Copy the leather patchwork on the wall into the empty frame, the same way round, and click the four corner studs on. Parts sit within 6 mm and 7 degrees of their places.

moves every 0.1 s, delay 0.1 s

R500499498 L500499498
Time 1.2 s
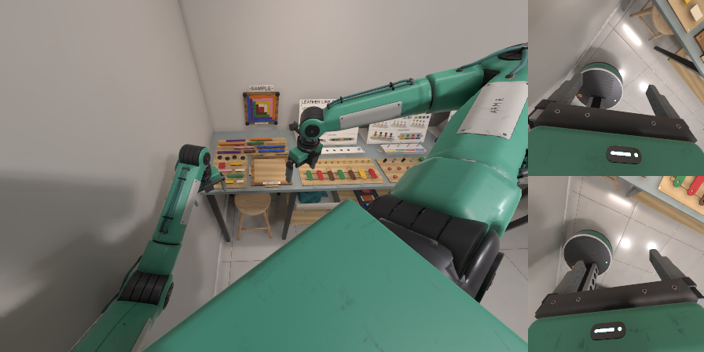C550 R533628357500600499582500558110e615536334 L445650347500600500582500557110e427631262 E465549

B501498498
B505494492
B511488483
B517481473
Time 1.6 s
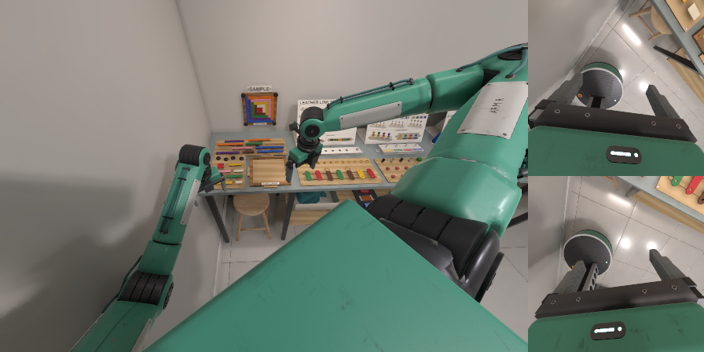C549 R534628357501600499582500558110e615536336 L445650347500600500582500557110e427631262 E465549

L501500502 B522475464
B527469457
B531463450
B534458443
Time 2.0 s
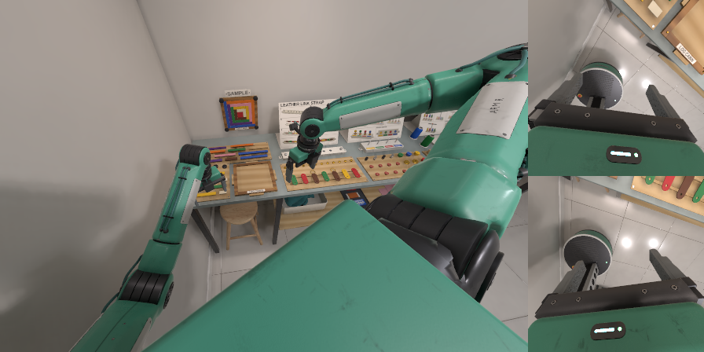C549 R534628357501600499582500558110e613536334 L445651347500600500582500557110e426631259 E465549

B537454437
B540451432
B543447428
B544445425
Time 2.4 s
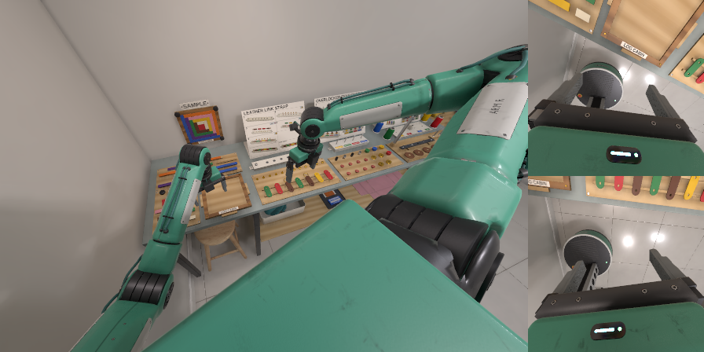C549 R534628357500600499582500558110e612536334 L446650347500600500582500557110e426631257 E465549

B546442422
B546442421
B546442421
B545443422
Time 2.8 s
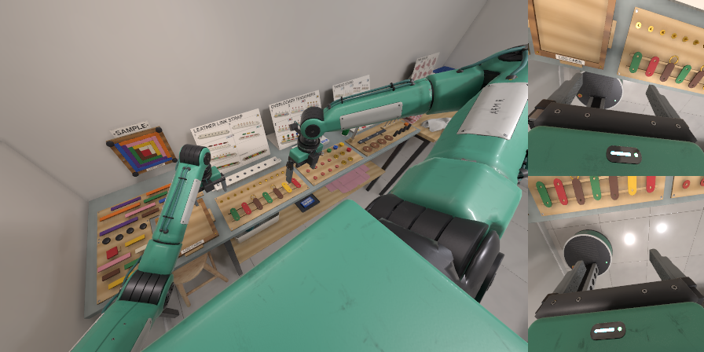C550 R534629357500600499582500558110e612536333 L446651347500600500582500557110e426631256 E465549

B544444424
B543446428
B540450432
B538454437
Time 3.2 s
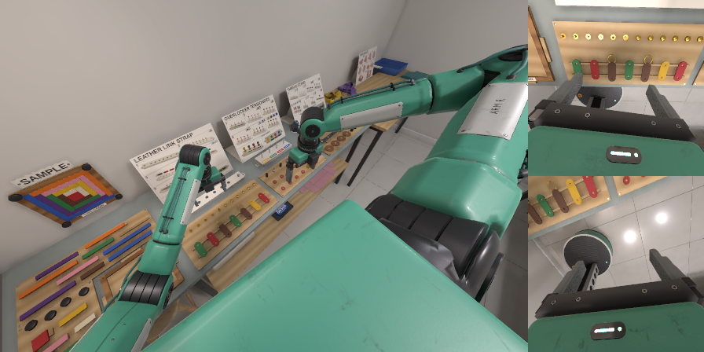C550 R534628356500600499582500558110e612536333 L445650346500600500582500557110e425631256 E465549

B534459443
B530464449
B525469457
B521475465
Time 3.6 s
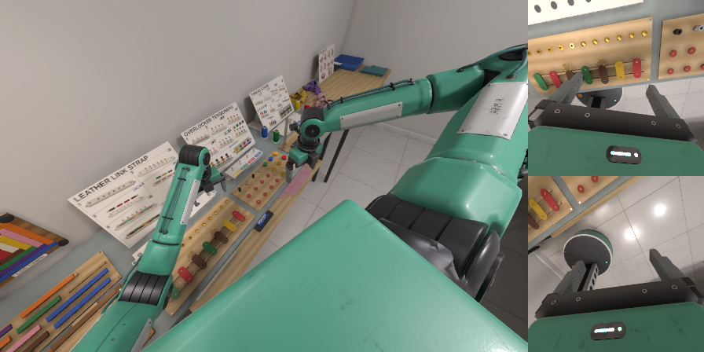C550 R533629356500600499582500558110e613536333 L445650346500600500582500557110e426631257 E465549

B517481473
B511488482
B506494491
hold
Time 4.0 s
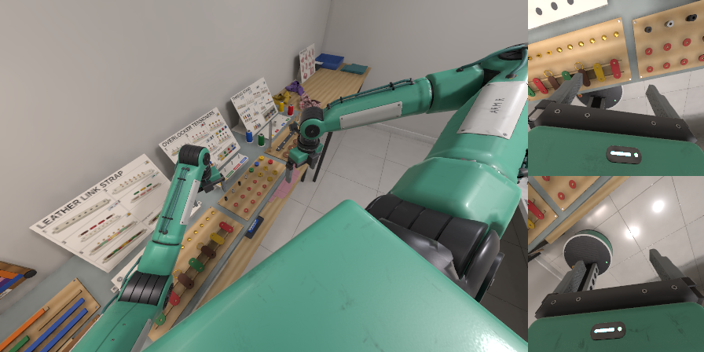C550 R533629356500600499582500558110e614536333 L445651346500600500582500557110e426631260 E465549

hold
hold
hold
hold
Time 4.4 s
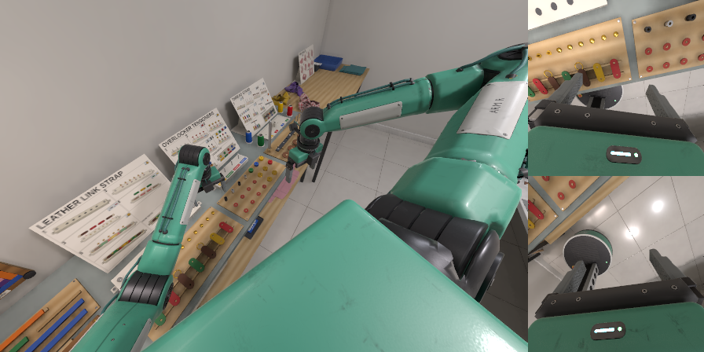C549 R534628357500600499582500558110e616536335 L445650347500600500582500557110e427631262 E465549

hold
hold
hold
hold
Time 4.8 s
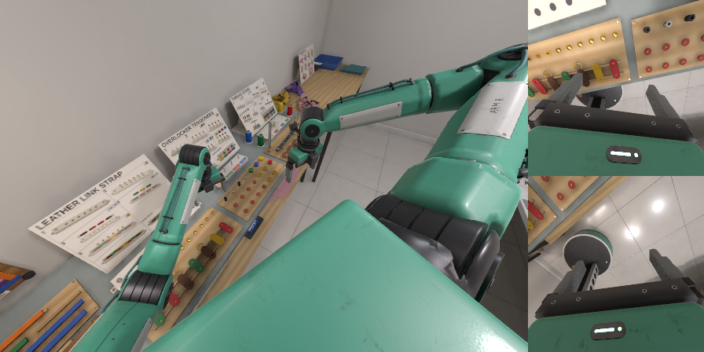C550 R533628357500600499582500558110e615536334 L445650347500600500582500557110e427631262 E465549

hold
E503500
E517500
E542500
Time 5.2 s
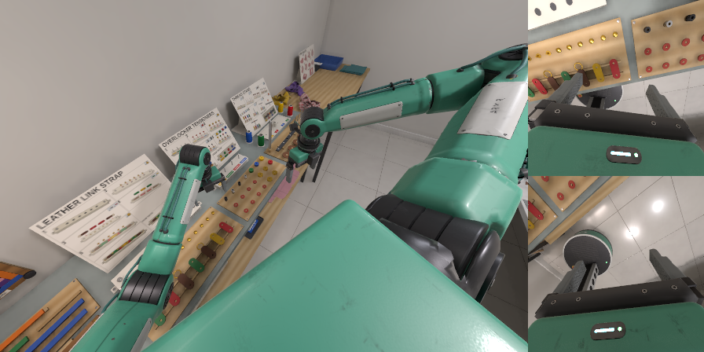C550 R534628357500600499582500557110e616536334 L446650347500600500583500556110e427631262 E465549

E573501
E604501
E631502
E651502
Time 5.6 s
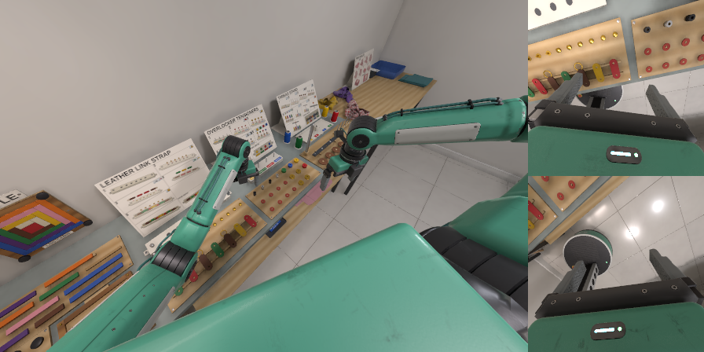C550 R572628340500600499595500530110e643536293 L485650357500600500596500529110e441631282 E483549

E664502
E669502
E664502
E652502
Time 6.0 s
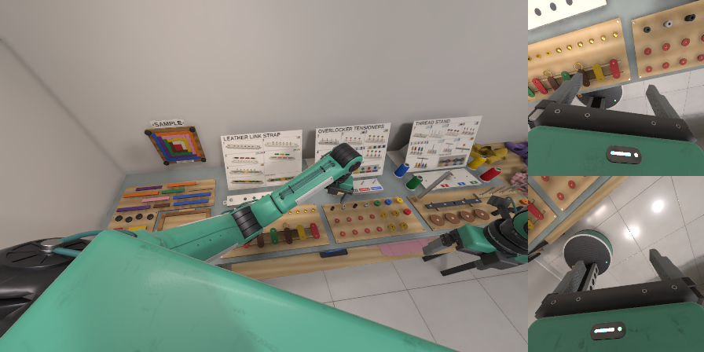C550 R626628269500600499593500463110e652536188 L570650337500600500593500462110e489631306 E522550

E632501
E606501
E573501
hold
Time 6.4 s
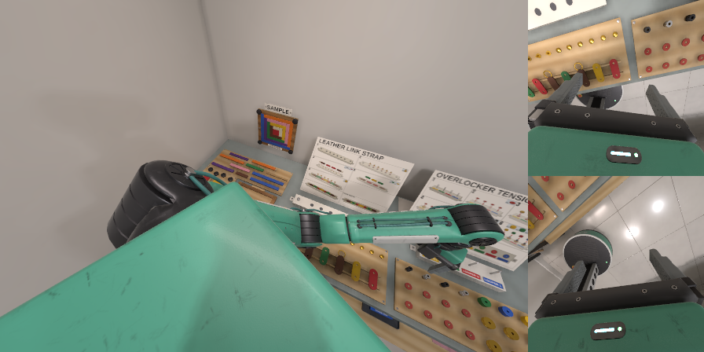C550 R629628196499600500560500420110e609536114 L617650284500600500559500419110e531631300 E553550

hold
hold
hold
hold
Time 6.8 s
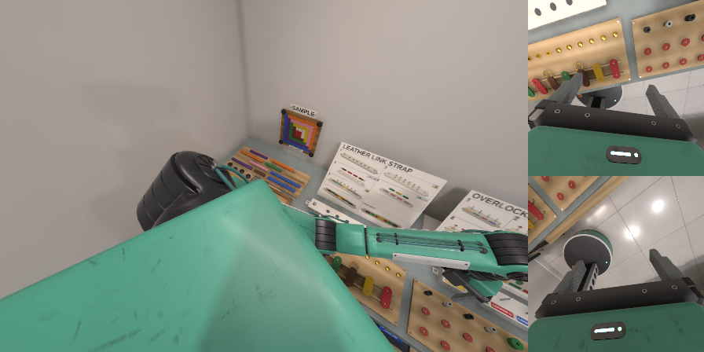C550 R625628184499600500552500415110e598535103 L621650273500600500551500414110e538631296 E559550

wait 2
L493498509500499500460e499498516
L486496520500498500460e494498533
L478495535500492499460e486498549
L471493545499485498460e478499556
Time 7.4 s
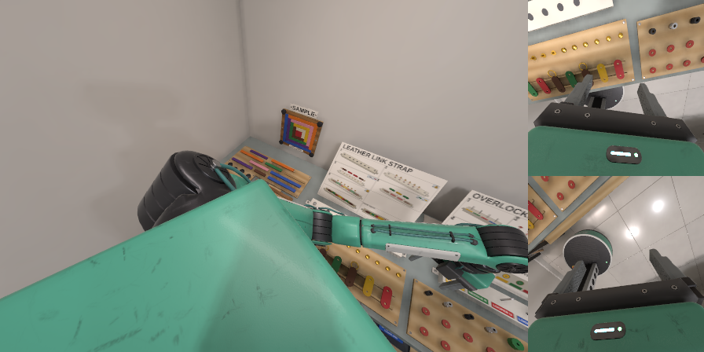C550 R625628184499600500552500415110e598536104 L618649278500600500553500415068e537630303 E559550

L467493553499478497473e471500556
L465492556499472497500e466501552
L464492557500469497500e463500547
L464492557501469497500e462499542
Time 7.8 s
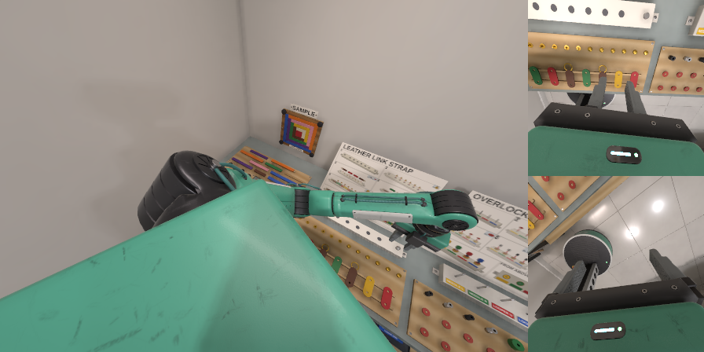C550 R626628184499600500552500415110e598536103 L605646299505600500578496438033e525631325 E559550

L464492558501469497500e460493545
L464492558501469497500e458482553
L464492558501469497500e456470558
L463491559502469497500e454462557
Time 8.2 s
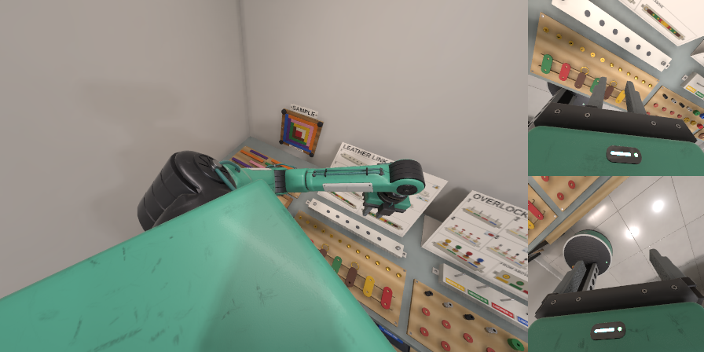C550 R626628183499600500552500415110e598536103 L591643323509600504597493478033e507628345 E559550

L463491558502469498500e454457551
L463492557502469498500e454455544
L463492557503469498500e456466531
L463492558503469498500e458479518
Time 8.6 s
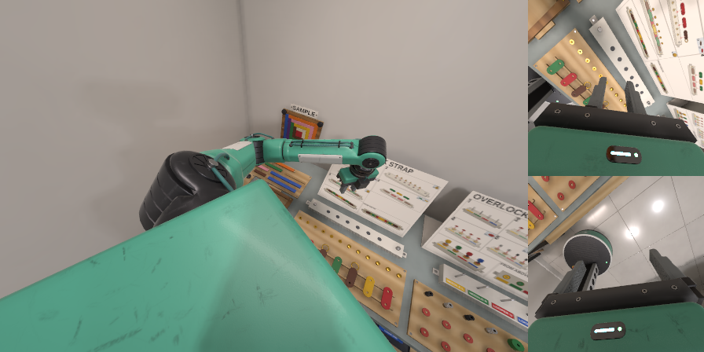C551 R626628183499600500552500415110e598536103 L576640347508599511597489523033e488611367 E559550

L463492558503469499500e461486511
L462491558503469499500e464486509
L462492557504469500500e467485508
L463492556504470500500
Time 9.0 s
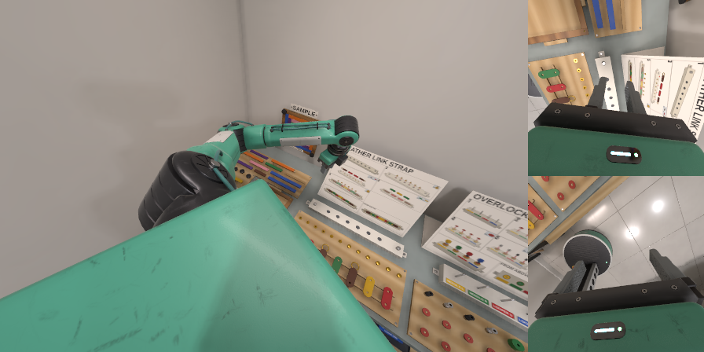C551 R626628183499600500552500415110e598536103 L561637371504598518577486562033e470603373 E559550

L465493552503473500500
L468493546503478500500
L473494538502485501500
L478495531502491501500
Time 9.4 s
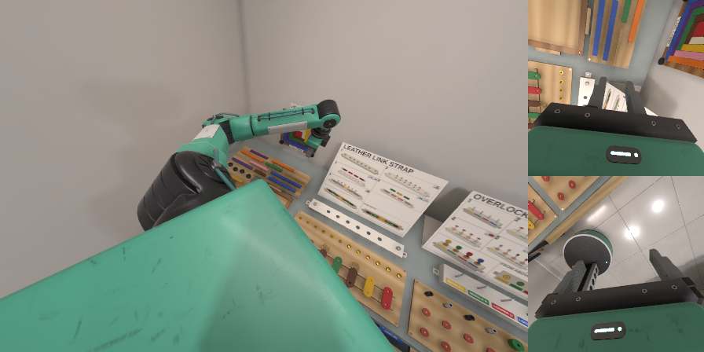C551 R626628183499600500552500415110e598536103 L547634392496597522550483585033e459597375 E559550

L484496523501496500500
L489497516501498500500
L494498508
L498499502500500500500
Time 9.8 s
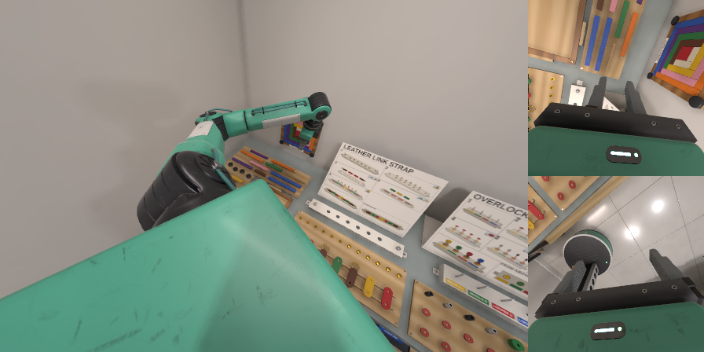C551 R626628183499600500552500415110e598536103 L541633401494597523544482588033e453594375 E559550

L499499499
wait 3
L499499499
L499499498
hold
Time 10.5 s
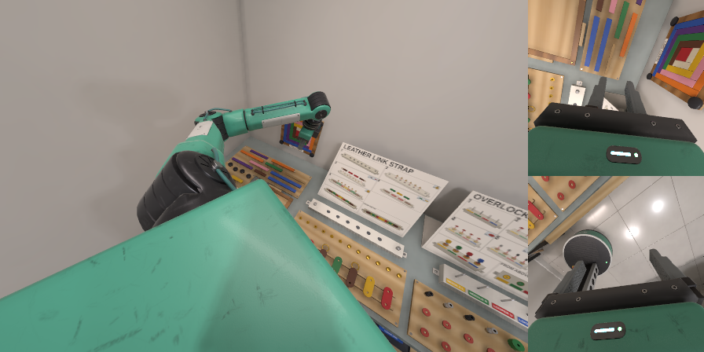C551 R626628183499600500552500415110e598536103 L541633401494597523545482588033e453593375 E559550

L498499499
hold
hold
R499501499 L499501499
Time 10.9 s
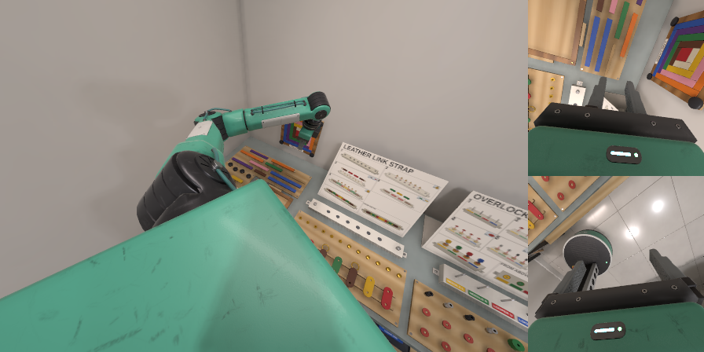C551 R626628183499600500552500415110e598536103 L541633401494597523545482588033e453593375 E559550

R499507499e502506502 L500506499e502506501
R499515499e501514502 L500514499e502515501
R499522499e501521502 L499522500e502523500
R499526499e503522503 L499527500e501526499
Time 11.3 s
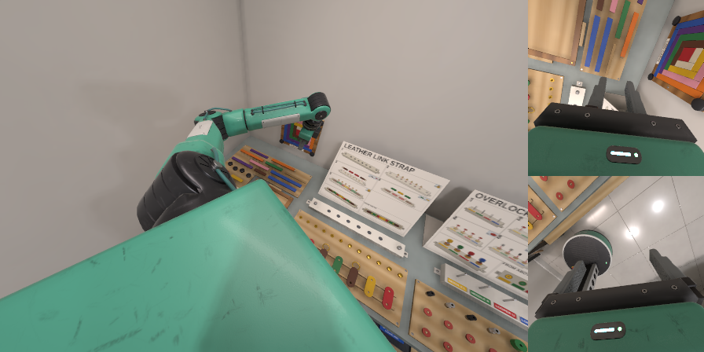C550 R626628183499600500552500415110e599536103 L541633401494597523545482588033e453593376 E559550

R499526499e503521503 L499526500e501524499
R499522499e502520503 L499522499e502523500
R499520499e502520502 L499520499e502523500
R498519499e501520502 L499519499e502522500
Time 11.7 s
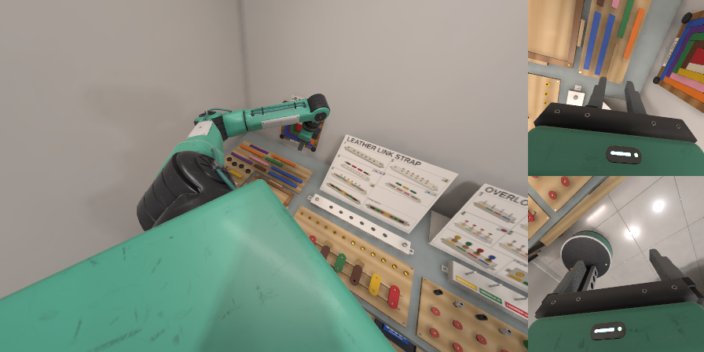C551 R626630183499600499552500415110e599536103 L541635401494597523545482588033e453593375 E559550

R499520499e502520502 L499520499e502522500
R499519499e502519502 L499519500e502521500
R499515499e500518501 L499515500e502519500
R499508500e499513500 L499507500e502514501
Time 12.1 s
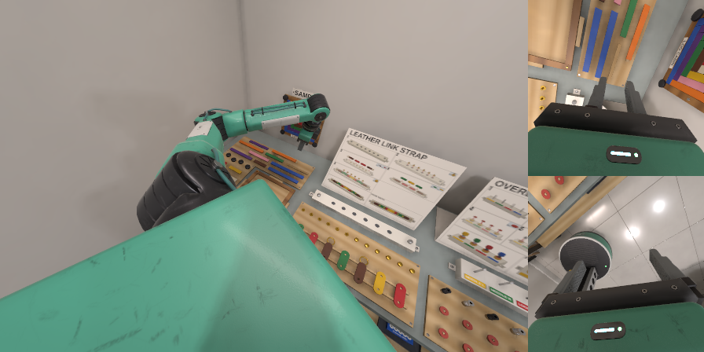C551 R626630183499600499552500415110e599536103 L541635401494597523545482588033e453594375 E559550

L499501499
R499499499
hold
hold
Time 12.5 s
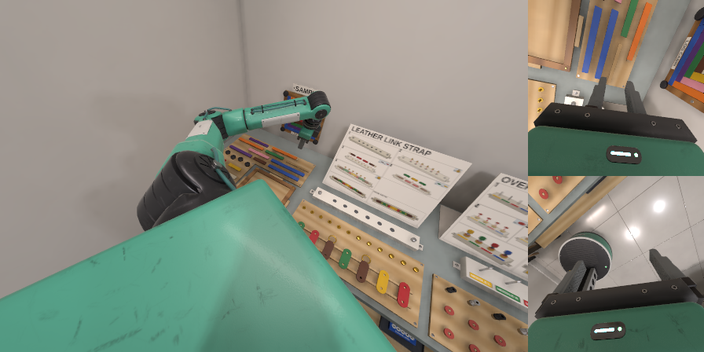C551 R626628183499600500552500415110e598536103 L541632401494597523545482588033e453593376 E559550

L497510500499501500500
L495521500497502499500
L492536500494504498500
L490546500490506497500
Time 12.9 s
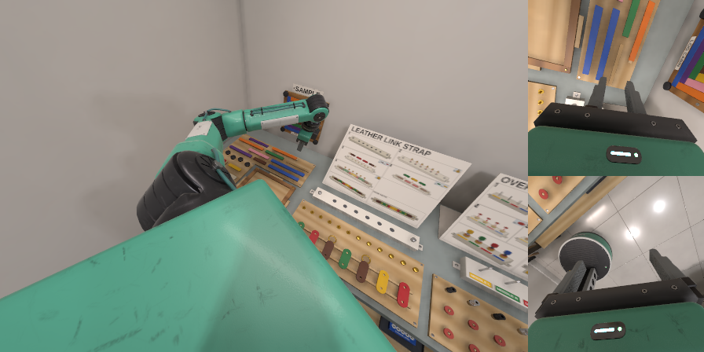C551 R626628183499600500552500415110e598536103 L540637401495598521546484587033e451594375 E559550

L489551499489508497500
L490549499489507498500
L491542499491506499500
L493534499493505499500
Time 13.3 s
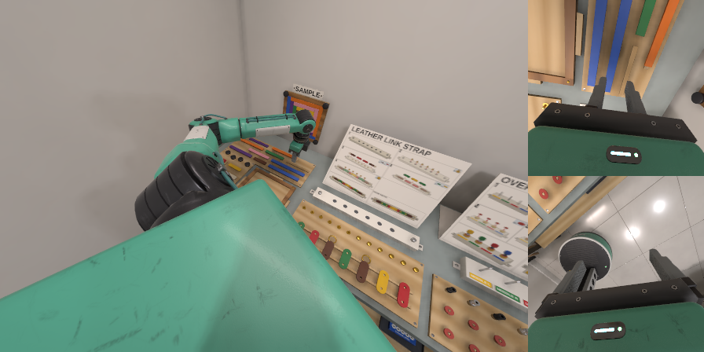C551 R626628183499600500552500415110e599536103 L537657401499600507554495584033e447598373 E559550

L494525499496503499500
L496517499e500502499
L497508500e501500500
hold
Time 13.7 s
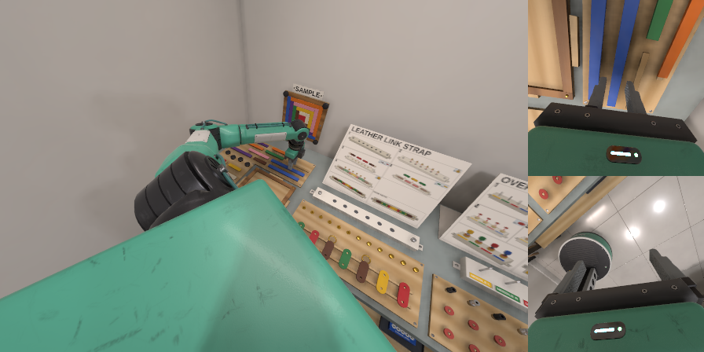C551 R626628183499600500552500415110e598536103 L534669401500600500558500582033e447600371 E559550

hold
hold
L500506499
L501513499
L501514499
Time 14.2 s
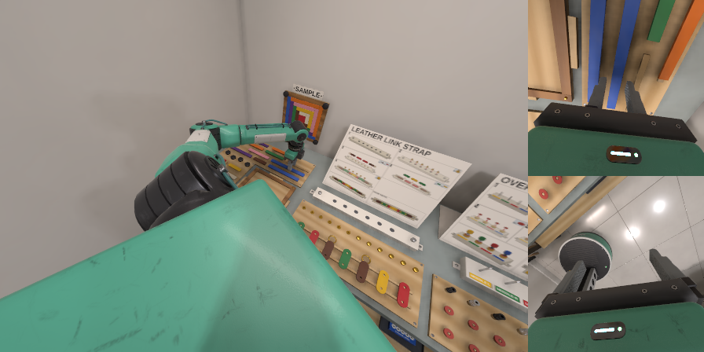C551 R626628183499600500552500415110e599536103 L534670401501600500557500582033e447601371 E559550

L500510500
hold
hold
hold
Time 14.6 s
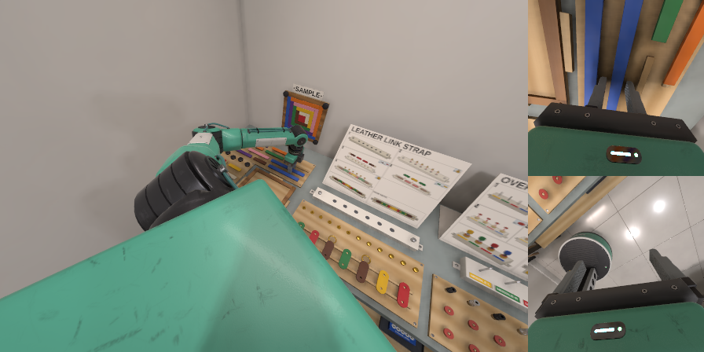C551 R626628183499600500552500415110e598536103 L535675401500600500557500582033e448603370 E559550

L499499500500500500484
hold
hold
hold
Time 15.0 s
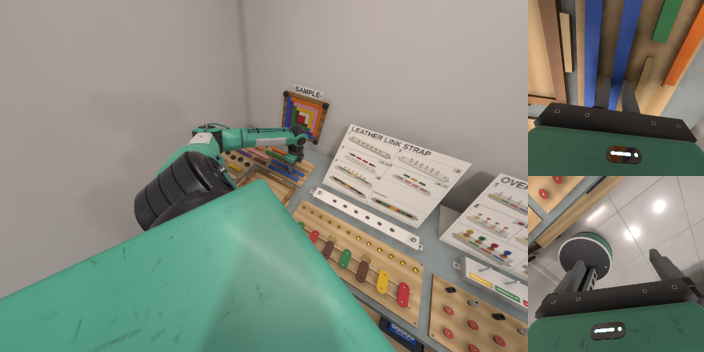C551 R626628183499600500552500415110e598536103 L535675401500600500557500582019e448603370 E559550

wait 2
L498489498
L494479497500502500500
L483472492500512500500
L470473486500522500500
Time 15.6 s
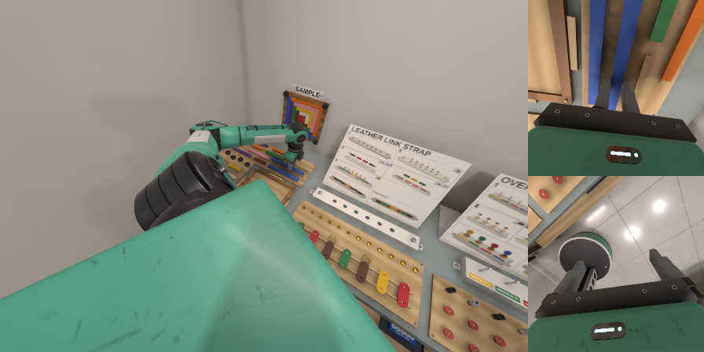C551 R626628183499600499552500415110e598536103 L533670401500600500560500580019e446601371 E559550

L461481482500529500500
L456492480500533500500
L454498479500534500500
L455499478500535500500
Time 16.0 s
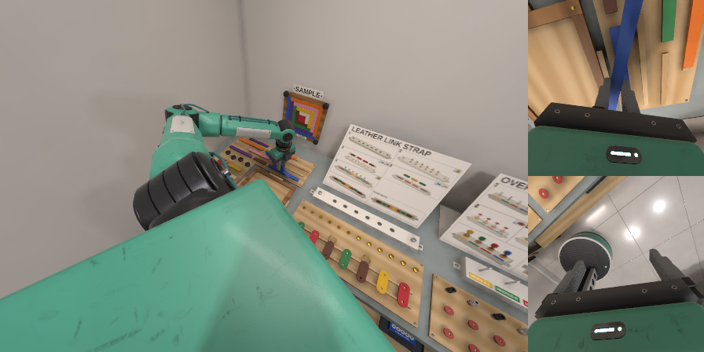C551 R626628183499600500552500415110e599536103 L517664393500600501588499548019e432586372 E559550

L455499478500535501500
L455499478500534501500
L455499479500534500500
L454499478500535500500
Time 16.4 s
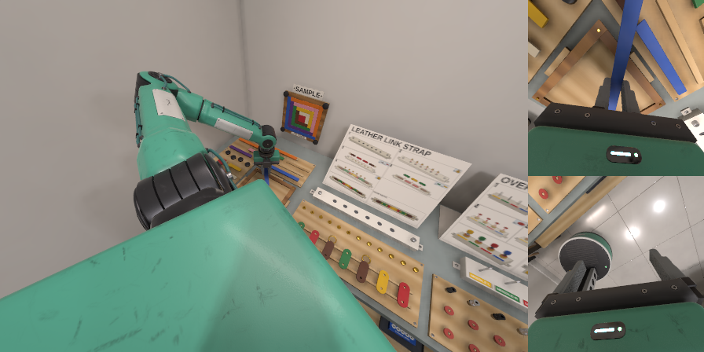C551 R626628183499600500552500415110e599536103 L499664384500600502600500500019e422562371 E559550

L454500478500535500500
L456503479500533500500e501460493
L463508482500526500500e501477495
L471514486500518500500e500492498
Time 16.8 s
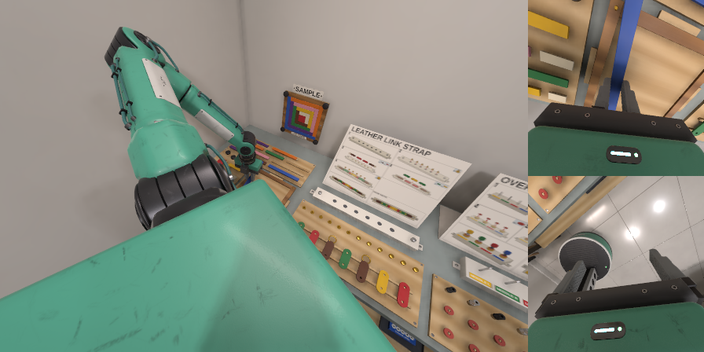C550 R626628183499600500552500415110e599535103 L480665376502600502589500453019e421539368 E559550

L482516492500510500500
L491514496
L497508498
L499503499
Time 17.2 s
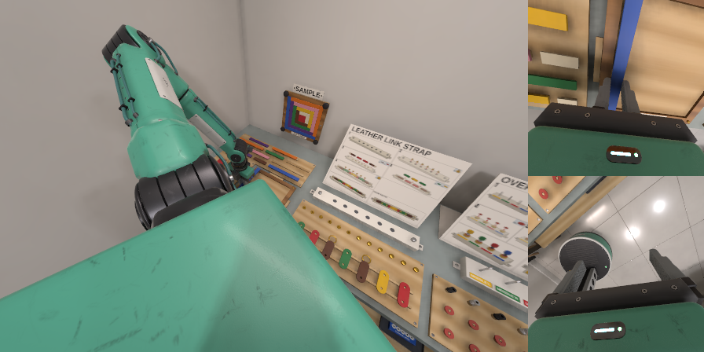C551 R626628183499600500552500415110e599535103 L474671373502600502582499443019e421538368 E559550

hold
hold
L500504499
L501510499
L500511499
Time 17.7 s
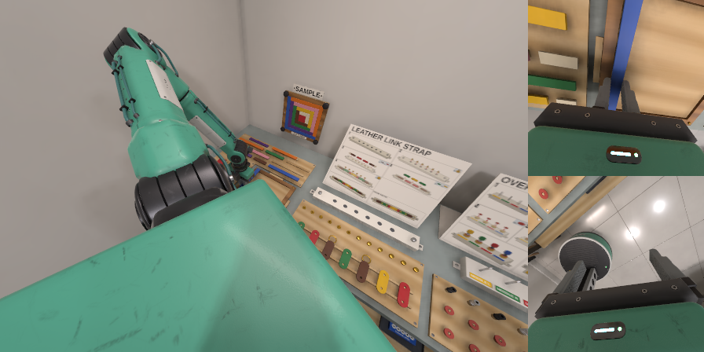C550 R626628183499600500552500415110e599535103 L474672373502600502582500443019e421540368 E559550

L499508499
L498504498
L497501497
L497500498499500501500
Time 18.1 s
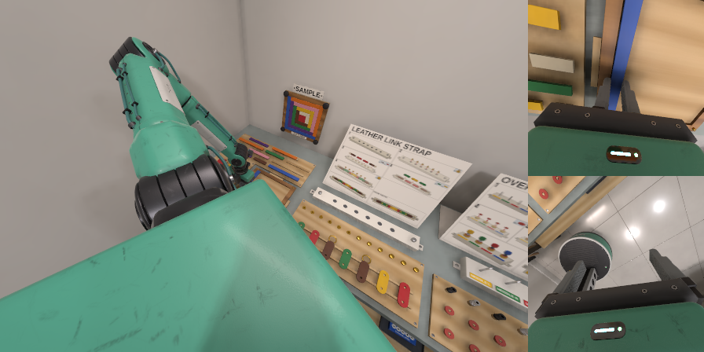C551 R626628183499600500552500415110e599535103 L474676373502600502582500443019e421544369 E559550

hold
L499500500499500501500
L500500501
hold
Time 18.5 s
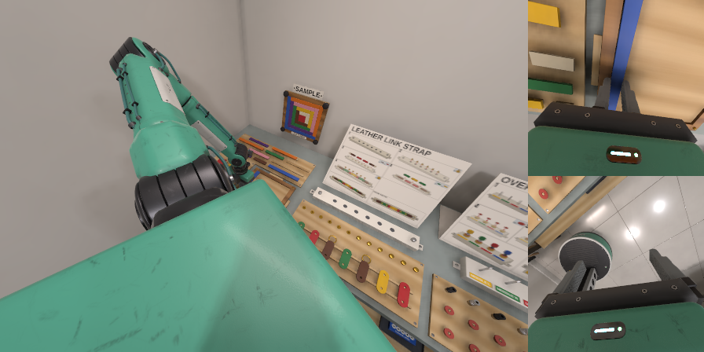C551 R626628183499600500552500415110e599535103 L474676373500600500582500443019e421544369 E559550

hold
hold
L500500499500500499503
hold
hold
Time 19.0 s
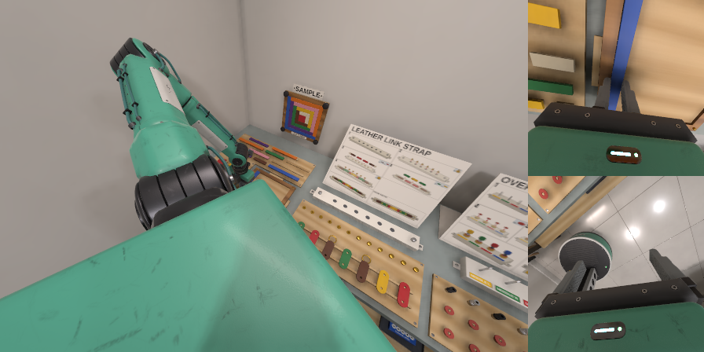C550 R626628183499600500552500415110e599535103 L474676373501600500582500443020e421544369 E559550

hold
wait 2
L501490500500499500510
L504480501500497500500
L513474505500488500500
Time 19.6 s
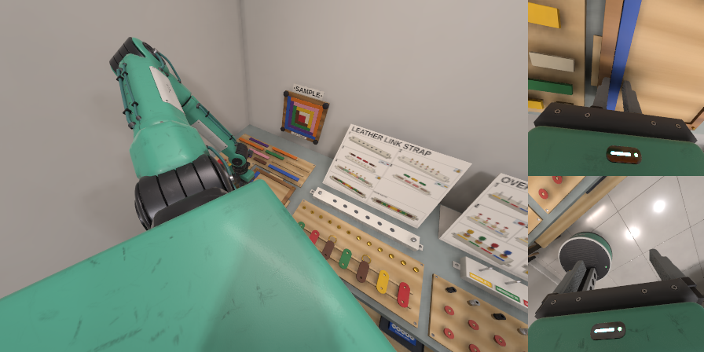C551 R626628183499600499552500415110e599535103 L474674373501600500582499443032e421543369 E559550

L523475509500478500500
L530482513500471500500
L534491514500468500500
L536498514500467500500
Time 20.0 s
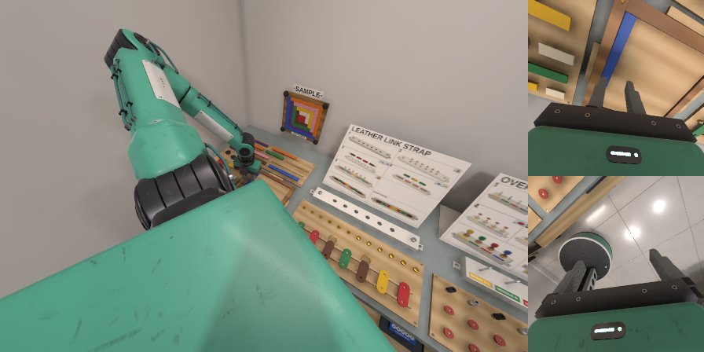C550 R626628184499600500552500415110e599535103 L483665377500600500595500468032e421541368 E559550

L537499515500467500500
L536500515500467500500
L536499514501466500500
L537499514501466500500
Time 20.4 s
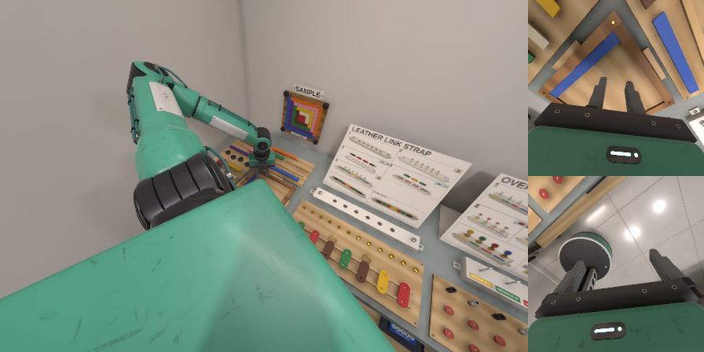C551 R626628183499600500552500415110e599535103 L498665383500600499599500515032e421558370 E559550

L537499514501467499500
L537501514500467499500
L536502514500467500500
L533504513500472500500
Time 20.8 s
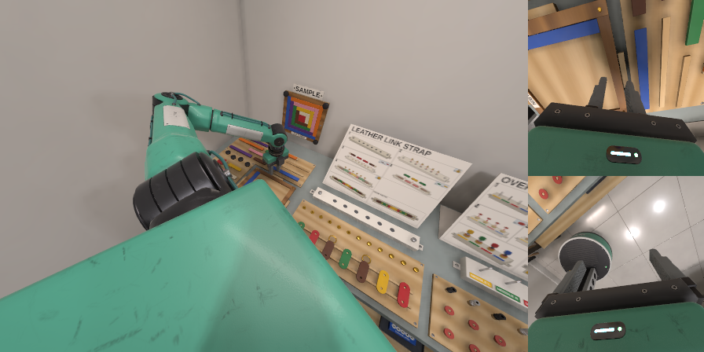C551 R626628183499600500552500415110e599536103 L513665389500600500580500559032e427578371 E559550

L528506511501479500500
L519509507501488500500
L511510503
L504506501
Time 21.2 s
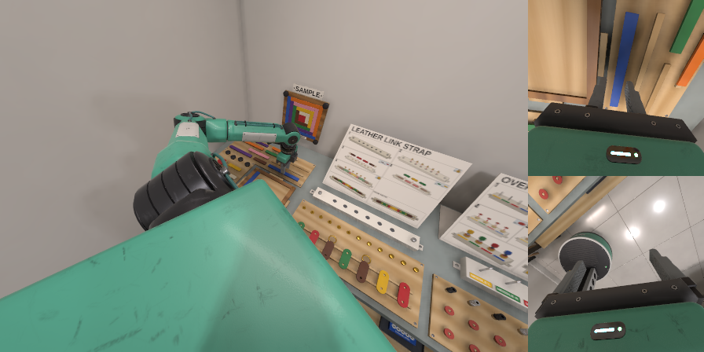C551 R626628183499600500552500415110e598536103 L525667393500600499558501582032e437593371 E559550

hold
hold
L499507500
L499513500
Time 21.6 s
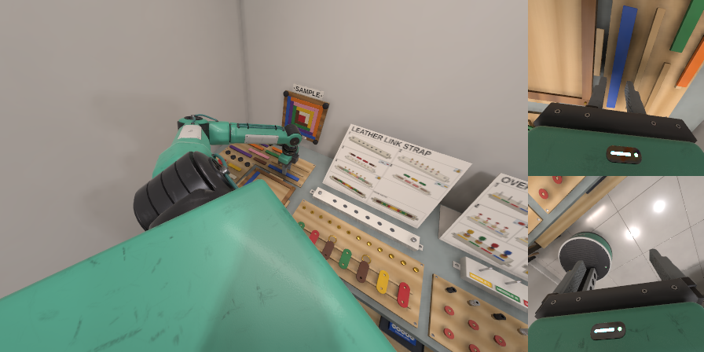C551 R626628183499600500552500415110e599536103 L527669394500600500558500582032e438595371 E559550

L499514499
L499509500
L500505500
L500501499
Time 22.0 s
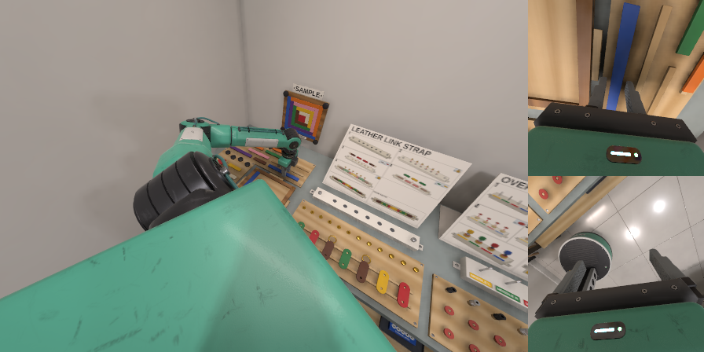C551 R626628183499600500552500415110e598536103 L526674394500600500558500582032e439597370 E559550

hold
L499498499500500499485
hold
hold
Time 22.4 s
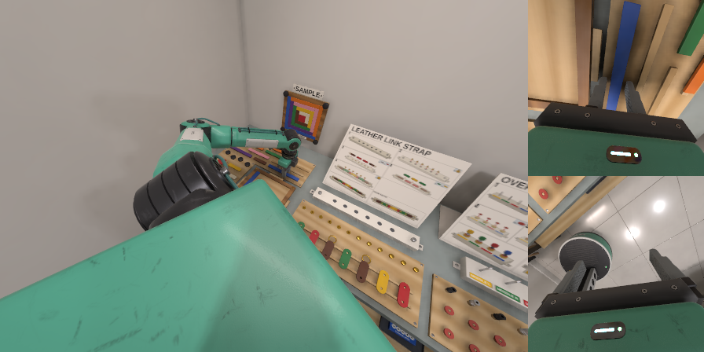C551 R626628183499600500552500415110e598536103 L527675394501600500558500582028e439597370 E559550

hold
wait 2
L499490498
L496481495
L488474485501500500500
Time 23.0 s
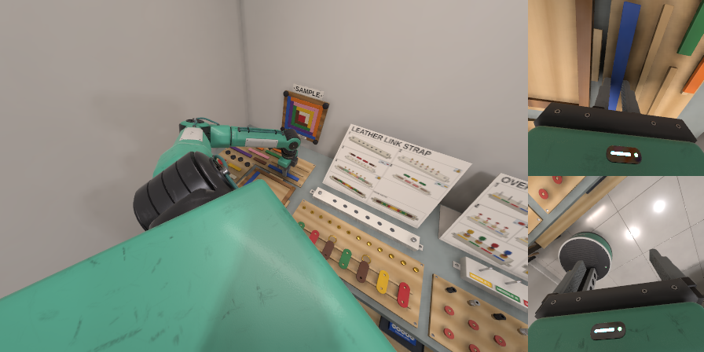C551 R626628183499600500552500415110e598536103 L527674394501600500558500582019e439597370 E559550

L478475473
L469482461
L464492454
L462498451500500501500
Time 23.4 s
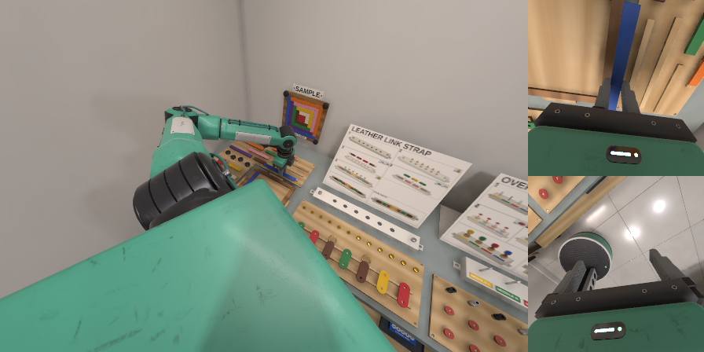C551 R626628183499600500552500415110e598536103 L519664384501600501558499582019e429584371 E559550

L462499450
L462500450
L463500452
L466501455
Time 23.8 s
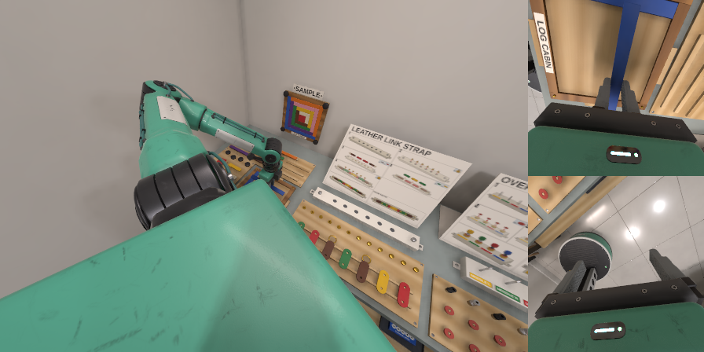C551 R626628183499600500552500415110e599535103 L504664364500600501558499582019e422565371 E559550

L470503460
L476508469
L482512477
L489514486500500501500
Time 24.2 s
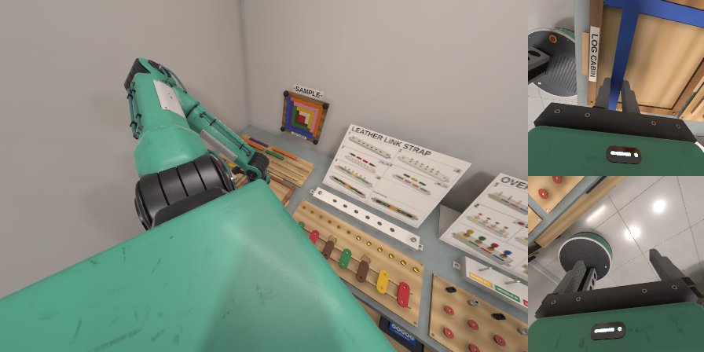C550 R626628184499600500552500415110e599535103 L491666348500600501558499582019e422555371 E559550

L494513493
L497508497
hold
hold
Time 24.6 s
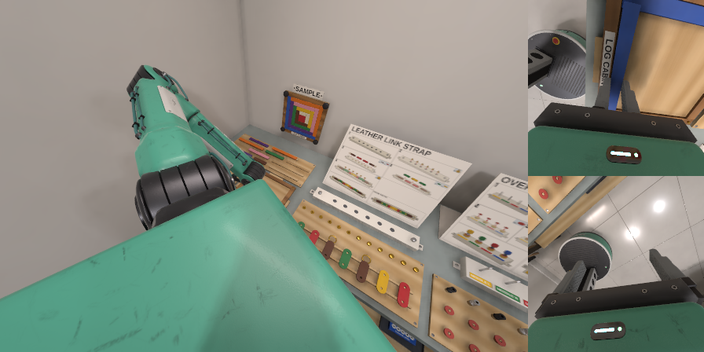C551 R626628183499600500552500415110e599535103 L488671343499600501558500582019e421559370 E559550

L500499500
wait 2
L500499500
L500499501
hold
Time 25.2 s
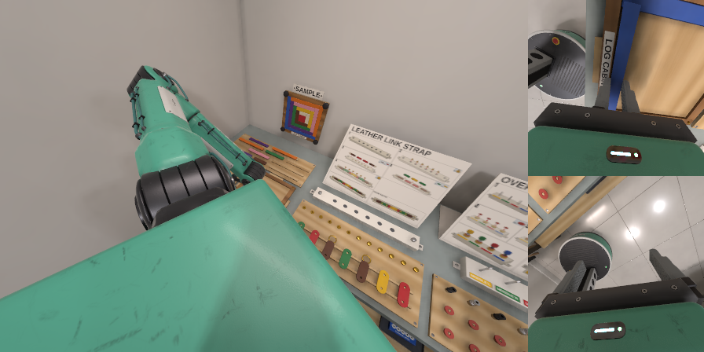C551 R626628183499600500552500415110e599535103 L488671344499600501558500582019e421559370 E559550

hold
hold
L499505499
L500510499
L500511499
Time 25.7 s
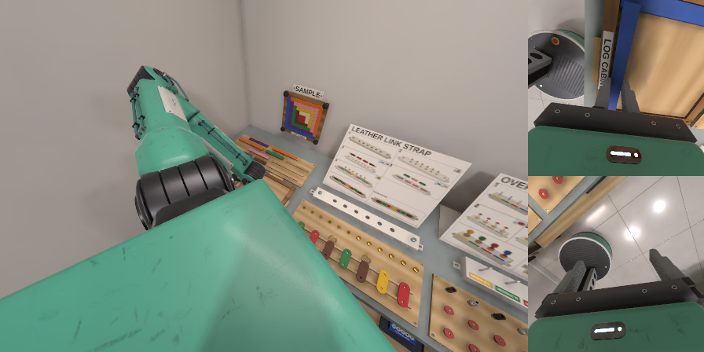C550 R626628183499600500552500415110e599535103 L488672344499600501558500582019e421560370 E559550

L499508499
L500504498
L501501497
L500501498500500499500
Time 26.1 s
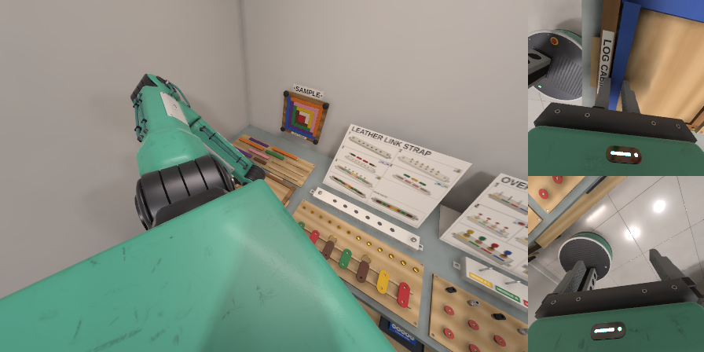C551 R626628183499600500552500415110e599535103 L489675343499600501558500582019e421564370 E559550

L499501498499499498500
L498500499
hold
L498500500
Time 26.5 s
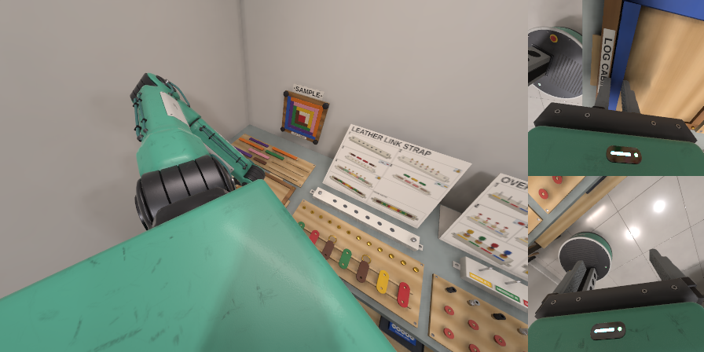C550 R626628183499600500552500415110e599535103 L489676343501600500557500582019e421563370 E559550

hold
hold
L499500500500500500503
hold
hold
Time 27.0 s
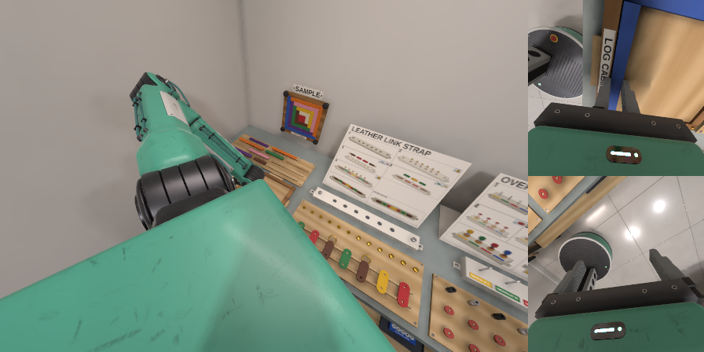C550 R626628183499600500552500415110e599535103 L489676343501600500557500582022e421563370 E559550

hold
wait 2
L499491500500500500504
L498481504
L498472517
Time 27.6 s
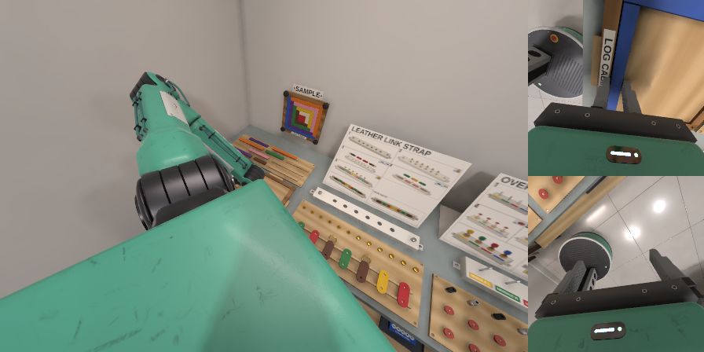C551 R626628183499600500552500415110e599535103 L489675343500600500557500582023e421562370 E559550

L498470531
L497478547500501500500e500461496
L496490557
L495497563
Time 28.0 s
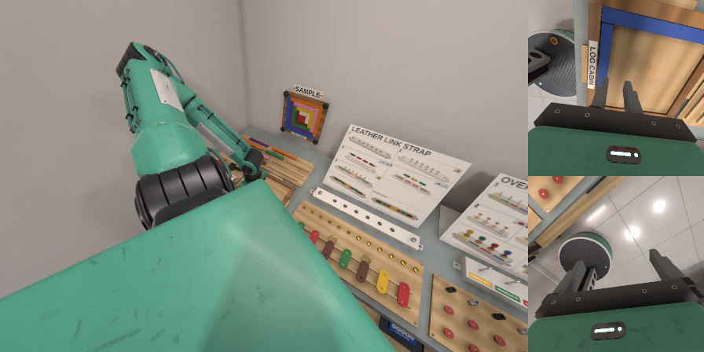C550 R626628184499600500552500415110e599535103 L488664355500600500557500582026e422545370 E559550

L495499564
L495499563
L495499562
L495498563
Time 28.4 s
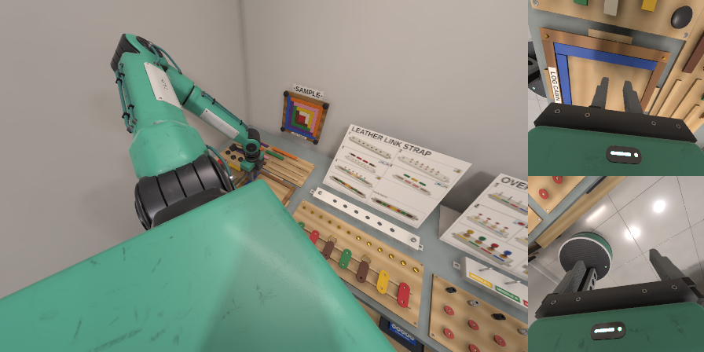C551 R626628183499600500552500415110e599536103 L486664382501600499557500582026e422543369 E559550

L495499562
L496499562
L496499562
L495498562
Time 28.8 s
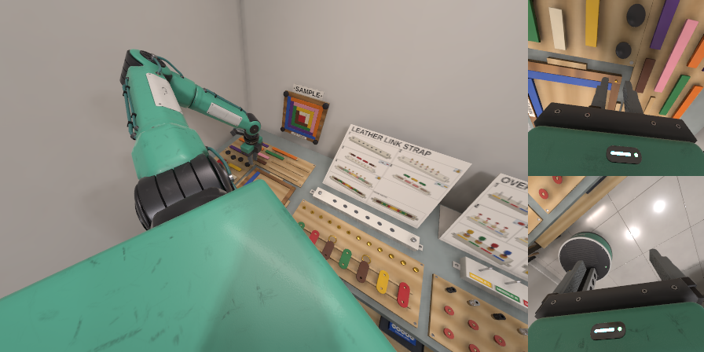C551 R626628183499600500552500415110e599536103 L485663408501600499557500582026e421551370 E559550

L495499560
L496499555
L496499549
L497499540
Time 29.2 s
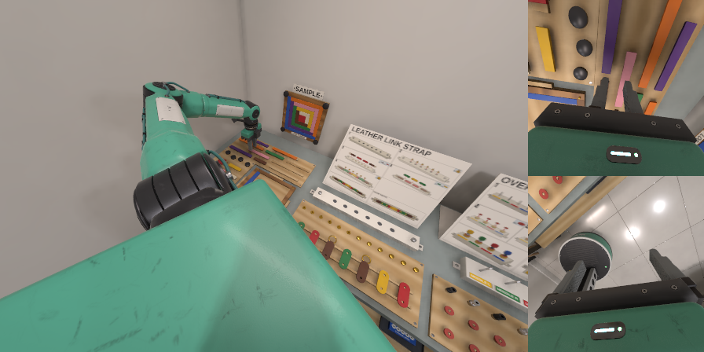C551 R626628183499600500552500415110e599536103 L483663434501600499557500582026e424571371 E559550

L498499533
L499499524
L499499516
L499499508
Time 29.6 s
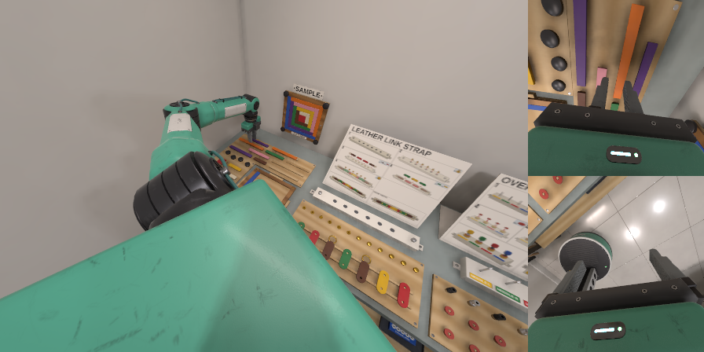C551 R626628183499600499552500415110e599536103 L482663448502600499557500582026e433584372 E559550

hold
hold
hold
hold
hold
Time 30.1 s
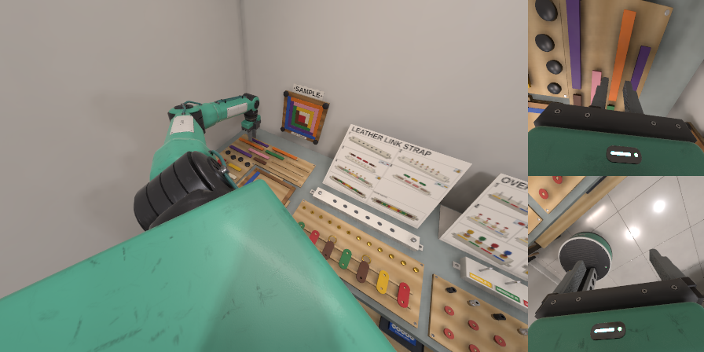C551 R626628183499600500552500415110e599536103 L482663451501600500558499582026e435586373 E559550

L500498498
hold
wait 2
L500506499
L500515500
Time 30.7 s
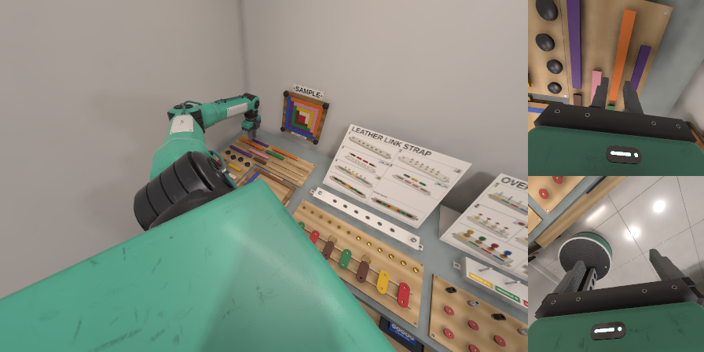C551 R626628183499600499552500415110e599536103 L482663450501600500558499582026e435585373 E559550

L501523501
L500524501
L500519500
L500511499
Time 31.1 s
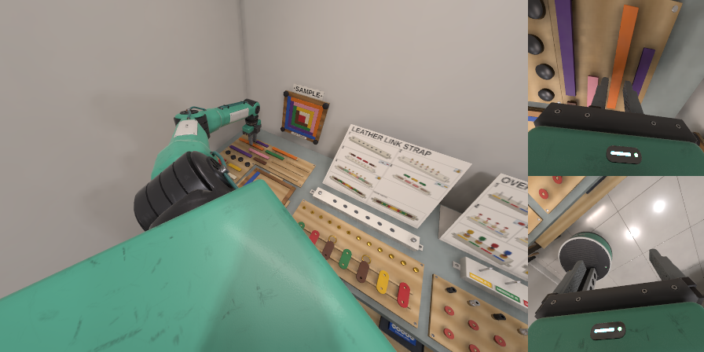C551 R626628183499600499552500415110e599536103 L483671451501600500558499582026e438591372 E559550

hold
L500500499
hold
hold
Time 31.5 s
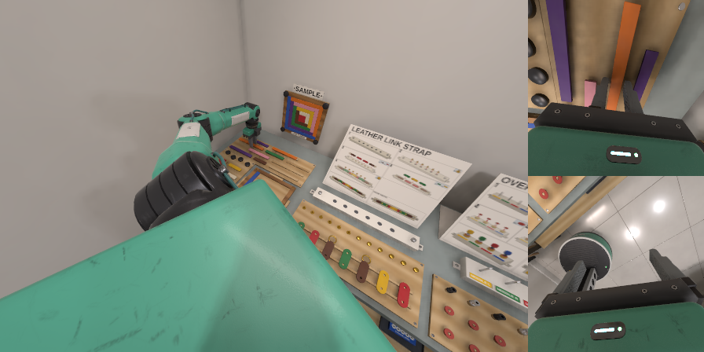C551 R626628183499600500552500415110e599536103 L483674451501600500558499582026e440593372 E559550

L499499499500500500491
hold
hold
hold
L500489497
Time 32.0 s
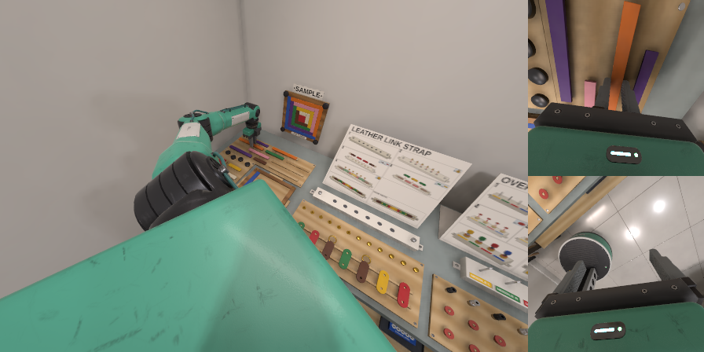C551 R626628183499600499552500415110e599536103 L483674451501600500558499582019e440593372 E559550

L501480493
L505472482501505500500
L510472467501512500500
L514480452500520500500
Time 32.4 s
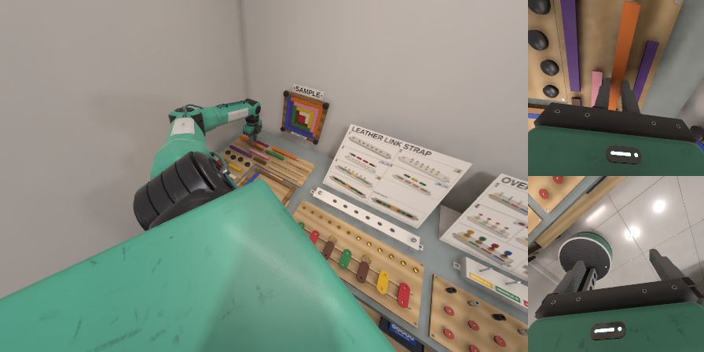C551 R626628183499600499552500415110e599536102 L484667446501600501561499579019e435588372 E559550

L517491442499526500500
L519498438500529500500
L519499438500530500500
L519499438499530500500
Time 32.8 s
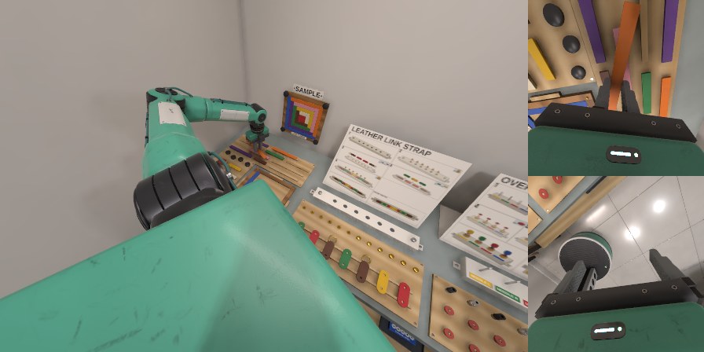C551 R626628183499600499552500415110e599536103 L492663423500600502586499552019e424572371 E559550

L519499438499530500500
L519499438500530500500
L519499438500530500500
L519499439500530500500
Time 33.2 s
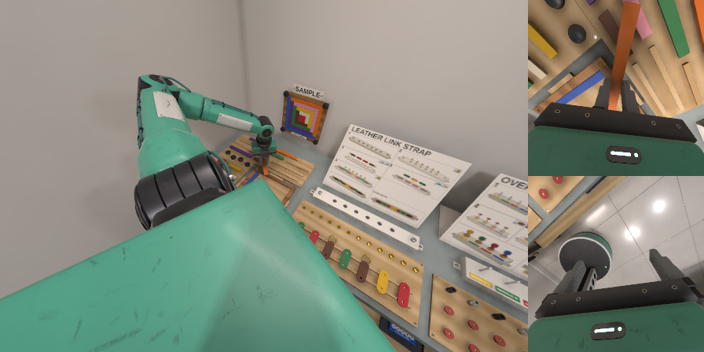C551 R626628183499600499552500415110e599535103 L499663398500600502599500511019e422564371 E559550

L519499440500530500500
L518500440500529500500
L518500441499528499500
L517501446500525499500
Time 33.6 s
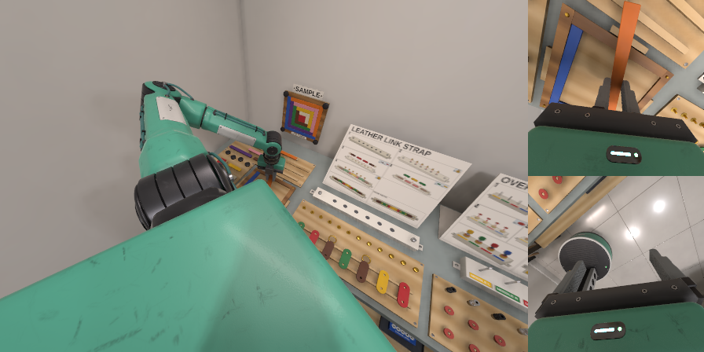C551 R626628183499600499552500415110e599535103 L507664373501600502595500469019e422568371 E559550

L515504452500521500500e508532499
L511510463500514500500
L508514473500509500500
L504516483
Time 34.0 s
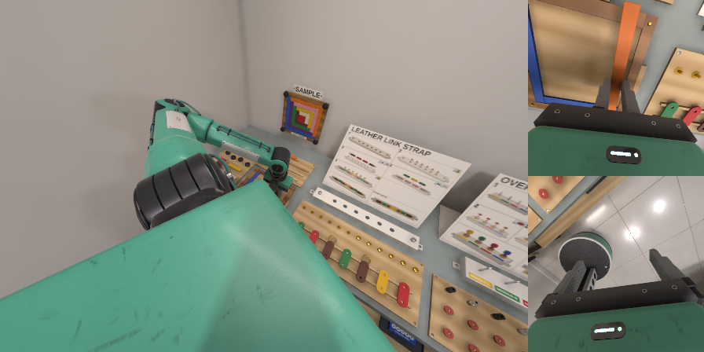C550 R626628183499600500552500415110e599536103 L513667355502600502583500445019e425580370 E559550

L501514492
L499508497
L499502499
hold
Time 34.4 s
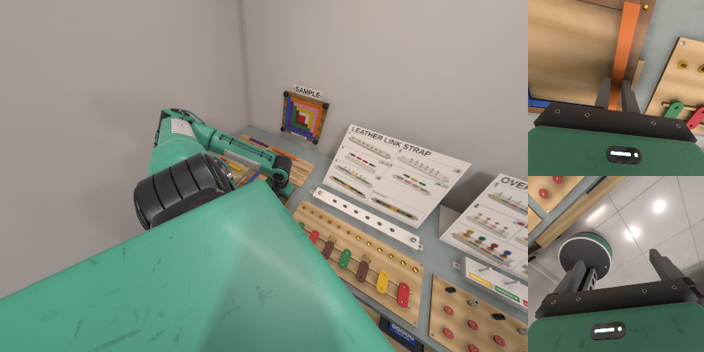C551 R626628183499600500552500415110e599536103 L514671352501600502582500443019e427587369 E559550

hold
hold
hold
L499500501
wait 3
L499504499
L498509499499500500500
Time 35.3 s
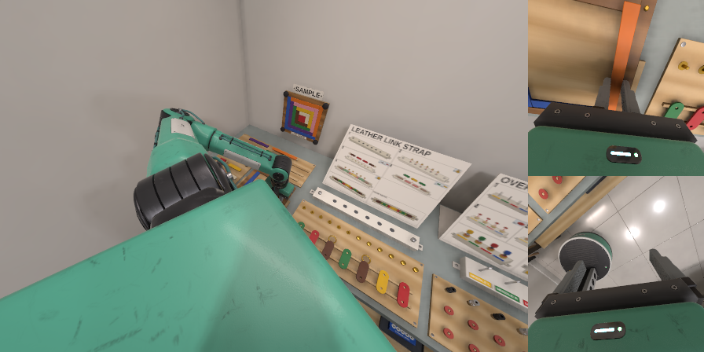C551 R626628183499600500552500415110e599536103 L514672352502600502582500443019e427587369 E559550

L498510499
L499507500
L498504497
L497501494
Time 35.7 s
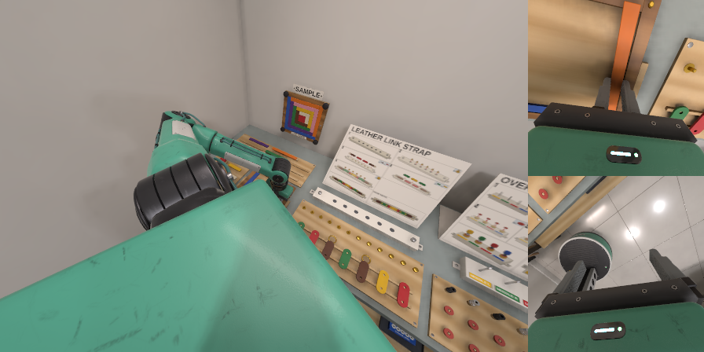C551 R626628183499600500552500415110e599536103 L514676352501600501582499443019e427589368 E559550

L498500494499500501500
L499500497498500501500
L500500500498500501500
hold
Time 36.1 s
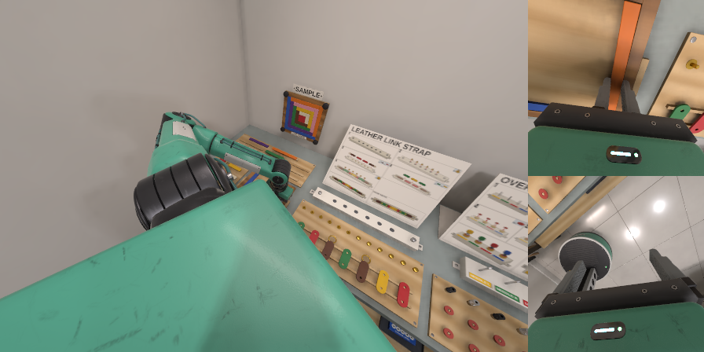C550 R626628183499600500552500415110e599536103 L513676351500600499582499443019e427590368 E559550

hold
hold
L500500501501500500503
hold
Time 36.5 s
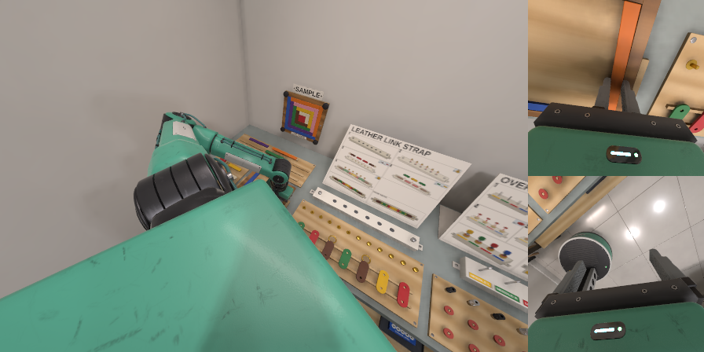C550 R626628183499600500552500415110e599536103 L513676351500600499582499443020e427590368 E559550

L499500500
hold
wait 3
L499489501500500500510
L500477505500498500500
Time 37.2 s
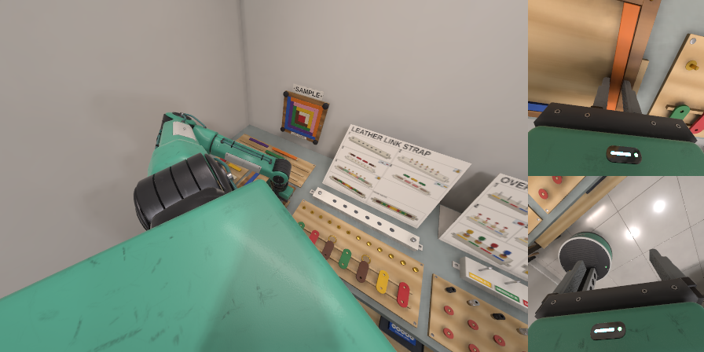C550 R626628183499600500552500415110e599536103 L513676351500600500582500443022e427590368 E559550

L504470520500489500500
L506471536500479500500
L509481550500471500500
L510492557500466500500
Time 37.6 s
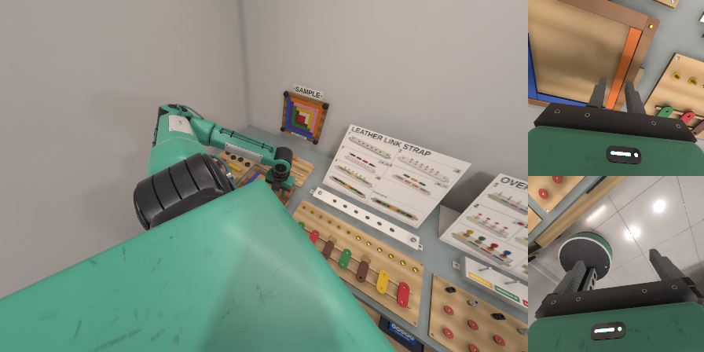C550 R626628183499600500552500415110e599536103 L515666359500600499590500456032e427583370 E559550

L511499560500464500500
L511500561500465500500
L511500561501464500500
L510499560501464500500
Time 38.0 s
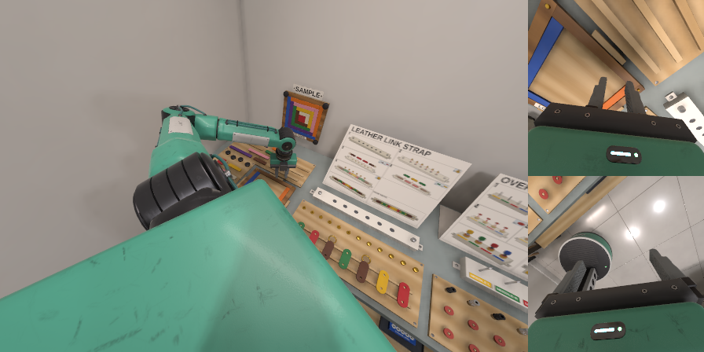C551 R626628183499600500552500415110e599536103 L520664383500600499600500504032e430587370 E559550

L510499560501464500500
L511500560501464500500
L511501558501465500500
L510501555501468500500
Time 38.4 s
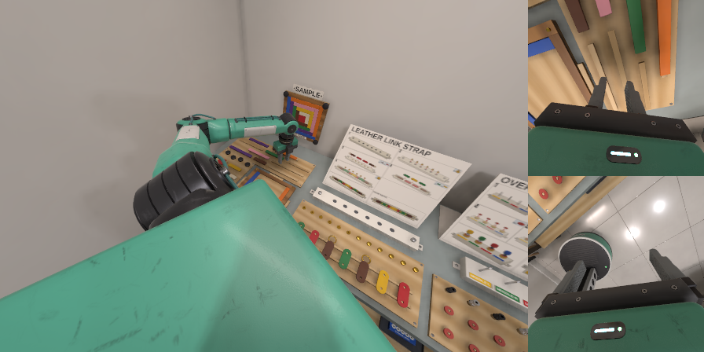C551 R626628183499600500552500415110e599536103 L524664409501600499584500554032e440596371 E559550

L509504546502476500500
L507508536502484501500
L504512523501492501500
L502512512501497500500
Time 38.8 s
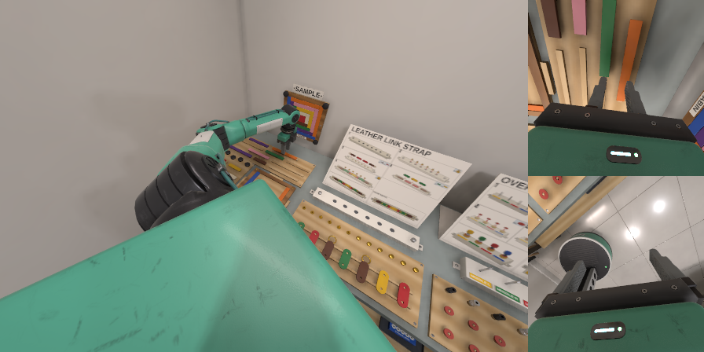C551 R626628183499600500552500415110e598536103 L528666428501600499559500580032e454603372 E559550

L500508504
hold
hold
hold
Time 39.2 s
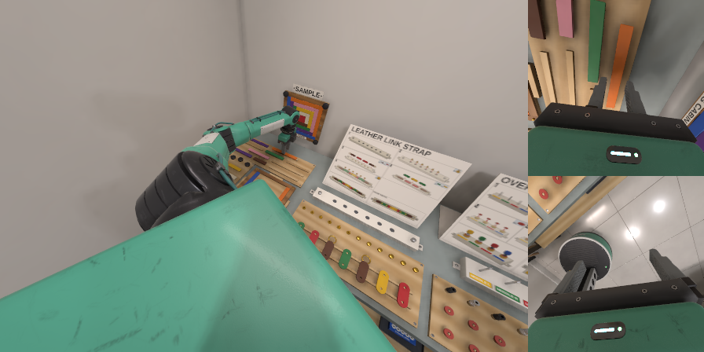C551 R626628183499600500552500415110e598536103 L529669432501600499557500582032e458604371 E559550

hold
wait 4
L500506499
L500512499
L500514499
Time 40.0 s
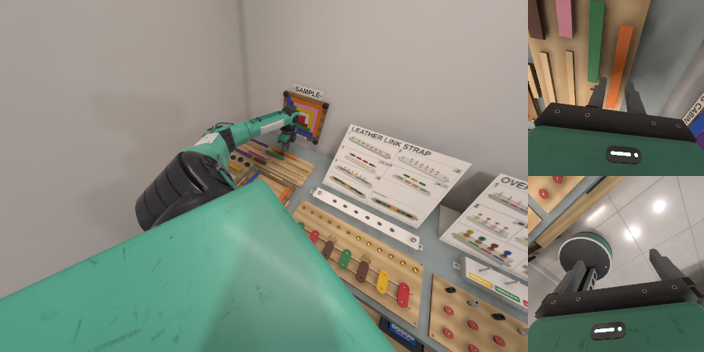C551 R626628183499600500552500415110e599536103 L529670432501600500557500582032e458605371 E559550

L499509499
L499504499
hold
hold
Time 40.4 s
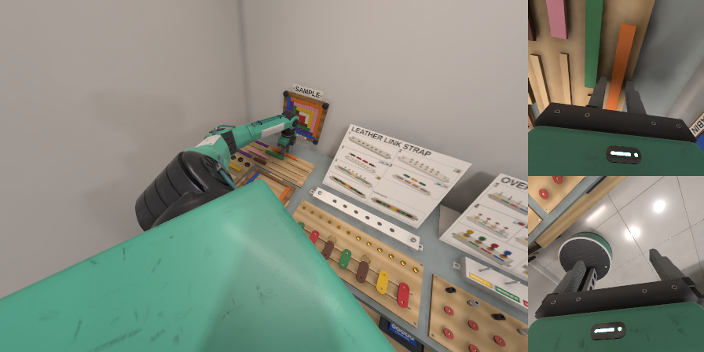C551 R626628183499600500552500415110e598536103 L529675432501600500557500582032e459606370 E559550

L500499499501500500485
hold
hold
hold
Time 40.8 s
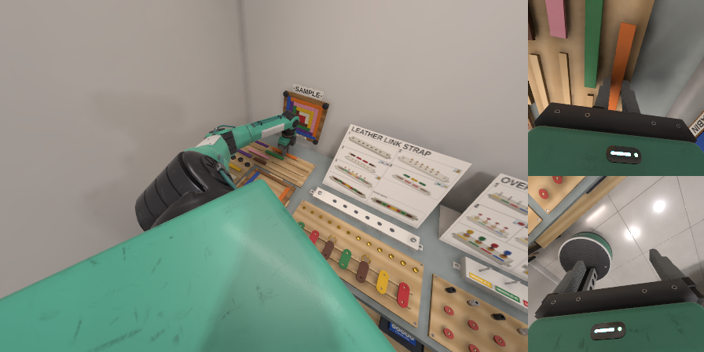C551 R626628183499600500552500415110e598536103 L529675432501600501557499582019e459606370 E559550

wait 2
L498490498
L496480494
L491475481e476487503
L486476465
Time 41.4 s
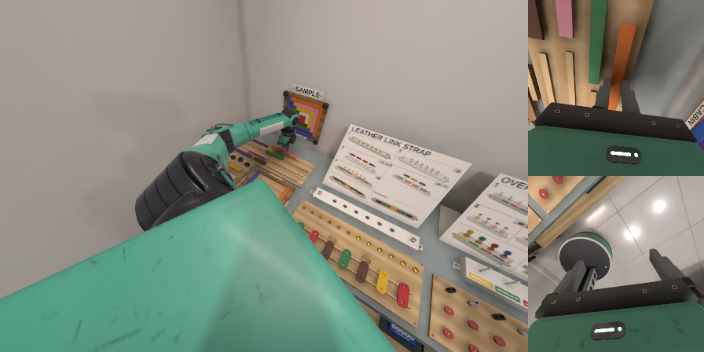C551 R626628183499600499552500415110e598536102 L528670430501600501557499582019e457605371 E559550

L480484452500500501500
L477493444500500501500
L477499441500500501500
L477499441500500501500
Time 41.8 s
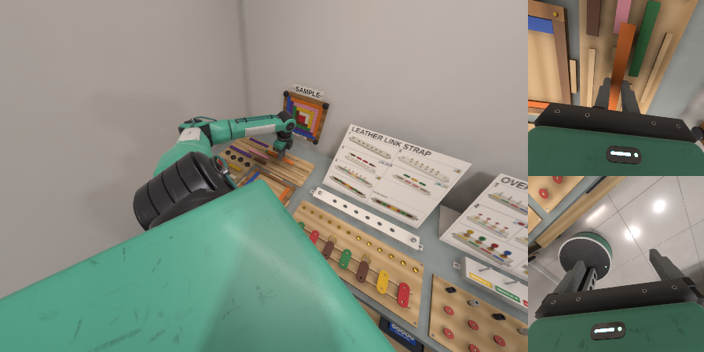C551 R626628183499600500552500415110e599536103 L520665410499600502557499582019e439597370 E559550

L479501446
L481502452e479470500
L485507462500500500500
L488511470
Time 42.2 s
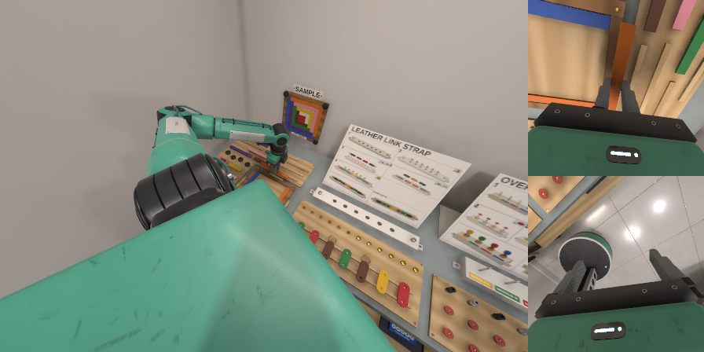C551 R626628183499600500552500415110e599536103 L512666389498600502557499582019e427585369 E559550

L492514481
L495512490
L498507496
hold
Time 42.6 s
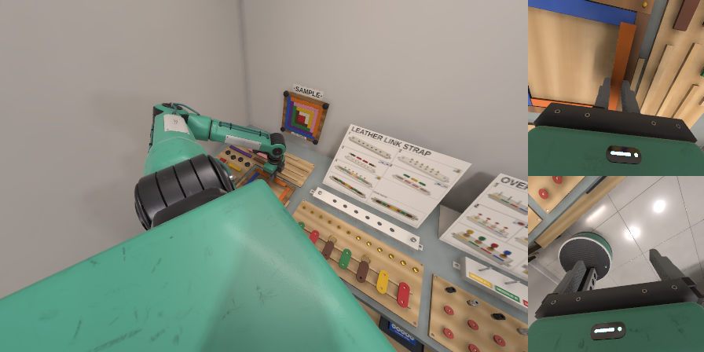C551 R626628183499600500552500415110e599536103 L510671383498600502557499582019e424583369 E559550

hold
hold
L500504500500500501500
L500509500
L500511499
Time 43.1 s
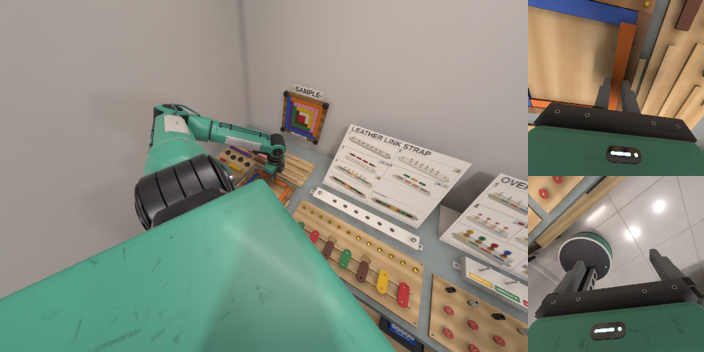C550 R626628183499600500552500415110e599536103 L510672383498600502557499582019e424584369 E559550

L499508499
L501504499
L502501499
L502499499499500498500
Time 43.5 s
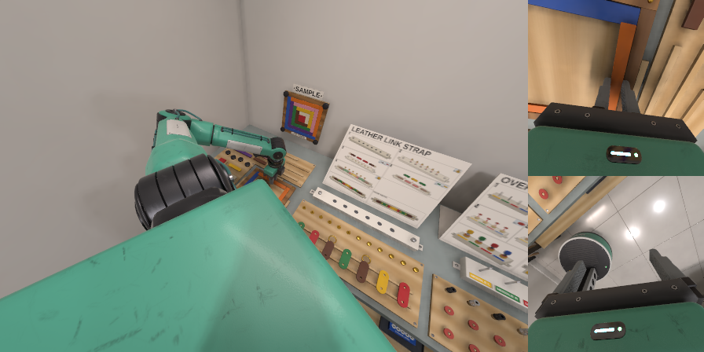C551 R626628183499600500552500415110e599536103 L510676382497600502557500582019e425588368 E559550

L501499500498500497500
hold
L498500500
hold
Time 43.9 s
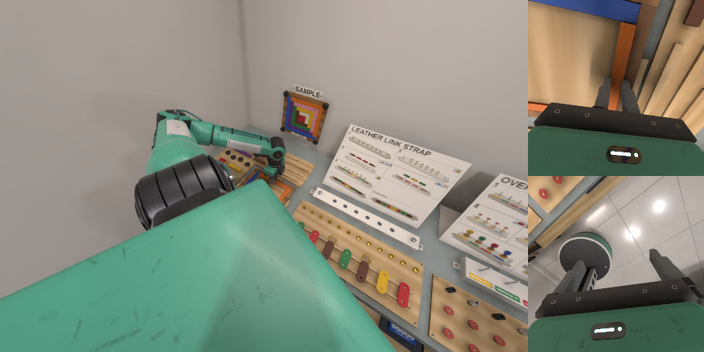C551 R626628183499600500552500415110e599536103 L511676383500600500557500582019e425587368 E559550

hold
hold
hold
L499499499500500500503
hold
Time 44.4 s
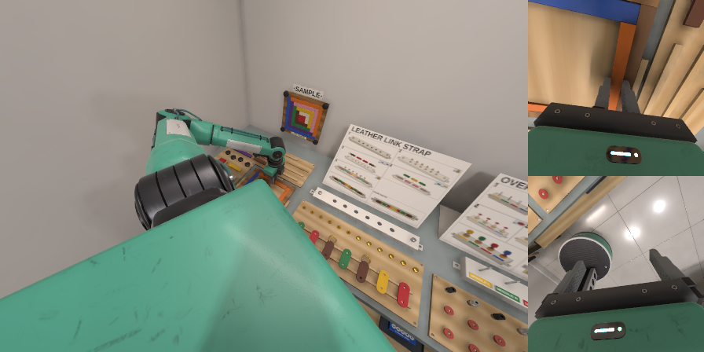C551 R626628183499600500552500415110e599536103 L510676383500600500557500582019e425587368 E559550

hold
hold
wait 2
L499489501500500500510
L496479504
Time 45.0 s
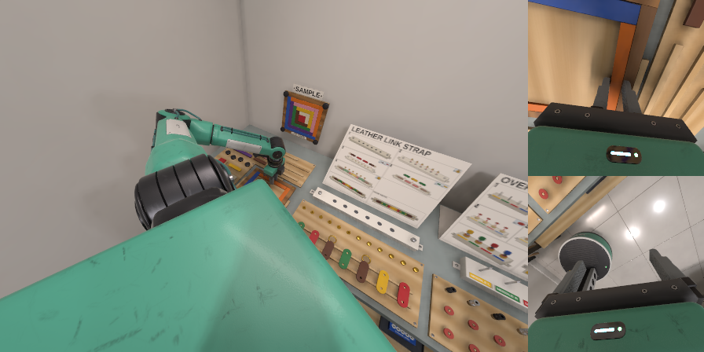C551 R626628183499600500552500415110e599536103 L510675382500600500557500582022e425587368 E559550

L487471515
L476472527
L466481539
L460491547
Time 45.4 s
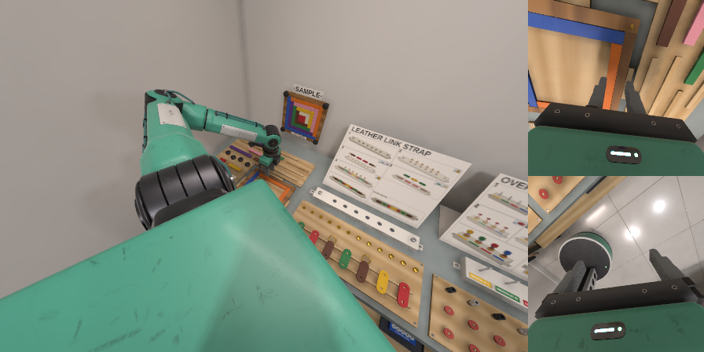C551 R626628183499600500552500415110e599536103 L504665391500600500557500582032e422573370 E559550

L458498550
L458499551500500499500
L457499550
L457498549
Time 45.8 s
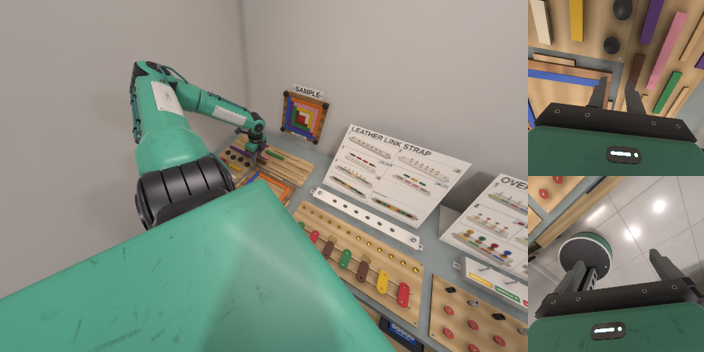C551 R626628183499600500552500415110e599536103 L487664412501600500557499582032e422556371 E559550

L461500544
L466501540
L471504533
L477508525
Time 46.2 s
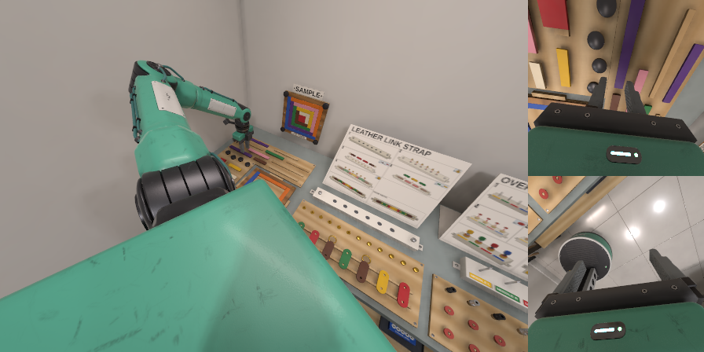C551 R626628183499600500552500415110e599536103 L472664430501600500557499582032e422556371 E559550

L486511515
L492511508
L497506502
L499501500
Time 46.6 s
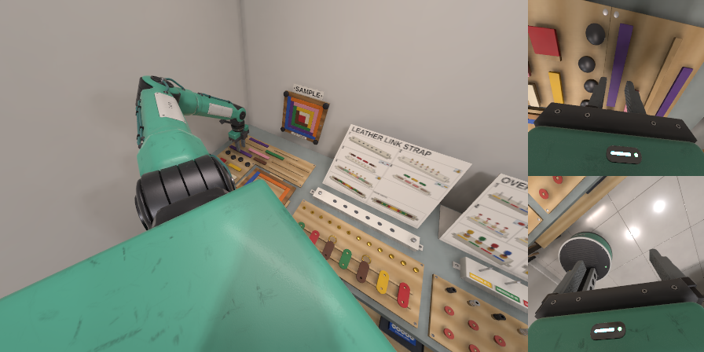C551 R626628183499600500552500415110e599536103 L466669437501600500557499582032e422564370 E559550

hold
hold
hold
hold
L499506499
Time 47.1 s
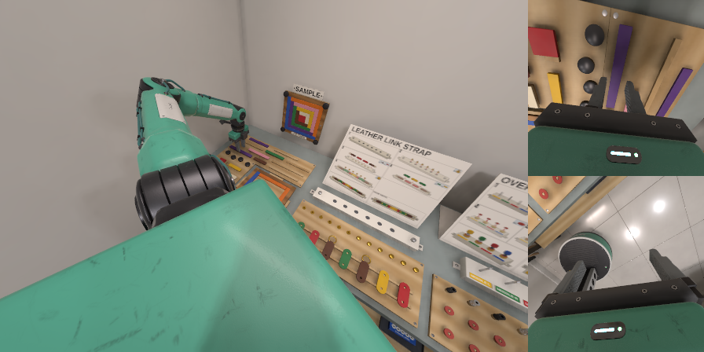C551 R626628183499600499552500415110e599536103 L466669437501600500557499582032e422565370 E559550

L500513498
L500514498
L500509499
hold
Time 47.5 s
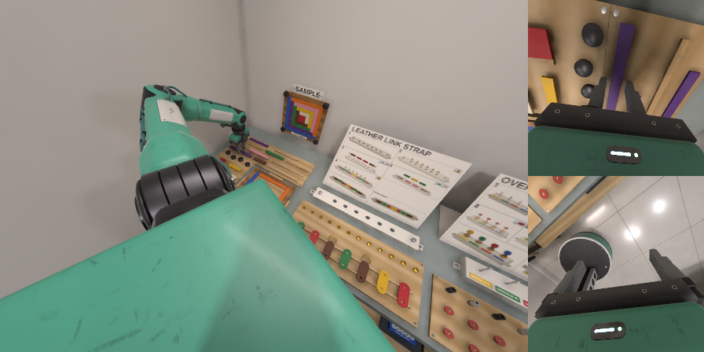C551 R626628183499600499552500415110e599535103 L466674436501600500557499582032e422570370 E559550

hold
L499499499
L499499499500500500485
hold
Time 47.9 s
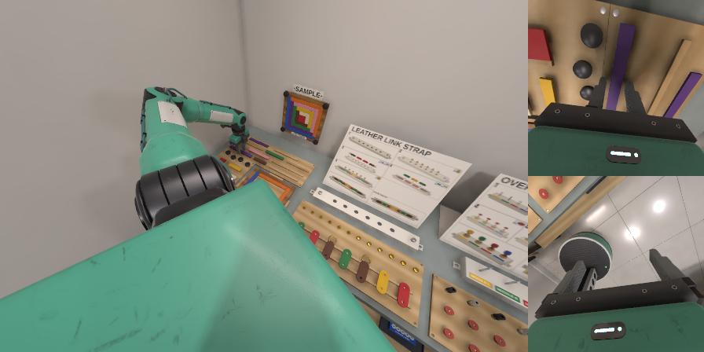C551 R626628183499600499552500415110e599536103 L466675437501600500557499582031e422571370 E559550

hold
hold
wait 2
L500489497500501500500
L501479493500503500500
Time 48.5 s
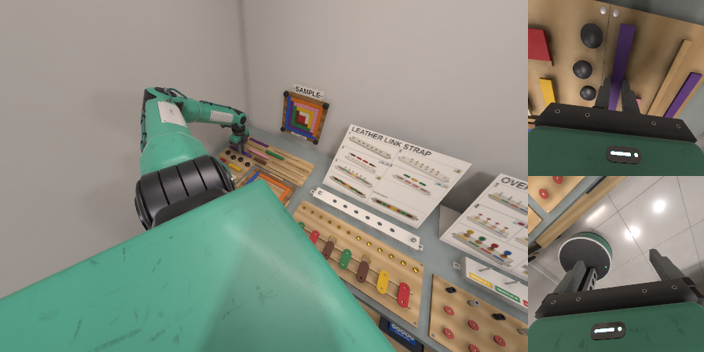C551 R626628183499600499552500415110e599535103 L466675436501600500557499582019e422572370 E559550

L504473482501512500500
L507475468501521500500
L509483459500529501500
L510491455499533501500
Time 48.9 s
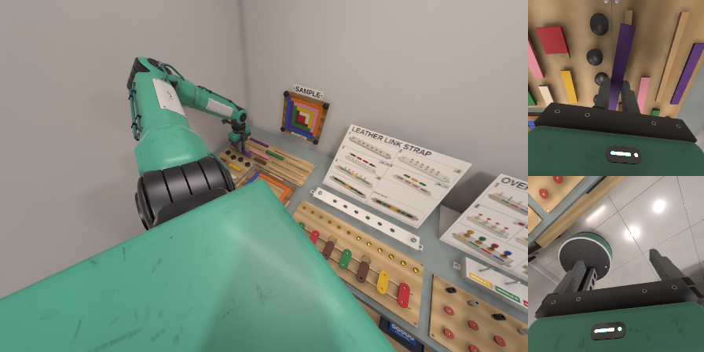C551 R626628183499600499552500415110e599535103 L469665428501600501573499568019e423554371 E559550

L510498454499534500500
L510499454500534500500
L510499454500534500500
L510499454500534500500
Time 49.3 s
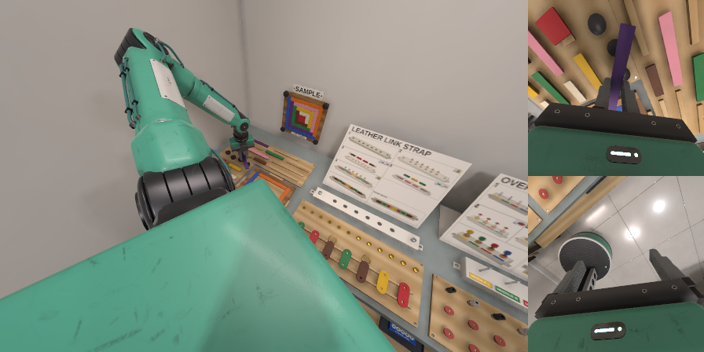C551 R626628183499600499552500415110e599535103 L473664409500600501597500525019e425540370 E559550

L510499454500534500500
L511499454500534500500
L511500455500534500500
L510503456500533500500
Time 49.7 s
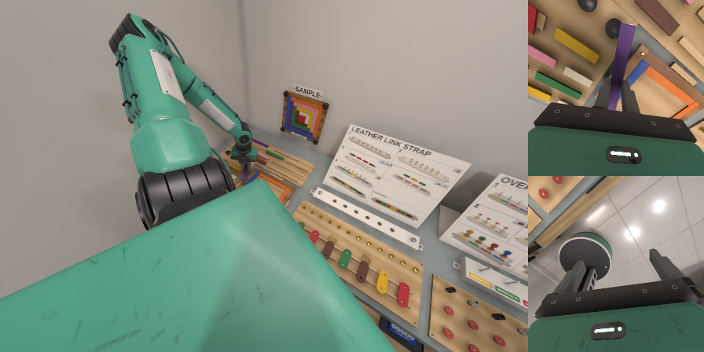C551 R626628183499600499552500415110e599535103 L478664390500600502597500476019e427534370 E559550

L509508462500527499500
L507512469500519499500
L504514480500510500500
L502514490500504500500
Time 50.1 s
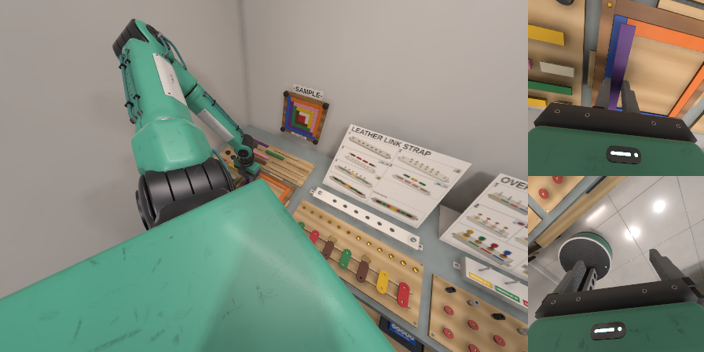C550 R626628183499600500552500415110e599536103 L481668376502600502583500444019e427536371 E559550

L500509497
hold
hold
hold
L499504499
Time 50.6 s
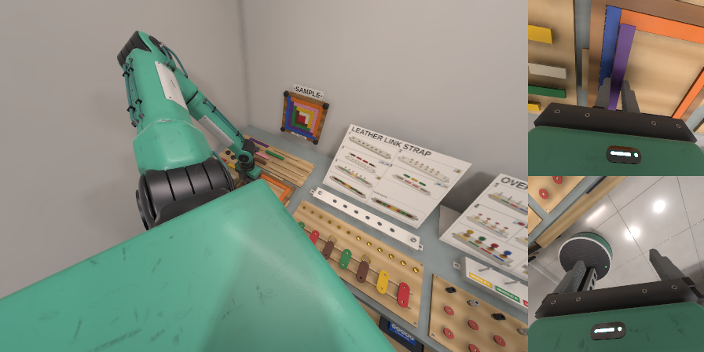C551 R626628183499600500552500415110e599536103 L481672374502600502582500443019e426542371 E559550

L498509499500499500500
L498510499
L499507499
L499504498
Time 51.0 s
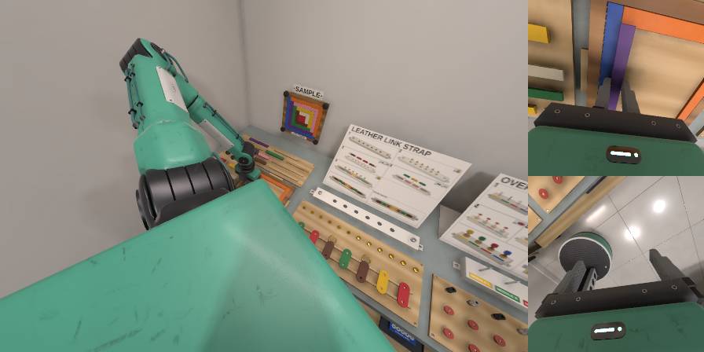C551 R626628183499600500552500415110e599536103 L481675374502600502582500443019e425545371 E559550

L497501497
L496499498499500501500
L497499499498500501500
L499500500498500501500
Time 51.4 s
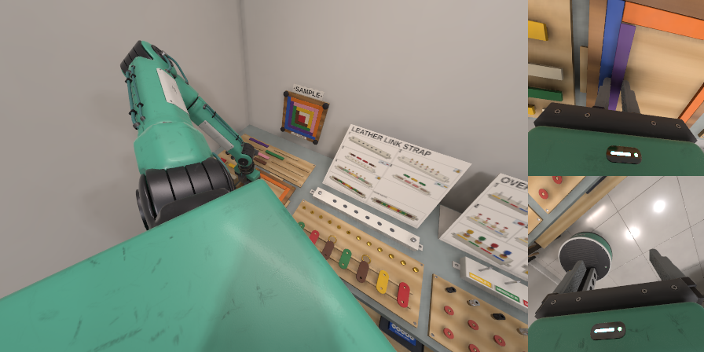C551 R626628183499600500552500415110e599536103 L480676374501600501582500443019e425546371 E559550

L500500500
hold
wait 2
L500500500500500500503
hold
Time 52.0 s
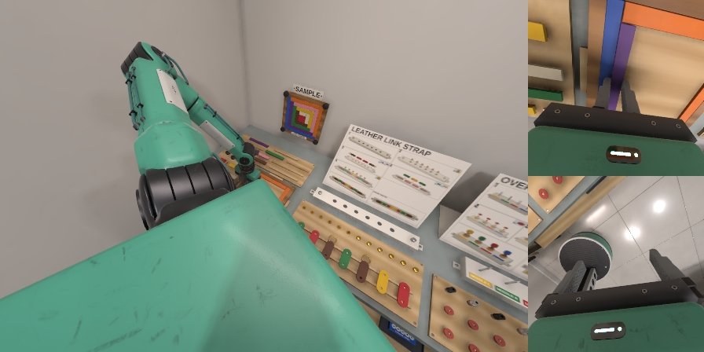C551 R626628183499600500552500415110e599536103 L481676374500600499582500443019e425547371 E559550

hold
hold
L499499500
hold
hold
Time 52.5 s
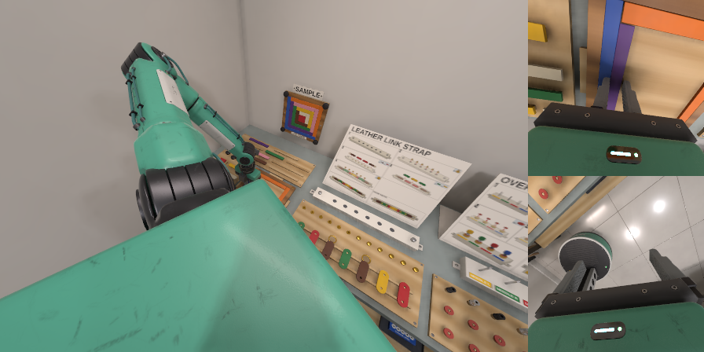C550 R626628183499600500552500415110e599535103 L481676374500600500582500443022e425547371 E559550

hold
L500490500500500500510
L500480504500499500500
L502472516500492500500
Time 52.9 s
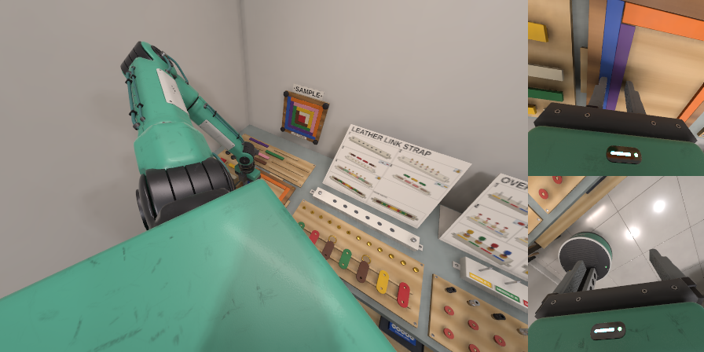C551 R626628183499600499552500415110e599535103 L481675374500600499582500443032e425545371 E559550

L503471529500484500500
L504479543500477500500
L505490553500471500500
L506498557500468500500
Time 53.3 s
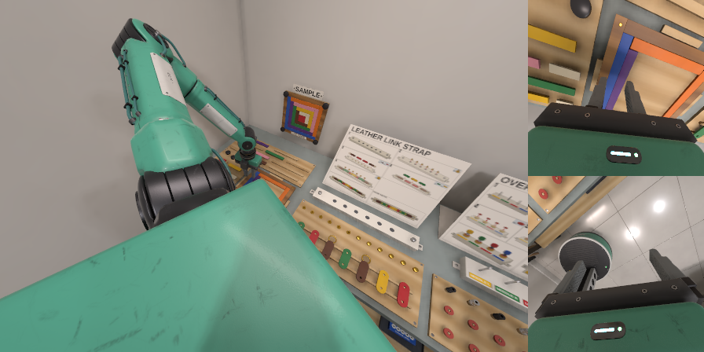C550 R626628184499600500552500415110e599536103 L482664386500600500592500461032e426536370 E559550

L506500559501467500500
L507500558501467500500
L507499557501467500500
L506499558501467500500
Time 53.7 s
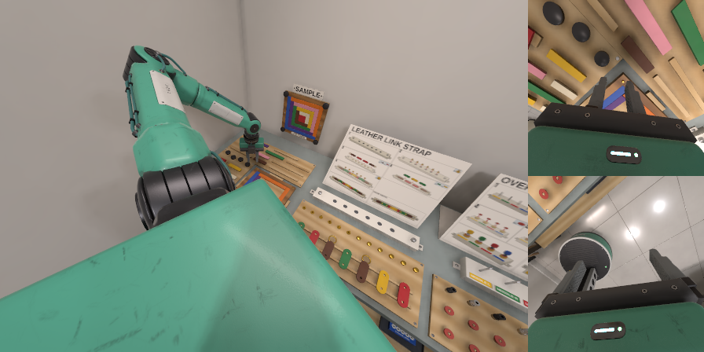C551 R626628183499600500552500415110e599536103 L485664410500600499600500507032e423551371 E559550

L504500558501467500500
L505500557501468500500
L507500557502468501500
L508502553502470501500
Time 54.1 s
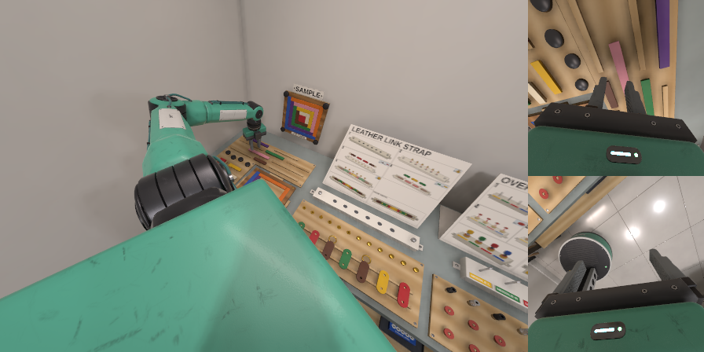C551 R626628183499600500552500415110e599536103 L487664434501600499586499552032e426581370 E559550

L507504547502474501500
L505508538501482501500
L503511529501489501500
L501513517502495501500
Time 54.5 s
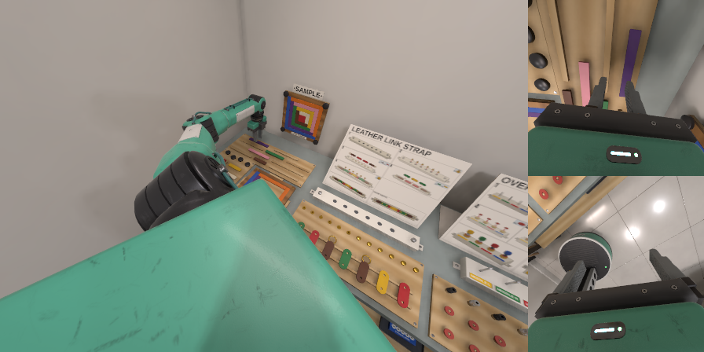C551 R626628183499600499552500415110e599536103 L490666454501600499561500579032e446596373 E559550

L500511508
L500507502
hold
hold
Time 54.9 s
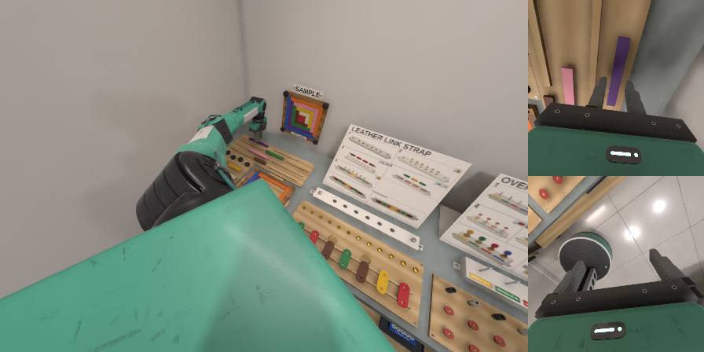C551 R626628183499600499552500415110e598536102 L491671459501600500557499582032e455598374 E559550

hold
L499505500
L498512500
L499513499
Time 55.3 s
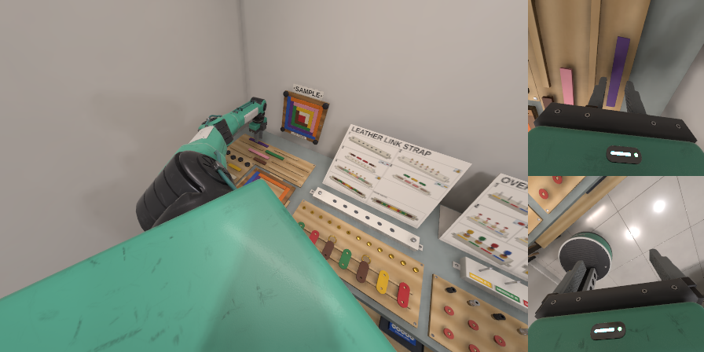C551 R626628183499600500552500415110e599536103 L490672459501600501557499582032e456598374 E559550

L500509499
L500504499
hold
hold
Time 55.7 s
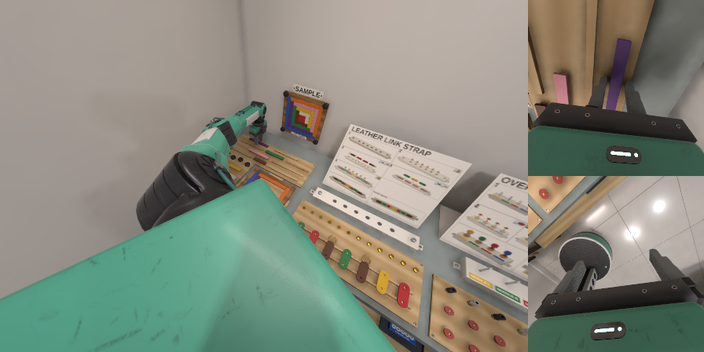C551 R626628183499600499552500415110e599536102 L490676459501600501557499582032e459600373 E559550

hold
L499498499500500500485
hold
hold
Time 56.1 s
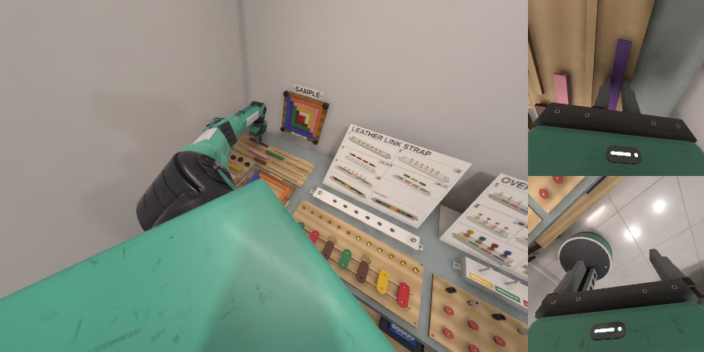C551 R626628183499600500552500415110e599536103 L490676459501600501557499582019e459600373 E559550

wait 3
L500489497
L500478494
L498469482
L497468466501500500500e443482494
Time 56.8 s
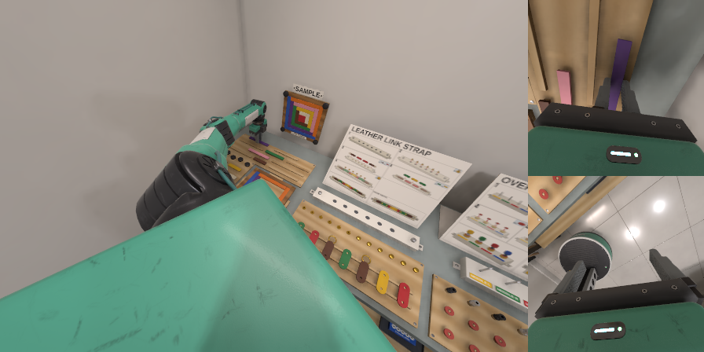C551 R626628183499600499552500415110e598536102 L490672458500600501557499582019e455599373 E559550

L497476449e435466493
L497489438500500500500e442456493
L498497432e455449495
L499499431499500500500e469441498
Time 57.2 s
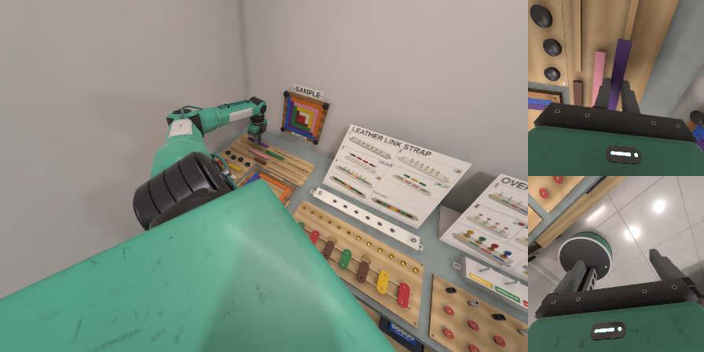C551 R626628183499600500552500415110e599536103 L490664440500600502557498582019e431586371 E559550

L499499431
L498499431499499500500
L497499432500499501500
L497499431
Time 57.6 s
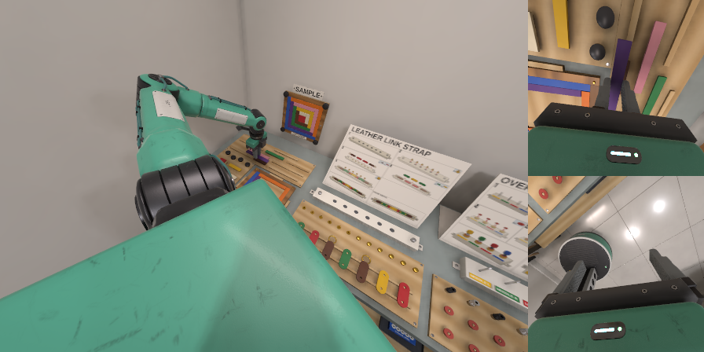C551 R626628183499600499552500415110e599535103 L490664412499600502557499582019e422560371 E559550

L498499432
L498499433499500500500
L498499433
L498499435500500500500
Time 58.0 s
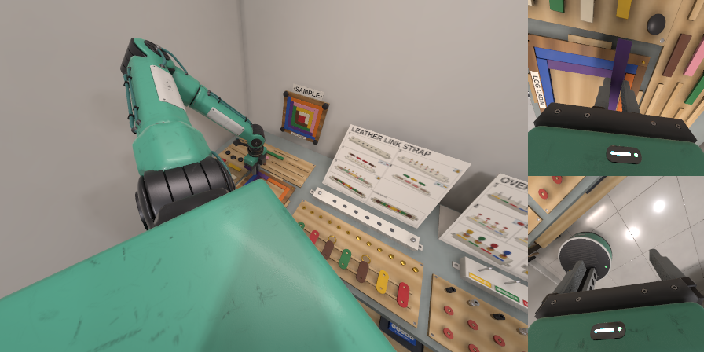C551 R626628183499600499552500415110e599535103 L489664384497600502557499582019e425544371 E559550

L498501439
L498504446
L498509456
L498514468
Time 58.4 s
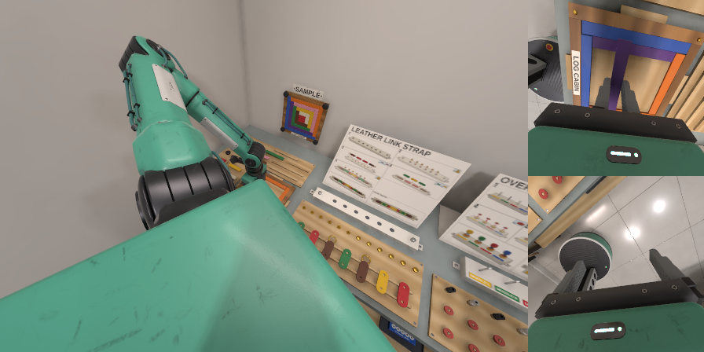C550 R626628183499600500552500415110e599536103 L488665359497600503557499582019e425545371 E559550

L498516481
L499515491
L500509497500500501500
hold
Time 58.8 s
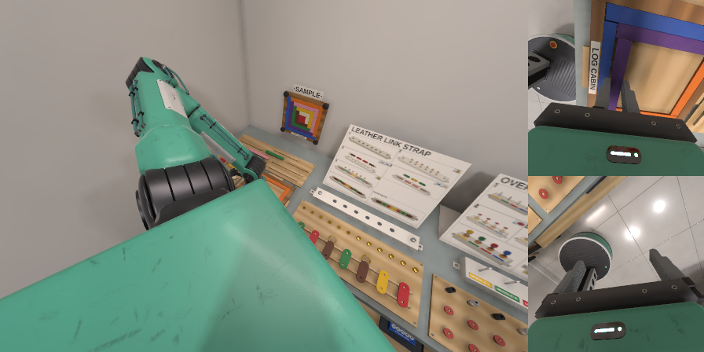C551 R626628183499600500552500415110e599536103 L488671350497600502557500582019e423555371 E559550

L499499500500500500500
L499499500
hold
hold
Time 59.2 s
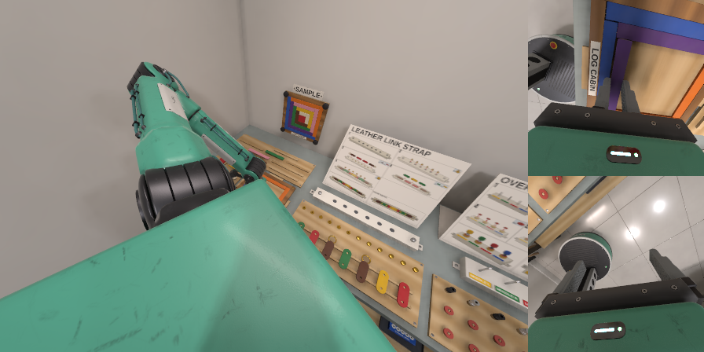C550 R626628183499600500552500415110e599535103 L488672350496600502557500582019e422557371 E559550

L499504500
L499508500
L498510499
L499507499
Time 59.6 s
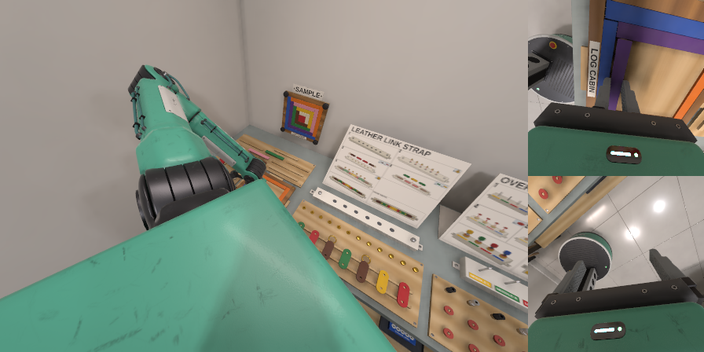C550 R626628183499600500552500415110e599535103 L488674350497600502557500582019e422559371 E559550

L500504498
L501501498
L500500497499500498500
L499499497498500497500
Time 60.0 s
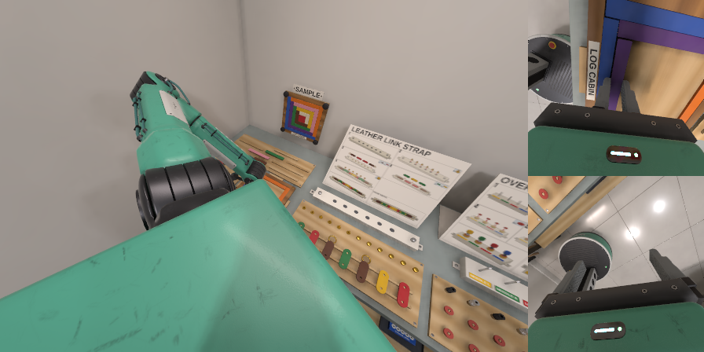C551 R626628183499600500552500415110e599536103 L488676350497600502557500582019e421563370 E559550

L498499499
L498500500
hold
hold
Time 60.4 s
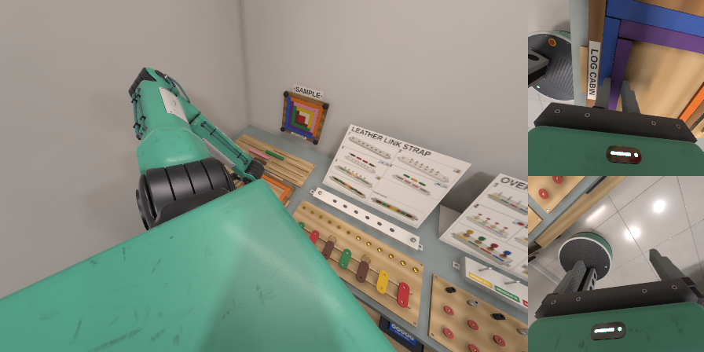C550 R626628183499600500552500415110e599536103 L488676349499600500557500582019e422560371 E559550

hold
hold
hold
L499500500
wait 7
L499496500
L499491500
L499489499
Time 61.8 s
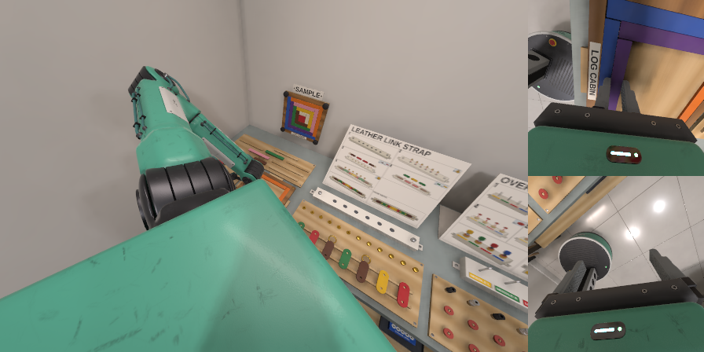C551 R626628183499600500552500415110e599535103 L487675349499600500557500582019e422559371 E559550

L500490499
L500493499
hold
hold
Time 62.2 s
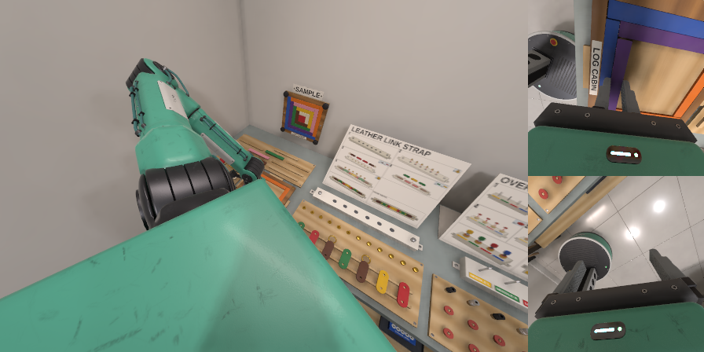C550 R626628183499600500552500415110e599535103 L488672349499600500557500582019e423555371 E559550

hold
L498505500501500501500
L498509501502500503500
L499510501
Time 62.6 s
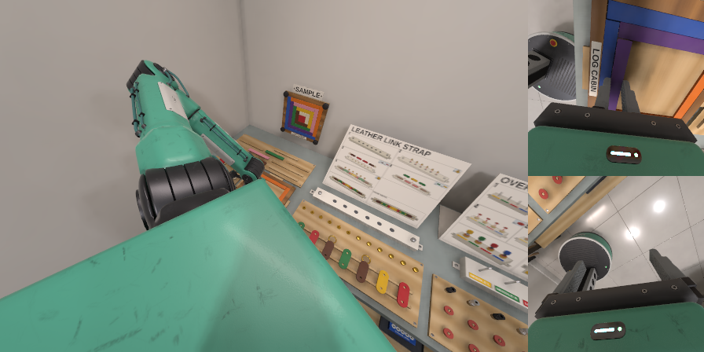C550 R626628183499600500552500415110e599535103 L487673350498600501557500582019e422556371 E559550

L500507500501500501500
L501504498
L501501497
L501500497499500498500
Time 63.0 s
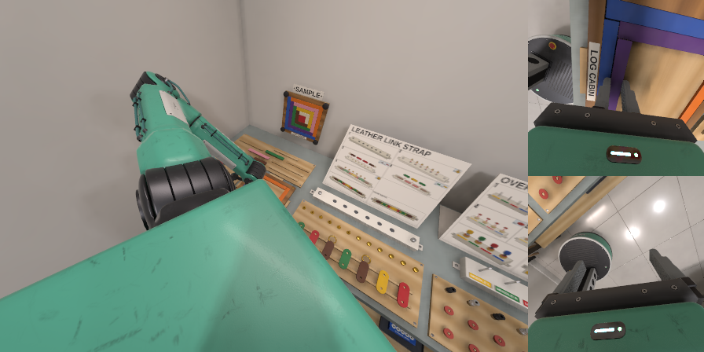C551 R626628183499600500552500415110e599536103 L488676350496600503557500582019e421562370 E559550

L500500497498500496500
L498500499
L498500500
hold
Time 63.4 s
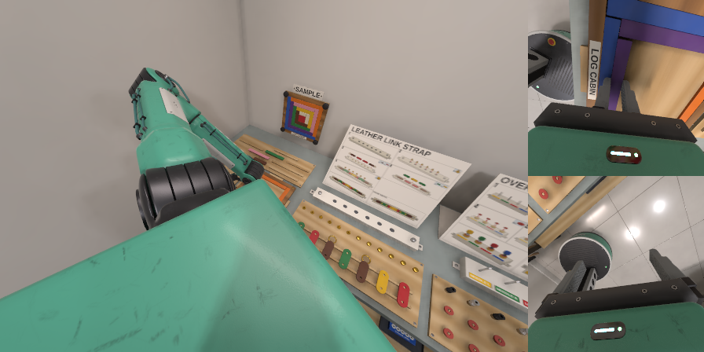C551 R626628183499600500552500415110e599535103 L488676349500600501557500582019e421560371 E559550

hold
L499500500500500500503
hold
hold
hold
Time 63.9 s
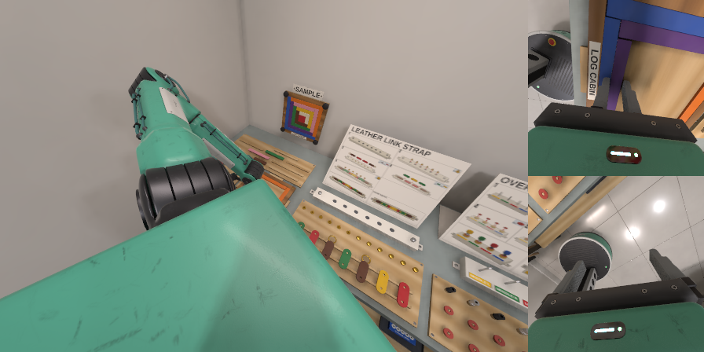C550 R626628183499600500552500415110e599535103 L488676349499600500557500582022e422560371 E559550

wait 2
L499490501500500500510
L499479505
L500471519
L501471534
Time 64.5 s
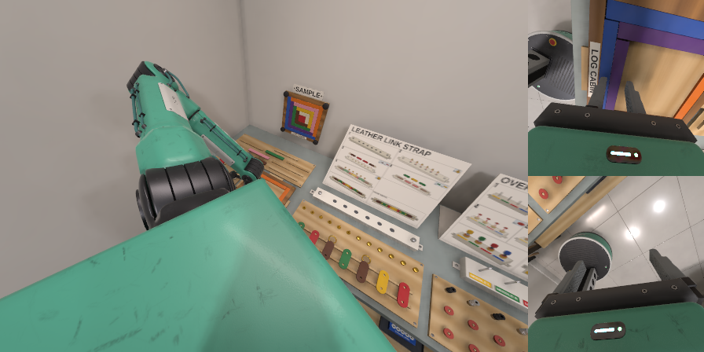C551 R626628183499600499552500415110e599535103 L488672350499600500557500582032e423555371 E559550

L501480550
L502491560
L502498565
L501500566
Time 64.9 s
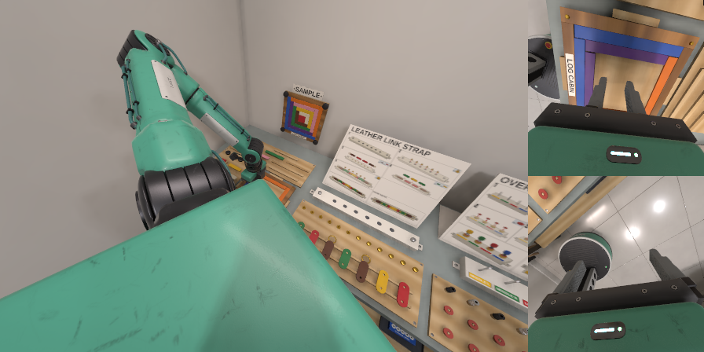C550 R626628184499600500552500415110e599536103 L488664369499600501557500582032e425541371 E559550

L501500565
L502499565
L502499564501501499500
L502500564
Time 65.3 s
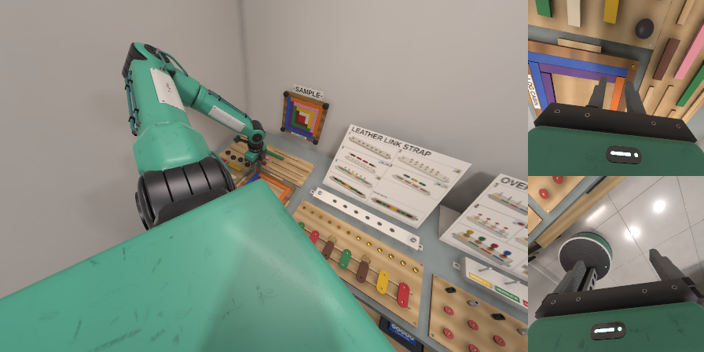C551 R626628183499600500552500415110e599536103 L490664397500600500557500582032e424548371 E559550

L501501559
L500502552
L500505543
L501508533
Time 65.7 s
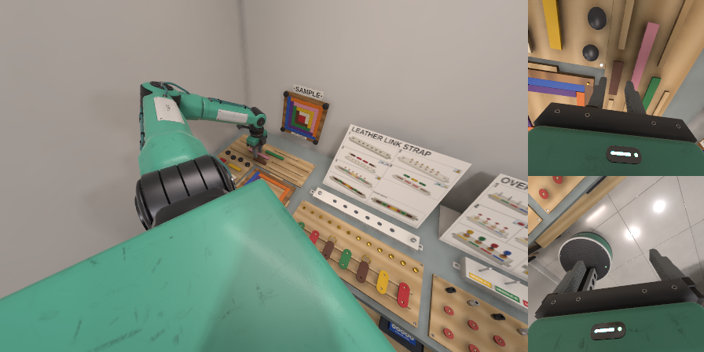C551 R626628183499600500552500415110e599536103 L490664422501600500558499582032e422571370 E559550

L501511520
L501511510
L500508503
hold
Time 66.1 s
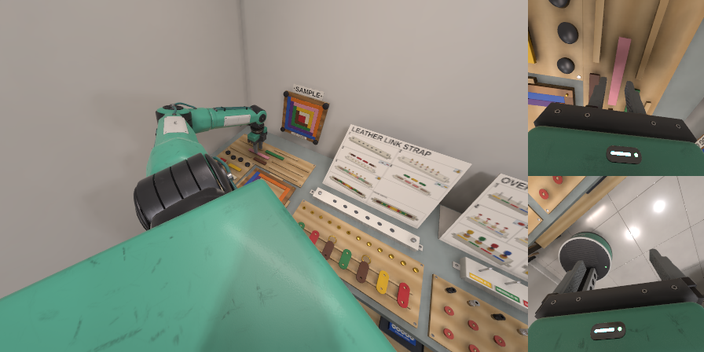C551 R626628183499600500552500415110e599536103 L491669432501600500558499582032e427585369 E559550

L499499499500500500500
hold
hold
hold
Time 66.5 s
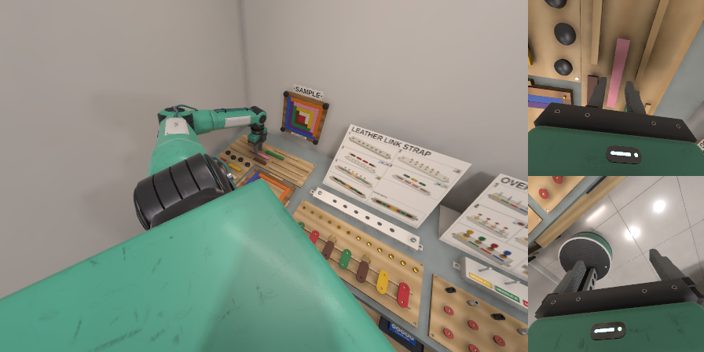C551 R626628183499600500552500415110e599536103 L491670432501600500558499582032e427586369 E559550

hold
L500498499
hold
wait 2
L499506499
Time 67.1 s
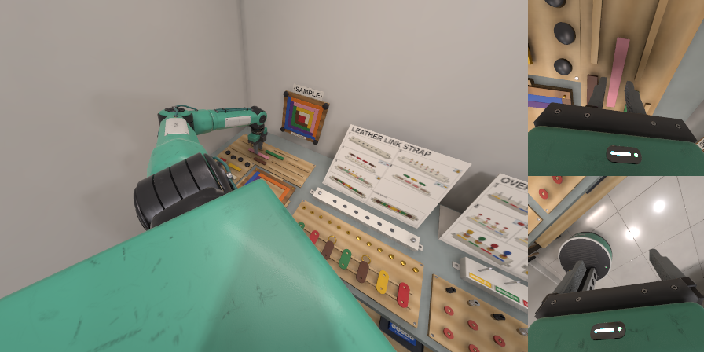C551 R626628183499600499552500415110e599536103 L491669432501600500558499582032e427586369 E559550

L500512499
L500513498
L500509499
L499504499
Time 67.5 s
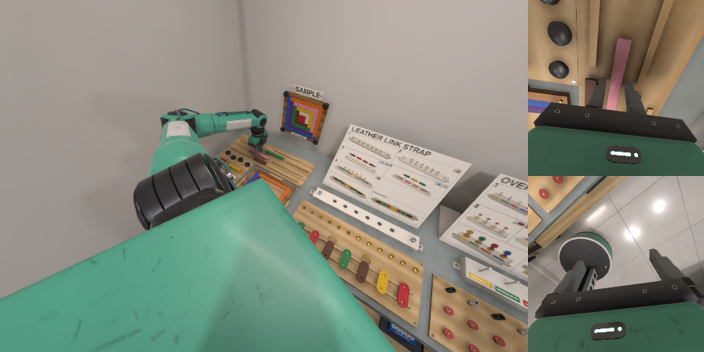C551 R626628183499600499552500415110e599536103 L491674432501600500558499582032e428589369 E559550

hold
hold
L500499499500499500485
hold
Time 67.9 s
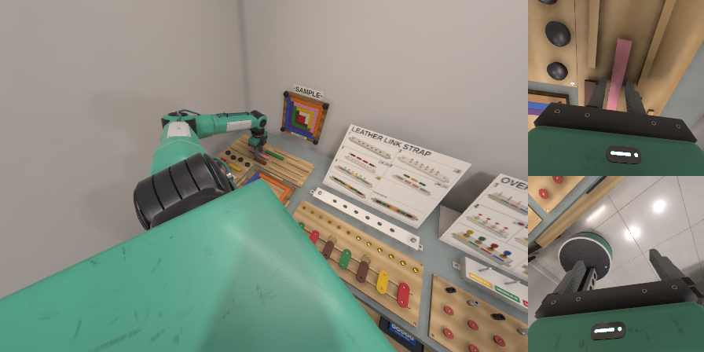C551 R626628183499600500552500415110e599536103 L491675432501600500558499582030e429590369 E559550

hold
L499499499
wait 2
L500488497500501500500
L501478493500503500500
L505471479501511500500
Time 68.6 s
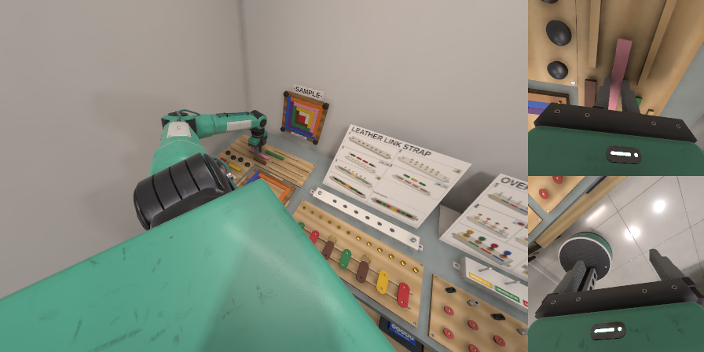C551 R626628183499600499552500415110e599536103 L491674432501600500557500582019e428589369 E559550

L509474462501521500500
L512482450500529501500
L514493445500534501500
L515499443500536500500
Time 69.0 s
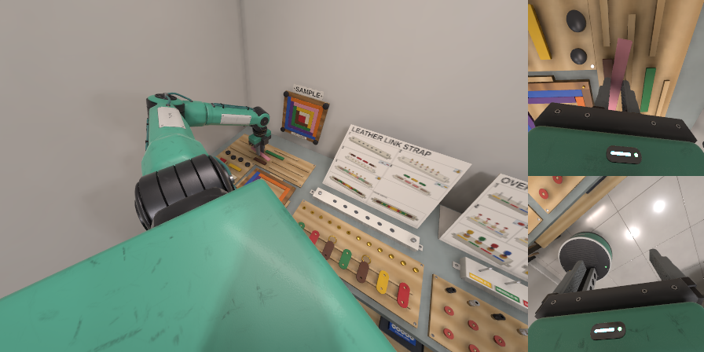C551 R626628183499600499552500415110e599536103 L495664419500600501577499564019e423574370 E559550

L515499443500536500500
L515499443500536500500
L515499443500536500500
L515499443500536500500
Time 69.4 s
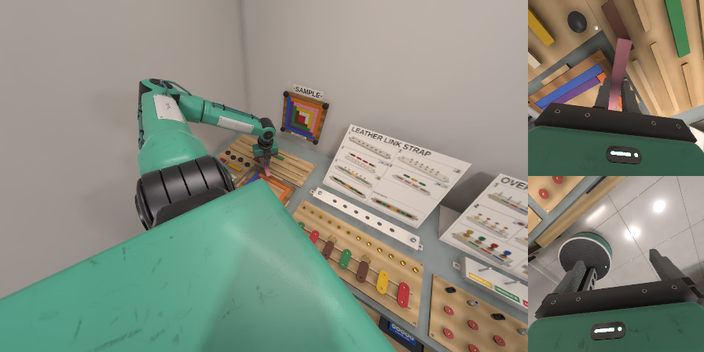C551 R626628183499600499552500415110e599535103 L501664396500600502598499518019e422566370 E559550

L515499444500535500500
L515501445500534500500
L513503447500532500500
L511508456500525499500
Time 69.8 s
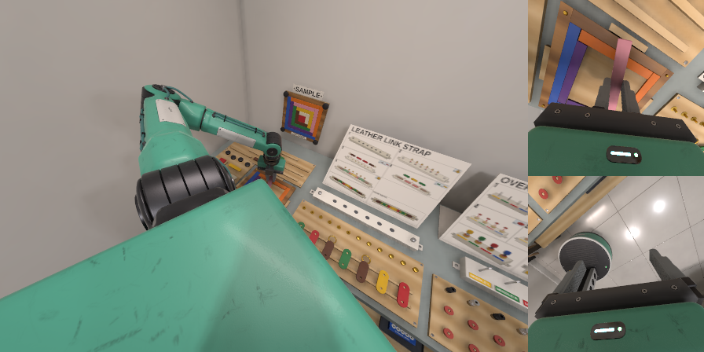C551 R626628183499600500552500415110e599536103 L507664372501600503594500467019e422571370 E559550

L509513467500517499500
L505516479500509500500
L502515490
L500510497
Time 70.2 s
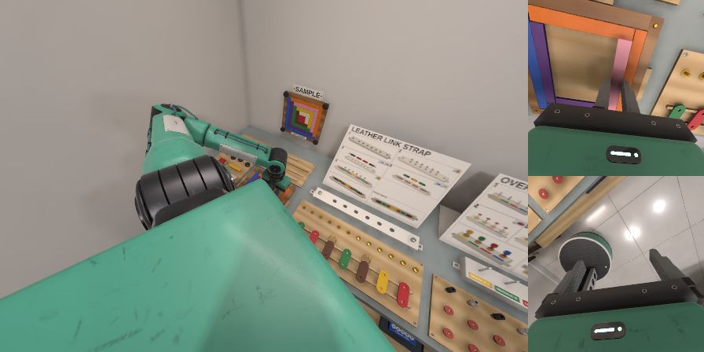C550 R626628183499600500552500415110e599536103 L511669358502600503582500443019e423584368 E559550

hold
hold
hold
L499504499
L500509499
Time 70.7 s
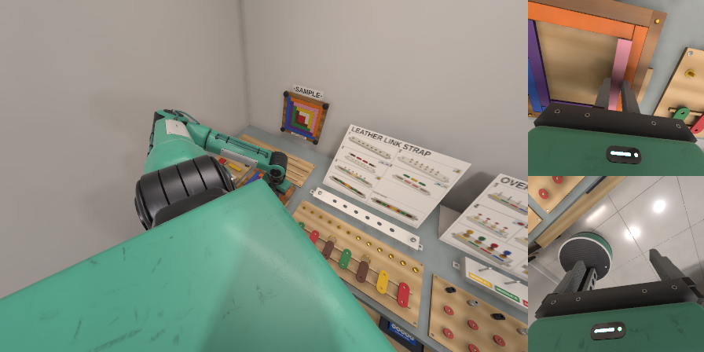C550 R626628183499600500552500415110e599536103 L512672357502600503582500443019e423587367 E559550

L500510499
L499507500
L499504499
L499501497
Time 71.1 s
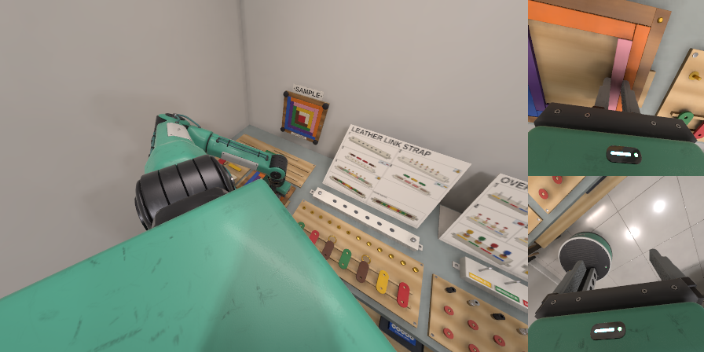C551 R626628183499600500552500415110e599536103 L512675357502600503582500443019e423590366 E559550

L499500497499500501500
L500500498497500502500
L500500499
hold
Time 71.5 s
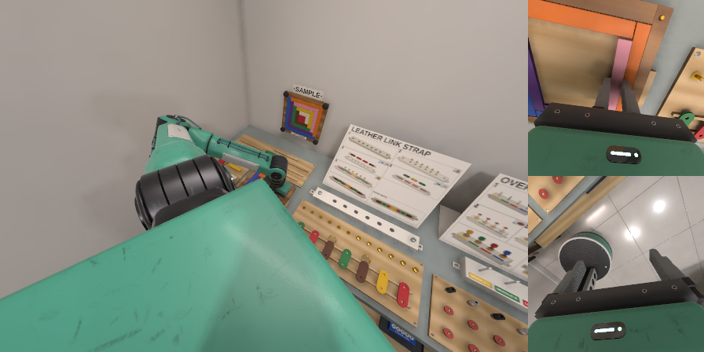C551 R626628183499600500552500415110e599536103 L512676357501600501582500443019e424591366 E559550

L499499500
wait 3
L499500500
L499500501
hold
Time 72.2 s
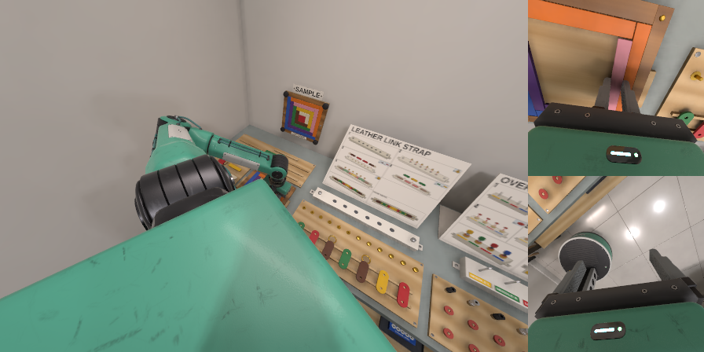C551 R626628183499600500552500415110e599536103 L512676357500600500582500443019e424592366 E559550

hold
hold
L499500500500500500503
hold
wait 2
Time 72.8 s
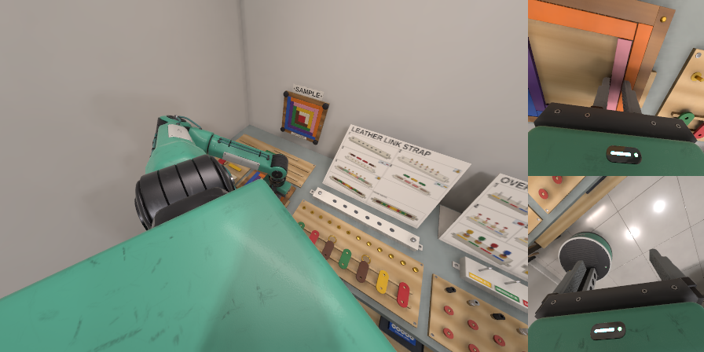C550 R626628183499600500552500415110e599536103 L512676357500600500582500443022e424591366 E559550

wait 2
L498490500500500500504
L495480502500498500500
L485472510500492500500
L473471517500485500500
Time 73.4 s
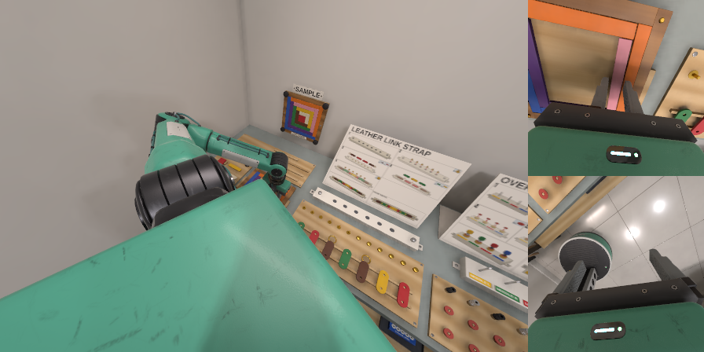C551 R626628183499600500552500415110e599535103 L511672357500600500583500444026e423587367 E559550

L461479524500478500500
L453491528500472500500e511402508
L449497532500468500500e513418500
L448498534500467500500e511437495
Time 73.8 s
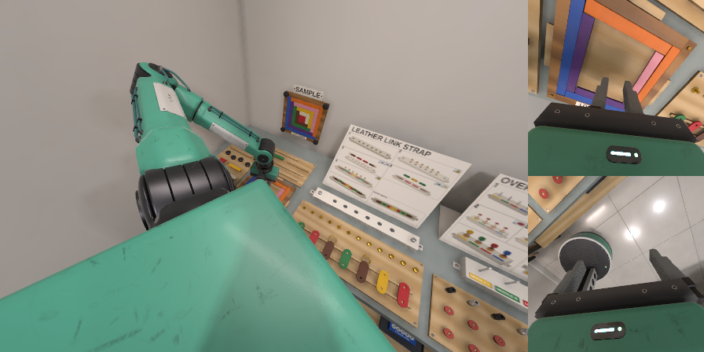C550 R626628183499600500552500415110e599536103 L497664367500600500596500470026e424552371 E559550

L447499533500467500500
L446499533500468500500
L447499533500468500500
L447499533500467500500
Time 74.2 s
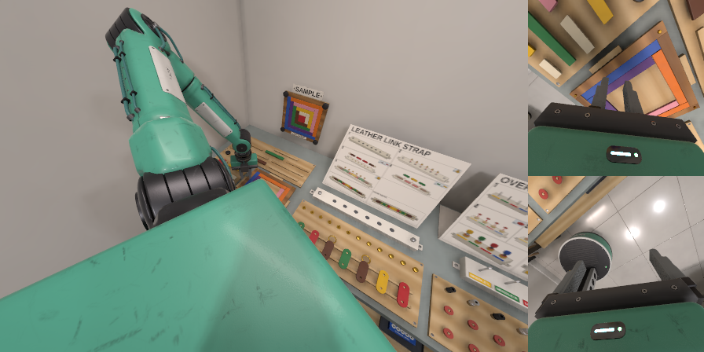C551 R626628183499600500552500415110e599536103 L475664381500600500598500518026e427530369 E559550

L447500533500467500500
L448500532500468500500
L452500529500471500500
L457501526500474500500
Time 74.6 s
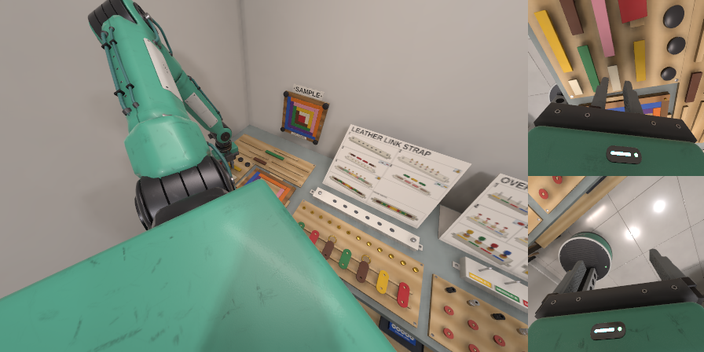C551 R626628183499600500552500415110e599536103 L453664395501600500579499561026e424526365 E559550

L464505521501481500500
L472508517501489501500
L481510511500495501500
L490511505
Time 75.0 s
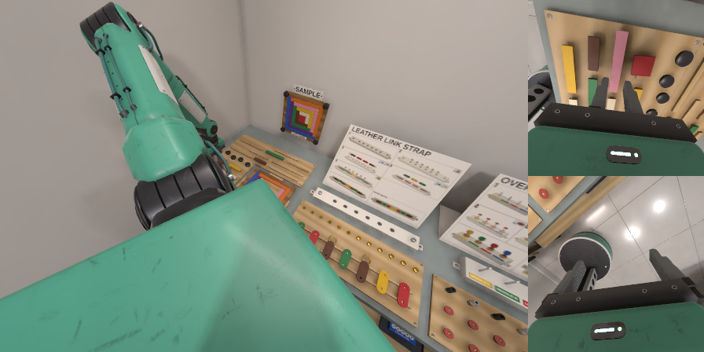C551 R626628183499600500552500415110e599535103 L438666405501600501559499581026e420530364 E559550

L496507501
hold
L499499499
hold
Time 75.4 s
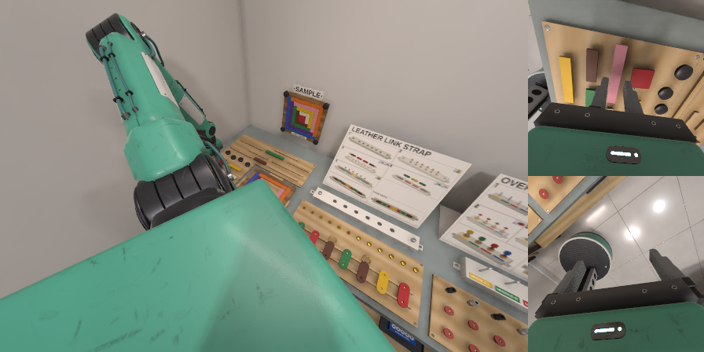C551 R626628183499600499552500415110e599535103 L435670407501600500557499582026e419533365 E559550

hold
hold
L499507499
L499513499501499500500
L499514499
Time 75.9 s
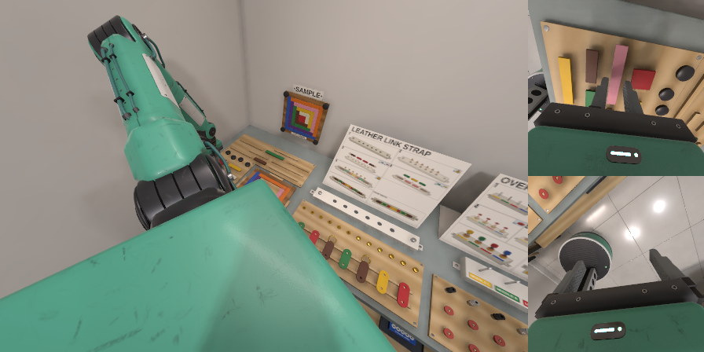C551 R626628183499600500552500415110e599535103 L435672407500600500557499582026e419534365 E559550

L499509500500500500500
L500505499
hold
hold
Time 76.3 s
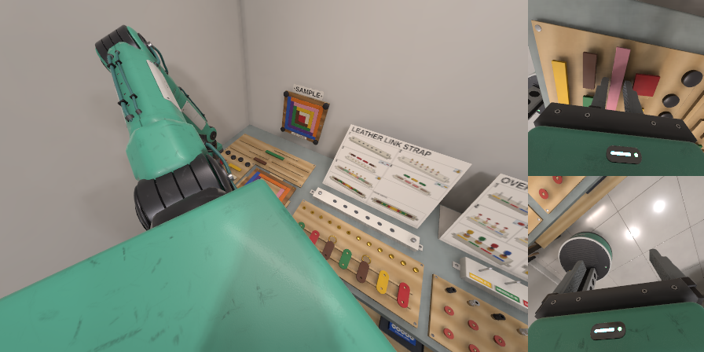C551 R626628183499600499552500415110e599535103 L435675407500600500557500582026e419538366 E559550

hold
L499498500500500500491
hold
L499499499
hold
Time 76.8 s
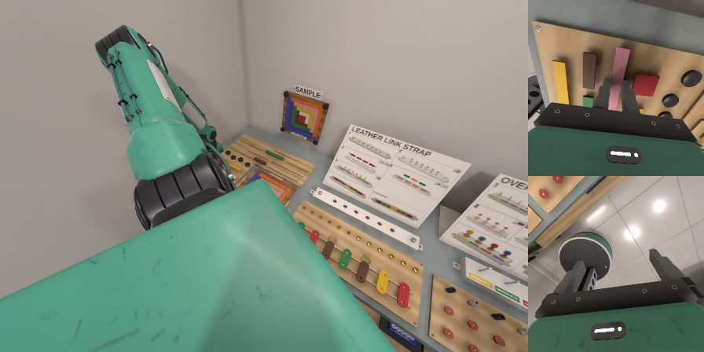C551 R626628183499600499552500415110e599535103 L435675407500600500557500582019e419538366 E559550

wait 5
L500499499
hold
hold
hold
L501490498
L504480497
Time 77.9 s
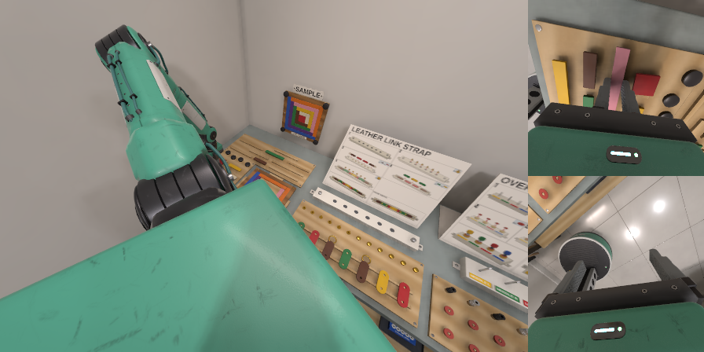C551 R626628183499600499552500415110e599535103 L435675406500600500557500582019e419538366 E559550

L516473493
L530473487
L544481482501500501500
L553491479
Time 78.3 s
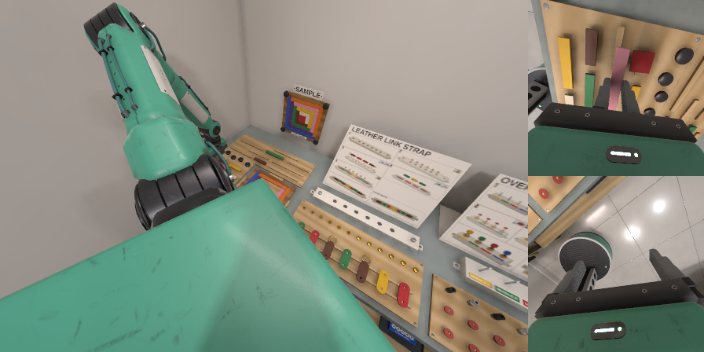C551 R626628183499600499552500415110e599535103 L444665403500600501557499582019e421529365 E559550

L557498477
L558500477500500500500e520504511
L557500477
L557499477
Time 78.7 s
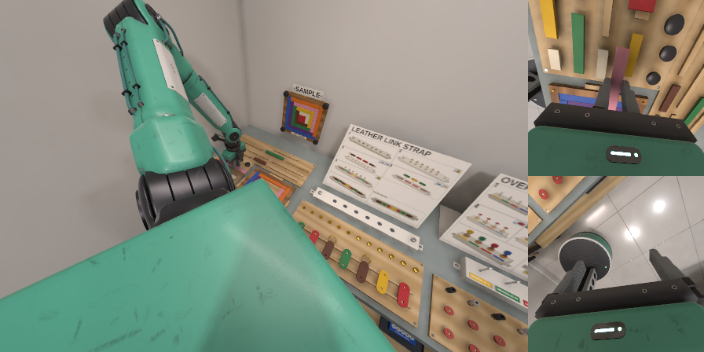C551 R626628183499600499552500415110e599535103 L468664394499600501557500582019e430527369 E559550

L556499477501499500500
L553500478
L541500484500500500500e493539506
L527500490500500500500
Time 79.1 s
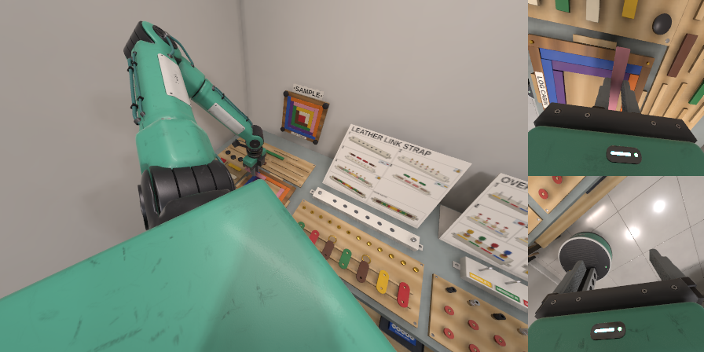C551 R626628183499600500552500415110e599536103 L490664385498600502557500582019e431537373 E559550

L519501492
L519502491e475557494
L516504493e465585482
L514507494e469600473
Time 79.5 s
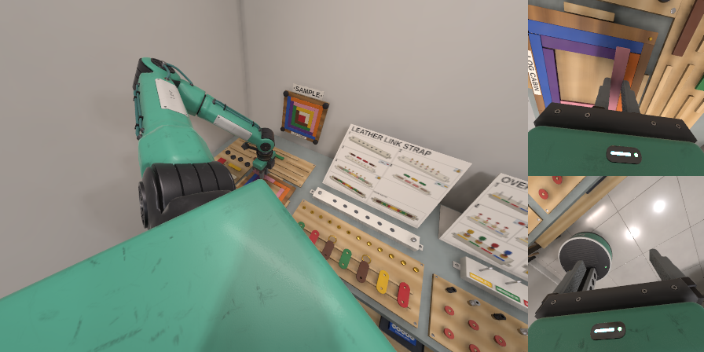C551 R626628183499600500552500415110e598535103 L499665382498600502557500582019e425554372 E559550

L512510494e485585475
L512512494e500556485
L509512496
L504510497
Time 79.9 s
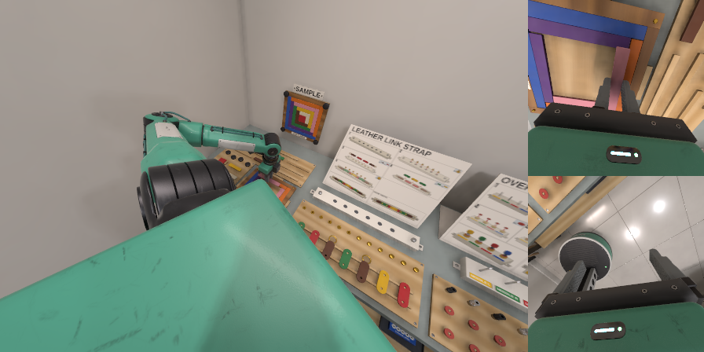C551 R626628183499600500552500415110e599536103 L505669380498600502557500582019e418587363 E559550

hold
L499500499
hold
hold
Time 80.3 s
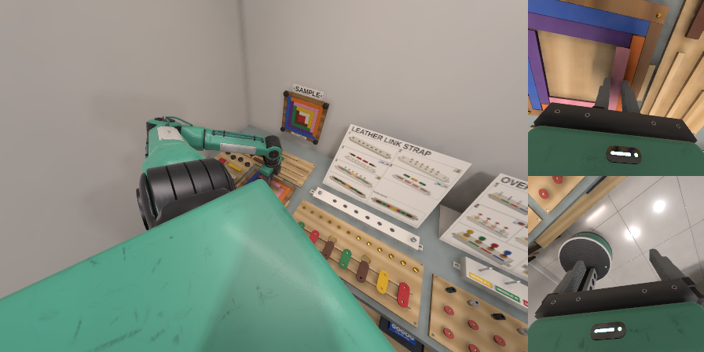C551 R626628183499600500552500415110e599536103 L505671379498600502557500582019e418591363 E559550

L499504499
L499509499
L499510499
L499507500
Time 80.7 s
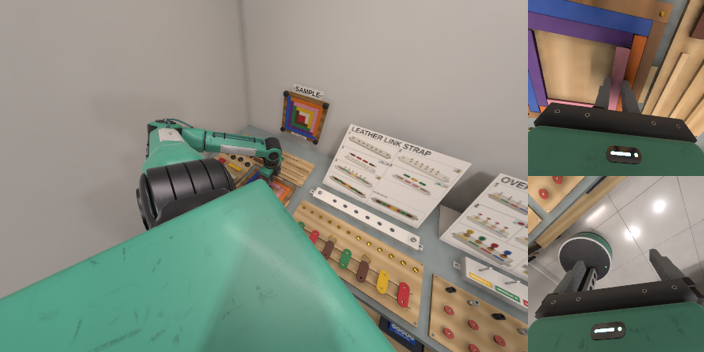C551 R626628183499600500552500415110e599535103 L505674379498600502557500582019e418593362 E559550

L501504499
L503501498
L503499498499500498500
L501499500498500497500
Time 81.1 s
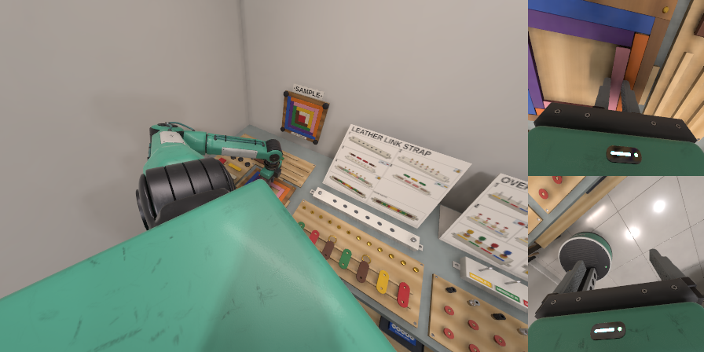C551 R626628183499600500552500415110e599536103 L506675379498600502557500582019e419595361 E559550

hold
L498500500
hold
hold
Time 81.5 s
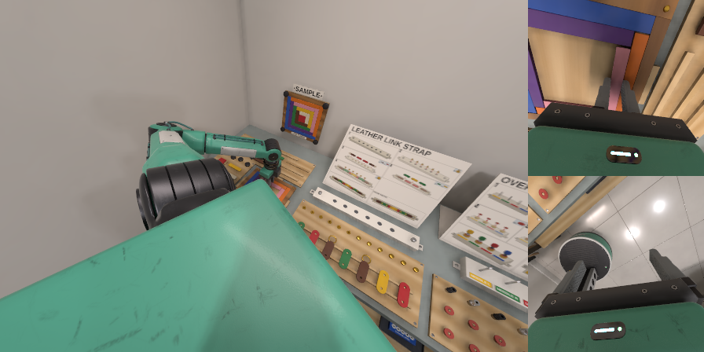C551 R626628183499600500552500415110e599536103 L506676379501600500557500582019e418595361 E559550

hold
L499499500500500500503
hold
hold
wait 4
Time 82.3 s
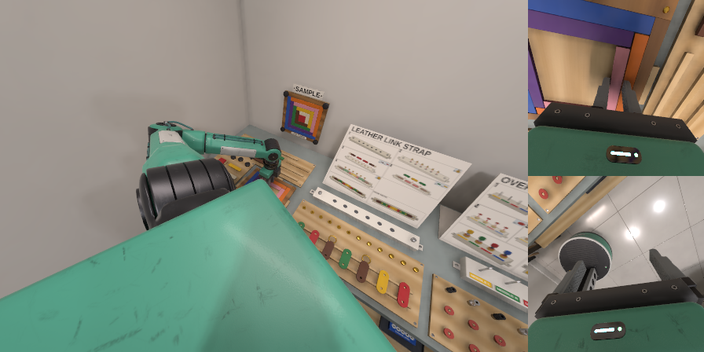C551 R626628183499600500552500415110e599536103 L506676379500600500557500582022e418594361 E559550

hold
L500490500500500500510
L500481504
L502474517
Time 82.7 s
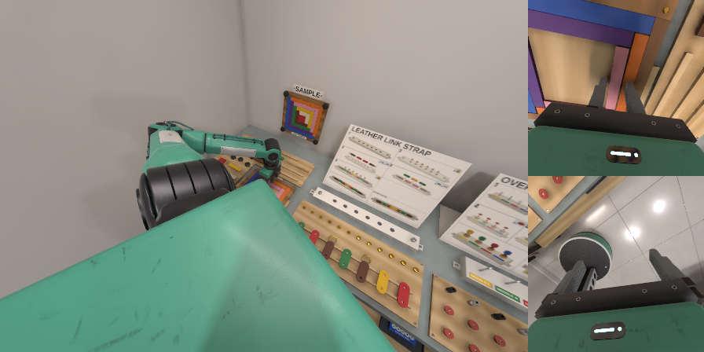C551 R626628183499600500552500415110e599536103 L506674379500600500557500582032e418594361 E559550

L504475531
L506482546
L507492555
L508498558
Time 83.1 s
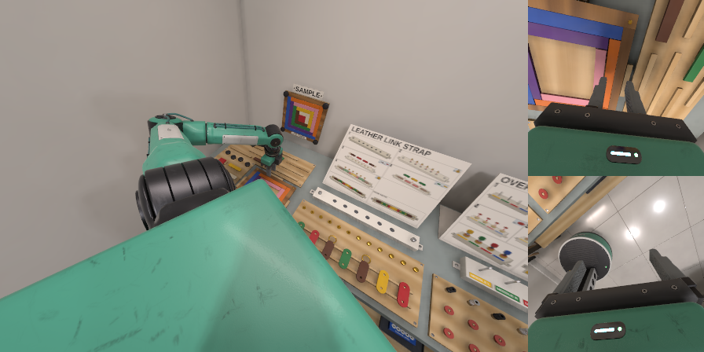C550 R626628183499600500552500415110e599536103 L508665392500600500557500582032e421590365 E559550

L508500558
L507500552
L507501545
L506503537
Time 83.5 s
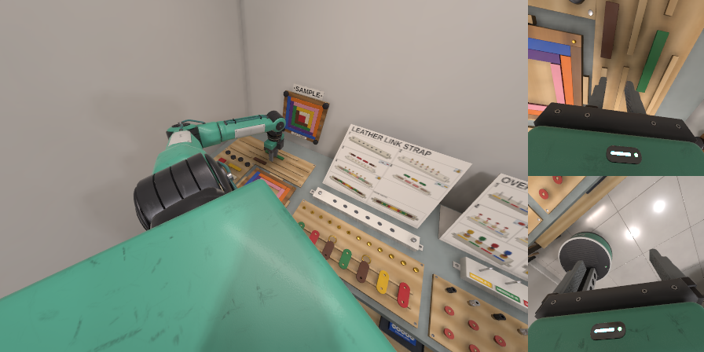C551 R626628183499600499552500415110e599536103 L511665415501600499557500582032e432599367 E559550

L504506529
L502508519
L501509510
L500506504
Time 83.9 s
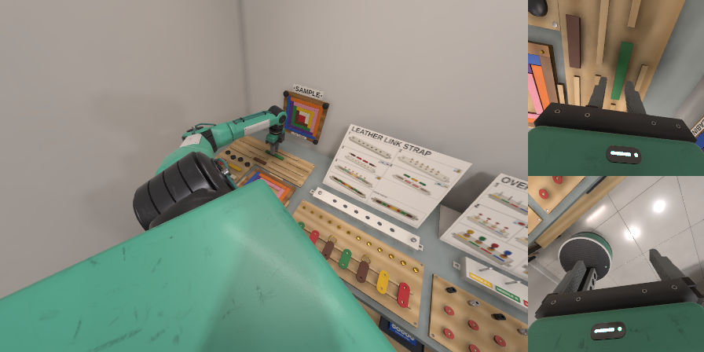C551 R626628183499600500552500415110e598536103 L513667428501600499557500582032e442604368 E559550

hold
hold
hold
L499506500
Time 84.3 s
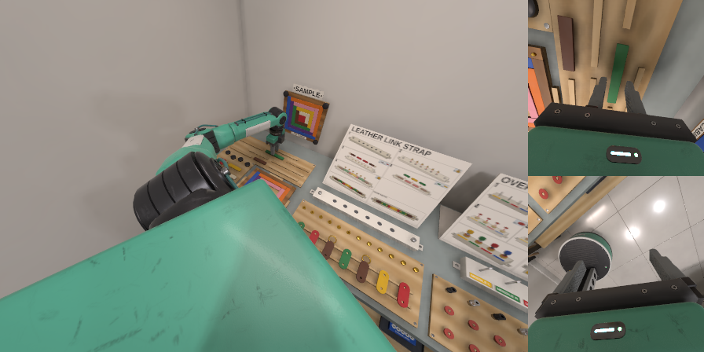C551 R626628183499600500552500415110e599536103 L514669429501600500557500582032e443605368 E559550

L499513500
L499514499
L499509499
L499504499501500500500
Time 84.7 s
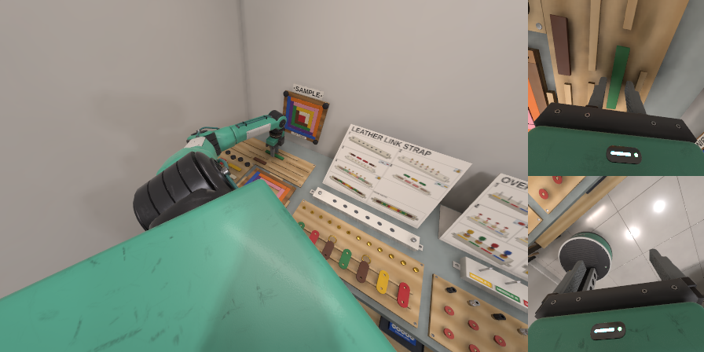C551 R626628183499600500552500415110e599536103 L513674430501600500557500582032e444606367 E559550

hold
hold
hold
L500499500500500500485
hold
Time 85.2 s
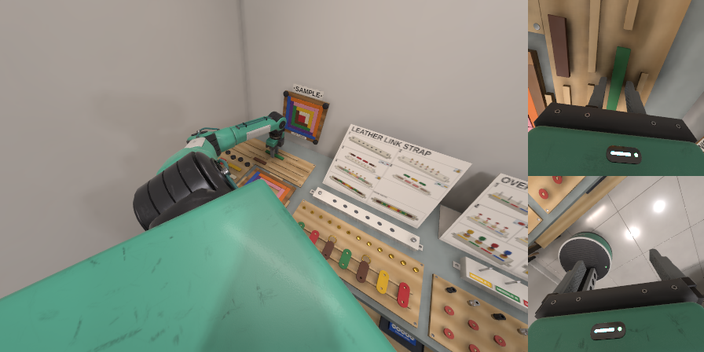C551 R626628183499600500552500415110e599536103 L513675430500600501557499582032e444607367 E559550

hold
hold
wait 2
L499489497500501499500
L497479493500503499500
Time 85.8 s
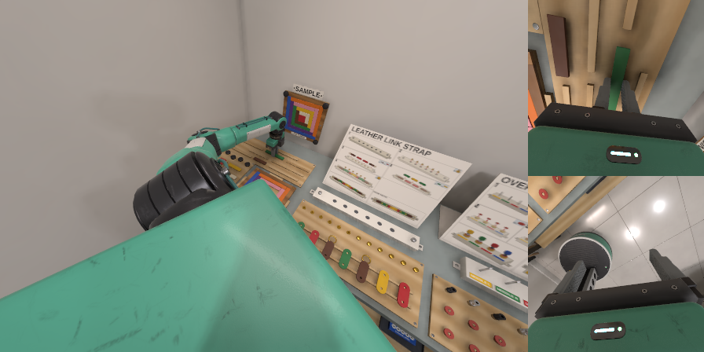C551 R626628183499600500552500415110e599536103 L514675430500600501557499582019e445607367 E559550

L491473483500512500500
L485476471500521500500
L481483463499529500500
L479492459499533500500e464464499
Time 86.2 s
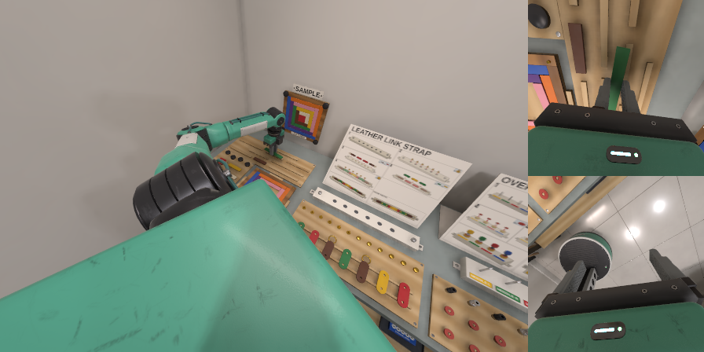C551 R626628183499600499552500415110e598536103 L511666423501600501570499572019e435600367 E559550

L479498458499534500500e468458500
L479499457499535500500
L480499459498534500500
L481499460498533500500
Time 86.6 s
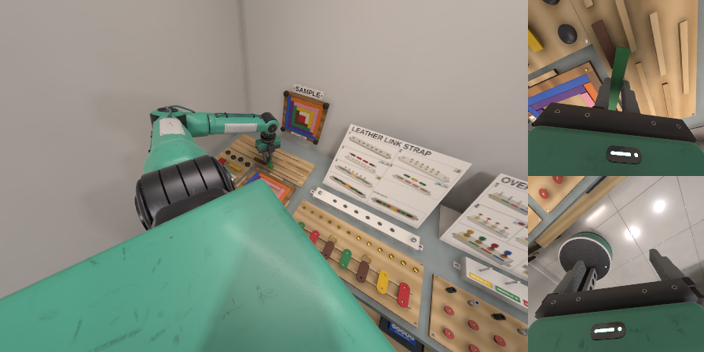C551 R626628183499600500552500415110e599536103 L503664406501600500595499531019e422582367 E559550

Re501499501 L481499459498533500500e517412515
L480499457499534500500e526420512
L479498458499533500500
L478501457498533500500
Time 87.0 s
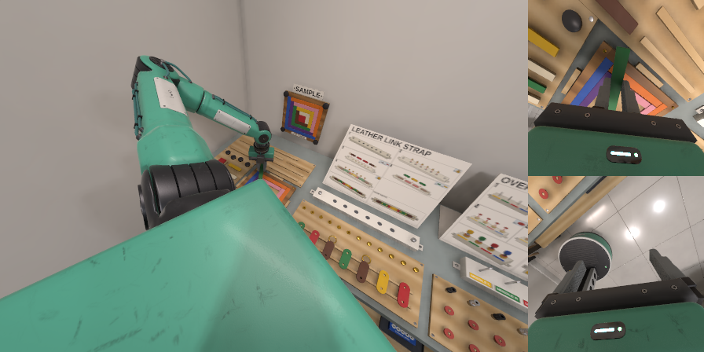C551 R626628183499600499552500415110e599535103 L495665390500600499599500484019e426550372 E559550

L480506463499528500500
L484512469499522500500
L490515480499512500500
L495514489499505500500
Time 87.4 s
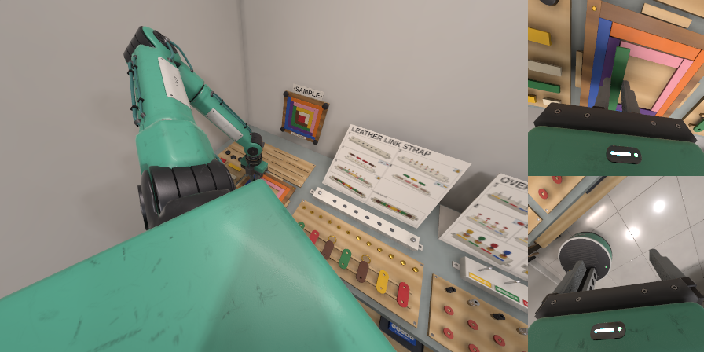C550 R626628183499600500552500415110e599536103 L487667374499600498584500447019e430540373 E559550

L497509496
hold
hold
hold
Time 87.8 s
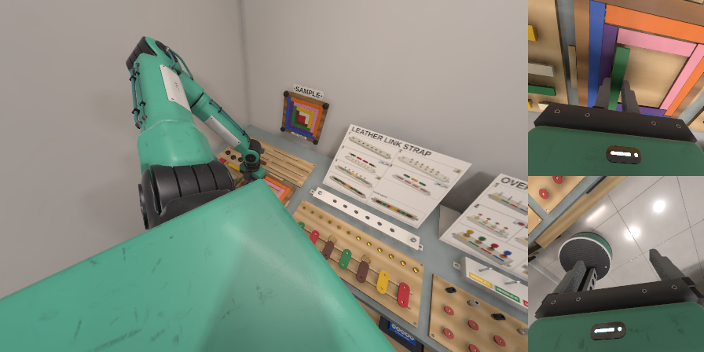C551 R626628183499600500552500415110e599536103 L486672371498600497582499443019e428544373 E559550

L499504500
L499509499
L499510499
L499507500
L500504502501500500500
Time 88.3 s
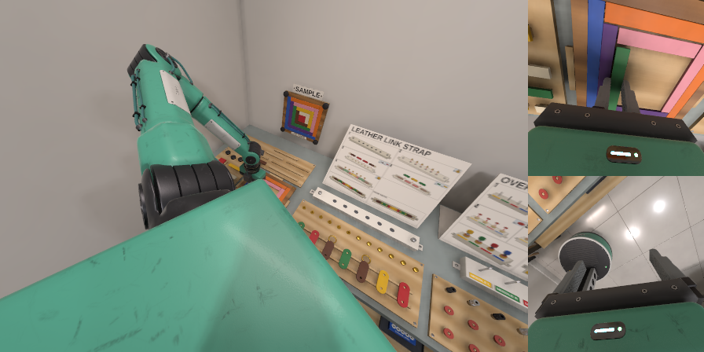C551 R626628183499600500552500415110e599536103 L486675371498600497582499443019e427549372 E559550

L501501503
L501500503502500499500
L499500501504500497500
hold
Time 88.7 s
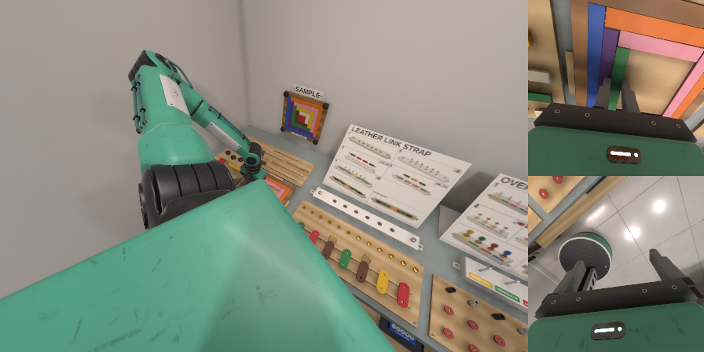C551 R626628183499600500552500415110e599536103 L486676373499600498582500443019e426551372 E559550

L499500498
hold
hold
hold
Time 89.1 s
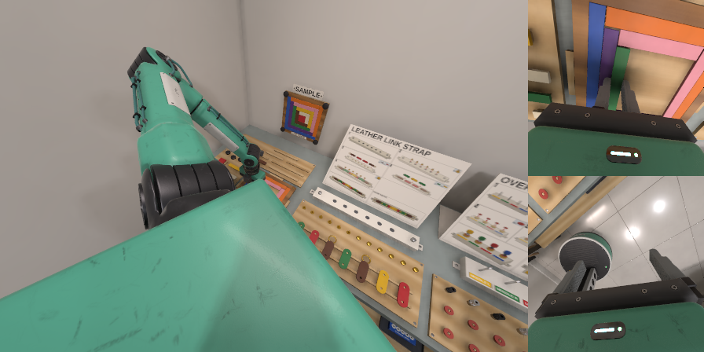C551 R626628183499600500552500415110e599536103 L486676373501600501582500443019e426550372 E559550

L499500499500500500503
hold
hold
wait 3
L498491500500499500510
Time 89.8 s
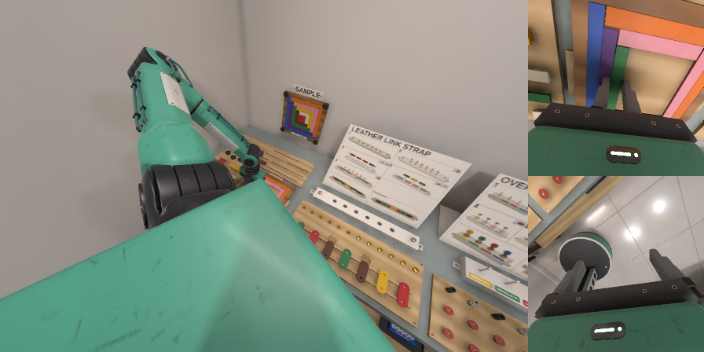C551 R626628183499600500552500415110e599536103 L486676372501600501582500443022e426550372 E559550

L495482501500497500500
L489476503500488499500
L482478504500478499500
L477483506500471500500
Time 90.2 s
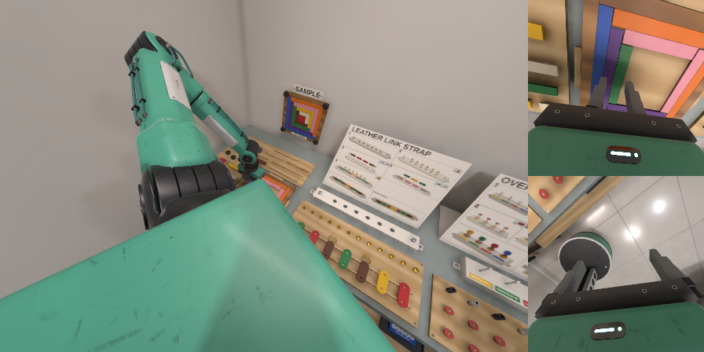C551 R626628183499600499552500415110e599536103 L484670373501600501586500449032e430540372 E559550

L474490507500468500500
L472496509500468500500
L472499509500468500500e501487496
L472500508500468500500
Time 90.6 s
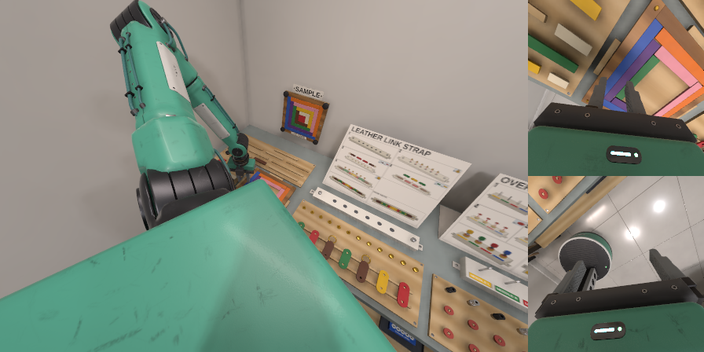C550 R626628183499600500552500415110e599536103 L474666376501600501600499491032e431528370 E559550

L472499507500468500500
L472499508500468500500
L472499508500468500500
L472500508500468500500
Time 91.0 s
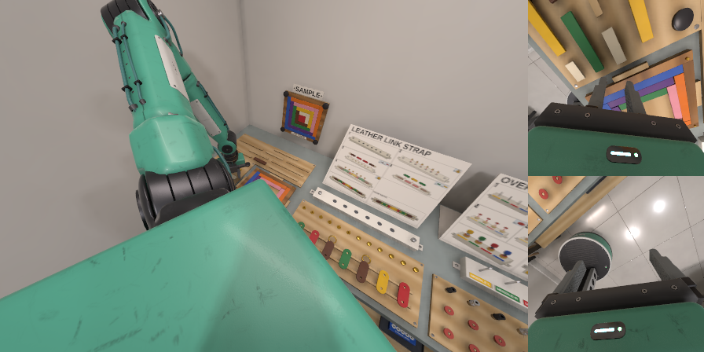C551 R626628183499600500552500415110e599536103 L462665380500600501593499537032e431524368 E559550

L473501508500469500500
L473503507500472500500
L475505507500476500500
L481507505500485500500
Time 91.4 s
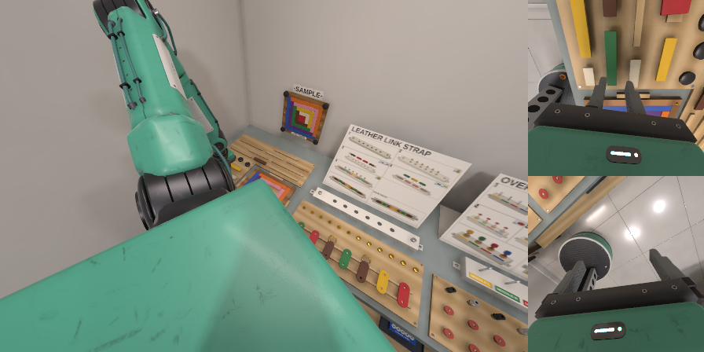C551 R626628183499600500552500415110e599536103 L451666384500600501568499574032e429523367 E559550

L487509503
L494506501
hold
hold
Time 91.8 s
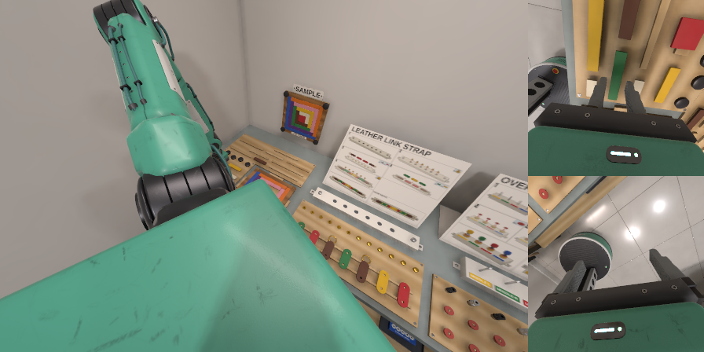C551 R626628183499600500552500415110e599536103 L446670385500600501557499582032e427526367 E559550

hold
L500506499
L500513500
L499514500
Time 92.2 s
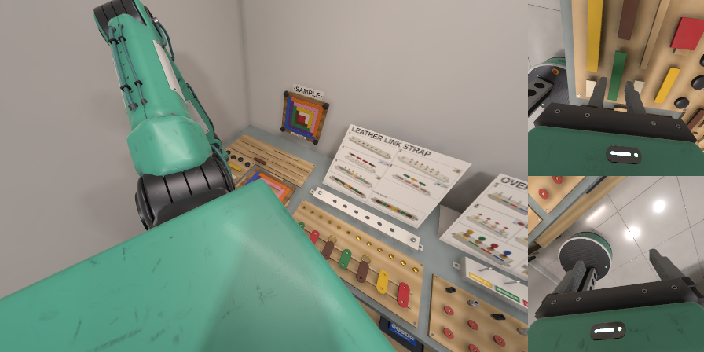C550 R626628183499600500552500415110e599536103 L446670386500600501557499582032e427526367 E559550

L499510500
hold
hold
L499499499
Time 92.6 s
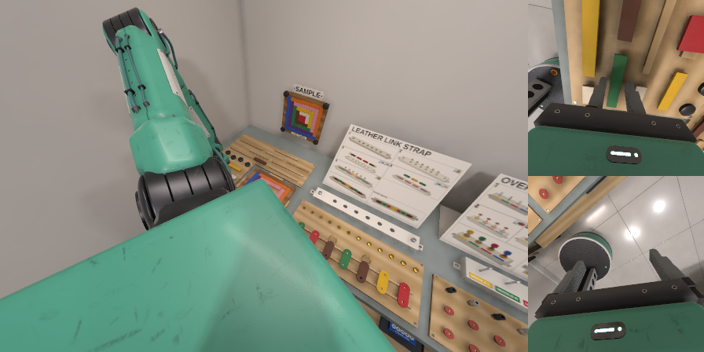C551 R626628183499600499552500415110e599536103 L446675386500600501557499582032e427531368 E559550

L499499499500500500485
hold
hold
hold
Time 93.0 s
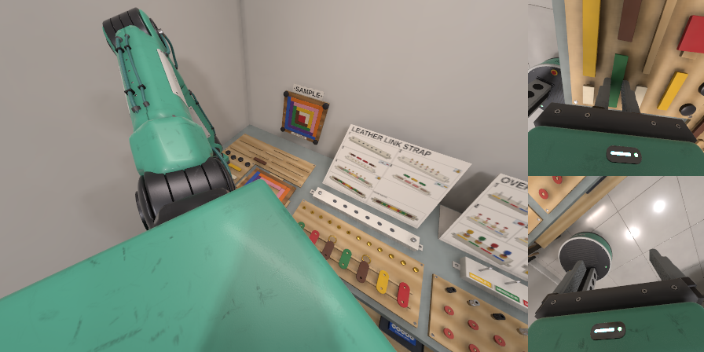C551 R626628183499600500552500415110e599536103 L446675386500600501557499582019e427531369 E559550

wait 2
L501490498
L505480495e508480497
L518474487
L532475477501500501500
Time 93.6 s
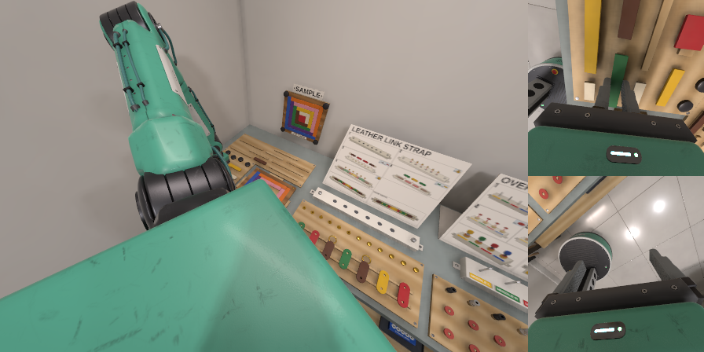C551 R626628183499600499552500415110e599536103 L447671385500600501557499582019e428527368 E559550

L544484467
L550494463501500501500
L552499463501499501500
L550500464501499501500
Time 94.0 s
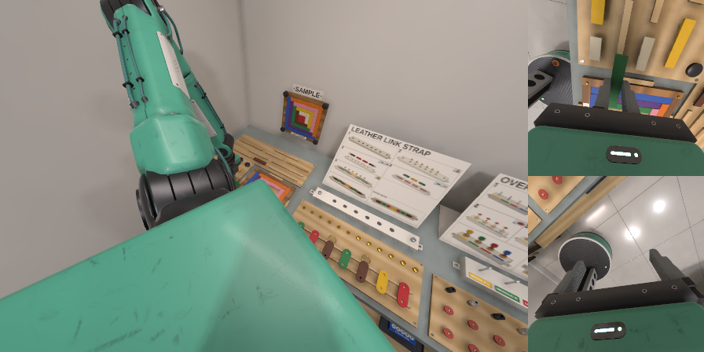C550 R626628183499600499552500415110e599535103 L463665373498600502558500582019e431523368 E559550

L547501466501500501500
L543503469501500501500
L535507475
L526512481
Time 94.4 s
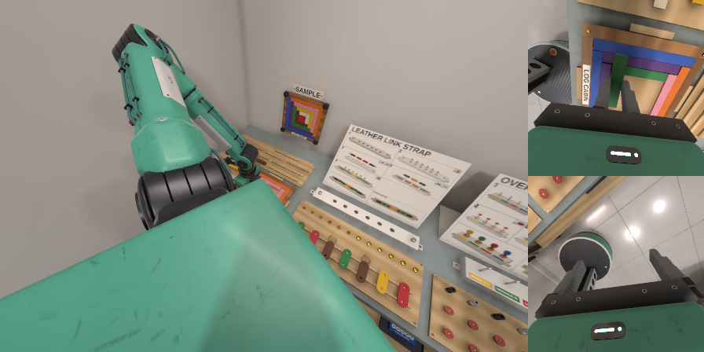C551 R626628183499600500552500415110e599536103 L483665359496600503557500582019e425541371 E559550

L515514488500500500500
L507514494
L502508497
hold
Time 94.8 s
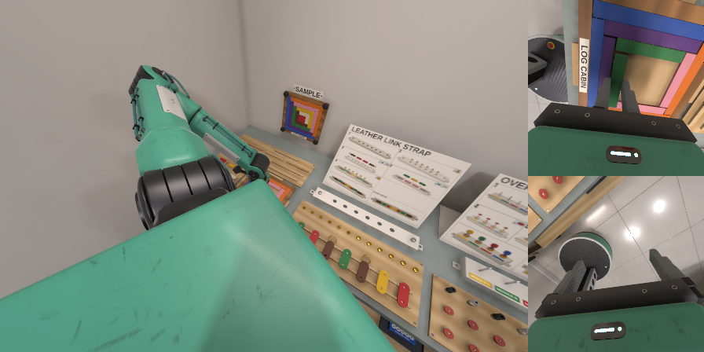C551 R626628183499600500552500415110e599536103 L491671354496600503557500582019e422560371 E559550

hold
hold
L499505500
L499509500
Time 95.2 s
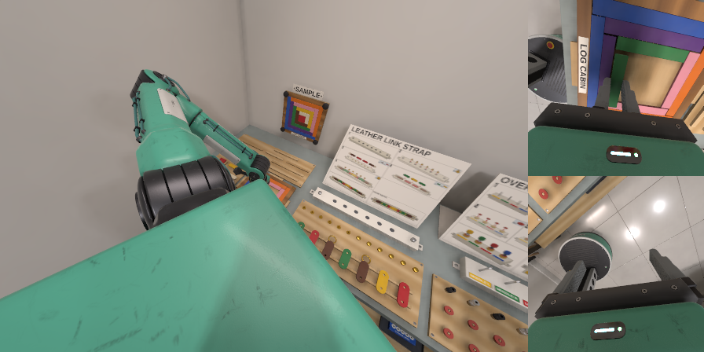C550 R626628183499600500552500415110e599536103 L491672353496600503557500582019e421561371 E559550

L499510499
L499507499
L500504498
hold
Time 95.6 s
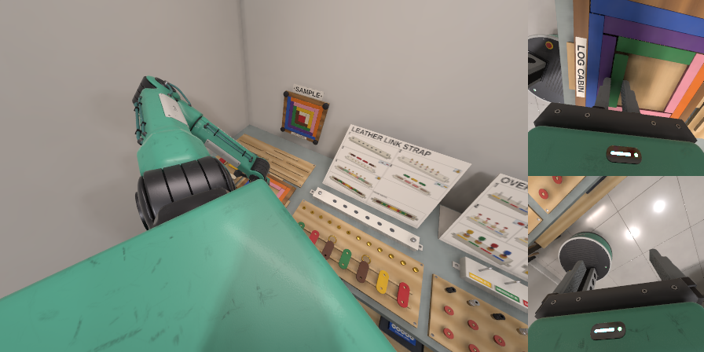C551 R626628183499600500552500415110e599536103 L491675353496600503557500582019e421565370 E559550

L500500497499500498500
L499500498497500496500
hold
L499499500
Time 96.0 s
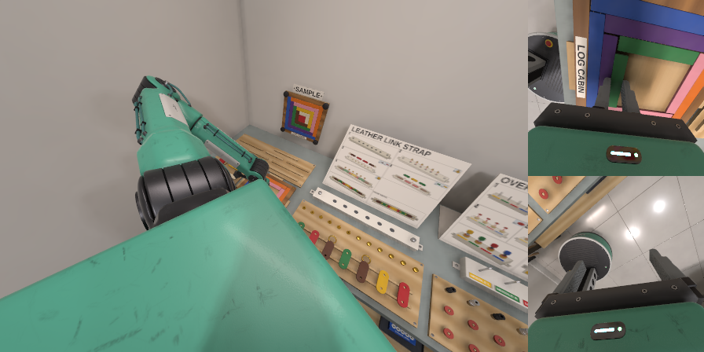C551 R626628183499600500552500415110e599536103 L491676353498600501557500582019e421564370 E559550

hold
hold
L499500500500500499503
hold
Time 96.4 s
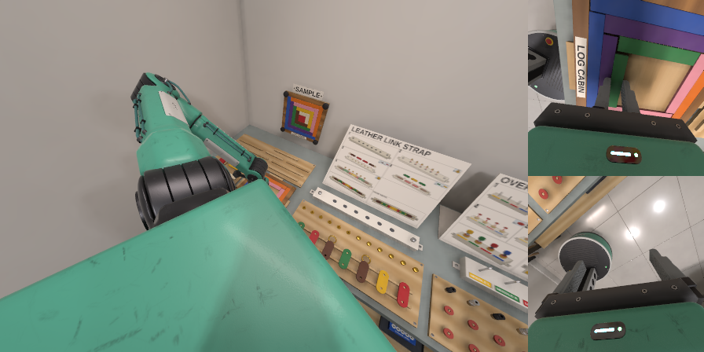C551 R626628183499600500552500415110e599536103 L491676353499600500557500582019e421563370 E559550

L499499499500500500500
L499499499
hold
hold
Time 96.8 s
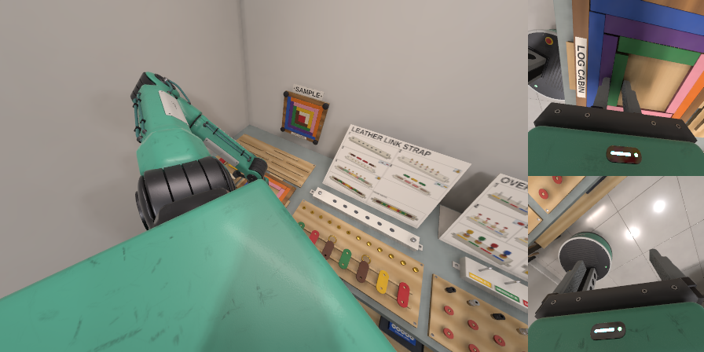C551 R626628183499600500552500415110e599536103 L491676353500600500557500582022e421563370 E559550

hold
L498489500500500500510
L494479502
L481471509
L466472516
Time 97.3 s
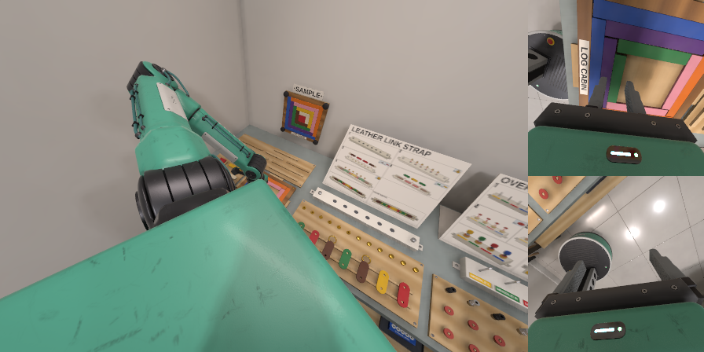C551 R626628183499600499552500415110e599536103 L490671354500600500557500582032e422557371 E559550

L452480523
L444492526
L439498529e518457492
L441500528e520469496
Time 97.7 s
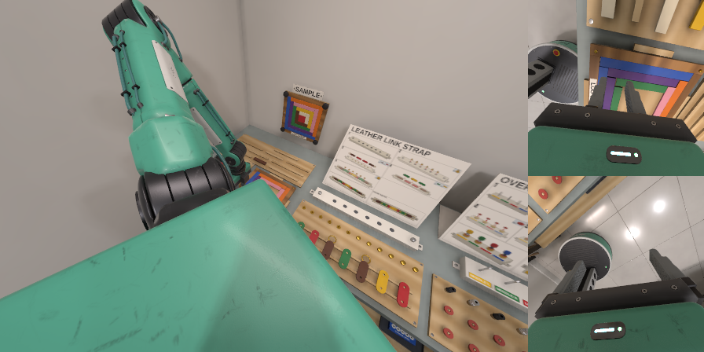C550 R626628184499600500552500415110e599536103 L469664364500600501557500582032e429528369 E559550

L450499524e522479500
L459499520
L463500517
L463500517
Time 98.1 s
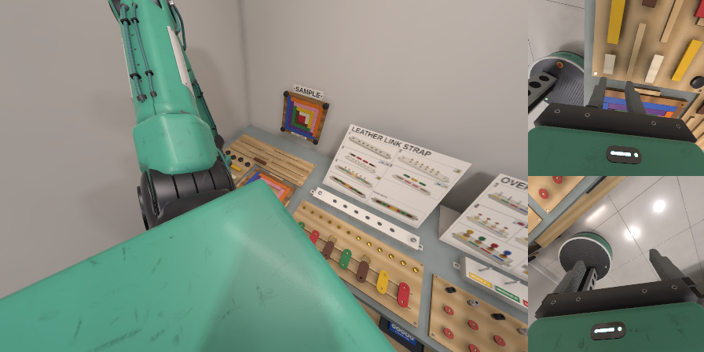C551 R626628183499600500552500415110e599536103 L450664374500600501557500582032e438517368 E559550

L462500518
L462501518
L465505516
L470509512500500499500
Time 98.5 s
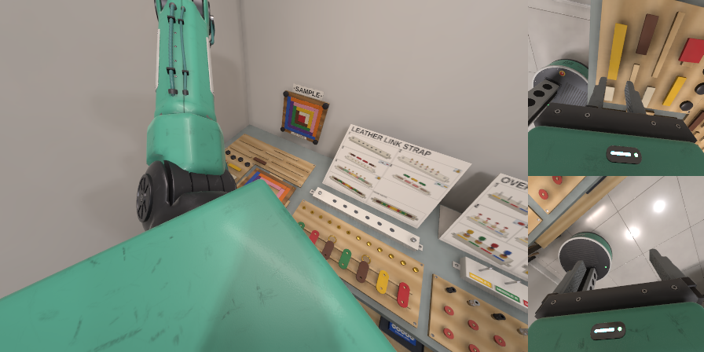C551 R626628183499600499552500415110e598536103 L434665381500600501557500582032e455519373 E559550

L480512507
L490511504
L497507501
hold
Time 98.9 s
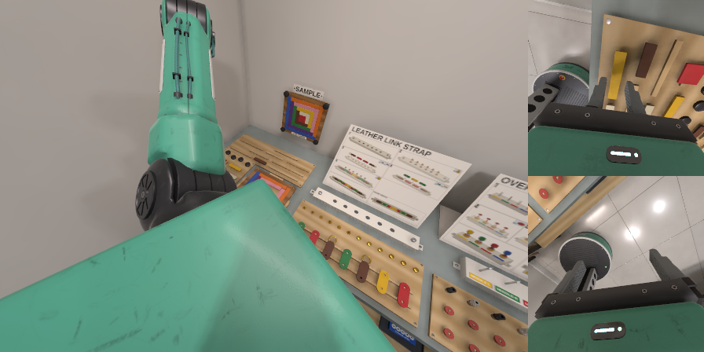C551 R626628183499600500552500415110e599536103 L428669385501600501557499582032e454526376 E559550

hold
hold
L500506499
L500513499
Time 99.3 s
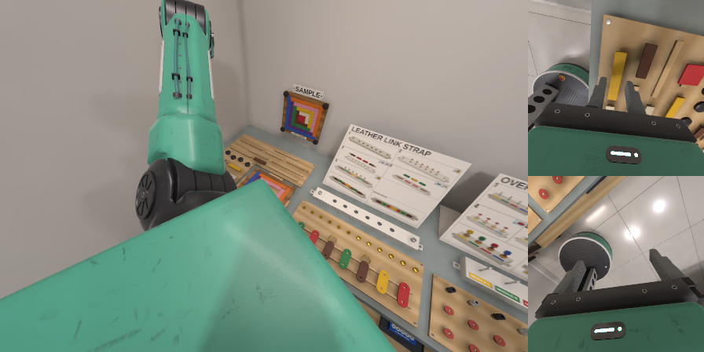C551 R626628183499600500552500415110e599536103 L427670385500600501557499582032e453526376 E559550

L500514499
L500509500
L500504500
hold
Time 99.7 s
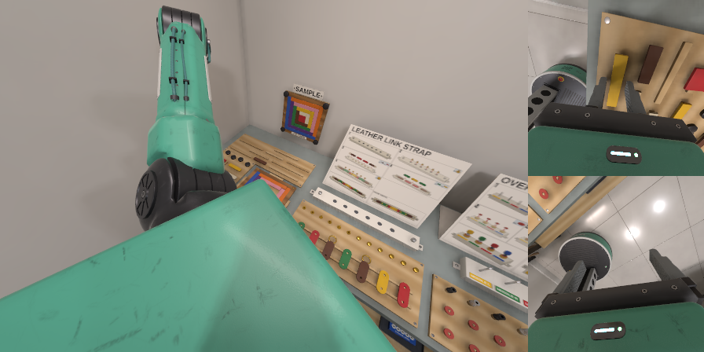C551 R626628183499600500552500415110e599536103 L428675385500600501557499582032e450530377 E559550

hold
L500499499500500500485
hold
hold
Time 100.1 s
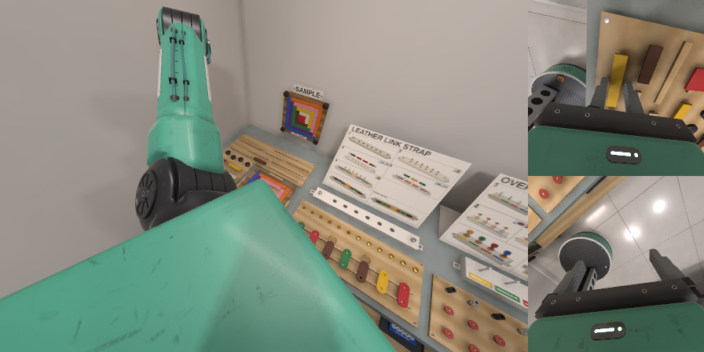C551 R626628183499600500552500415110e599536103 L428675385500600500557499582019e450531377 E559550

hold
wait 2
L500490498
L504480497500502500500
L517473494501508500500
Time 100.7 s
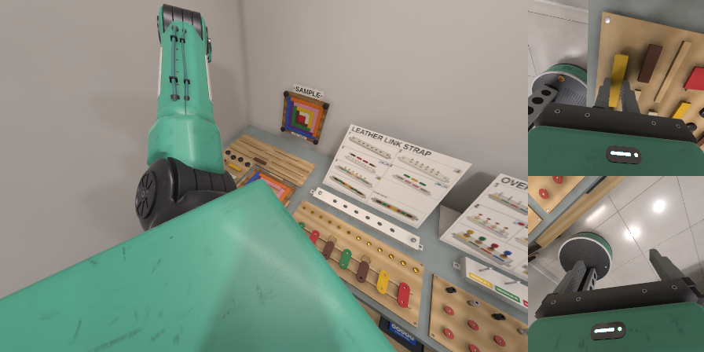C551 R626628183499600499552500415110e599536103 L428673384500600500557499582019e451530376 E559550

L530473490501516501500
L543481486500524501500
L550491484500529501500
L553498483501532500500
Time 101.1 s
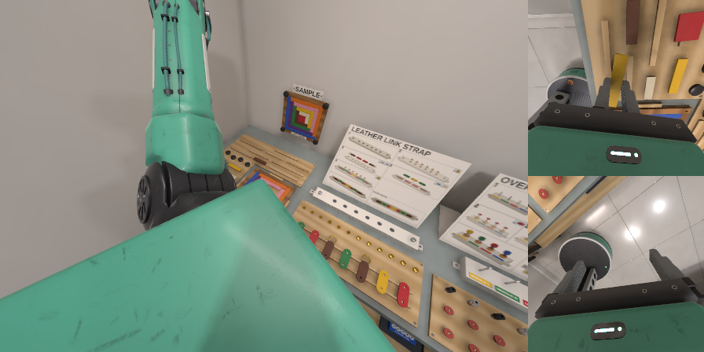C550 R626628183499600500552500415110e599536103 L442664380499600501577500564019e453518373 E559550

L553500483501533500500
L554500483501533500500e502505503
L554500483501532500500
L555500482501532500500
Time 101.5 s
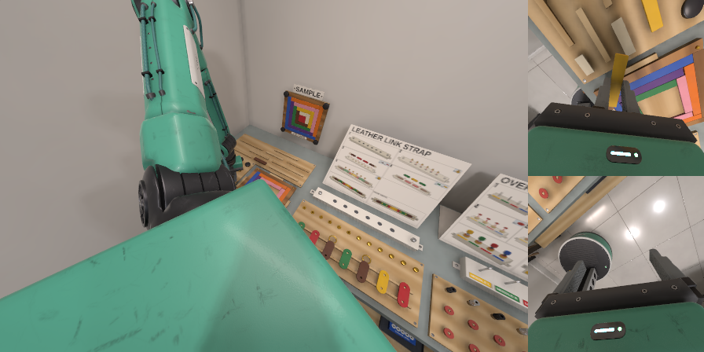C551 R626628183499600500552500415110e599536103 L465664374500600503598500522019e447517371 E559550

L555500482501532500500
L554499483501533499500e541505509
L553499483500532499500e549503507
L550501483500530499500e551505504
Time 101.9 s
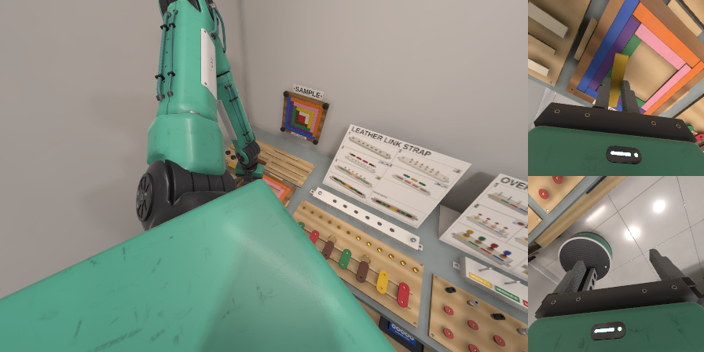C551 R626628183499600499552500415110e599536103 L487664366501600505597500475019e458521374 E559550

L546504485500526499500e548507502
L536509488500518499500
L526514491500511499500
L514515495500505499500
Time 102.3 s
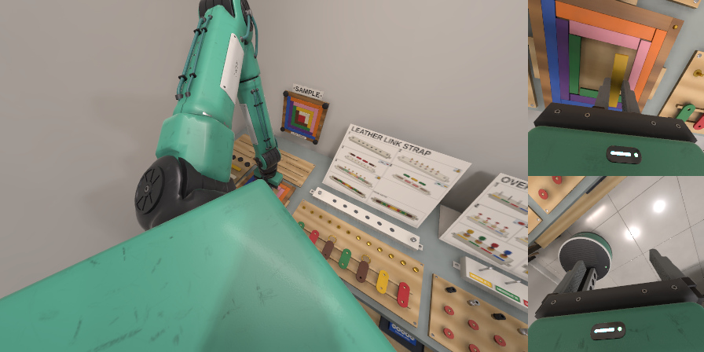C550 R626628183499600500552500415110e598536103 L504667361503600504584500445019e477523376 E559550

L506513498
L500507500
L499503500
hold
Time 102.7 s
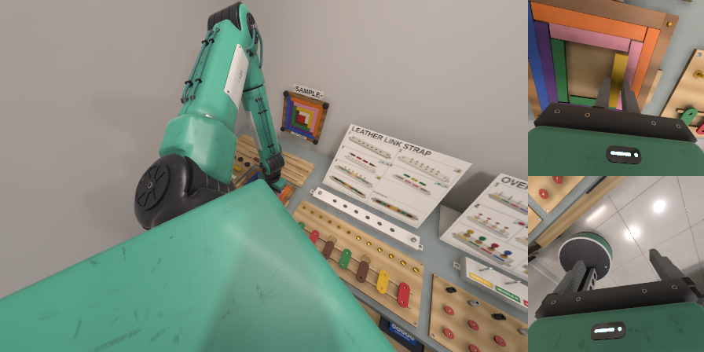C551 R626628183499600500552500415110e598536103 L508671360503600504582500443019e480530378 E559550

hold
L499504499
L499509499
L499510499
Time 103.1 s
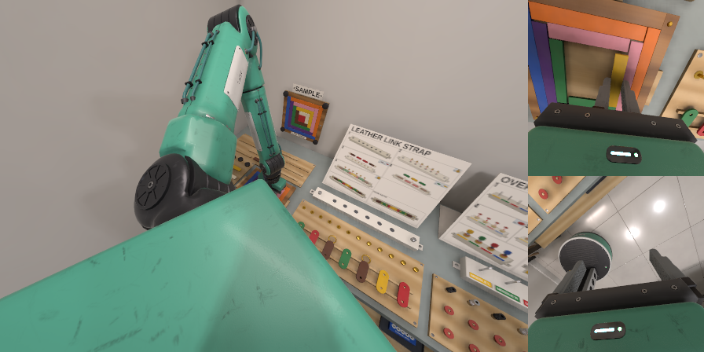C550 R626628183499600500552500415110e598536103 L508673360503600504582500443019e479531379 E559550

L499507499501500500500
L499504498
L499501497500500500500
L499500497497500502500
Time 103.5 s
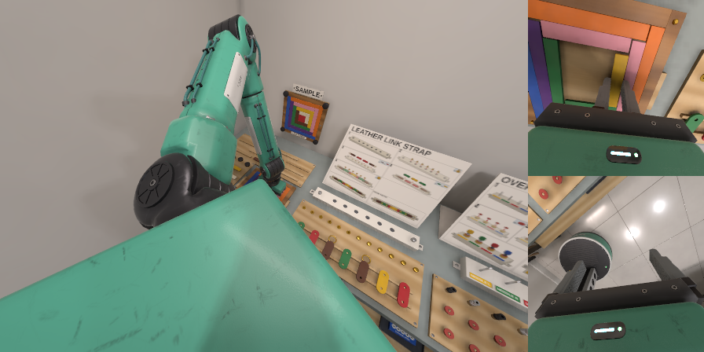C551 R626628183499600500552500415110e598536103 L508676359503600505582500443019e478535380 E559550

L499500498495500503500e525493495
L500500499
L500500500e505500499
Le501501500
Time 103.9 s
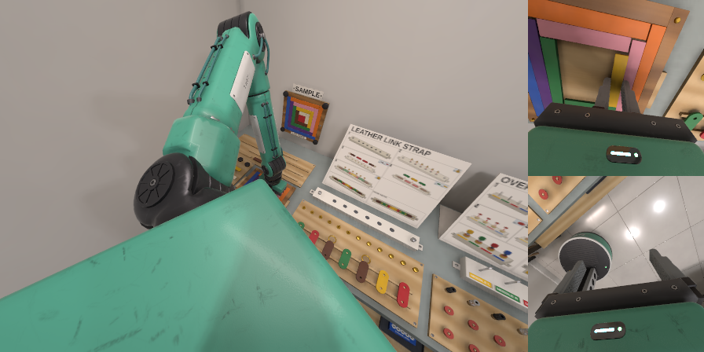C551 R626628183499600500552500415110e598536103 L507676359500600500582500443019e484533379 E559550

hold
hold
hold
hold
hold
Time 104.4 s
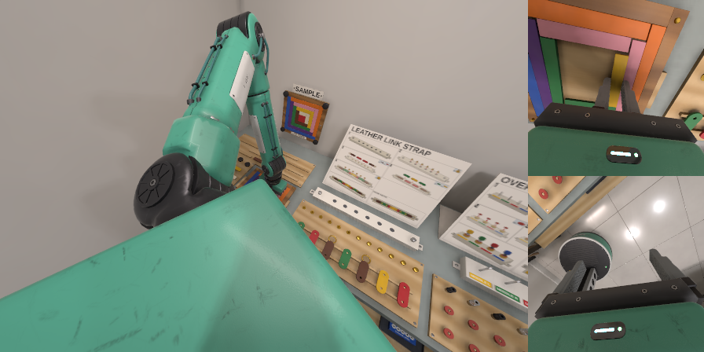C551 R626628183499600500552500415110e598536103 L508676359500600500582500443019e484533379 E559550

L499500500
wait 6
L499499499500500500503
hold
hold
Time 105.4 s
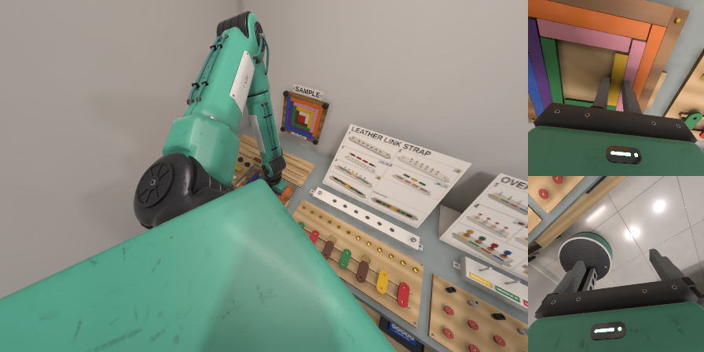C551 R626628183499600500552500415110e598536103 L508676359500600500582500443022e484533379 E559550

L499500500
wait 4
L498490501500499500510
L496480504500497500500e497479494
L488472512500489500500e482472493
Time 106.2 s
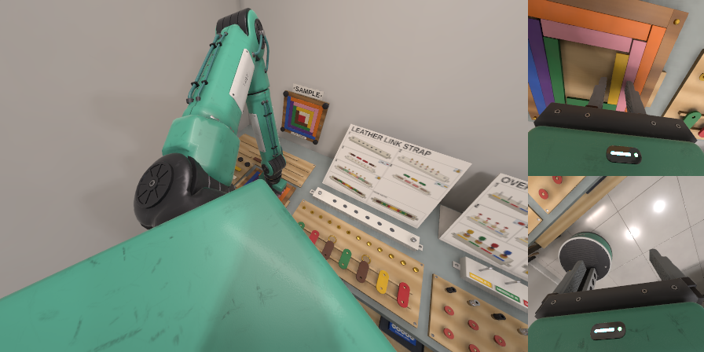C551 R626628183499600500552500415110e598536103 L507673359500600500583500444032e484532378 E559550

L478473520500479500500e476471492
L469482527500471500500e477477493
L465492531500467500500e479487496
L465498534501466500500e468497499
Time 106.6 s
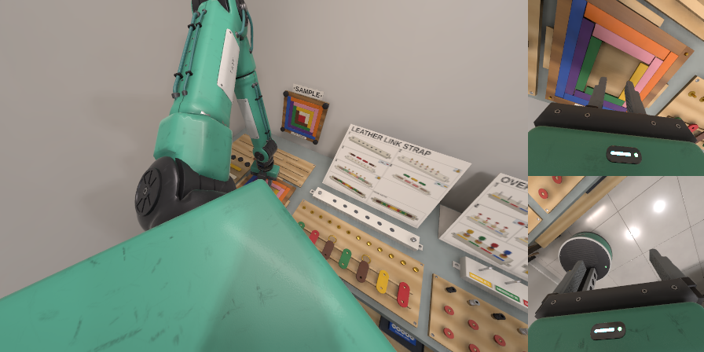C550 R626628183499600500552500415110e598536103 L498664369501600500596499473032e474521375 E559550

L465499534501465501500e463501500
L464500533500466500500e463504499
L464499533500466500500
L464500533500465500500
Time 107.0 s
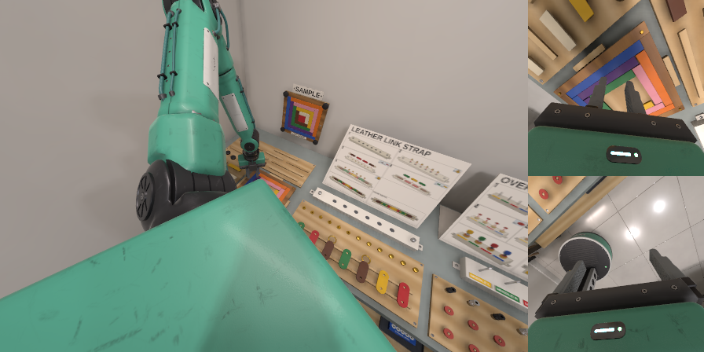C551 R626628183499600500552500415110e599536103 L484664383501600501597499522032e460520374 E559550

L465499533500465500500
L465500533500466500500
L466501532501468501500
L469504528501474501500
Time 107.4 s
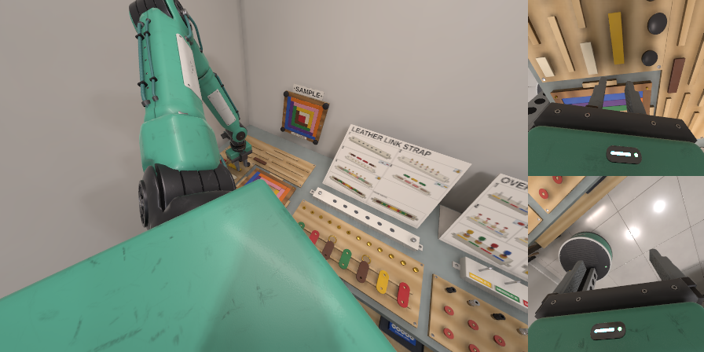C551 R626628183499600500552500415110e599536103 L469665397501600500575499567032e443524372 E559550

L475507523501481500500
L482511515500490500500
L490511508
L495507503
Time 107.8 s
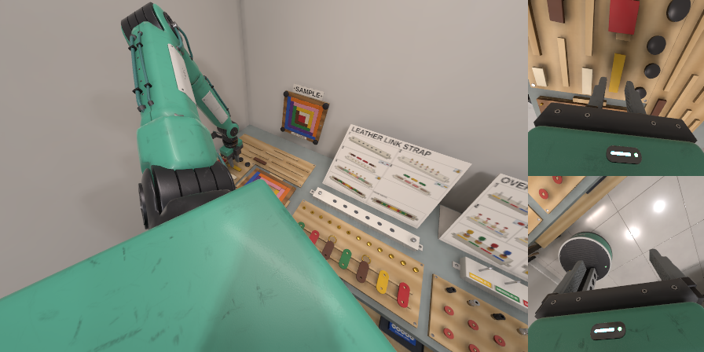C551 R626628183499600500552500415110e599536103 L460668406501600500557499582032e435530372 E559550

hold
L500499499501500500500
hold
hold
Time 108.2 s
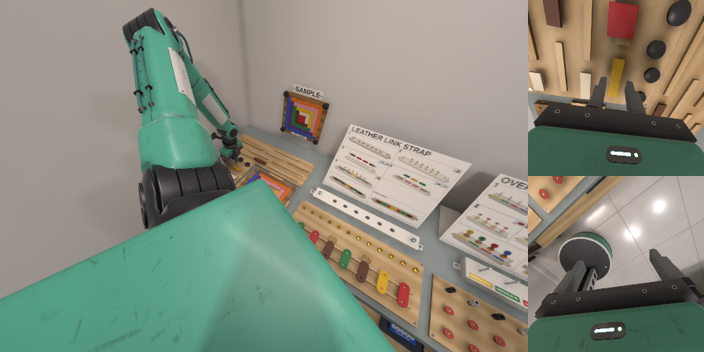C551 R626628183499600500552500415110e599536103 L460670406500600501557499582032e435532372 E559550

hold
hold
L500498499
hold
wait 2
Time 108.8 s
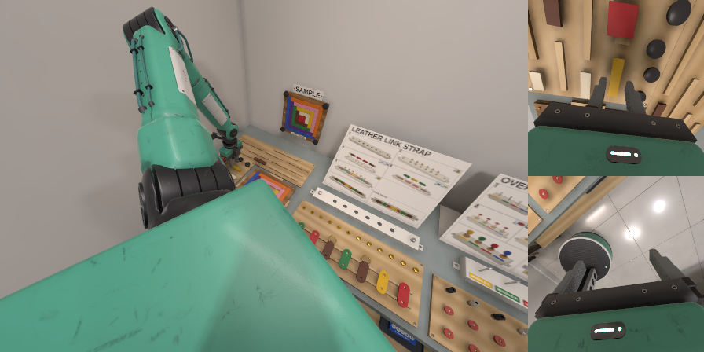C551 R626628183499600500552500415110e599536103 L460669406500600501557499582032e435531372 E559550

L499506499e503506503
L499512499
L499513499
L500509499
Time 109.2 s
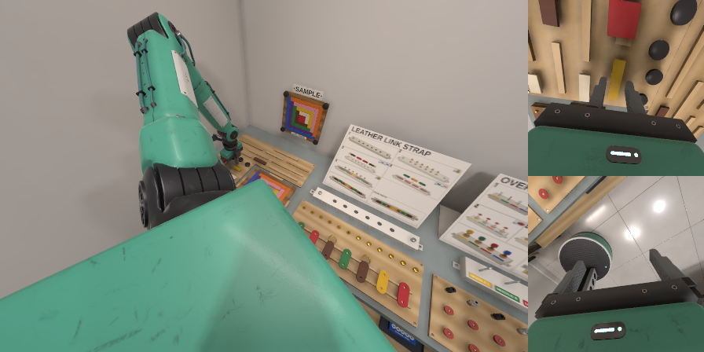C551 R626628183499600500552500415110e599536103 L460673406500600501557499582032e435534373 E559550

L499504499500500500500
hold
L500499499
hold
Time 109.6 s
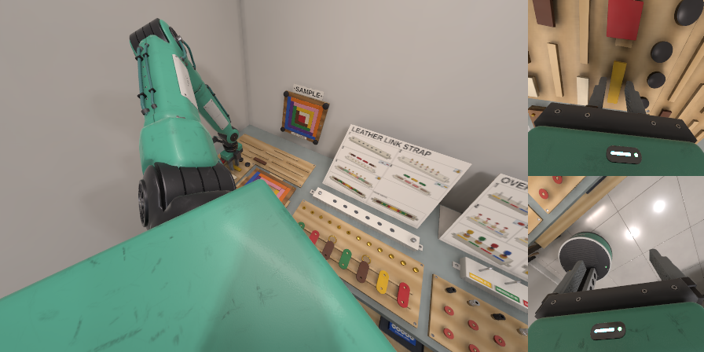C551 R626628183499600499552500415110e599536103 L460675406500600501557499582032e435536374 E559550

L500499499500500500485
L499499499
hold
hold
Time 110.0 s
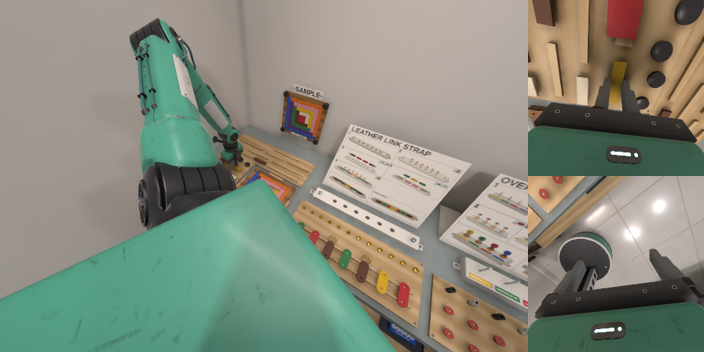C551 R626628183499600500552500415110e599536103 L460675406500600501557499582019e435536374 E559550

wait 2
L501490498
L505480495
L517474487
L530476478501500501500
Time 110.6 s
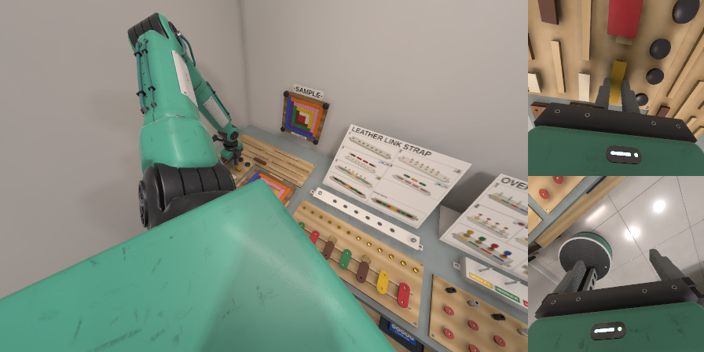C551 R626628183499600499552500415110e599536103 L461671405500600501557499582019e436532373 E559550

L541484471501500502500e558472505
L548493466501500503500e580477507
L551498463501500503500e595484503
L551499463e601489494
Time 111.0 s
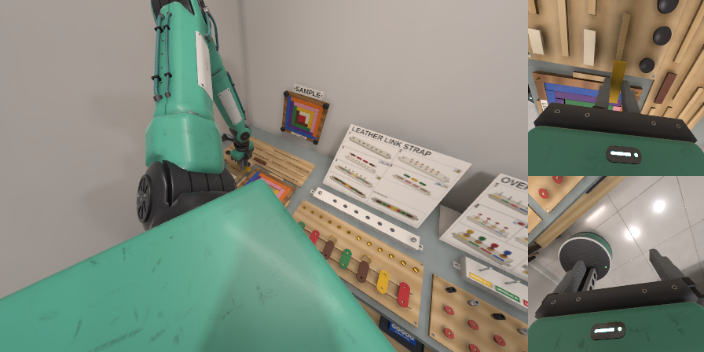C551 R626628183499600499552500415110e599535103 L477664395498600502557499582019e459521375 E559550

L546501465501500501500e598494485
L538502469501500501500e579501482
L524503478500500501500e536503491
L512503489e500504502
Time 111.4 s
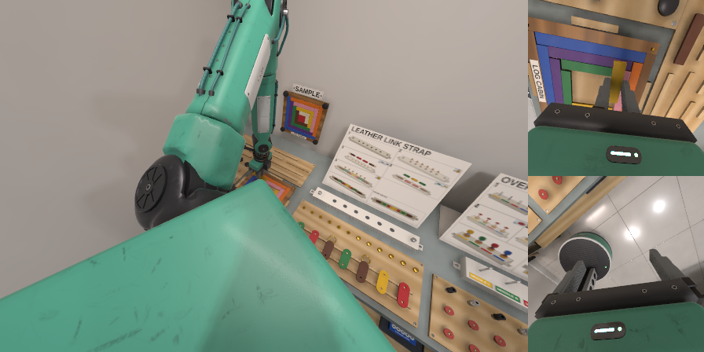C551 R626628183499600499552500415110e598536103 L495665381495600504557500582019e498518369 E559550

L505504497e478504510
L504505497501500499500e470506512
L505504496e473508511
L506503495e483507507
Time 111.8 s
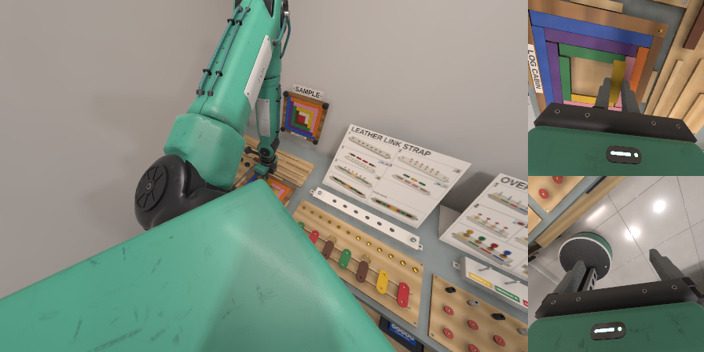C551 R626628183499600500552500415110e598536103 L500667377494600504557500582019e494520372 E559550

L506503495e491508505
L504508495e493512506
L503510496e490515508
L501508498
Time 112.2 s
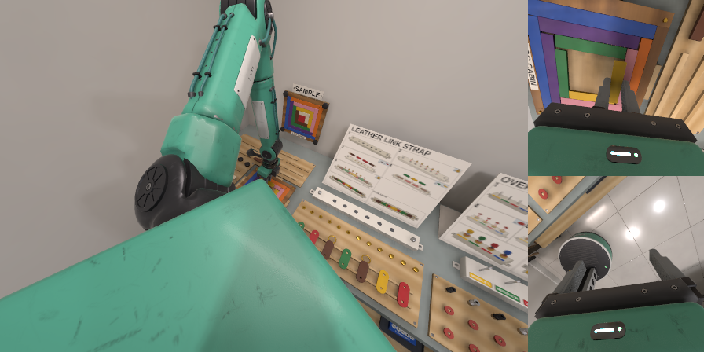C550 R626628183499600500552500415110e598536103 L502669376494600504558500582019e488523375 E559550

hold
hold
hold
L499504499e496507503
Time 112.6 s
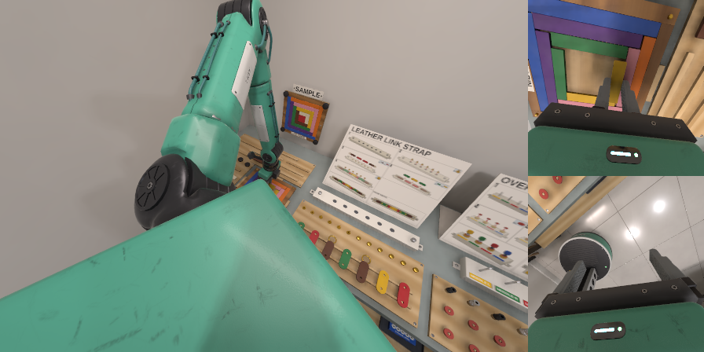C551 R626628183499600500552500415110e599536103 L503671375494600504558500582019e486526376 E559550

L499509499e490513506
L498510499e488515506
L499508500500499500500e489512505
L501504499e491509504
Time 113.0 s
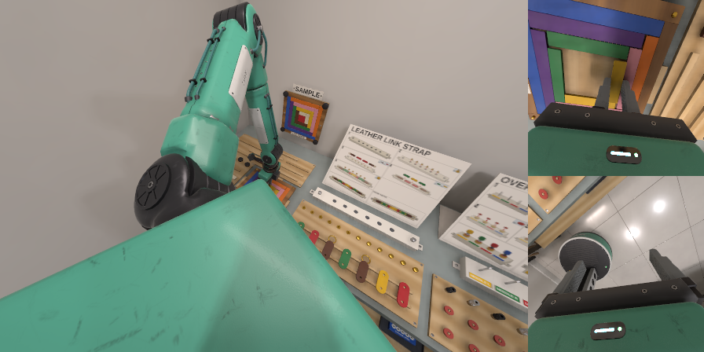C551 R626628183499600500552500415110e598536103 L503674375494600504558500582019e482530378 E559550

L502501499e490506503
L502500499498500497500e478507504
L500500500496500494500e468509504
L499500501e472508503
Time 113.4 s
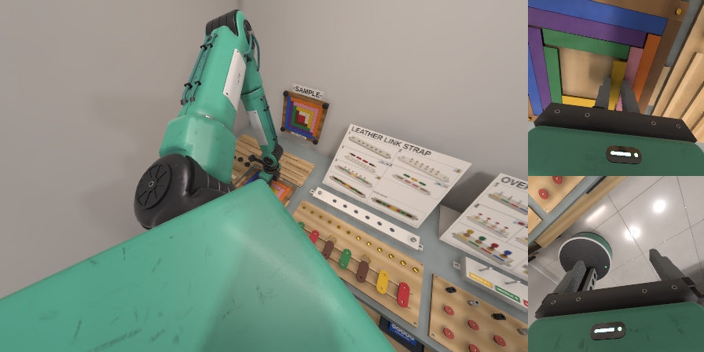C551 R626628183499600500552500415110e598536103 L504676375495600503557500582019e475533379 E559550

L498500500e484507501
L499499499500500499500e494504500
Le498501500
hold
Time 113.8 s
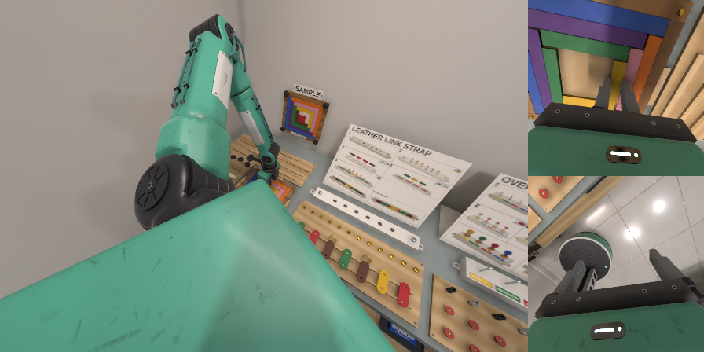C551 R626628183499600500552500415110e599536103 L504675375500600500557500582019e467535380 E559550

L498500500
L498500500500500500503
hold
hold
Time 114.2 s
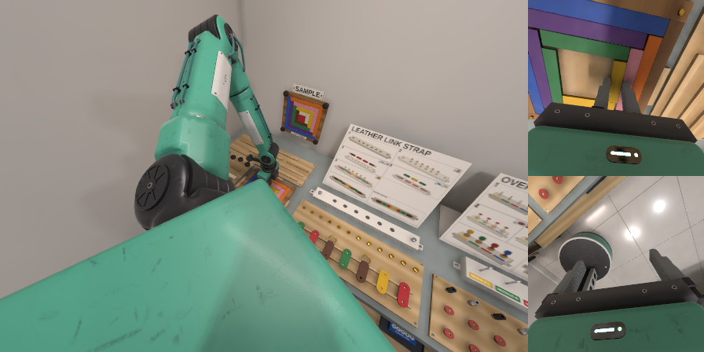C551 R626628183499600500552500415110e598536103 L504676375500600500557500582022e467535380 E559550

hold
L499489501500500500510e486497499
L498479506e473493497
L494474520e470488494
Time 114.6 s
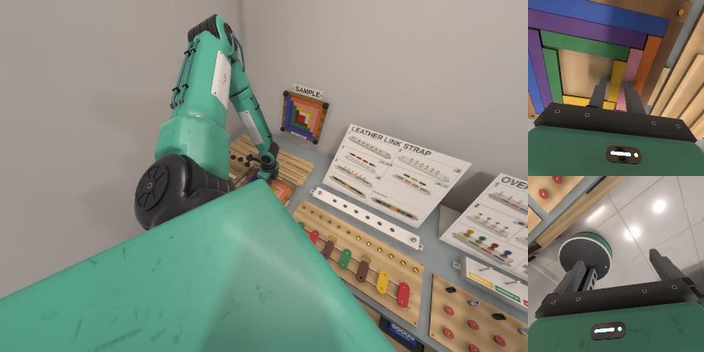C551 R626628183499600500552500415110e598536103 L503674375500600500557500582032e464535380 E559550

L490476537
L487484551
L485494558500501500500
L484500558
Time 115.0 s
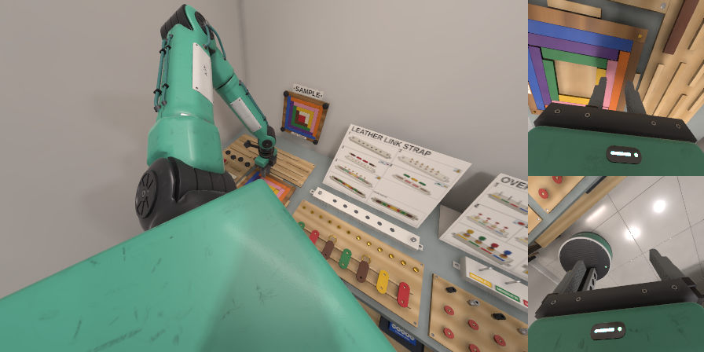C550 R626628183499600500552500415110e599536103 L501665390501600500557499582032e451532378 E559550

L485501553
L488502543
L491504534
L494506523
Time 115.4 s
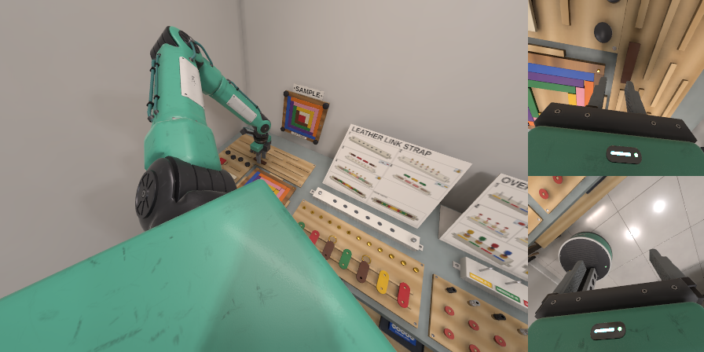C551 R626628183499600500552500415110e599536102 L495666411501600500558500582032e442541377 E559550

L496507514
L498505505
hold
hold
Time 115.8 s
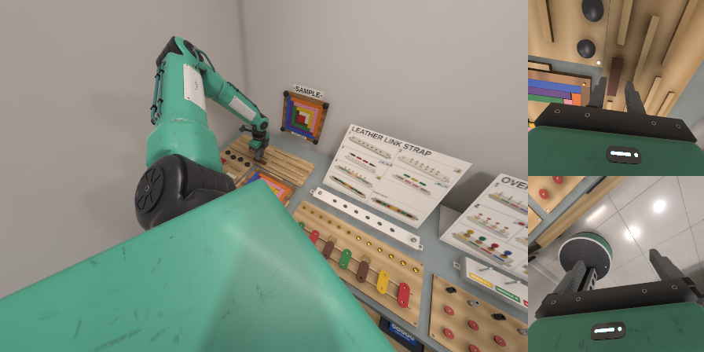C551 R626628183499600499552500415110e599536103 L493669418500600500558500582032e443546378 E559550

hold
hold
L499506498500499500500
L500514497
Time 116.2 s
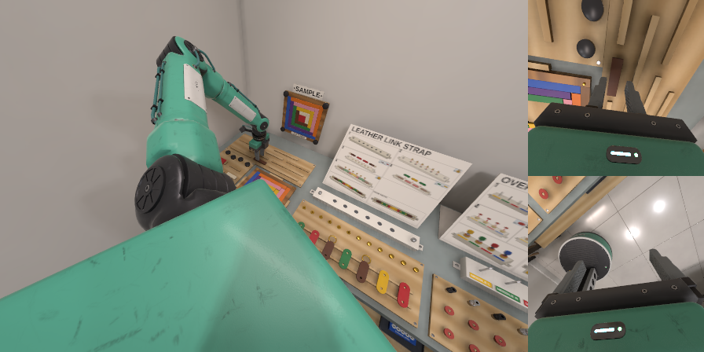C551 R626628183499600500552500415110e599536103 L493669418501600500558499582032e444546378 E559550

L500515497500499500500
L500510498
L499504498
hold
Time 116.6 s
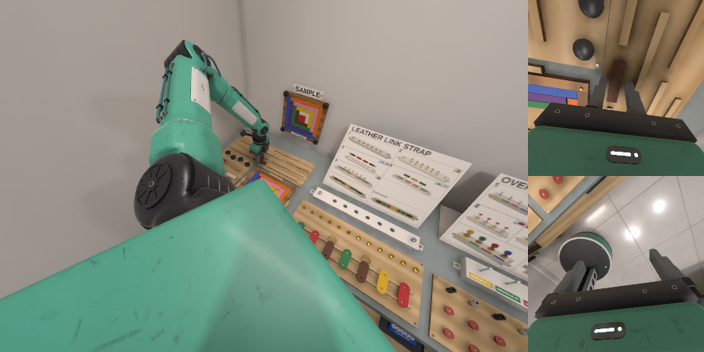C551 R626628183499600499552500415110e598536103 L493675418500600500557500582032e447548379 E559550

hold
L499499499500500500485
hold
hold
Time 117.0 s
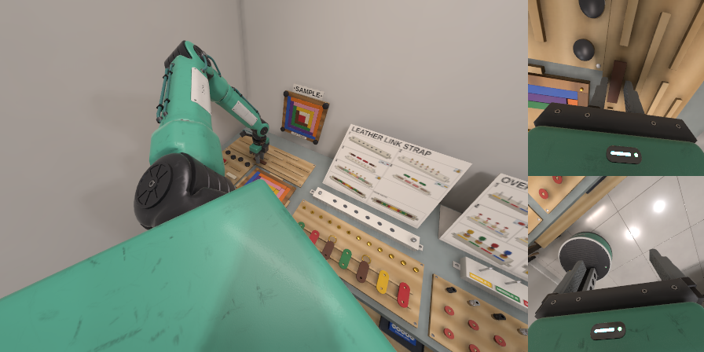C551 R626628183499600500552500415110e599536103 L493675418500600500557500582019e447548380 E559550

hold
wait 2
L499489497
L499480494500503500500e489490496
L499476485500512500500e484487494
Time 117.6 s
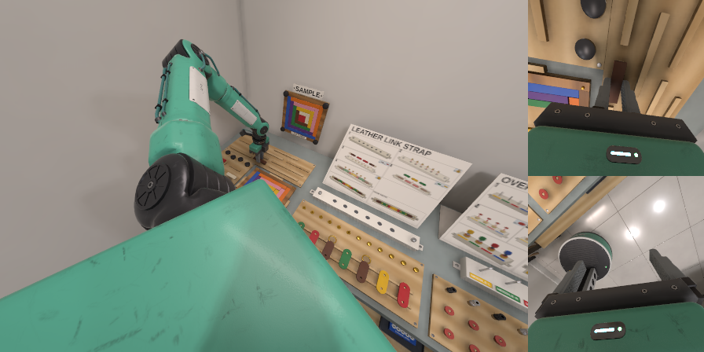C551 R626628183499600499552500415110e598536102 L493672417500600500557500582019e446547379 E559550

L499479475500523500500e480487492
L498485469500529500500e483490493
L497492467500532500500e491489495
L497497466500533500500
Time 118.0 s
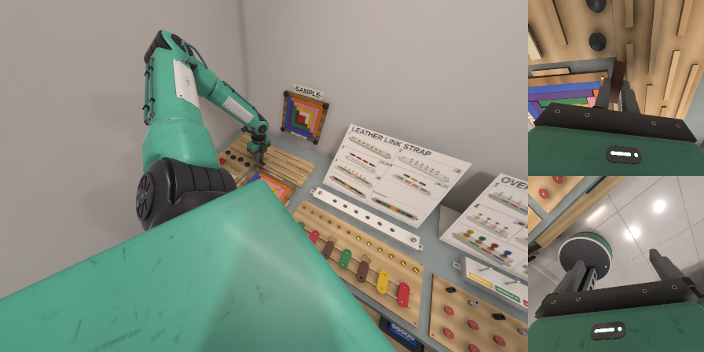C551 R626628183499600500552500415110e599536103 L493665407501600500581499559019e438542376 E559550

L497499465500533500500
L497499465500533500500
L497498466500533501500e506488499
L498499466500532501500e508489500
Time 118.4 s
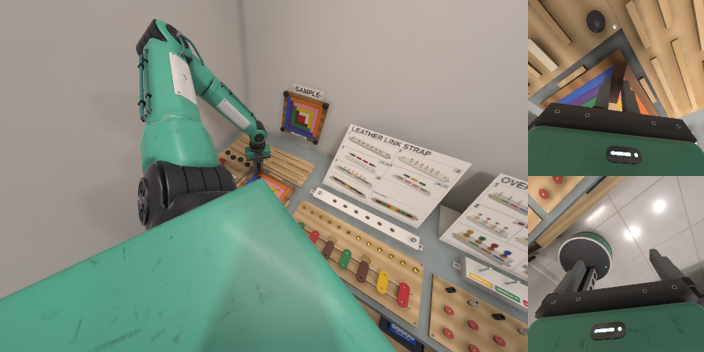C551 R626628183499600499552500415110e599536103 L492665393501600501599499515019e437537375 E559550

L498500465500532500500e508490500
L497501465499533500500e506493500
L497502467499532500500e507497501
L497507469500528500500e505504503
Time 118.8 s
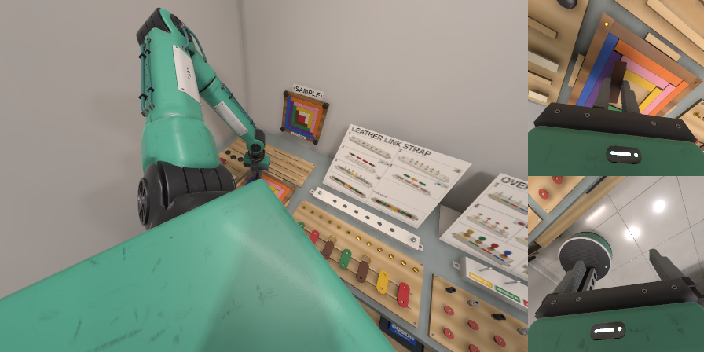C551 R626628183499600499552500415110e599535103 L491665379500600500595500467019e440532375 E559550

L498511473500522500500e502511504
L498513481500513500500
L499512491500505500500
L499508497
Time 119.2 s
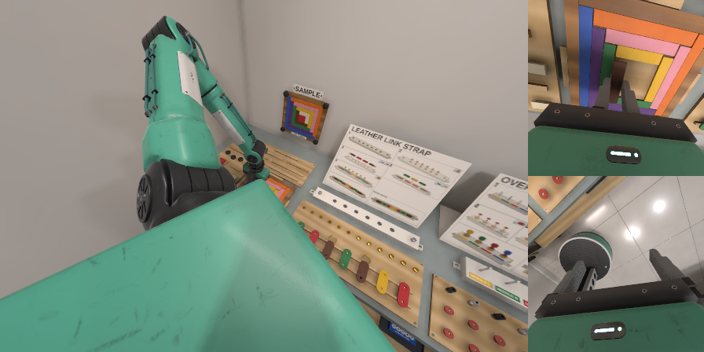C551 R626628183499600500552500415110e599536103 L490670370500600501582500443019e441536376 E559550

hold
hold
hold
L499504499
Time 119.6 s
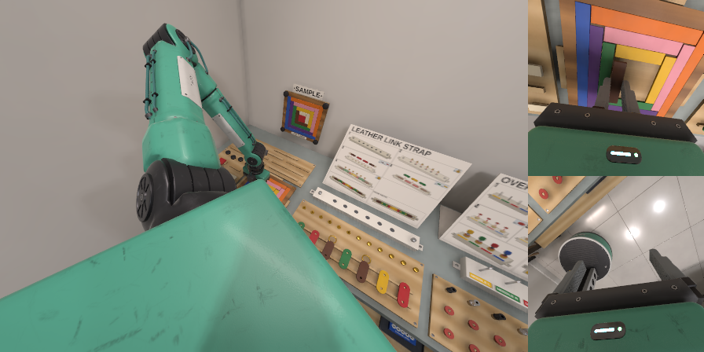C551 R626628183499600500552500415110e599536103 L490672369500600500582500443019e440539376 E559550

L499508499
L498509499
L499507500
L498504500
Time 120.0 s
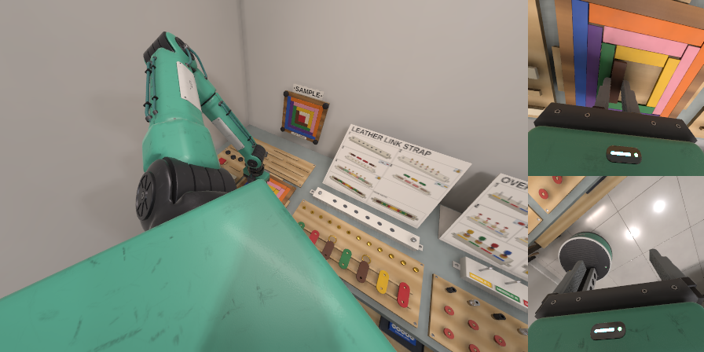C551 R626628183499600500552500415110e599536103 L490675369500600500582500443019e438543376 E559550

L498501501
hold
L499499499
hold
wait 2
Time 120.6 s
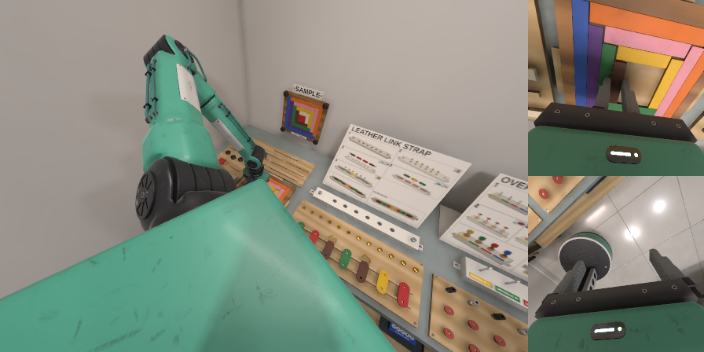C551 R626628183499600500552500415110e599536103 L490676369500600500582500443019e437544376 E559550

L499499499500500499503
hold
hold
hold
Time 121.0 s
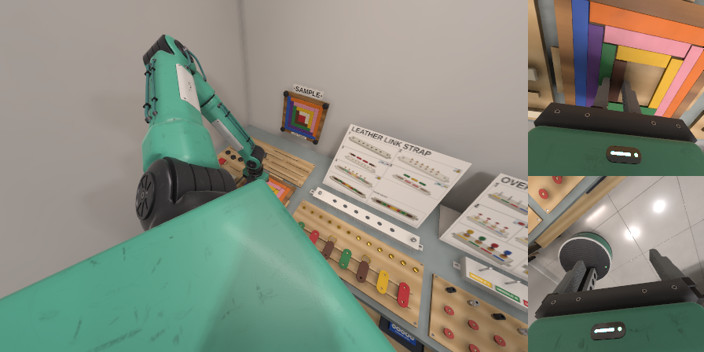C551 R626628183499600500552500415110e599536103 L490676369501600500582499443022e437544376 E559550

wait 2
L498489500500500500510
L495479502500498500500
L484471507500489500500
L470471512500479501500e510451489
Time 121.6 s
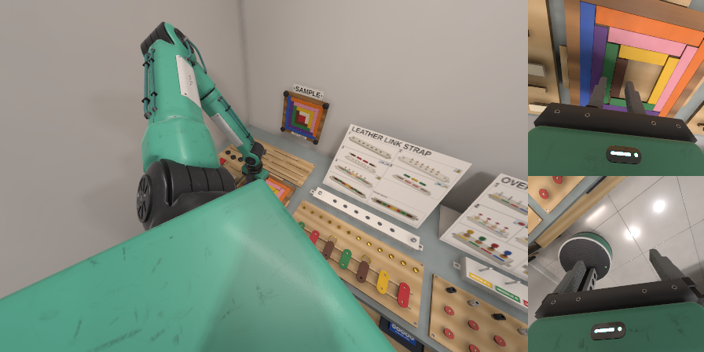C551 R626628183499600499552500415110e599536103 L489670370501600500584499445032e439538376 E559550

L459480518500471500500e505460488
L454492520500467500500e498476490
L451499522500465500500e495486493
L451500523500465500500
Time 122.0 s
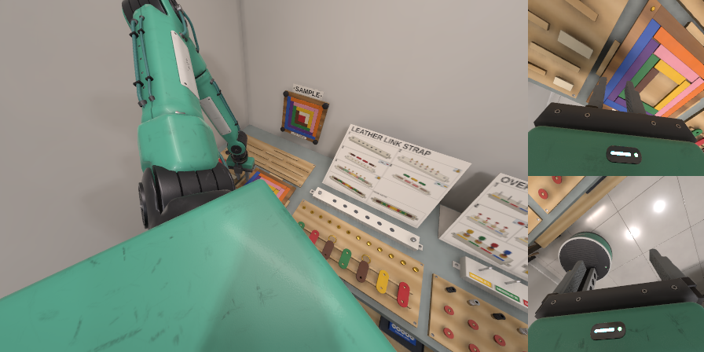C550 R626628183499600500552500415110e599536103 L472664378501600501599499485032e441522371 E559550

L451500522500465500500
L452499521500465501500
L452499521500465501500
L452499521500465500500
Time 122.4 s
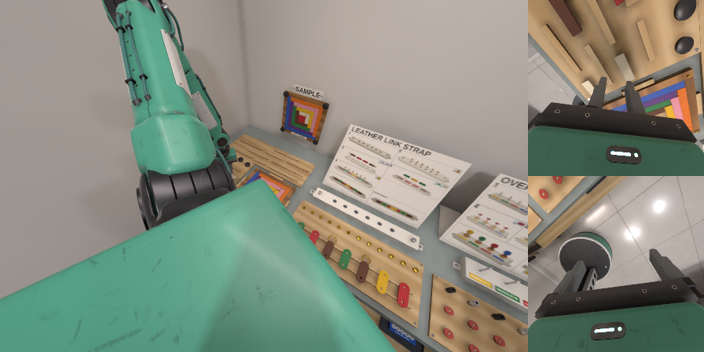C551 R626628183499600500552500415110e599536103 L452664387500600501593499536032e434520368 E559550

L453500521500466500500
L455501521500468500500
L460504518500474500500
L467508514500482500500
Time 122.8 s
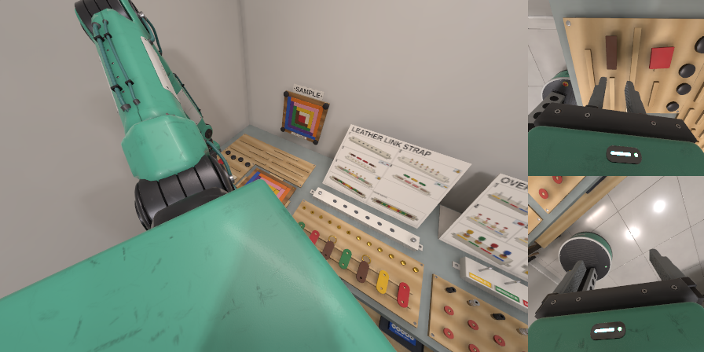C551 R626628183499600500552500415110e599536103 L433665397501600500567499575032e423523363 E559550

L478511509500491501500
L488511505501497501500
L495507501
L498502499
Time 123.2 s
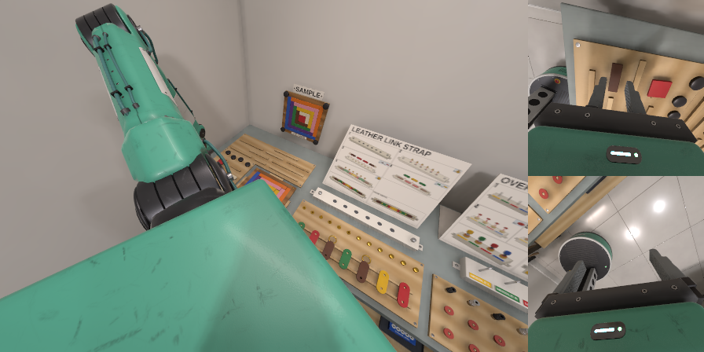C551 R626628183499600499552500415110e599536103 L425669400500600501557499582032e419529363 E559550

L500499499500500500500
L500499499
hold
L500501499
L501506498
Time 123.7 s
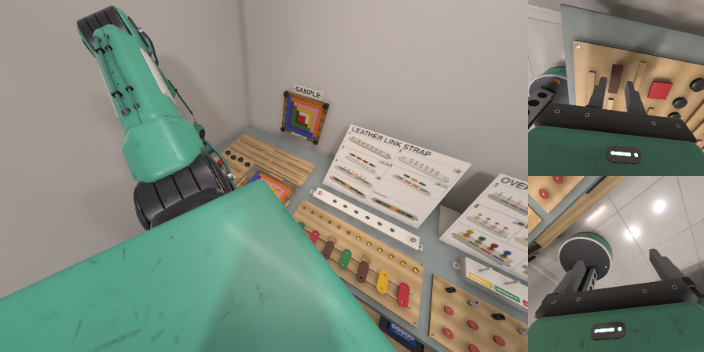C551 R626628183499600499552500415110e599535103 L425670400500600501557499582032e419530363 E559550

L501512497
L501513497
L500510499
hold
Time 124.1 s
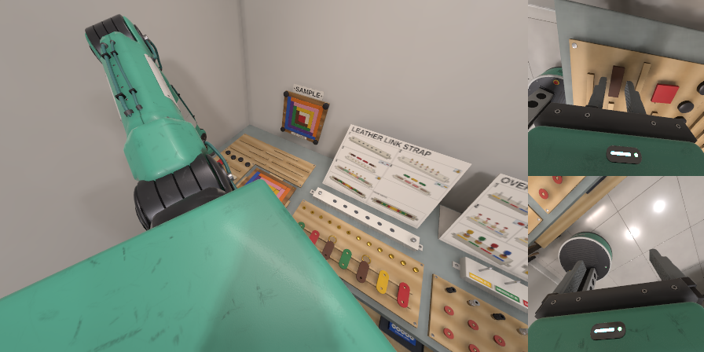C551 R626628183499600499552500415110e599536103 L426674400500600501557499582032e419533365 E559550

L500501499
hold
L500499499500500500485
hold
L499499499
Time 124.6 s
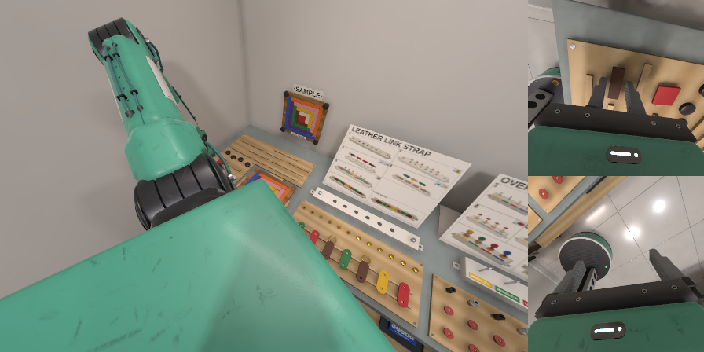C551 R626628183499600500552500415110e599536103 L426675400500600501557499582026e419534365 E559550

hold
hold
hold
L501489498
L505479496
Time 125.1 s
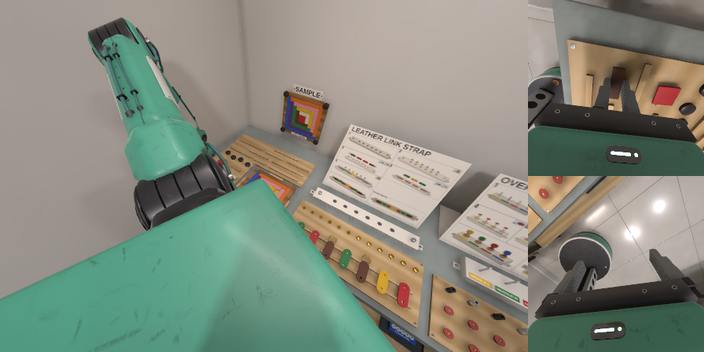C551 R626628183499600499552500415110e599535103 L426675400500600501557499582019e419534365 E559550

L516472489
L530472480501500501500
L543481472e533473506
L551492468501500501500e538483511
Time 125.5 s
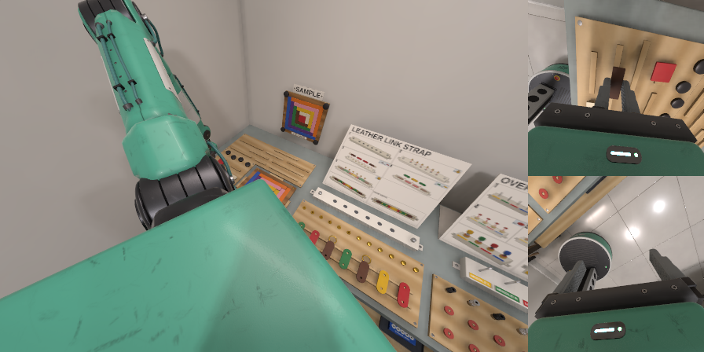C551 R627628183499600499552500415110e600535103 L435664394499600502557499582019e424524364 E559550

L550499468500500501500e538491513
L547499470e528496510
L547500469500500501500e506505505
L551500467e488515502
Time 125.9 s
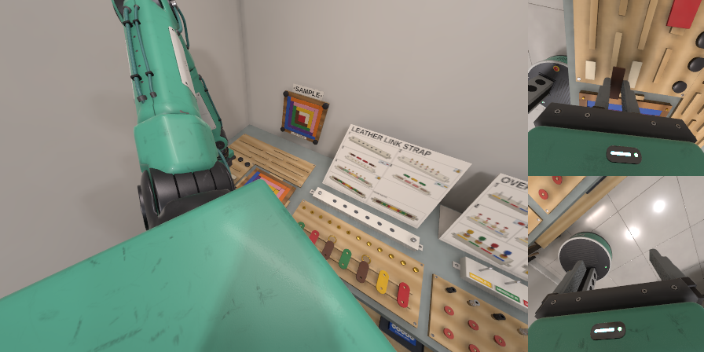C551 R626628183499600499552500415110e599535103 L455664381497600501557500582019e438518369 E559550

L554500466502499500500e483525504
L554500467502499501500
L550501470
L547503471
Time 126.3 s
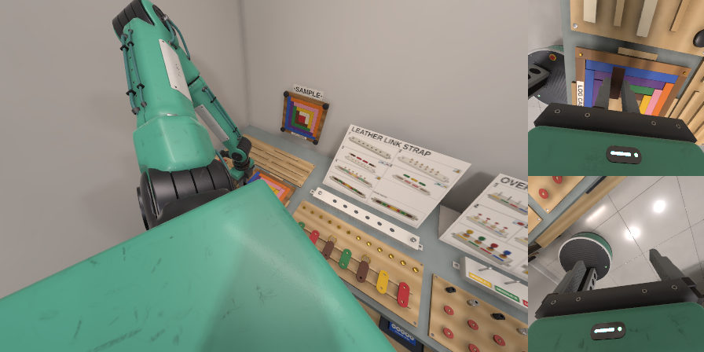C550 R626628183499600500552500415110e599536103 L478664368495600503557500582019e433528371 E559550

L538507475500500500500
L528512481
L517515488
L509515494501500500500
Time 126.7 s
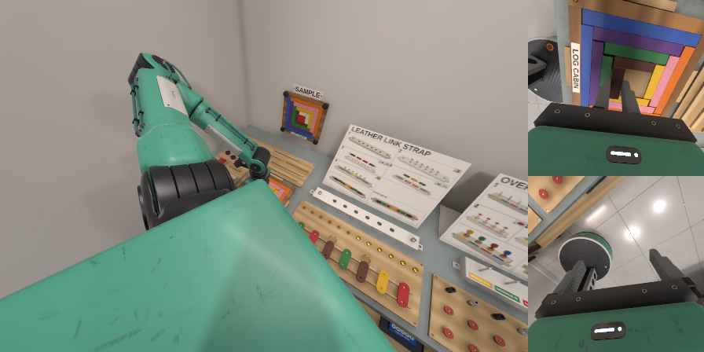C551 R626628183499600500552500415110e599536103 L492668358495600503557500582019e425552372 E559550

L503511497
hold
hold
L499500499
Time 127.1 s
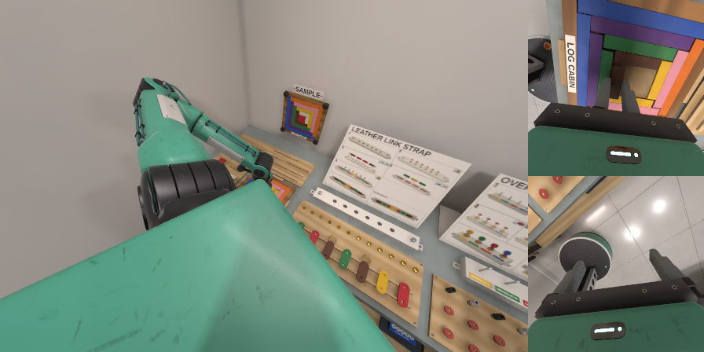C551 R626628183499600500552500415110e599536103 L494672357495600504557500582019e421566370 E559550

L500505499
L500509499
L500510500e494521494
L499508500e495516495
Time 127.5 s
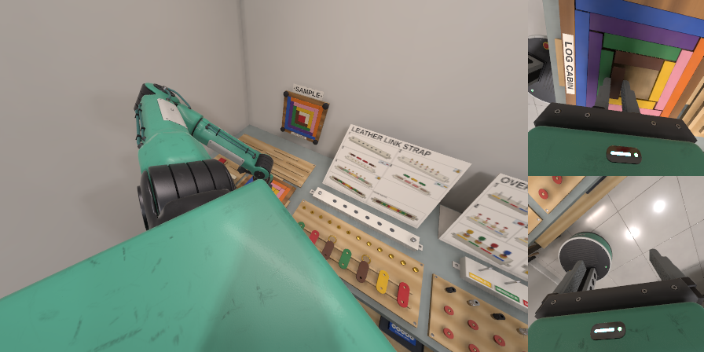C551 R626628183499600500552500415110e599536103 L494674357495600504557500582019e420569369 E559550

L499504498e497512496
L501501497499500499500
L500501497498500497500
L499501498497500495500
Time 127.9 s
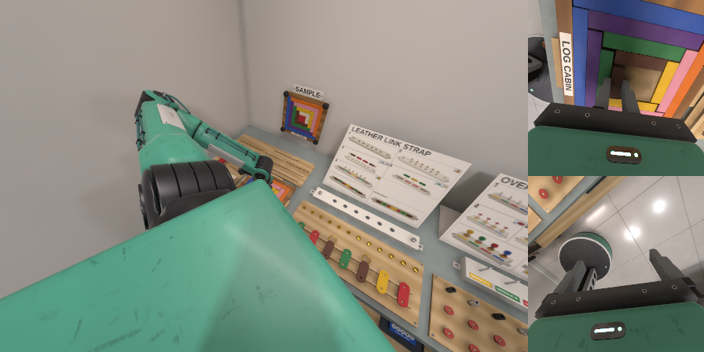C550 R626628183499600500552500415110e599536103 L495676357496600503557500582019e419573368 E559550

L498501499497500496500
hold
hold
hold
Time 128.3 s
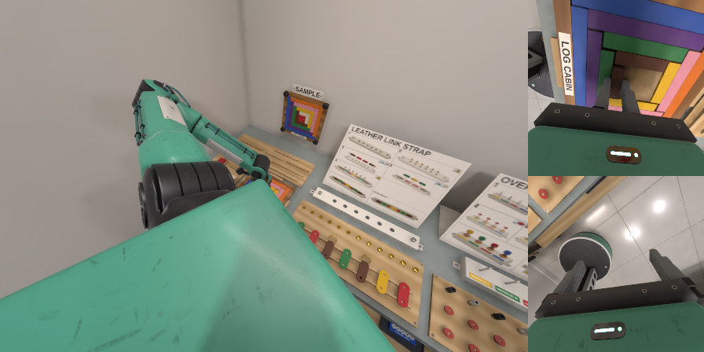C550 R626628183499600500552500415110e599536103 L494676357500600500557500582019e420567370 E559550

L499499500
hold
hold
hold
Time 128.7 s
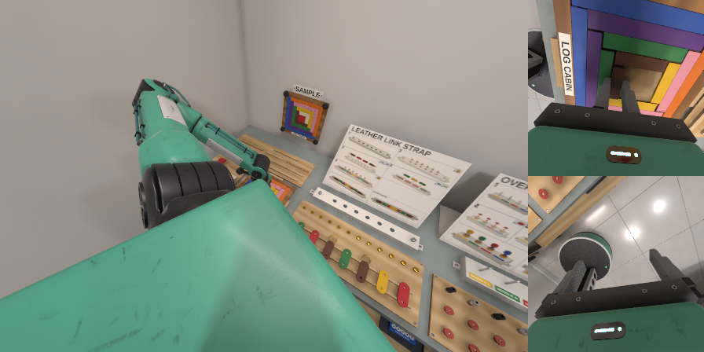C551 R626628183499600500552500415110e599536103 L494676357500600500557500582019e420566369 E559550

L499499499500500500503
hold
hold
hold
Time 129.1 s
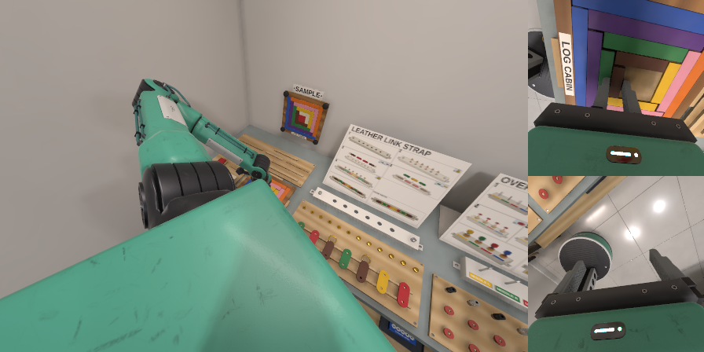C551 R626628183499600500552500415110e599536103 L494676357500600500557500582022e420566369 E559550

L498491500500500500510
L496482503
L487475511e523436510
L476474521e528421505
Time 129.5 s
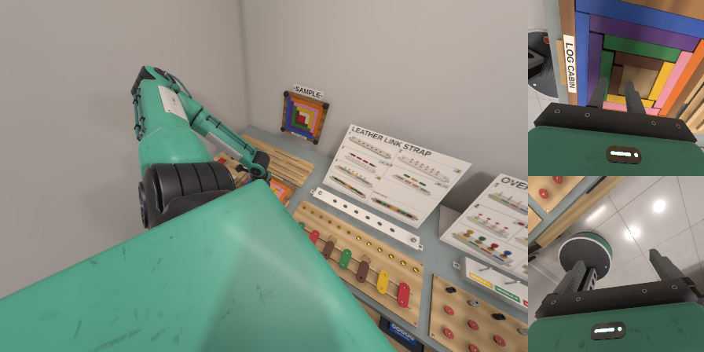C551 R626628183499600500552500415110e599536103 L493671358500600500557500582032e423559371 E559550

L465480532
L458491537
L455498540
L455500540
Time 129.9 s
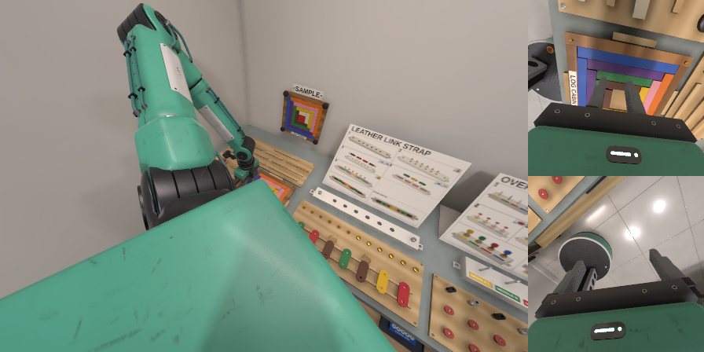C550 R626628183499600500552500415110e598536103 L478665372500600500557500582032e433530372 E559550

L459500536
L465501531
L472504525
L477507520
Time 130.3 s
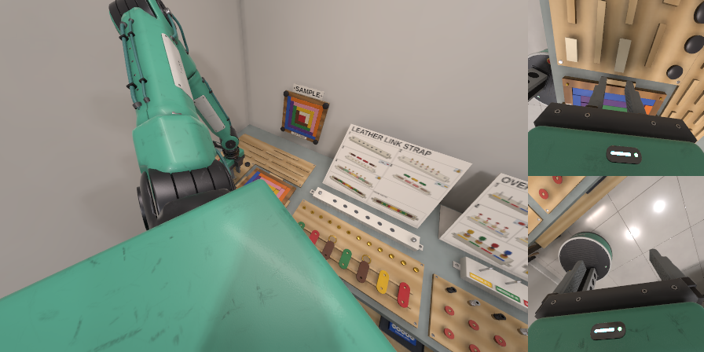C551 R626628183499600500552500415110e599536103 L463665386500600500557500582032e435523369 E559550

L484509513
L490509507
L495506502
hold
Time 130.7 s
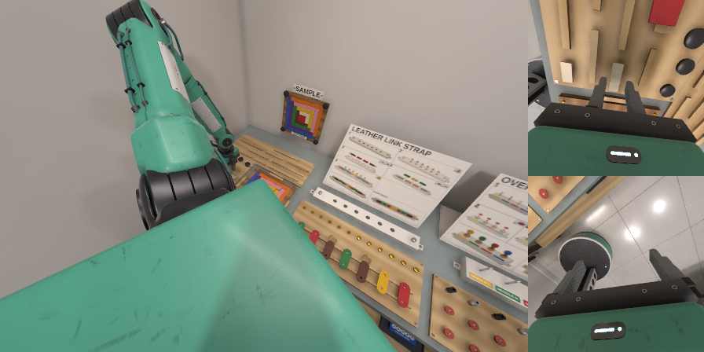C551 R626628183499600500552500415110e599536103 L457669391500600500557500582032e431528369 E559550

hold
hold
L500506499
L500513499
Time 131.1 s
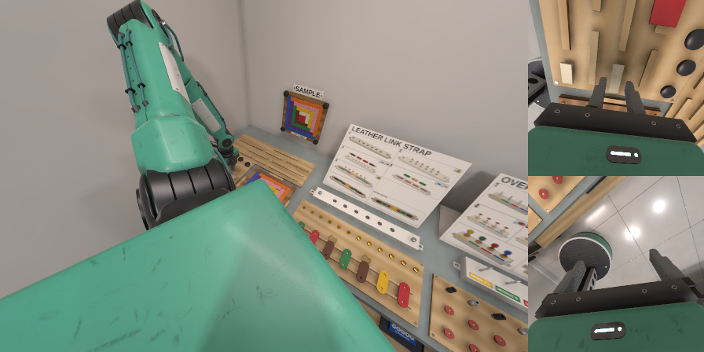C551 R626628183499600500552500415110e599536103 L457669391500600500557500582032e430528369 E559550

L499514499
L499509500
L499504499
hold
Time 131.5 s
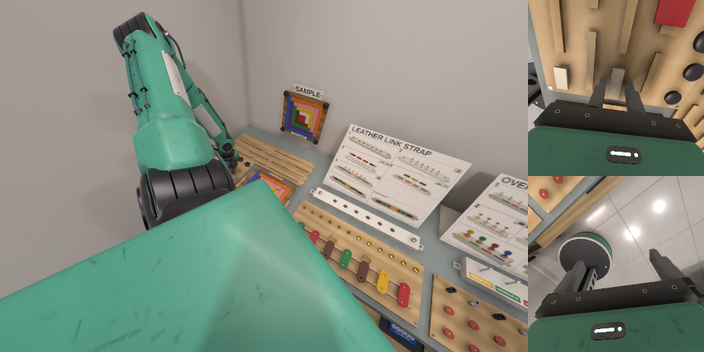C551 R626628183499600499552500415110e599536103 L457675391500600500557500582032e430533371 E559550

L500499499
hold
L500499500500500499485
hold
hold
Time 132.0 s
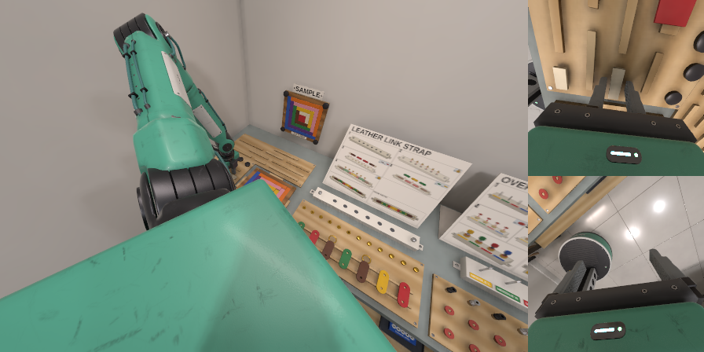C551 R626628183499600500552500415110e599536103 L457675391500600500557500582021e429534371 E559550

hold
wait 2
L501490498
L504480496500503500500
L513475491501512500500e510476497
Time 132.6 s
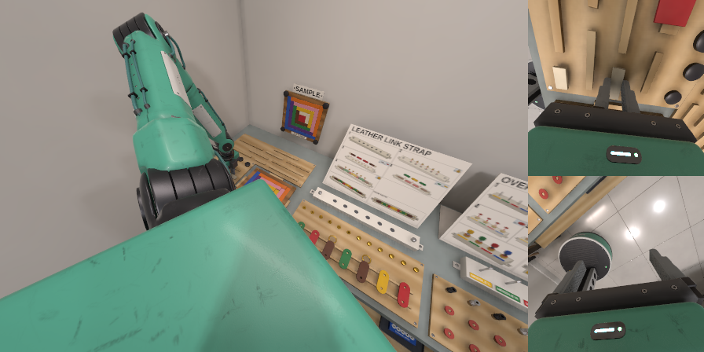C551 R626628183499600499552500415110e599536103 L457674391501600500557500582019e430532370 E559550

L523476485500522500500e511480498
L529484481500529500500
L532493480500532500500
L533498479500534500500
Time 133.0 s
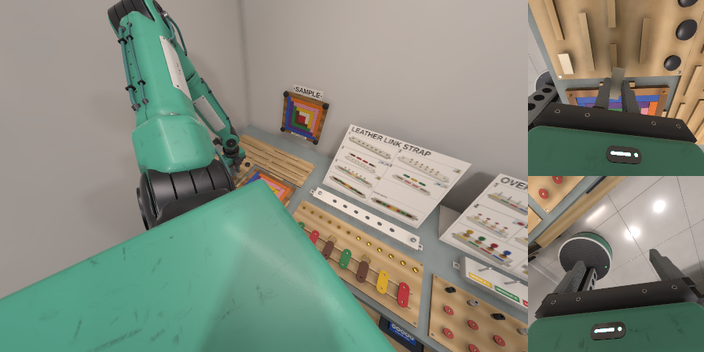C550 R626628183499600500552500415110e599536103 L466665386500600501577499564019e433525370 E559550

L532499480499534500500
L532499479499533500500
L533499479500533499500e502516506
L533500479500533499500e503519507
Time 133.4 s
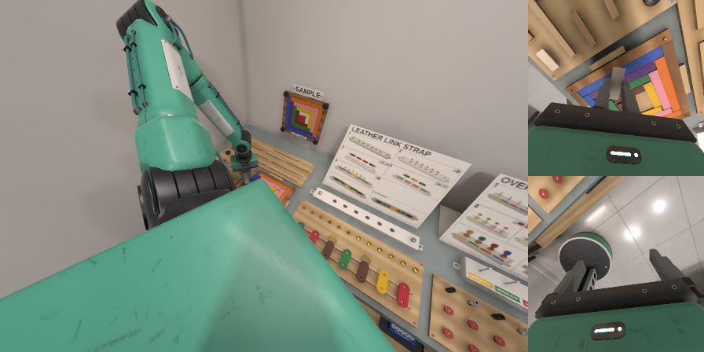C551 R626628183499600499552500415110e599536103 L479665378500600500598500520019e434529371 E559550

L532500479500533500500e501523507
L532501480500533500500e499529507
L532502480499532500500
L525505484499525500500e489544503
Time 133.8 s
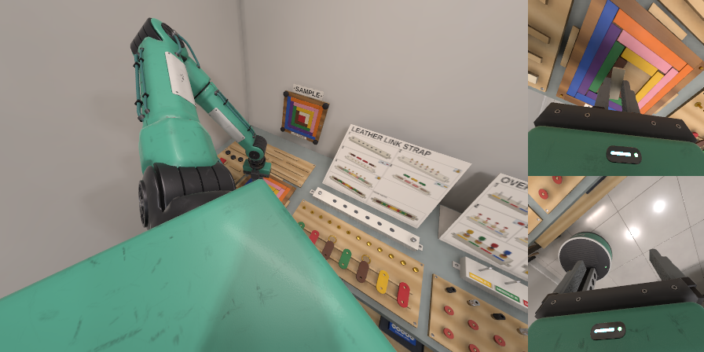C551 R626628183499600500552500415110e599536103 L493665369500600500596500472019e435538374 E559550

L518508488500517499500e503527505
L514509492501512499500e527501510
L511511493500508499500e540488512
L507512495e531494508
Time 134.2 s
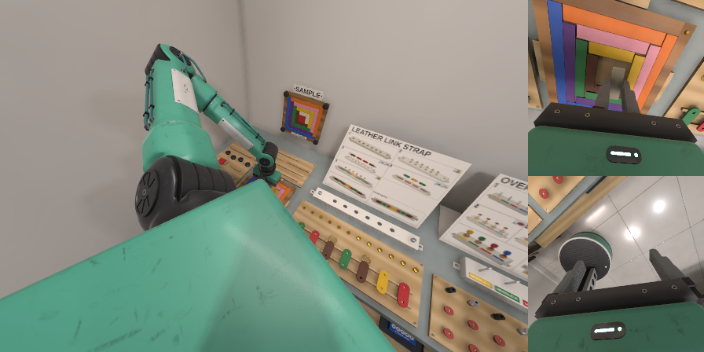C551 R626628183499600500552500415110e599536103 L503668364500600500584500445019e438548377 E559550

L503507497e516498504
L499502498500500500500e504502501
Le501501500
hold
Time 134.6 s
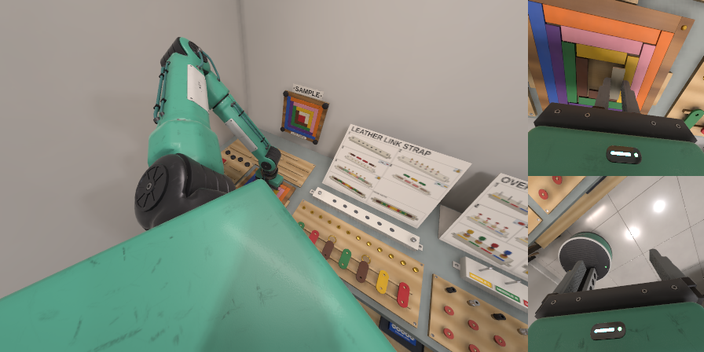C551 R626628183499600500552500415110e598536103 L504672363500600499582500443019e445546379 E559550

hold
L500504500
L499508500
L499509500
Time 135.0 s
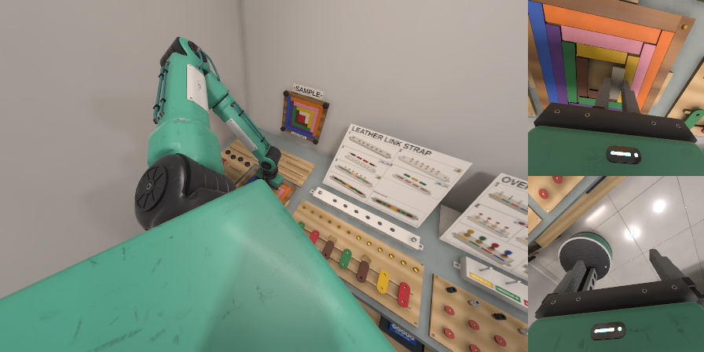C551 R626627183499600500552500415110e598536103 L504672363500600499582500443019e446546379 E559550

L499507500
L500504499
L501501498
hold
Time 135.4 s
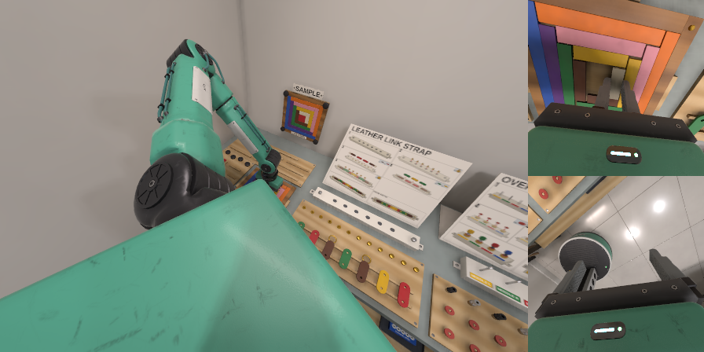C551 R626627183499600500552500415110e598536103 L504675363500600499582500443019e449547380 E559550

L499499499
hold
hold
hold
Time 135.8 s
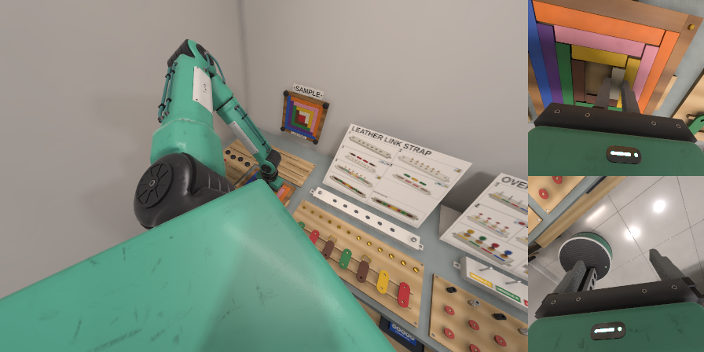C551 R626627183499600500552500415110e598536103 L504675362500600499582500443019e449547380 E559550

L499499500500500500503
hold
hold
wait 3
L498489500500500500510
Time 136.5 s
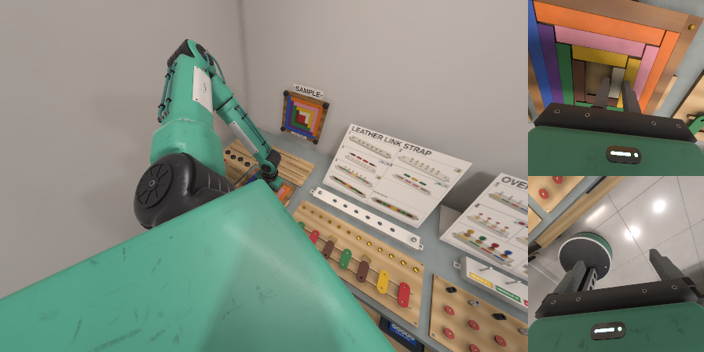C551 R626627183499600500552500415110e598536103 L504675363500600499582500443022e449547380 E559550

L495480500500498500500
L491479501500494499500e461504490
L486484501500490500500e458510488
L484487501500488500500e470503489
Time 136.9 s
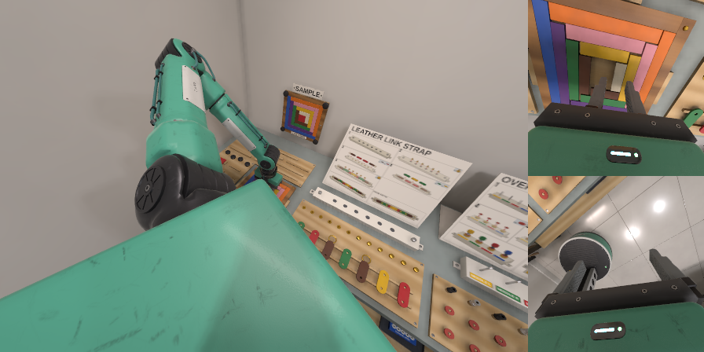C551 R626628183499600500552500415110e598536103 L502670363500600499584499446032e439548378 E559550

L485488501500487500500e488486493
L478490503500481500500e503467496
L467493505501473501500
L459496506501468501500
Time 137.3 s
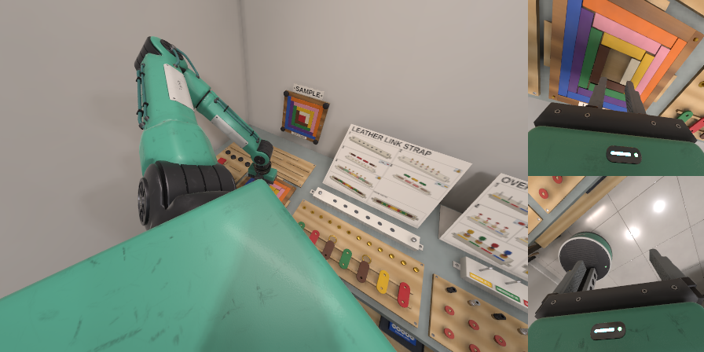C551 R626628183499600500552500415110e599536103 L496665364501600499594499465032e433542374 E559550

L456498506500466500500
L455499506500466500500
L456500506500466500500
L458500506500466500500
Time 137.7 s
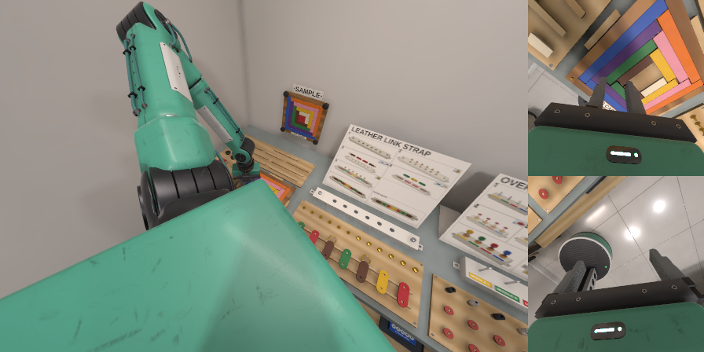C550 R626628183499600500552500415110e599536103 L479664367501600500599499512032e433529371 E559550

L458499506500466500500
L457500506500466501500
L457501506500467501500
L461503505500471501500
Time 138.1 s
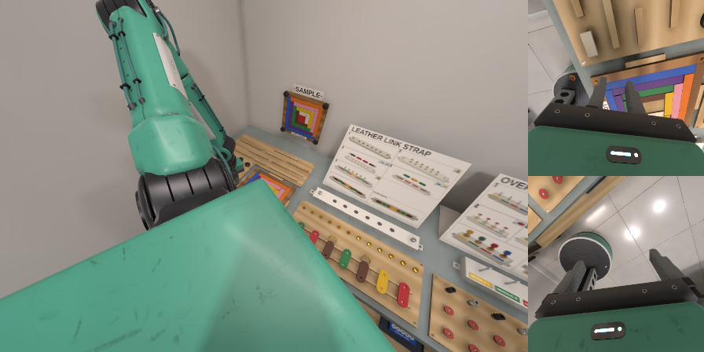C551 R626628183499600500552500415110e599536103 L461665370501600500582499558032e430522367 E559550

L465506505500477500500
L474510504501486500500
L485512501
L494509500500499500500
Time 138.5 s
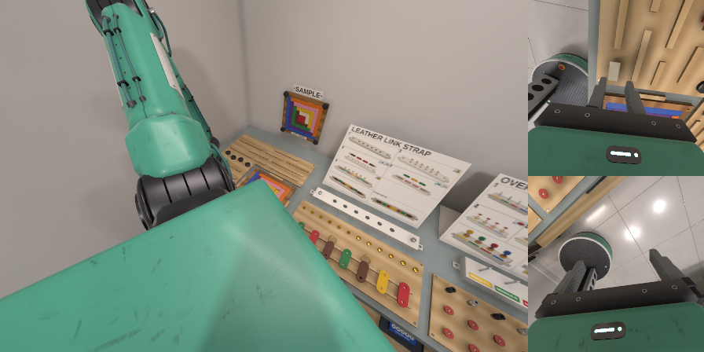C550 R626628183499600500552500415110e599536103 L447667372501600500558499582032e427522365 E559550

L497503500
hold
hold
L500506499
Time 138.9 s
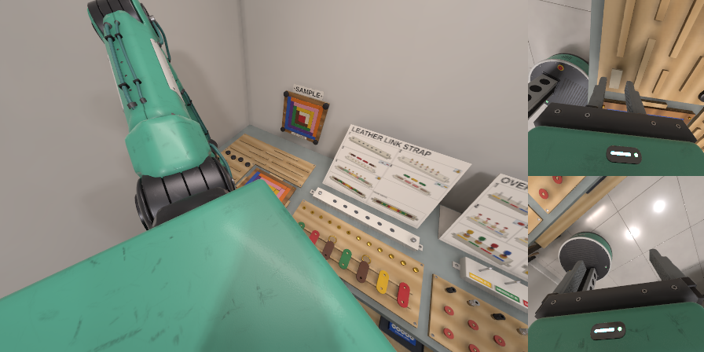C551 R626628183499600500552500415110e599535103 L445670372501600500557499582032e426524366 E559550

L499513499
L499514499
L499510499
hold
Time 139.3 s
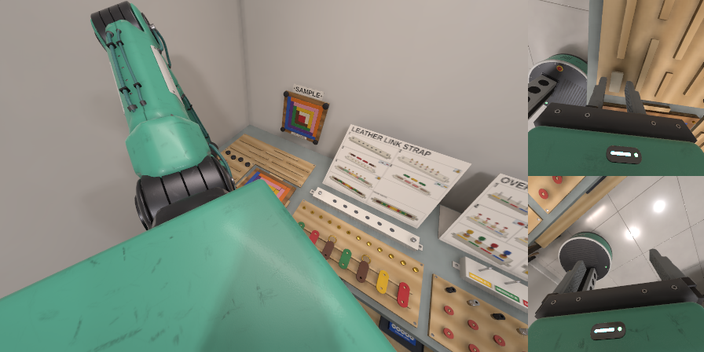C551 R626628183499600500552500415110e599536103 L445674372501600500557499582032e424529366 E559550

L500501499
hold
L500499499500500500485
L499499499
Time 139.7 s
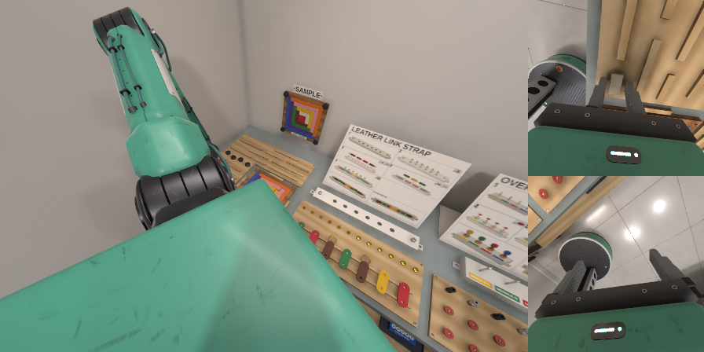C551 R626628183499600500552500415110e599536103 L445675372501600500557499582032e423530367 E559550

hold
hold
hold
hold
L502490499
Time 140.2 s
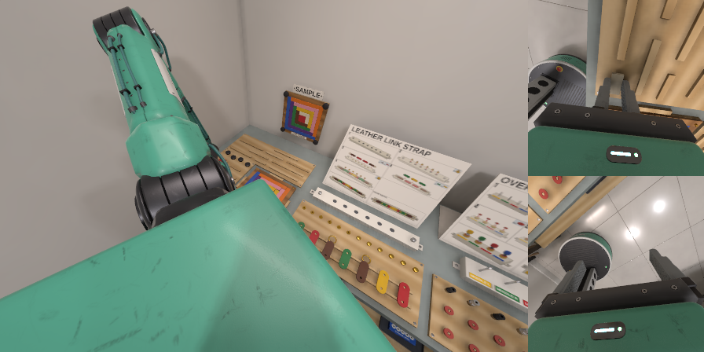C551 R626628183499600500552500415110e599536103 L445675372500600500557500582019e424530367 E559550

L506480499
L521474499501500501500e509479496
L539475498502500502500e505488497
L553484498502500503500e499506502
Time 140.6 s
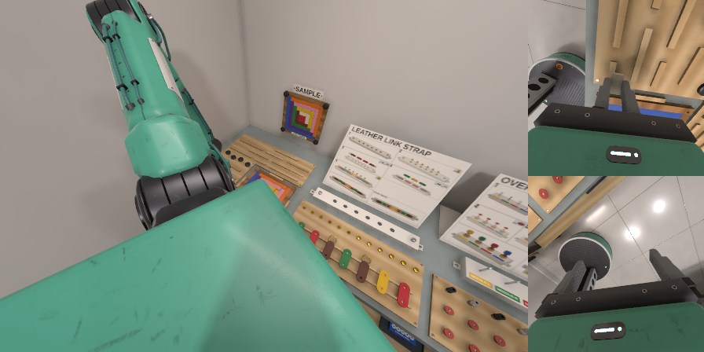C551 R626628183499600499552500415110e599535103 L452667372500600501557499582019e426524366 E559550

L560494499502500503500
L563500499502500503500
L562500499502500503500
L558501499502500503500
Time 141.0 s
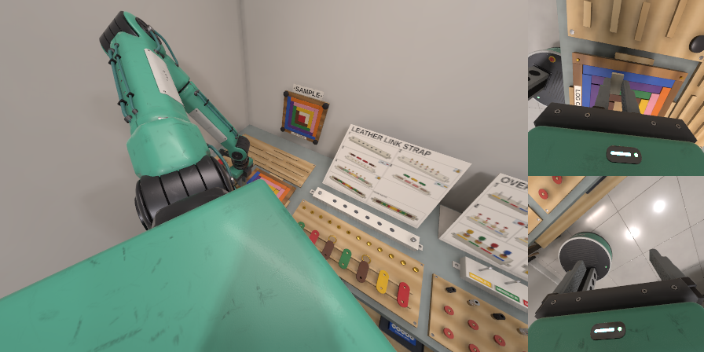C551 R626628183499600500552500415110e599535103 L477665371495600504557500582019e424533368 E559550

L551502499502500502500
L541507498502500502500
L531511499
L519514499
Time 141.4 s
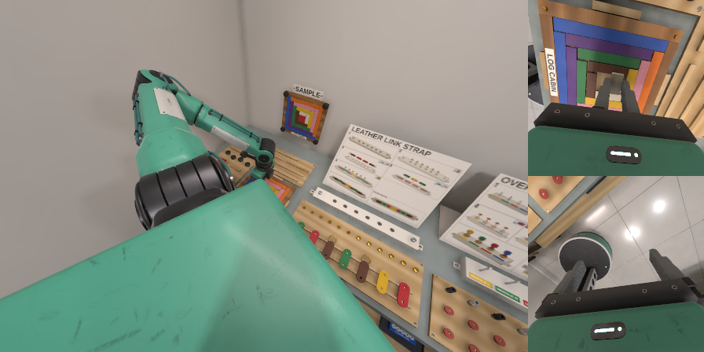C551 R626628183499600500552500415110e599536103 L497667371491599506557501582019e422561371 E559550

L509514499501500500500
L502508499
hold
hold
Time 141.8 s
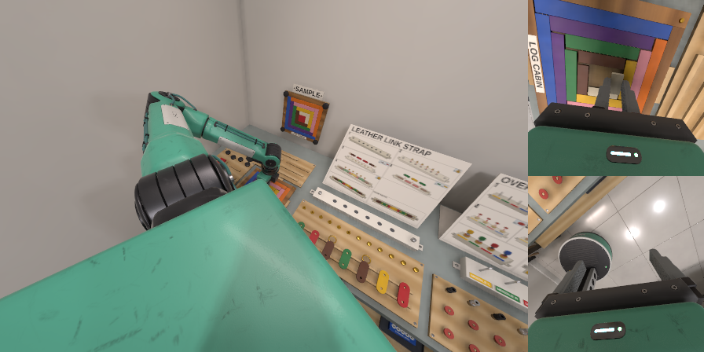C551 R626628183499600500552500415110e599536103 L501671371491599507557500582019e423575370 E559550

L499500499
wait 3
L499500500
hold
hold
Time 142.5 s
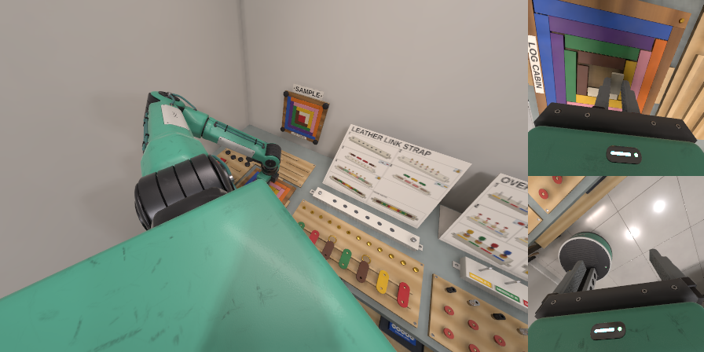C551 R626628183499600500552500415110e599536103 L500672371491599507557500582019e423575370 E559550

L499499499
hold
L499501499
L499506499499500499500
L499509499
L499508500
L500505500
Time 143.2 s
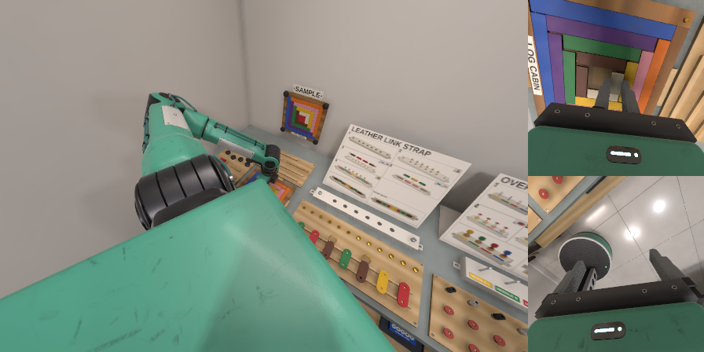C551 R626628183499600500552500415110e599536103 L500674371491599506557500582019e423576370 E559550

L501502499
L502500499499500497500
L501500500495500492500
L499500501494500492500
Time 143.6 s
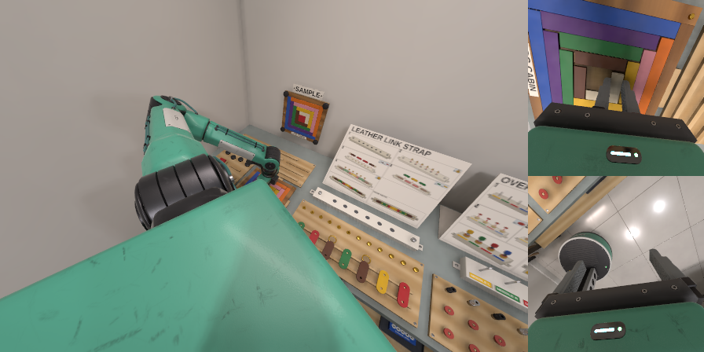C551 R626628183499600500552500415110e599536103 L501675371493600505557500582019e423577369 E559550

L498500500497500495500
hold
hold
hold
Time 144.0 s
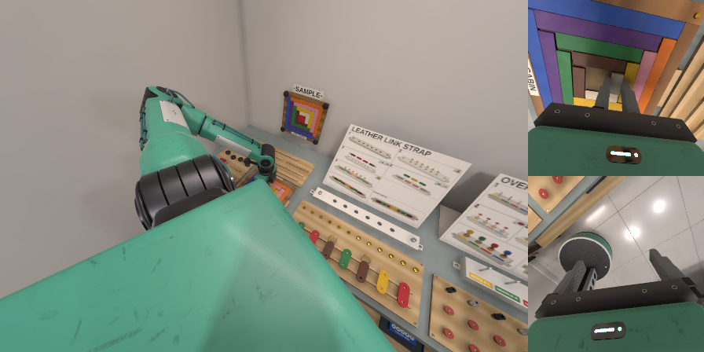C551 R626628183499600500552500415110e599536103 L501676371501600500557500582019e422571370 E559550

hold
L499499500500500500503
hold
hold
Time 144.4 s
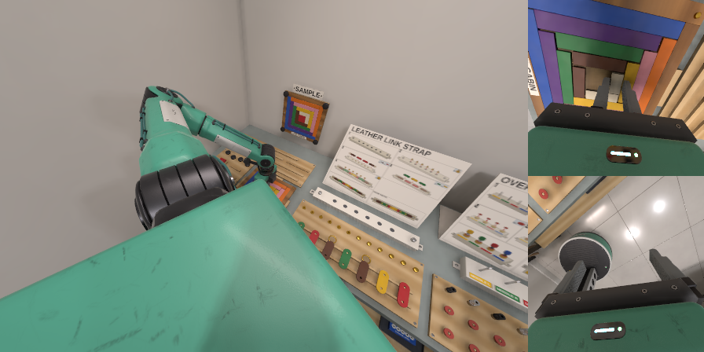C551 R626628183499600500552500415110e599536103 L501676371501600500557500582022e422571370 E559550

hold
L498490500500500500530
L496481502
L486472509
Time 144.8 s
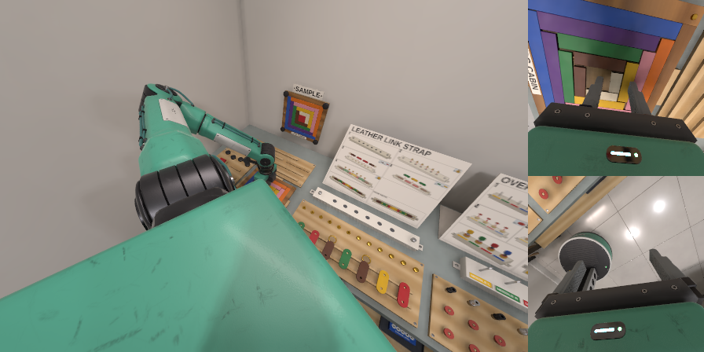C551 R626628183499600499552500415110e599536103 L500673371501600500557500582052e422570370 E559550

L475471518
L463479527500499500500
L455491533500498500500
L450497537500498500500
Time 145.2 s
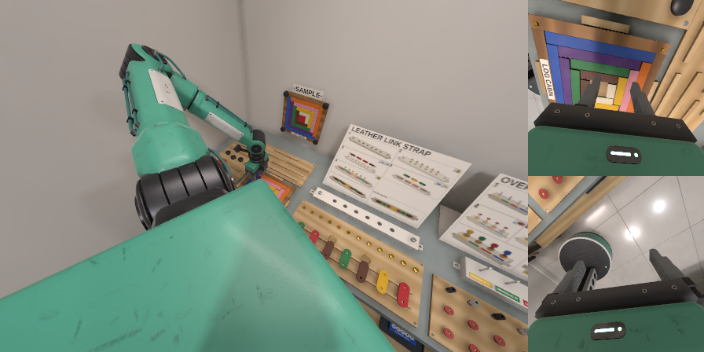C550 R626628183499600500552500415110e599536103 L489664380501600500556500583052e423547370 E559550

L450499538500498500500
L450499538
L450499537500499500500
L451499536500498501500
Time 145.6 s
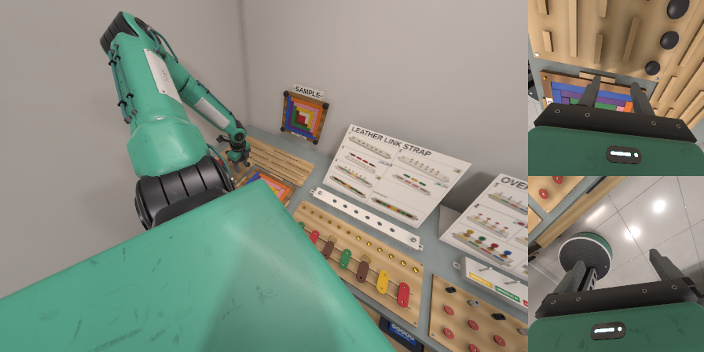C551 R626628183499600500552500415110e599536103 L469664396501600500554499584052e424533368 E559550

L451499536
L456501532500499500500
L461502528501499500500
L469506522
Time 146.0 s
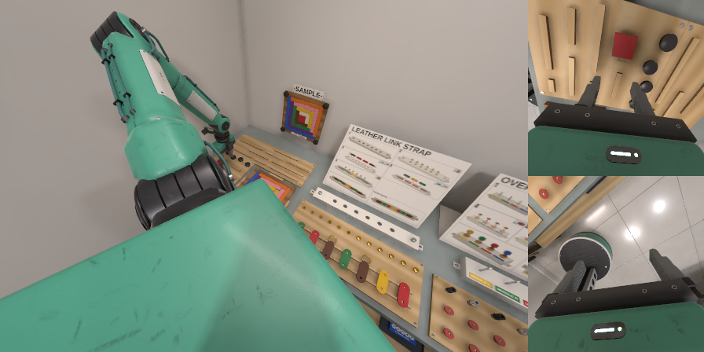C551 R626628183499600500552500415110e599536103 L450664411501600500552499585052e421533366 E559550

L476508518
L484511511
L491511505
L497507501
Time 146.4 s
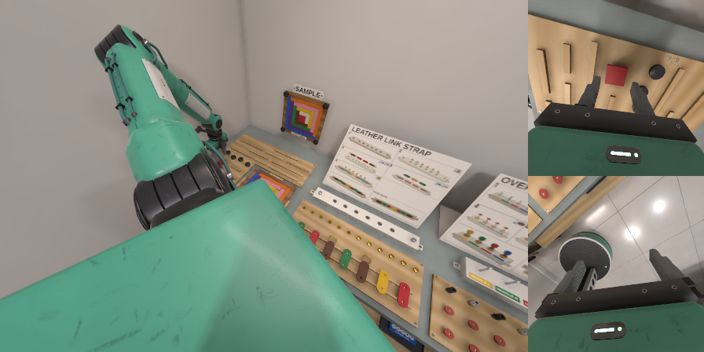C551 R626628183499600500552500415110e599536103 L441668418500600501552499585052e419538366 E559550

hold
hold
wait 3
L500498499
hold
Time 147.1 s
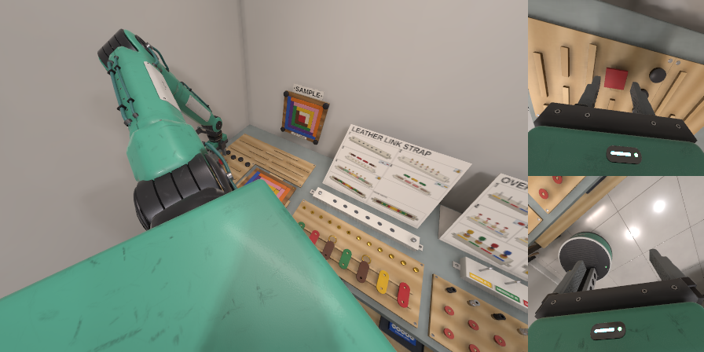C551 R626628183499600499552500415110e599536103 L440670418500600501552499585052e419540367 E559550

hold
hold
L499505499
L499512499
L499513498
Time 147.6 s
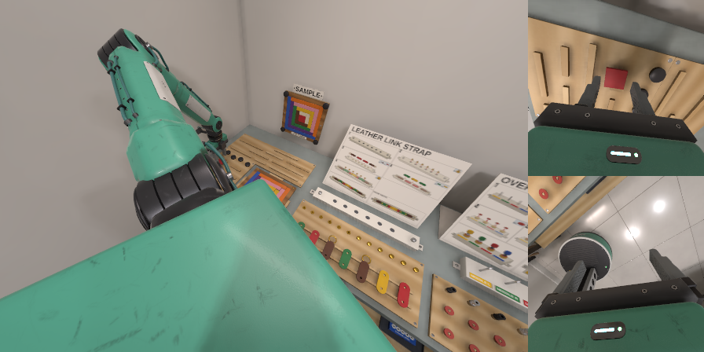C551 R626628183499600500552500415110e599536103 L441670418500600501552499585052e419540367 E559550

L500509499
L500504499
hold
hold
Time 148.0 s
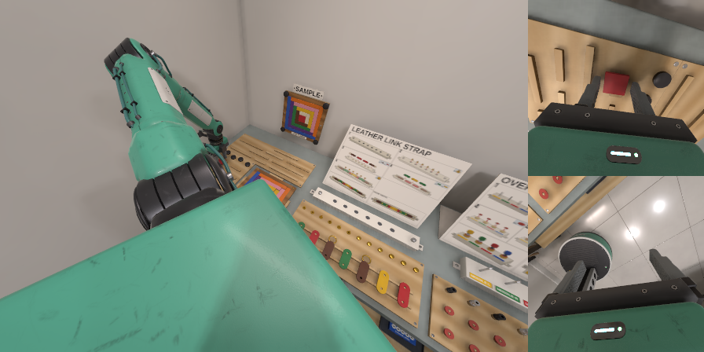C551 R626628183499600499552500415110e599536103 L441675418500600501552499585052e419544368 E559550

L499499499500500500485
hold
hold
L500499499
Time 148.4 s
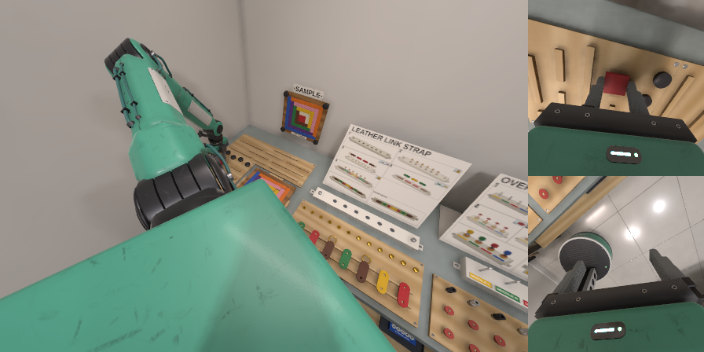C551 R626628183499600500552500415110e599536103 L441675418500600501552499585039e419544368 E559550

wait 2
L501490498
L503480495
L513472487
L524472476
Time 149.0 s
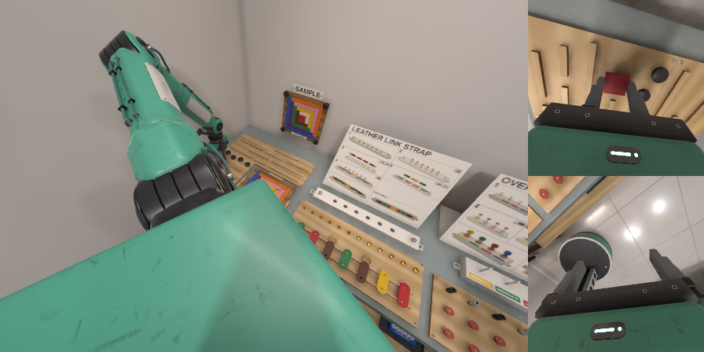C551 R626628183499600499552500415110e599536103 L442670416500600501552499585039e419541367 E559550

L535481466500501500500
L542492459500502500500
L545498456
L545499456499502500500
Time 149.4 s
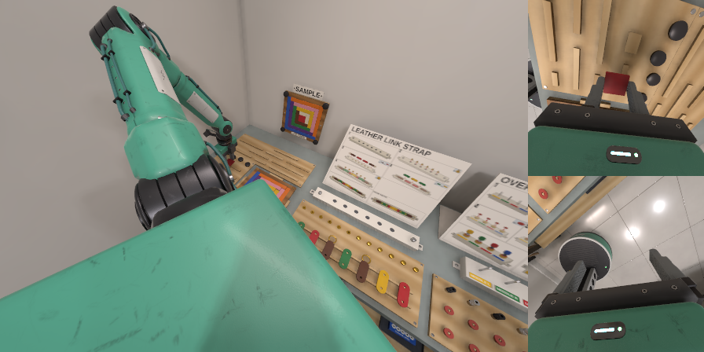C550 R626628183499600499552500415110e599535103 L457664402500600501553499585039e422531366 E559550

L545500457
L545500457500501499500
L545499457500501499500
L543499457500502500500
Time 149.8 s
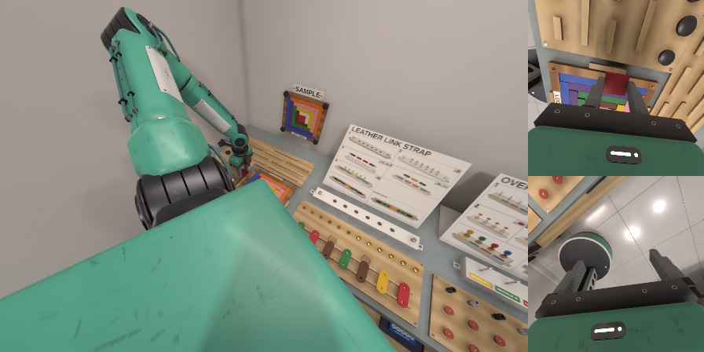C551 R626628183499600499552500415110e599535103 L476664384500600501555500583039e425531368 E559550

L540502461
L535505466
L527510474
L520514480500501499500
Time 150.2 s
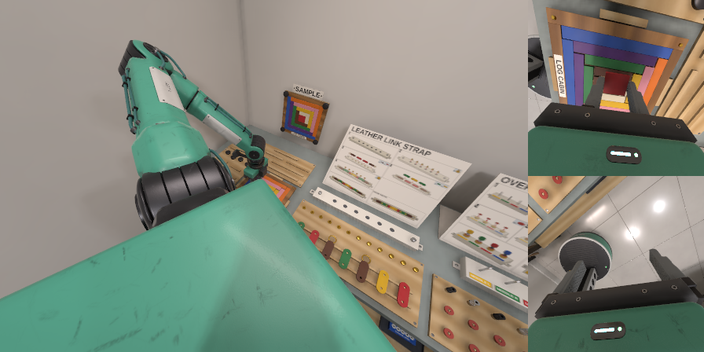C551 R626628183499600500552500415110e599536103 L492665369499600500557500582039e423545371 E559550

L511516488
L505514494
L501508498
hold
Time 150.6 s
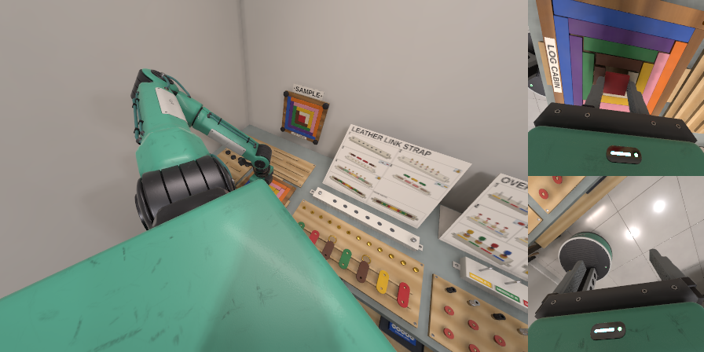C551 R626628183499600500552500415110e599536103 L496671365500600500557500582039e422561371 E559550

hold
L498504500
L498509500
L499510499
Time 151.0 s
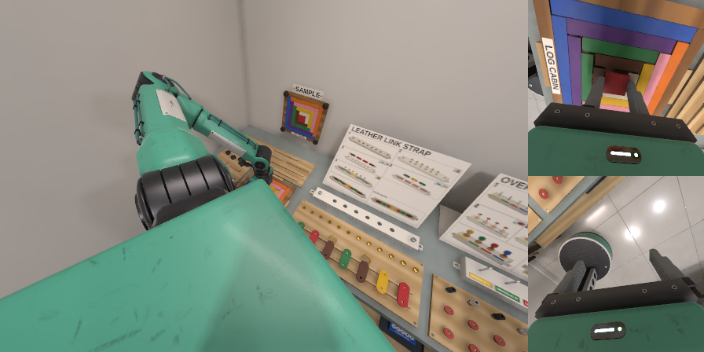C550 R626628183499600500552500415110e599536103 L496673365500600500557500582039e421562371 E559550

L499508499
hold
hold
hold
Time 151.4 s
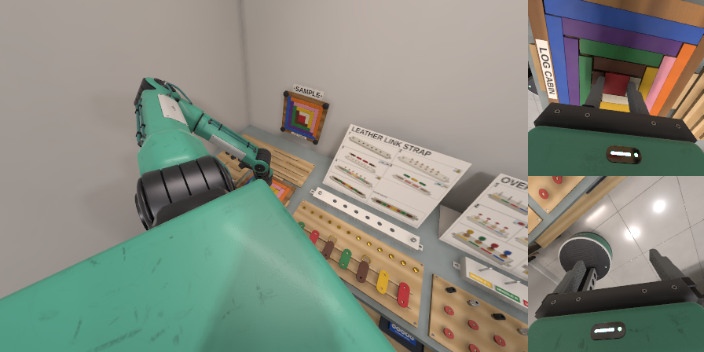C551 R626628183499600500552500415110e599536103 L496676365500600500557500582039e421566370 E559550

L500499500500500500503
hold
hold
L499499499
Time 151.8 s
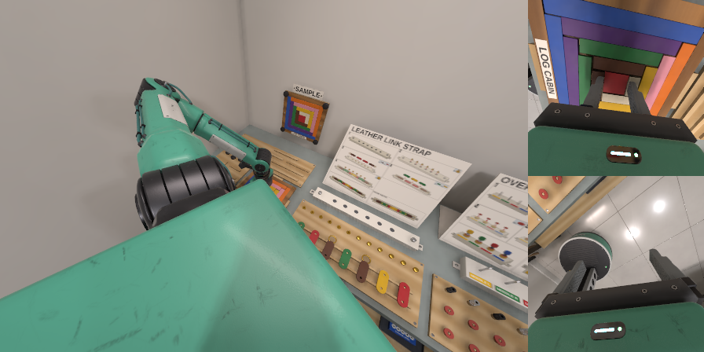C551 R626628183499600500552500415110e599536103 L496676365500600500557500582042e421566370 E559550

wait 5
L499490501
L497481504
L492474517
L486474530
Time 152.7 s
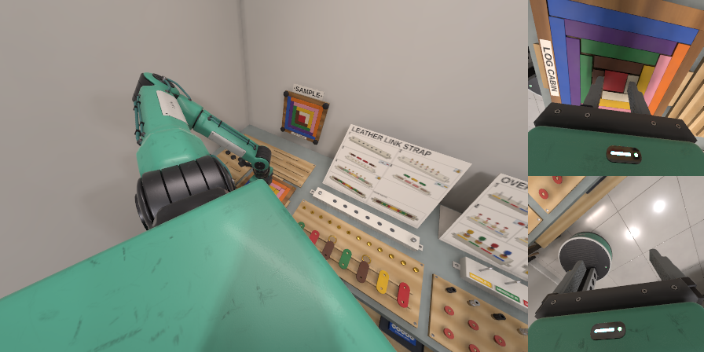C551 R626628183499600499552500415110e599536103 L496672366500600500557500582042e422561371 E559550

L481482545
L478492553
L475498557
L475500556
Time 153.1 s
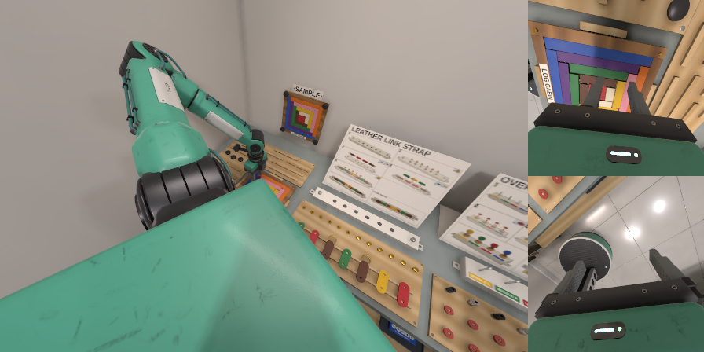C550 R626628183499600500552500415110e599536103 L489665383500600500557500582042e423545371 E559550

L477501551
L480503544
L484506536
L488510527
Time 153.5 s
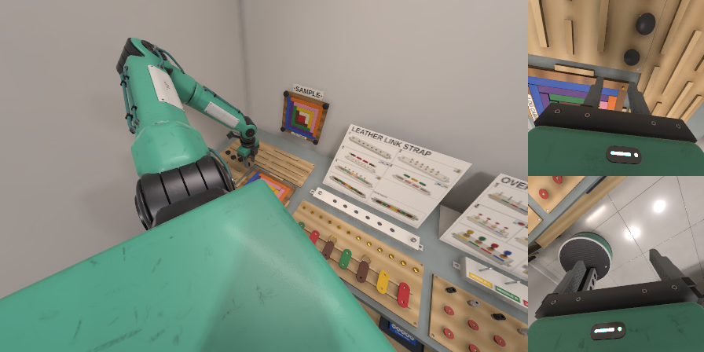C551 R626628183499600500552500415110e599536103 L480665405500600500557500582042e423545370 E559550

L492512516
L495512507
L498507502
hold
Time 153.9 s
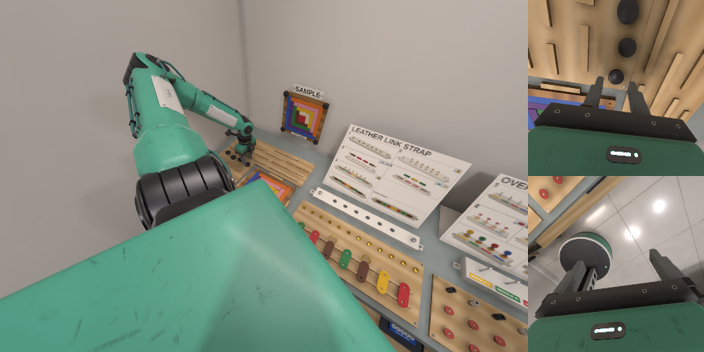C551 R626628183499600500552500415110e599536103 L476670413500600500557500582042e422552370 E559550

hold
hold
L499506499
L499512499
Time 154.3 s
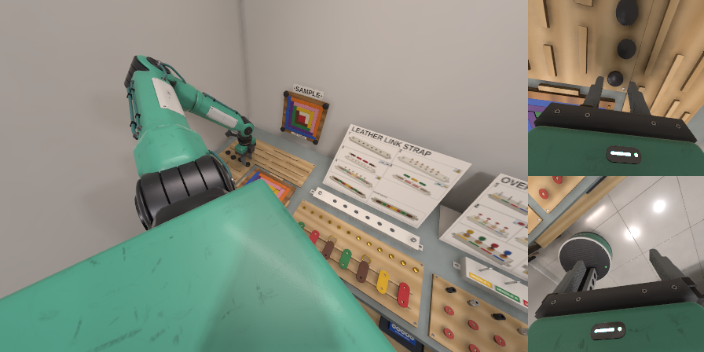C551 R626628183499600500552500415110e599536103 L476671413500600501557499582042e422553371 E559550

L499513498
L500509499
L500504499
hold
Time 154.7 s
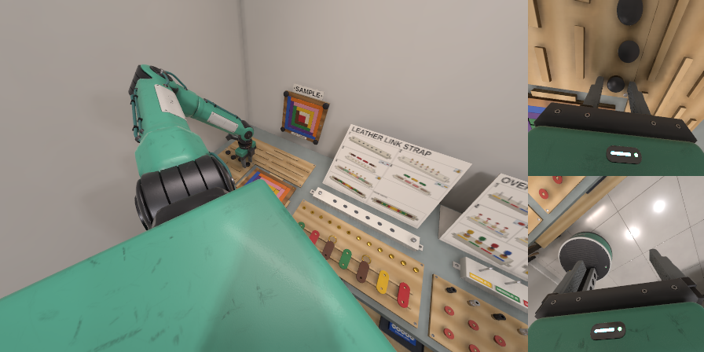C551 R626628183499600499552500415110e599536103 L476676413500600500557500582042e422558370 E559550

hold
L500499499500499500460
L500499499500499500460
L499499499500500499460
L499499499500500499490
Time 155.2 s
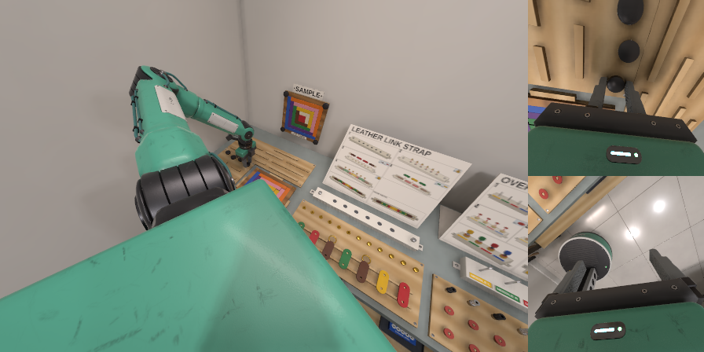C551 R626628183499600500552500415110e599536103 L476676413500600500557500582029e422559371 E559550

L499499499500500500490
L500499499500500500490
hold
hold
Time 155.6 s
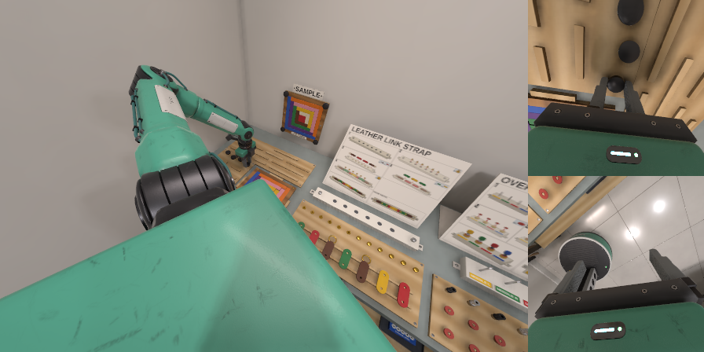C551 R626628183499600500552500415110e599536103 L476676413501600500557499582029e422559371 E559550

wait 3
L500489498
L503479496
L514474489
L524478481
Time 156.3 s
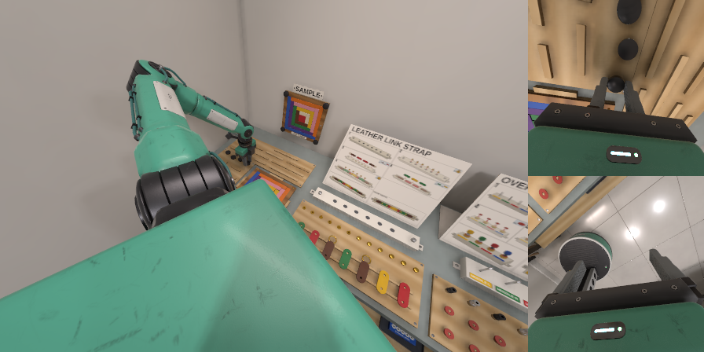C551 R626628183499600499552500415110e599536103 L477673412501600500557499582029e422554370 E559550

L528489478
L525501480
L517510486
L508511492
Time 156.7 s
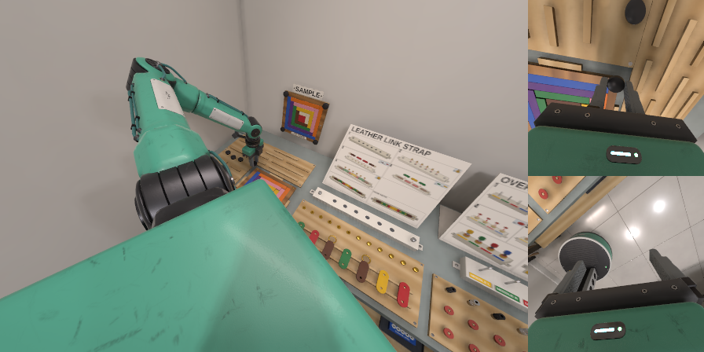C550 R626628183499600500552500415110e599536103 L487668405501600500557499582029e422555371 E559550

L502507497
hold
hold
L500499499
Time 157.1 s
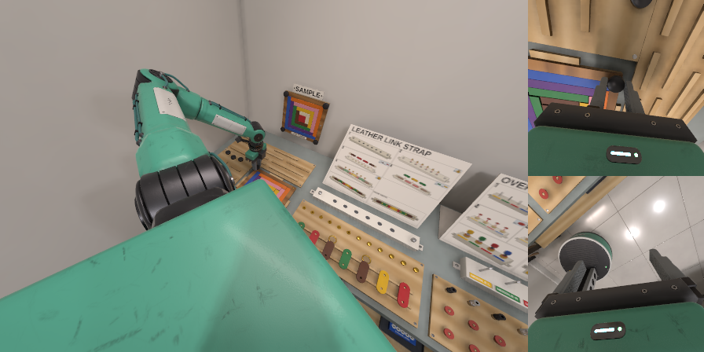C551 R626628183499600499552500415110e599536103 L490671403501600500557499582029e422560371 E559550

hold
L499502499
L498505499
L499506498
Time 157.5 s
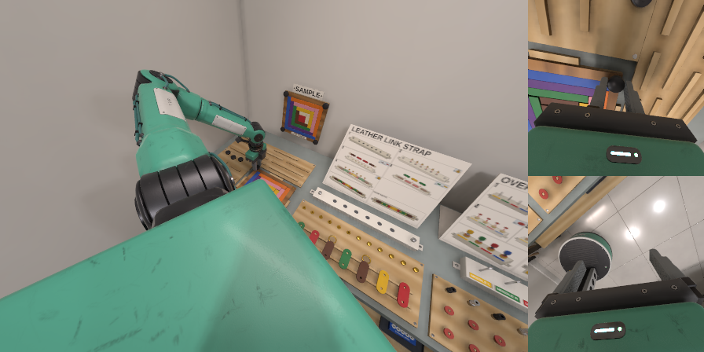C551 R626628183499600500552500415110e599536103 L490672403501600500557499582029e422561371 E559550

L500505499
L500504499
L499504499
hold
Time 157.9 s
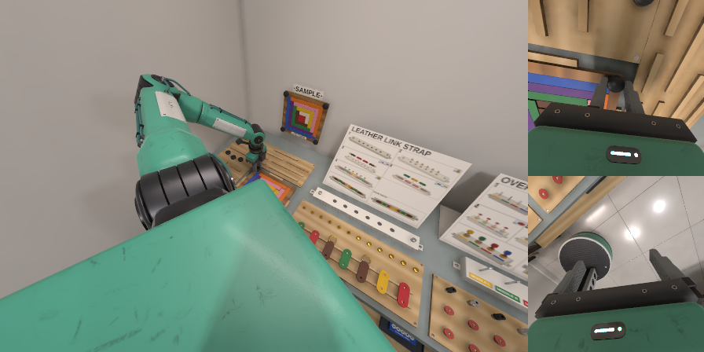C551 R626628183499600500552500415110e599536103 L490674403501600500557499582029e422564370 E559550

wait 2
L499504499
L499508499
L499512499
L499515499
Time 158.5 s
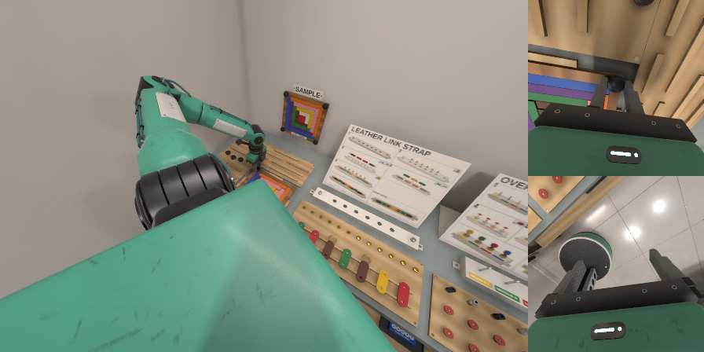C550 R626628184499600500552500415110e599536104 L490675403501600501557499582029e422565371 E559550

L499515499
hold
hold
L499510499
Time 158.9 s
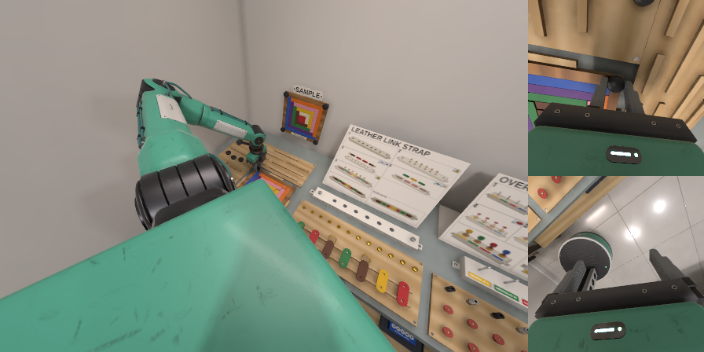C550 R627628184499600500552500415110e599535105 L490675404500600501557499582029e422566372 E559550

L499506499
L499501499
L499497499
L499496499
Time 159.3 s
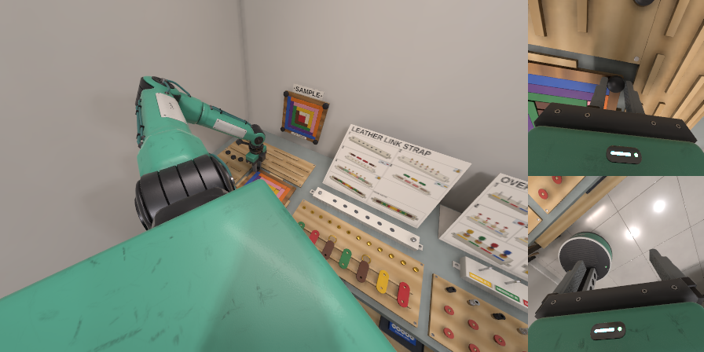C551 R626628184499600499552500415110e599535103 L490675403501600500557499582029e422565371 E559550

L499496499500500500500
hold
hold
hold
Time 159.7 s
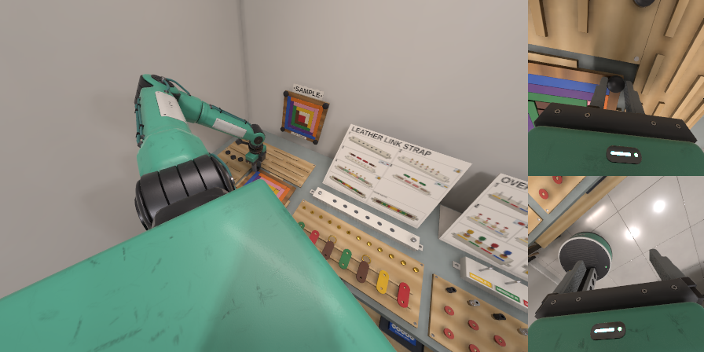C551 R626628183499600499552500415110e599536103 L489674403501600501557499582029e422564370 E559550

L500499499
L500500499500500500510
L500500499500500500507
hold
hold
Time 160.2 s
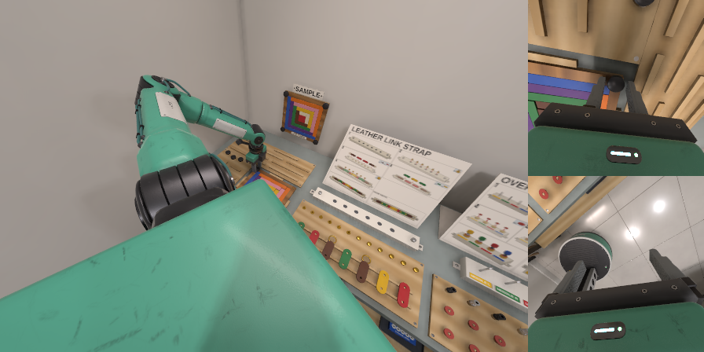C551 R626628183499600500552500415110e599536103 L490675403500600500557499582036e422564370 E559550

hold
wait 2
L497490500500500500506
L493480504
L481476515
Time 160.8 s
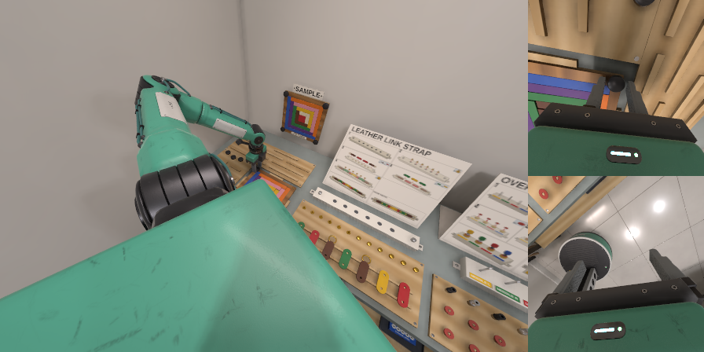C551 R626628183499600499552500415110e599536103 L489674403500600500557500582042e422563370 E559550

L469480525
L461488531
L460497532
L465504527
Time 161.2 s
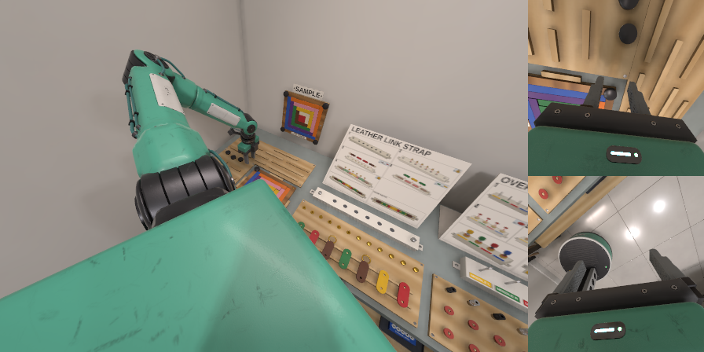C550 R626628183499600500552500415110e599536103 L478666412500600501557499582042e422549371 E559550

L473507522
L482510513
L490511507
hold
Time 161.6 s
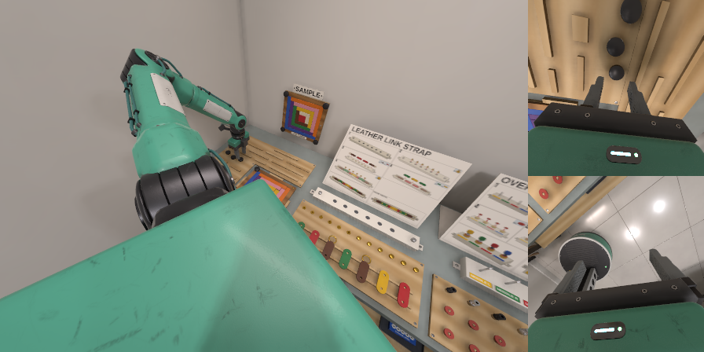C551 R626628183499600500552500415110e599536103 L467669422501600500557499582042e422550370 E559550

L499502500
hold
hold
L499506498500501500500
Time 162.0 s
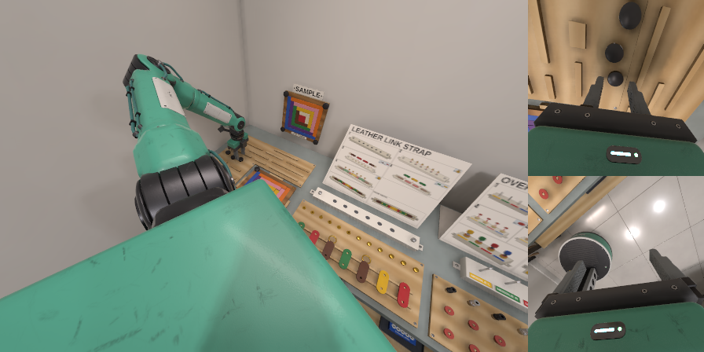C551 R626628183499600500552500415110e599536103 L466671423500600500557499582042e422553370 E559550

L499512498
L500514498
L500509500
hold
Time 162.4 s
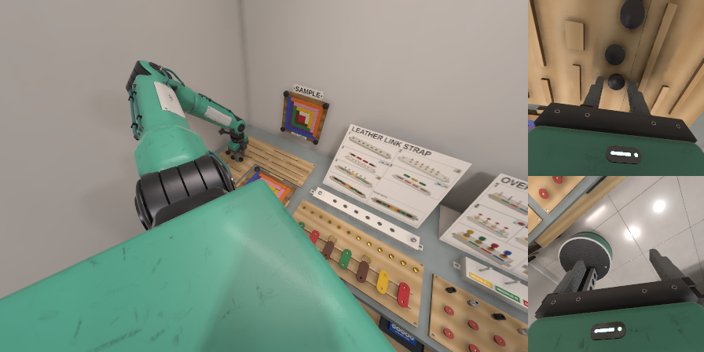C551 R626628183499600499552500415110e599536103 L466675422500600500557500582042e422557370 E559550

L499500499
hold
L499499499500500500460
L500499499500500500460
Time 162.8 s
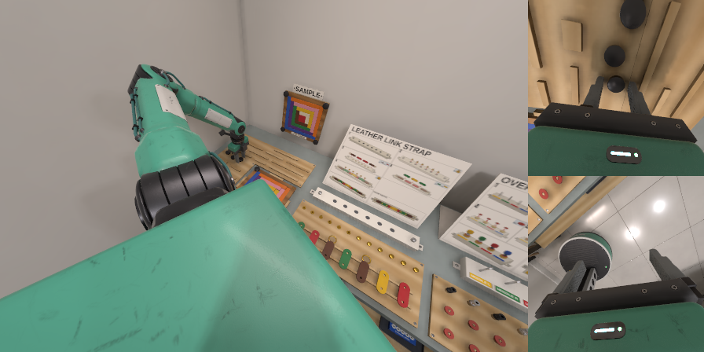C551 R626628183499600499552500415110e599536103 L466677422500600500557500582042e422558370 E559550

L500499499500500500465
hold
hold
hold
L499490498
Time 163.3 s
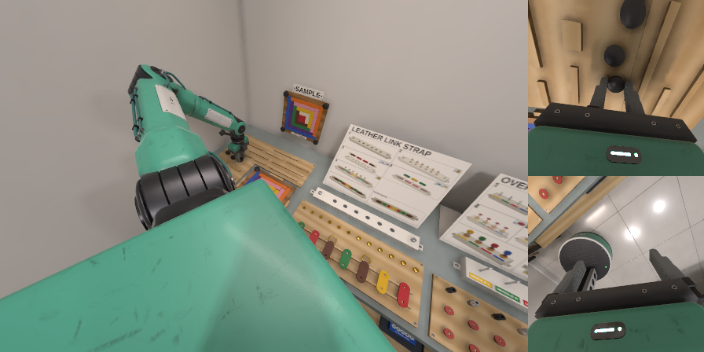C551 R626628183499600500552500415110e599536103 L466677422500600500557500582029e422558370 E559550

L499479495
L497470483
L496469467
L494478451
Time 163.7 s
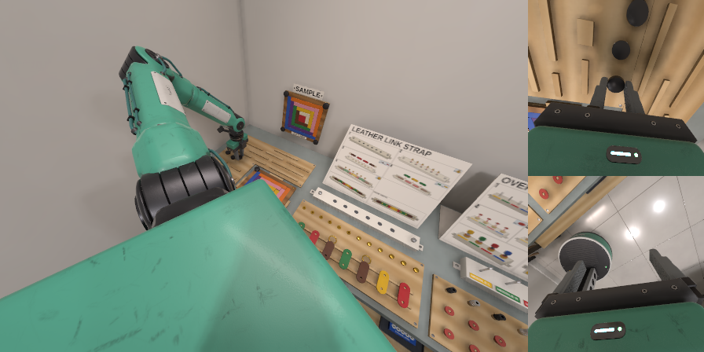C551 R626628183499600499552500415110e599536103 L466668418500600501557499582029e422548370 E559550

L493489441e513455495
L492497436
L492499436
L492499436
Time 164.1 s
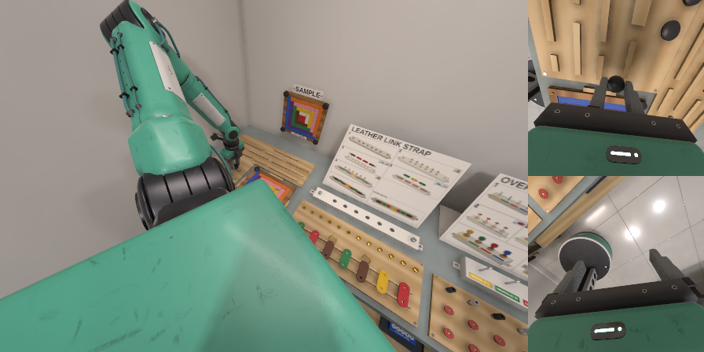C551 R626628183499600499552500415110e599536103 L463664394500600501557499582029e427528368 E559550

L492499437
L493501442
L495504449
L495509460
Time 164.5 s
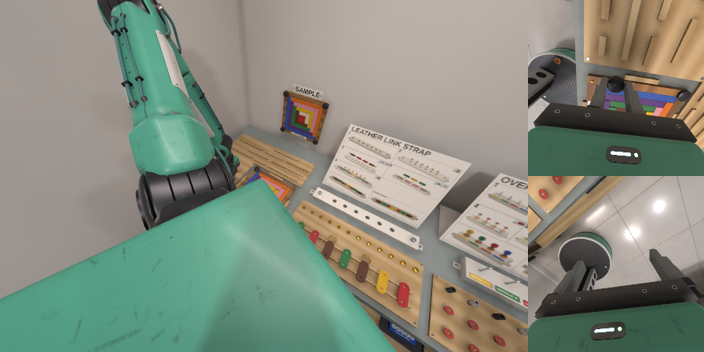C550 R626628183499600500552500415110e599535103 L460664370500600500557500582029e432521367 E559550

L495514470e476524497
L497516482e481524499
L499514492e487521500
L499508498e495512501
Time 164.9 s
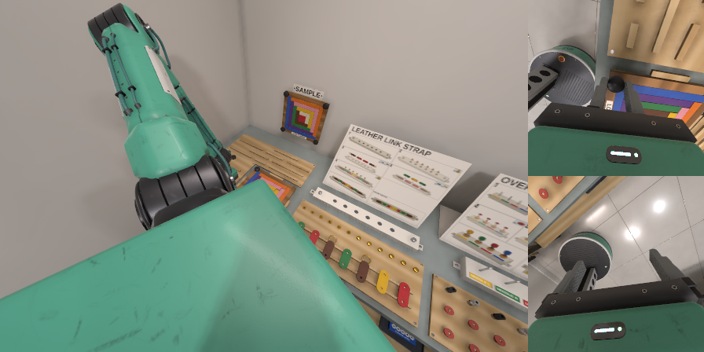C550 R626628183499600500552500415110e599535103 L459670359500600500557500582029e423529366 E559550

hold
hold
hold
L499502499
L499505499
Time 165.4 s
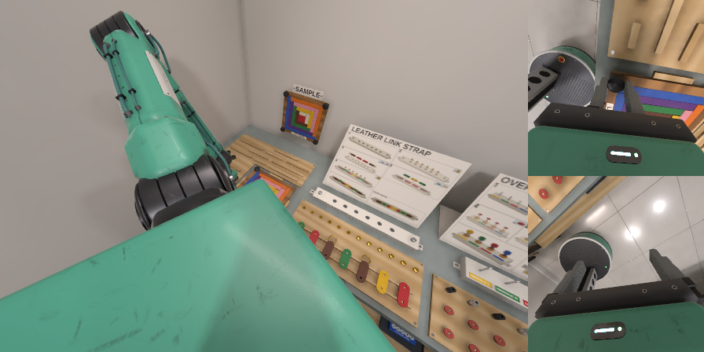C550 R626628183499600500552500415110e599536103 L459672358500600500557500582029e421532366 E559550

L499507499
L499506499
L499505500
L500504500
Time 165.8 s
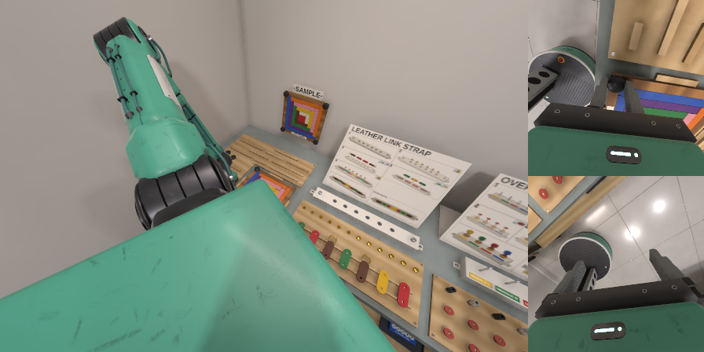C551 R626628183499600500552500415110e599536103 L458674358500600500557500582029e421535367 E559550

hold
hold
hold
L499505499
L499508499
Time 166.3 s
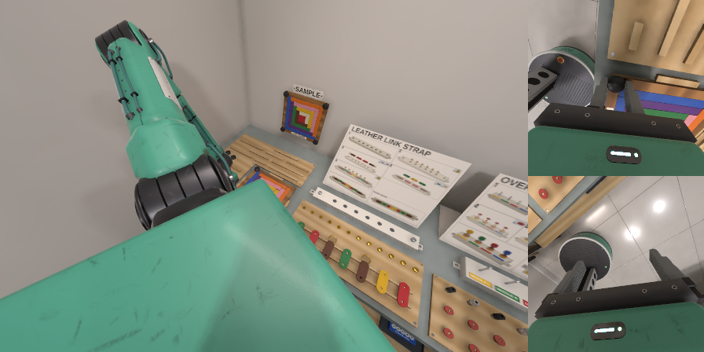C550 R626628184499600500552500415110e599536103 L459675359500600500557500582029e421536367 E559550

L499511499
L499514499
L499514499
hold
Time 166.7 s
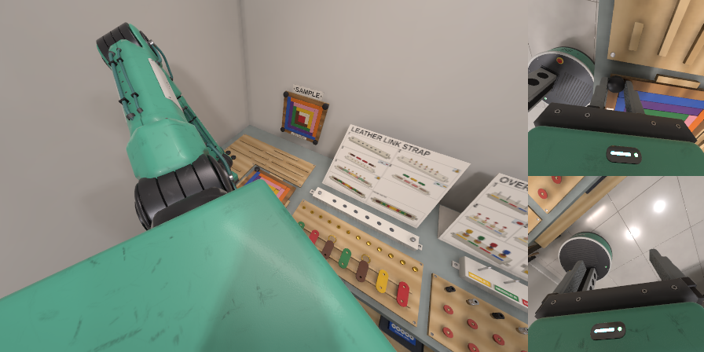C550 R626629184499600500552500415110e599536104 L458676359500600501557499582029e420537368 E559550

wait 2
L499509499
L499505499
L499500499
L499497499
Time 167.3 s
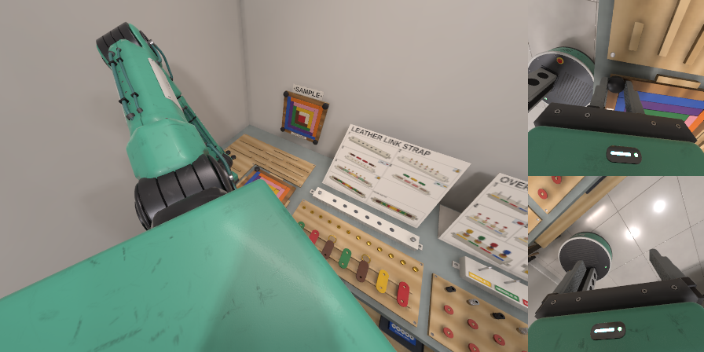C550 R626628184499600500552500415110e599535104 L458675359500600501557500582029e420537367 E559550

L499496499
hold
hold
hold
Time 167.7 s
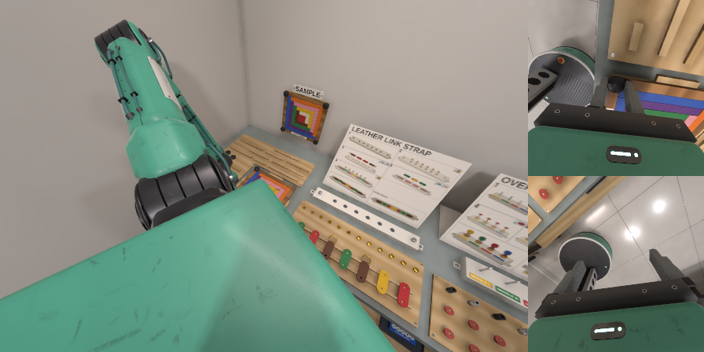C551 R626628183499600499552500415110e599535103 L458675358500600500557500582029e421536367 E559550

hold
L500500499
L500501499501500499510
L500500499501500499507
hold
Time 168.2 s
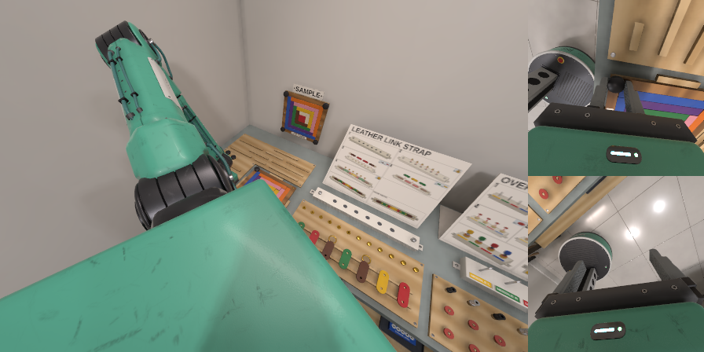C551 R626628183499600500552500415110e599536103 L458675358500600500557500582029e420536367 E559550

L499499500500500500500
hold
hold
hold
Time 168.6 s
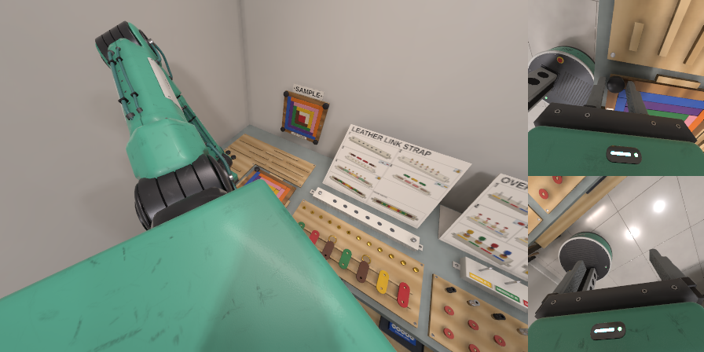C551 R626628183499600500552500415110e599535103 L458675358500600500557500582036e420536367 E559550

hold
hold
hold
L499500499
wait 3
L500490501500500500506
L499480505
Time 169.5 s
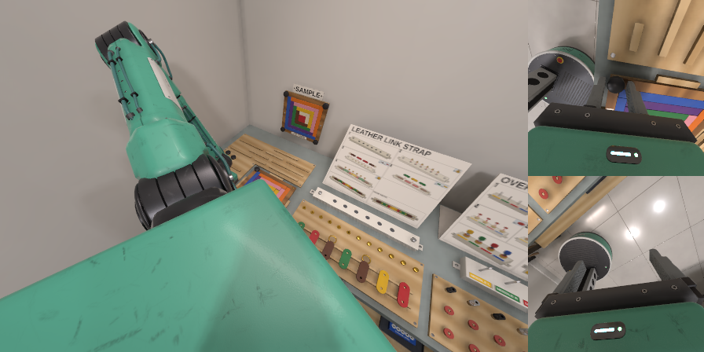C551 R626628183499600500552500415110e599536103 L458675358500600500557499582036e420536367 E559550

L498473520
L497473535
L497482549
L497493558
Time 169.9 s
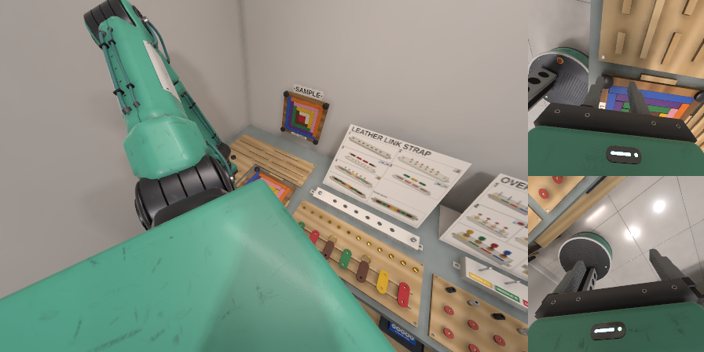C550 R626628184499600500552500415110e599535103 L458666367500600500557499582042e425524365 E559550

L497499564
L497500565
L497499564
L496499562
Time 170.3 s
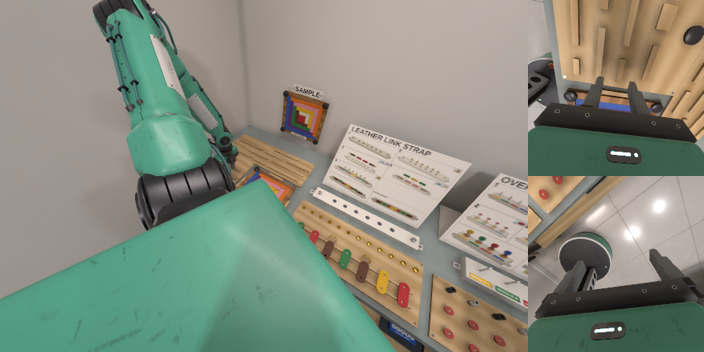C551 R626628183499600499552500415110e599536103 L457664392500600501557499582042e427525367 E559550

L496501558
R500500499 L497503552
L498507542
L497511532
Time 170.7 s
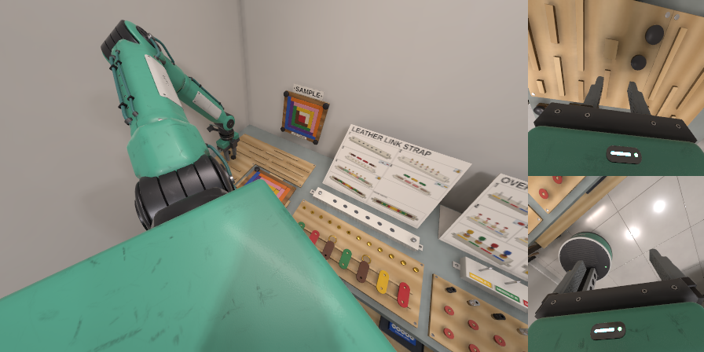C551 R626628183499600500552500415110e599536103 L456665417501600500557499582042e422538368 E559550

L497514519
L499514509
L500509503
L500502500
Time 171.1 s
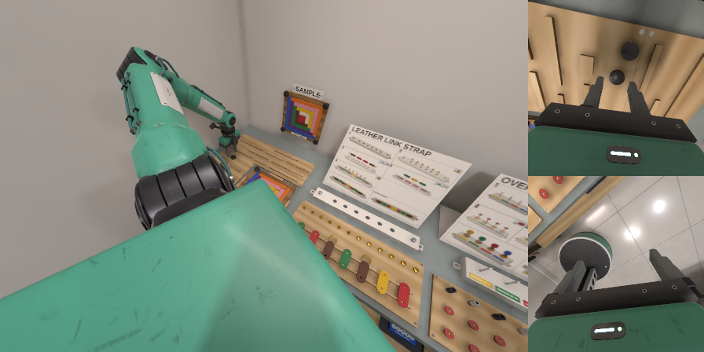C551 R626628183499600499552500415110e599536103 L455670426501600500557500582042e421550370 E559550

hold
hold
hold
hold
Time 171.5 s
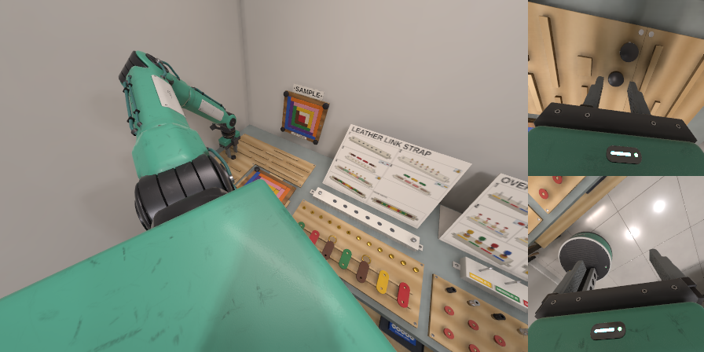C551 R626628183499600499552500415110e599536103 L455671427501600501557499582042e421551370 E559550

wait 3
L500505499
L500512499
L499513499
L499509499
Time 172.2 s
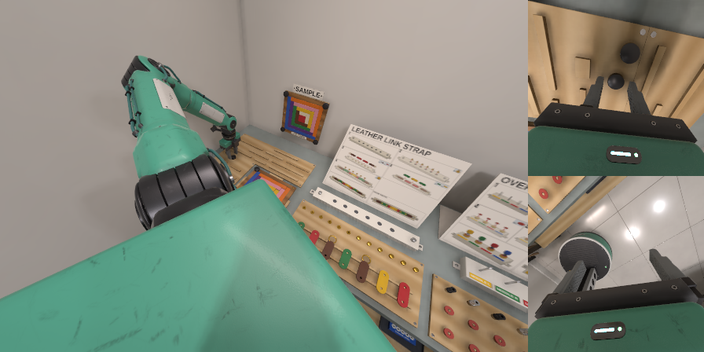C551 R626628183499600499552500415110e599536103 L455675427501600501557499582042e421553370 E559550

L499504499
hold
L500499499
L500499498500500500460
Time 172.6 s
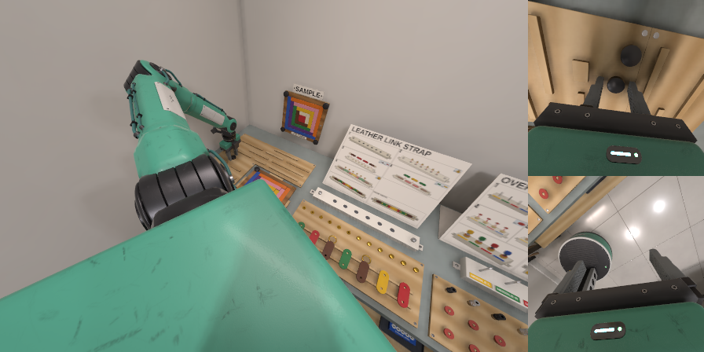C551 R626628183499600499552500415110e599536103 L455677427501600501557499582042e421556370 E559550

L500499499500500500460
L499499499500500500471
hold
hold
hold
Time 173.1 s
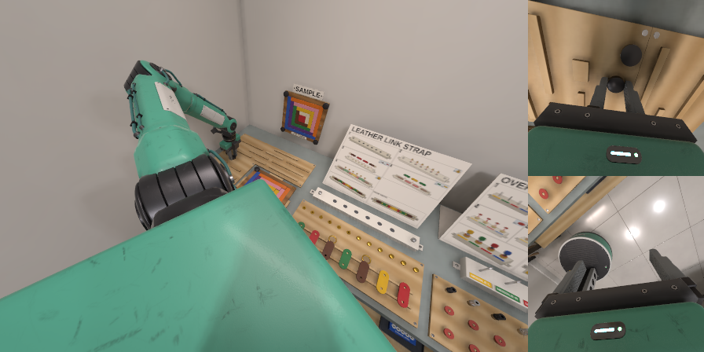C551 R626628183499600499552500415110e599536103 L455677427500600500557499582029e421556370 E559550

L501488498
L504477496
L515468489
L528468479
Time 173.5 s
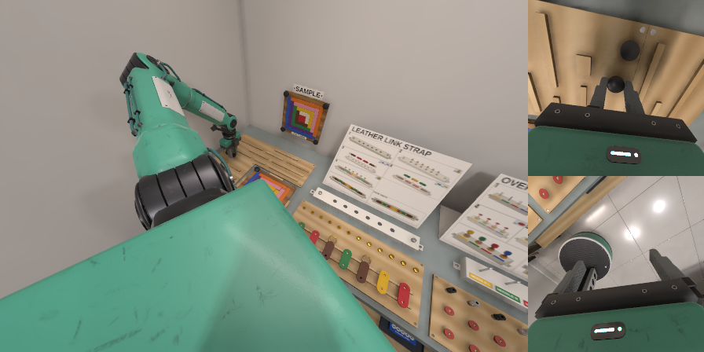C551 R626628183499600499552500415110e599536103 L457671426500600501557499582029e421552370 E559550

L541477470500501500500
L549490464
L553499462499502500500
L554500462500502499500
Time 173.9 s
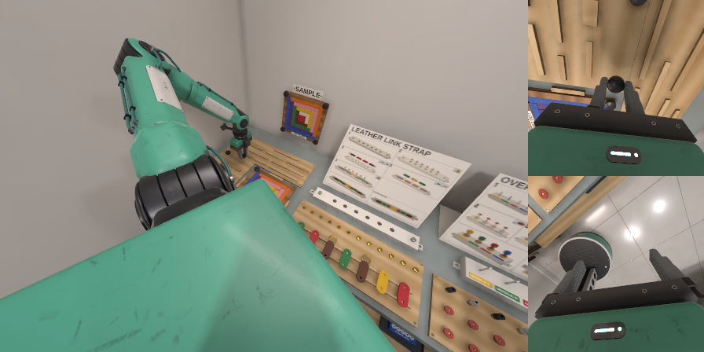C550 R626628183499600499552500415110e599536103 L474664413500600501558499581029e422544370 E559550

L554499462500502499500
L554499461500502499500
L554499461500502500500
L554499462500502500500
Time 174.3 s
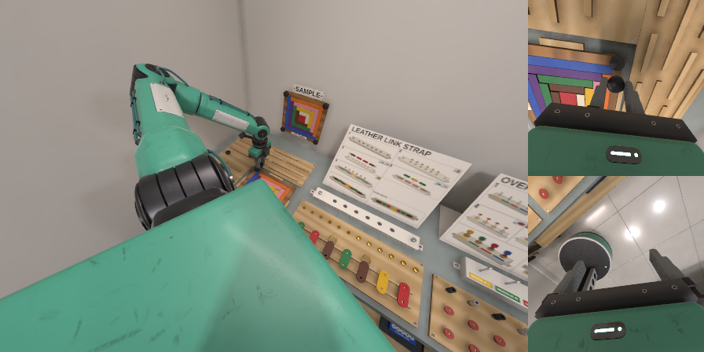C551 R626628183499600499552500415110e599536103 L497664398500600500561500579029e422557371 E559550

L554499462
L553500462500502499500
L549501464
L543503468500502500500
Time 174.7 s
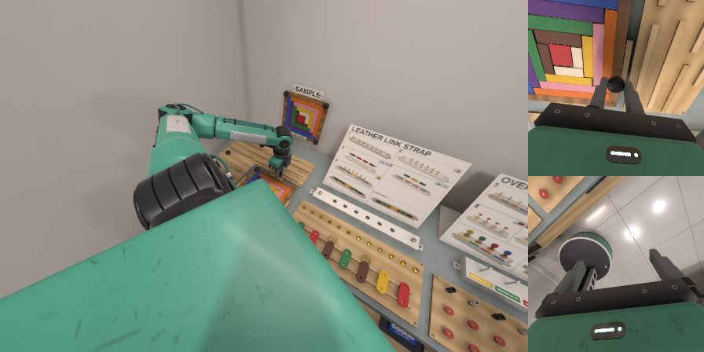C551 R626628183499600499552500415110e599536103 L519664382501600500563499577029e427584370 E559550

L534509474
L526514481
L514516489
L506514494
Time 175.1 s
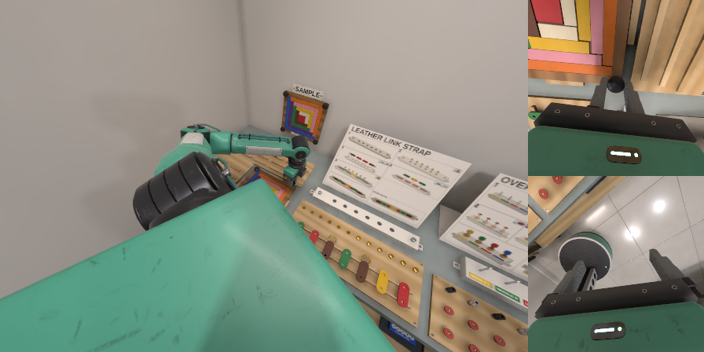C551 R626628183499600500552500415110e598536103 L533668373500600500564500577029e439602368 E559550

L501509498
hold
hold
hold
L499502500
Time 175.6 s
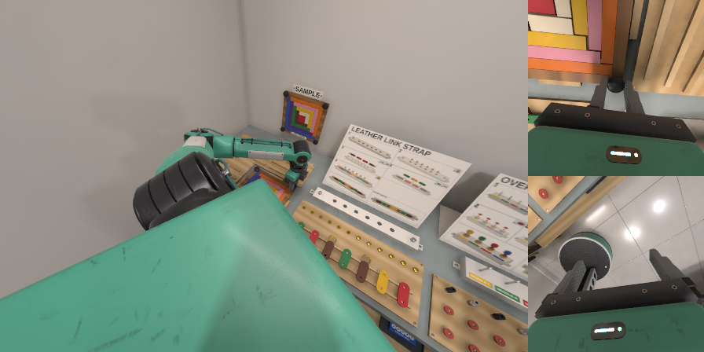C551 R626628183499600500552500415110e599536103 L534672372500600500564500577029e441605367 E559550

L499505500
L499507499
L499506499
L499505500
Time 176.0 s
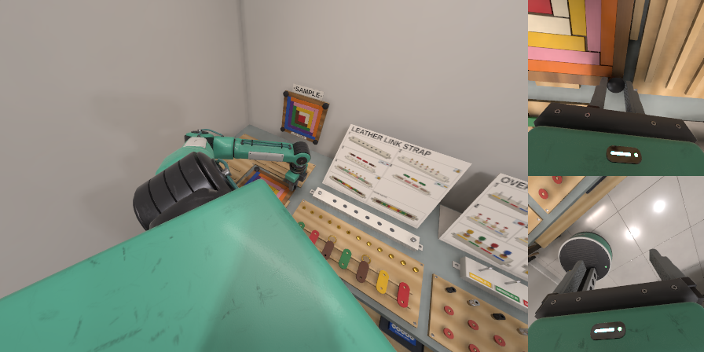C551 R626628183499600500552500415110e599536103 L534674372500600500564500577029e441606367 E559550

L499504500
hold
hold
L499505499
L499509499
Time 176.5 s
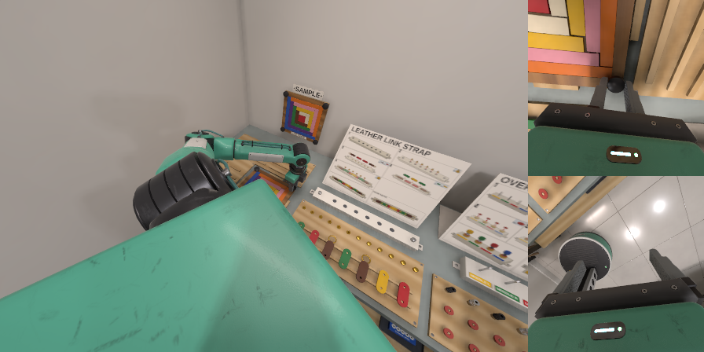C550 R626628183499600500552500415110e599536103 L534675372500600500564500577029e441607367 E559550

L499512499
L499516499
hold
hold
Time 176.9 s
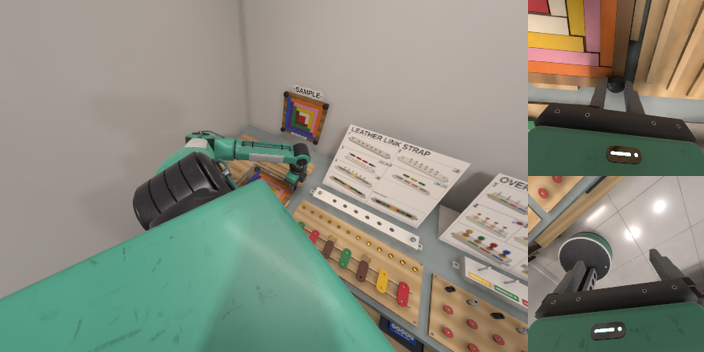C550 R626628184499600500552500415110e599536104 L534675373501600501564499577029e442607367 E559550

hold
hold
L499510500
L499506500
L499501499
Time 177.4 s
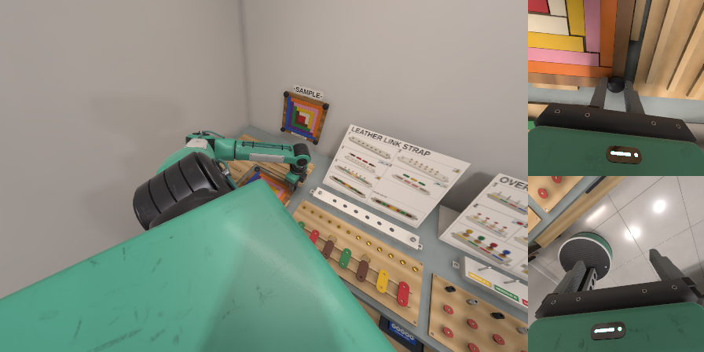C550 R627628184499600500552500415110e599535104 L534675373500600501564499577029e442607367 E559550

L499497499
L499496499
hold
hold
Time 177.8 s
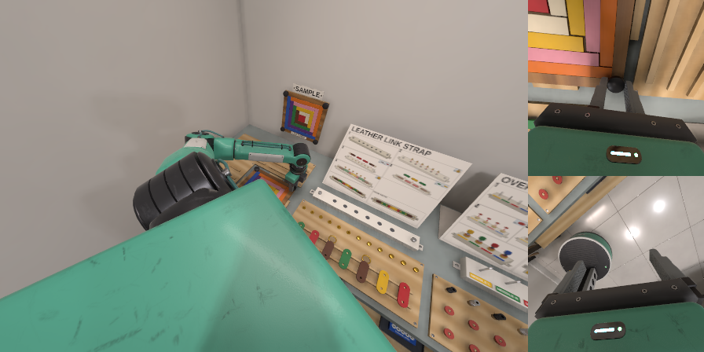C551 R626628183499600499552500415110e598536103 L534675372501600500564500577029e441607366 E559550

hold
L499498500
hold
L499499500
L499500499500500500510
L499501499500500501507
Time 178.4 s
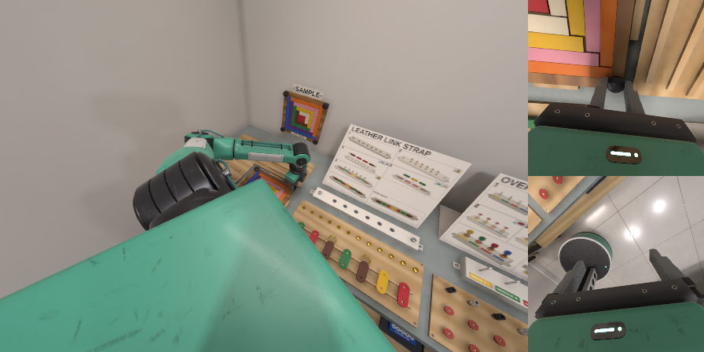C551 R626628183499600500552500415110e598536103 L534675372501600500564499577029e441607366 E559550

hold
hold
hold
hold
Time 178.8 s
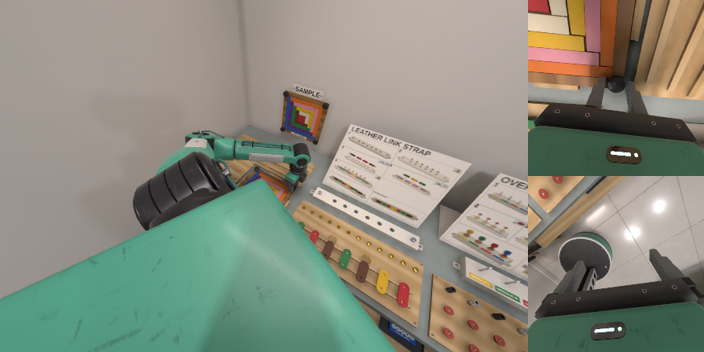C551 R626628183499600500552500415110e599536103 L534675372500600500564500577036e441607366 E559550

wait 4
L497490501500500499506
L494479504
L483472512
L470473521
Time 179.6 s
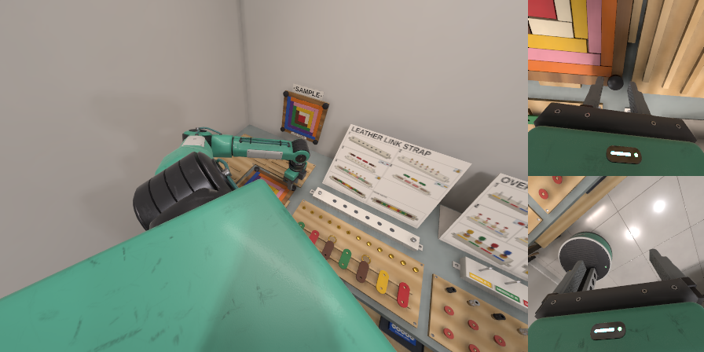C551 R626628183499600500552500415110e598536103 L532670373501600500564499577042e440604367 E559550

L457482531500499500500e469450508
L450493536500498500500
L446499538
L447499538500499500500
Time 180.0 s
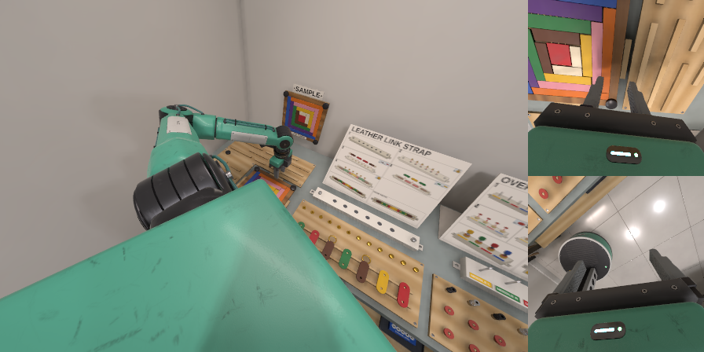C551 R626628183499600500552500415110e599536103 L515664386501600500563499578042e428585370 E559550

L447498539500498500500
L447499538
L447499538500498500500
L447499538
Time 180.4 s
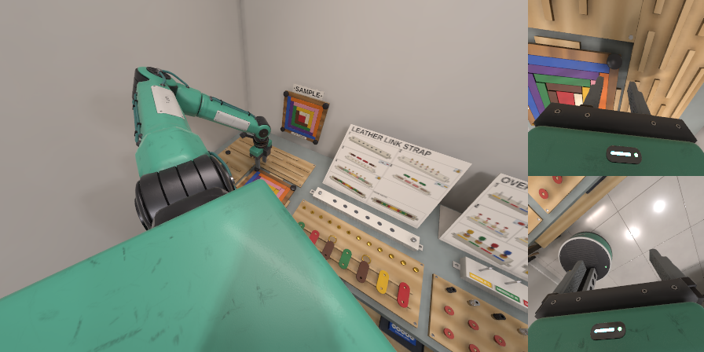C551 R626628183499600500552500415110e599536103 L493664402501600500561499579042e422559371 E559550

L446499538500498500500
L447499538
L447499538500498501500
L449500536
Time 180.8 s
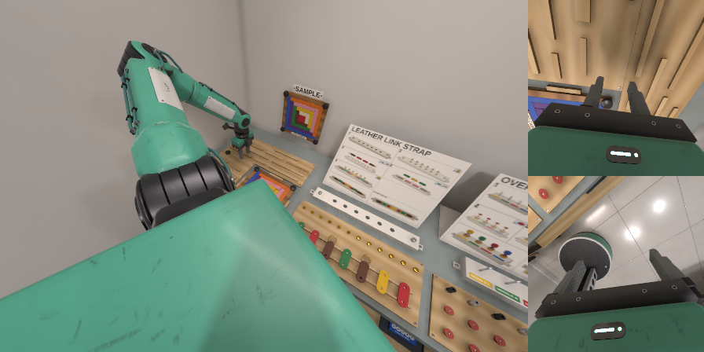C551 R626628183499600500552500415110e599536103 L471664419501600500559499581042e423546370 E559550

L452501534500499500500
L458503530501499500500
L465508523
L474513516
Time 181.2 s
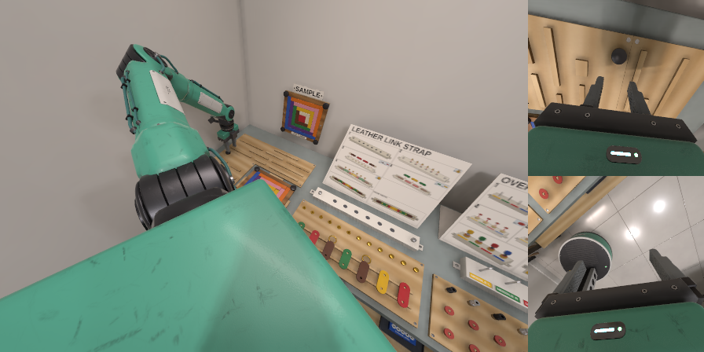C551 R626628183499600500552500415110e599536103 L452665433501600501557499582042e422547370 E559550

L485514509
L493513504
L498507501
L499502499
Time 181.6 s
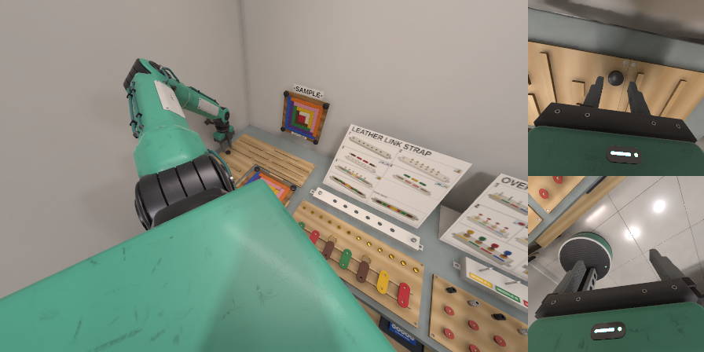C551 R626628183499600499552500415110e599536103 L447671437501600501557499582042e421555370 E559550

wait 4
L500498499
hold
hold
hold
L500506499
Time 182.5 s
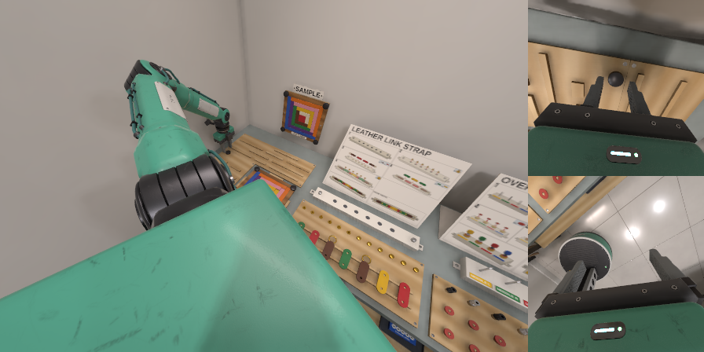C551 R626628183499600499552500415110e599536103 L447671437501600501557499582042e421556370 E559550

L500512499
L500513498
L500509499
hold
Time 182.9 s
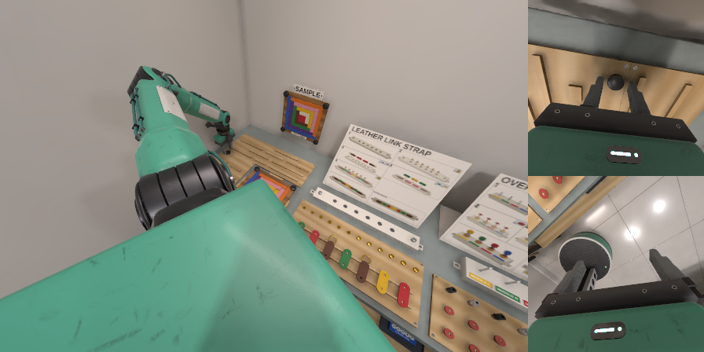C551 R626628183499600499552500415110e599536103 L447675437501600501557499582042e421560370 E559550

hold
hold
L499499499500500500460
L499499499500500500460
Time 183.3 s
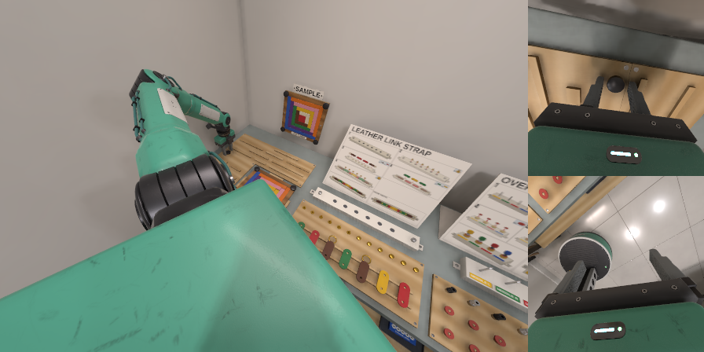C551 R626628183499600499552500415110e599536103 L447676437501600501557499582042e421561370 E559550

L500499499500500500462
hold
hold
hold
L500488498
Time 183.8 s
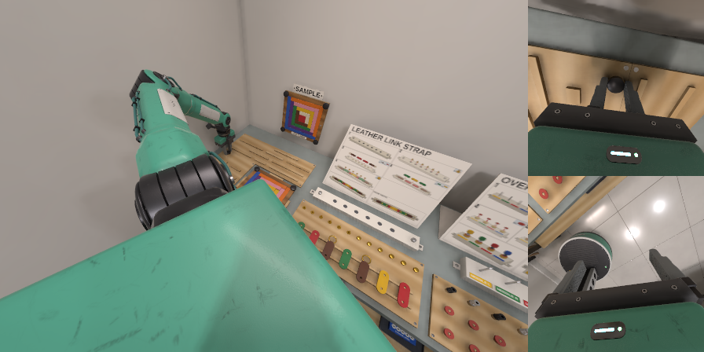C551 R626628183499600499552500415110e599536103 L447677437500600501557499582029e421561370 E559550

L502477494
L508468483500501500500
L515468468500502500500
L522477454500504500500
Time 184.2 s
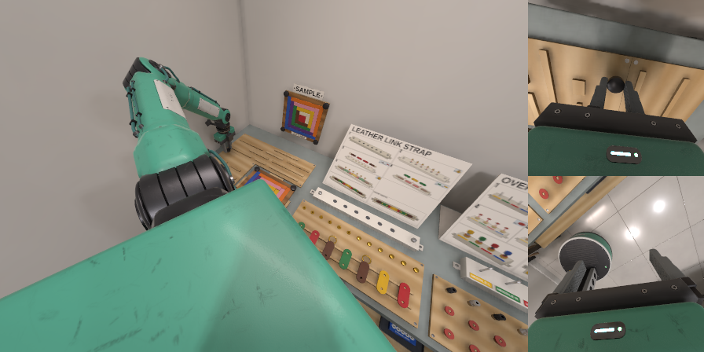C551 R626628183499600499552500415110e599536102 L448669434500600501558499582029e422552370 E559550

L527490444499506500500
L530498440499507500500
L530499441499507499500
L530499440499507499500
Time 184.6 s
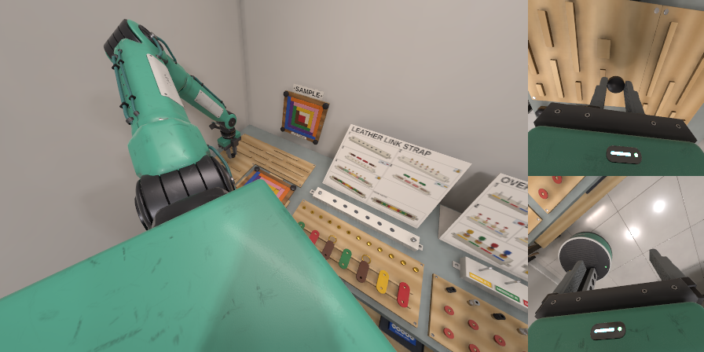C551 R626628183499600499552500415110e599536103 L459663413500600501564499577029e424535368 E559550

L530499440500507500500
L530499440500508500500
L530499440499508500500
L530499441499507499500
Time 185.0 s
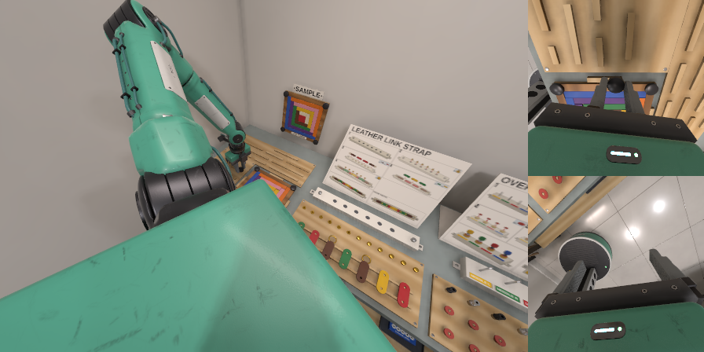C551 R626628183499600499552500415110e599536103 L471664388500600501572499570029e429528369 E559550

L530500441500507499500
L530500442500507500500
L530499441500507500500
L530499441500507500500
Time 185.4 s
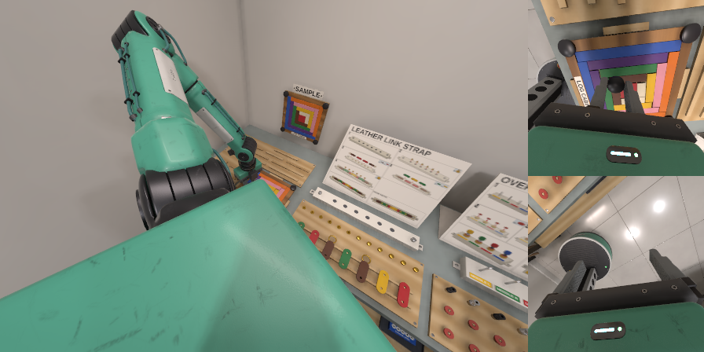C550 R626628183499600500552500415110e599536103 L484664364500600500579500562029e428535371 E559550

L529500442500507499500
L527502446500506500500
L523504453500505500500
L518510463500504500500
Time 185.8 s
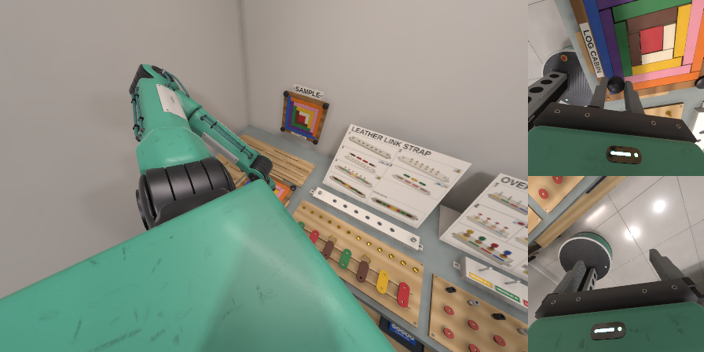C550 R626628183499600500552500415110e599536103 L496664340500600500584500554029e421563370 E559550

L513515472e498568481
L508517482
L503515491
L500509498
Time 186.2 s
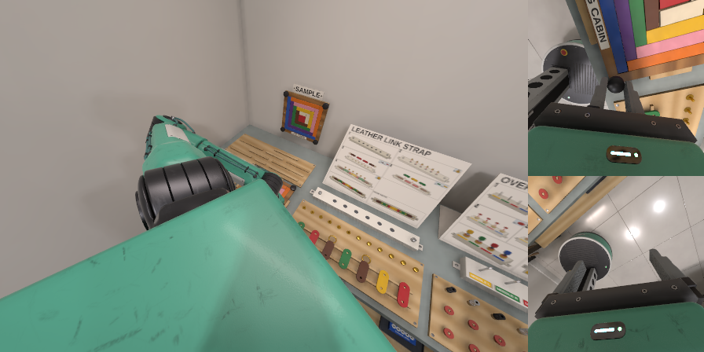C550 R626628183499600500552500415110e599536103 L503669328500600500586500551029e420592363 E559550

hold
hold
hold
hold
hold
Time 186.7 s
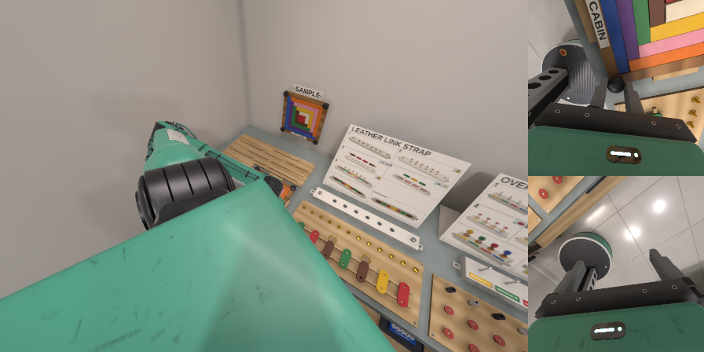C550 R626628183499600500552500415110e599536103 L503672328500600500586500551029e420594362 E559550

L499500500
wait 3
L498502500
L498505501
L499506501
L500506500
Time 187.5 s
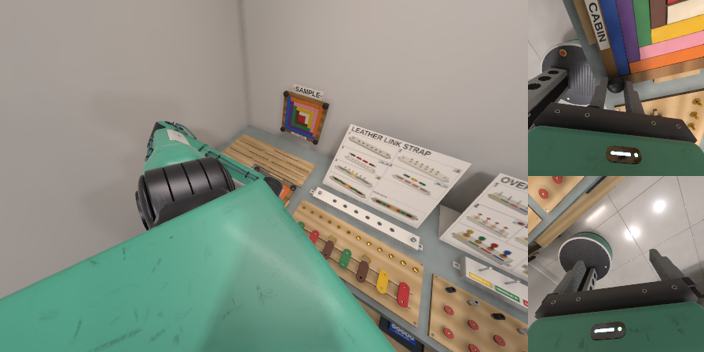C550 R626628183499600500552500415110e599536103 L503673328500600500586500550029e420594362 E559550

L499505499
L499505499
L499506499499500500500
hold
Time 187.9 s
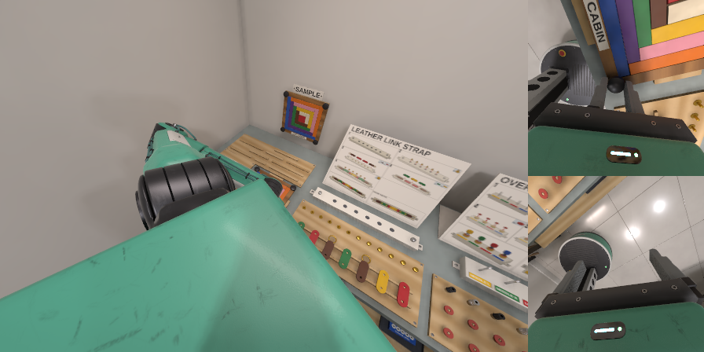C550 R626628184499600500552500415110e599536103 L503674328500600501586500550029e420595362 E559550

hold
L499501499
L499497499
L499498499
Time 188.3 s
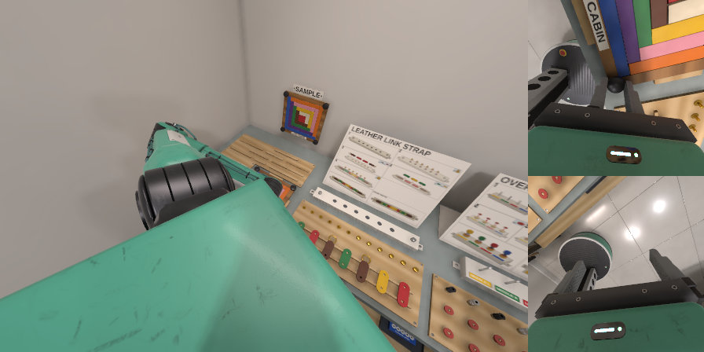C550 R626628184499600500552500415110e599535103 L503674328500600500586500550029e420595362 E559550

L499501499
L499504499
L499505500
hold
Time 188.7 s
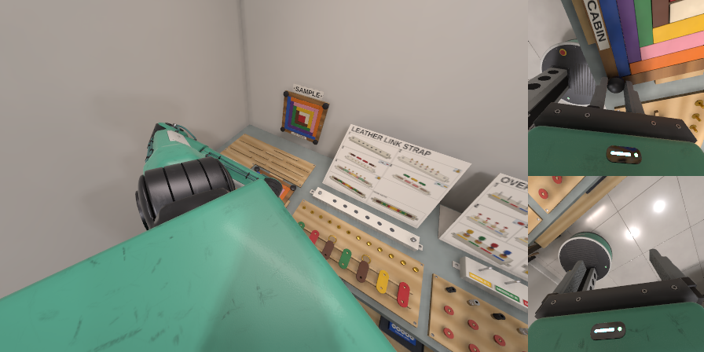C550 R626628184499600500552500415110e599536103 L503675328500600500586500550029e420595362 E559550

hold
hold
L499505500
L499508500
L499511500
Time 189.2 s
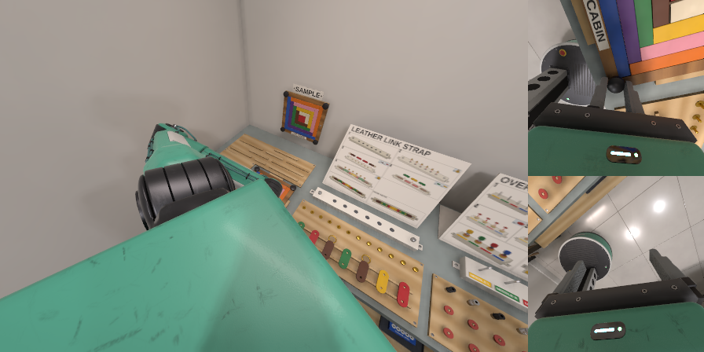C550 R626628184499600500552500415110e599536103 L503675328500600500586500550029e420596362 E559550

L499513500
L498513500
hold
hold
L498509500
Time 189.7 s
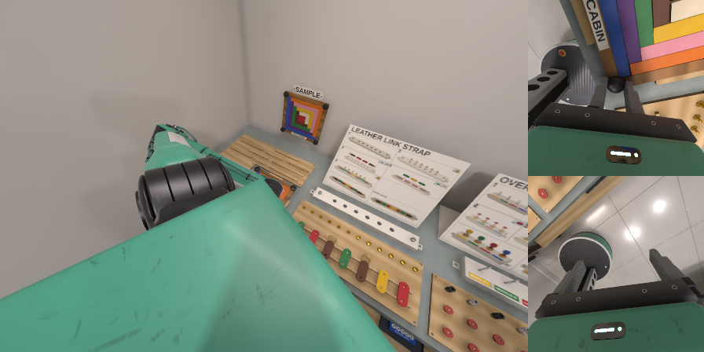C550 R626628184499600500552500415110e599535104 L503676328500600500587500550029e420597362 E559550

L498505500
L498501500
L499497500
hold
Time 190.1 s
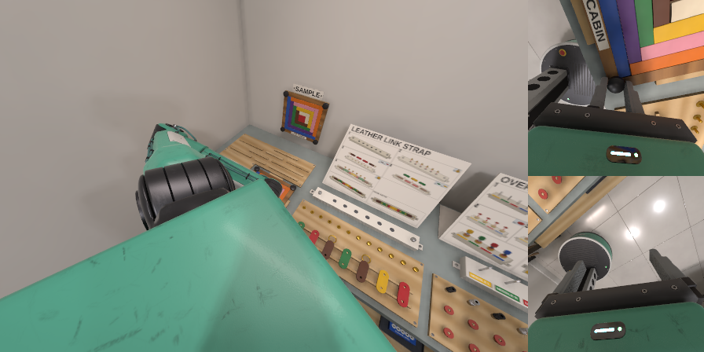C550 R626628184499600500552500415110e599535103 L503675328500600500586500550029e419596361 E559550

L499497500
hold
hold
L499499500
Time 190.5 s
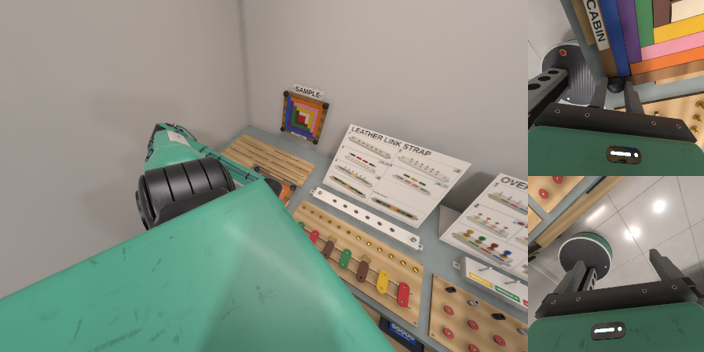C550 R626628183499600500552500415110e599536103 L503675328500600499586500550029e419596362 E559550

L499501500500500500510
L499501500500500500508
hold
hold
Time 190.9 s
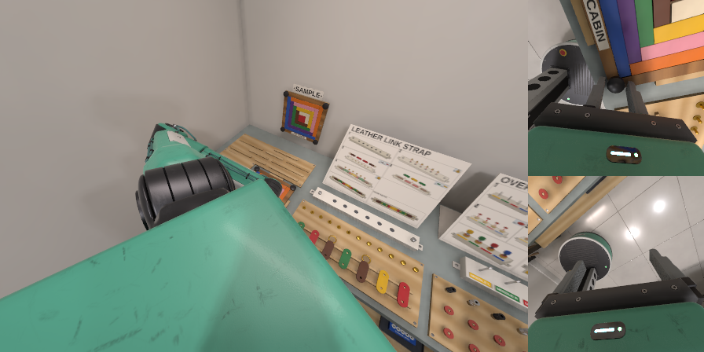C550 R626628183499600500552500415110e599536103 L503675328500600499586500550036e419596361 E559550

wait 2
L499489500500500500540
L500477502500500500540
L501462509502497501540
L501453516503494502540
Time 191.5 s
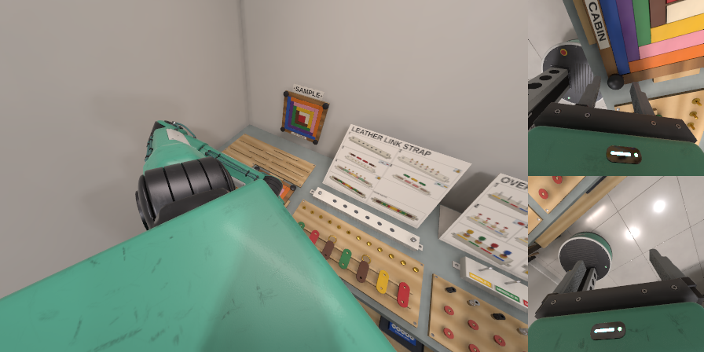C550 R626628183499600500552500415110e599536103 L503671328500600499586500550062e420593363 E559550

L502448527504493504530
L503449535505492505500
L503452537505491504500
L502458535505491504500
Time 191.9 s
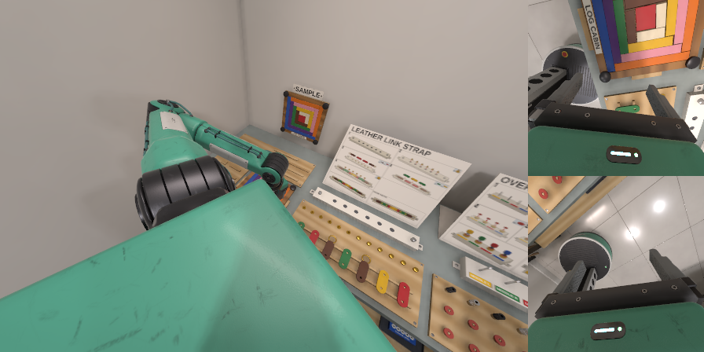C550 R626628183499600500552500415110e599536103 L504651338495600505581501558110e422578369 E559550

L502465529504493503500
L502472523503495502500
L501479518
L500486512501499501500
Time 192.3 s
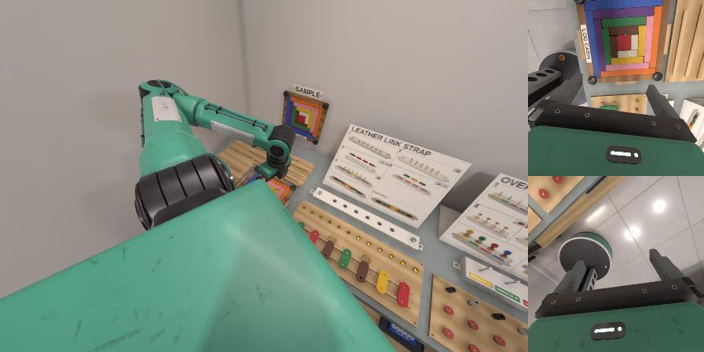C550 R626628183499600500552500415110e599536103 L505635351490599509574501567110e423566371 E559550

L500492507
hold
hold
hold
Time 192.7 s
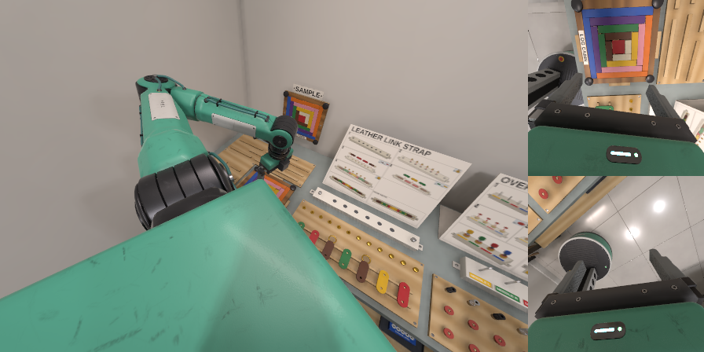C551 R626628183499600500552500415110e599536103 L506631354489599510574501568110e423564371 E559550

hold
hold
hold
hold
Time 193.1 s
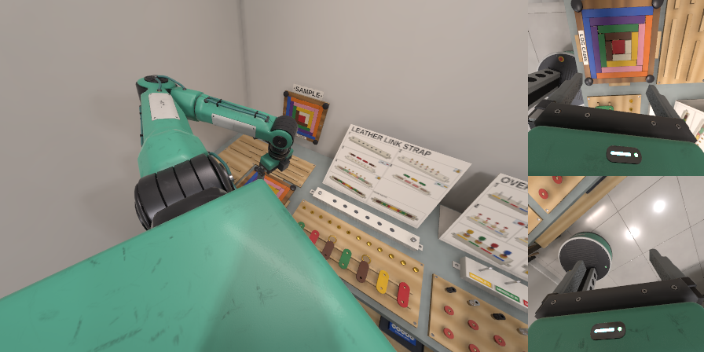C550 R626628183499600500552500415110e599536103 L506632354489599510574501568110e423564371 E559550

hold
hold
hold
hold
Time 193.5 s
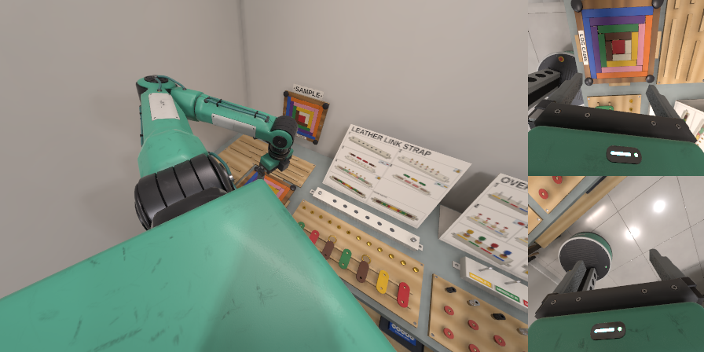C551 R626628183499600500552500415110e599536103 L506632354489599510574501567110e423564371 E559550

done
